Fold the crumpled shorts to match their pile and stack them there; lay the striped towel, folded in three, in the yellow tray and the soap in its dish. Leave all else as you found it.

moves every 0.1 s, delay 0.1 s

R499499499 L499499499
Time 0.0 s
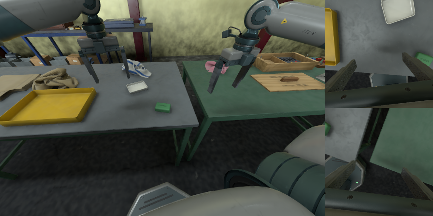C547 R568580353500600500595501530128e639527308 L439572360500600500595500532128e384519297 E482546

E509498
E532495
E565489
E598484
E623480
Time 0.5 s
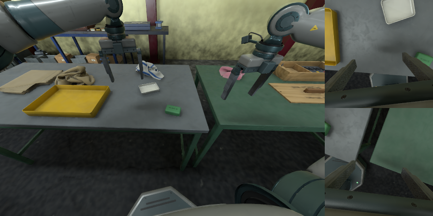C545 R594581334499600500600501508128e653528274 L470573370500600500600500510128e402519321 E495544

E635478
E632478
E614481
E584486
E549492
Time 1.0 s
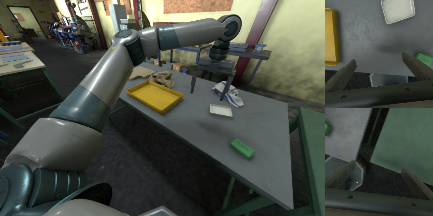C538 R639583252499600500584501446128e650530169 L563576356500600499585500447128e479522359 E533538

hold
hold
hold
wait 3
R499498499
R499495499e500496501 L498496499e502498500
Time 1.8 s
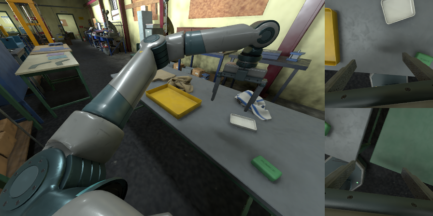C538 R640583241499600500579501439128e645531157 L573576351500600499580500440128e489522360 E537537

R498490499e500490501 L498490499e502492500
R498483500e501483502 L498483499e502485500
R498477500e501478502 L498477500e502479500
R499471500e501474502 L499472500e502475499
R499467500e500471502 L499467500e502472498
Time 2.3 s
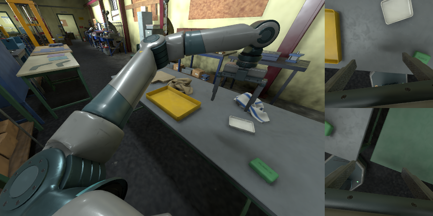C538 R640583241499600500579501439128e645531157 L573576351500600499580500440128e489522360 E537537

R499468500e500472502 L499469499e502473499
R498470500e500472502 L498470499e502474499
R498474500e501474502 L498474500e502477500
R498474500e501474502 L499474500e502476500
R499472499e501473502 L499473500e502475500
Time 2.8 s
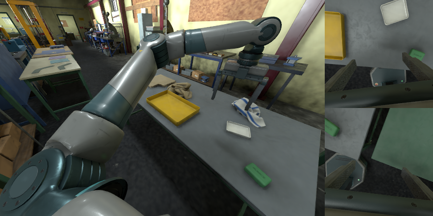C538 R640582241499600500579501439128e645530157 L573574351500600499580500440128e489522360 E537537

R499471499e500472501 L499472500e502474499
R498473499e500474502 L498473500e502476500
R498474500e501474502 L498474500e502476500
R498473500e501473502 L498473500e502475500
R499473500e501472502 L499473500e502474500
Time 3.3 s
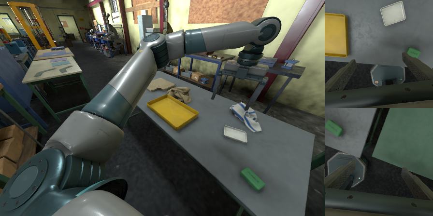C538 R640582241499600500579501439128e645530157 L573574351500600499580500440128e489522359 E537537

R499471500e500472502 L499472499e502474499
R498473500e500474502 L498474499e502476499
R498475500e501476502 L498476499e502478500
R498475500e501476502 L498475500e502477500
R499475500e501475502 L499475500e502477500
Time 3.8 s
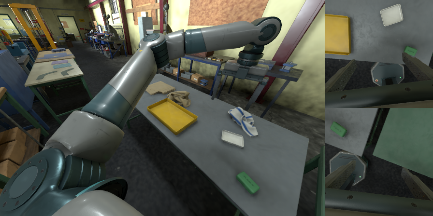C538 R640582241499600500579501439128e645530157 L573574350500600499580500440128e489522359 E537537

R499477499e501475501 L499477500e502478500
R498483499e501479501 L498483500e502482501
R498489499e501487501 L498490500e501489501
R498495500
hold
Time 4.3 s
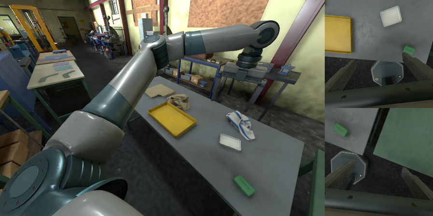C538 R640584241499600500579501439128e645531157 L573576351500600500580500440128e489523360 E537537

hold
L498498499
hold
hold
B500502500
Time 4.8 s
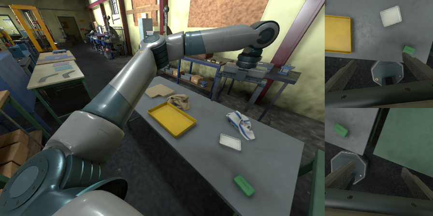C538 R640583241499600500579501439128e645531157 L573576350500600500580500440128e489522360 E537537

B501505499
B503511498
B505517497
B507523496
B508528496
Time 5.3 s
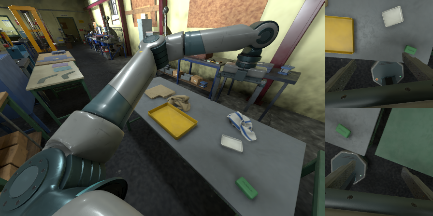C538 R640584241499600500579501439128e645531157 L573576351500600500580500440128e489523360 E537537

B509533495
B510537494
B511542493
B513547492
B514551492
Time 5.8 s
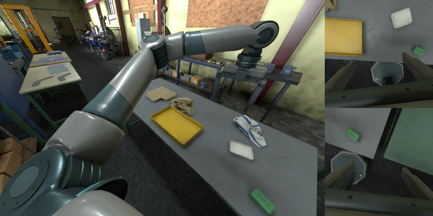C538 R640584241499600500579501439128e644531158 L573576351500600500580500440128e488523361 E537537

B515554491
B516558491
B517561490
B518564489
B519566489
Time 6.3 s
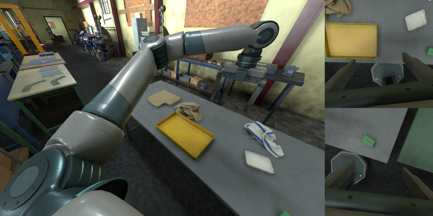C538 R640583241499600500579501439128e645531157 L573576351500600500580500440128e489522360 E537537

B519568489
B519570489
B520571489
B520571488
B520571488
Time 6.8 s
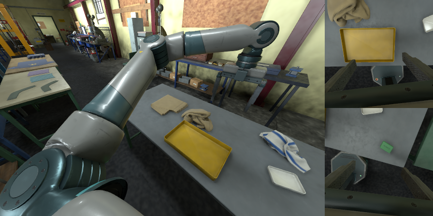C538 R640583241499600500579501439128e645531157 L573576351500600499580500440128e489522360 E537537

B520571489
B519570489
B519568489
B519567489
R499499499 B518565489
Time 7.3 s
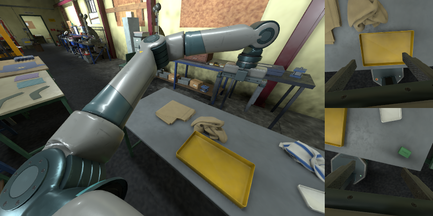C538 R640583241499600500579501439128e645531157 L573576350500600499580500440128e489522360 E537537

B517563489
B517560490
B516556491
B515552492
B513549492
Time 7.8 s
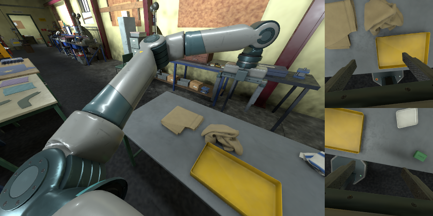C538 R640583240499600500579501439128e645531156 L573576350500600499580500440128e490522359 E537537

B512545493
B511540494
B510535494
B508530495
B507525496
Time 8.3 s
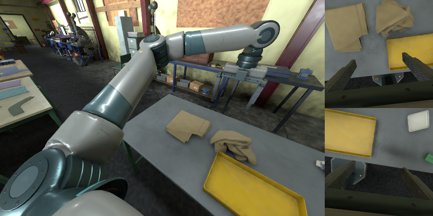C538 R640583240499600500579500439128e645531156 L573576350500600499580499440128e490522359 E537537

B505519497
B504514497
B502509498
hold
hold
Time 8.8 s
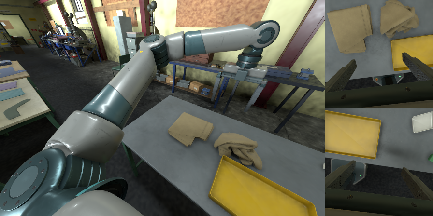C538 R640583240499600500579500439128e645531156 L573576350500600499580500440128e490522359 E537537

hold
hold
hold
hold
hold
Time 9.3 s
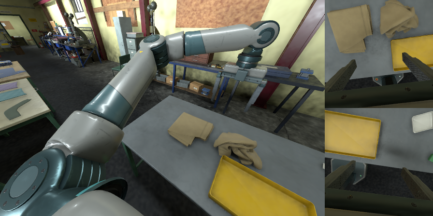C538 R640583241499600500579501439128e645531157 L573576351500600499580500440128e489522360 E537537

hold
hold
E497501
E478506
E448516
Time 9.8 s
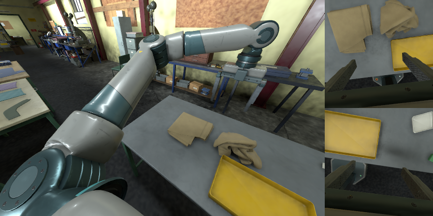C538 R640583244499600500581501441128e646531160 L570576352500600499582500442128e486522360 E536538

E415526
E393533
E388534
E404530
E436520
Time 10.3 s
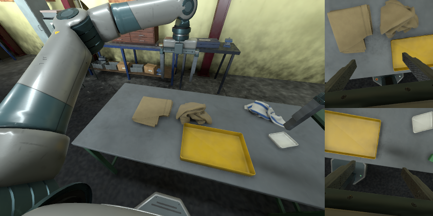C547 R613580313499600500599501488128e660527243 L499572373500600500599500490128e422519338 E507547

hold
hold
hold
hold
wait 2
R491504504 L496501499
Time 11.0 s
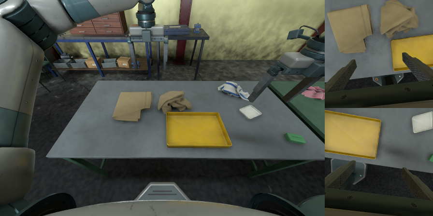C549 R602579326499600500600501500128e657526262 L482571372500600500600500501128e410518329 E500549

R483509510 L492503498
R472515517 L487506498
R464519522 L484508498
R460522525e478484540 L483509498
R459524525e476485541 L483508498
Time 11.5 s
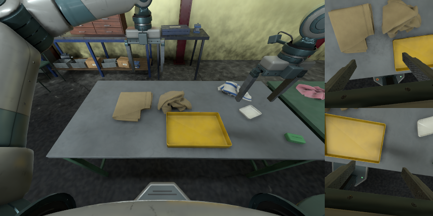C549 R591586333500600499600500500128e651521273 L478574372500600500600500501128e405520328 E500549

R460524525 L484508498
R460523525 L484508498
R460523525 L484509498
R459523526501499500500 L484509498
R459523526e467498543 L483509498
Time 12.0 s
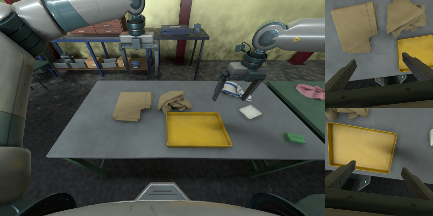C549 R574597345500600499600500500128e639517292 L471578372500600500600500501128e399523327 E500549

R459523526e465499542 L483508497
R459523526e464502540 L483508497
R459524525e463506539 L483508497
R459524525e462509538 L483509498
R460523525e462510536 L483509498
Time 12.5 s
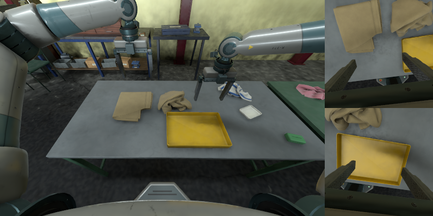C549 R556608357501600499600499500128e623518310 L464583371500600500600500501128e393525325 E500549

R460523526e461512534 L484509498
R460523526e460513532 L484509497
R460524526 L484508497
R460524526 L484508498
R461524526 L484508498
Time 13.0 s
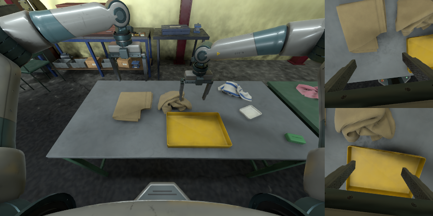C549 R538619368500600499600500500128e605524324 L457587370500600500600500501128e387528322 E500549

R462523525 L485508498
R467519521 L487507498
R474515516 L490505498
R485508509 L494503498
hold
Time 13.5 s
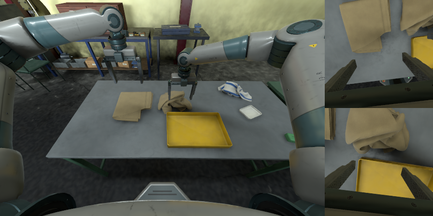C549 R525628377500600499600500500128e591531331 L452590370501600500600499501128e383531320 E500549

R499500500
hold
hold
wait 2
L501498498
R501498498 L501498497
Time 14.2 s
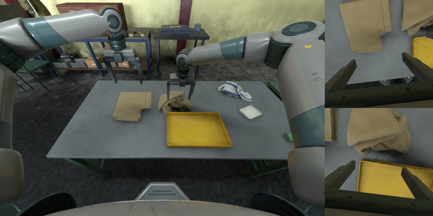C549 R524628378500600500600500500128e590531332 L451590370500600500600500501128e383531320 E500549

hold
hold
hold
R504502502500496500489
R508505506500492500470
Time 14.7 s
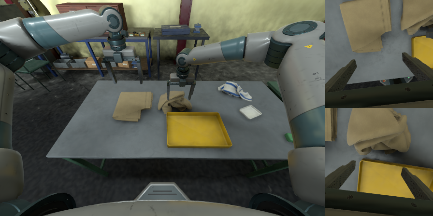C549 R524628378500600500600500502126e590531332 L451590370500600500600500501128e383531320 E500549

R513513510500487500500e503512501
R515519512500483500480
R515526512501481500500
R513532510501481500483
R510538508501482500500
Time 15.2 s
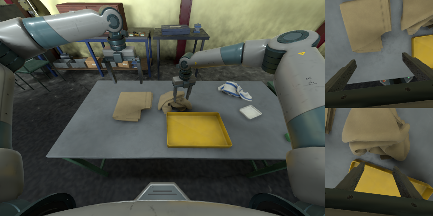C549 R530637383500600500597500526061e592538332 L451590370500600500600500501128e383531320 E500549

R507542506500483500493
R505540504501486500500
R503533501501490500500
R502520500501494500500
R500509499
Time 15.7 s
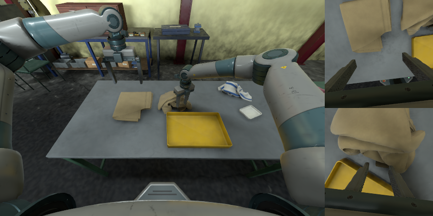C549 R532653385500600500590500545054e591550334 L451590369500600500600500501128e383531320 E500549

hold
hold
hold
R500500499
R500502499e495503502
R500505499e494503502
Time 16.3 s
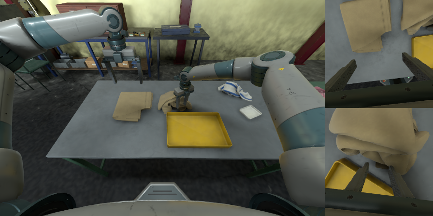C549 R532655385500600500589500545054e591550334 L451590369500600500600500501128e383531320 E500549

R500506499 Le503497501
R500506499
R500505499
R500506499
R500506499
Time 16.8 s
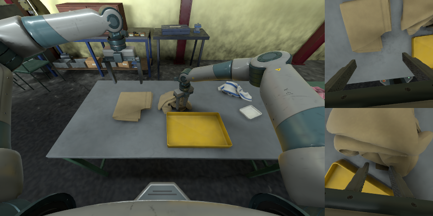C549 R532658385500600500589500545054e590551334 L451590369500600500600500501128e383529320 E500549

R500506499
R500506499500501500500
R500506500
R500506500
R500506500
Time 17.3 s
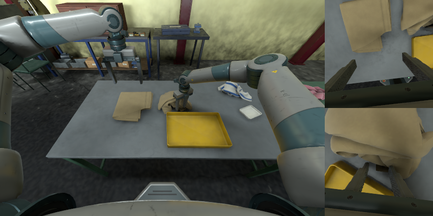C549 R532661385500600500590500544054e589554335 L451590369500600500600500501128e383529320 E500549

R500506499
R500506499
R500506499
R500507499
R500507499
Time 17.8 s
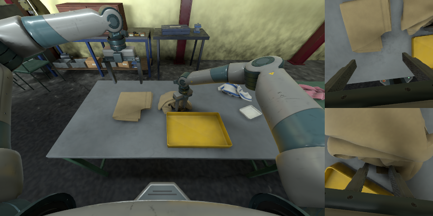C549 R532664386500600500590500544054e588556335 L451590370500600500600500501128e383529320 E500549

R500507499
R500499499
hold
hold
R501500498
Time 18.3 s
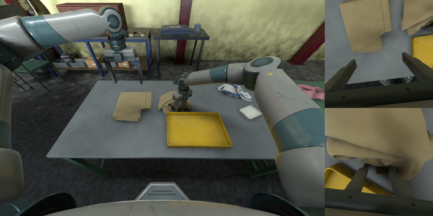C549 R531664386501600501590499544054e588556335 L451590370500600500600500501128e383529320 E500549

hold
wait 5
R500501498
R500502498
R500502498500500500493
hold
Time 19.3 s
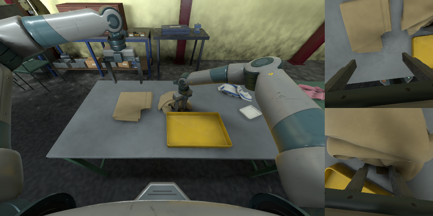C549 R531664386500600501590499544054e588556335 L451590370500600500600500501128e383529320 E500549

hold
R500501498499500501500
R500501498499500501490
R500502498499500501490
R500502498499500500503
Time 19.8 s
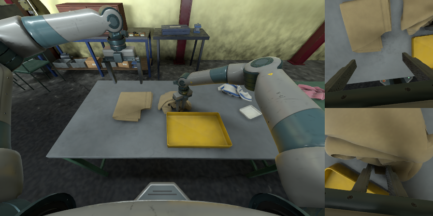C549 R532664386500600501590499544038e588556335 L451590370500600500600500501128e383529320 E500549

hold
R501501498500500500490
R501502498500500501490
R500502498500500501503
hold
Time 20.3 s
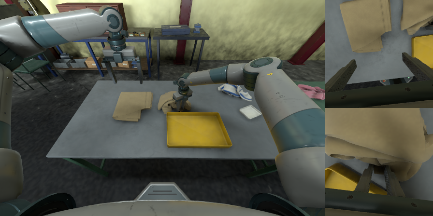C549 R532664386501600501590499544031e588556335 L451590370500600500600500501128e383529320 E500549

R500501498499500500490
R500502498499500500490
hold
R500502498499500501503
R500502498499500501494
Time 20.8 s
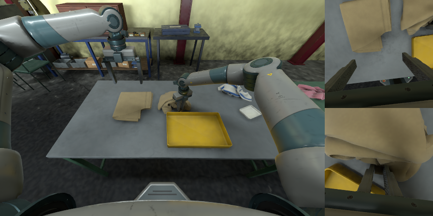C549 R532664386501600501590499544027e588556335 L451590370500600500600500501128e383529320 E500549

R501502498500500501490
R500502498500500500490
hold
R500501498499499500509
hold
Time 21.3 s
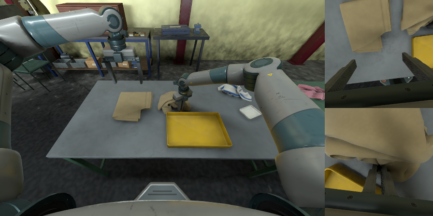C549 R532665386501600501590499544011e588556335 L451590370500600500600500501128e383529320 E500549

hold
hold
R501502499500501500490
R501502499500501500490
hold
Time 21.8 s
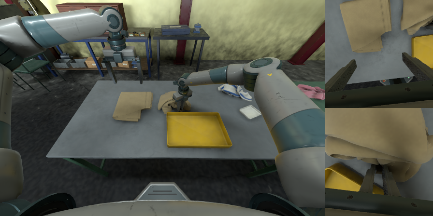C549 R532665386500600501590499544011e588556335 L451590370500600500600500501128e383529320 E500549

hold
R500502498500500501496
hold
hold
R501501498499500500504
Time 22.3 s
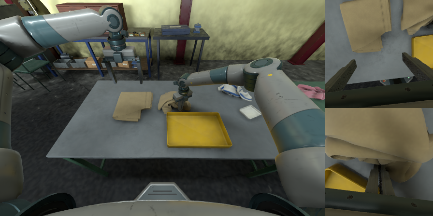C549 R531665386500600501590500544005e588557335 L451590370500600500600500501128e383529320 E500549

R501501498499500500495
hold
R500502499
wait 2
R501502498
hold
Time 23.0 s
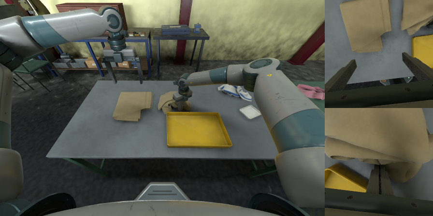C549 R532665386500600500590500544002e588557335 L451590370500600500600500501128e383529320 E500549

hold
hold
R501503499
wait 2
R501496498
R501489498
R501480499500499500500
R501472499
R502467499
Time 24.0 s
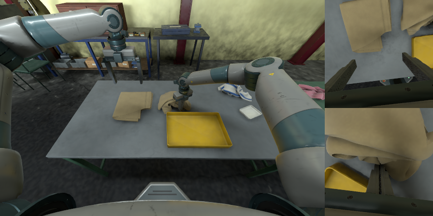C549 R532662385500600500590500544002e589555334 L451590370500600500600500501128e383529320 E500549

R503466499
R504466500500501500500
R505467500499502500500
R507467501499503500500
R509468501e504482497
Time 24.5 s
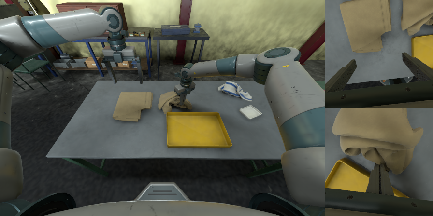C549 R533647386500600500590500543002e593545333 L451590369500600500600500501128e383529320 E500549

R511468502500502499500
R512469502500503499500
R514470502
R516471503500503500500
R517472503500503500500
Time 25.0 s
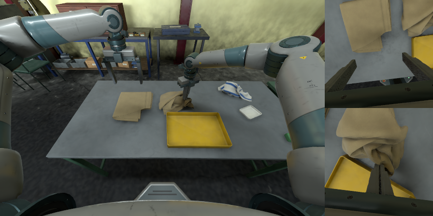C549 R538633387500600500592500540002e597537331 L451590369500600500600500501128e383530320 E500549

R518473504500503500500
R519473504
R519474504500502500500
R517478503500502500500
R514483502500502500500
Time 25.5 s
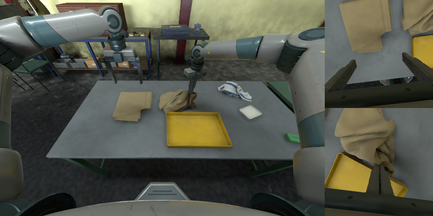C549 R545623389500600500593500537002e601533328 L451590369500600500600500501128e382530320 E500549

R509490501
hold
hold
hold
hold
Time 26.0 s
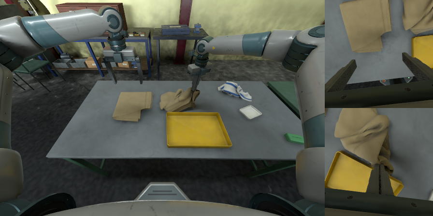C549 R549619390500600499593500535002e603532327 L451590369500600500600500501128e382530320 E500549

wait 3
R500489499501502500500
R500479500501504500500
R500465501500506500500e494483498
R500457502500507500500e492480498
R500452502500507500500e491478498
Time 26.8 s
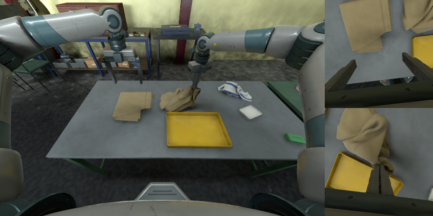C549 R549611391500600500595500531002e602526325 L451590369500600500600500501128e382529320 E500549

R500451503500508500500e490479498
R500450503500508500500e490479497
R500451502500508500500e489481498
R500451502500508500500e488480497
R500450502500508500500
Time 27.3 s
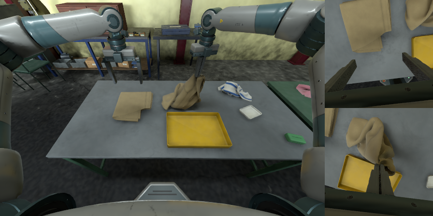C549 R549590393500600500598500519002e599516323 L451590369500600500600500501128e383529320 E500549

R500450502500508500500
R500450502500508500500
R500451502501508500500
R500452502501508499500
R500458502500507499500
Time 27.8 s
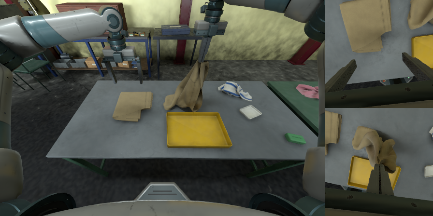C549 R549568394500600500600500507002e594507321 L451590369500600500600500501128e383529320 E500549

R500467501500506500500
R500480500
R500490499
hold
hold
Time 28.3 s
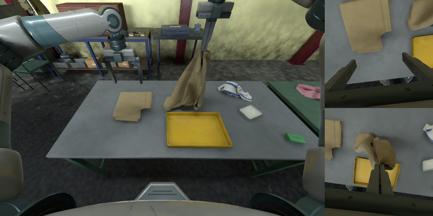C549 R549558395500600500600500501002e591504321 L451590369500600500600500501128e383529320 E500549

hold
hold
hold
hold
hold
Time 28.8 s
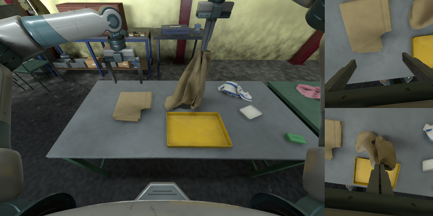C549 R549558395500600500600500501002e591504321 L451590369500600500600500501128e383529320 E500549

hold
hold
hold
hold
hold
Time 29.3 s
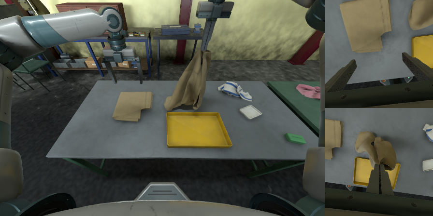C549 R549558395500600500600500501002e591504321 L451590369500600500600500501128e383529320 E500549

hold
hold
hold
hold
hold
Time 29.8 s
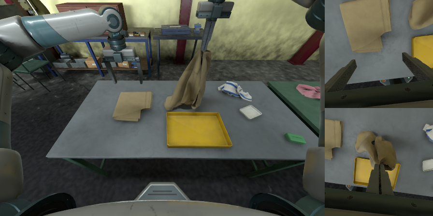C549 R549558395500600500600500501002e591504321 L451590369500600500600500501128e383529320 E500549

hold
hold
hold
hold
hold
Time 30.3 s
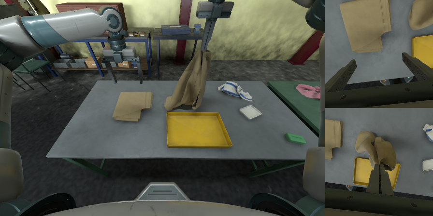C549 R549558395500600500600500501002e591504321 L451590369500600500600500501128e383529320 E500549

hold
hold
hold
hold
hold
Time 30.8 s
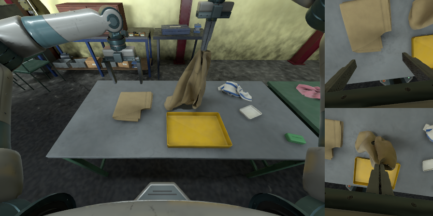C549 R549558395500600500600500501002e591504321 L451590369500600500600500501128e383529320 E500549

hold
hold
hold
hold
hold
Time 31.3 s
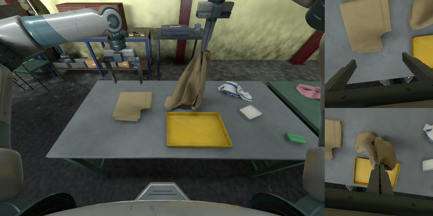C549 R549558395500600500600500501002e591504321 L451590369500600500600500501128e383529320 E500549

R501494498500502500500 L503499498502502499500
R501490498500503500500 L506499497504504499496
R500484497500505500500e490493499 L509499496507507498500
R500480496501506500500 L511499496510509498497
R500477495501507500500 L513498496511511497500
R500477495500507500500 L514498495511511497500
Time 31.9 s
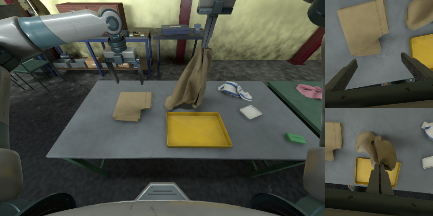C549 R549553395500600500600500494002e589500319 L455590369503600509600498492122e380530318 E500549

R500479495500507500500 L515498495511511497500
R500479496500508500500 L515499495510510497495
R500479495500508500500 L515499495510511497500
R500478494500507500500 L515498495511511497500
R500479494500507500500 L515498494511511497500
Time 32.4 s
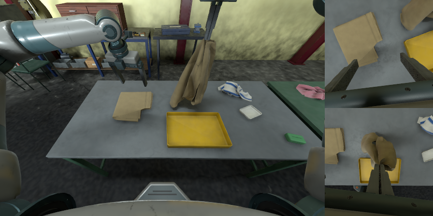C549 R549544394500600500599500483002e586497318 L461590367510597524597496475117e377531316 E500549

R501479494500507500500 L514498494511510497496
R501479494500507500500 L515498493510510497500
R501479494500507500500 L515498493511511497497
R500480494501507500500 L516498493511511497500
R500480494501508499500 L515497493511511497500
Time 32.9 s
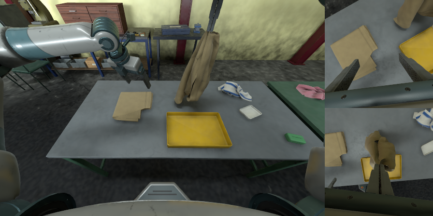C549 R549535392500600500596500473002e583493317 L468590365519591538591498459110e374534315 E500549

R500480493500509499500 L516497492510510495500e494506496
R500480493500511500500 L516497492509510494500
R500481493500512500500 L516497492509510493500
R500481493500513500500 L517497491509510492497
R500481493500514500500 L517496490508510491500
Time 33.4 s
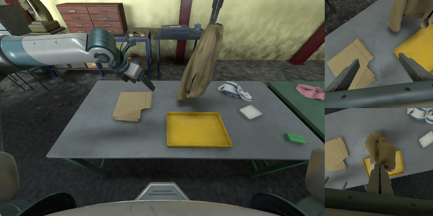C549 R549527390500600500591500458002e579490316 L475589362532582547583499445110e370537313 E500549

R500481492501514500500 L517496490508510491500
R501482492501514500500 L516495490508510491500
R501482491500513500500 L517495489509510491497
R501482491500513500500 L517495489509510491500
R500482491500513500500 L517495489509510492500
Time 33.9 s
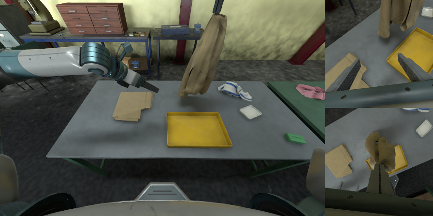C549 R549519387500600500580500440002e576487314 L482587358550570550574496433104e365545309 E500549

R500482491500513500500 L517495488508510492500
R501482491500513500500 L517494488508510491500
R501483490501514500500e489492496 L517494487508510491500
R501483490501514500500e488490494 L517493487509510491497
R501483489501514500500e486489493 L517494487509510491500
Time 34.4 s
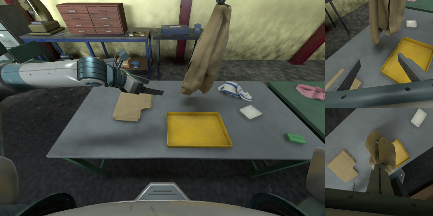C549 R549512384500600500566500425002e573483311 L490585354566557550562497422104e362553306 E500549

R501483490500513500500e483492494 L517494487508510492500
R501486491500511500500e485493496 L514495488507508493500
R500489493500509500500e487495497 L512495490506506494500
R501493495e491498499 L507497493504504496500
Re493502502
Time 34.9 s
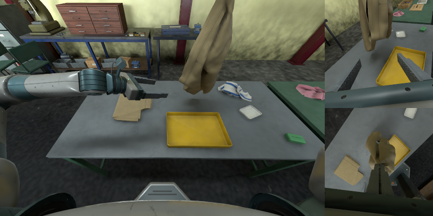C549 R549506381500600500551500414002e569478308 L496583349577543547552500414101e360560305 E500549

hold
hold
hold
L501499499
hold
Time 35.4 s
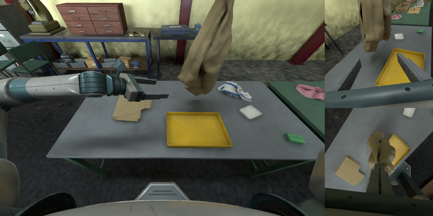C549 R549505381500600500551500414002e568478308 L496583349578542546551500414101e360560305 E500549

L502499499
R501499497
hold
hold
hold
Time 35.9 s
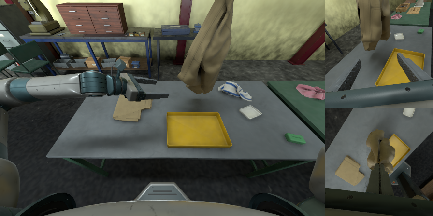C549 R549505381500600500551500414002e569478308 L496583349578542546551500414101e360560305 E500549

hold
hold
hold
hold
hold
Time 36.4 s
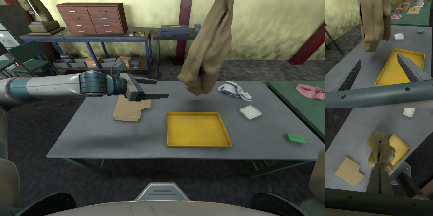C549 R549505381500600500551500414002e569478308 L496583349578542546551500414101e360560305 E500549

L501499499
hold
hold
hold
hold
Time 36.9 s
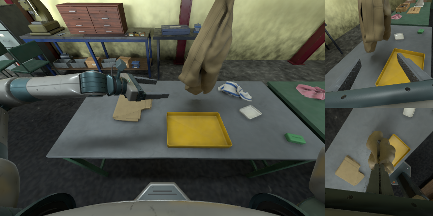C549 R549505381500600500551500414002e569478308 L496583349578542546551500414101e360560305 E500549

hold
hold
hold
hold
hold
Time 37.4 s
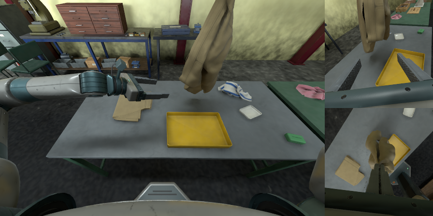C549 R549505381500600500551500414002e569478308 L496583349578542546551500414101e360560305 E500549

hold
hold
hold
hold
hold
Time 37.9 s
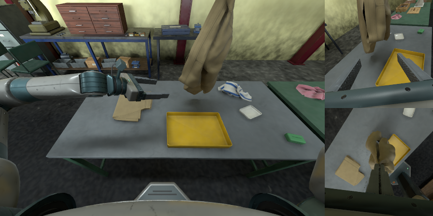C549 R549505381500600500551500414002e569478308 L496583349578542546551500414101e360560305 E500549

hold
hold
hold
hold
hold
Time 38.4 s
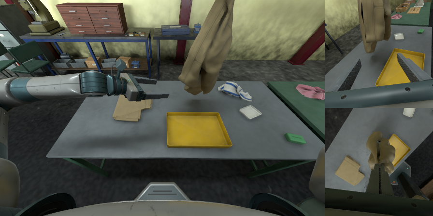C549 R549505381500600500551500414002e569478308 L496583349578542546551500414101e360560305 E500549

hold
hold
hold
hold
hold
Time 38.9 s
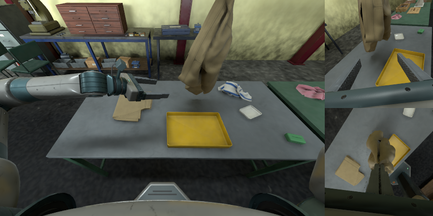C549 R549505381500600500551500414002e569478308 L496583349578542546551500414101e360560305 E500549

hold
hold
hold
hold
hold
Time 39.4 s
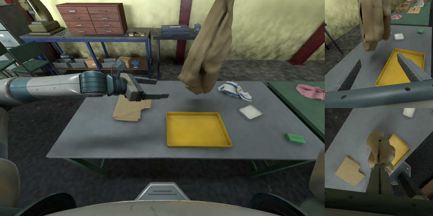C549 R549505381500600500551500414002e569478308 L496583349578542546551500414101e360560305 E500549

hold
hold
hold
hold
hold
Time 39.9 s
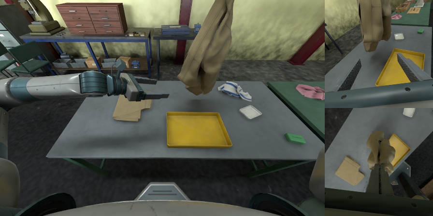C549 R549505381500600500551500414002e569478308 L496583349578542546551500414101e360560305 E500549

hold
hold
hold
hold
hold
hold
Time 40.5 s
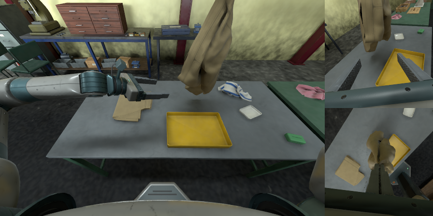C549 R549505381500600500551500414002e569478308 L496583349578542546551500414101e360560305 E500549

hold
hold
hold
hold
hold
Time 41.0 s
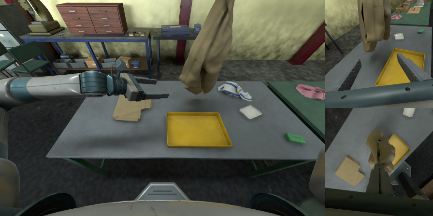C549 R549505381500600500551500414002e569478308 L496583349578542546551500414101e360560305 E500549

hold
hold
hold
hold
hold
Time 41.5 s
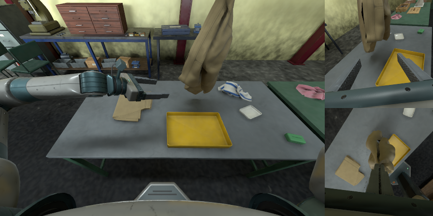C549 R549505381500600500551500414002e569478308 L496583349578542546551500414101e360560305 E500549

hold
hold
hold
hold
hold
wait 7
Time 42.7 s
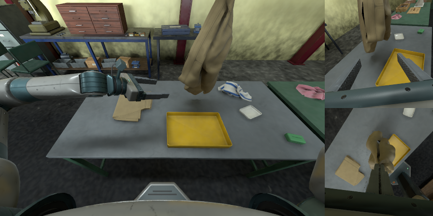C549 R549505381500600500551500414002e569478308 L496583349578542546551500414101e360560305 E500549

hold
hold
hold
hold
hold
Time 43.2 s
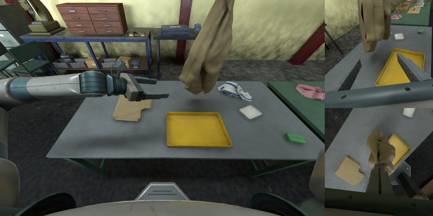C549 R549505381500600500551500414002e569478308 L496583349578542546551500414101e360560305 E500549

hold
hold
hold
hold
hold
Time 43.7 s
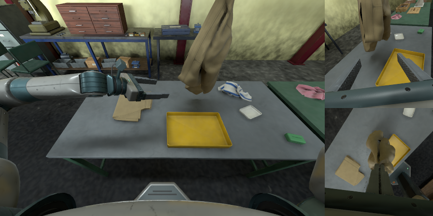C549 R549505381500600500551500414002e569478308 L496583349578542546551500414101e360560305 E500549

hold
hold
hold
hold
hold
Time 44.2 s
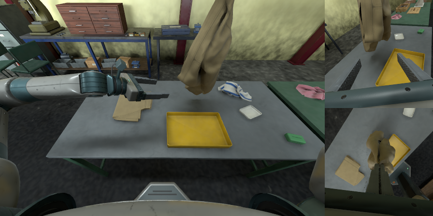C549 R549505381500600500551500414002e569478308 L496583349578542546551500414101e360560305 E500549

hold
R501499498500498500500 L501499498500501500497
R501499498500496500500 L502499498500501499496
R501500498500493500500 L502499498500502499500
R501500498500491500500 L503499498501502499500
R501500498501489500500 L503499498501502499500
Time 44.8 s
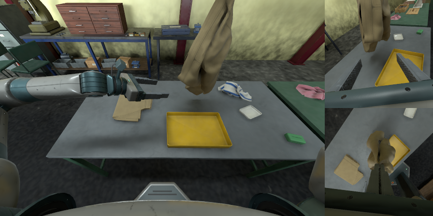C549 R549505381500600500556500417002e569479308 L497583349579541545549500413097e360560305 E500549

R501499498501489500500 L503499498501503498496
R501499498500489500500 L503499497501503498500
R501499498500489500500 L503499497501503498500
R500500498500489500500 L503500497
R501500498500489500500e495502502 L503500498500502498496
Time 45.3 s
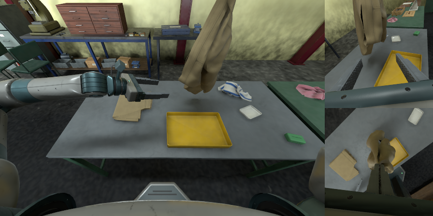C549 R549506381500600500569500428002e569479308 L498583349582539542546500411093e360561304 E500549

R501500498500489500500 L503499497501503498500
R501499498500489500500 L503499497501503498500
R500499498500489500500 L503499497501503498500
R501500498500489500500 L503500498500502498496
R501500498500489500500 L503499498501502499500
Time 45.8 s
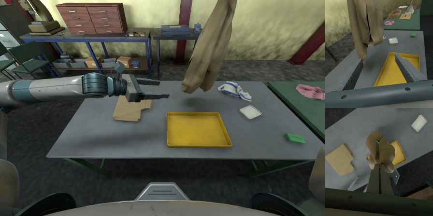C549 R549506381500600500580500440002e569479309 L499583348585536539542499409085e359562304 E500549

R501500498501489500500 L503499498501503499500
R501499498501489500500 L503499497501503498500
R502499498500489500500 L503499497501503498496
R501499498500488500500 L503499497501502498500
R501500498500488500500 L503499498501502499500
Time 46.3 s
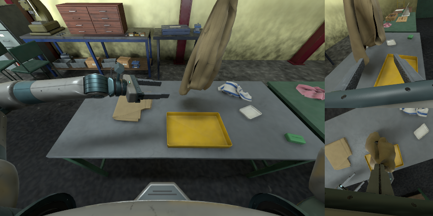C549 R549506382500600500589500455002e569479309 L500583348587533536538499408081e359562303 E500549

R501500498500489500500e495502502 L503499498501503498500
R501499498500489500500 L504499497501503498496
R501499497500489500500 L503499497500503498500
R500499497500489500500 L503499497
R501500498500489500500 L503499498501502499500
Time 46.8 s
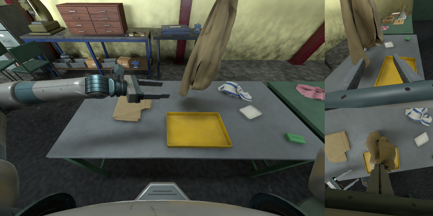C549 R549506382501600500596499472002e569479309 L501583347589530533535499406077e359561303 E500549

R501500498500489501500 L504499497501503499496
R502500499500489501500 L504499497501503498500
R502499498500489500500 L503499497501503498500
R501499498501489500500 L503500497501502498500
R500499498501489500500 L502499498501502498497
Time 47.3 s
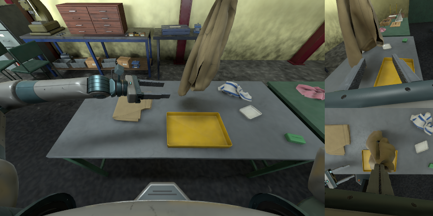C549 R550507382500600500599500488002e569480309 L502583347591528529531500405073e359560303 E500549

R501499498501490500500e495502502 L503499497501502499500
R501499498500492500500 L503499498501502499500
hold
hold
hold
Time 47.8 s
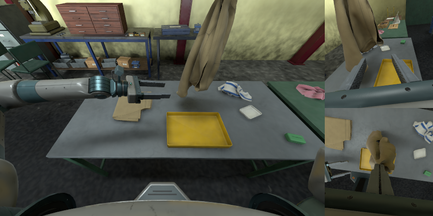C549 R549506382500600500600500500002e568479309 L503583347593526527528500404070e359559304 E500549

R501499497 L501499498
hold
hold
hold
R501500497 L501499498
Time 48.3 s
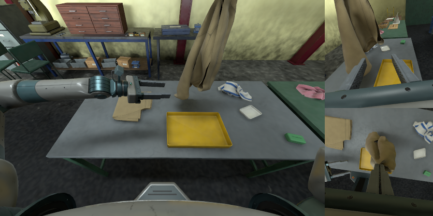C549 R549506382500600500600500500002e569479309 L503583346593526527528500404070e359559304 E500549

R502500496
L501499497
hold
hold
hold
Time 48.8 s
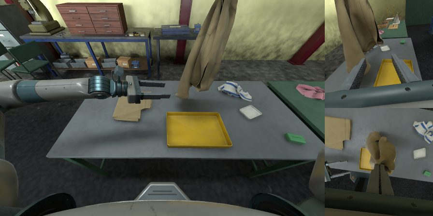C549 R550507382500600500600500500002e570479308 L503583346593526527528500404070e359560304 E500549

hold
hold
hold
hold
hold
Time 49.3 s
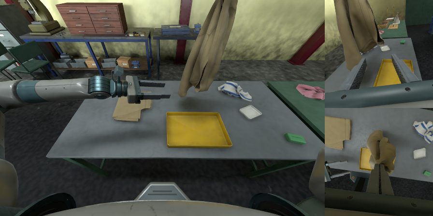C549 R550507382500600500600500500002e570479308 L503583346593526527528500404070e359560304 E500549

hold
hold
hold
hold
hold
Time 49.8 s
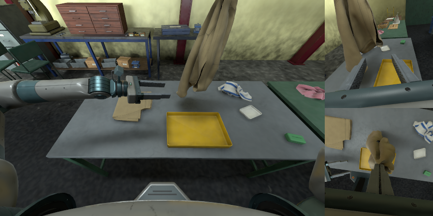C549 R550507382500600500600500500002e570479308 L503583346593526527528500404070e359560304 E500549

hold
hold
hold
hold
hold
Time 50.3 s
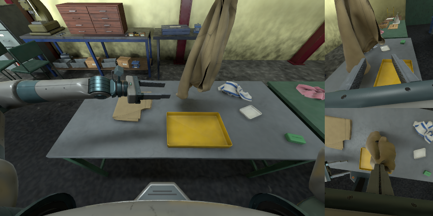C549 R550507382500600500600500500002e570479308 L503583346593526527528500404070e359560304 E500549

hold
hold
hold
hold
hold
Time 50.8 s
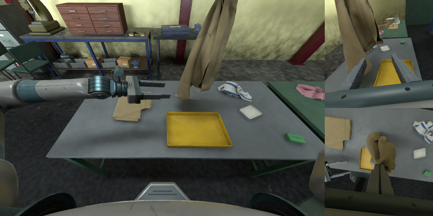C549 R550507382500600500600500500002e570479308 L503583346593526527528500404070e359560304 E500549

hold
hold
hold
hold
hold
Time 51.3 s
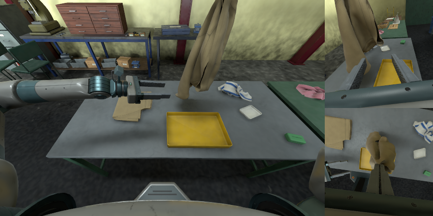C549 R550507382500600500600500500002e570479308 L503583346593526527528500404070e359560304 E500549

hold
hold
hold
hold
hold
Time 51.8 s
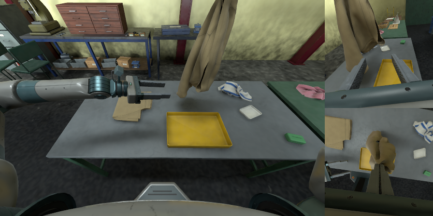C549 R550507382500600500600500500002e570479308 L503583346593526527528500404070e359560304 E500549

hold
hold
hold
hold
hold
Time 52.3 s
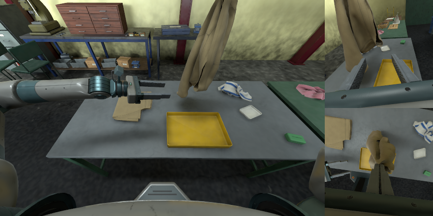C549 R550507382500600500600500500002e570479308 L503583346593526527528500404070e359560304 E500549

hold
hold
hold
hold
hold
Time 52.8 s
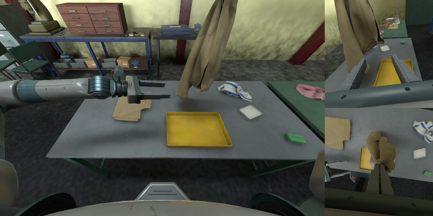C549 R550507382500600500600500500002e570479308 L503583346593526527528500404070e359560304 E500549

hold
hold
hold
hold
hold
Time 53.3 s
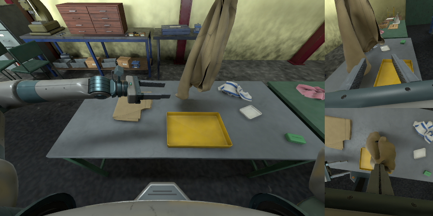C549 R550507382500600500600500500002e570479308 L503583346593526527528500404070e359560304 E500549

hold
hold
hold
hold
hold
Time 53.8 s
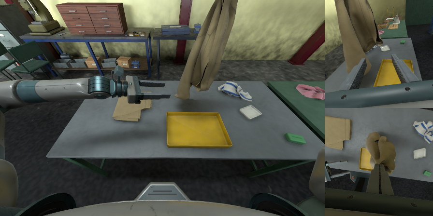C549 R550507382500600500600500500002e570479308 L503583346593526527528500404070e359560304 E500549

hold
hold
hold
hold
hold
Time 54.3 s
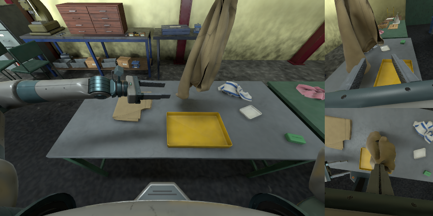C549 R550507382500600500600500500002e570479308 L503583346593526527528500404070e359560304 E500549

hold
hold
hold
hold
hold
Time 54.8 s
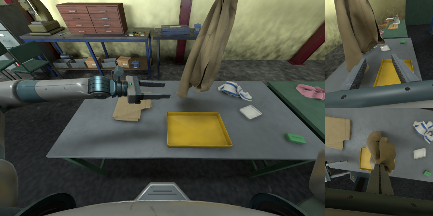C549 R550507382500600500600500500002e570479308 L503583346593526527528500404070e359560304 E500549

hold
hold
hold
hold
hold
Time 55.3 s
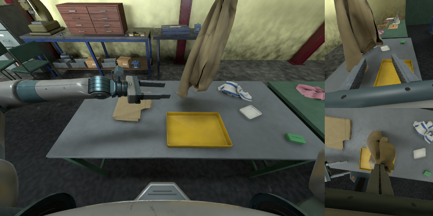C549 R550507382500600500600500500002e570479308 L503583346593526527528500404070e359560304 E500549

hold
hold
hold
hold
hold
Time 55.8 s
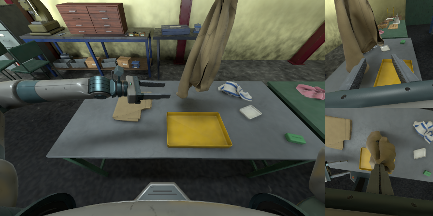C549 R550507382500600500600500500002e570479308 L503583346593526527528500404070e359560304 E500549

hold
hold
hold
hold
hold
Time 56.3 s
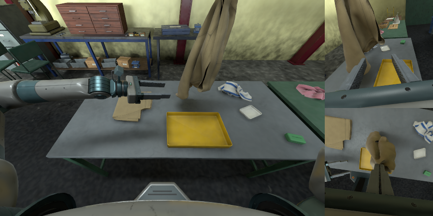C549 R550507382500600500600500500002e570479308 L503583346593526527528500404070e359560304 E500549

hold
hold
hold
hold
hold
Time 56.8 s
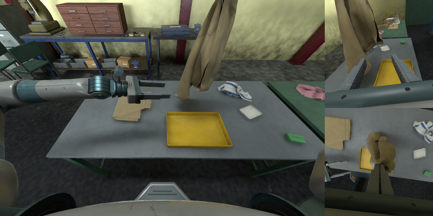C549 R550507382500600500600500500002e570479308 L503583346593526527528500404070e359560304 E500549

hold
hold
hold
hold
hold
hold
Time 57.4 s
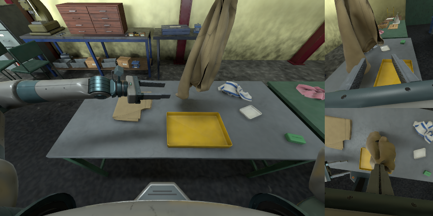C549 R550507382500600500600500500002e570479308 L503583346593526527528500404070e359560304 E500549

hold
hold
hold
hold
hold
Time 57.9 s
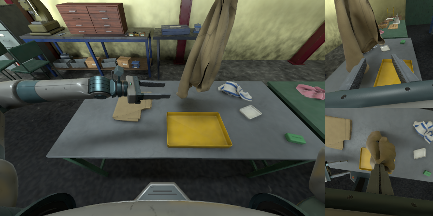C549 R550507382500600500600500500002e570479308 L503583346593526527528500404070e359560304 E500549

hold
hold
hold
hold
hold
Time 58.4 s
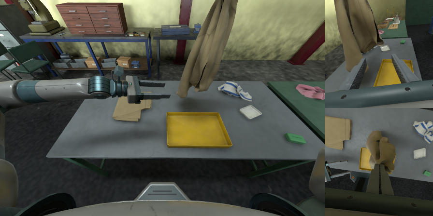C549 R550507382500600500600500500002e570479308 L503583346593526527528500404070e359560304 E500549

hold
hold
hold
hold
hold
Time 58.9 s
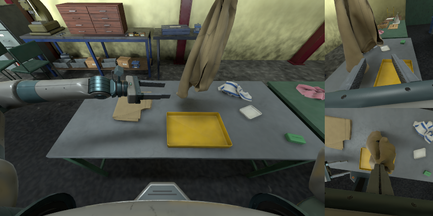C549 R550507382500600500600500500002e570479308 L503583346593526527528500404070e359560304 E500549

hold
hold
hold
hold
hold
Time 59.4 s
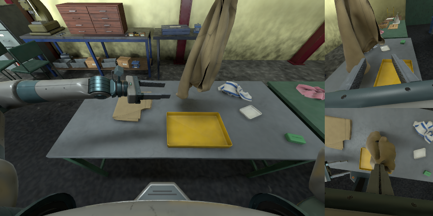C549 R550507382500600500600500500002e570479308 L503583346593526527528500404070e359560304 E500549

hold
hold
hold
hold
hold
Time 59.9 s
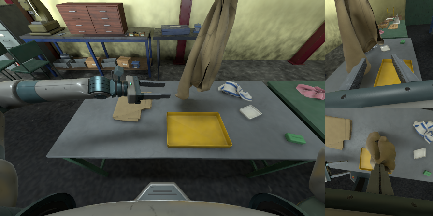C549 R550507382500600500600500500002e570479308 L503583346593526527528500404070e359560304 E500549

hold
hold
hold
hold
hold
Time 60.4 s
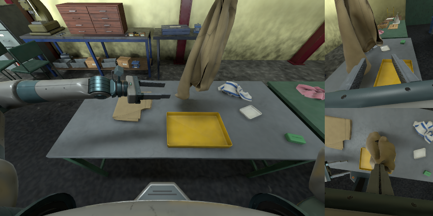C549 R550507382500600500600500500002e570479308 L503583346593526527528500404070e359560304 E500549

hold
hold
hold
hold
hold
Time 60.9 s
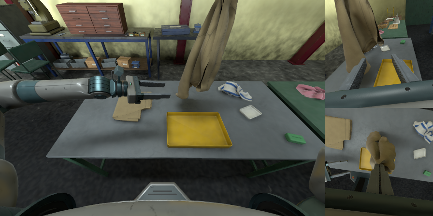C549 R550507382500600500600500500002e570479308 L503583346593526527528500404070e359560304 E500549

hold
hold
hold
hold
hold
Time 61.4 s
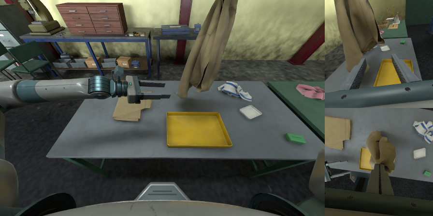C549 R550507382500600500600500500002e570479308 L503583346593526527528500404070e359560304 E500549

hold
hold
hold
hold
hold
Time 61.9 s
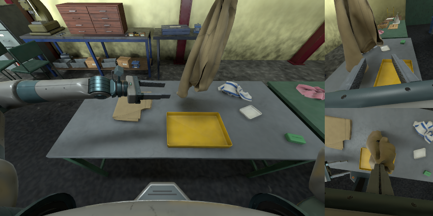C549 R550507382500600500600500500002e570479308 L503583346593526527528500404070e359560304 E500549

hold
hold
hold
hold
hold
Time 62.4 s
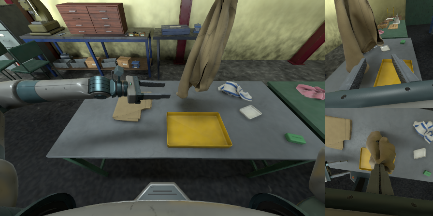C549 R550507382500600500600500500002e570479308 L503583346593526527528500404070e359560304 E500549

hold
hold
hold
hold
hold
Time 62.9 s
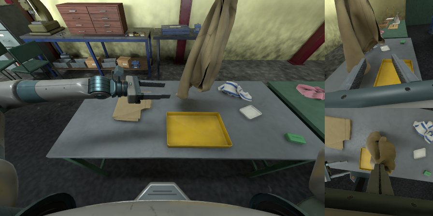C549 R550507382500600500600500500002e570479308 L503583346593526527528500404070e359560304 E500549

hold
hold
hold
hold
hold
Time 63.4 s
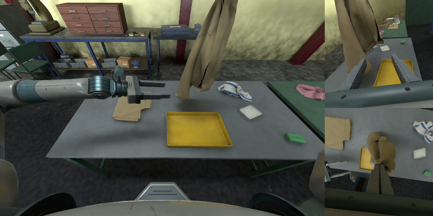C549 R550507382500600500600500500002e570479308 L503583346593526527528500404070e359560304 E500549

hold
hold
hold
hold
hold
hold
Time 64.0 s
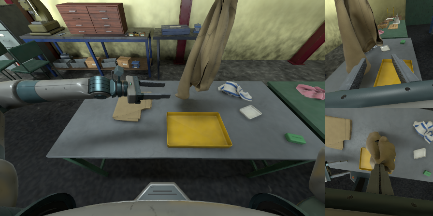C549 R550507382500600500600500500002e570479308 L503583346593526527528500404070e359560304 E500549

hold
hold
hold
hold
hold
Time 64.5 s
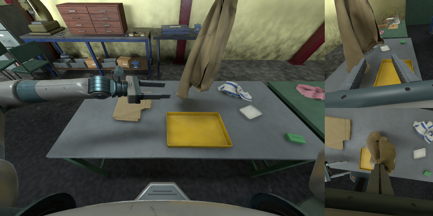C549 R550507382500600500600500500002e570479308 L503583346593526527528500404070e359560304 E500549

hold
hold
hold
hold
hold
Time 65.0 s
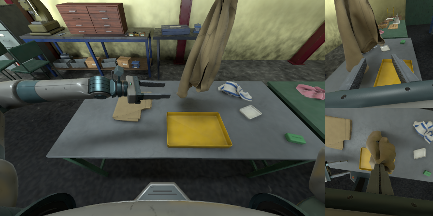C549 R550507382500600500600500500002e570479308 L503583346593526527528500404070e359560304 E500549

hold
hold
hold
hold
hold
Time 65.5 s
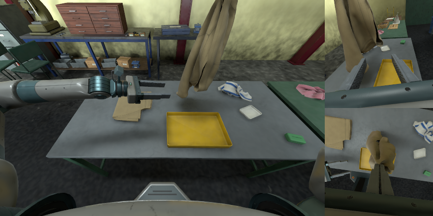C549 R550507382500600500600500500002e570479308 L503583346593526527528500404070e359560304 E500549

hold
hold
hold
hold
hold
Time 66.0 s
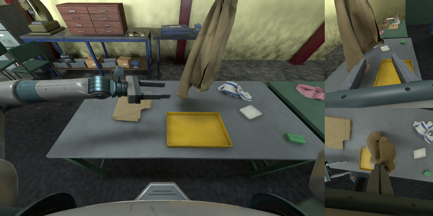C549 R550507382500600500600500500002e570479308 L503583346593526527528500404070e359560304 E500549

hold
hold
hold
hold
hold
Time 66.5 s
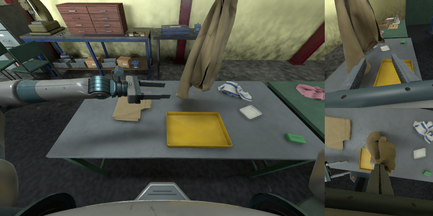C549 R550507382500600500600500500002e570479308 L503583346593526527528500404070e359560304 E500549

hold
hold
hold
hold
hold
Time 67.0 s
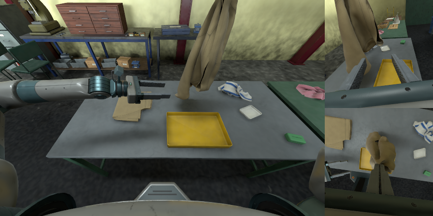C549 R550507382500600500600500500002e570479308 L503583346593526527528500404070e359560304 E500549

hold
L507500501500500500496
L515500504500499500489
L524501507500499499500
L530502509500498498493
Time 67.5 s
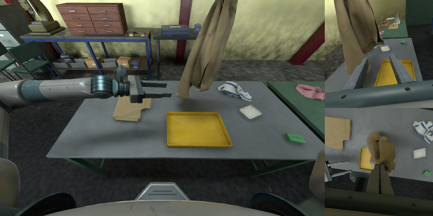C549 R550507382500600500600500500002e570479308 L507583348593526528529500404059e363563307 E500549

L533502510
L534502510501497498493
L534501511
L534502510501497498493e533525519
L534501511e534522518
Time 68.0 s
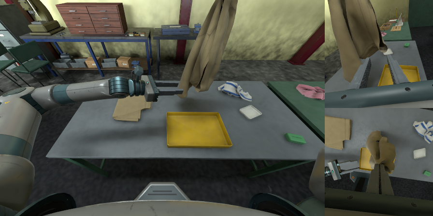C549 R550507382500600500600500500002e570479308 L521584353592523531532500405038e376575316 E500549

L533502510500497498496e534521516
L529502509e530519513
L522501506501498499500e525513510
L513500503
hold
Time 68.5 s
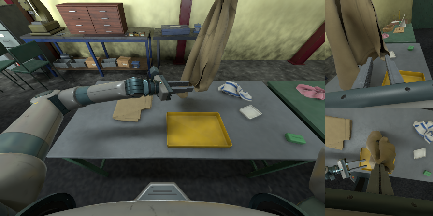C549 R550507382500600500600500500002e570479308 L533586357592521533534500406034e388583322 E500549

hold
hold
hold
hold
hold
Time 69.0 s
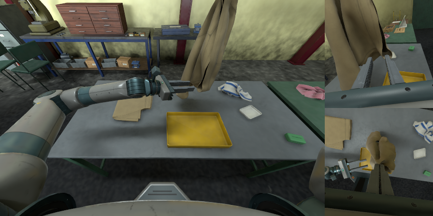C549 R550507382500600500600500500002e570479308 L533585357592521534534500406034e388583322 E500549

hold
hold
hold
hold
hold
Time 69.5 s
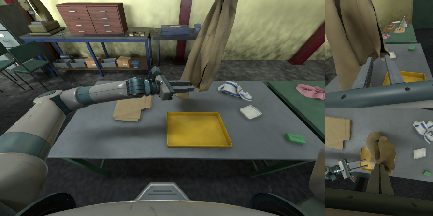C549 R550507382500600500600500500002e570479308 L533585357592521534534500406034e388583322 E500549

hold
L500499499
hold
hold
hold
hold
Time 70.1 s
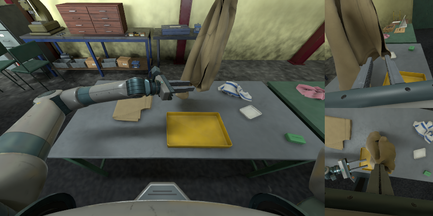C549 R550507382500600500600500500002e570479308 L533585357592521534534500406034e388583322 E500549

hold
hold
hold
hold
hold
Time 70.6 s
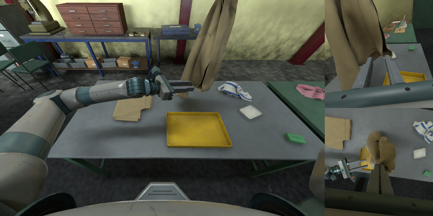C549 R550507382500600500600500500002e570479308 L533585357592521534534500406034e388583322 E500549

hold
hold
hold
hold
hold
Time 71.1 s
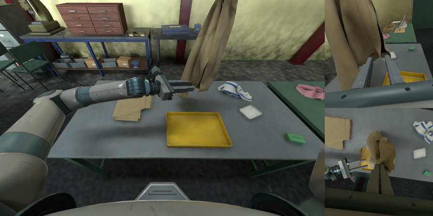C549 R550507382500600500600500500002e570479308 L533585357592521534534500406034e388583322 E500549

hold
hold
hold
L503500502
L506501506
L509502507
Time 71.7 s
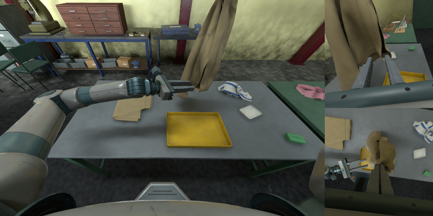C549 R550507382500600500600500500002e570479308 L534586359592521534535500406034e389583322 E500549

L511502507
L512502506
L512501505
L512501504
L513502504
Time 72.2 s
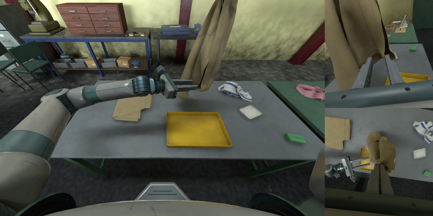C549 R550507382500600500600500500002e570479308 L539587362592521534534500406034e394583325 E500549

L513502503
L513502502
L513501502
L512501501
L509500500
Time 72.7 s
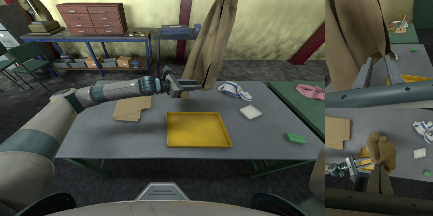C549 R550507382500600500600500500002e570479308 L544588363592521534534500406034e399584326 E500549

L504500499
hold
hold
hold
hold
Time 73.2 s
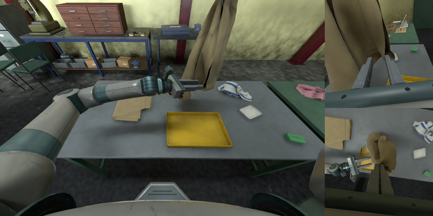C549 R550507381500600500600500500002e570479308 L546588364592521534534500406034e401585327 E500549

hold
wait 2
L498500497
L497501495
L495501493
L494501493
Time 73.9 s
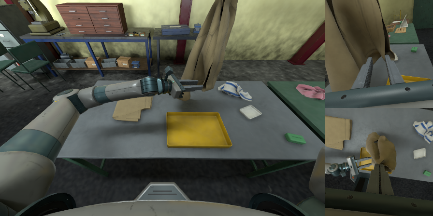C549 R550507382500600500600500500002e570479308 L545589363592521534534500406034e400586326 E500549

L494500493
L494499494
L494498494
L494496495
L495495495
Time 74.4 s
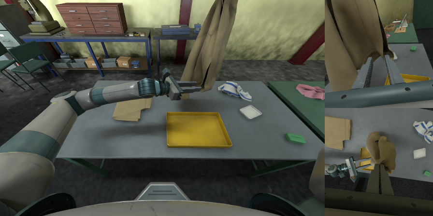C549 R550507382500600500600500500002e570479308 L542589361592521534535500406034e398587325 E500549

L495494496
hold
L498497498
hold
L500499498
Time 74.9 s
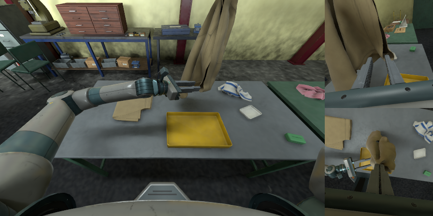C549 R550507382500600500600500500002e570479308 L541587360592521534535500406034e396586325 E500549

hold
hold
hold
hold
hold
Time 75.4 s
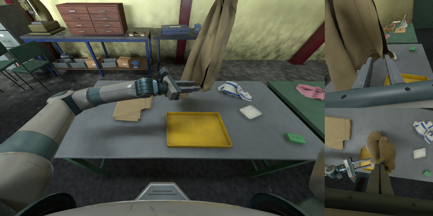C549 R550507382500600500600500500002e570479308 L541587360592521534534500406034e396586325 E500549

hold
hold
hold
hold
hold
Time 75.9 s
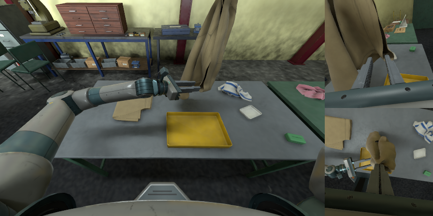C549 R550507382500600500600500500002e570479308 L541587360592521534534500406034e396586325 E500549

hold
hold
hold
hold
hold
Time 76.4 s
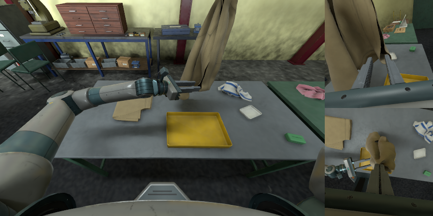C549 R550507382500600500600500500002e570479308 L541587360592521534534500406034e396586325 E500549

hold
hold
hold
hold
hold
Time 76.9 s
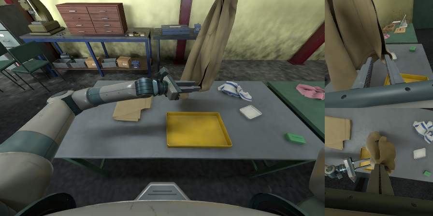C549 R550507382500600500600500500002e570479308 L541587360592521534534500406034e396586325 E500549

hold
hold
hold
hold
hold
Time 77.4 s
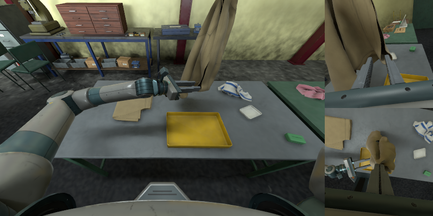C549 R550507382500600500600500500002e570479308 L541587360592521534534500406034e396586325 E500549

hold
hold
hold
hold
hold
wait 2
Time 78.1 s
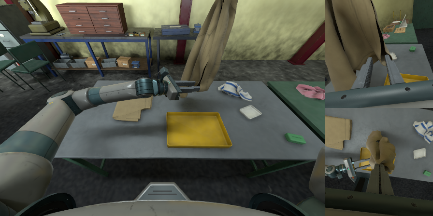C549 R550507382500600500600500500002e570479308 L541587360592521534534500406034e396586325 E500549

hold
hold
hold
L499496499
L498494499
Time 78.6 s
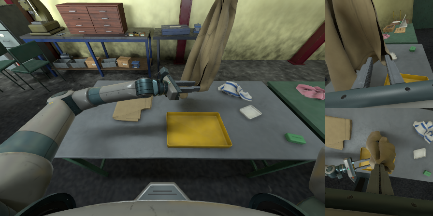C549 R550507382500600500600500500002e570479308 L541587360592521534534500406034e396586325 E500549

L498493499
L500494499
L504496500
L507498501
L508500501
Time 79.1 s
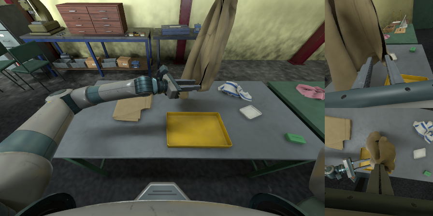C549 R550507382500600500600500500002e570479308 L541585360592521534534500406034e397584326 E500549

L508500502
L507500501
L508500501
L508501501
L507501501
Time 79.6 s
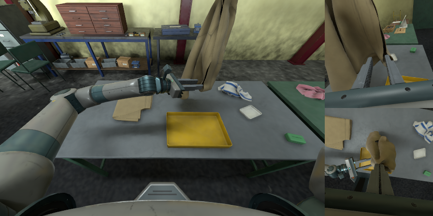C549 R550507382500600500600500500002e570479308 L545586361592521534534500406034e401585327 E500549

L505500501
hold
hold
hold
hold
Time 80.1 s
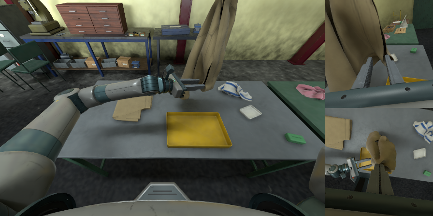C549 R550507382500600500600500500002e570479308 L546586362592521534534500406034e402585327 E500549

hold
hold
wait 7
L500500499
L500501499
L501502499
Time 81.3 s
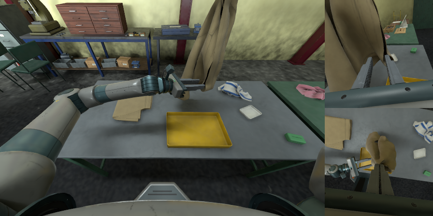C549 R550507382500600500600500500002e570479308 L546586362592521534534500406034e402585327 E500549

L501502499
L501502500
L501501500
L501501500
L501501500
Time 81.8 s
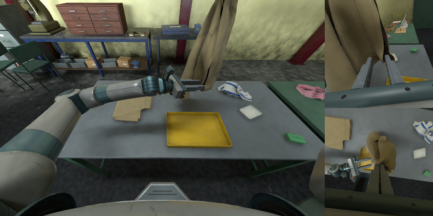C549 R550507382500600500600500500002e570479308 L547588363592521534534500406034e402586327 E500549

hold
hold
L500499498
hold
hold
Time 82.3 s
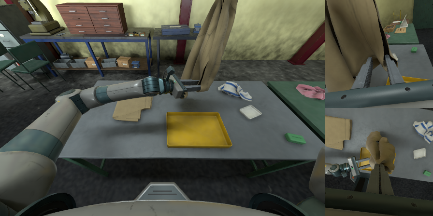C549 R550507381500600500600500500002e570479308 L547588363592521534534500406034e403586327 E500549

hold
hold
hold
hold
L501498499500500500497
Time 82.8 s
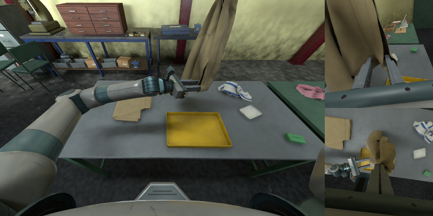C549 R550507382500600500600500500002e570479308 L547588363592521534534500406034e403586327 E500549

L501496499
L502495499
L502495498500500500496
L502495498
L501495498500500500497
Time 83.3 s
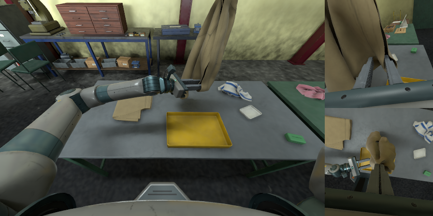C549 R550507382500600500600500500002e570479308 L548587363592521534534500406030e403585328 E500549

L502496498
L502496498500500500492
L502497497
L502497496500500500490
L502498495500500500490
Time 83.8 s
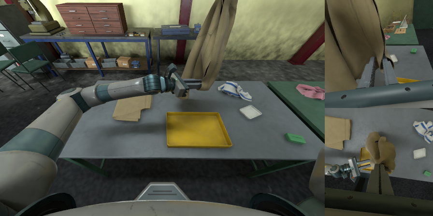C549 R550507382500600500600500500002e570479308 L549585362592521534534500406008e404585328 E500549

L501499494500500500495
L501499494
L501499494
Le501500500
hold
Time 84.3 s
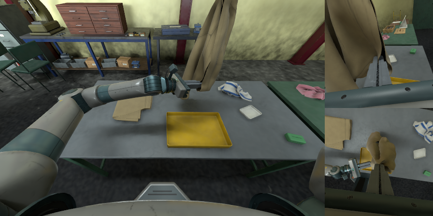C549 R550507381500600500600500500002e570479308 L549585361592521534534500406002e405586328 E500549

L500499498500500500490
hold
hold
hold
hold
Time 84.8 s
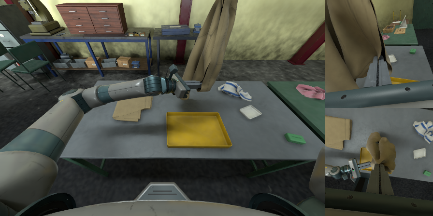C549 R550507381500600500600500500002e570479308 L549585360592521534534500406002e405586328 E500549

hold
hold
hold
R500495498e495501504 L500496499e499495501
R500489498e494495505 L500490499e499489501
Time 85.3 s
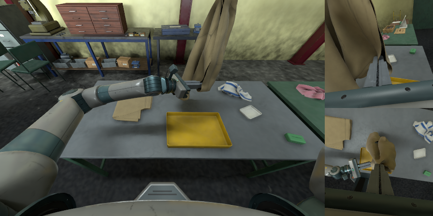C549 R550507382500600500600500500002e570479308 L549585360592521534534500406002e405586328 E500549

R499482497e494487505 L500482499e499481501
R499475497e492483505 L499475498e499475501
R499468497e486480506 L499469498e500470502
R500468497e486478506 L499468498e500469501
R499471497e490478505 L500470498e500471501
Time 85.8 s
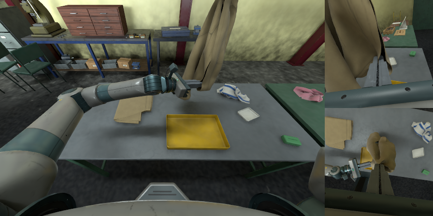C549 R550505381500600500600500500002e567479308 L549584361592522534535500406002e405584328 E500549

R499474498e493479505 L500473498e500473501
R500474498e495479505 L500474499e500474500
R500474498e496479505 L500474499e500474500
R500474497e498479505 L500474499e500474500
R500473497e495479505 L500473498e500473500
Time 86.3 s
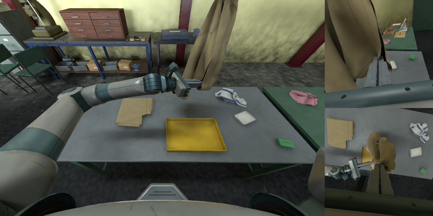C549 R550505381500600500600500500002e567479308 L549583360592521534534500406002e405584328 E500549

R500474497e497479505 L500474498e500474500
R500474497e495479505 L500474498e500474500
R499475497e495480505 L500475498e500475500
R499475497e495480505 L500475499e500475500
R499478497e501481505 L500478499e500477499
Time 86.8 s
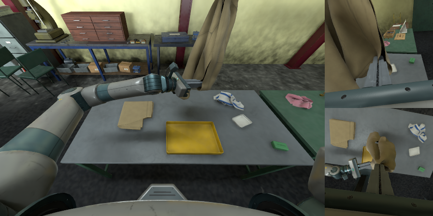C549 R550505381500600500600500500002e567479308 L549583360592521534534500406002e405584328 E500549

R500484497e506482504 L500484498e499482499
Re504490503 L500492498e499489499
Le499496499
R500498498
L499498499
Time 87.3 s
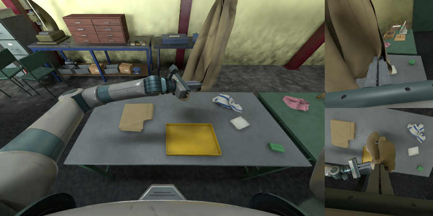C549 R550507381500600500600500500002e570479308 L549586360592521534534500406002e405586328 E500549

hold
hold
hold
hold
hold
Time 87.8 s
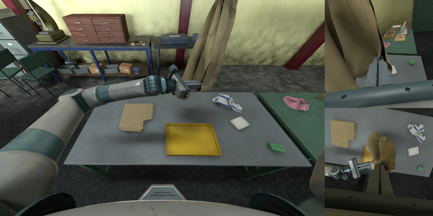C549 R550507381500600500600500500002e570479308 L549585360592521534534500406002e405586328 E500549

hold
hold
hold
hold
hold
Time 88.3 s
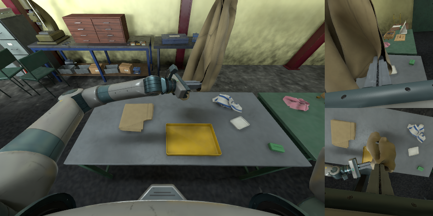C549 R550507381500600500600500500002e570479308 L549585360592521534534500406002e405586328 E500549

hold
hold
hold
hold
hold
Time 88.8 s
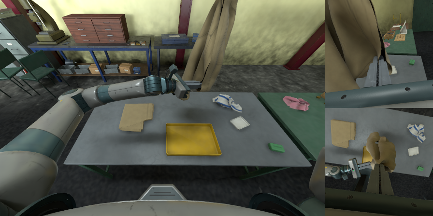C549 R550507381500600500600500500002e570479308 L549585360592521534534500406002e405586328 E500549

hold
hold
hold
hold
hold
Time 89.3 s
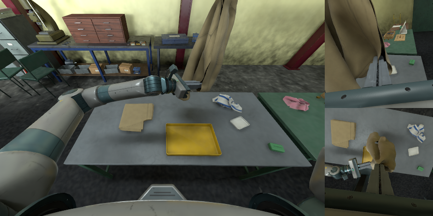C549 R550507381500600500600500500002e570479308 L549585360592521534534500406002e405586328 E500549

hold
hold
R501499497 L493497499500499501500
R503499497 L485494500499499503500
R505500497 L474491502498498505500
R506501497 L467488503497498507500e471458500
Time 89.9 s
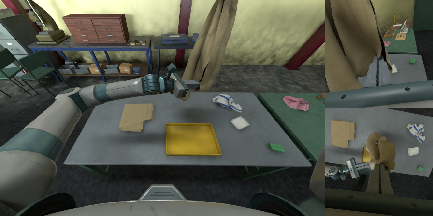C549 R551507381500600500600500500002e571479307 L545584361591524535536500407002e401582328 E500549

R506502496 L464487504496498508500e470452499
R506504496 L463485504496498508500e471448497
R507505496 L463486505496498509500e471451494
R507506496 L463484505496498509500e474450492
R506507496 L464484506496498509500e476452490
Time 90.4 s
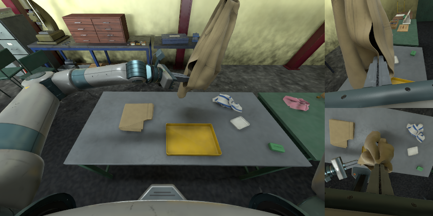C549 R554509381500600500600500500002e575478306 L529578364586537536539499408002e388561326 E500549

R505508496 L465484506496498509500e479453489
R504509496 L465483507496497510500
R504511496 L465482508496497510500
R503513496 L466481508495497510500
R503515496500499501500 L468480509495497510500
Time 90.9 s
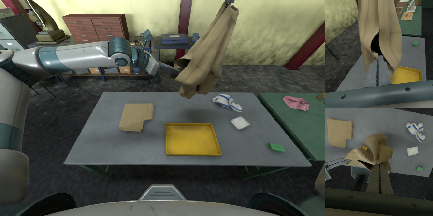C549 R556514380500600500600500500002e581478304 L513571367578551536543498410002e379542320 E500549

R503517496 L469479510495497511500
R503518495 L471477511495497512500
R502520494e518510503 L473475512495496513500
R501522494e519511503 L476474513494496513500
R501524494 L481472514494496513500
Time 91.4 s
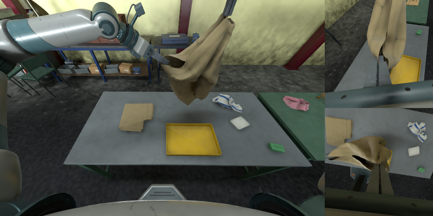C549 R556523379500600500600500501002e590480303 L500561373566567535548499412002e379529317 E500549

R501524494501500500500 L486471515494496514500
R500524495504498500500 L491472514494495513500
R499524495507497501500 L494473513493495513500
R497526494509495501500 L496474513492495512500e538468507
R495528493509495502500e529514496 L497473514492495512500
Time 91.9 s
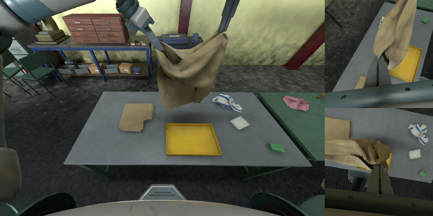C549 R556535377500600506600500504002e600482300 L495549380549582530553499415002e391515319 E500549

R492531492509495502500e529517497 L498473514493495512500
R491533492509495502500e526516497 L498473515493495512500
R490535492509495501500e521512496 L498474515493495512500
R489535492509495501500e518510497 L497474515493495511500
R488534491509496501500e515510498 L498473514494495511500
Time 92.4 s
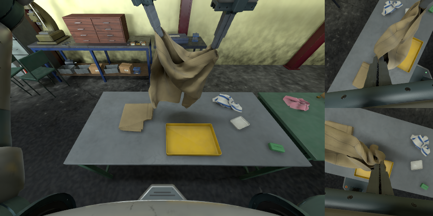C549 R552551375497598520599500511002e611488297 L494538387532592521559498419002e410503321 E500549

R487534490508496501500e513510499 L498474514494495510500
R487534490508496502500e511511501 L499475514494495510500
R488533491507496502500e509510502 L500476513494496510500
R489529492506496501500 L501480511495497508500
R491523493505497501500 L501484508497497507500
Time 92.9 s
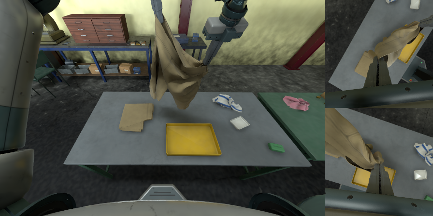C549 R547566371494595531599500517002e617491296 L495527394517598512564499423002e437497322 E500549

R494513495 L499490503
hold
L496498498
hold
hold
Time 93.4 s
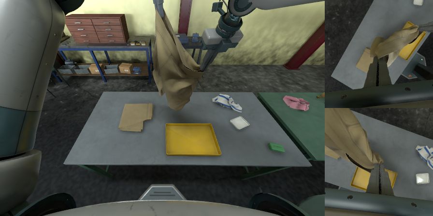C549 R546570371493594534598501518002e617492296 L494525396513598512565500424002e446496321 E500549

R499499498
hold
hold
hold
hold
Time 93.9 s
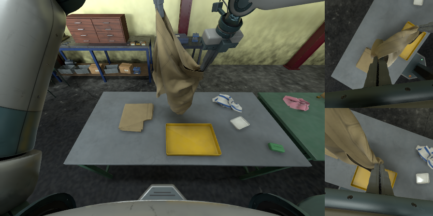C549 R546570370493594533598501518002e617492296 L495525396513598512565500424002e446496321 E500549

R497499499
R494504501502499500500
R491510503504498500500
R486517505506496501500
R482521507507495502500
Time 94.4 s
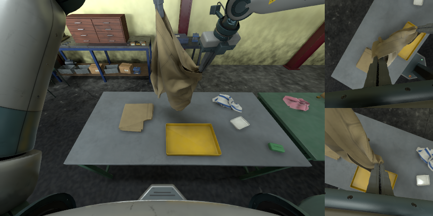C549 R543573372492593537598500520002e617493298 L495525396513598512565500424002e446496321 E500549

R479524507508495502500
R478525507508495502500e491509515
R478525507508494502500e491511516
R478525507508494502500e495519519
R478525507509494502500e498528522
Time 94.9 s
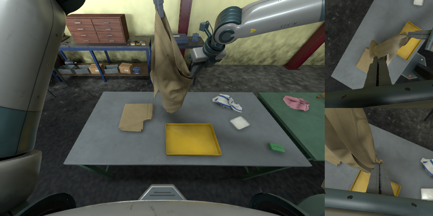C549 R535585376486588546596500528002e614498304 L495525396513598512565500424002e446496321 E500549

R479524507509495502500e498529521
R481521506507495502500e496523518
R485515504505496502500
R490509501
R495503499502499501500
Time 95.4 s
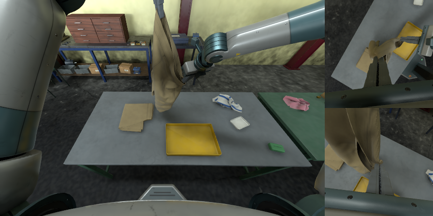C549 R527594378481582553594500535002e613507310 L495525396513598512565500424002e446496321 E500549

hold
hold
hold
hold
R501500496501499500540
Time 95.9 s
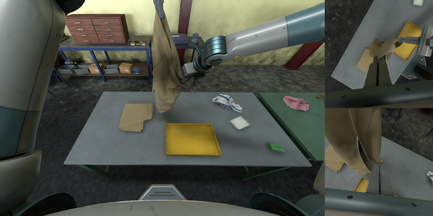C549 R527594379480582554594500535002e613507311 L495525396513598512565500424002e446496321 E500549

R504500493502498501540
R508499489505495502540
R511498487507494503528
R513497484508493504500
R514497482508492504507
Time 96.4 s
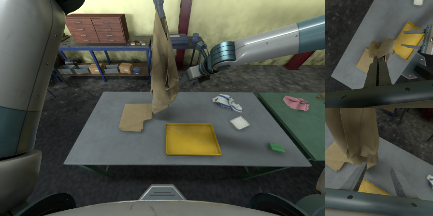C549 R531594375474577558591500541066e623512306 L495525396513598512565500424002e446496321 E500549

R513497481508492504500
R512497481509492504507
R510497482509492504500
R509497483509493504500
R507497483508493505500e530534476
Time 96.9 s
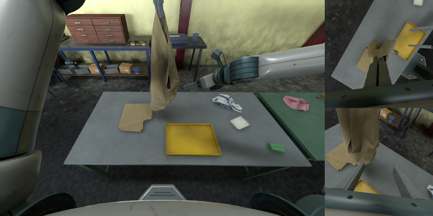C549 R537593367462567564586499552080e638522295 L495525396513598512565500424002e446496321 E500549

R505499484508493506500
R505501485508493506500
R504503485508493506500
R503506485508493507500e520536476
R501508486508493507500e520540476
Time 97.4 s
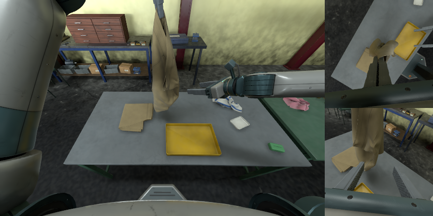C549 R540594361449555567580500561080e650537284 L495525396513598512565500424002e446496321 E500549

R501510486508494507500e519544475
R502511487508494507500e514542476
R501513487508493507500e513539475 Le508503501
R500513487508493506500e509536477
R499512488507494505500e506536480
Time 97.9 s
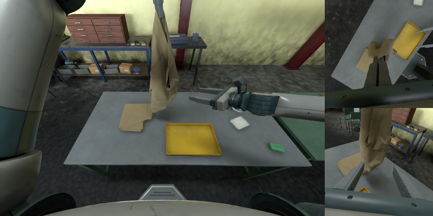C549 R541600356437541566573501568080e656555273 L494525396513598512565500424002e446496321 E500549

R499510490506496504500e505534482
Re502524489
R499502497
hold
hold
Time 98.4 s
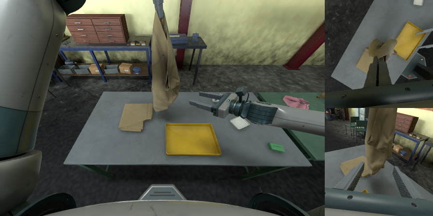C549 R541602354434535566570500571080e658564268 L494525396513598512565500424002e446496322 E500549

hold
hold
hold
R497498499
hold
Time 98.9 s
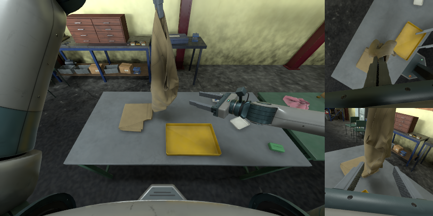C549 R541602354434535566571500571080e658564268 L494525396513598512565500424002e446496322 E500549

hold
hold
hold
hold
hold
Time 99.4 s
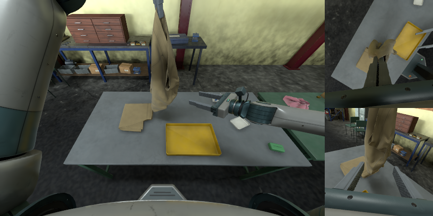C549 R540602354434535566570500571080e658564268 L494525396513598512565500424002e446496321 E500549

hold
hold
R498499499
hold
hold
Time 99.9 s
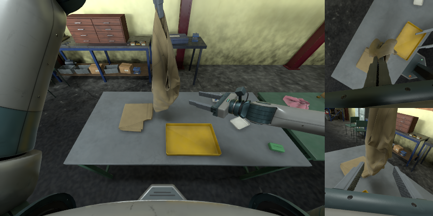C549 R540602354434535566570500571080e658564268 L494525396513598512565500424002e446496321 E500549

hold
hold
hold
hold
hold
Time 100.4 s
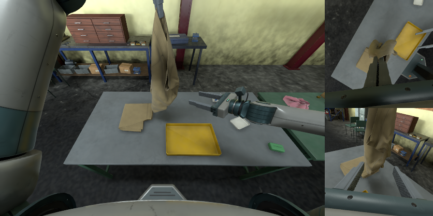C549 R540602354434535566570500571080e658564268 L494525396513598512565500424002e446496322 E500549

hold
hold
hold
hold
hold
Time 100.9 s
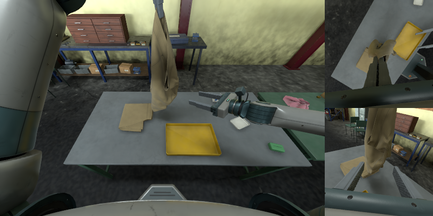C549 R540602354434535566570500571080e658564268 L494525396513598512565500424002e446496321 E500549

hold
hold
hold
hold
hold
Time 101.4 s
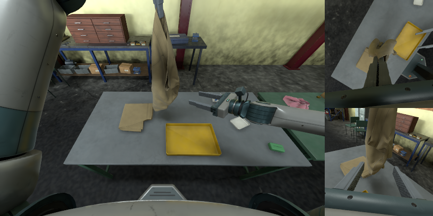C549 R540602354434535566570500571080e658564268 L494525396513598512565500424002e446496321 E500549

hold
hold
hold
hold
hold
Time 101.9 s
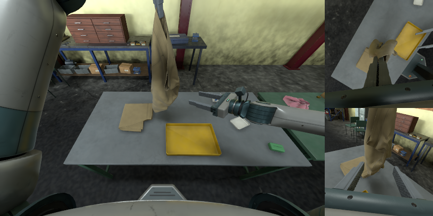C549 R540602354434535566570500571080e658564268 L494525396513598512565500424002e446496322 E500549

hold
hold
hold
hold
hold
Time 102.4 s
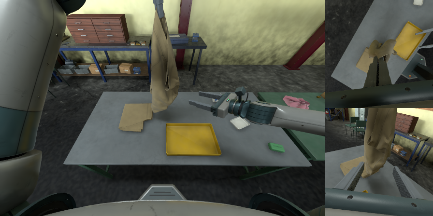C549 R540602354434535566570500571080e658564268 L494525396513598512565500424002e446496321 E500549

hold
hold
hold
hold
hold
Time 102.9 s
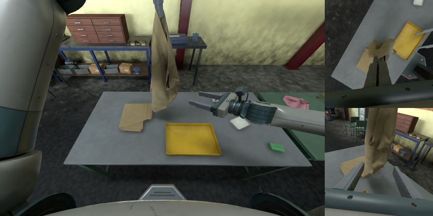C549 R540602354434535566570500571080e658564268 L494525396513598512565500424002e446496321 E500549

hold
hold
hold
hold
hold
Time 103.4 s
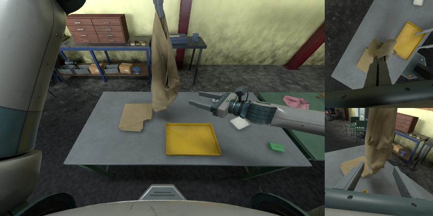C549 R540602354434535566570500571080e658564268 L494525396513598512565500424002e446496321 E500549

hold
hold
hold
hold
hold
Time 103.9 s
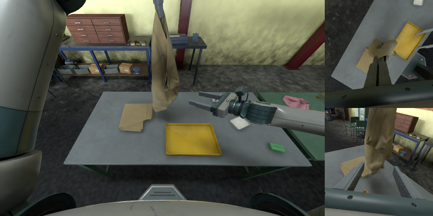C549 R540602354434535566570500571080e658564268 L494525396513598512565500424002e446496321 E500549

hold
hold
hold
hold
hold
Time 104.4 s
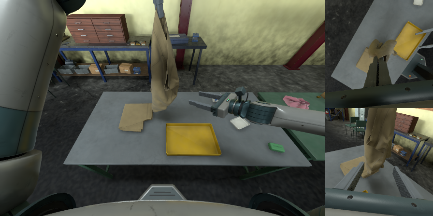C549 R540602354434535566570500571080e658564268 L494525396513598512565500424002e446496321 E500549

hold
hold
hold
hold
hold
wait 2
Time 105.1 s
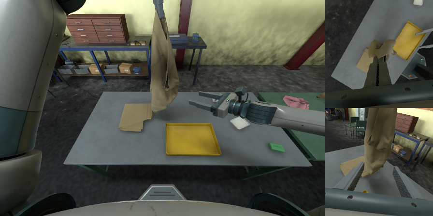C549 R540602354434535566570500571080e658564268 L494525396513598512565500424002e446496321 E500549

hold
hold
hold
hold
hold
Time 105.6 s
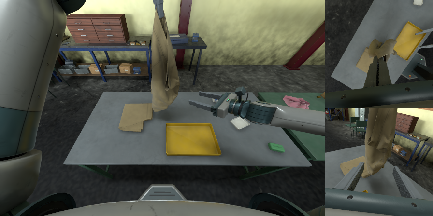C549 R540602354434535566570500571080e658564268 L494525396513598512565500424002e446496321 E500549

hold
hold
hold
hold
hold
hold
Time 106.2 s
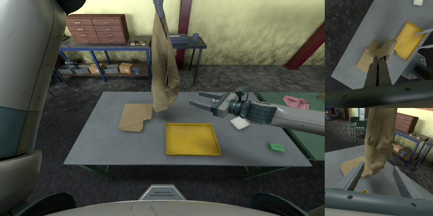C549 R540602354434535566570500571080e658564268 L494525396513598512565500424002e446496321 E500549

R499499498500500501500
R498499498499500502500
R496498497497500503500
R494498495494500505500
R492498493492500507500
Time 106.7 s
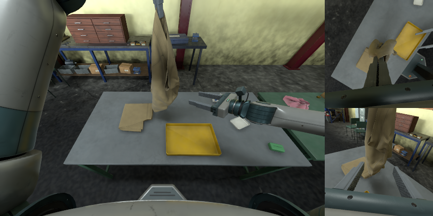C549 R539602354432535565570505571080e658564268 L494525396513598512565500424002e446496321 E500549

R491498492489501509500
R489497491487501512500
R487495489484501514500
R486494488482501516500
R484493487480502517500
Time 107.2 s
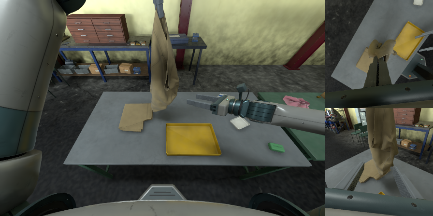C549 R536601350428535559569529567080e657564269 L494525396513598512565500424002e446496321 E500549

R483491486478502519500
R482489484475502520500
R481486484472502522500
R480484484470503523500e498494508
R480481484468503525500
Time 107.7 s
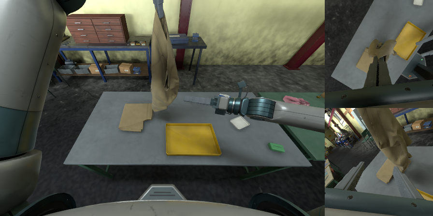C549 R528596344418532548553574541080e657563271 L494525396513598512565500424002e446496322 E500549

R480478484466503526500
R480475484464503527500
R480471486462503528500
R481469487460503529500
R483466489459503529500
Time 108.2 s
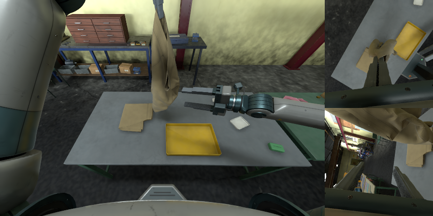C549 R520585338410520538516598487080e656563273 L494525396513598512565500424002e446496322 E500549

R484464491457503529500
R485462494456503530500
R487461497454503531500e496497510 Le506502500
R490461500453502531500e496496510
R492460503452502531500e496494511
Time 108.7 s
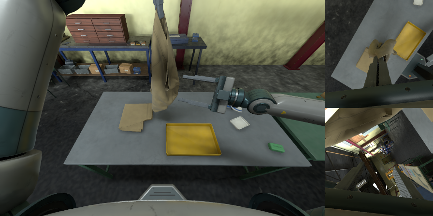C549 R516569337406502535474563427080e655561276 L494525396513598512565500424002e446496321 E500549

R494461507452502532500e495498511
R497463510451502532500e495499510
R500467514451501532500e496500509
R502470516451501532500
R504473519451501532500
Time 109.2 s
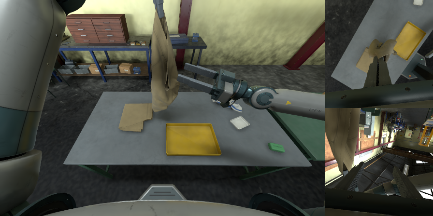C549 R516553343410486542461479410080e653559280 L495525396513598512565500424002e446496321 E500549

R506477521452501531500
R507482522452501531500
R508488523453502531500e497497508
R509492523453503530500
R509497522455503530500
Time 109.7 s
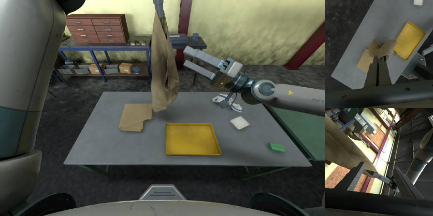C549 R519546353420482557488412455080e652557283 L495525396513598512565500424002e446496321 E500549

R508501521456503529500 L498498497
R508506519457504528500
R508509518458504527500e496494507
R507512515460505526500
R506515513462505524500
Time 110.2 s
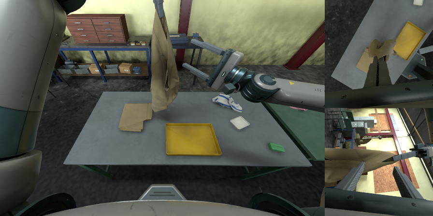C549 R524549363430492571530406519080e650556285 L495525396513598512565500424002e446496321 E500549

R505518510464505522500
R504518507465506521500
R504519505467507520500e498494506
R503519502469507518500
R503519500471507516500
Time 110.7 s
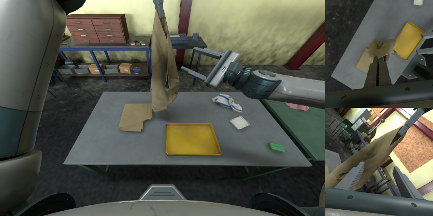C549 R526558366436509577559443556080e649554287 L495525396513598512565500424002e446496321 E500549

R502519498474506515500
R501518497476506514500
R500517496478506512500
R500515496480505510500
R500513495483505508500e498494502
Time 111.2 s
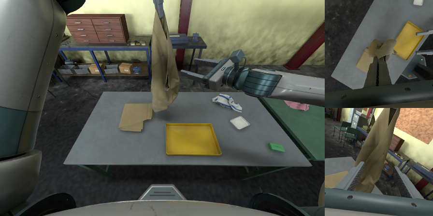C549 R527566366440525576573480565080e648554289 L495525396513598512565500424002e446496321 E500549

R500511495486504507500
R499508495488504506500
R499506495490503505500
R499504496493502503500
R499503497496501501500
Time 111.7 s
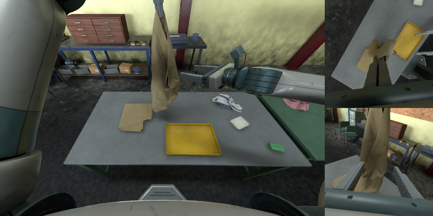C549 R528570364441533574578499563080e648553289 L495525396513598512565500424002e446496321 E500549

hold
hold
R499499498500500500500
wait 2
R494496499500503500500
R488492501500506500504
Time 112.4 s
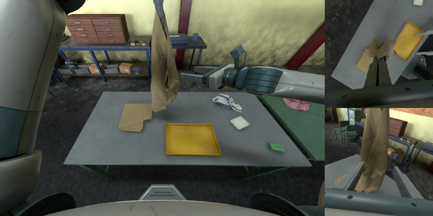C549 R527571364442534574579500562080e647553290 L495525396513598512565500424002e446496321 E500549

R481488502500509500500
R476484503500512500500
R474483502500513500500
R474481502500514500505
R475481502500514500500
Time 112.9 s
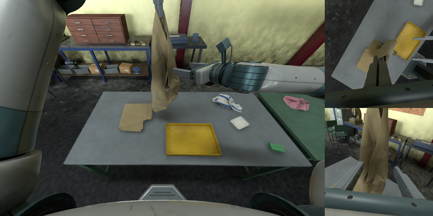C549 R518565366455535583588500547089e632549308 L494525396513598512565500424002e446496321 E500549

R476482501501514500500e447479543
R479484501501512500500e450482535
R483488500501510500500e461485526
R489492499500506500500e477492515
Re488498507
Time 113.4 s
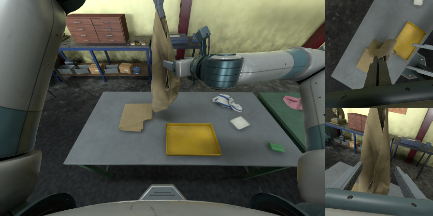C549 R511559367469534589595500533089e615542322 L495525396513598512565500424002e447496321 E500549

hold
hold
hold
hold
hold
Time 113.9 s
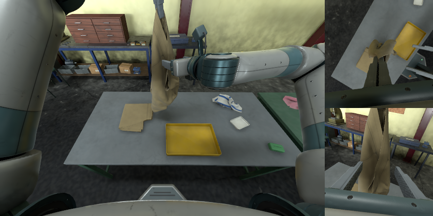C549 R510559367470534589595500531089e612542323 L495525396513598512565500424002e446496321 E500549

hold
hold
hold
R496500501500502500500
R493500504501504500497
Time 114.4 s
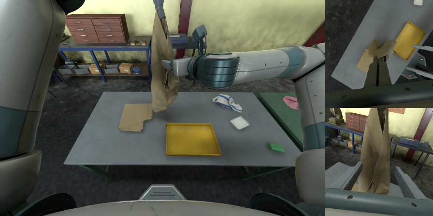C549 R510559367471534589595500531089e612542323 L495525396513598512565500424002e446496321 E500549

R490501508502506500500
R488501511502508500497
R488502514502509500500
R489502515502510500500
R492503515503510501500e474504512
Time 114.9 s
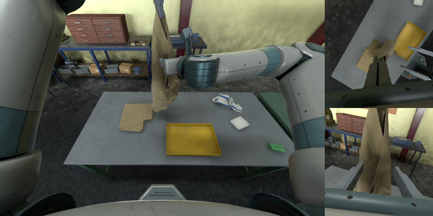C549 R506560372482532593598500519083e600543330 L495525396513598512565500424002e446496321 E500549

R494503516503510501495e477503510
R497504517502508500500
R498504519501506500497
R500505521501505500500
R500506521500504500500
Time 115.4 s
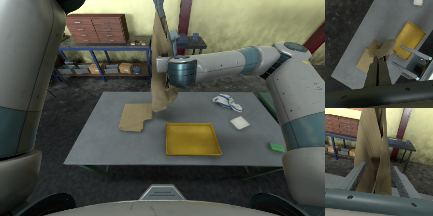C549 R505562380492529595600500508075e593543333 L495525396513598512565500424002e447496321 E500549

R500505518500503500500
R499503513500502500500
R499501507
hold
R500499499
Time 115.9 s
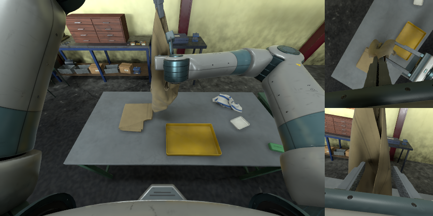C549 R504564387496529595600500504075e591546333 L495525396513598512565500424002e447496321 E500549

hold
hold
hold
hold
hold
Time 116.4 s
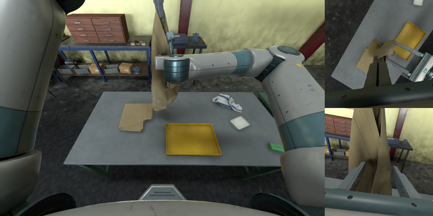C549 R505564387496529595600500504075e591546333 L495525396513598512565500424002e447496321 E500549

hold
hold
hold
hold
hold
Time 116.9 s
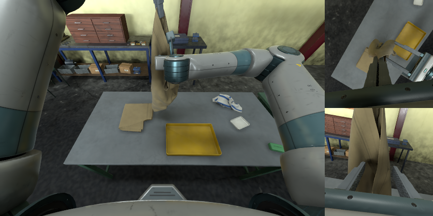C549 R505564387496529595600500504075e591546333 L495525396513598512565500424002e447496321 E500549

hold
hold
hold
hold
hold
hold
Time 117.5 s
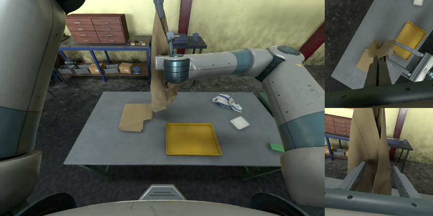C549 R505564387496529595600500504075e591546333 L495525396513598512565500424002e447496321 E500549

hold
hold
hold
hold
hold
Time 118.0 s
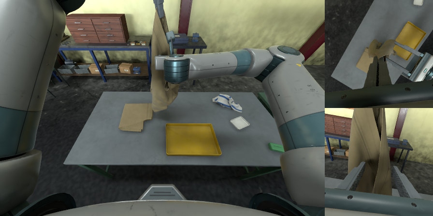C549 R505564387496529595600500504075e591546333 L495525396513598512565500424002e447496321 E500549

hold
hold
hold
hold
hold
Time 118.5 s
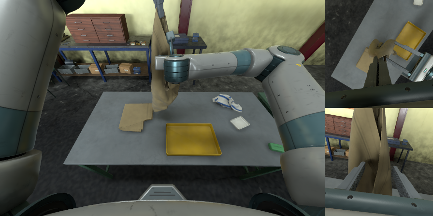C549 R505564387496529595600500504075e591546333 L495525396513598512565500424002e447496321 E500549

hold
hold
hold
hold
hold
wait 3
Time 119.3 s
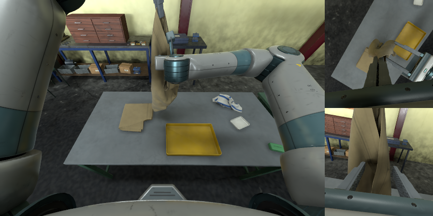C549 R505564387496529595600500504075e591546333 L495525396513598512565500424002e447496321 E500549

hold
R500499497500500500487
R501498496500500500473e502497499
hold
R501498499501500500490
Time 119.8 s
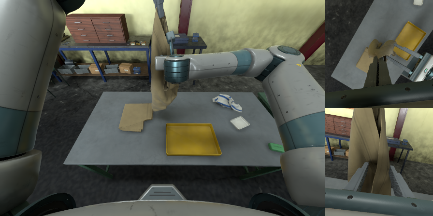C549 R505564387496530595600500504048e591545333 L495525396513598512565500424002e447496321 E500549

R500500502
R500501505500500500490
R499502507
R498502508500500500488
R498502507
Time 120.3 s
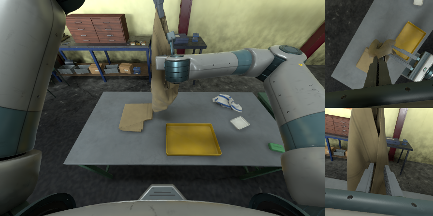C549 R505564389496529596600500504017e592546333 L495525396513598512565500424002e447496321 E500549

R497501506500500500492
R497500504500500500492
R498500502500500500495
hold
R499499499
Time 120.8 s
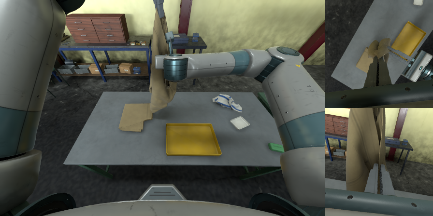C549 R504565392496529596600500504002e591547333 L495525396513598512565500424002e447496321 E500549

R499499499
hold
hold
hold
hold
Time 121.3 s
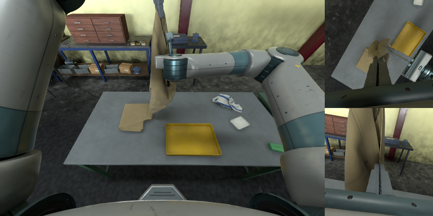C549 R504565392496529596600500504002e591547333 L495525396513598512565500424002e447496321 E500549

hold
hold
hold
hold
hold
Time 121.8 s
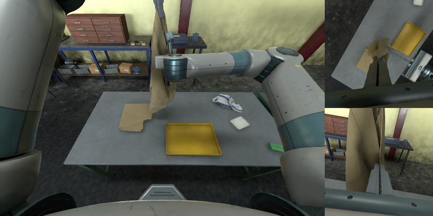C549 R504565392496529596600500504002e591547333 L495525396513598512565500424002e447496321 E500549

hold
hold
hold
hold
hold
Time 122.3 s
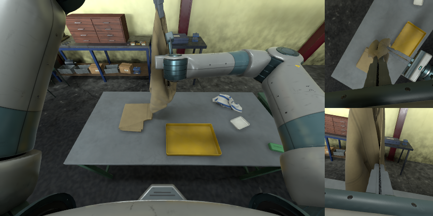C549 R504565392496529596600500504002e591547333 L495525396513598512565500424002e447496321 E500549

hold
hold
hold
hold
hold
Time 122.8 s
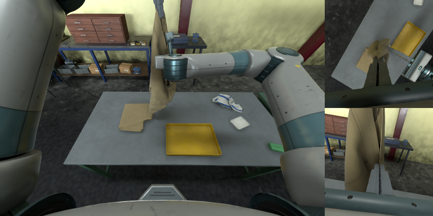C549 R504565392496529596600500504002e591547333 L495525396513598512565500424002e447496321 E500549

hold
hold
hold
hold
hold
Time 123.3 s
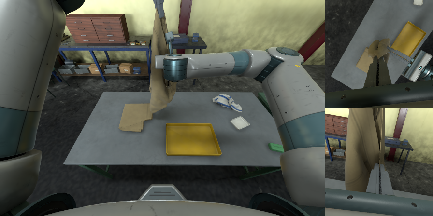C549 R504565392496529596600500504002e591547333 L495525396513598512565500424002e447496321 E500549

hold
hold
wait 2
R500499498500500500528
hold
hold
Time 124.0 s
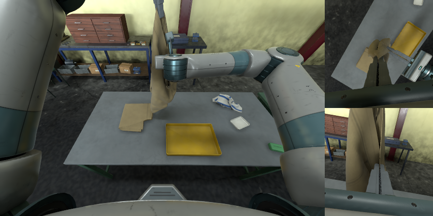C549 R504565392496529596600500504014e591547333 L495525396513598512565500424002e447496321 E500549

hold
R499498499500500500530
hold
hold
R499499498
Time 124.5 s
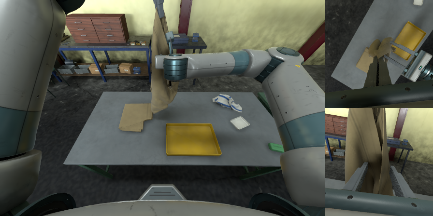C549 R504565392496529595600500504060e591547333 L495525396513598512565500424002e447496321 E500549

R499499498500500500520
R500499496 L499499498502500501500
R500498495500499500500 L499499498504501503500
R501498493501498499500 L499499499507502506500
R502497491501497499500 L499498500509502508500
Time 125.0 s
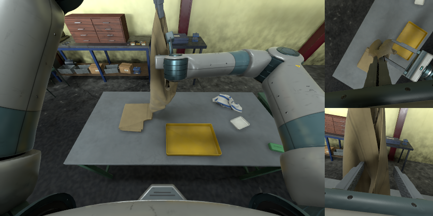C549 R505565391495530595600500505080e592547333 L495525396511598514564504424002e445495320 E500549

R503497490500497500500 L499497501510503508500
R503497490500496500500e511497495 L499497501510503508500
R503497490 L499498501511503508500
R502498490500497500500 L499498501511502509500
R502497490500497500500 L499497502511502509500
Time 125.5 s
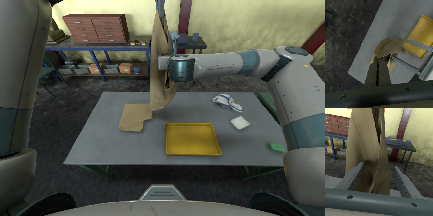C549 R506564388491529595600500510080e596545331 L495524397499596529559524423002e442491318 E500549

R502497490500496500500 L499497502510503509500
R502497490500496500500 L500496502510503508500
R502497490500497500500 L500495501511503508500
R502497490500497500500 L499495501511503509500
R502497490500497500500 L498496501511503509500e500492496
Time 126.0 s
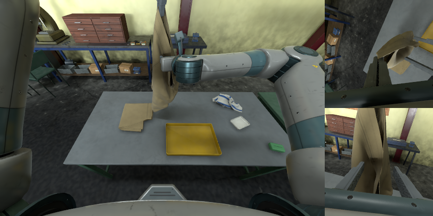C549 R507563384486529595599500515080e601545329 L495523399488589544552544426002e440488316 E500549

R502497490500497500500 L499496501511502509500e501493496
R502498490500497500500 L499496501511502508500e501493496
R502498490500497500500 L500497501510503508500e502495497
R502497490500497500500 L500497502510503509500
R501497490500496500500 L500496502510503509500
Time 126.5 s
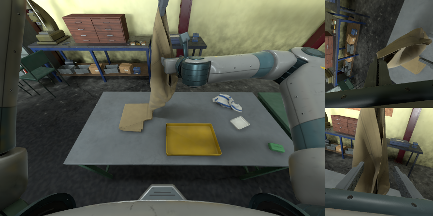C549 R509563381481529594598500520080e605545328 L495523401478578558542561433002e440485313 E500549

R502497490 L500495501511503509500
R502497490500497499500 L499495501511503509500
R502497490500497499500 L500495500511503508500
R501497490500496500500 L500495501511502509500
R501497490500496500500 L500495501510502508500
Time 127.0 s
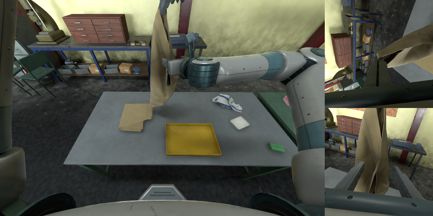C549 R510562377477530593597499525080e609545325 L495522402472565571530576442002e441482311 E500549

R501498491 L500495501509502508500
R501498493500498500500 L500496500507502506500
L499497499505501504500
hold
hold
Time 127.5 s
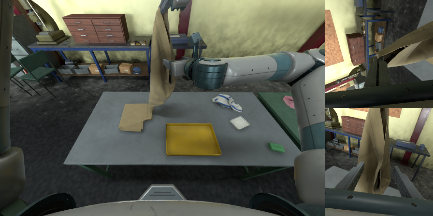C549 R511562374473530592596500528080e612545324 L496521403467553578521585451002e442481310 E500549

hold
hold
hold
hold
L498498497
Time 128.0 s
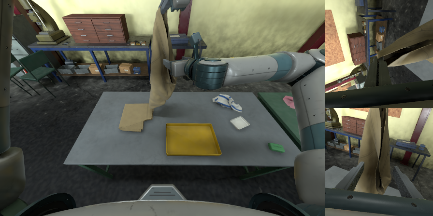C549 R511562374473530592596500528080e612545324 L496521403467553578521585451002e442481310 E500549

L497498497
hold
hold
hold
hold
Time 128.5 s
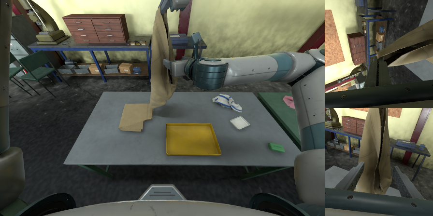C549 R511562374473530592596500528080e612545324 L495521403467553578521585451002e442481310 E500549

hold
hold
hold
hold
hold
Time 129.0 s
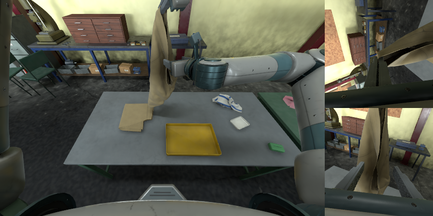C549 R511562374473530592596500528080e612545324 L495521403467553578521585451002e442481310 E500549

hold
hold
hold
hold
hold
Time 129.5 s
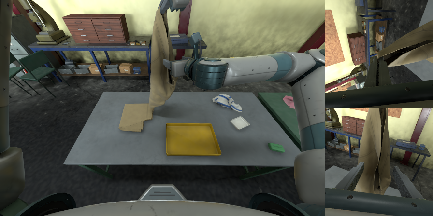C549 R511562374473530592596500528080e612545324 L495521403467553578521585451002e442481310 E500549

hold
hold
hold
hold
hold
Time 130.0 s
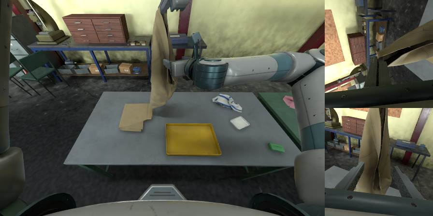C549 R511562374473530592596500528080e612545324 L495521403467553578521585451002e442481310 E500549

hold
hold
hold
hold
hold
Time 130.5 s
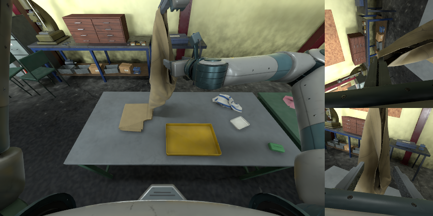C549 R511562374473530592596500528080e612545324 L495521403467553578521585451002e442481310 E500549

hold
hold
hold
hold
hold
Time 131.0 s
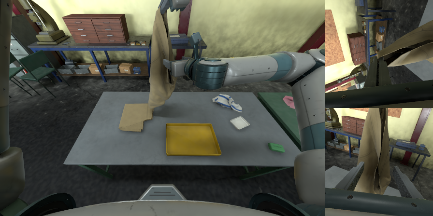C549 R511562374473530592596500528080e612545324 L495521403467553578521585451002e442481310 E500549

hold
hold
hold
hold
hold
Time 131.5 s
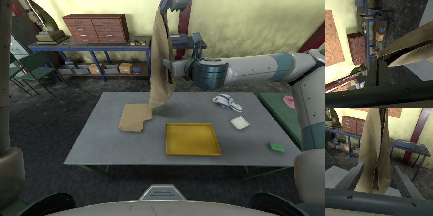C549 R511562374473530592596500528080e612545324 L495521403467553578521585451002e442481310 E500549

hold
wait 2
R497498503501501500493
R495496508501502500481e492499504
R493496515502504500500e487498507
R492495520502506500488
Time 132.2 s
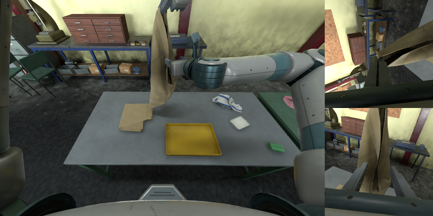C549 R510561376474529592596500527061e610545325 L495521403467553578521585451002e441481310 E500549

R491496523503506501500
R492497524502506501497
R493499524502504500500
R494501524501503500500e491502505
R494503524
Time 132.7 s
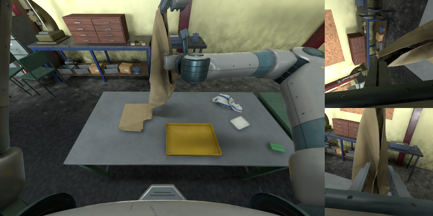C549 R507560387482526595598500519046e603546329 L495521403467553578521585451002e442481310 E500549

R495505523 L499498498
R496505519
R497505514500499500497
R497503507500499500497
hold
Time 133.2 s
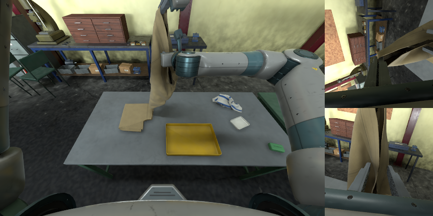C549 R505563397482526595598500518043e602548329 L495521403467553578521585451002e442481310 E500549

R499499499501500500500
hold
hold
hold
hold
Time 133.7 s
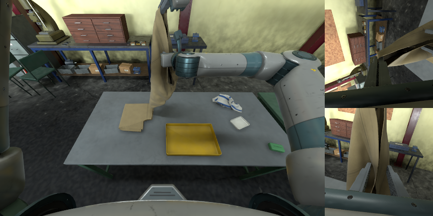C549 R505563397482525595598500518043e601548330 L495521403467553578521585451002e442481310 E500549

hold
hold
hold
hold
hold
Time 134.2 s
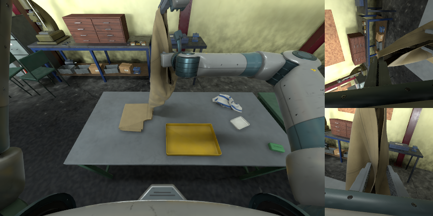C549 R505563397482525595598500518043e601548329 L495521403467553578521585451002e442481310 E500549

hold
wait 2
R498499499500500500489
R497499501500500500475
R497500502
R497500502500500500491
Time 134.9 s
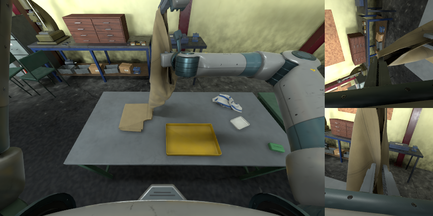C549 R505564398482526595598500518018e601548330 L495521403467553578521585451002e442481310 E500549

R498500502500500500491
R498499501500500500495
R499499500
hold
hold
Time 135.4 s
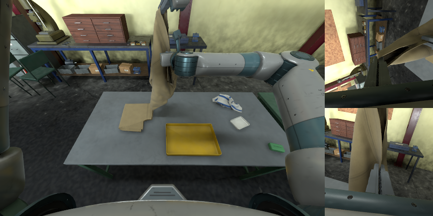C549 R505564399482526595598500518003e601549330 L495521403467553578521585451002e442481310 E500549

hold
hold
hold
hold
hold
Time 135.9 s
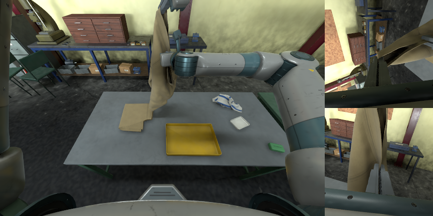C549 R505564399482526595598500518003e601549330 L495521403467553578521585451002e442481310 E500549

hold
hold
hold
hold
hold
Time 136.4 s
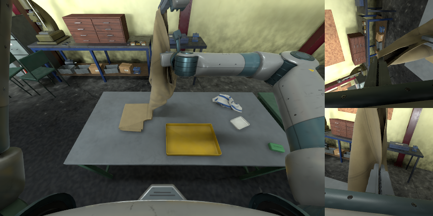C549 R505564399482526595598500518003e601549330 L495521403467553578521585451002e442481310 E500549

hold
hold
hold
hold
hold
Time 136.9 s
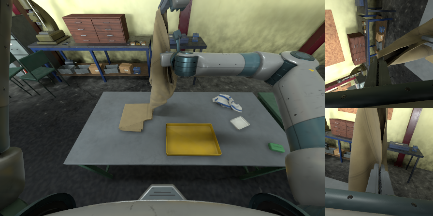C549 R505564399482526595598500518003e601549330 L495521403467553578521585451002e442481310 E500549

hold
hold
hold
hold
hold
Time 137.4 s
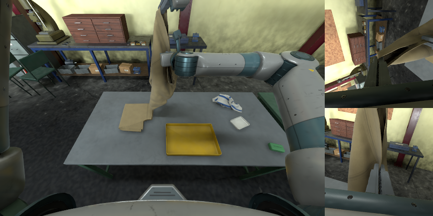C549 R505564399482526595598500518003e601549330 L495521403467553578521585451002e442481310 E500549

hold
hold
hold
hold
hold
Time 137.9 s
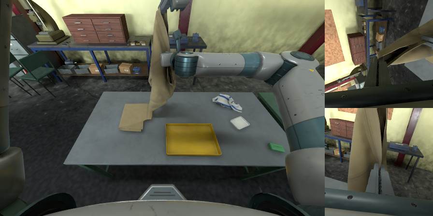C549 R505564399482526595598500518003e601549330 L495521403467553578521585451002e442481310 E500549

hold
hold
hold
hold
hold
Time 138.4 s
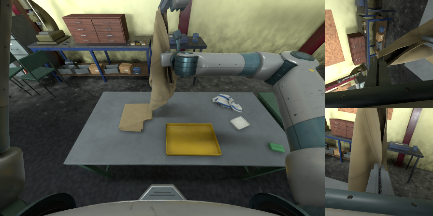C549 R505564399482526595598500518003e601549330 L495521403467553578521585451002e442481310 E500549

hold
hold
hold
hold
hold
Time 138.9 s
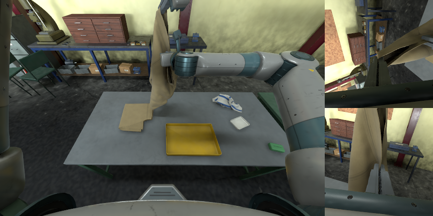C549 R505564399482526595598500518003e601549330 L495521403467553578521585451002e442481310 E500549

hold
hold
hold
hold
hold
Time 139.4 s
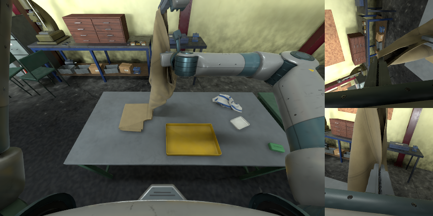C549 R505564399482526595598500518003e601549330 L495521403467553578521585451002e442481310 E500549

hold
R499499499500500499500 L498498498
R499497499501499497500 L495498498501500497500
R499496500501498494500 L491499498503500495500
R500494500501496490500 L485500499504499491500
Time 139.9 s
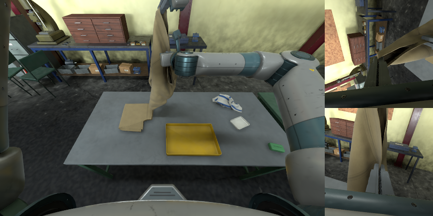C549 R505563399482525595598497519003e601548330 L494521403469553579523585452002e439481310 E500549

R500492501502495487500e504482497 L481501499505499489500e472501500
R500491501502495486500 L479502499505499487500e468502500
R500491501502495485500 L480502499505499486500
R501491501502495485500 L480503499505498486500
R501491501502494485500 L481503500505498486500
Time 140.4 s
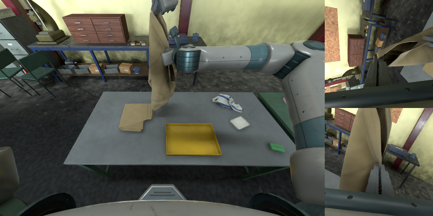C549 R505560401480527594593476526003e603540328 L486522403477552582540582459002e425481309 E500549

R501491502502494485500 L483504500506498486500
R501491502502494485500 L484505500506499486500
R501491501502495485500 L485505499506499486500
R501491501502495485500e503481495 L485505499505499486500
R501491501502495486500e501481495 L486505499505498487500
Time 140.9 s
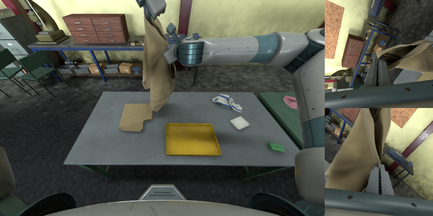C549 R506557402478529593583455533003e604532326 L479525404486549586558575467002e411485309 E500549

R501491501502494486500 L487506500506498487500
R501492501502494485500 L489507500506498487500e478513502
R501491501503494485500 L490507500506499486500e478513502
R501492501503494485500 L492506499505499486500
R501491501503494486500 L492506499504499486500
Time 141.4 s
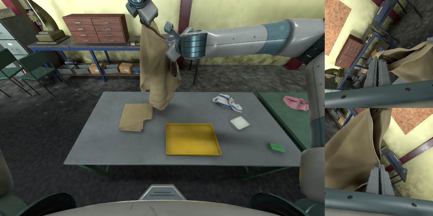C549 R507554403477530592567436538003e605524323 L474528404493544590573564474002e401490309 E500549

R500491501502494486500 L494507499504499486500
R501491501502494486500 L494508500503500486500
R501491501503494485500 L495509499503500486500
R501491501503494486500 L494510499502500485500
R501490500503493486500 L495511499503500485500
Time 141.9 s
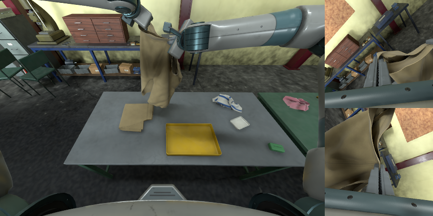C549 R507551405475532591547422541003e605517321 L472533405502540592585548478002e392498311 E500549

R501491500503493486500e499483493 L495512500503500485500
R501491501503493486500 L496512500503500486500
R501491501503494486500 L496513500502500486500
R501491501503494486500 L496515499502501486500e484524503
R501491501503493485500 L497515499503501485500
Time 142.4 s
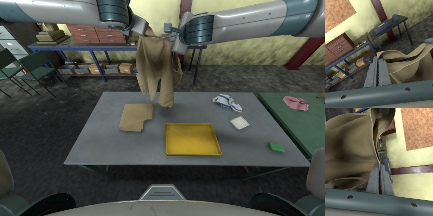C549 R507548406473534590527413541003e606511318 L470538405509536593593530479002e385507312 E500549

R501491500503493485500 L498516499503501485500
R501492500503493486500 L498516499502500486500
R500492500503494486500 L499517499502500486500
R501493501503494486500 L500518499503500486500
R500493500502495488500 L501519499503500485500
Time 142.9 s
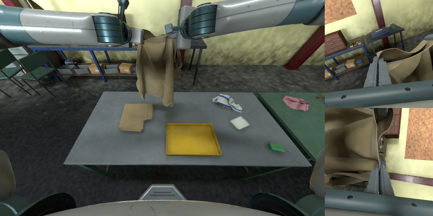C549 R508544407471537589500408538003e604503314 L469547406517529594598508480002e377521314 E500549

R501494501501496490500 L503520498502501485500e492533505
R501494500500497494500 L508522496502501484500e495533506
R501494500500498496500 L515524494502502484500
R501494500 L521527492502502485500
R501495500500499498500 L525529491502502485500
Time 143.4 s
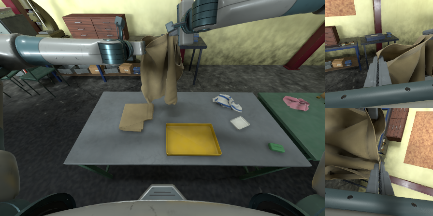C549 R508542408471539587489408538003e603499312 L473557405525521594596485478002e376536317 E500549

R501496500 L527529490501501486500
R500496500499500498500 L527528490501501486500e515540514
R500495499 L523523491501501489500e513534511
L518519492501501491500e510526508
L510511494
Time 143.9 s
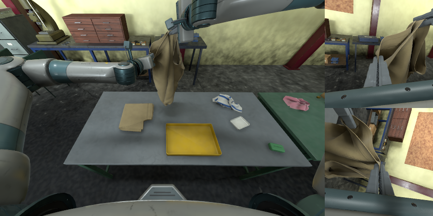C549 R508541408472541587487409539003e602497312 L484569401530515594592468476002e381552322 E500549

R500498498
L502501498
L500500499500500500500
L500500499
hold
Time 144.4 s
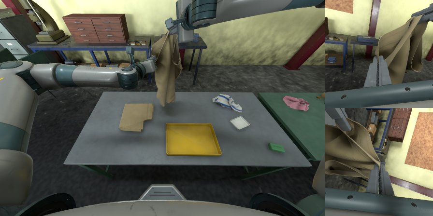C549 R508541408472541587487409539004e602497312 L485571401530514594591466476002e382554322 E500549

hold
hold
hold
hold
hold
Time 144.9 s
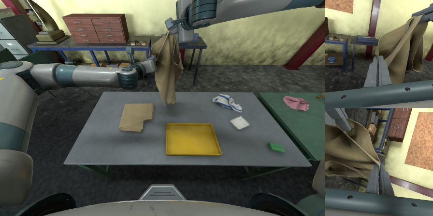C549 R508541408472541587487409539004e602497312 L485571401530514594591466476002e382554322 E500549

hold
hold
hold
hold
hold
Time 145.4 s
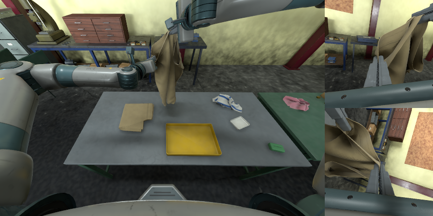C549 R508541408472541587487409539004e602497312 L485571401530514594591466476002e382554322 E500549

hold
hold
hold
hold
hold
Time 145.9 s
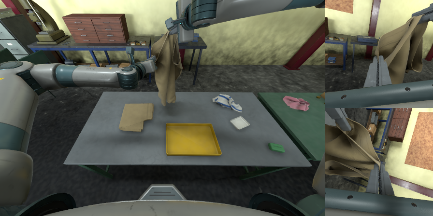C549 R508541408472541587487409539004e602497312 L485571401530514594591466476002e382554322 E500549

hold
hold
hold
hold
hold
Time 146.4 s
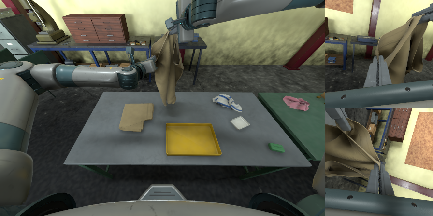C549 R508541408472541587487409539004e602497312 L485571401530514594591466476002e382554322 E500549

hold
hold
hold
hold
hold
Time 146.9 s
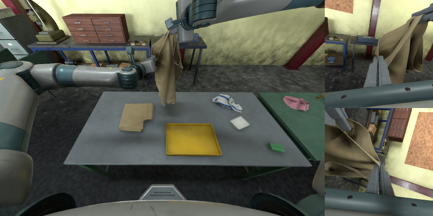C549 R508541408472541587487409539004e602497312 L485571401530514594591466476002e382554322 E500549

hold
hold
hold
hold
hold
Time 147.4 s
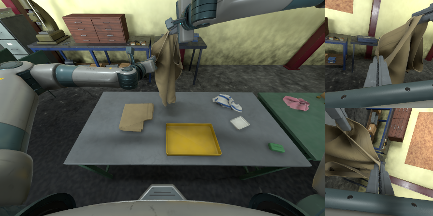C549 R508541408472541587487409539004e602497312 L485571401530514594591466476002e382554322 E500549

hold
hold
hold
hold
hold
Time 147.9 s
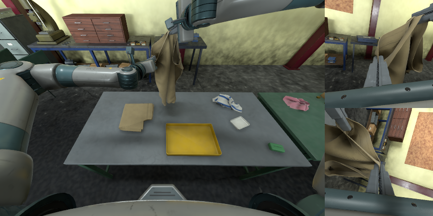C549 R508541408472541587487409539004e602497312 L485571401530514594591466476002e382554322 E500549

hold
hold
hold
L505501497500499499500
L511503497500498498500
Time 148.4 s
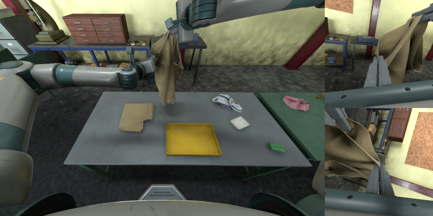C549 R508541408472541587487409539004e602497312 L485571401530514594591466476002e382554323 E500549

L519507497499496497500
L524508497499495497500e534510517
L528509496499494496500e537511518
L528509496499494496500e540512517
L524508496499494496500
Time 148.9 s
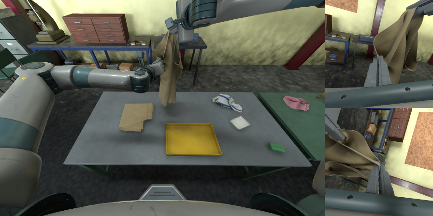C549 R508541408472541587487409539004e601497312 L495575400524514596590460483002e395558329 E500549

L518507496499495497500
L510505496
hold
L500501498
hold
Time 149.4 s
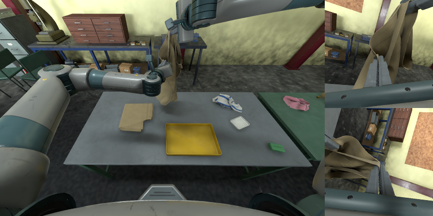C549 R508541408472541587487409539004e601497312 L500576400520513597590458488002e403561332 E500549

hold
hold
L496503499500500501516
L493505499500500501520
L492503500
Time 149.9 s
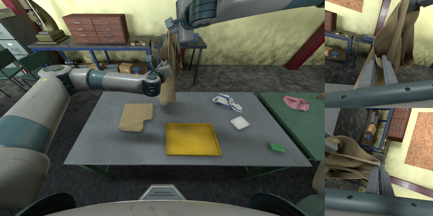C549 R508541408472541587487409539003e601497311 L499578400520514597590458488022e402562332 E500549

L495500499
L499496494
L501493488e501493501
L499491482e498493500
L494491478500500500508
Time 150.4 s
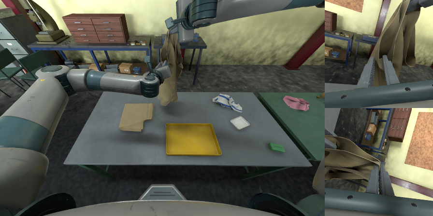C549 R508541408472541587487409539003e602497311 L498576397520514597590458487022e401561331 E500549

L491492476
L491493475500500501529
L495494476500500505500e498494500
L499495478501500509521e506488503
Re498500500 L502496480502499511500e511486505
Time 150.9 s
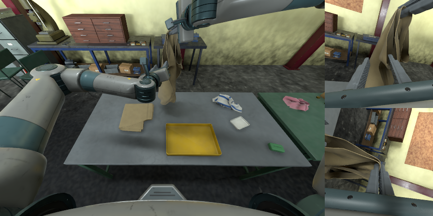C549 R508541408472541587487409539003e602497312 L496574387520515597592463487072e399558331 E500549

L504497480502499512520
L505495481502499512500
R500499498 L506498481502499512521
L509498483502499512500
R500496500501500500500 L511499483502500512512
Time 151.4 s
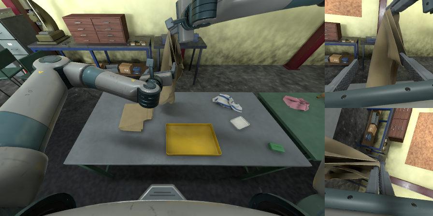C549 R508541408472542586487409540004e601496311 L498572380515514598597480488113e407553334 E500549

L513500485502500511500e523490506
L512501487501501510500e520490504
L509502490
hold
L503503493
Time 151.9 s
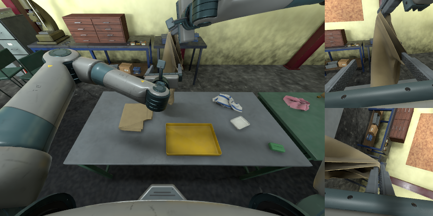C549 R508541407472543586486410540005e601495311 L501571377511514598599490491124e414549336 E500549

hold
hold
hold
hold
hold
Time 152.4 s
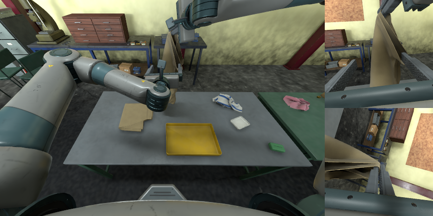C549 R508541407472543586486410540005e601495311 L501571377510514599599490491124e415549336 E500549

hold
hold
hold
hold
hold
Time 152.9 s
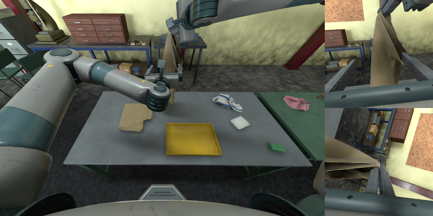C549 R508541407472543586486410540005e601495311 L501571377510514599599490491124e415549336 E500549

hold
hold
hold
hold
hold
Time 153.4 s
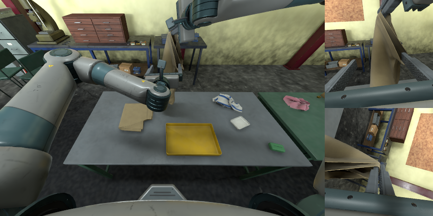C549 R508541407472543586486410540005e601495311 L501571377510514599599490491124e415549336 E500549

hold
hold
hold
hold
hold
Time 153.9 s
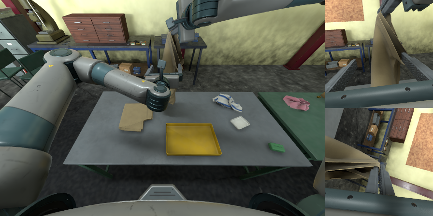C549 R508541407472543586486410540005e601495311 L501571377510514599599490491124e415549336 E500549

hold
hold
hold
hold
L502501498
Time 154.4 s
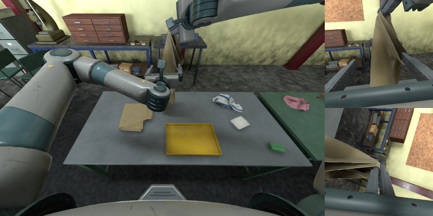C549 R508541407472543586486410540005e601495311 L501571377510514599599490491124e415549336 E500549

L501499503
L498497509
L495495513
L491496516e480493494
L488496518e478493494
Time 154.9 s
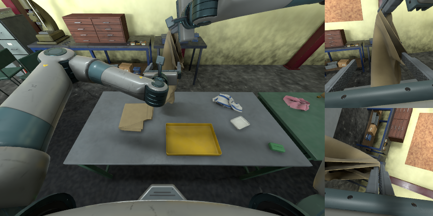C549 R508540408472541587487409539004e601496311 L500569382512514598599491489125e410548335 E500549

L485498518e478496493
L484500517e478500493
L485503513
L488501510
L492501505
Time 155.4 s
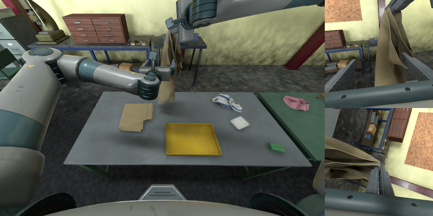C549 R508541408472541587487409539003e601496311 L493571389513515598599492488125e402548332 E500549

hold
hold
hold
hold
hold
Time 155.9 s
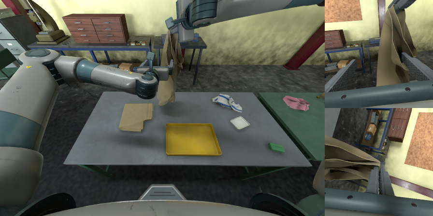C549 R508541408472541587487409539003e601496311 L493571390514515598599492488125e400548331 E500549

L500499499
L501499499
hold
hold
hold
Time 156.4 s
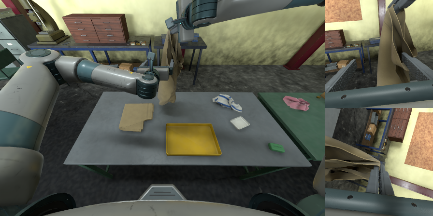C549 R508541408472541587487409539003e601496311 L493571390513515598599492488125e401548332 E500549

hold
hold
hold
hold
hold
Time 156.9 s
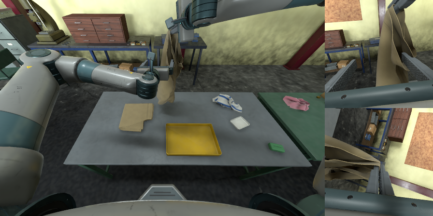C549 R508541408472541587487409539003e601496311 L493571390513515598599492488125e401548332 E500549

hold
L499498498
L499495498
L499493498
L499492499
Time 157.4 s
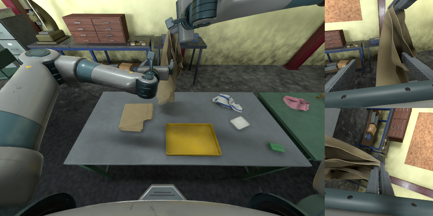C549 R508541408472541587487409539003e601496311 L493570390513515598599492488125e401548331 E500549

L499492499
L499492499
L499492498
L498491498
L498491498e500494499
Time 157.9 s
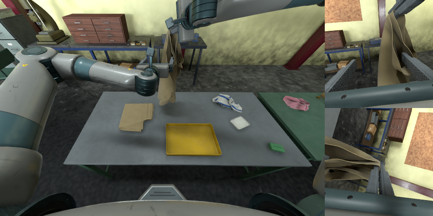C549 R508541408472541587487409539003e601496311 L492567390513515598599492488125e400546331 E500549

L499492498e499493499
L499492498
L500493498
L499491499
L499492498
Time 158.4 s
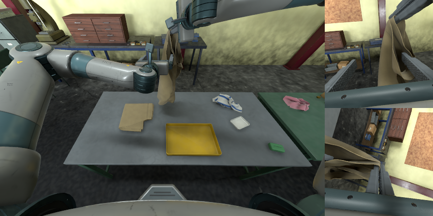C549 R508541408472541587487409539003e601496311 L492564390514515598599492488125e400543331 E500549

L499492497
L500493494
L500494493
L500495493
L500495493
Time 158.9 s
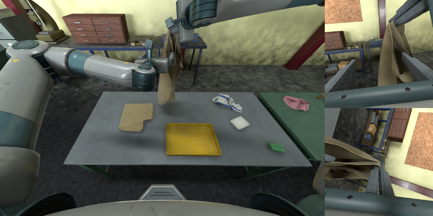C549 R508541408472541587487409539003e601496311 L492561389513515598599492488125e399542331 E500549

L500495493
L500495492
L500496492
L500497492
L500497492e502496500
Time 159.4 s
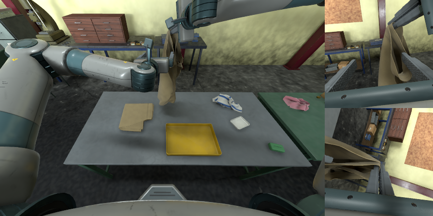C549 R508541408472541587487409539003e601496311 L492560386513515598599492488125e400541331 E500549

L500497492
L500497491
L499498491
L499497493
hold
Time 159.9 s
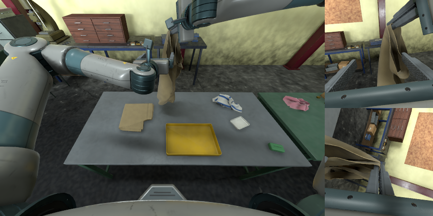C549 R508541408472541587487409539003e601496311 L492559383513515598599492488125e400540331 E500549

L500498497
hold
L500499498
hold
hold
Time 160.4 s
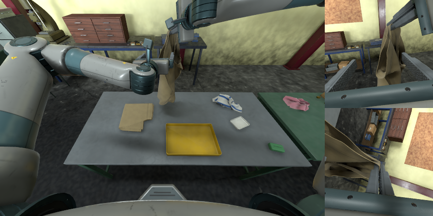C549 R508541408472541587487409539003e601496311 L492559383513515598599492488125e400540331 E500549

hold
hold
hold
hold
hold
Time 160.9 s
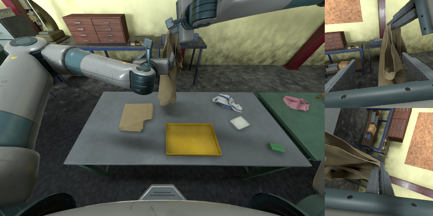C549 R508541408472541587487409539003e601496311 L492559383513515598599492488125e400540331 E500549

hold
hold
hold
hold
hold
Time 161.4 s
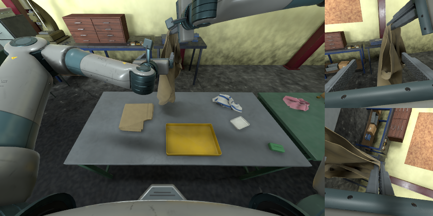C549 R508541408472541587487409539003e601496311 L492559383513515598599492488125e400540331 E500549

hold
hold
hold
hold
hold
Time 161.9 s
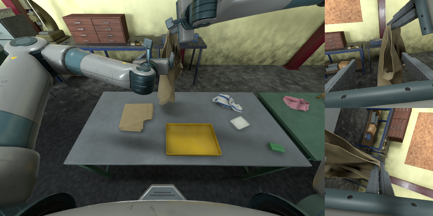C549 R508541408472541587487409539003e601496311 L492559383513515598599492488125e400540331 E500549

hold
hold
hold
hold
hold
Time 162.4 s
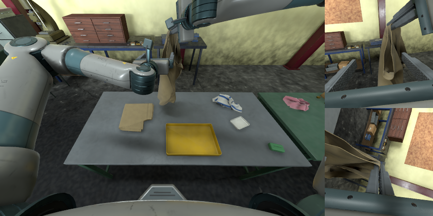C549 R508541408472541587487409539003e601496311 L492559383513515598599492488125e400540331 E500549

hold
hold
hold
hold
hold
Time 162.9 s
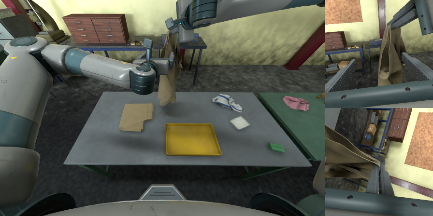C549 R508541408472541587487409539003e601496311 L492559383513515598599492488125e400540331 E500549

hold
hold
hold
hold
hold
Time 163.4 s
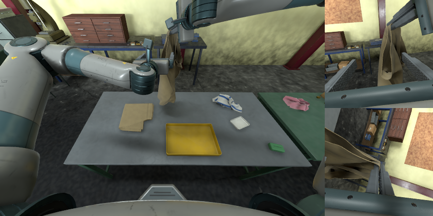C549 R508541408472541587487409539003e601496311 L492559383513515598599492488125e400540331 E500549

hold
hold
hold
hold
hold
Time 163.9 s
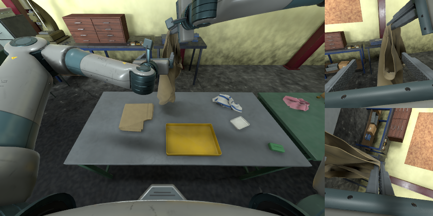C549 R508541408472541587487409539003e601496311 L492559383513515598599492488125e400540331 E500549

hold
hold
hold
hold
hold
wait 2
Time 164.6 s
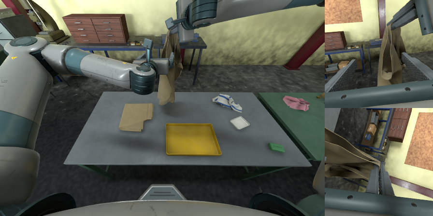C549 R508541408472541587487409539003e601496311 L492559383513515598599492488125e400540331 E500549

hold
hold
hold
hold
hold
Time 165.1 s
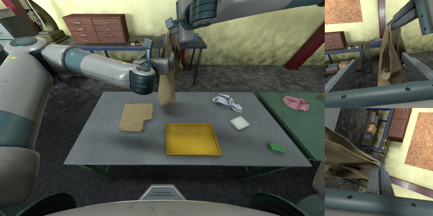C549 R508541408472541587487409539003e601496311 L492559383513515598599492488125e400540331 E500549

hold
hold
hold
hold
hold
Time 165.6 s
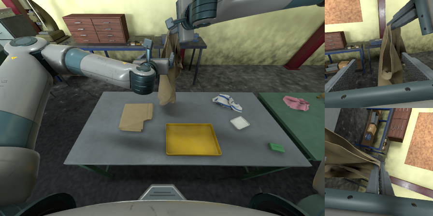C549 R508541408472541587487409539003e601496311 L492559383513515598599492488125e400540331 E500549

hold
hold
hold
hold
hold
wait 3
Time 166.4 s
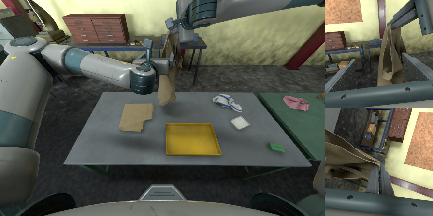C549 R508541408472541587487409539003e601496311 L492559383513515598599492488125e400540331 E500549

hold
hold
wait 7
R499499499500501500500 L500500498
R498498499500502500500 L499501498500499501497
R496498500500504500500 L499502499
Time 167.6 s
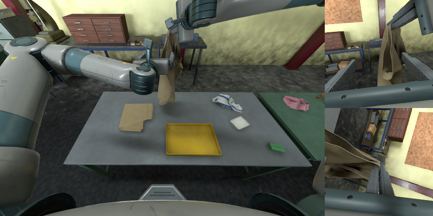C549 R507541409473541587487409539003e600496312 L492559383513515598599492488122e401540331 E500549

R495498501500506500500 L498503499500498501500
R494498502500507500500 L497503499500498501500
R494498502500507500500 L497503499500498501500
R494498502500507500500 L498503499500498501500
R495498502501507500500 L498503498500498501497
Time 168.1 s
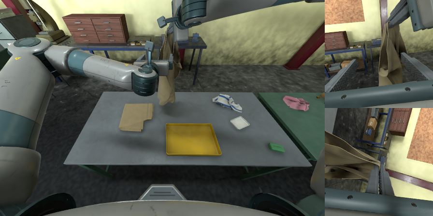C549 R505541410481542589491409541003e594494314 L491561383510515598599494491122e402541331 E500549

R495498502501507500500 L498503498
R495498502500507500500 L498503499500498501500
R495498501500507500500 L499504499
R495498501500508500500 L499504499500498501500
R495498501500507500500 L498503498500498502500
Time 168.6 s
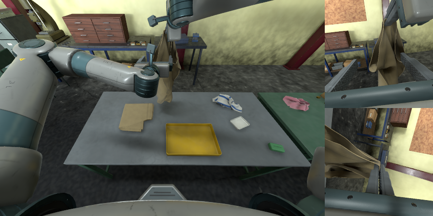C549 R503541412491542590496409542003e585493316 L490563383507515599600495493119e403542332 E500549

R495498501500507500500 L498503498500498502497
R495498502500507500500 L498503499
R495498502500507500500 L498503499499498501500e501500501
R495498502500507500500 L498503499e503498500
R496498501500507500500 L498503499500498501500e501500501
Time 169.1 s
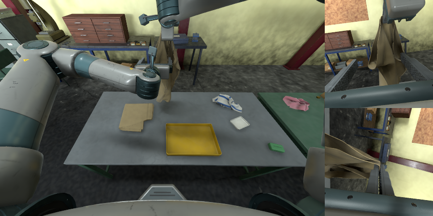C549 R501541413501543590500410543003e576492318 L489565383504516599600497496119e405542332 E500549

R496499501500507500500 L498503498500498501496
R496497501501507500500 L499502498500498501500
R495498501501507501500 L499503498
R495498501500507501500 L499504499500499501500
R495498501500507500500 L498503499500498501500
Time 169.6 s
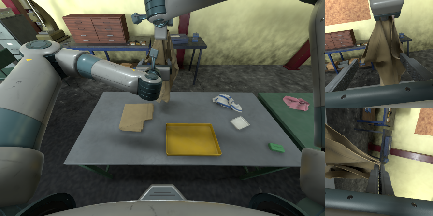C549 R499541414510543590505410543003e568492319 L489567383502516599600498498115e406543333 E500549

R496498502500507500500e477502503 L498503499500498502497
R496498501500506500500 L499502498
R498498500500505500500 L499502498500499501500
hold
hold
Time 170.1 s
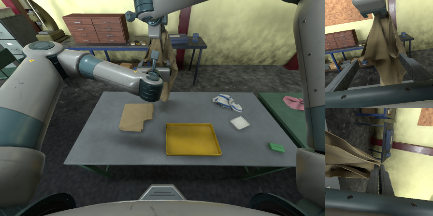C549 R497541415518544588509410543003e561492319 L488568383499517599600500501112e407543333 E500549

hold
hold
hold
R501498498 L501499499
R502498498 L502499499
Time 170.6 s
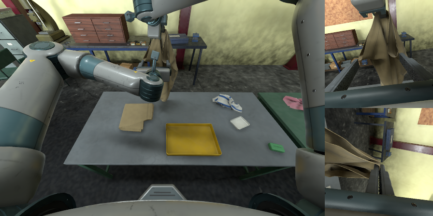C549 R497541415518544588509410543003e560492319 L488568383499517599600500501112e407543333 E500549

hold
hold
hold
hold
hold
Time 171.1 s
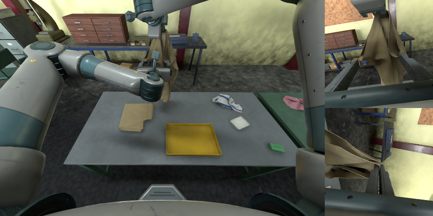C549 R497541415518544588509410543003e561492319 L488568383499517599600500501112e408543333 E500549

hold
hold
hold
hold
hold
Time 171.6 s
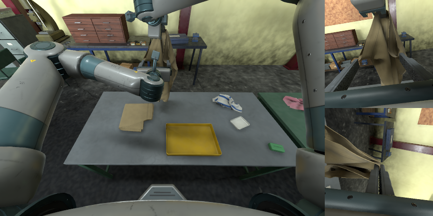C549 R498541415518544588509410543003e561492319 L488568383499517599600500501112e408543333 E500549

hold
hold
hold
hold
hold
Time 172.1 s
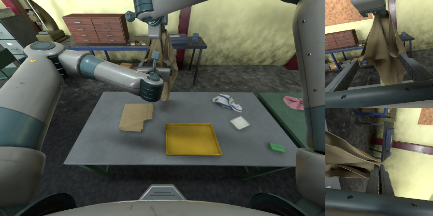C549 R498541415518544588509410543003e561492319 L488568383499517599600500501112e408543333 E500549

hold
hold
hold
hold
hold
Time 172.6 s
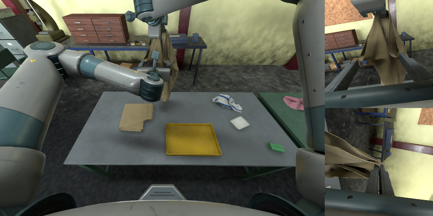C549 R498541415518544588509410543003e561492319 L488568383499517599600500501112e408543333 E500549

hold
hold
hold
hold
hold
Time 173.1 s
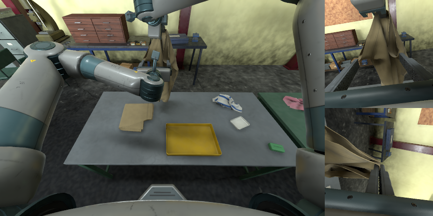C549 R498541415518544588509410543003e561492319 L488568383499517599600500501112e408543333 E500549

hold
hold
hold
hold
hold
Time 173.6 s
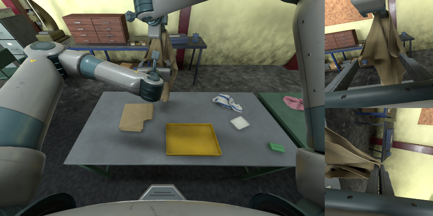C549 R498541415518544588509410543003e561492319 L488568383499517599600500501112e408543333 E500549

hold
hold
hold
hold
hold
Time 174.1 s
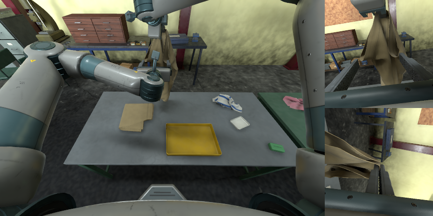C549 R498541415518544588509410543003e561492319 L488568383499517599600500501112e408543333 E500549

hold
hold
hold
hold
hold
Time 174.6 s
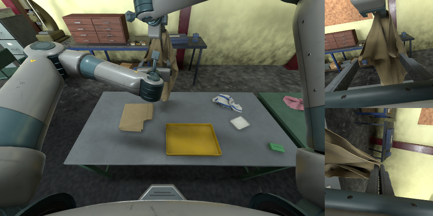C549 R498541415518544588509410543003e561492319 L488568383499517599600500501112e408543333 E500549

hold
hold
hold
hold
hold
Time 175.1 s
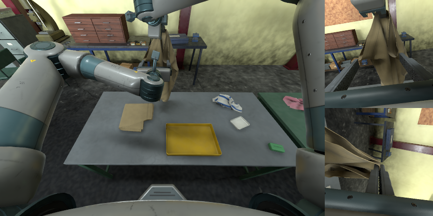C549 R498541415518544588509410543003e561492319 L488568383499517599600500501112e408543333 E500549

hold
hold
hold
hold
hold
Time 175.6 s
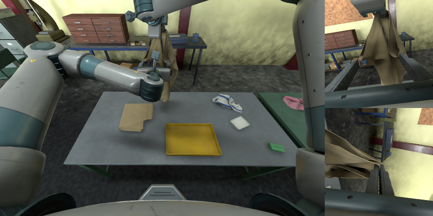C549 R498541415518544588509410543003e561492319 L488568383499517599600500501112e408543333 E500549

hold
hold
hold
hold
hold
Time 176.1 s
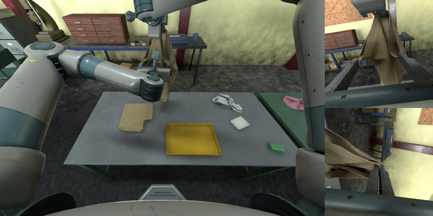C549 R498541415518544588509410543003e561492319 L488568383499517599600500501112e408543333 E500549

hold
hold
hold
hold
hold
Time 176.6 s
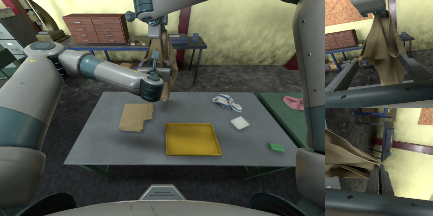C549 R498541415518544588509410543003e561492319 L488568383499517599600500501112e408543333 E500549

hold
hold
hold
hold
hold
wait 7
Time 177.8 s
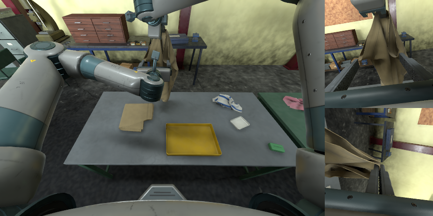C549 R498541415518544588509410543003e561492319 L488568383499517599600500501112e408543333 E500549

hold
hold
hold
hold
hold
L498498497499503500500
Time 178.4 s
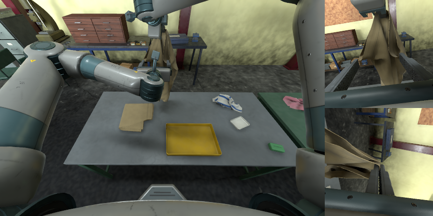C549 R498541415518544588509410543003e561492319 L488568383499517599600500501112e408543333 E500549

L494497495499506500496
L490496493498510500500
L488495492498513501500e455493482
L487495492498515501500e451493477
L488495492498515501496e447492474
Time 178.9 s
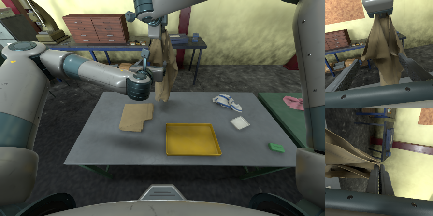C549 R497541415518544588509410543003e561492319 L485568382511519597599501488108e397543329 E500549

L489496493497515500500
L490495494497515500497
L491495495498516500500
L492496494498516501500
L493497495498516501500
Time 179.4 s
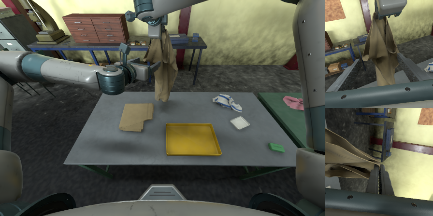C549 R498541415518544588509410543003e561492319 L479566379536523591593500463101e372540314 E500549

L493497496498516501495
L494497497498515501500e468496470
L494497498498515501497e474494472
L495496499499516501500e478493474
L495497500499516501497
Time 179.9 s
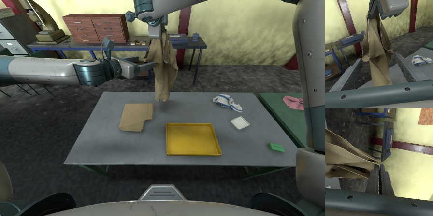C549 R498541416518544588509410543003e561492320 L476565379556526579582500442093e359538301 E500549

L496497500499516501500
L496498501498515501497
L497497502498515501500
L498497503499515501500
L499497503499513501500
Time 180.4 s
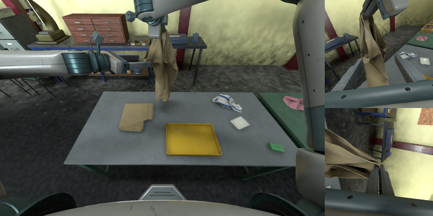C549 R498541416518544588509410543003e561492320 L474564380572528563566500425087e354531293 E500549

L499497503499510501500
L499498501499506501500
L500499499500503501497
L502499498500501501497
hold
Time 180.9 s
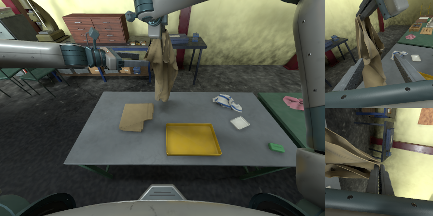C549 R498541416518544588509410543003e561492320 L473564381578529555558500419084e356523292 E500549

hold
hold
hold
hold
L501499498
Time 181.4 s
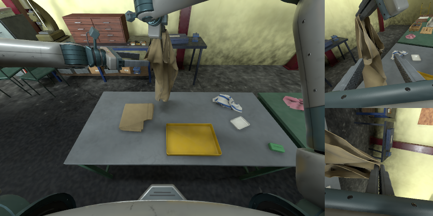C549 R498541416518544588509410543003e561492320 L473564381578530556558500419084e356522293 E500549

hold
hold
hold
hold
L508501500
L515503501
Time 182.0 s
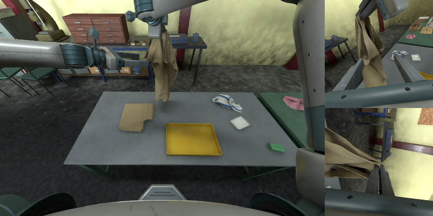C549 R498541416518544588509410543003e561492320 L474564382578530556558500419084e357522293 E500549

L520504503
L521505504
L520505506
L519505507
L518505508
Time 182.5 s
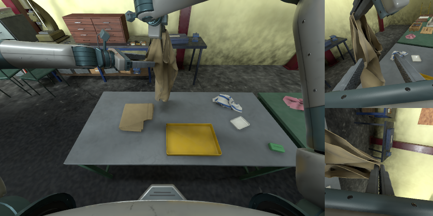C549 R498541416518544588509410543003e561492319 L481566384578530555558500419084e360526299 E500549

L518506508
L516506510
L515505511
L510503507
L506501503
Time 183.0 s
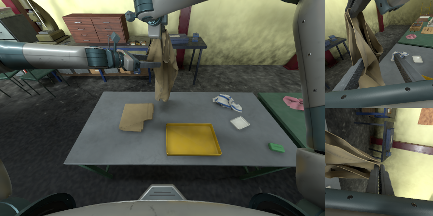C549 R498541415518544588509410543003e561492319 L488569389578530555558500419084e366531307 E500549

L502499499
hold
hold
hold
hold
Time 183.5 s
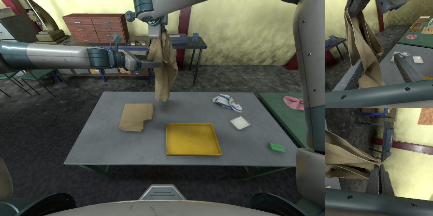C549 R498541415518544588509410543003e561492320 L488569389578530556558500419084e366531307 E500549

hold
hold
hold
hold
hold
hold
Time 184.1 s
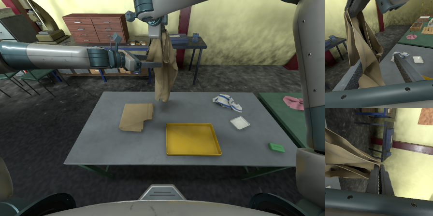C549 R498541415518544588509410543003e561492319 L488569389578530556558500419084e366531307 E500549

hold
hold
hold
L502499498500499500500
L502499499500497500500
L502500499500495500500
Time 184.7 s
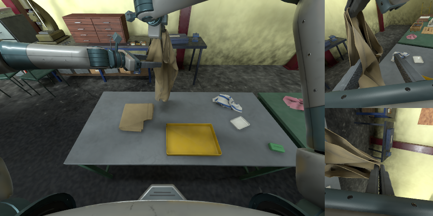C549 R498541415518544588509410543003e561492319 L488569389577530556559500419084e366532307 E500549

L502499500501492499500
L502499500501490499500
L502499500501489499500
L502498500501489500500
L503499500500489500500
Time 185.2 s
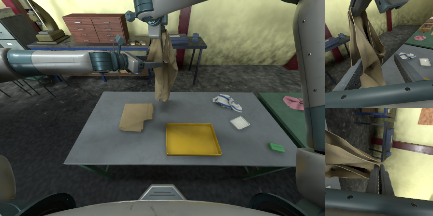C549 R498541415518544588509410543003e561492319 L489570390569529566569500427084e366541309 E500549

L503499500500489500497
L503499501501489499500
L502498500501489499500
L502499500501489500500
L502498500501489500500
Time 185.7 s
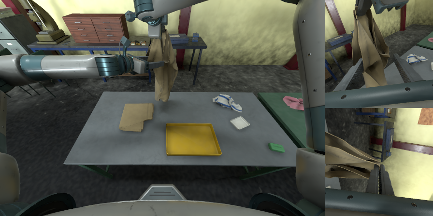C549 R498541415518544588509410543003e561492319 L489570391559528576579500439081e369545313 E500549

L502499500501489500500
L502499500500489499500
L502499500500489500500
L502499500501489500500e521500514
L502499500501488500500
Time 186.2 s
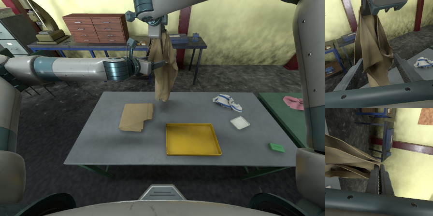C549 R498541415518544588509410543003e561492319 L489570392544528585589500454081e378547319 E500549

L502498500501488500497
L502499500501489500500
L502499500501489500500
L502499500501489500500
L502499500501489500500
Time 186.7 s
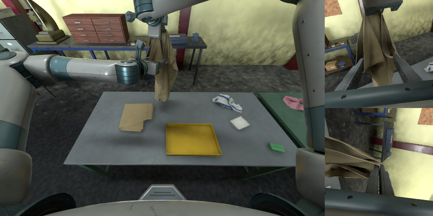C549 R498541415518544588509410543003e561492319 L490570392529527592595500470078e387547325 E500549

L502499500501489500500
L502499500501489500500e527501512
L502498500501489500500
L502498500501489500497
L501499500501488500500
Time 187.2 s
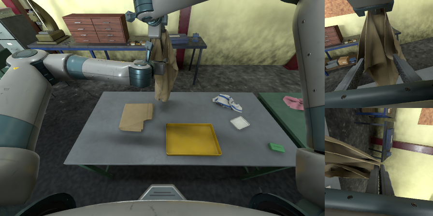C549 R498541415518544588509410543003e561492319 L490570393513525596599500487077e398548330 E500549

L501499500501488500500
L502499500501489500500e528501509
L502498500501490500500
L501498499501491499500
L501499499500493500500
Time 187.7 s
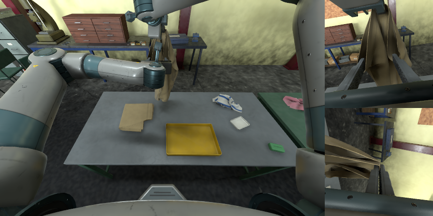C549 R497541415518544588509410543003e561492319 L490570394497524597600500503075e409548334 E500549

L501499498
hold
hold
hold
hold
hold
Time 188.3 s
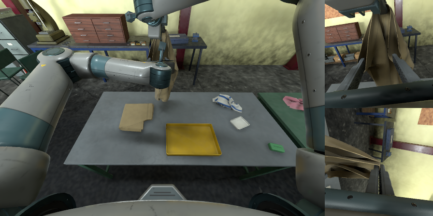C549 R497541415518544588509410543003e561492319 L490570394492524597600500508075e412548335 E500549

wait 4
L499501505
L499503511
L499504516e496501499
Re498503502 L500504517
L501503517
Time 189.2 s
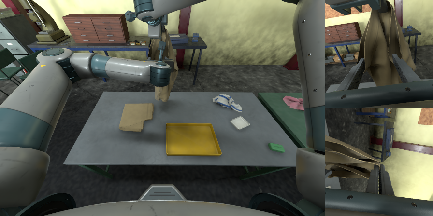C549 R498540415518544588509410543003e561492319 L490571399492524597600500508075e411547335 E500549

L502502517
L503503516
L503501515
L503500510
hold
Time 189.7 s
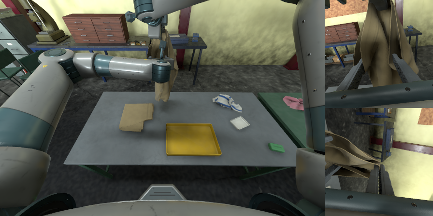C549 R498541415518544588509410543003e561492319 L491573407492525597600500508075e412549335 E500549

L501499500
hold
hold
hold
hold
hold
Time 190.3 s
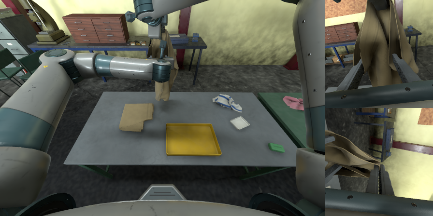C549 R498541415518544588509410543003e561492319 L491573407492524597600500508075e412550335 E500549

hold
hold
hold
hold
hold
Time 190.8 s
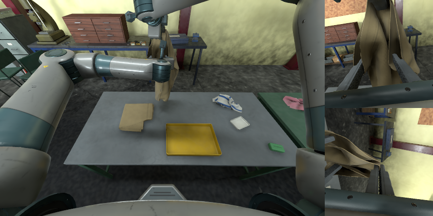C549 R498541415518544588509410543003e561492319 L491573407492524597600500508075e412550335 E500549

hold
hold
hold
hold
hold
hold
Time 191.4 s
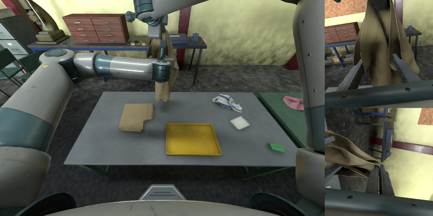C549 R498541415518544588509410543003e561492319 L491573407492524597600500508075e412550335 E500549

hold
hold
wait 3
L501499498500500500497
L502501499500501500500
R500499498499499500500 L504504499499502500500
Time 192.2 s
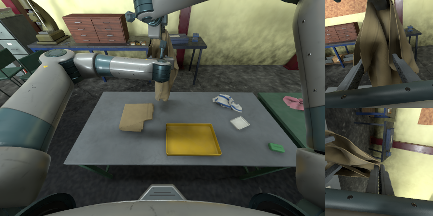C549 R498541415518544588509410543003e561492319 L491573407492524597600500508072e412550335 E500549

L504505499
R500498498499499500500 L504505499498502500500
R500498498499499501500 L505505499498502500500
R500498498499499501500 L505505499498502499497
R501498498499499501500 L505506499498502499500
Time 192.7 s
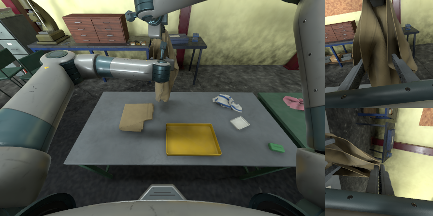C549 R497541415516546588508411545003e562492319 L493576408495527596600500505072e412551335 E500549

R501499498499498500500 L505505499498502500500
L504504499
R500498498
L501501499500501500500
hold
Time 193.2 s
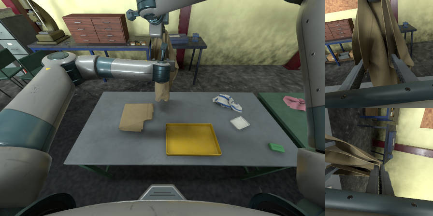C549 R497541415515547587508412546004e563492319 L494578408497529596600500503069e412552335 E500549

hold
L500499498
hold
hold
hold
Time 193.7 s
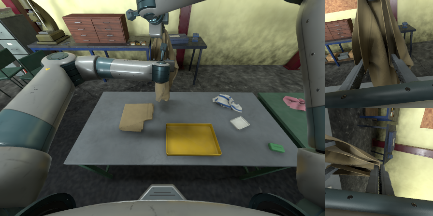C549 R497541415515547587508412546004e563492319 L494578408498529596600500502069e412552335 E500549

hold
hold
hold
hold
hold
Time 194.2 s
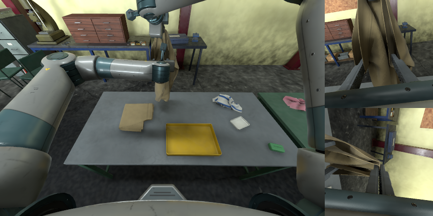C549 R497541415515547587508412546004e563492319 L494578408498529596600500502069e412552335 E500549

hold
hold
hold
hold
hold
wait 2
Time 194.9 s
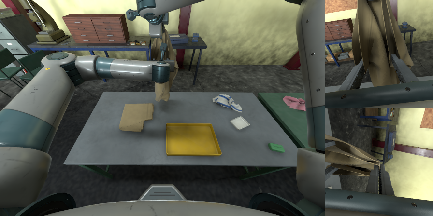C549 R497541415515547587508412546004e563492319 L494578408498529596600500502069e412552335 E500549

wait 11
R500498498500500500500 L500499497499500500497
L500499495
R500498498499499500500 L500499493498501500500
L500499492497501501500
R500498498498499501500 L500499491497501501497
L500499491497501500500
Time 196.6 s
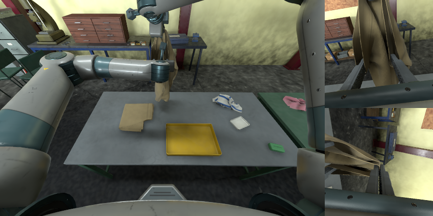C549 R497541415514548586507413548004e563492319 L494578406499532595600500501063e411551335 E500549

R500498498498499500500 L499499491497501500500
L499498492497501500500e497496499
R500498498499499500500 L499498491497501500500e497496499
R500498498499499501500 L500499491497501500500e497494499
R500498498498498501500 L500499491497501500500e496498499
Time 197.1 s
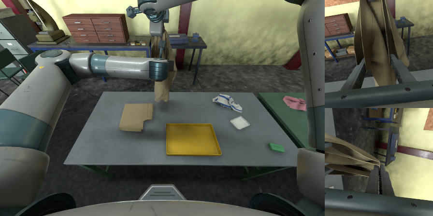C549 R497541415512551585507414550004e564492319 L494577402500536593600500500063e409549334 E500549

L501499491497501501500e497497499
R501498498499499500500e500502502 L501498491497501501500
R501498498499499500500e500501502 L501498491497501501500
R500497498499499500500 L500497492497501500495
R500499497498499500500 L500499491497501500500
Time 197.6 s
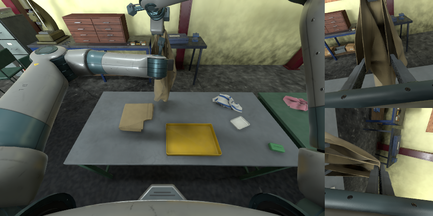C549 R497542415510554584507416553004e565492319 L494577399502540592600500498061e408547334 E500549

R500498498 L500499491497501500500
R500498498499499500500 L501498491496501501500
R501498498499499500500 L501499491496502501497
R501498498499499500500 L501498491496502501500
R501498498499499500500 L501498491496501500500
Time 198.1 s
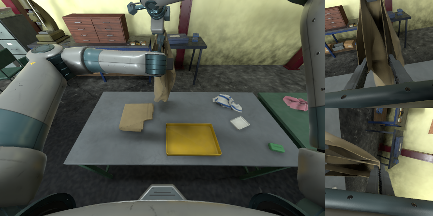C549 R497542415509556582506417556004e566492319 L494576396504544590600500496055e407545333 E500549

R500498499499499500500 L500497492496501500500
R500498499499499500500 L500498492
R500498499499499500500 L500497492497501501497
R500497498499499500500 L501498491496501501500
R500497498 L501497491496501501500
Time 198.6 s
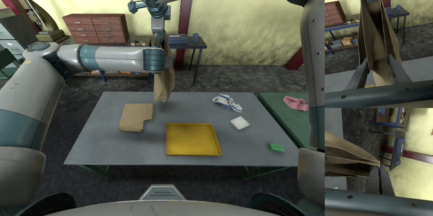C549 R497542415508558581506419558004e566493320 L494575394505548587600500495052e407544333 E500549

R500497498499499500500 L501497491496501501500
L501497491497501501497
R500498499499499500500 L501497492496501501500
R500498499499499500500 L501497492496501500500
L501497492496502500500
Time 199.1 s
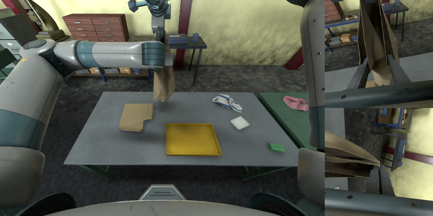C549 R497542415507560579505420560004e566493320 L494573391505553585600500494049e406542333 E500549

R500497498499499500500 L501497491497502501500
R500498498 L501497492497502501500
L501498493
hold
hold
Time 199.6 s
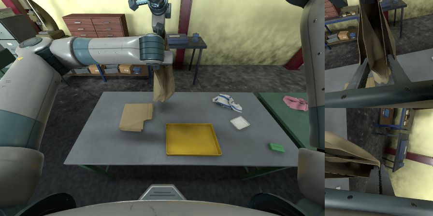C549 R496542414506562578505421562004e567493320 L494572389507556583600500492049e406541332 E500549

hold
R501497499501500500500
hold
hold
hold
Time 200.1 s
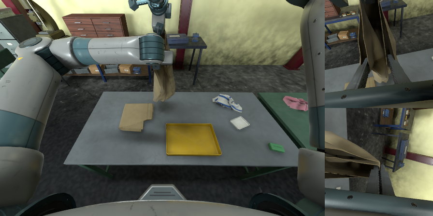C549 R497542414506562578505422562004e567493320 L494572389507556583600500492049e406541332 E500549

hold
hold
hold
hold
hold
hold
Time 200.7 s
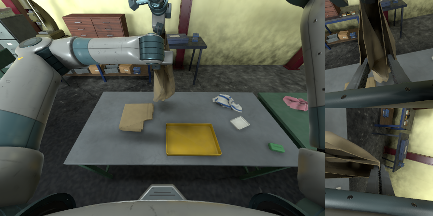C549 R497542414506562578505422562004e567493320 L494572389507556583600500492049e406541332 E500549

hold
hold
hold
hold
hold
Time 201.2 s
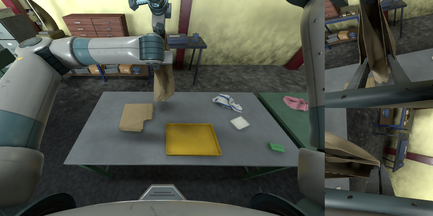C549 R497542414506562578505422562004e567493320 L494572389507556583600500492049e406541332 E500549

hold
hold
hold
hold
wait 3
L501500497499500501490
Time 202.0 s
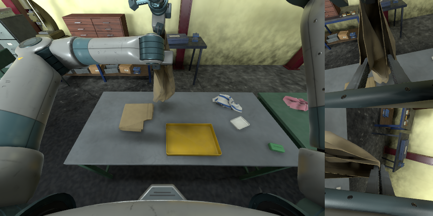C549 R497542414506562578505422562004e567493320 L494572389507556583600500492049e406541332 E500549

L501500497499500501490
L501500497500500500490
hold
hold
hold
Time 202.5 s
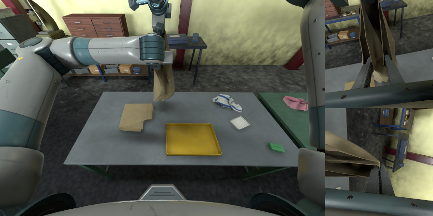C549 R497542414506562578505421562004e567493320 L494572389506556583600499493034e406541332 E500549

L501500498499501501490
L501500498499501501490
L501500498500500501494
hold
hold
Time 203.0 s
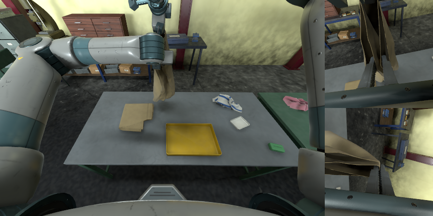C549 R497542414506562578505421562004e567493320 L494572389506556583600500493018e406540332 E500549

hold
L501500497499501500491
L501500497499501500491
L500500497499500500495
hold
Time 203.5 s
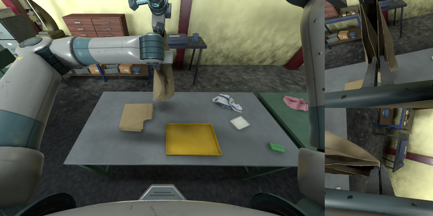C549 R496542414506562578505422562004e567493320 L494572389507556583600500492003e406540332 E500549

hold
hold
hold
hold
hold
hold
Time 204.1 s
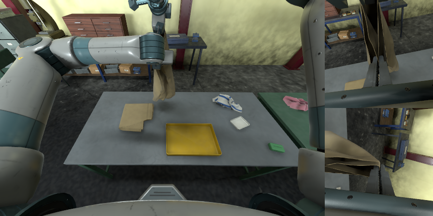C549 R496542414506562578505422562004e567493320 L494572389506556583600500493003e406540332 E500549

hold
hold
hold
hold
hold
hold
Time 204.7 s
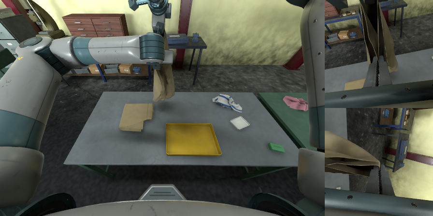C549 R496542414506562578506422562004e567493320 L494572389506556583600500493003e406540332 E500549

hold
hold
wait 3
R501497499499501500500 L501499495498502501500
R503498499497503500500 L500498493496504501500
R504499499494505500500 L499496490494506501500
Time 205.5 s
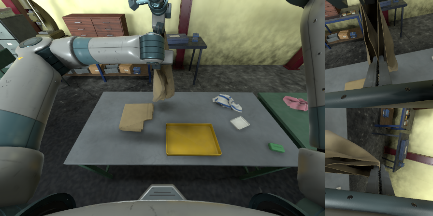C549 R497542414507563577506422563004e566493320 L494572389507557582600500492003e405540332 E500549

R505499498492506500500 L498494488492507502500
R506499498491507501500 L498493487491508502500
R507499497491507501500 L498493487491508502500
R507500497491508501500 L498493488491508502500
R508500497491508501500 L498493488490508502500
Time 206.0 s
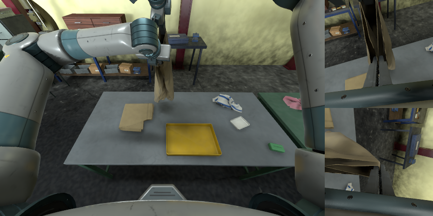C549 R499543414513573567514432572004e561495321 L493569385514566574598500481003e400537330 E500549

R508500496491508502500 L497492489490508503500
R508500495491507502500 L497492488491508503500e492490495
R508500495491507503500 L497492489491508503500
R508500495492507503500 L497491489491508503500
R508501495492508503500 L496491489491508503500
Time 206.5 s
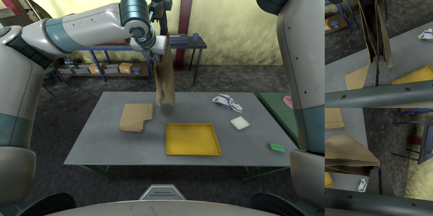C549 R501544412517583553525444579004e557497323 L492566381520575563595500470003e397532328 E500549

R508501494491508503500 L496492489491508504500
R508501494491508503500 L496492490491508504500
R508501493491507503500 L496491491491508504500
R508501493491507504500 L496490491492508504500
R508501492491507504500 L496490490492508505500
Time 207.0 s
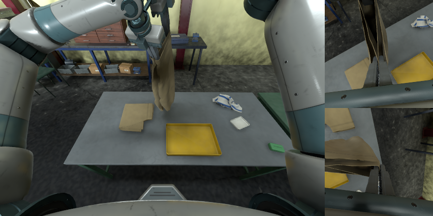C549 R504546410517590539537457583004e553500324 L490562378523584550591500458003e396529326 E500549

R508502492492508504500 L496490491492507505500
R508502492492508504500 L496490491492507505500
R507502492492507505500 L495489492492507505500
R507502491491507505500 L495489492492508505500
R507502491491507505500 L495489493492508505500
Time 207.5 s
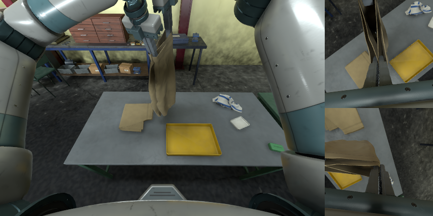C549 R506547407514596525549472582004e550503326 L488558375522590537586500449003e398525326 E500549

R507502491492508505500 L496489493492508505500
R506502490492508505500 L495489493493508506500
R507502489492507506500 L495489493493507506500
R507503489492507506500 L496488494493507506500
R507503489492507506500 L496488494493507506500
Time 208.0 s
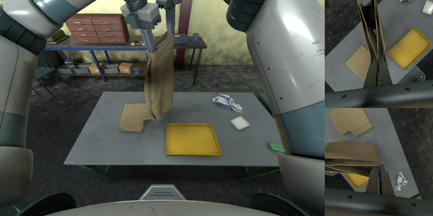C549 R508548403507599510560487579004e548506327 L486554373518595524579500439003e403522327 E500549

R506503489492508506500 L496488495493508507500e515484499
R505503489492508506500 L495488495494508507500e513478496
R504502489494506506500 L496489496495507506500e512478495
R503501490495505505500 L497491496496505504500e511483497
R503501492 L498493496
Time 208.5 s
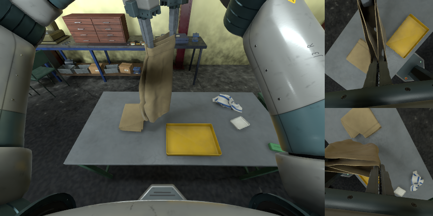C549 R510548400498600499569502573004e550508328 L485549372512598513572500431003e407514325 E500549

L499495497
hold
R501501497
hold
hold
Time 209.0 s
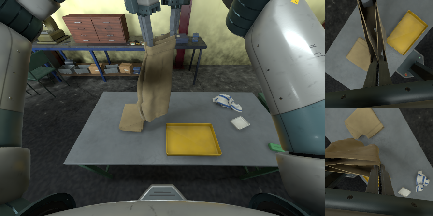C549 R510549399497600497570504571004e550508328 L484549371511599511571500430003e408512325 E500549

hold
hold
hold
hold
hold
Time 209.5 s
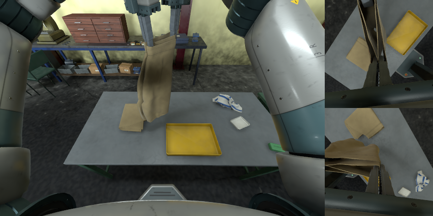C549 R510549399497600497570504571004e550508328 L484549371511599511571500430003e408512325 E500549

hold
hold
hold
hold
hold
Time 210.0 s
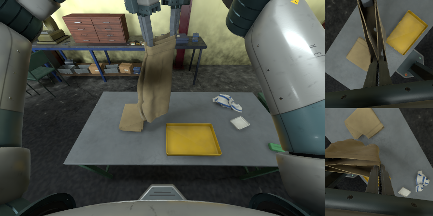C549 R510549399497600497570505571004e550508328 L484549371511599511571500430003e408512325 E500549

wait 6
R503501496 L501498498500501501500 B500500501
R505501496 L502498497 B501500502
R508500495500501500500 L505498497 B502500504
R511500494e508499500 L507498496500501500500 B502500506
R514501493500502500500e514498500 L510499496500502500500 B503501508
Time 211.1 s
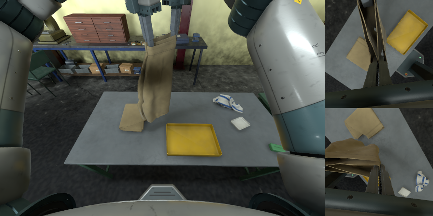C549 R511549399497600497570504571004e552508329 L485548371511599511571500429003e408512326 E500549

R516501491500502500500e519498500 L512498494500503500500 B504501509
R518500491500503500500e521498500 L514498494 B504500511
R521500490500503500500 L516498494500503500500 B505500513
R524500488500503500500 L519498492500503501500 B506501514
R525500487500504500500 L521498491500504501500 B506501515
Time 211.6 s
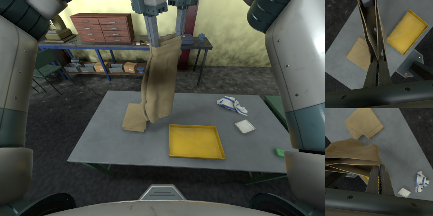C549 R519549396496600498573504568004e565505328 L491549370512599510568500426003e413512327 E500549

R526500487499504500500 L522498491500504500500 B506501517
R528500485499504500500 L523498490500505500500 B507501518
R530500483499504499500 L524498489500505500500 B507501519
R532500482500505499500 L525498488500505500500 B508501521
R533500481500505500500e534498490 L527498487500505500500e522497502 B508501522
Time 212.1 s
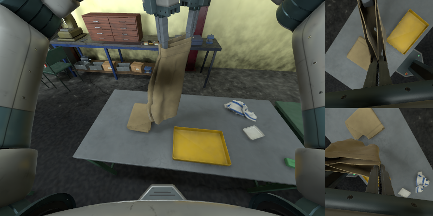C549 R530549390496600498577504563004e581504325 L502549366512599509563500422003e421511328 E500549

R533499480500505500500e535498488 L528498486500505500500 B509501522
R534500479499506500500e534500487 L529498485500506500500 B509501522
R535499478499506500500e534501487 L529497484501506500500 B509501523
R535500477499506500500e534502486 L529498484501506500500 B509502524
R534500476499506500500e534503484 L529498483500506500500 B509502524
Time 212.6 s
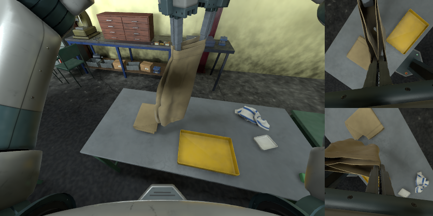C549 R545549383496600498582505556004e598503318 L514549361512599509556500417003e430509328 E500549

R533500475500506499500e533503483 L528498482500506500500 B509501524
R534500475499505499500e532503482 L528498482500506500500 B509501525
R534500474499505499500 L529498481500506500500 B509501525
R533499474499506500500 L528498481500506499500 B509501524
R531499473500506500500 L527498481500506499500 B509501523
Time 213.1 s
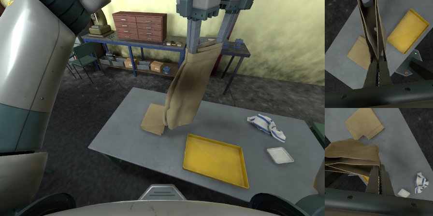C549 R560549373496600499587504549004e614504309 L528549354513599507548500413003e441508328 E500549

R530499473499506500500 L526498480500506500500 B509502523
R529500473499505499500 L524498480500505500500 B509502523
R527500474499505499500 L523498480500505500500 B509501522
R526500474499505499500e523505479 L522498481500505500500 B508501521
R526500475499505500500e522505479 L522498481500505500500 B507501520
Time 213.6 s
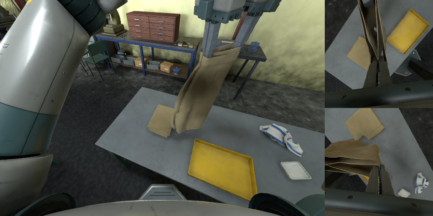C549 R574549362496600499591504542004e627507299 L540549346514599506541500409003e451508327 E500549

R524499475499505500500 L520498481501505500500 B507501518
R521499476500504500500 L518497482501505500500 B507501517
R519499478500504499500 L516498484500505500500 B506501516
R517500480500503499500 L514498486500504500500 B506500515
R515499481499503499500 L512498486500503500500 B506500514
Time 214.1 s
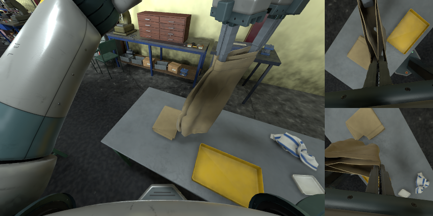C549 R584549353496600499594504535004e636509290 L549549339514599505534500406003e459508326 E500549

R514500483499503500500 L511498487500503500500 B505501512
R512500485499503500500 L510498488500503500500e511498496 B504501510
R509499486 L507498489e509498496 B503500509
R507498488 L505497491501502500500 B502500507
R506499490500501499500 L504498493 B502500505
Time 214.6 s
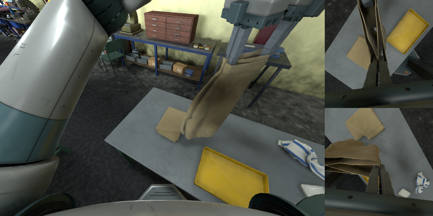C549 R590549347495600499595505531004e641511283 L554549334514599505531500405003e463506324 E500549

R504499493 L503498495 B501500503
R502500496 L501498497 B501500502
L499498498
hold
hold
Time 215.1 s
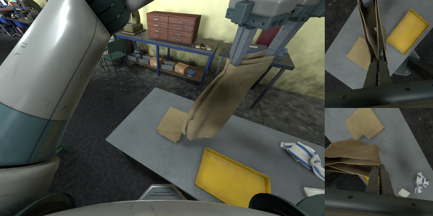C549 R591549345496600499595504531004e642512282 L555549333514599505530500405003e464506324 E500549

hold
R499498498 L498499498
hold
E489500
E470500
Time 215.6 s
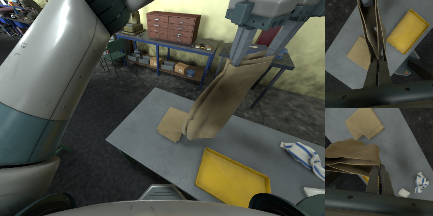C549 R590549346496600499595504531004e641511284 L555549334514599505531500405003e463506324 E500549

L498498499 E454500
E455500
hold
hold
hold
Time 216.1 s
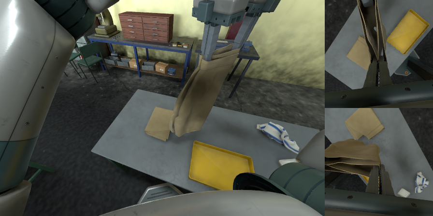C549 R567549361496600498587504548004e629511309 L534549342513599508548500412003e446506315 E489549

hold
hold
hold
hold
hold
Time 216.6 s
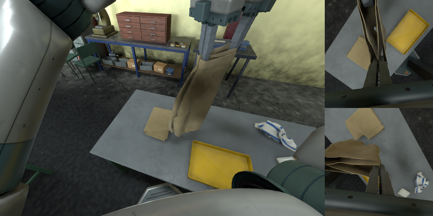C549 R566549361496600498587504549004e628511310 L534549342513599508548500412003e446506315 E489549

hold
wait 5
R498501500500498500500 L499499499500498500500
R498502503500497500500 L499499500500496500500
R497504506500494500500 L499500501500494500500
R496505509500493500500 L499500503500493500500
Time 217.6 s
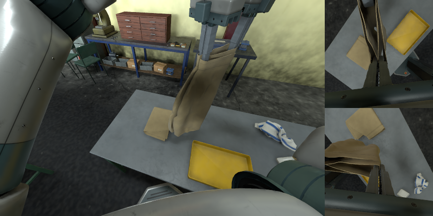C549 R566549363496600498586505552004e628512311 L534549343513599508552500414003e446506315 E489549

R495506510500492500500 L500501504500492499500
R495506511500492500500 L500502504501491499500
R495506512500491500500 L500503504501491500500
R494505513500491500500 L500503504501491500500
R494505513500491500500 L500503504500491500500
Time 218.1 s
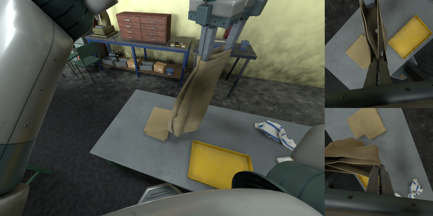C549 R564553369496600497578505562003e625513315 L535551345512599510562500422003e448507315 E489549

R494505513500491499500 L500504505500491500500
R494505513501491499500 L500504505500491500500
R494505513501491499500 L501504505500491500500
R494505514501492500500 L501504505501492500500
R493505513500491500500 L502505505501492500500
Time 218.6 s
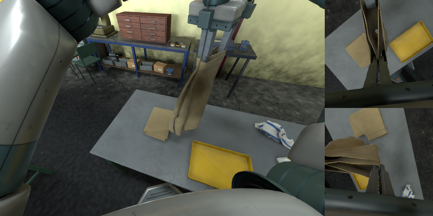C549 R562555375497600496569505572003e620514319 L535554348511599511572500431003e450507315 E489549

R493505513500491500500e488501510 L502505505501491500500
R493505513501491500500e488500510 L501504505500491500500
R493504513501492500500 L501504505500491500500
R493505512501491500500 L501504505500491500500
R494505512500491500500 L502505506500491500500
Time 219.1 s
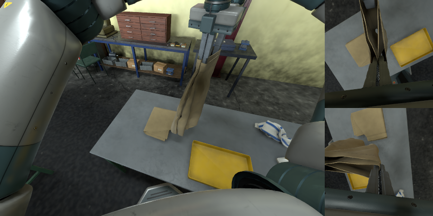C549 R559558382497600496559506581003e615514323 L537556351509599512581500441003e452508315 E489549

R494505513501491499500 L502504506501491499500
R493504513501491499500 L502504506501491499500
R492505512501491500500 L502504506501491500500e510502499
R492505512500491500500 L502505506500491500500e511501498
R493504512501491500500 L502504506500491500500
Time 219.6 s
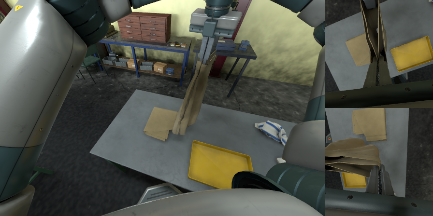C549 R556561388497600495547506588003e610516327 L538559355507599514588500453003e455509315 E489549

R493504512501492500500 L503504506500492500500
R492505512501492500500 L503504506500492500500
R492505511500491500500 L503504506501491500500
R493505511500491499500 L502504506501491500500
R492505511501491499500 L502504507501491500500
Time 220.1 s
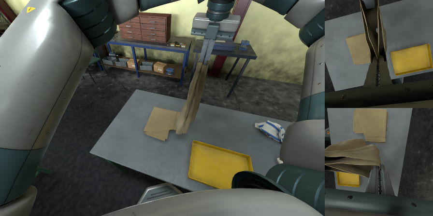C549 R553564394498600494535506593003e605517331 L540562359505599515594500465003e459510314 E489549

R492504511501491499500 L502505506500492500500
R493503509501492500500 L502504506500492500500
R495503507501494500500 L501502504500494500500
hold
L500499499
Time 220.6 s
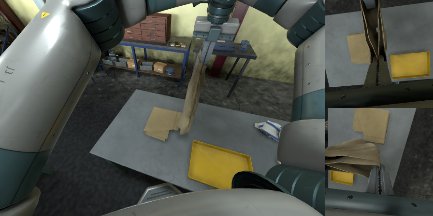C549 R551566398499600495525505597003e601518334 L541564362504599515597500475003e463511314 E489549

hold
hold
hold
hold
hold
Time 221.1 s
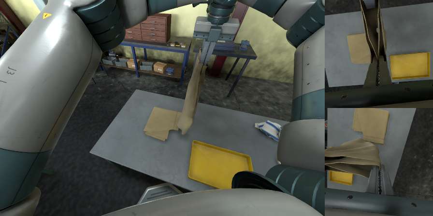C549 R551566398499600495525505597003e601518334 L541564362504599515597500475003e463511314 E489549

hold
hold
hold
hold
hold
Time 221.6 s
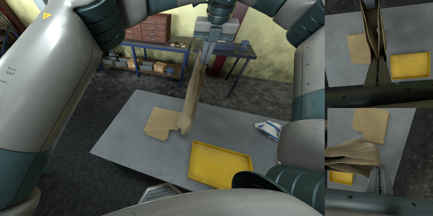C549 R551566398499600495525505597003e601518334 L541564362504599515597500475003e463511314 E489549

hold
hold
hold
hold
hold
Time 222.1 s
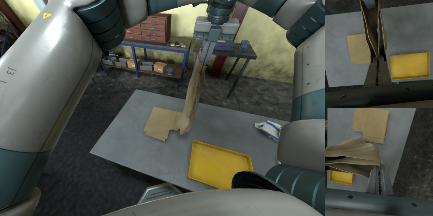C549 R551566398499600495525505597003e601518334 L541564362504599515597500475003e463511314 E489549

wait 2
R496502499e494500504 L496503498
R493507501e493502505 L493508498501500499500
R489513502500499500500e491506507 L489514500
R485518503e489509509 L485518501
R482520504e488510509 L483520503
R481520504e487510510 L482520503
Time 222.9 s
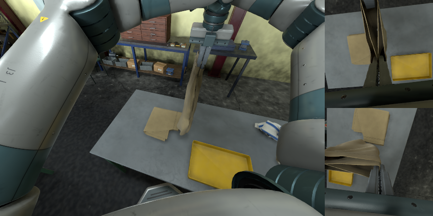C549 R547571399499600495525505597004e598520336 L538570363504599516597500475003e457514317 E489549

R481519504e486510510 L481518503
R481518504e485510510 L481518502
R480518503e484512511 L480518502
R479518504e484512510 L479517503
R479517504e482509510 L478517504
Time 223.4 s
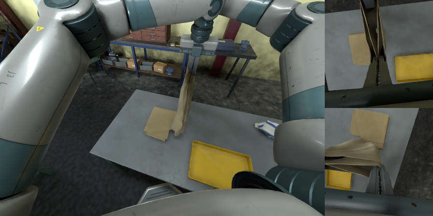C549 R539580402499600495525505597003e593524339 L530579365504599516597500475003e448519320 E489549

R479517504 L478517503
R479517504 L479516503
R479517504 L479516503
R479517504 L479516503
R479516504500500501500 L478516503
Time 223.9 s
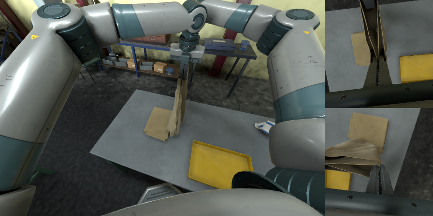C549 R530589404499600495524505597003e586528343 L521587368504599516597500475003e440523322 E489549

R479516504 L478516504500500501500
R478516505 L478517504
R478516505501500501500 L478516504e488509503
R478516505 L478516504500500501500e487508502
R478516504501500501500 L478516504
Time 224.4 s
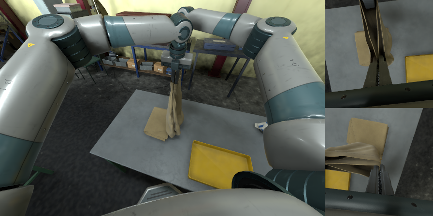C549 R522596406498600494525506597003e580531345 L513594370504599516597501475003e433527323 E489549

R478515504502499502500 L478516503500500502500
R478516504 L478516504
R478515505501500502500 L477515504501500502500
R478515505e474511506 L477516504
R478515504501500502500e477509505 L478515504501500502500
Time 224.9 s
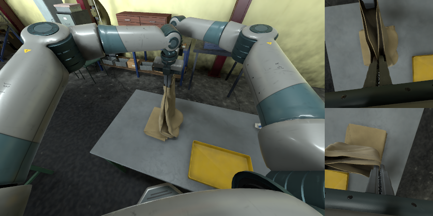C549 R512604409495600495524506597003e571537348 L503603373501599516597503475003e425531323 E489549

R481513503 L481512503
R485510502 L485509502
R492505501 L491505500
hold
hold
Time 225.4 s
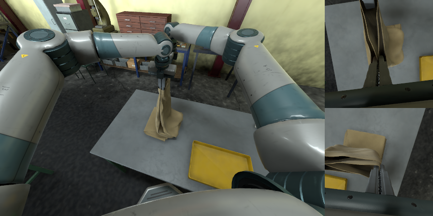C549 R505609411494600496524506597003e566539349 L496608375500599517597505475003e422534323 E489549

hold
hold
hold
hold
hold
hold
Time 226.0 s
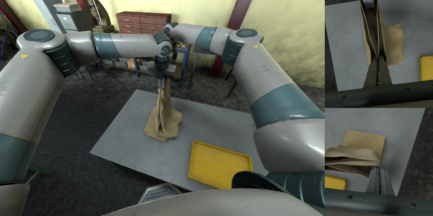C549 R505609411494600496524505597003e566539349 L496608375500599517597505475003e422534323 E489549

hold
R496499499 L495499499
R492500501 L491499500500500501500
R487500503 L486499502
R483501504 L483500503
R482500504 L481500504
R482500504501500500500 L481500503
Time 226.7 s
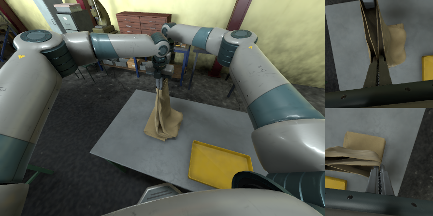C549 R501610412494600495524506597003e561540349 L492608376499599517597505475003e419534323 E489549

R482500504 L481500503
R482501504 L482500503e490500498
R482501504 L481500504
R482501504 L481500504
R482500504 L481500504
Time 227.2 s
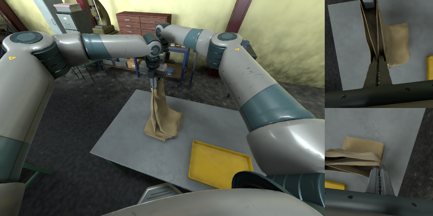C549 R493611415494600496524506597003e549542350 L484609378499599517597505475003e412534321 E489549

R482500504 L481500504
R482500504 L481500503
R483501504 L482500503
R486501503 L484500502
R489500501 L487500502
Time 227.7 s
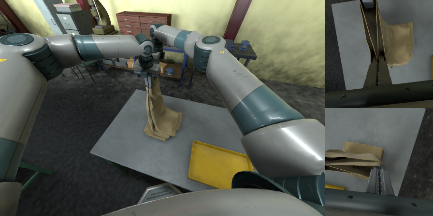C549 R485612418493600496524506597004e535545348 L476610381499599517597505475003e407535320 E489549

R494500500
hold
hold
hold
hold
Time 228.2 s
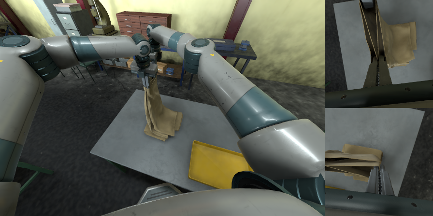C549 R482612419494600496524506597004e531545347 L474611382499599517597505475003e406536319 E489549

hold
hold
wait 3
L499498498
R499501497501500501500 L496501499500499502500
R496505498501500502500 L492504500
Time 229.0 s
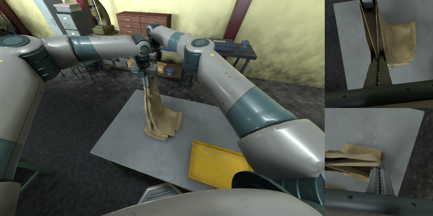C549 R482612419494600496524506597004e531545347 L474611382499599517597505475003e406536319 E489549

R492510499502500504500 L488509501500500504500
R489513501502500505500 L484513502500500505500
R486515501502500505500 L483515503501500505500
R486517501502500505500 L483516502501500505500
R486518500502500505500 L484517502502500506500
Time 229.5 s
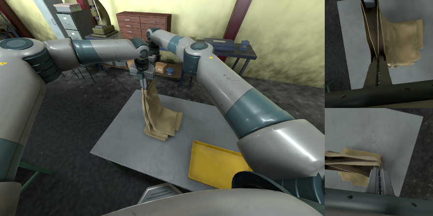C549 R478617420488599497524506597004e530549347 L469615383494598517596510476003e406538320 E489549

R487518500503500505500 L486519501501500506500e504508502
R490519499502500506500 L489519501502500506500e506508503
R492520499502500506500 L490520501501500506500e507509503
R494521499502500506500 L492520500502500506500
R494522499502500505500 L493522500501500505500
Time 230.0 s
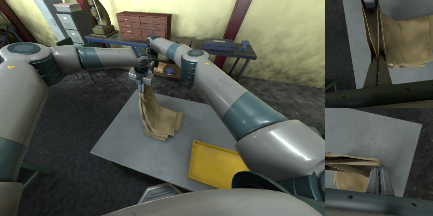C549 R472627421480598500524505597003e530556347 L462625385485597519595520476003e407541321 E489549

R495521499502500505500 L494522499502500505500
R497521498502500505500 L496522499501500505500
R503519496502500505500e514512504 L502520497501500505500
R511517494502500504500 L509517495501500504500
R517514492 L515514494501500504500
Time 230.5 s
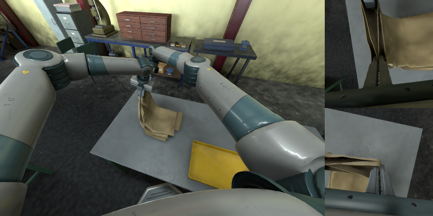C549 R470637421473596502524505597003e537561348 L461635385478595521593526476003e411547322 E489549

R520511492501499503500 L518511493501500503500
R521509492501499503500 L520510492501500503500
R521508492501500503500 L520509492
R521507491 L520508492501500502500
R521506491501500502500 L520507492501500502500e523505504
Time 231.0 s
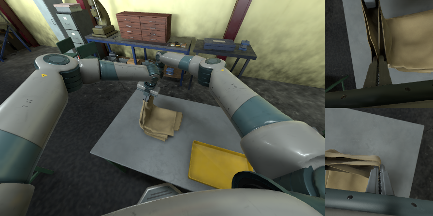C549 R478642419469595503524504597003e553564350 L469641382474594522592531477003e419550324 E489549

R521506491500499503500 L521506492501500503500
R522506492500499503500e526505497 L521505492
R522505492501500503500 L521504492500500503500
R522504492501500502500 L521504492
R521504491501500502500 L521504491501500502500
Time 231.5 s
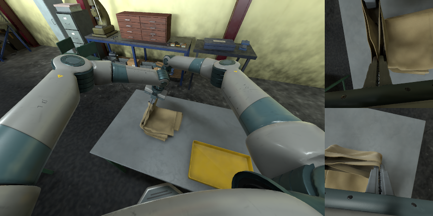C549 R488645416465594504523504597003e568565349 L478644380471593523591534477003e429551326 E489549

R521504491500500502500 L520505491501500502500
R520504492501500503500 L520506491501500503500
R521505492 L520506492501500503500
R520507492501499503500 L520506492501500503500
R520507492501499503500 L519507492501500503500
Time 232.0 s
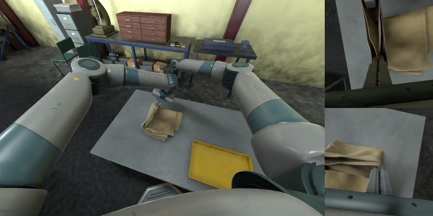C549 R497648413462592505523504597003e580567347 L488647377467591524590538478003e439555326 E489549

R519508492501500503500 L518508492501500503500
R519508493501500503500 L519509492501500503500
R518509493501500504500e517510494 L519509493501500504500
R518510493501500504500e516510494 L518509493501501504500
R515508494501500503500e513509494 L515508493501501503500
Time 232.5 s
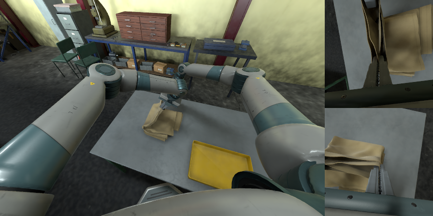C549 R506653411457590506523504597003e590570343 L496651374462589524588543478003e451559325 E489549

R512506494501500502500e509508496 L511506494501500502500
R506503496e504504498 L506503496501500501500
hold
hold
hold
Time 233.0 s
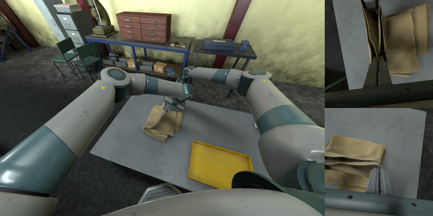C549 R509655409455589507523504597003e593571342 L500653373460588526586546478003e455561325 E489549

hold
hold
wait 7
L499498498
Re497506501 Le503501500
R499497499e498508501 Le502502500
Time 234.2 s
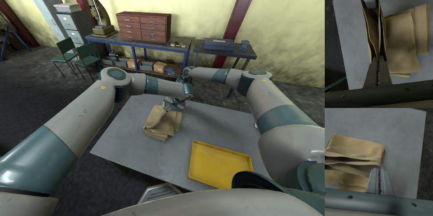C549 R510655409455589507523504597003e594571342 L500653373460588526586546478003e455561325 E489549

Re499510501 L499498498e501505501
Re500510502 Le500508500
Re500511502 Le499509501
R499498498e500512502 Le499510500
Re500513501 Le500510500
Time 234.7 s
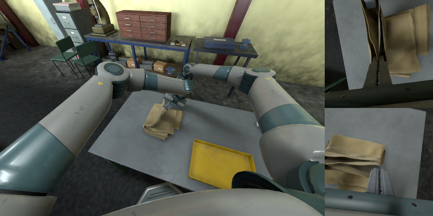C549 R510647410455589507523504597003e595568342 L500646373460588526586546478003e454555325 E489549

Re500512501 Le501509499
Re499514501 Le500512499
Re499514501 Le499511499
Re499514501 Le500511499
Re499514501 Le500512499
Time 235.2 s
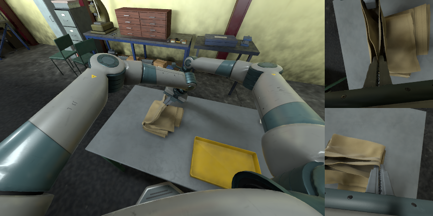C549 R510637409455589507523504597003e597563342 L500636373460588526586546478003e452549325 E489549

Re498514501 L499499498e500512499
R500499499e498511501 Le501510499
Re498509501
hold
hold
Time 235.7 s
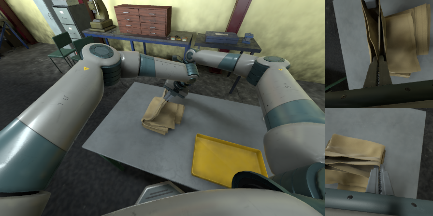C549 R510628410455589507523504597003e598557342 L500626373460588526586546478003e452542325 E489549

hold
hold
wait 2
R498499499 L499499499
R497499499 L498499499 B499499500
R496499499 L496499499 B499498500
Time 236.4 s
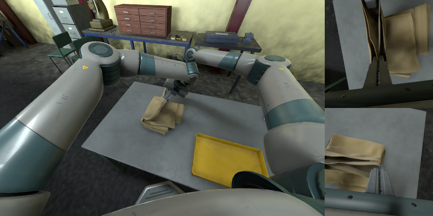C549 R509627410455589507523504597003e597557342 L500626373460588526586546478003e452542325 E489549

R496499500 L495499499 B498496500
R494498501 L494499500 B497495500
R493499501 L493499501 B496494500
R491498501 L491499501 B496494500
R489498502 L488499502 B496493500
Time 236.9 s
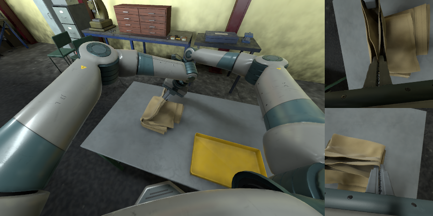C549 R507628410455589507523504597003e595557343 L498626374460588526586546478003e450542325 E489549

R487498503 L487499502 B495491500
R487499504 L486499503 B494490500
R487499503 L487498503 B494490500
R485498503 L485498503 B494489500
R483498504 L483498503 B493488500
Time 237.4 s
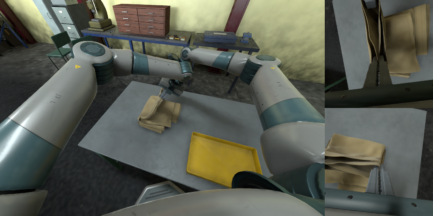C549 R502628412455589507523504597003e590558345 L493626376460588526586546478003e445541325 E489549

R483499505 L482499504 B492488500
R482499505 L482499504 B492487500
R482498504 L481498504 B492486500
R481498505 L481498505 B492486500
R481499506 L481499505 B492486500
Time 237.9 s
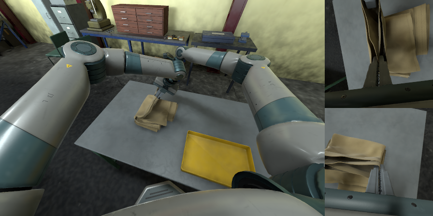C549 R494627415455589507523504597003e583558347 L485626378460588526586545478003e439541325 E489549

R480499506 L480499505 B492486500
R480499505e475501505 L480499505 B491486500
R480498505e475501504 L479499505 B491486500
R480498505e472501505 L480498504 B492485500
R481498505 L480498504 B492485500
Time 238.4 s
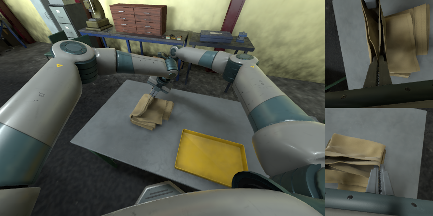C549 R486627418455589507523504597003e573558349 L477626381460588526586545478003e432541325 E489549

R481500505 L481499505 B491486500
R481499505 L481499505 B492486500
R481498504 L481498504 B492487500
R482498505 L481498505e491499499 B492487500
R483499505 L482499504 B493488499
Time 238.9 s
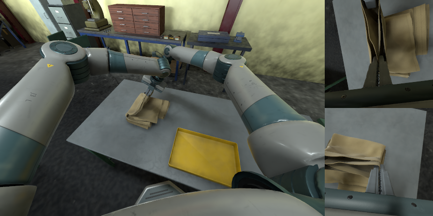C549 R478628420455589506522505597003e563559350 L468626384460588526586546478003e426541324 E489549

R484498504 L483498504 B493488500
R485499504 L485499504 B493489500
R485499503 L486499503 B494490500
R487498503 L487498502 B495491500
R488499502 L487499502 B495492500
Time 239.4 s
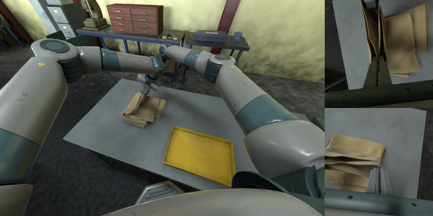C549 R471627423454589507522504597003e553560350 L462626387460588526586546478003e421540324 E489549

R489499502 L489499502 B496493500
R491499501 L491499501 B496493500
R492499501 L492499501 B497494500
R494499500 L493499500 B497496500
R496498500 L495498500 B498497500
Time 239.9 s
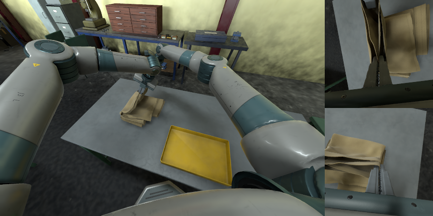C549 R467627424455589507523504597003e547560350 L458626388460588526586546478003e418540323 E489549

R496498499 L495499499
hold
hold
R500499498
L500498498
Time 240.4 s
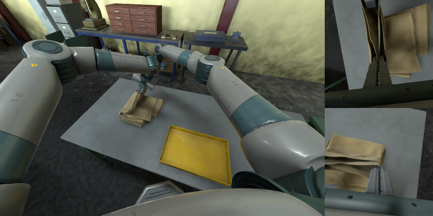C549 R466627425455589507523504597003e546560350 L456626388460588526586545478003e418540323 E489549

hold
hold
hold
R503500497 L503501498
R506502495501500501500 L507504497501500501500
R511506495501500502500 L512507495501500502500
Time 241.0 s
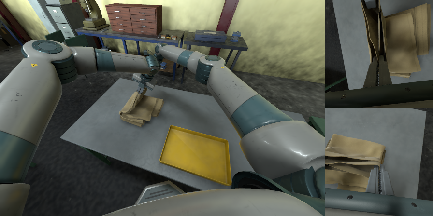C549 R466628424455589507523504597003e548560350 L457626388460588526586545478003e419540323 E489549

R514508494501500504500 L516509494501501504500
R516510494500500504500 L517511494501501504500
R516511494501500505500 L517512494502500505500
R516513494501499505500 L515513494502500505500
R514513494501499505500 L515513494502500505500
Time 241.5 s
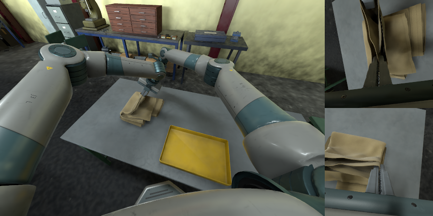C549 R472632423450586508523504597003e560565350 L464631386455585528583551479003e427544325 E489549

R514513494501500505500 L514513495501500505500
R513514494502500505500 L514514495501500505500
R513515495502500506500 L514515495501500505500
R512515495502500506500 L512515495502500506500
R511515495502500507500 L511516496502500506500
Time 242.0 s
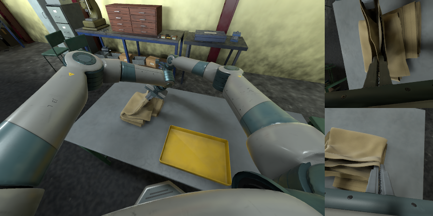C549 R479639421443582510522504597003e571573348 L470638385449581529579558480003e438550326 E489549

R511516495502500506500 L511516496502501506500e530516500
R510517496502500507500e512519494 L510516496502500507500
R509516497502500507500 L509517496502500507500
R508517496502499507500 L509517496502500507500e524527496
R508517496502500507500 L509517496503501507500e522533496
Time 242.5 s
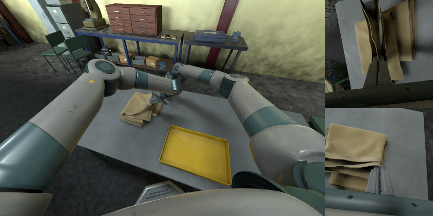C549 R483647420435575512522504598003e579581345 L475646384440574531573566481003e450558326 E489549

R508518497502500507500 L507518496503500507500e521532494
R506517497502500508500 L507518497503500508500e525531492
R506518497503500508500 L506518497502500508500e526532491
R506518497502500508500 L506518497502501508500e524535490
R505516498502500507500 L504516497502501507500e519532490
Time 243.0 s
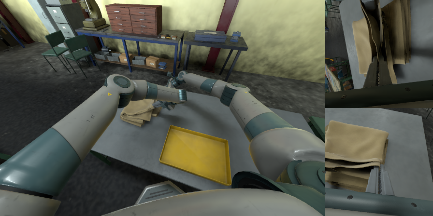C549 R486656419427567514521503598003e583591340 L478655383432566533564575484003e459572323 E489549

R502512498502500505500 L503512498502500505500e515526490
L501507498
R500501499501500501500
hold
hold
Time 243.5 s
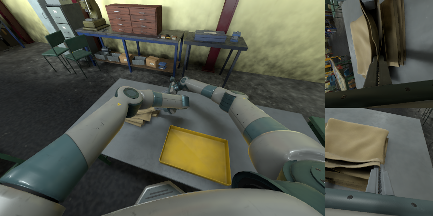C549 R488660419423562515521503598003e583596338 L479659383429561534560579485003e463578321 E489549

hold
hold
hold
L498499499
L497499498
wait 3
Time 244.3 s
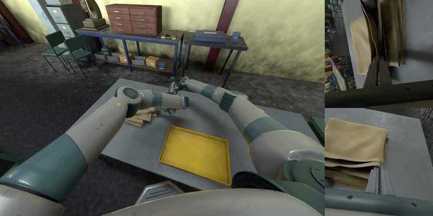C549 R488660419423562514521503598003e583596338 L479659383429561534560578485003e462578321 E489549

hold
R499502498 L500502499500500501500
R500506498 L501505499
R500509498 L502508500
R500509499500500501517 L502507500500501500511
L501504499e504511497
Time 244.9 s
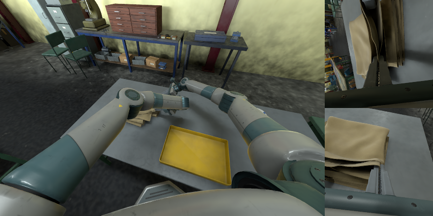C549 R488663419423562514521503598006e581598338 L480662383428561534559579485003e465581319 E489549

R499502498500500500500
L499500498
L499499499501500500500
L500499499
hold
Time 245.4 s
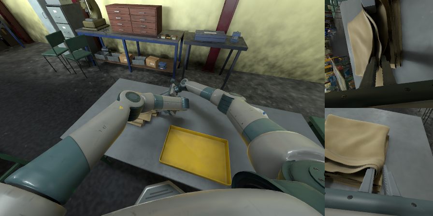C549 R488664419422561514521503598020e581598338 L480663383428561535559579485014e464582319 E489549

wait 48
R499498498
R497498498
hold
hold
R499498499
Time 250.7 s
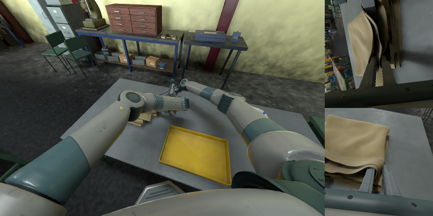C549 R487664419422561514521503598020e581598338 L480663383428560535559579485014e464582319 E489549

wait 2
R501498498 L500498498
R503498497 L502498498
R505497496500500499500 L505498498500500499500
R505497496 L506497498
R506496496500500498500 L506497498499500498500
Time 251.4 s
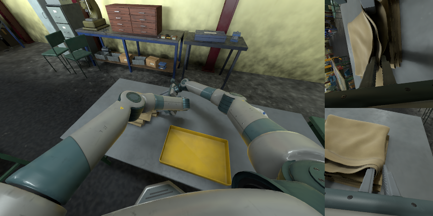C549 R489664418423562514521503598020e583598337 L481663383429561535560579485014e465582319 E489549

R506497496 L505497498
R506496497 L505497498
R505496496499500499500 L505497497500500499500
R506496496 L505496497500500498500
R506496496499500498500 L505496497
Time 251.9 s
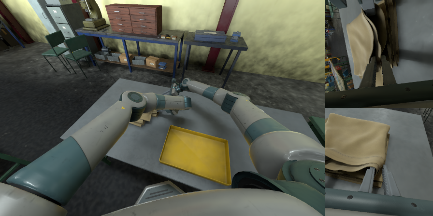C549 R491663417424563514521504598020e586596337 L484662383430563534561577484014e466582319 E489549

R506496496 L505496498
R505495497500500498500 L505496497500500499500
R505496496 L505496497500500498500
R505495497 L505495497
R505495496500500499500 L505496497500500498500
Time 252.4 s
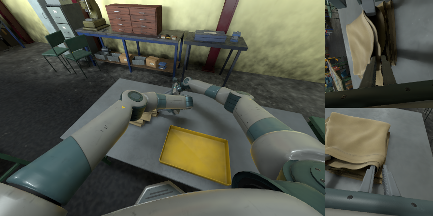C549 R494661416425565514521504598020e589595337 L487660382431564534563576484014e467581319 E489549

R506495497500500498500 L505496497
R506495497 L505495497499500499500
R505495496 L505495497499500499500
R504495496499500498500 L505495497499500498500e502503499
R505495496499500497500 L504495497500500497500
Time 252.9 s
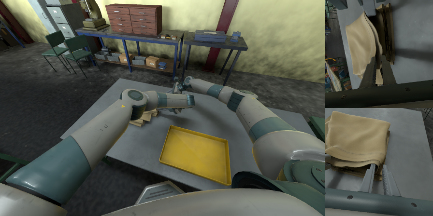C549 R497660415427566514521503598020e591593337 L489659382433566533564575483014e468580319 E489549

R505495497499500497500 L504495497500500497500
R505495497500500497500 L504495497500500497500
R505495497499500497500 L505495497499500497500
R505494497e500491503 L504495497
R505494497499500497500e499491504 L504494497499500497500
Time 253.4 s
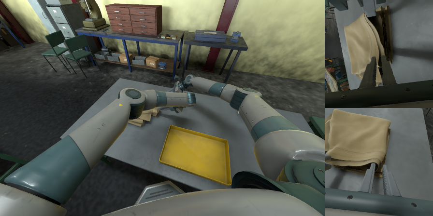C549 R499658415430570513522504598020e593589337 L492657381436569533568571482014e466579320 E489549

R504494497 L504494497
R504494496499500497500 L504494497500500497500
R504494497500500497500 L503495497500500497500
R503495498 L502496498
hold
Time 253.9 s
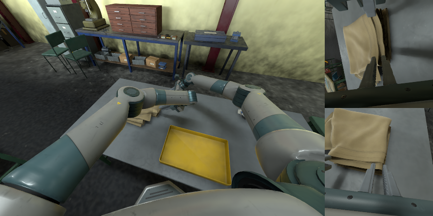C549 R501656414432572512522504597020e595586338 L494655380438572532570569482014e465577320 E489549

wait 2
L499499498
hold
R499498498 L498498498
R502494497499502498500 L497493498499499498500
R505488495499505495500 L495487498498499496503
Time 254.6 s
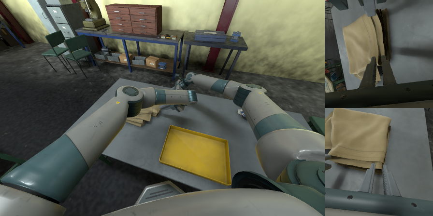C549 R502656414433573513522504597020e596585338 L494655380439572532571568482014e464577321 E489549

R509482492499509492500 L491480497497499493500
R511477489498512490500 L488475496497498491500
R514475487498514489500 L485472495497498489500
R514474485498514489500e512462502 L484472495497498489504
R516475483497515491500e511464501 L482473494496498489500
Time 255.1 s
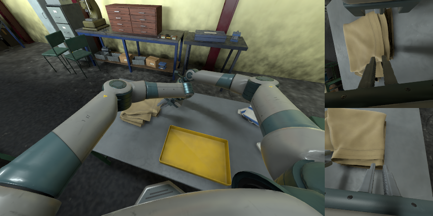C549 R507648410446581521538502593020e603571338 L490645379448581528579558481021e448569325 E489549

R517475482495516492504 L481474494496497490503
R517475479494516494500 L479475493496497490500e462485503
R517475478494516495503 L478476493497497490500e460485501
R517475476494516495500 L476476493497497490500
R518475475493517495503 L475476491497497490505
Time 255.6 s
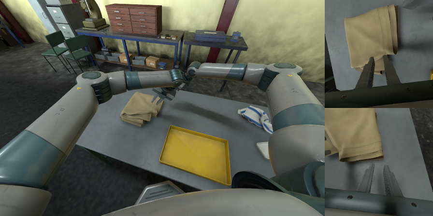C549 R514638403459588526557502582026e608560336 L483636377459588523587545481024e434564326 E489549

R518476473493517495500 L474477490497497489500
R519476471493517495500 L473477490497497489500
R520476469493516495500 L471478490497497489500
R520476468493516495505 L469477489497497490505
R521476467493516495500 L468478488497497490500
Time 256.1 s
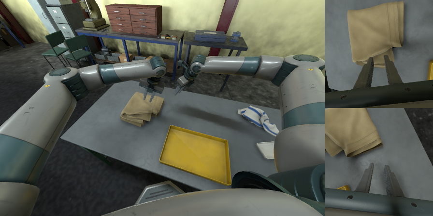C549 R524627390474593526578504562034e616550332 L470625373475595517595527484034e409559322 E489549

R521476465494517495500e508482493 L467479487496497490500
R521477463494517495500e509481492 L465480487496496490500
R522477461493517495505 L463480487497497490504
R523477460493516495500 L462480486497497490500
R523478460493516495500 L462481486497497490500e457498477
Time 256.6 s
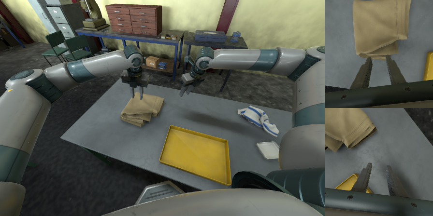C549 R534617375487597522592503539039e622543328 L455616368490599512599512488038e388558314 E489549

R520481463494514496500 L466484487497497491500e462496478
R516485470495511496500e505490494 L473488489498498493500e471498482
R509490481496506498500 L483493493
hold
R501499497
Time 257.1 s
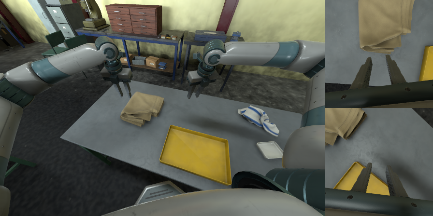C549 R541610363496598517597500522039e625539324 L443610364501600509600500491038e376557307 E489549

L500499499
hold
hold
hold
R497499500500498500500 L503499496501503501500
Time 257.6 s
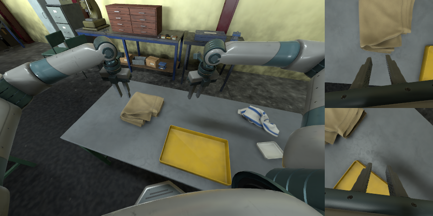C549 R542610363496599516597500522039e625539324 L443610364500600509600500491038e376557307 E489549

R494499503500496500497 L508500494503506503500
R490500506501494500500 L513501490505510505500
R488500508501492500497 L516501488506513506500
R486502509501491500500 L518502487507515507500
R485502510501490501497 L518503488507515507500
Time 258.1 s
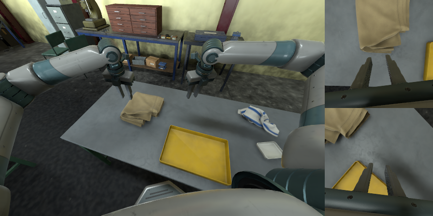C549 R538610365495598516595500530034e622539327 L448610360496599515597507478038e379556308 E489549

R484504510501490501500 L518505489507515508500
R485505511501490501497 L517507490507515508500
R484506510502491501500 L517508491507516507500
R484507511502491501497 L515510491507515507500
R483508511502490500500 L514510491507515507500
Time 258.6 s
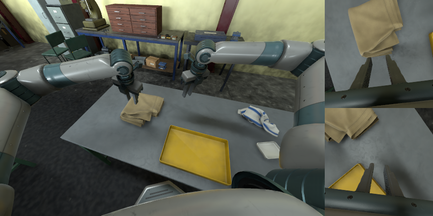C549 R532613370491598517590501544025e617541331 L456614357489596527588522458038e383556311 E489549

R483509511501490500500 L514512492508515507500
R482510511501490501500 L513512493508515507500
R482511511501491501495 L512514494507516507500
R482512511501491501500 L512514494507516508500
R482512512501491501497e482504511 L511516495507515508500
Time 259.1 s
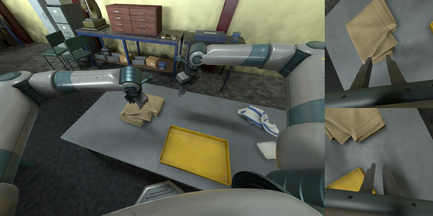C549 R524618376487598516582501557020e611544335 L462619354486590541572537442038e388558314 E489549

R482513512502490501500e484507510 L511517495508515507500
R481514512502490501497e484508510 L510518496508515507500
R481515512501490500500 L509519496507516507500
R480516512501491500500 L509520497507515507500
R481517513501491500500 L508521497507515507500
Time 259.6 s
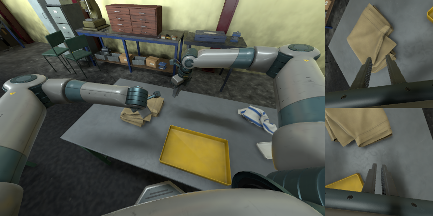C549 R516625382484598515572501569014e604547339 L467628353487583554552552432038e392563316 E489549

R480517512502491501496 L508521498508515507500e506509502
R481517513502490501500 L507522497508516508500
R480518512502490501500 L506523498507516508500
R480519513501490501500 L505524498507515507500
R479520513501491501500 L505525499507515507500
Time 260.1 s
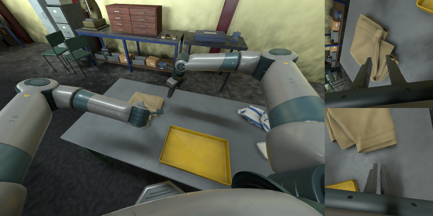C549 R507633388481597514561501579009e596553343 L470638352492575566528565429038e394567316 E489549

R479521513501491501500 L504525499508515507500
R479521513502491501491 L504526499507515507500
R480522513502491501500e475514508 L503527499507515507500e501512498
R479523514502491501500 L503529500507514507500
R479530514 L502536504505510505500
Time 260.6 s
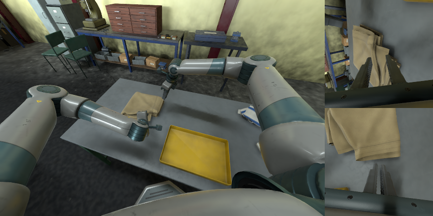C549 R499643394478597512549501587009e586559347 L472650353500567575504574433038e395573315 E489549

R479535514501497500500 L501543507
R482534512 L500541509e504525495
R485527510 L500533508e505520496
R491516505 L500519504e503510498
hold
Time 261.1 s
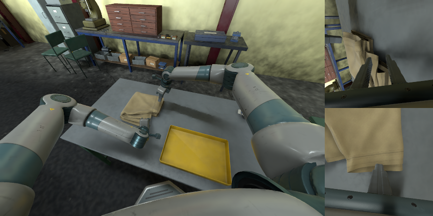C549 R491657400477597511546500589000e575568348 L473667356503564576497577436038e397583313 E489549

L500501499
hold
hold
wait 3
R501499499 L501499500
hold
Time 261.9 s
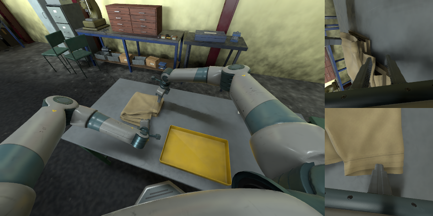C549 R490658400477597512546500589000e575568348 L473668356503564576498576436038e397584314 E489549

hold
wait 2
R499499499
L499499501
R498500499 L499499504
R498500500 L499499506
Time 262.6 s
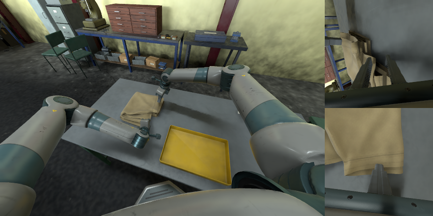C549 R490658400477597512546500589000e575569348 L473668357503564576498576436038e397584314 E489549

R498500500 L500499506
R498500500 L500499506
R498501499 L500499506
R498501499 L499499506
R498502499 L499499506
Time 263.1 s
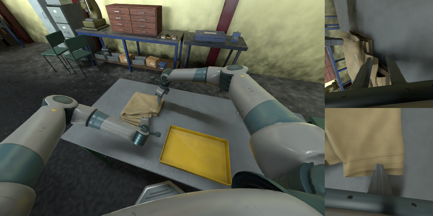C549 R489659401477597512546500589000e574569348 L473668360503564576498576436038e397583314 E489549

R498502500 L499499506
R498502499 L500499506
R498502499 L500499506
R498502499 L500499506
R498502500 L500499506
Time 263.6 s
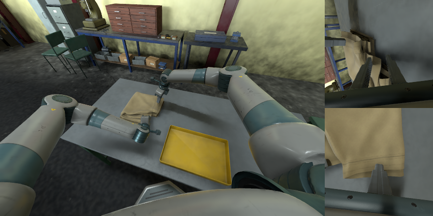C549 R488660401477597512546500589000e573570348 L473668363503564576498576436038e397582314 E489549

R500499499 L500499499
hold
hold
hold
hold
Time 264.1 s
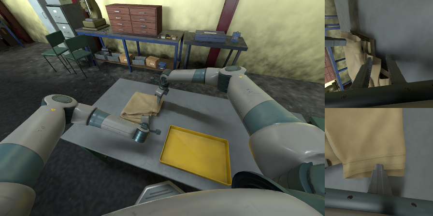C549 R488660401477597512546500589000e573570348 L473668363503564576498576436038e397583314 E489549

hold
R499499499 L499498499
R498500499 L500497500
R497502499 L500496501
R497504500 L500496502
R498507500 L500497504
R498508500 L499497507
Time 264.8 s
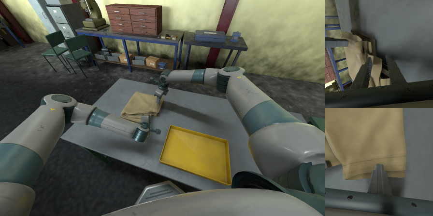C549 R487662401477597512546500589000e571571348 L473668364504565576498576435038e397582314 E489549

R499508499 L497498509
R499506499 L497499508
R499505499 L497499506
hold
L499499502
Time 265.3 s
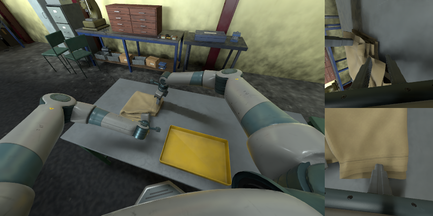C549 R487665401477597512546500589000e570574348 L472667367503565576498576435038e397581314 E489549

hold
L499499500
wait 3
R500500499
R500502499
R500503499
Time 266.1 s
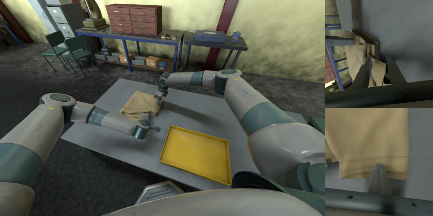C549 R487666402477597512546500589000e570574348 L472667367503565576498576435038e397581314 E489549

R500503498
R500503498
R500503498
R501503499
R501504499
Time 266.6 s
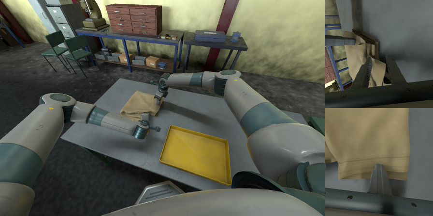C549 R487667402477597512546500589000e570575348 L472667367503565576498576435038e397581314 E489549

R500499499 L500499499
hold
R499499498
hold
hold
hold
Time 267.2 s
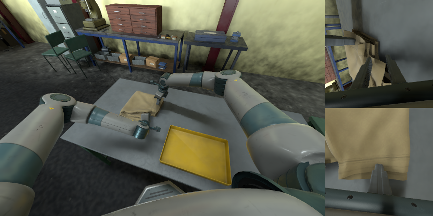C549 R487667402477597512546500589000e570575348 L472667367503565576498576436038e397581314 E489549

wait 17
L499495498500500500492
L499492497500500500480
L498491498
L497494498500500500491
L496497500
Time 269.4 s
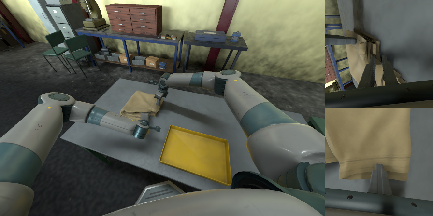C549 R487667402477597512546500589000e570575348 L472665367503565576498576436009e396580314 E489549

L495498500500500500497
hold
L498499500500500500506
hold
L500499499501500500495
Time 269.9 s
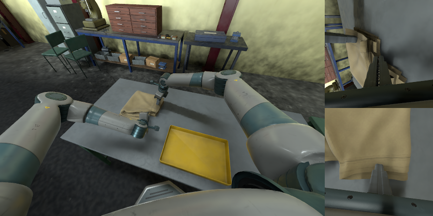C549 R487667402477597512546500589000e570575348 L471665367503565576498576435008e395579314 E489549

L500499499
hold
hold
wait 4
L499498498
L499496498
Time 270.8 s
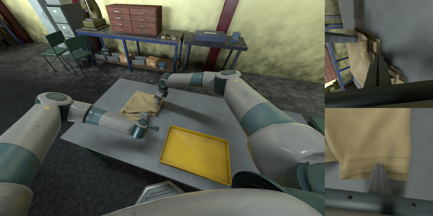C549 R487667402477597512546500589000e570575348 L471665367503564577498577436002e395579314 E489549

L498494497
L498493496
L497493496
L497493496
L496493496
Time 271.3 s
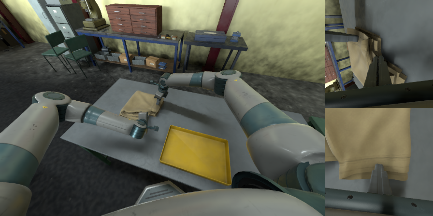C549 R487667402477597512546500589000e570575348 L470662366503564577498577436002e393578314 E489549

L495493495499500501500
L495495495
L494497494500501500500
L494499494500502500500
L494499494500503500500e492495497
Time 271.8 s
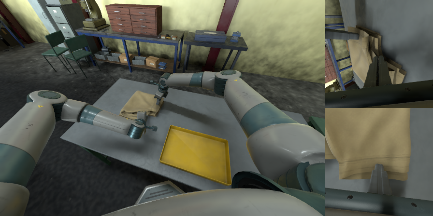C549 R487667402477597512546500589000e570575348 L467661364504565576497576436002e391576312 E489549

L494499495500503500500e491494497
L494499495500503500500e491496496
L493499495e490496496
L493498495500502500500
L493498495500502500500
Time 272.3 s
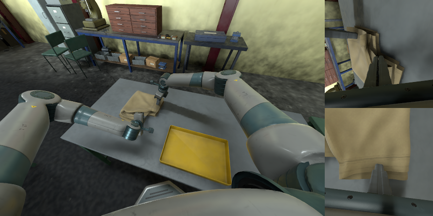C549 R487667402477597512546500589000e570575348 L465661362507565576494576436002e387574311 E489549

L493499495500502500500
L493499496500502500500
L493499496500502500500
L493499496500502500500
L493499496500502500500
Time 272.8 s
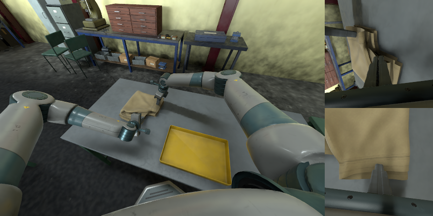C549 R487667402477597512546500589000e570575348 L462660361510565576492576436003e383573309 E489549

L494499496500502500500
L495499497
hold
L499499498
hold
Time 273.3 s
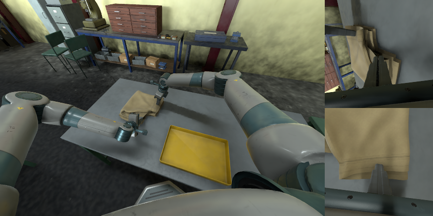C549 R487667402477597512546500589000e570575348 L460660360511565576491576436003e380573307 E489549

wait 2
L500497500501500500517
L500496500
L500496501
L500497500
L500498495
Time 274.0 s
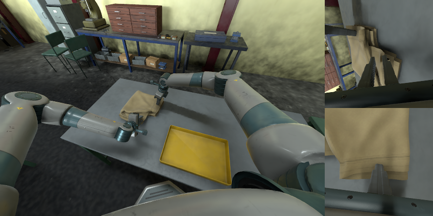C549 R487667402477597512546500589000e570575348 L460660361511564576491577437020e380573307 E489549

L499497489500501500505
L497497484
R500498498 L496495482
R502490498 L495490480e491501493
R504481497 L494483480500499500506e489497493
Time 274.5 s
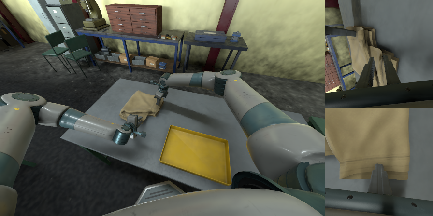C549 R487667401477597512546500589000e571574348 L459658355512564576490577437025e377573305 E489549

R507469497500502501500 L492475481499497499500e487490493
R510463496499503500510 L491470483498495498500e489486494
R512462496499506500507 L491470488497491496500e491483497
R512467494499507500500 L492473494495487494500
R512471494499508500500 L493476498494485493500
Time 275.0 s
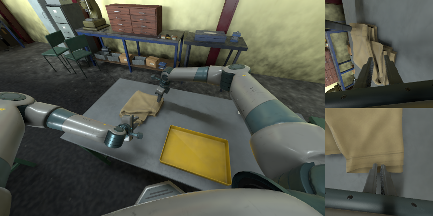C549 R491653400478597513550500587004e577566348 L455647348508566575498575434031e373568303 E489549

R512472493499509499505 L493476501494484493500
R513473493499509499500 L493477500494484493500
R513473492499509499503 L493477499494484492503
R513474491499509499500 L493477499494484492500
R512475490499509500500e511484498 L493478500494484492500e500484501
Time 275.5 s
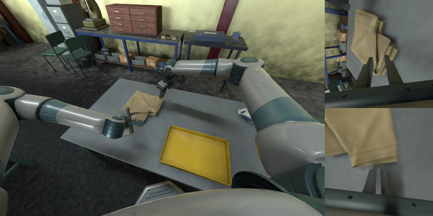C549 R496641398480597515562501579011e584559347 L452637348499573569523567430034e372562303 E489549

R513476490499509500500 L493479500493484493500
R514477489499509500505 L493480500493484493500
R513477488499508499500 L494480500494484493500
R513478488498508499500 L493481500494484492500
R513478487498509499500 L492481500494484492500
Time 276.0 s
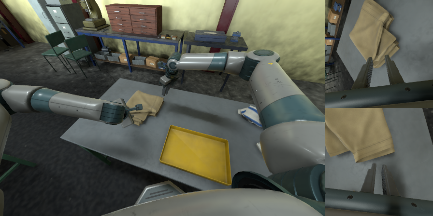C549 R502631393483597516572501570016e590552345 L449628349492580560548556432034e372556304 E489549

R514480486499509499505 L492482500494484492500
R514480486499509499500 L493483499494484493500
R514481485499509499500 L493484500494484493500
R514482484499509500500 L492485500494484493500
R515483484499509500505e512487494 L492485501493484492503
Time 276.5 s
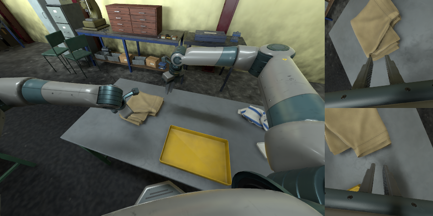C549 R508622388486598517581501559021e596547343 L446621349488586550570543442034e371552302 E489549

R514484483499509500500e512489494 L492486501493484492500
R515485482499509499500e511490494 L492487501494485492500
R515487481499508499500 L492488500494485493500
R516488481499509499505 L492489501494484493500e496495497
R515488480499509499500 L492489502494484493500e496495497
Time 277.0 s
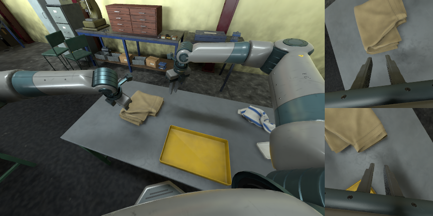C549 R515616381489598518588501547031e603542339 L442615350488592538586528458037e369549301 E489549

R516489479499509499503 L492490502494484492503e496495496
R516491478498509499500 L492492502494484492500e496498496
R516492478498509500500 L492492502494484492500e497501497
R516492478499509500500 L492493503494484493500e496501497
R516493477499508499505 L492494503494484493500
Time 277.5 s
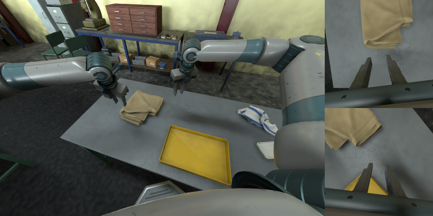C549 R522612372492598517594501534034e610539335 L439611351492596526597514479040e367548299 E489549

R517496476499508499500 L492496503494484492500
R517496476499509499500 L492496503494485492500
R515497479499508500500 L492498503495487493500
R512498482499506500500 L494498502496490495500
hold
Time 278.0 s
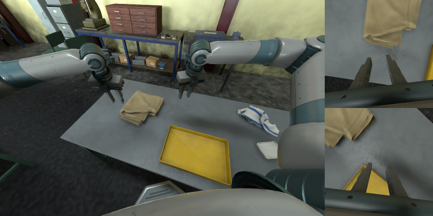C549 R529610362495598517598501522039e616539331 L435610353498599516600502501040e365549297 E489549

R503499494 L499500500499497499500
hold
hold
hold
hold
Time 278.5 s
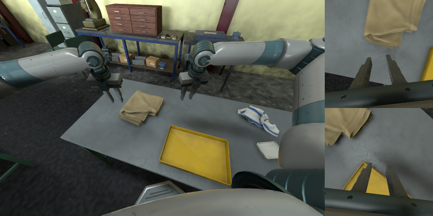C549 R531610360496598517598501520039e617539331 L435610354499599514600500505040e365549297 E489549

hold
B499498499
B498492495
B496483489
B493474483
B490465477
L505497498 B488457472
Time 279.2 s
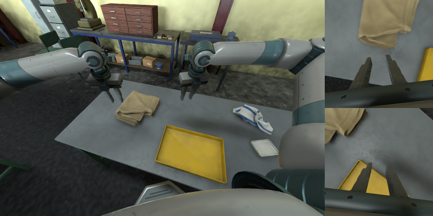C549 R532610360496599517598500520039e622539329 L435610354500599514600500505040e370549298 E489549

R503499498500500500500 B486451468
R501499499 B484446464
B483441460
B482437458
B480435457
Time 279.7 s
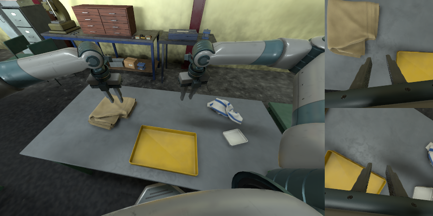C549 R531610360496599517598500520039e623539329 L435610353499599514600500505040e370549299 E489549

B480434456
B480434455
B480435456
B481437458
B483441461
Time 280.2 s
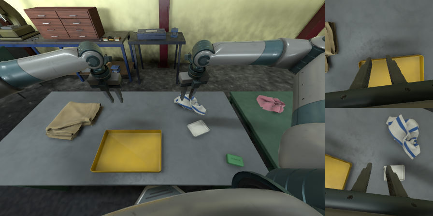C549 R531610360496599517598501520039e621539329 L435610353499599514600500505040e369549299 E489549

B485447464
L497500499 B486453468
B488459473
B491466478
B493474483
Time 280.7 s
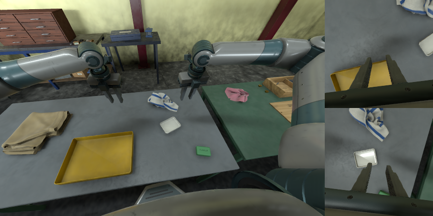C549 R530610360496599517598501520039e618539330 L434610354499599514600501505040e366549298 E489549

B496483488
hold
hold
hold
hold
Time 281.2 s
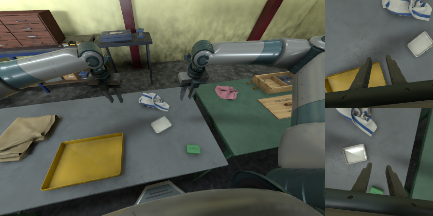C549 R530610360496599517598501520039e616539331 L434610354499599514600500505040e364549297 E489549

hold
hold
hold
hold
hold
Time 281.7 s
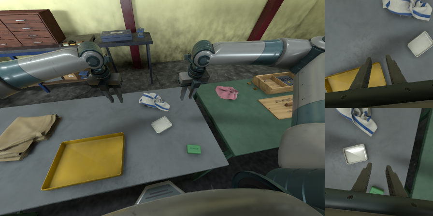C549 R531610360496599517598501520039e616539331 L434610354499599514600500505040e364549297 E489549

hold
hold
hold
hold
E511494
E531484
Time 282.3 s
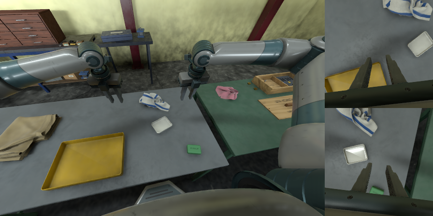C549 R531610360496599517598501520039e617539331 L435610354499599514600500504040e365549297 E489549

E547477
E545478
hold
hold
hold
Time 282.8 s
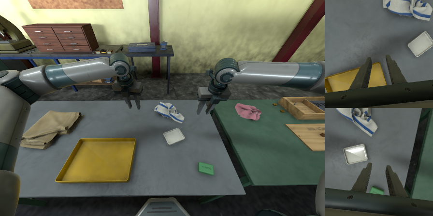C544 R555612351499599517600501501039e634541306 L460612362502599514599500485040e380551320 E500543

hold
hold
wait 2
R496503507502498500503 L505502505502501500500
R492507517503496500505 L511506512504502499504
R487512529505493501500 L519511521507503498500
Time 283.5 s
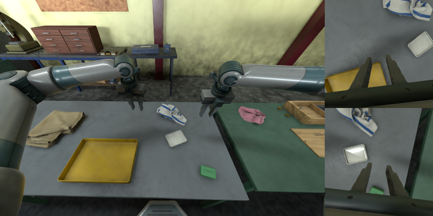C544 R556613352499598518600501501044e634542306 L462613364502599515599500484040e382552322 E500543

R483516538507492501500 L524514528509503498503
R481518542509490501500 L527515531511504497500
R480518543509490501505e482513518 L528514531511504497500
R480518543509490501500e482512517 L528514531511505497500
R480517542509490501500 L527513530511504497504
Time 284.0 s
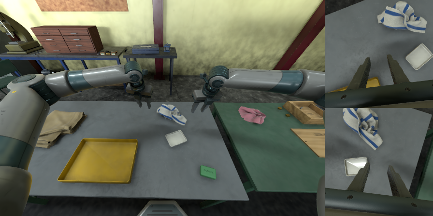C544 R548621369495596527599501515049e626547313 L473619377506596528598500479046e390558326 E500543

R483515536508491501500 L524512526510504498500
R487511529507493501500 L518509521508503498500
R492506517505496500500 L511505512506502499500
L505502505
hold
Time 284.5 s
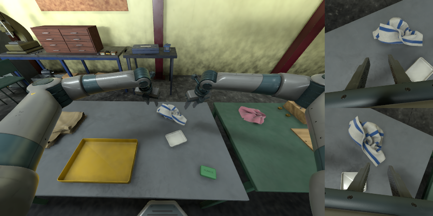C544 R542626382491593536597500526049e622551316 L481624386510592539597500474050e395561328 E500543

hold
hold
L499499499
R498499500 L497499499 B500500499
R495499500500499500500 L494499498500499500500 B500500496
R491499501 L491499497e493498497 B500500494
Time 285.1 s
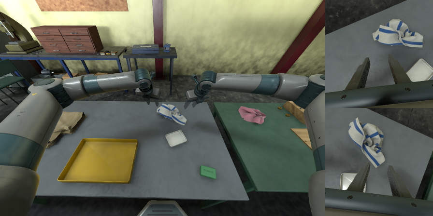C544 R542626383491593536597500526049e622551317 L481624387510591540597500474050e395562329 E500543

R487499501500498500500 L488499497500498500500 B500500492
R484499502500497500500 L484499497500497500500 B500500489
R481499503500497500500 L481499497500497500500 B500500486
R478499504500497500500 L478499496500496500500 B500500485
R476499504500496500500 L475499496500496500500 B500500483
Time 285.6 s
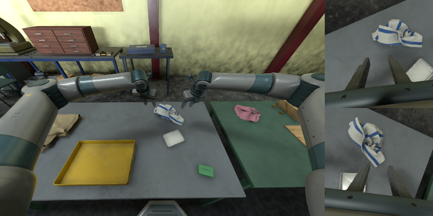C544 R535627384489593536596500529049e617552320 L475624386509591540597500477050e390562326 E500543

R473499504501495500500 L473499495500495500500 B500500481
R471499504501495500500 L470499494500495500500 B500500480
R469499504500495500500e475499514 L469499493500495500500 B500500479
R467499504500495500500 L468499492500495500500e477499486 B500500477
R467498504500495501500 L467499492500494500500e478498486 B500500477
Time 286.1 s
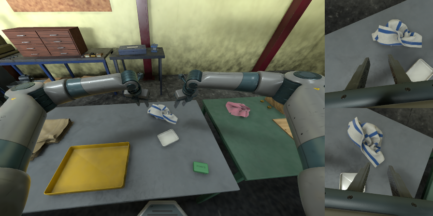C544 R523627386487593535593500536049e608551325 L462624384506591540599500485050e381562321 E500543

R466499503500494501500 L467498491500494500500e478498485 B500500477
R466499502500494500500 L467499490500494500500e478500484 B500500477
R466499501501494500500 L467499490500495500500e479499484 B500500477
R466499501501494500500 L468499489500495500500 B500500477
R468499500501495500500 L469499489500495500500 B500500478
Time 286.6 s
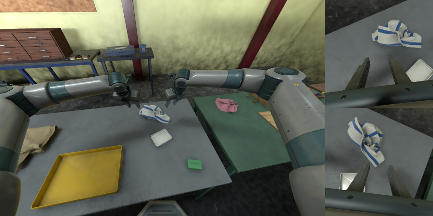C544 R508627388484593533590500544049e596552331 L447624380503591541600500493050e370561313 E500543

R469498500500495500500 L472498489500495500500 B500500479
R472498499500495500500 L473499489499495500500 B500500481
R474499499500496501500 L475499490499495500500 B500500482
R476499499500496501500 L478499490500496500500 B500500484
R480499498500497500500e481500505 L482499491500496501500 B500500486
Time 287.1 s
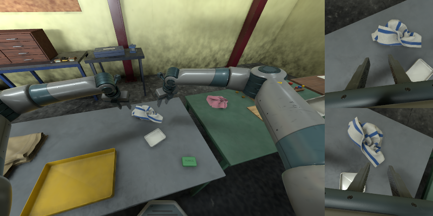C544 R495626388481593532586500551049e586552334 L435623376500591541600499501050e362560305 E500543

R483499498501497500500e484499504 L484499492500497501500 B500500488
R486499498501497500500 L487499493500497500500 B500500490
R489500498 L490500494500498500500 B500500493
R493499498 L494499496 B500500496
hold
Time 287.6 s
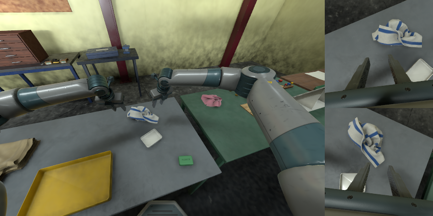C544 R488627388480593532584500555049e580553336 L428624373498591541600500505050e358561301 E500543

hold
hold
R501502499500498499500 L502500502500504501500
R500506499499496498500 L502502506499508502500
R499510500498493497500 L502504510498514504500
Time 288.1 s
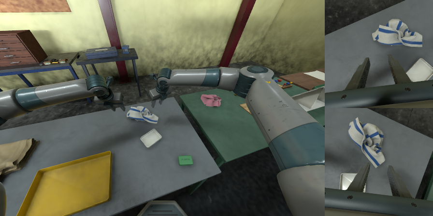C544 R487628388480593531583499556049e579553336 L428624374499591540600501501050e358561301 E500543

R498513501498491497497 L503506513497518505500
R499515501498490497500 L504506515497520505500
R499515500498490496500 L504506515497520505500
R499515500498490496500 L503506515497521505500
R498515500497489496500 L503506514497521505500
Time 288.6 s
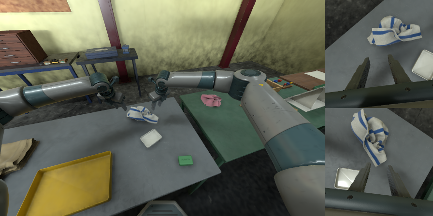C544 R486634389481595525574497567046e576556336 L429627380503593536597507475050e360561303 E500543

R498516500497490496500 L503506514497521505500
R498515501498490496497 L503506515497520505500
R498515500498490496500 L502506515498520505500e512497512
R499515501498489496500e484508501 L503507515498521505500e514499514
R500515500497489496500 L503506515498521505500
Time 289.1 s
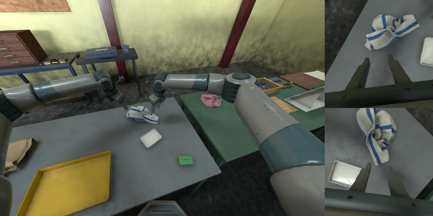C544 R485641389484597518562496578043e571559337 L430630387506595530583512445050e364560307 E500543

R499514501498490496500 L502506514497521506500
R499516500498490496500 L502507514497520506500
R499515501498490496497 L502507514497520505500
R499515500498490496500 L503506515497520505500
R499515500498490496500 L502506515497521505500
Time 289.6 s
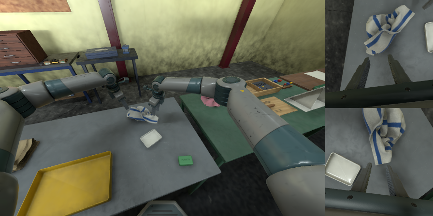C544 R484649390488599511547496588040e563565337 L430635394507597522558514419050e372561314 E500543

R498515500498490496500 L502506515498521506500
R499514501498489496497 L502506514498521505500
R499515501497489496500 L502506514498520505500
R499515501498490496500 L502506515497520505500
R499515501498490495500 L501506515497520506500
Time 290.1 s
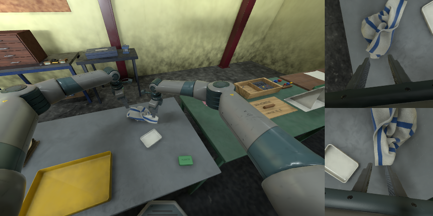C544 R483656391492600505532497595037e555569337 L431638402506599515528513405050e380562320 E500543

R499514501498490495500 L502506515497521506500e530501518
R499515500498490496500 L502506514498521506500e528501515
R500514500498490496497 L501505515498520505500e530502516
R500512500498491497500 L501504512498517504500
R500510500499493497500 L501504509498513504500
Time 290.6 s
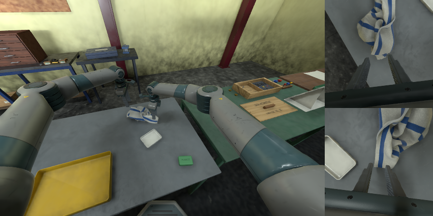C544 R482663391498600501517500599034e545574336 L431642408502600509496509401050e391563326 E500543

R500505499499496498500 L501501505500508503500
R501501499500498499500
hold
L501498499500500500500
hold
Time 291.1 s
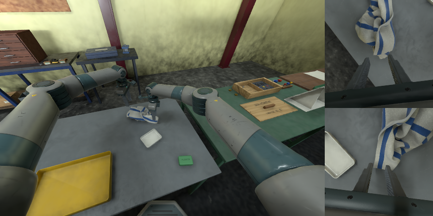C544 R482665392500600500513500599034e543575335 L431642410501600509489509401050e394563327 E500543

hold
hold
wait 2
R502498498 L502498498
hold
L502498498
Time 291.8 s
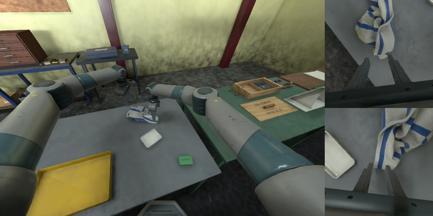C544 R482665392500600500513500599034e543575335 L431642410501600509489509401050e394563327 E500543

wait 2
R501499498
hold
L502501499
R502500498 L503505499499500500500
R503502498 L504510500498501500500
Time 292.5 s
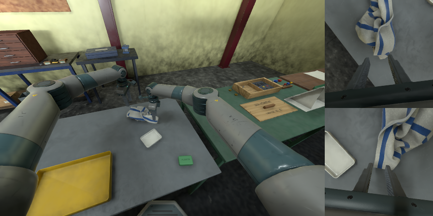C544 R482665392500600500513500599034e543575335 L432643410501600508489508401050e395563328 E500543

R503504498 L504515501497501501500
R503505498 L505519501496500501500
R502506498 L505521500496500501500
R502508498 L504521499496500501500
R502509498 L502521499497501501500
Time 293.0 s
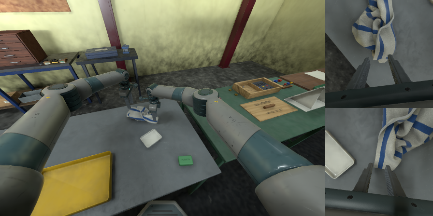C544 R483668391500600500513500599034e543577335 L433651411500600502488502401050e403568330 E500543

R501510498 L502521498
R501511498 L501521498
R501512498 L501519498500500500500
R501511499 L501516498
R501508499 L501510499
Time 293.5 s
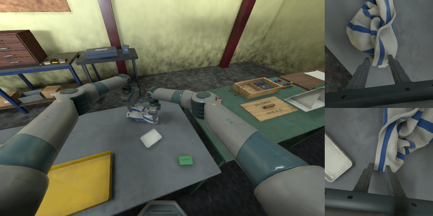C544 R483673391500600500513500599034e542580334 L433661411500600500488500401050e407574331 E500543

hold
hold
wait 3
R502499498
R501501498
R501502498
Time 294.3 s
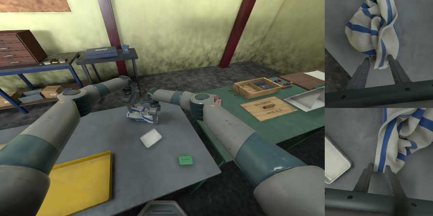C544 R483674391500600500513500599034e541581333 L433662411500600500488500401050e408575331 E500543

R501503498
R501503499
R501504499
R501504499
R501504498e491502498
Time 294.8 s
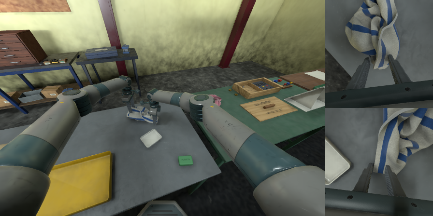C544 R483676391500600500513500599034e540583333 L433662411500600500488500401050e408575331 E500543

R501504498
R501503498
R501503498
R501503498 L501499498
R501499498
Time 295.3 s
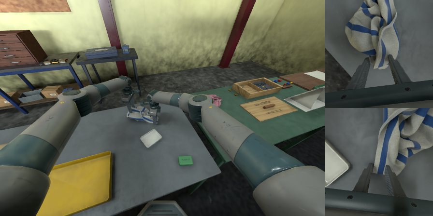C544 R483678391500600500513500599034e539583333 L433662411500600500488500401050e408575331 E500543

hold
hold
hold
hold
hold
hold
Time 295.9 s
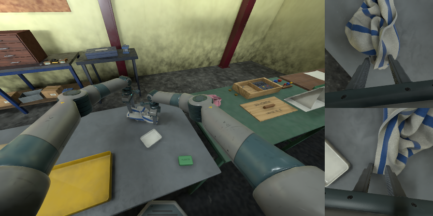C544 R483678391500600500513500599034e539583333 L433663411500600500488500401050e408575331 E500543

R502500498500501500500
hold
R502501498
R502501498500500500490
R502501498500500500490
R502501498500500500494
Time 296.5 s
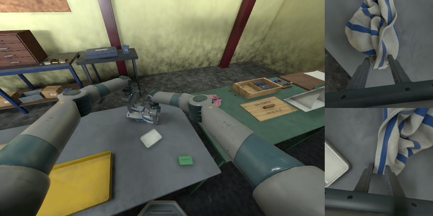C544 R483678391500600501514500599025e540583333 L433663411500600500488500401050e408575331 E500543

R501502498500500500504
R501502498500500500497
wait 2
R501501498
R501501497499500500492
R501502497
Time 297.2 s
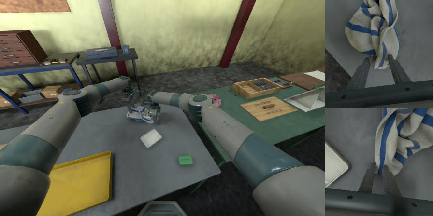C544 R483678392500600501514499599015e539583333 L433663411500600500488500401050e408576331 E500543

R501502497499500500496
hold
R502502497500500500496
R502501497
hold
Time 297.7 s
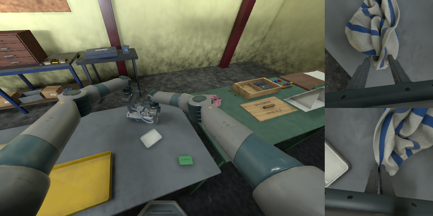C544 R483678392500600501514499599006e540583333 L433663411500600500488500401050e408576331 E500543

hold
R502502498
hold
hold
hold
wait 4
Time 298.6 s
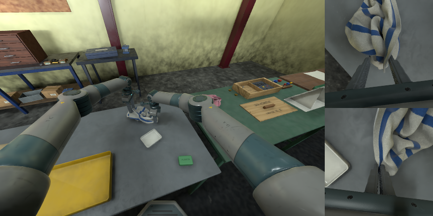C544 R483678392500600501514499599006e540583333 L433663411500600500488500401050e408576331 E500543

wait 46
L501497498500500500487
L501497497500500500474
L500496496
L500496496500500500490
L500496497500500500490
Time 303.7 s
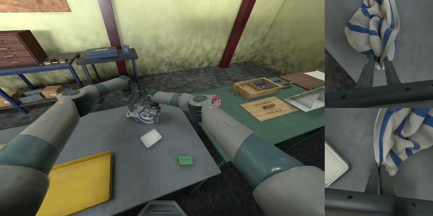C544 R483678392500600501514499599006e540583333 L433662410500600500488500401016e407575331 E500543

L501496497500500500492
L501496496500500500492
L501496496500500500494
L501497497500500500494
L501498498500500500495
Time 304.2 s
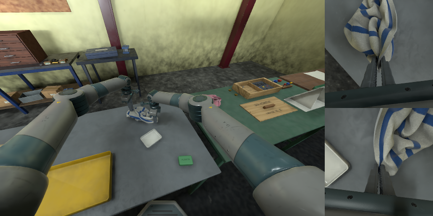C544 R483678392500600501514499599006e540583333 L433661410500600500488500401011e405574331 E500543

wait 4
R502498497 L501496497
R502494497499499499500 L500492496500499501500
R501488498499498500500 L499486494
R501481498500498500500 L499482493500498500500
R501478498500498500500 L499480492
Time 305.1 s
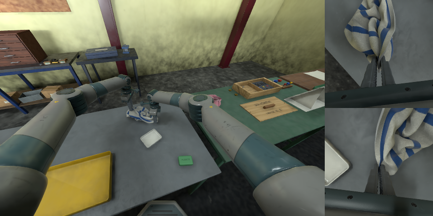C544 R483676391500600500512500599006e541581333 L433658408499600500488500401011e402572329 E500543

R502477498500498500500 L500479492500498500500
R502478498500498500500 L500480492500498500500
R501478499500498500500 L500480492500498500500
R500478499500498500500 L500480492500498500500
R500478498499498500500 L499480492
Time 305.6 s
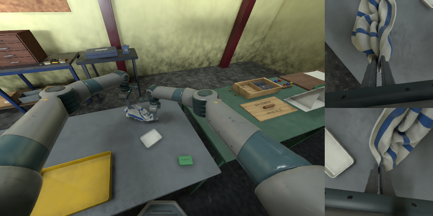C544 R483667391500600500509500600006e544576335 L432650405500600500491500400011e397568328 E500543

R502478498499498500500 L499481491500498500500
R502479499500498500500 L500481492e495489498
R502482499500498500500 L500483493500498500500
R501485498 L500486495
L500492496
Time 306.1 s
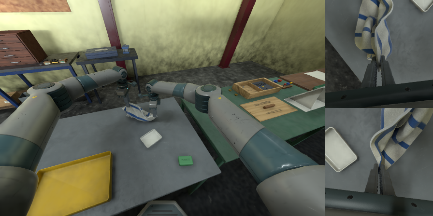C544 R483658391501600500506500600006e545571336 L432642403500600500494500400011e393564327 E500543

R501495499
hold
hold
R501499498
hold
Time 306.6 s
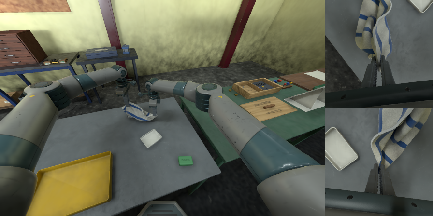C544 R483657391501600499506501600006e546571336 L431641402500600500494500400011e393563327 E500543

hold
L502503500
L502509502
L503516505500501500500
L503521507500502500500
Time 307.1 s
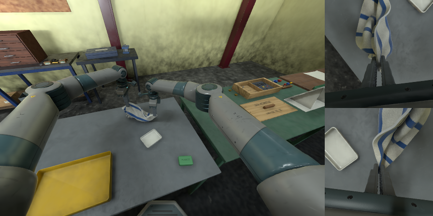C544 R483657391501600499506500600006e546571336 L432643403500600500494500400011e394565327 E500543

L504524508501502500500
L503525509501502500500
L503524508501502500500
L503524508501502500500
L503520507501502500500
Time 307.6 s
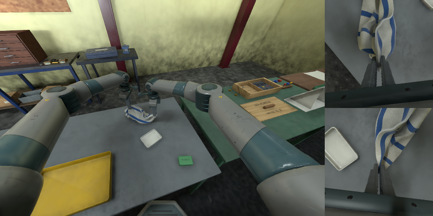C544 R483657391501600499506501600006e546571336 L433654407500600500490500400011e401572329 E500543

L502516505500502501515
L502509502
hold
L501500498501500500500
hold
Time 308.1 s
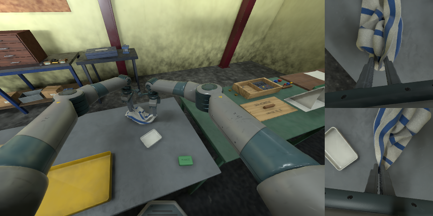C544 R483657391501600499506501600006e545571336 L433660409500600499488499401026e405575330 E500543

hold
hold
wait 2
L501495499
L500492499
L501489499500501500500
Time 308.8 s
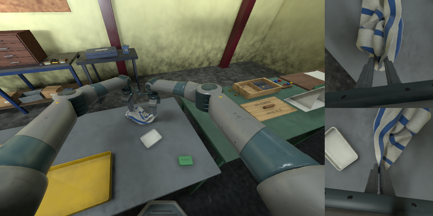C544 R483657391501600499506501600006e545571336 L433660409500600500488500401026e405574330 E500543

L501490498
L501492498
hold
hold
L501498498500500500490
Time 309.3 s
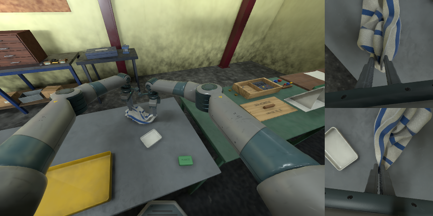C544 R483657391501600499506501600006e545571336 L433657409500600500487500401026e404573330 E500543

L501498498500500500490
L501498499500500500496
L501498499
hold
L501498498
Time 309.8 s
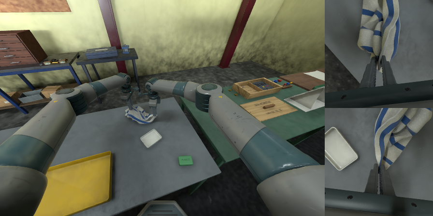C544 R483657391501600499506501600006e545571336 L433657409500600500487500401014e404573330 E500543

L501498498500500500493
L501498498500500500493
L501498498500500500494
L501499498500500500494
L501499498500500500495
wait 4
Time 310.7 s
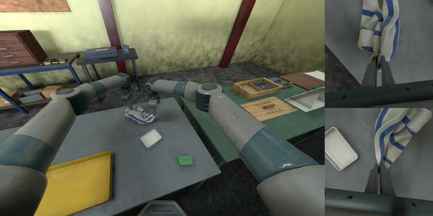C544 R483657391501600499506501600006e545571336 L433657409500600500487500401011e404573330 E500543

L501499501500499501515
L501500503501499501535
L502501505
L502501505
L502500504
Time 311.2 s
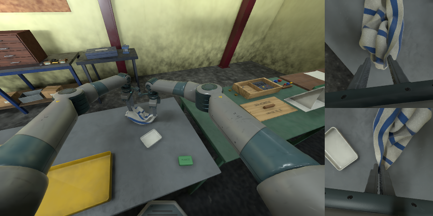C544 R483657391501600499506501600006e545571336 L433657411500600500488500401046e407574331 E500543

L501499501500500500500
hold
hold
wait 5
L500496499
L499493500500501500494
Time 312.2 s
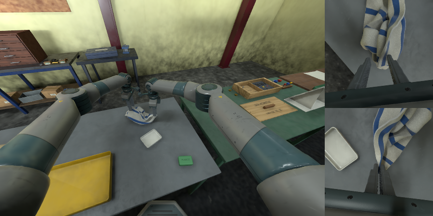C544 R483657391501600499506501600006e545571336 L433658412500600500488500401046e408574331 E500543

L499491499
L500492498500500500486
L500494495
L500496494500500500487e499498499
L500498493e499498500
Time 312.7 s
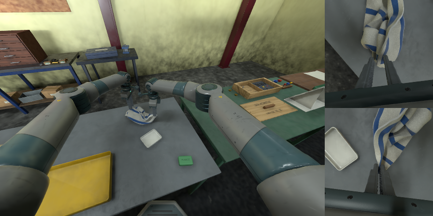C544 R483657391501600499506501600006e545571336 L433655412500600500488500401013e406572331 E500543

Re494499500 L500498494
hold
L501499497
hold
L501499498500500500494
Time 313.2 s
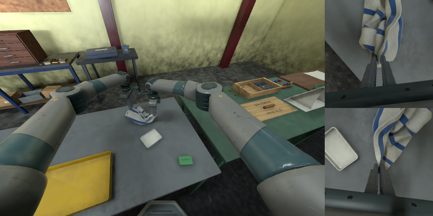C544 R483657391501600499506501600006e545569336 L432655410500600500488500401013e405571331 E500543

L501498497500500500494
L501498497500500500494
hold
hold
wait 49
R501492499 L500493497
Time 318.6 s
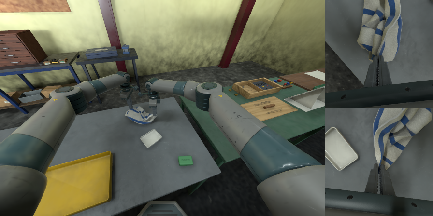C544 R483657391501600499506501600006e545569336 L432655410500600500488500401003e404571331 E500543

R501485499500499500500 L500487495500499500500
R502476500 L499478493501498500500
R502471500 L499472491
R502467500500499500500 L498468491500498500500
R502466500 L498468491500498500500
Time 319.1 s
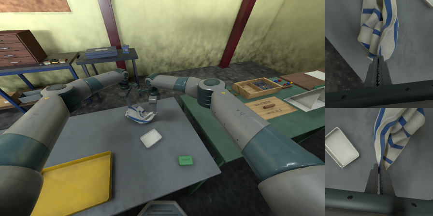C544 R483647392501600500505500600006e547564337 L432646408500600501490501401003e399567329 E500543

R503466501500498500500 L498469491499497500500
R503467500e501481501 L498468490e494483498
R503466500500498501500 L498468490500498500500e492482497
R504466500 L498467490500498500500
R504466500 L498468490500498500500
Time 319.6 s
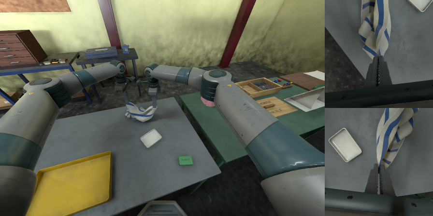C544 R484633393500600500502500600006e549556337 L430633404500600501493501400003e393559327 E500543

R503467499500499500500 L498468490500498500500
R503467499 L498467491500498500500
R503467499 L498467491499498500500
R503466499500499500500 L498467491
R504466499 L497467490499498500500
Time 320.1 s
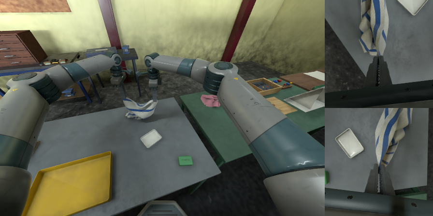C544 R485619393500600500501500600006e550548337 L429619401500600500496500400003e389553325 E500543

R504467499 L498467490e497481496
R504467499e496483497 L498467490500498500500e498482497
R504468498500499500500 L498467490
R505466499 L498466490
R504468499500499500500 L498467490500499500500
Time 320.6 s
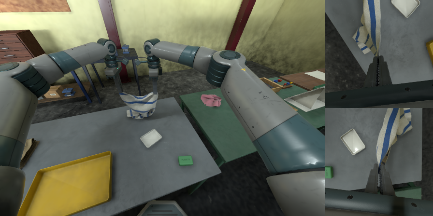C544 R486604393500600500500500600006e550539336 L428604397500600501498501400003e385544323 E500543

R505468499 L497467491500498500500
R504469499 L498468491
R504469498500499500500 L498468491500498500500
R504473498 L499472492
R504478498 L499478493
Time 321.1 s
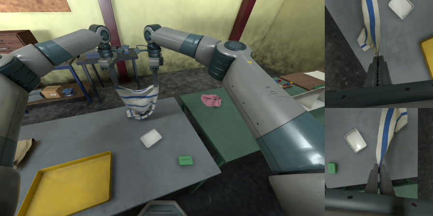C544 R487590394500600500499500600006e550533335 L426591394501600501500501400003e383538320 E500543

R503487498 L500486495
hold
hold
L501499499
hold
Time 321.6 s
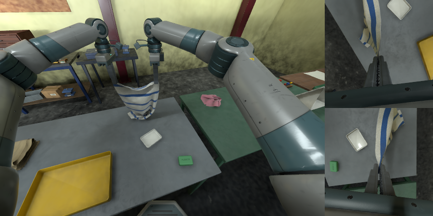C544 R488587394500600500499500600006e549531335 L426587393501600501501501400003e383537320 E500543

hold
hold
hold
hold
hold
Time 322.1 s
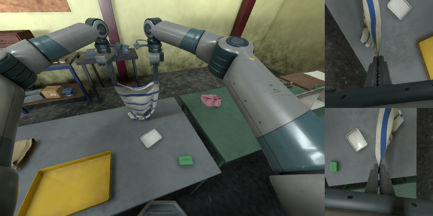C544 R488587394500600500499500600006e549531335 L426587393501600501501501400003e383537320 E500543

hold
hold
hold
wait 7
R501495497502500501500 L500494498501499500500
R501490497504500501500e506493499 L499490497503499499500e498494497
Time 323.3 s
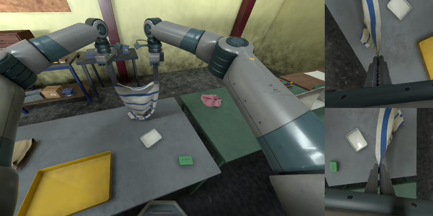C544 R488587394500600500499500600006e549531335 L426588393501600501501501400003e383537320 E500543

R502484496506500502500e512489498 L498484496505500498500
R502480495507500503500e516487497 L497480495507500498500
R502478494507500504500 L496478494507500497500
R502477494507499504500 L496477495507500497500
R502477495507499503500 L497477496507500497500
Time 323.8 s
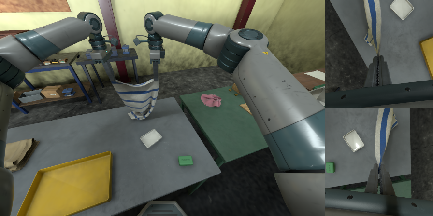C544 R488580392496599509499491600006e558525333 L424580392504600509501509400003e377533315 E500543

R501478495508499503500 L497477496507500497500
R501477495508499503500 L497477495508501497500
R502478495507500504500 L496477495508501497500
R502480495506500503500 L497480495507501497500
R502484496505500503500 L498485496505500498500
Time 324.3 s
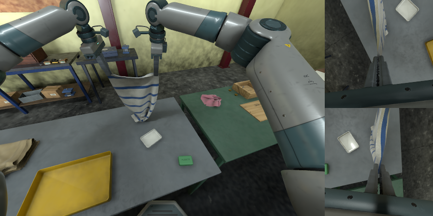C544 R488571391491597521499479598006e566520332 L422571390508598521501521402003e370531309 E500543

R501490497 L500491497
R501496498
L501498499
hold
hold
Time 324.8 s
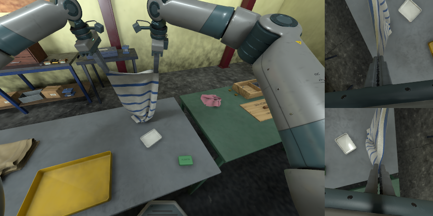C544 R488568390489597524499476597006e567519331 L421568390510597524502524403003e369531308 E500543

hold
L501498498
R502496499e497496500 L501496499
R502491499e497491500 L501490499e502491501
R501483499e497484500 L501483499e502483501
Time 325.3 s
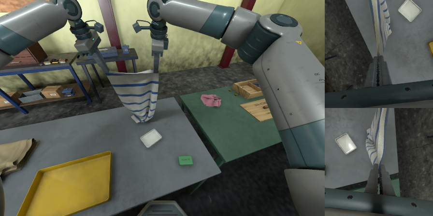C544 R488568390489597524499476597006e568518331 L421568390510597524502524403003e369530308 E500543

R501476498501500500500e497480501 L501475498e502478501
R501469498e496476500 L501469498e503475502
R502470498e496476501 L502470498e503476503
R502471498e496476501 L502471498e503475503
R502473499e496477501 L502473499e502476502
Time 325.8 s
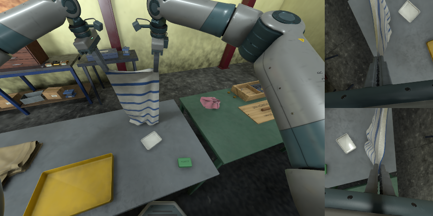C544 R488566390489596524499475597006e567516331 L421566390510597524502524403003e369529308 E500543

R501475499e497478501 L501475499e502477502
R501475498e497478501 L501475499e502477502
R501474498e497478501 L501474498e502477502
R502475498e497478501 L501475498e502477502
R502475498e497479501 L502475498e502478502
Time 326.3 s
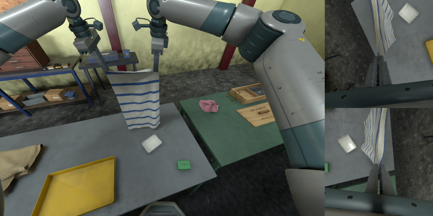C544 R488566390489596524499475597006e567516330 L421566390510597524502524403003e369529308 E500543

R502476498e496479501 L502476499e502478502
R501477499e496480502 L502477499e502479502
R501476499e496479502 L501476499e502478502
R501475498e496478502 L501474498e502477502
R501474498e497478501 L501474498e502477502
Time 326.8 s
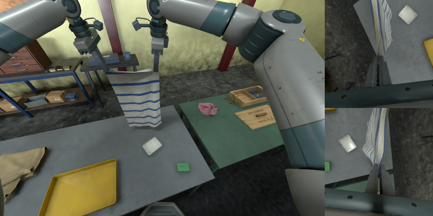C544 R488566390489596524499475597006e567516330 L421566390510597524502524403003e369529308 E500543

R502478498e497480502 L501477498e501479502
R502484498e498484502 L501484498e501483502
Re498493503 L502491499
hold
hold
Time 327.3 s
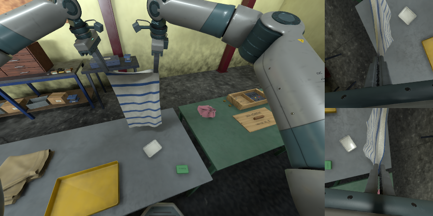C544 R488568390489596524499475597006e568518331 L421568390510597524502524403003e369530308 E500543

hold
L501498498
hold
hold
hold
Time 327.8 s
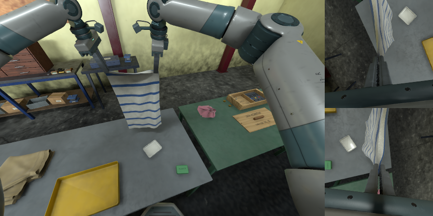C544 R488568390489596524499475597006e568518331 L421568390510597524502524403003e369530308 E500543

hold
hold
hold
hold
B498503502
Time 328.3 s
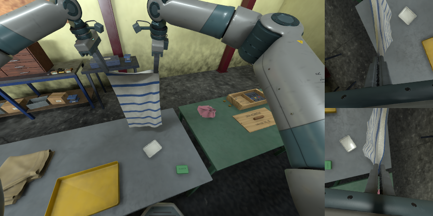C544 R488568390489596524499475597006e568518331 L421568390510597524502524403003e369530308 E500543

B494511508
B488522517
B483532525
B477541532
B473548537
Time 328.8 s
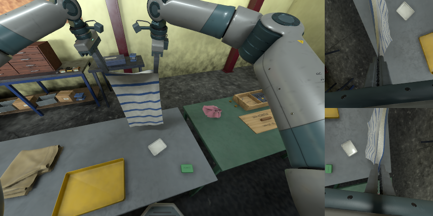C544 R487568389489596524499476597006e561518329 L420568389509597523501523403003e362530302 E500543

B470553541
B469555543
B468556543
B469554542
B472549539
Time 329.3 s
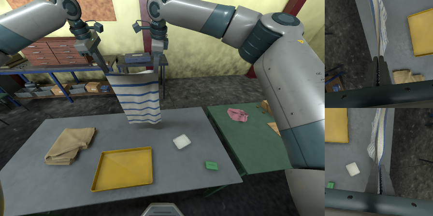C544 R488568390490596524499475597006e564518330 L422568389510597524502524403003e365530304 E500543

B475543535
B480536529
B486527521
B492516512
hold
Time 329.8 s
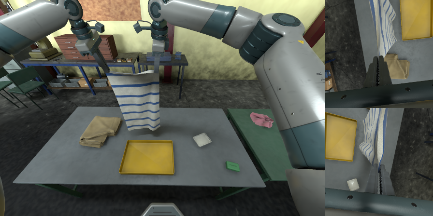C543 R489568391490596525499475597006e570519332 L423568390510597524502524403003e371530309 E500543

hold
hold
hold
hold
hold
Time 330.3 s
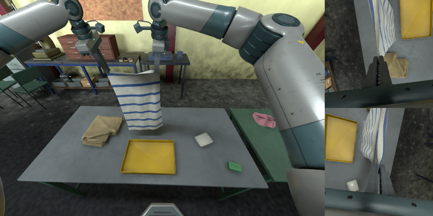C544 R488568390489596524499476597006e566518330 L421568390509597524501523403003e367530307 E500543

hold
hold
hold
hold
hold
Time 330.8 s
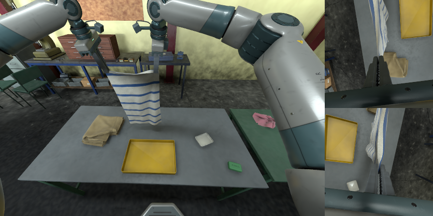C544 R488568390489596524499475597006e568519331 L422568390510597524501524403003e369530308 E500543

hold
hold
hold
hold
L503499499
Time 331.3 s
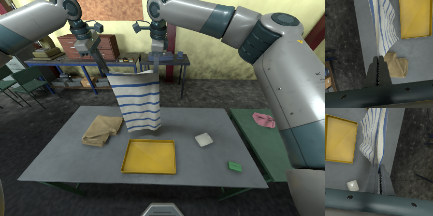C544 R488568390489596524499475597006e568518331 L421568390510597524502524403003e369530308 E500543

hold
hold
hold
R501499498
hold
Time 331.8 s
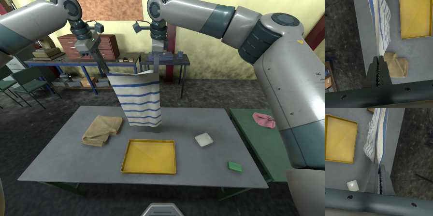C544 R488568390489596524499475597006e568518331 L421568390509597524502524403003e369530307 E500543

hold
hold
hold
hold
hold
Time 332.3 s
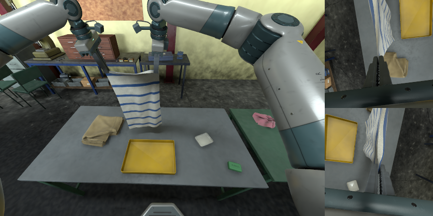C544 R488568390489596524499475597006e568519331 L422568390510597524502524403003e369530308 E500543

hold
hold
hold
hold
hold
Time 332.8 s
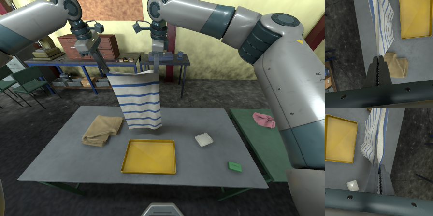C544 R488568390489596524499475597006e568519331 L421568390510597524502524403003e369530308 E500543

hold
hold
hold
hold
hold
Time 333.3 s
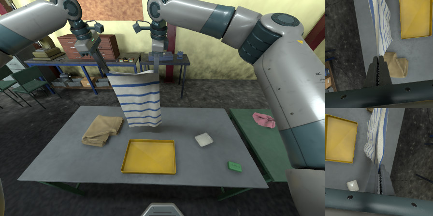C544 R488568390489596524499475597006e568519331 L421568390510597524502524403003e369530308 E500543

hold
hold
hold
hold
hold
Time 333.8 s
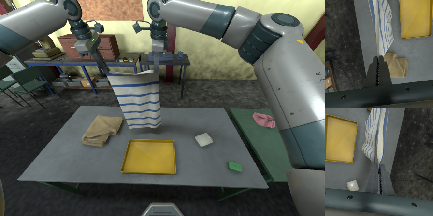C544 R488568390489596524499475597006e568519331 L421568390510597524502524403003e369530308 E500543

hold
hold
hold
hold
hold
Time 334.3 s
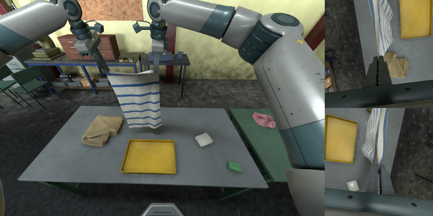C544 R488568390489596524499475597006e568519331 L421568390510597524502524403003e369530308 E500543

hold
hold
hold
hold
hold
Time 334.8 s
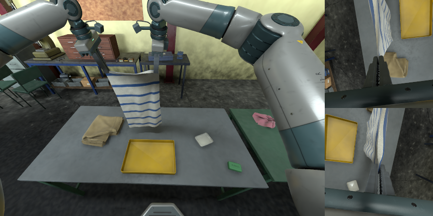C544 R488568390489596524499475597006e568519331 L421568390510597524502524403003e369530308 E500543

hold
hold
hold
hold
R505499503 L505499503
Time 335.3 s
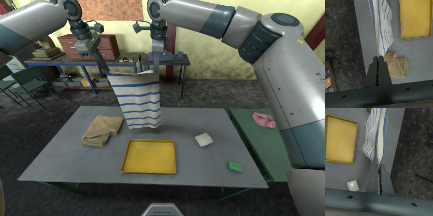C544 R488568390489596524499475597006e568519331 L421568390510597524502524403003e369530308 E500543

R509499507501500500500 L508499508501501500500
R514500514502501500500 L513499515502501500500
R517500518 L516500519503501500500
R518501520502501500500 L518500521503501500500
R518500520502501500500 L517501522503501500500
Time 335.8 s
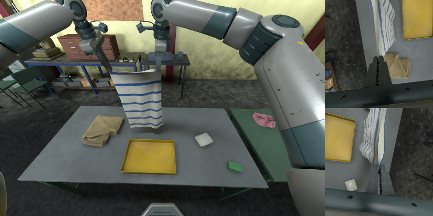C544 R492568395490596526500474597006e569520331 L425568395510596525501525403003e373530311 E500543

R518500520503500500500 L517500522503501500500
R518499520503500500500 L517500522503501500500
R518500520503500500500 L517499522504501500500
R518500521503501500500 L518500522
R518501521503501500500 L517500522503500500500
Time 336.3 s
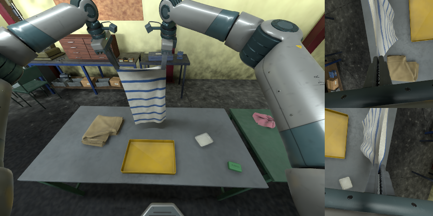C544 R500569405490595529501471596006e571522332 L432569406511595529499529404003e383531318 E500543

R519500521503501500500e497503501 L517500522503500500500e525498515
R519500521503501500500 L517500522503500500500
R518499519503501500500 L517500521503501500500
R516500516 L515500517503500500500
R513500513502500500500 L512500513503500500500
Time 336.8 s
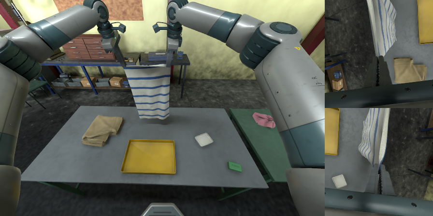C544 R506569414490594532502468595006e571523332 L439569416511594532498532405003e391530322 E500543

R508499507502500500500 L507499507
hold
hold
hold
hold
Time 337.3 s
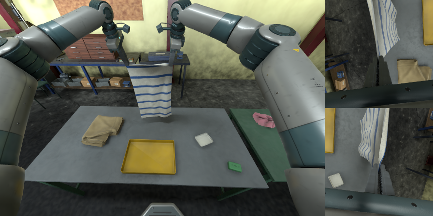C544 R509570418490593534502466594006e572524332 L442570420511593534498534406003e394530324 E500543

hold
R501500499
R501504499e493507502 L501504499e507505503
R501512498e493514501 L501512499e507513503
R501521498e494524501 L500521498e506523503
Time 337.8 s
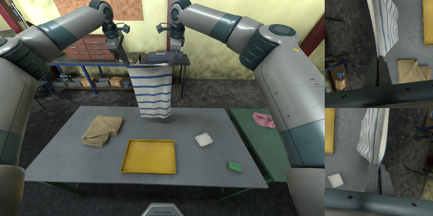C544 R509570418490593534502466594006e572525332 L442570420511593534498534406003e395531324 E500543

R501528498e495531502 L500527498e505530503
R501532498e496534503 L500531498e504533503
R501532498e496534503 L501532498e504533503
R501528498e495531502 L501529498e505530503
R501521498e493527501 L501521498e507526503
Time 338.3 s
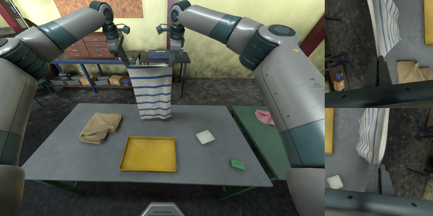C544 R509571418490593534502466594006e572526332 L442571420511593534498534406003e394532324 E500543

Re493518501 L501511498
hold
hold
hold
R502501498
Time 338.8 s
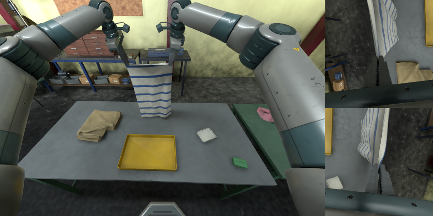C544 R509569418490593534502466594006e572524332 L442569420511593534498534406003e395530324 E500543

hold
hold
R501499498
hold
hold
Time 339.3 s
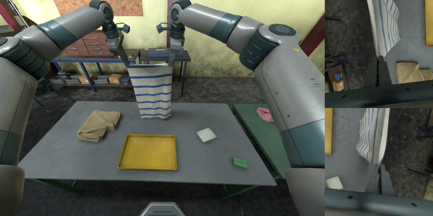C544 R509570418490593534502466594006e572524332 L442570420511593534498534406003e395530324 E500543

hold
hold
R501501495 L500499494500500501500
R501503490 L500500489
R501506485499500499500 L500501483499501501500
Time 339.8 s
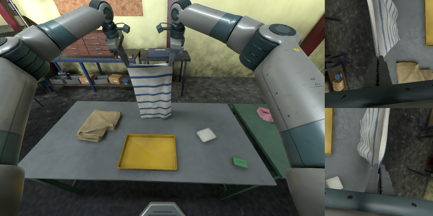C544 R509570418490593534502466594006e573524332 L442570419511593534498534406003e394530324 E500543

R501507481 L501502480
R501508479 L501503478
R501509478499500500500 L500504477499500500500
R501509478498500500500 L500505477498500500500
R501508478 L500505477
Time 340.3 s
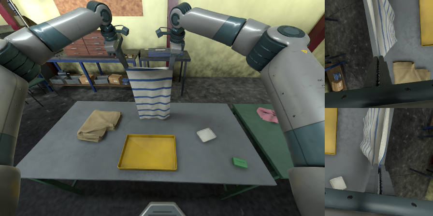C544 R509574410491594533502467594006e579525331 L441571411511594533497533406003e387532321 E500543

R501508478498500500500e509503499 L501505477498500500500
R501507478498500500500e509501498 L500505477498500500500
R501507478 L500505477498500500500
R501506477498500500500 L500506478498500500500
R501507477498500500500 L500506478498500500500
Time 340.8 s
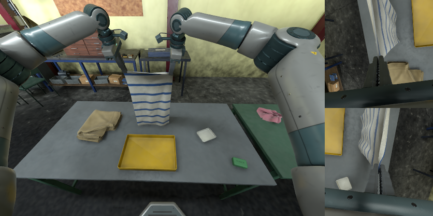C544 R509578401491595531502469595006e585525330 L441575401511595530498531405003e380533318 E500543

R501507478497500501500 L501507478498500500500e492502495
R501507478 L500507478498500500500
R501507478498500500500 L500507478498500500500
R501508477498500500500 L500507478498500500500
R501509478497500500500 L500508478497500500500
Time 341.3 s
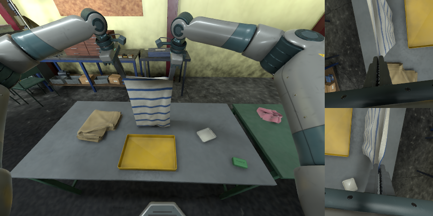C544 R509581392490595529502471596006e589527329 L441578392511595528498528404003e375534314 E500543

R500509478e505502499 L500509479
R501509479497500500500 L500509479497500500500
R501509479 L500509479
R501509479498500500500 L501509478498500501500
R501510478498500500500 L500510479498500501500
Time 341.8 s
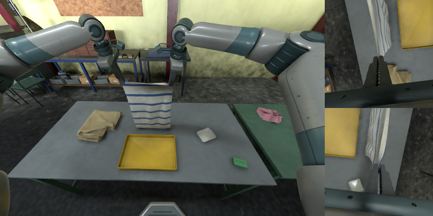C544 R509585383490596525502475597006e593527328 L441582384511596525498525403003e371537311 E500543

R501510479497500500500 L500510479497500500500
R501511479 L500510480497500500500
R501511480497500500500 L500510481
R501509483 L500509483498500500500
R501507487 L500507486
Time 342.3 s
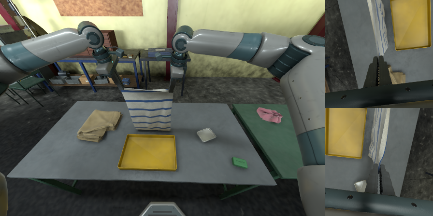C544 R509591374490597522502478598006e595530328 L441587375511597522498522403003e368539309 E500543

R501504491 L501504491
hold
hold
hold
hold
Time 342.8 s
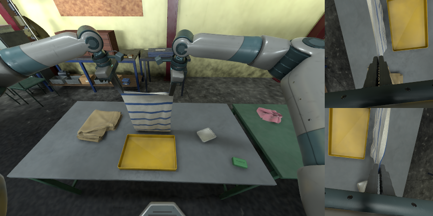C544 R509592372490597521502479598006e596530328 L441589373511597521498521402003e367540309 E500543

hold
hold
hold
hold
hold
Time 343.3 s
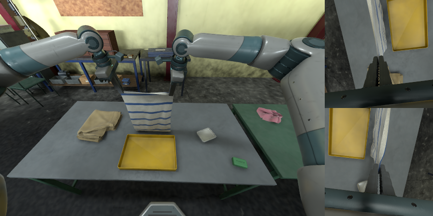C544 R509592372490597521502479598006e596530328 L441589373511597521498521402003e367540309 E500543

hold
hold
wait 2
R500502494499500500500 L501502495499500501500e501499501
R500505490 L501506490
R500511484498500500500 L501511485498500501500
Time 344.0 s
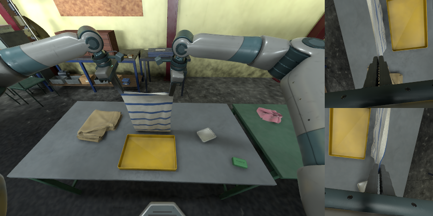C544 R509593370490597520502480598006e596531328 L441590372510597520498520402003e367540308 E500543

R501514481498501500500 L501514482498501500500
R501517478498501500500 L501516480498501500500
R501517478498500500500e503506500 L501517480498501500500
R501518478498500500500 L500518480498500500500
R501518479497500500500 L500518480497500500500
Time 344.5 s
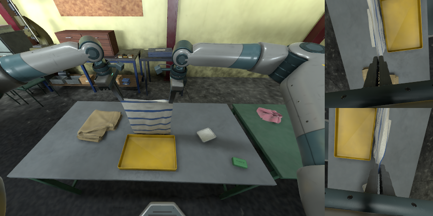C544 R509601362490598518503482598006e598533328 L441598364511598517497518402003e364543306 E500543

R501519480497500500500 L500519479497500500500
R501519480497500500500 L501519480497500500500
R501520479497500500500 L500519480497500500500e495507496
R501519480497500500500 L500519480497500500500
R500520480497500500500 L500519480497500500500
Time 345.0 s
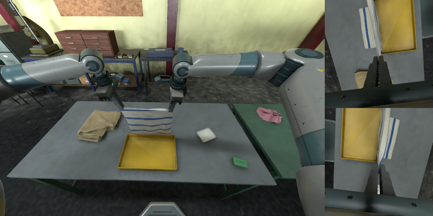C544 R509610354490599514503487599006e599538328 L441607355511599513497513401003e361547304 E500543

R500519480497500500500 L501519480497500501500
R500520480497500500500 L500520481497500501500
R501520481497500500500 L500520482497500500500
R501521481497500501500 L500520482497500500500
R501521482497500501500 L501520482497500500500
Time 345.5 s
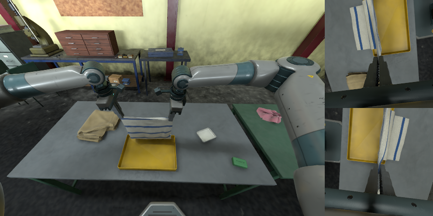C544 R509619346490599510503491600006e599544329 L441616348510599509497509400003e359551302 E500543

R501521482496500500500 L501521482497500500500
R501521482496500500500 L501521482496500500500
R501521482496500500500e500512501 L500522483496500500500
R501522482497500500500 L500521483496500501500e500509500
R501522483497500500500 L500522483497500501500e499510499
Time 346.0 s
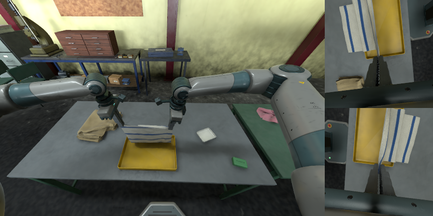C544 R509629338490599504503496600006e599550330 L441626340510599503497503400003e358556301 E500543

R501521484497500500500 L500521484497500500500e500510499
R501522483496500500500 L500522484496500500500e499510499
R500522484496500500500 L500522484496500500500
R500523484496500500500 L500522485497500500500
R501523485497500500500 L500522485497500500500
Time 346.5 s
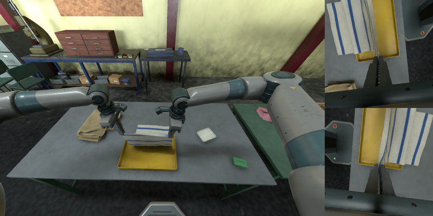C544 R508639332490599499503502600006e599556330 L441636334510599498497498400003e357560300 E500543

R501523485497500500500 L500522485497500501500
R501523485497500501500 L501522485496500501500
R501523486496500501500 L501523486496500500500
R501523486496500500500 L501523487496500500500
R501519488497500500500 L500520489
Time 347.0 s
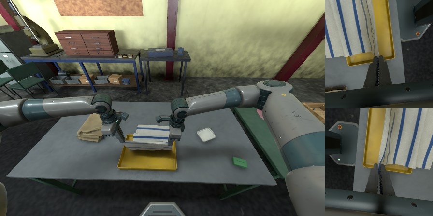C544 R508649326489599493503507600006e599565330 L441646328510599492497493400003e357566300 E500543

R501515490498500500500 L500515491498500500500
R501509494 L500508494
hold
L501500498
hold
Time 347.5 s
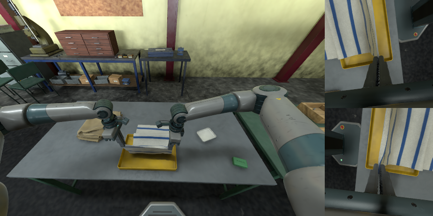C544 R508654323489599491503509600006e599568330 L441651326510599490497491400003e357568299 E500543

hold
hold
hold
L500499499
L500499500
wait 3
R501495499 L501494498
R501489498 L501489497
R501482497 L501482496
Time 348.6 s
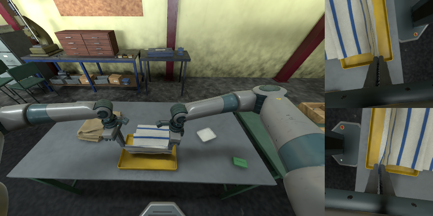C544 R508653323489599491503509600006e599567330 L440650326510599490497491400003e357568299 E500543

R501478496 L502478496
R501476495 L502475495500500501500
R501475495e500482501 L502474495
R500474495 L501474495
R500474495 L501475495500500500500
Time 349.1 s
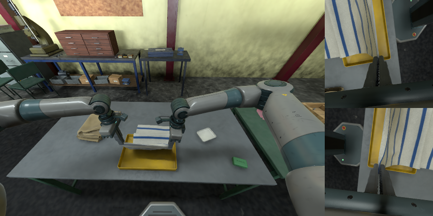C544 R508644322489599492503509600006e599561330 L441640324510599491497491400003e356563299 E500543

R500475495 L501475495
R501475495 L501475495
R501474495 L501474495
R501475495 L501474495
R501474495 L501474494e499485501
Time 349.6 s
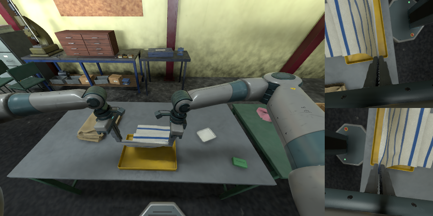C544 R508633320489599492503509600006e600554330 L441630323510599491497491400003e355558298 E500543

R501475495e502490499 L500474495e500484500
R501475494e500484499 L501474495
R501475495e499483499 L501475495
R501478495e500481498 L501478496
R501483496e499489499 L501483496
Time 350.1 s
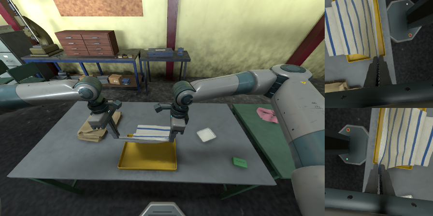C544 R508622319489599492503509600006e600547329 L441619321510599491497491400003e355552298 E500543

R501490497e500495499 L501490497
hold
hold
hold
hold
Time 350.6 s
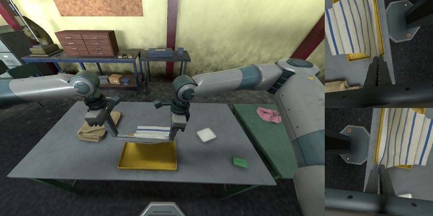C544 R508618318489599491503509600006e600544329 L441615320510599491497491400003e355550298 E500543

hold
hold
hold
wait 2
R501505498 L500504498
R501511496 L500510496
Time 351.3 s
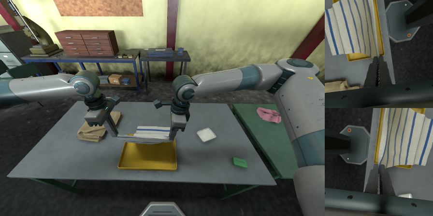C544 R508619318489599491503509600006e600545329 L441616320510599491497491400003e355551298 E500543

R501519495 L500519495
R500524495 L500524495
R500528495 L501527496
R501529496 L501528497499500500500
R501528496 L501528497
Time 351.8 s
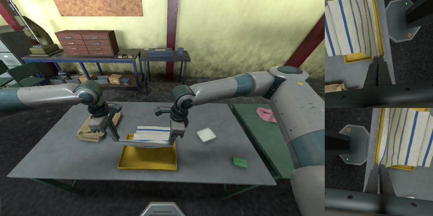C544 R508629317490599491503509600006e599552330 L441626319510599490497491400003e355556297 E500543

R501528497499500501500 L501529497
R501529497 L500529497499500500500
R501529499499500501500 L501529498499500500500
R501529499498500500500 L501529499498500500500e503512503
R501528500498500500500 L501528499498500500500e505512504
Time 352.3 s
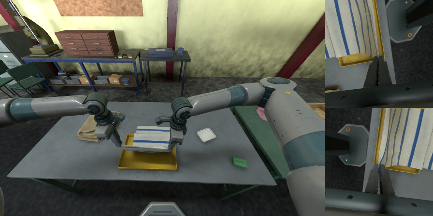C544 R508643316489599489503511599006e599562330 L441640318510599488497488401003e355564298 E500543

R501528500497500500500 L500528501498500500500
R501529500497500500500e498517499 L500528500497500500500
R501528501496500500500 L501528501496500500500
R501528502496500500500 L501528502495500501500
R501527505495500501500 L501527506495500501500
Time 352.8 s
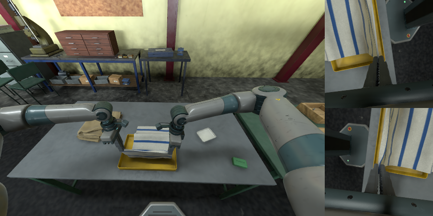C544 R508656317489598483503517599006e598570329 L441653319510598482497483402003e357570300 E500543

R501525509494500501500 L501525509494500501500
R501523513493500501500 L501522513493500500500
R501521515492500500500 L501521516492500500500
R501519516492500500500 L501519518492500500500
R501518517492500500500 L501518518492500501500
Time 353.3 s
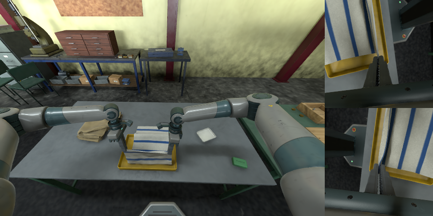C544 R508667323489595472503528596006e597578329 L441664326510595471497471404003e363576304 E500543

R501517519492500501500 L501517519492500501500
R501516519492500501500 L502516520493500501500
R502515520492500500500 L502515521493500500500
R502514521492500500500 L502515521493500500500
R502514521493500500500 L502515521492500501500
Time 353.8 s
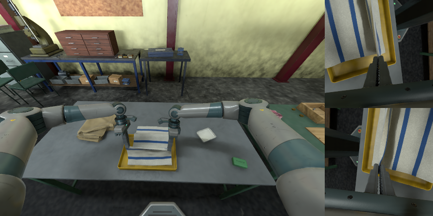C544 R508674332488591460502541591006e591585329 L441671335509591459497459409003e373581311 E500543

R502514521493500500500 L502515521493500501500e530512518
R502515520494500500500 L502516521493500501500e531511517
R502515521494500500500 L501517520494500501500e531513515
R502516521495500500500 L501518519494500501500e533515514
R502516520495500500500 L501518519495500501500e535515514
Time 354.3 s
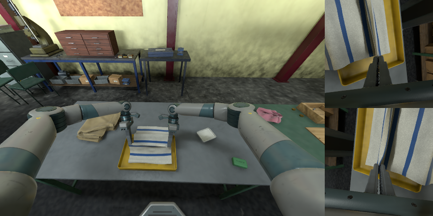C544 R509681341488586450502551586006e582591329 L441679344509585449497449414003e386587318 E500543

R501516518495500500500 L501519519495500501500
R501517516495500500500 L501519518496500501500
R501515512496500500500 L501516515497500500500
R501511509 L501512512498500500500
R501506504499500500500 L501507506
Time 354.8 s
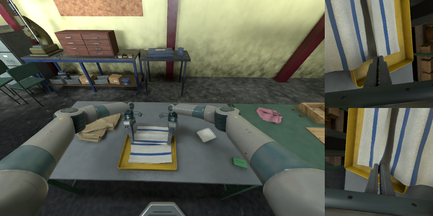C544 R509688348487582444502557582006e570597329 L442687352509582443497443418003e400594322 E500543

hold
hold
R501499498501500499500
hold
R501499499
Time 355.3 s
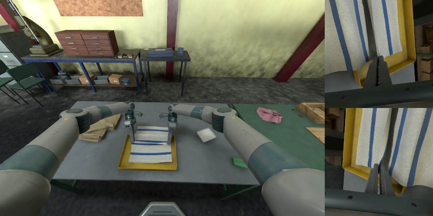C544 R509689349488582444502557582006e569598329 L442688353509582443497443418003e402595323 E500543

hold
R500501496 L500502498
R500502492 L500505497
R501504490 L500507496
R501504490500500501511 L501506496500500500513
R501502493 L501502497
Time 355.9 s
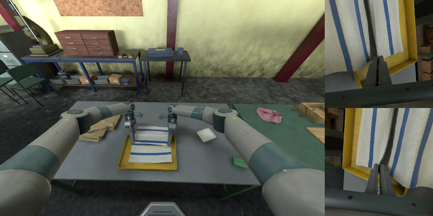C544 R509691346488582444502557582016e571598328 L442691352509582443497443418016e402596323 E500543

R500498496500500500514 L501499498500500500514
R501495498 L500496499
R500495498 L500495499
hold
L501497498
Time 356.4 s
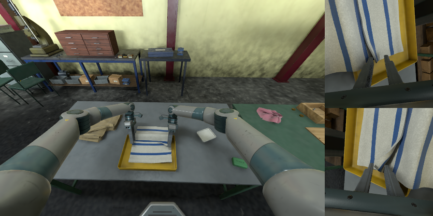C544 R509690346488582444502557582030e572598328 L442690352509582443497443418030e402596323 E500543

R501498499
hold
hold
R501496503 L500496503
R501494509e489496503 L500492508
R500490515e484494505 L501488513
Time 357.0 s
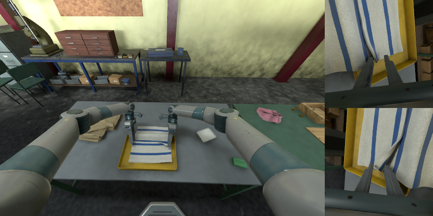C544 R509689347488582444502557582030e571597329 L442689353509581443497443418030e402595323 E500543

R501488520e480493505 L502486517
R501485522502500500500e483491505 L502484519503501501500
R501484522504500500503e488489505 L501484519505501501503
R502483522507500499500 L501483518507501501500
R502483521509500498500 L502482518508501501500
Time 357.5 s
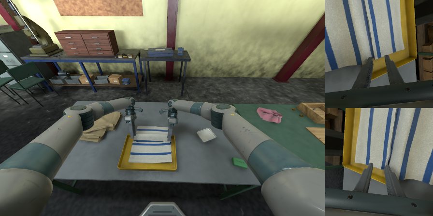C544 R509683357488584447502554584033e567592331 L442683362508584446497447416033e405591326 E500543

R502482521509499498500 L503481518509501502500
R502482522509499498500 L503482518510501502500
R502483523510499498500 L503484519510500502500e498483504
R502485524511500498500 L503486520511500501500
R502490526513500497500 L504490524513501501500
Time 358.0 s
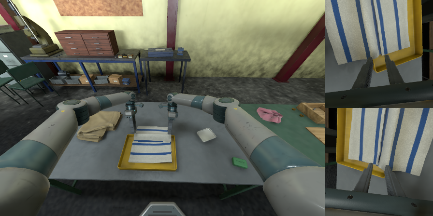C544 R510676368491591460503541591033e569585333 L443675371505591459498460409033e402583327 E500543

R502495528514499497500 L504496526514501502500
R502503528515499497500e493492503 L504503527515501502500
R502509527516500497500e495494502 L504509526516501502500
R502514525516500497500 L503514525516501501500
R502517523515500497500 L503517523515501501500
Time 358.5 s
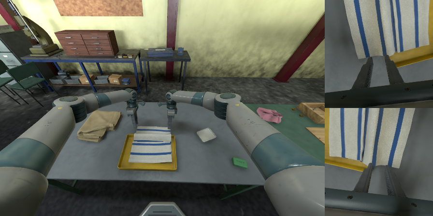C544 R511678380496598481504519598033e568581334 L444678383502598481497481402033e401581327 E500543

R502519520513500498500 L502520521514501501500
R502520518512500498500 L503520519512501501500
R502518515510500499500 L503517516510500501500
R501514511508500499500 L502513512508500501500
L501508506
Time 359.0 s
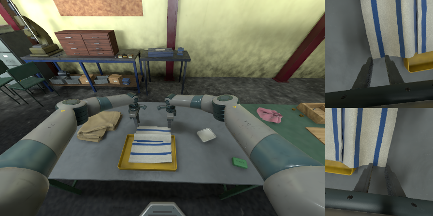C544 R511686388499600497504503600033e567583334 L445686391500600497496497400033e402585327 E500543

R500503501
hold
hold
hold
R500507500 L501507499
R500515501 L502516499
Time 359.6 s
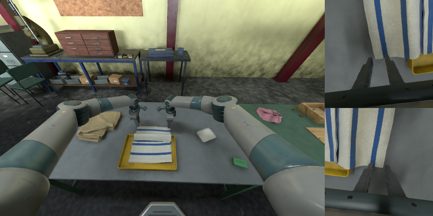C544 R511688389500600500504500600033e566585333 L445687393500600500496500400033e403586327 E500543

R500522501501500499500 L502522499
R500521502 L502522499501500499500e514514500
R500515500 L501515499
L501506499501500500500
hold
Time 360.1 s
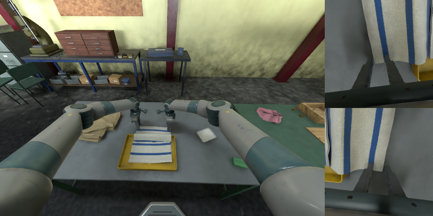C544 R511696390500600500504500600033e562591332 L445696393500600500496500400033e406591326 E500543

hold
hold
R501499499
R501500499 L500500499
R500501499
R500502498 L500502498
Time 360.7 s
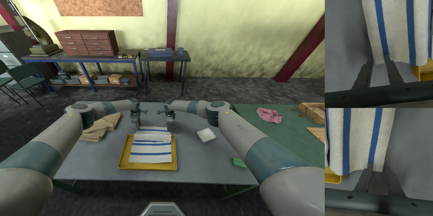C544 R511696390500600500504500600033e562591332 L446696393500600500496500400033e407591326 E500543

R500503498 L500503498
R501503499 L500504498
R501504499 L501503499
R501504499 L501503499
R501504498 L501503499
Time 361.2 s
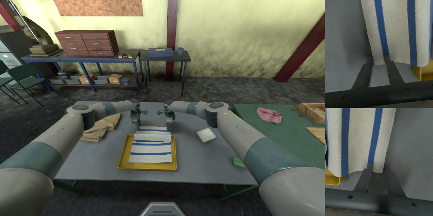C544 R511699390500600500504500600033e560593331 L446698393500600500496500400033e408592326 E500543

R500503499500499501500 L500504498
R500503498 L500503498
R500503498 L500503498
R501499499 L500499499
R501498499
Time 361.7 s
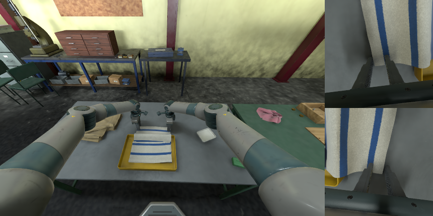C544 R511700391500600500504500600033e560594331 L445700393500600500496500400033e408593326 E500543

hold
hold
L500499498
hold
hold
R500500498 L500500499
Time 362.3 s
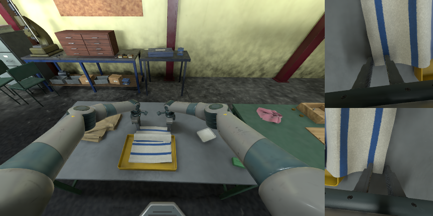C544 R511699390500600500504500600033e560593331 L446699393500600500496500400033e408593326 E500543

R500501498 L500501499
R500502498
R501502498500500500494 L500501498500500500490
L500501498500500500490
R501501498500500500490 L500502497500500500492
R500502497500500500490
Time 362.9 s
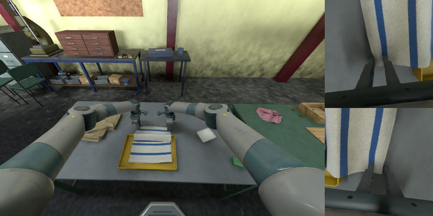C544 R511700391500600500504500600019e560594331 L445700393500600500496500400018e408593326 E500543

R500502497500500500493 L501502497500500500493
R500502496 L501502496
R500502496500500500496 L500502496500500500496
hold
R501502496 L500502497
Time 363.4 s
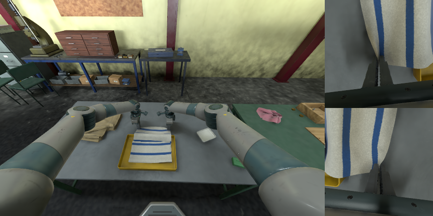C544 R511700390500600500504500600006e560594331 L446700392500600500496500400006e407593326 E500543

L500502496
R501502495
R501502496500500500495 L500501496
hold
L500502497
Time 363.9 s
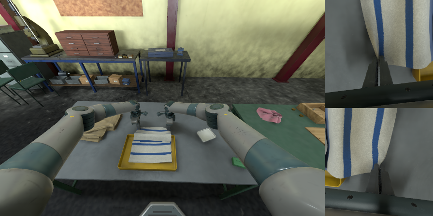C544 R511700389500600500504500600004e561594331 L446699392500600500496500400006e406593326 E500543

L500502498
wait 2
R501497497 L500497498
R501491497498500499500 L500492497498500501500
R501483496497500499500 L500484496497500501500
R501476496497500500500 L500476496496500501500
R501472494497500500500 L500472495497500500500
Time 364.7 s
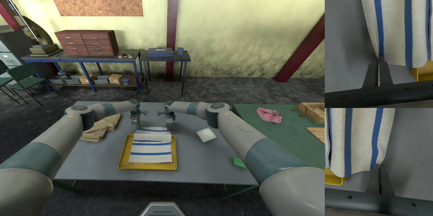C544 R511696388500600498504502600004e563591332 L446696390500600498496498400006e406590326 E500543

R501471493 L500471493497500500500
R501472492 L500472492
R501472491499500500500 L500473491
R500474488e510483504 L500474489e488484500
R500474486 L500474487e488484500
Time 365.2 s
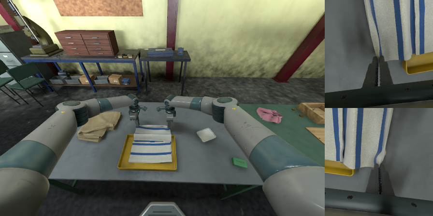C544 R511684385500600495504505600004e569583334 L446684388500600495496495400006e400584326 E500543

R500476484 L499476484e486485498
R499477482 L499477482
R500479481500500500500 L499479481500500500500
R500480480 L500480480501500500500
R500483478501500500500 L500482478502500500500
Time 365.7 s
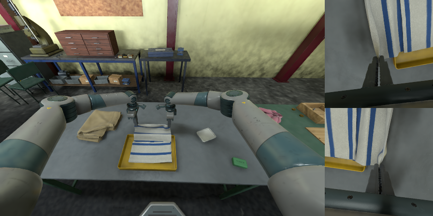C544 R511674379500600496504504600004e576576334 L445674381499600495496495400006e391577324 E500543

R500484477502500500500 L500484476502500500500
R499488475504500500500 L500487476503500500500
R500492474505500500500 L500491475504500500500
R499496473506500500500 L499496474506500500500
R500498474507500500500e511495498 L499498474507500499500e479497487
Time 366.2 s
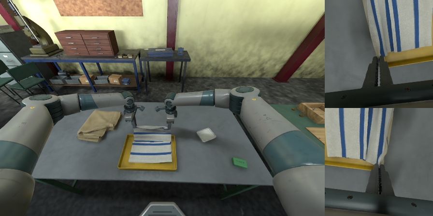C544 R510669368501600501504499600004e584572334 L445669371499600501496501400006e381574319 E500543

R499499474509500500500e510495498 L499500474509500499500
R499500475510500500500 L499500475510500499500
R500501474510499500500 L500501474510500499500
R500502475510499500500 L500502475510500499500
R500504475509500499500 L500505475509500499500
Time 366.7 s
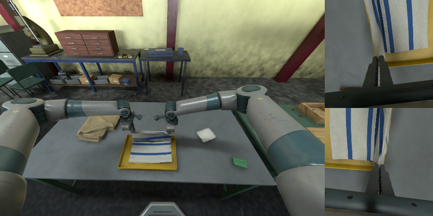C544 R510669359501599514504486599004e587571333 L444669361500599514496514401006e374573314 E500543

R500507476509500499500 L501507476509500500500
R499510477509500499500 L500509477509500500500
R500512477509500500500 L500511477509500500500
R500513478509500500500e495517498 L500512478509500499500
R500513478509500500500e493517498 L500513478509500499500
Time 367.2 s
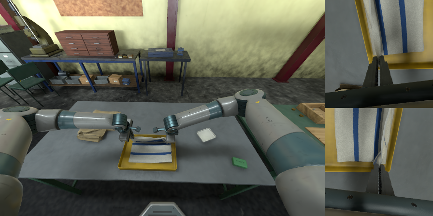C544 R510673348502596529503471596004e587577332 L444673350501596529496529404006e367580307 E500543

R499513479510500500500 L500513479509500499500
R499514479510500500500 L500514480510500500500
R500515480510500499500 L500515481510500500500
R500516481510500499500 L500515481510500500500
R500516481510500500500 L500516481510500499500
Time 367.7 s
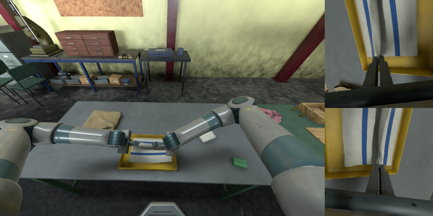C544 R510680339502590543503457590004e583587331 L444680342501590543496543410006e365590300 E500543

R500516482510500500500 L500516481510500499500e498522487
R500517482509500500500 L501516481509500499500
R500517482508500500500 L501516482508500500500
R501515485506500500500e490519494 L501514485506500500500
R501512488505500500500 L501512488505500500500
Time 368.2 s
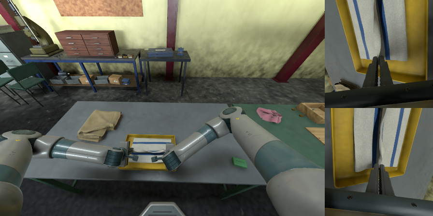C544 R509688332502584555503445583003e578599327 L444687334502584555497555416006e364600295 E500543

R501507493 L501507493
hold
R501500498
hold
hold
R501500496 L500499496
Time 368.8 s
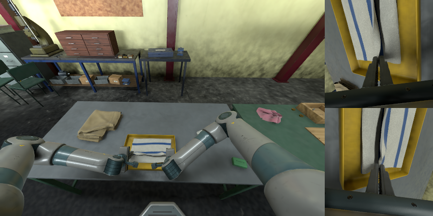C544 R509690329502582558503442582003e577602326 L444690332502582557497557418006e365602293 E500543

R501501493 L500500493
R501501491 L500501491
R501501491 L501502491
R502501491 L501502491
R501502492500500500513 L501501491500500500510
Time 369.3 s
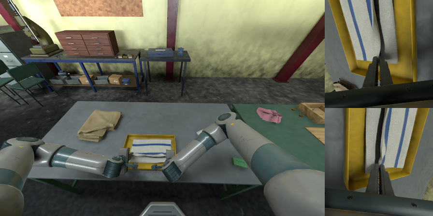C544 R509691327502582558503442582003e576604326 L444691329502582557497557418006e364604292 E500543

R501500494 L500499493
R501497497500500500527 L500497496500500500516
R501495498 L500496498
R501495499 L501495499
hold
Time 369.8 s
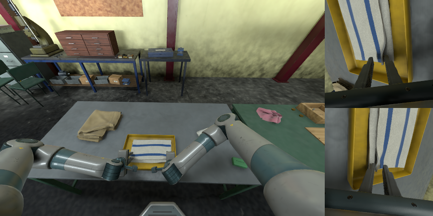C543 R510691325502582557503443582030e576604326 L443691327502582557497557418030e364604291 E500543

hold
hold
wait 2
R501499496 L501499496
R501498492 L501498492
R500497486 L500496486
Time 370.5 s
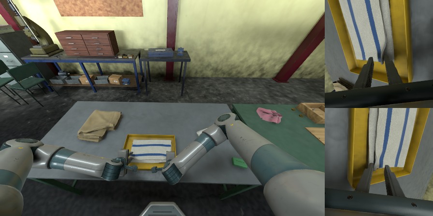C544 R510690324502582557503443582030e576604325 L444690326502582557497557418030e364604291 E500543

R500495484499500500503 L500494484500500501503
R500492484496500500500 L500491485497500501500
R501488487493500500500e504489505 L500488488493500501503
R502485491490500501500e508482507 L500485491490500500500
R502483494489500501500 L500483493489500500500
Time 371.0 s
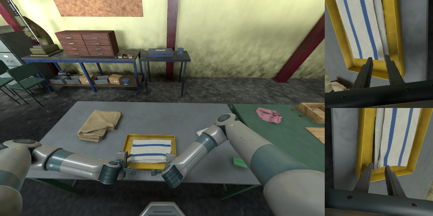C543 R509686318502586551503449586033e577603326 L443686321502586552497552414034e362602291 E500543

R503482496489500501500 L500482495489500500500e497476513
R502482496490500501500 L500482496490500501500
R503484496492500500500 L500485496491500501500
R502488497494500500500 L500488496493500501500
R501492498 L500492498
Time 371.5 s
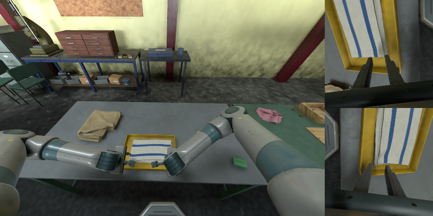C544 R510679317501592539503461592033e581594329 L443679319501592539496539408034e361593295 E500543

hold
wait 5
R501500500
hold
hold
hold
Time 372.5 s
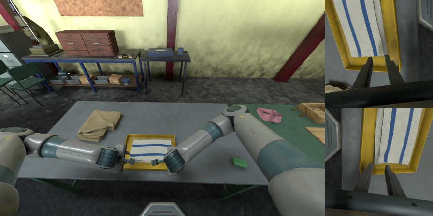C544 R510679317501593538503462593033e582594329 L443678319501593537496537407034e361592296 E500543

R509492499497501500504 L499493501498500500504
R518484499495501501509 L497486504496499500508
R529474501492502501500 L495477508494498500500
R536470501490502501504 L495471511492497500505
R543468502489502501500e555455490 L495468512490497500500
R546470501488502501505 L494468512489497500504
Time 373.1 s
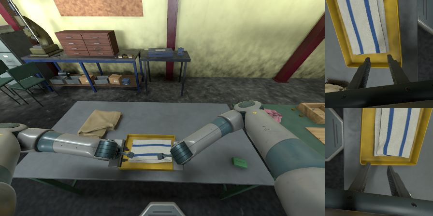C544 R521670318501596528506472596046e599581327 L441670322501595530499530405047e359583298 E500543

R550477499488502501500 L494471511490497500500
R552486497489502500504 L494473511491497500500
R554493496492502500500 L494476511493498500500
R555498497495502500503 L494477511495499500500
R556500497497502500500 L494479510496499500500
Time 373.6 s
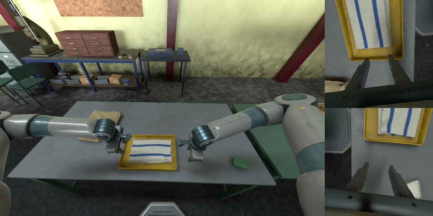C544 R543663317501599512509488599058e625569314 L438659328500599516503516401051e357572299 E500543

R556500497498502500504 L494480509496499500503
R556500497498502500500e546485453 L494481509497499501500
R556500497497501500503 L495482509497499501500e501486504
R556501497497501500500 L495483509497499500500e501486503
R555501498498502500504 L495484509497499500503
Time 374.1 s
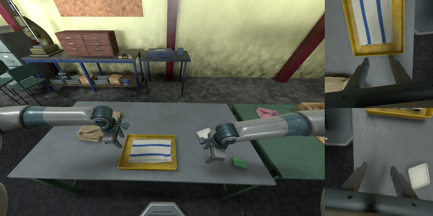C544 R568663317501600508511492599065e646562292 L435650333500599511504511401054e356565299 E500543

R556502498498502500500 L495485508497499500500
R555502498498502500503 L495486507497499500500
R556503497498502500500 L496488506497499500500
R555503497498502500503 L496489505497499500500
R555504497498501500500 L496491505497499500500
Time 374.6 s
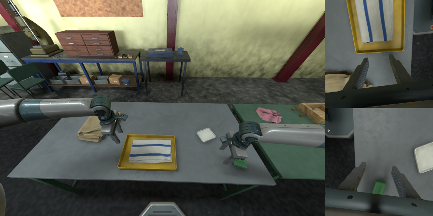C543 R593664316500600504514496599075e658560269 L433644336500600506506506400057e356562300 E500543

R555504498498501499503 L496492504497499500503
R555505498498501499500 L496494504497499500500
R553505498498502499500 L496496503497499500500
R546505497498502500500 L496497502
R536504498
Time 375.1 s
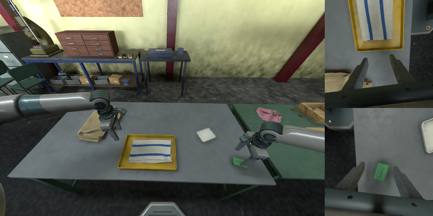C543 R617667316500600501516499599078e663560253 L431642339500600501507501400060e356560300 E500543

R522502498 L498499500499500500500
R509500499500500499500
R502499499
hold
hold
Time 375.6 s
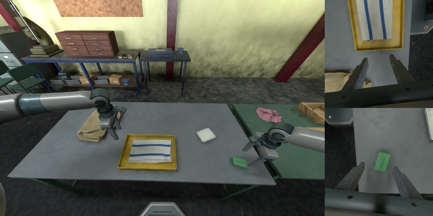C543 R625668316500600500517500599078e663560251 L431641339500600500507500400060e356560301 E500543

hold
hold
R498499499 L499499498
R497498499 L498499498
hold
L498500499
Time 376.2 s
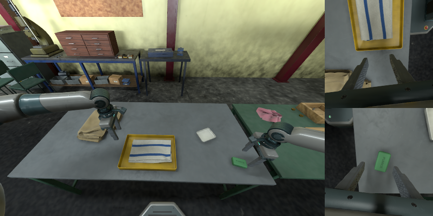C543 R624668315500600500517500599078e663560251 L431641339500600500507500400060e356560300 E500543

hold
hold
R502505500500501500500
R504512503500502500500
R507520505500503500500e497502516
R508526507500504500500
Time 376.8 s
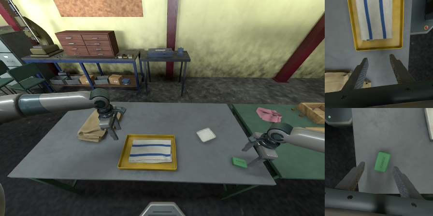C543 R625670316500600500518500598078e663561253 L430642339500600500507500400060e356560300 E500543

R508529507500505500500
R507531505500506500500
R505532503501505500500
R502532502501504500500
R501532500e494517515
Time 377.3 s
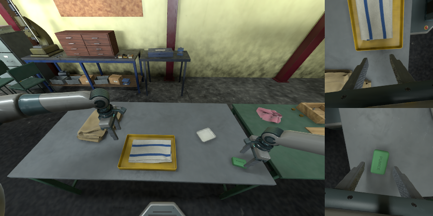C544 R628684319500600500526501597078e660564261 L430641339500600500507500400060e356560300 E500543

R500531499
R499527499
R499521500
R499512500
R499505499
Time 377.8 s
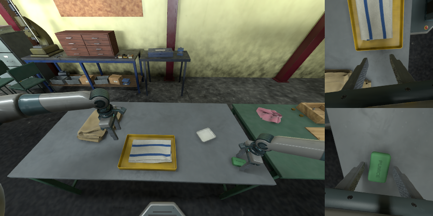C544 R628697319500600500527500596078e658570266 L430641339500600500507500400060e356560300 E500543

hold
hold
R500499498500501499495
hold
R499498499500501500495
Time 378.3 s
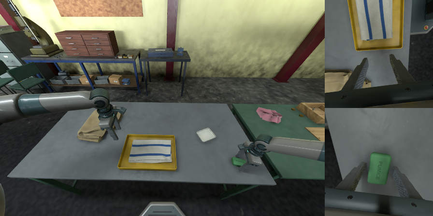C543 R628698319500600500528500596073e658570266 L430641339500600500507500400060e356560300 E500543

hold
R500498499500500500495
R500499499
R500499499500500500495
hold
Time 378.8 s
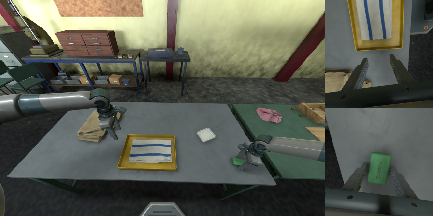C543 R629698319500600500528500596059e658570266 L430641339500600500507500400060e356560300 E500543

R499499499500500500495
hold
R499499499500500500495
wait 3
R499491500
R499483501501499500500
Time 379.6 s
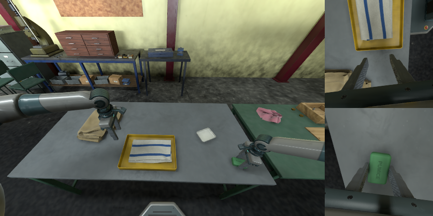C543 R628698319500600500528500596054e658570266 L430641339500600500507500400060e356560300 E500543

R497472503501497499500
R495466506501496499500
R491466512500493500500
R487471520500489500500 L499499499
R482478525500487500500
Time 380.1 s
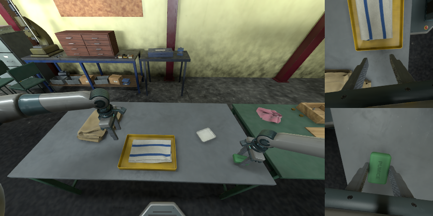C543 R627686322500600501522499598054e659566264 L430641339500600500507500400060e356560300 E500543

R479484529500488500500e490497529
R477488530500489500500e487499534
R476490530500490500500e486500534
R476491530500490499500e485500534
R476492531500490499500e484500534
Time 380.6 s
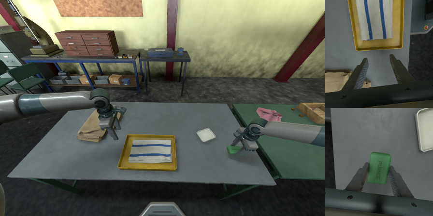C544 R617680335500600500504500600054e654565276 L431642339500600500507500400060e356560300 E500543

R476494531501491500500e482500535
R476495531501491500500e481501534
R476495531501491500500
R476496531500490500500
R477498531500490500500
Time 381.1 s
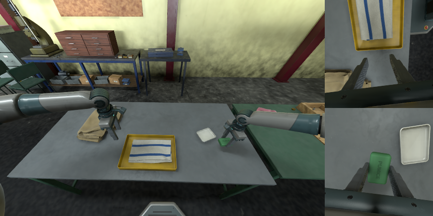C544 R607678350500600500489500599054e646565290 L430641339500600500507500400060e356560300 E500543

R477501531500490500500
R478505531501490500500
R478509531501490500500
R480513530501491500500
R480516528501492500500
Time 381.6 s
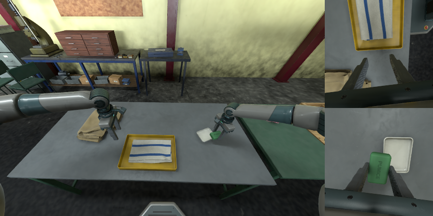C544 R597680364500600500474500597054e636569303 L431641338500600500507500400060e356560300 E500543

R484514524501493499500
R487512518501494499500
R493506510
R496502504
hold
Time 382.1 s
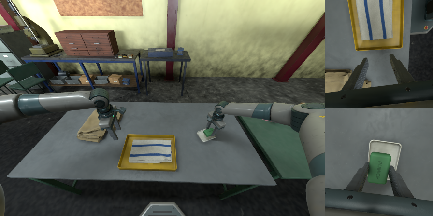C544 R591686372501600501465500594054e628573310 L431641338500600500507500400060e356560299 E500543

hold
hold
R498500500
R497503502499500501500
R495506503e488505510
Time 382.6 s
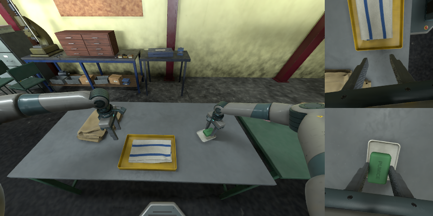C544 R590687373500600500465500594054e628574310 L431641338500600500507500400060e356560300 E500543

R495509504
R496511503500499500500
R498512501
R499511499
R500508499
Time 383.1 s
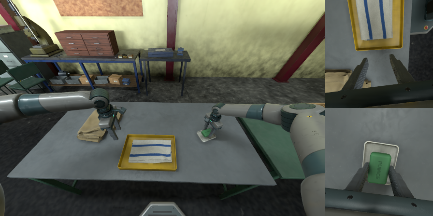C544 R589692375500600499465500594054e624577312 L431641338500600500507500400060e356560299 E500543

R500505499
hold
hold
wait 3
R500500499
R500501499
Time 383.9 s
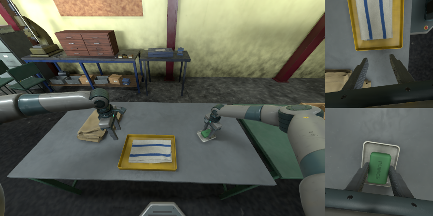C544 R589694375500600500465500594054e624578313 L431641338500600500507500400060e356560300 E500543

R500502498
R500502499
R500502499
R500502499
R500503498
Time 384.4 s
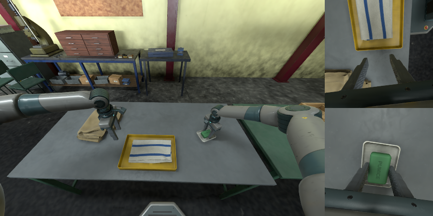C544 R589695375500600500465500594054e623579313 L431641338500600500507500400060e356560300 E500543

R500503498
R499503499
R499502499
R500498499
hold
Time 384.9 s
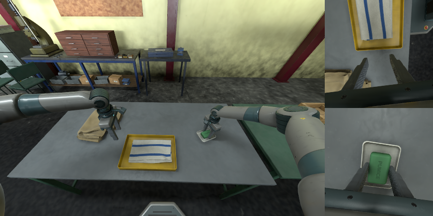C544 R589697375500600500465500594054e623580313 L431641338500600500507500400060e356560300 E500543

hold
hold
hold
hold
R499499499500500500510
R499499499500500500509
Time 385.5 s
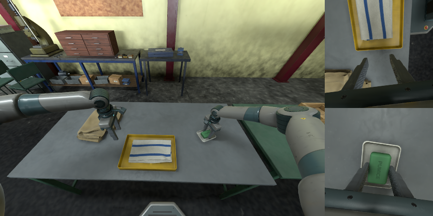C544 R589696375500600500465500594062e623580313 L431641338500600500507500400060e356560300 E500543

hold
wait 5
R500491499
R501483499
R501471499501501500500
R501464498500502500507
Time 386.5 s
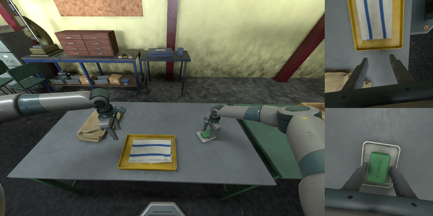C544 R589693374500600500465500594063e625577312 L431641338500600500507500400060e356560299 E500543

R501460497500503500500
R500459494500504500507e511477495
R500460491500505500500e511476495
R499460489500506500505
R500461486500507500500
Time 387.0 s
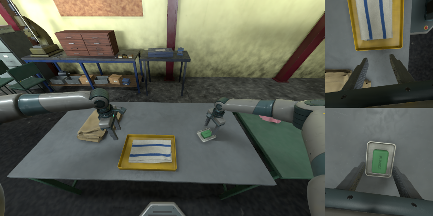C544 R589676373500600501470499595081e631566309 L431641338500600500507500400060e356560300 E500543

R499461485500507501500
R498462483499507503500
R496463481499507504504
R494464480499507505500
R493465478498508505500e514484485
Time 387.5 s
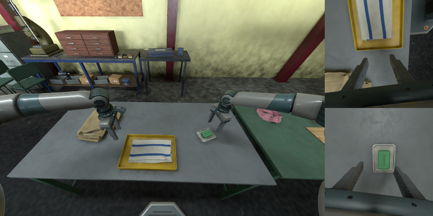C544 R588659366497600501481499598085e639559301 L431641338500600500507500400060e356560300 E500543

R492466476498508505500
R491467475499507505504
R490469473499507505500
R490471473499507505500
R491476475499506504500
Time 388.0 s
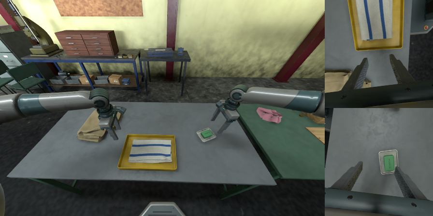C544 R584645356489599500492499600089e646553292 L431641338500600500507500400060e356560300 E500543

R492481480499504503500
R495489487
R497494494499501501500
hold
hold
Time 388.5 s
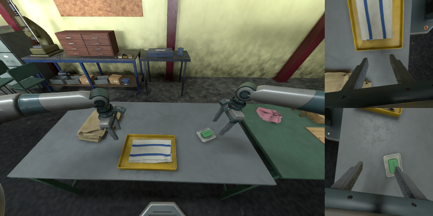C544 R582639350486599500498500600089e648552289 L431641339500600500507500400060e356560300 E500543

hold
hold
hold
hold
hold
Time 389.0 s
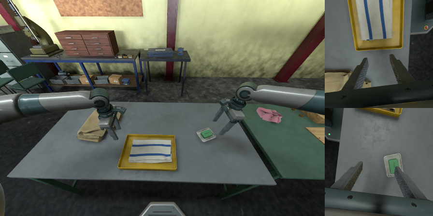C544 R582638350486599500498500600089e648552289 L431641339500600500507500400060e356560300 E500543

hold
hold
hold
hold
hold
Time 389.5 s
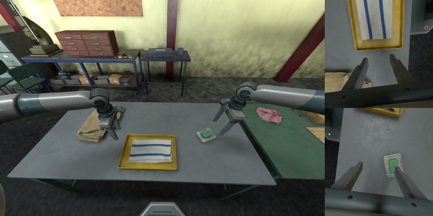C544 R582638350486599500498500600089e648552289 L431641339500600500507500400060e356560300 E500543

done
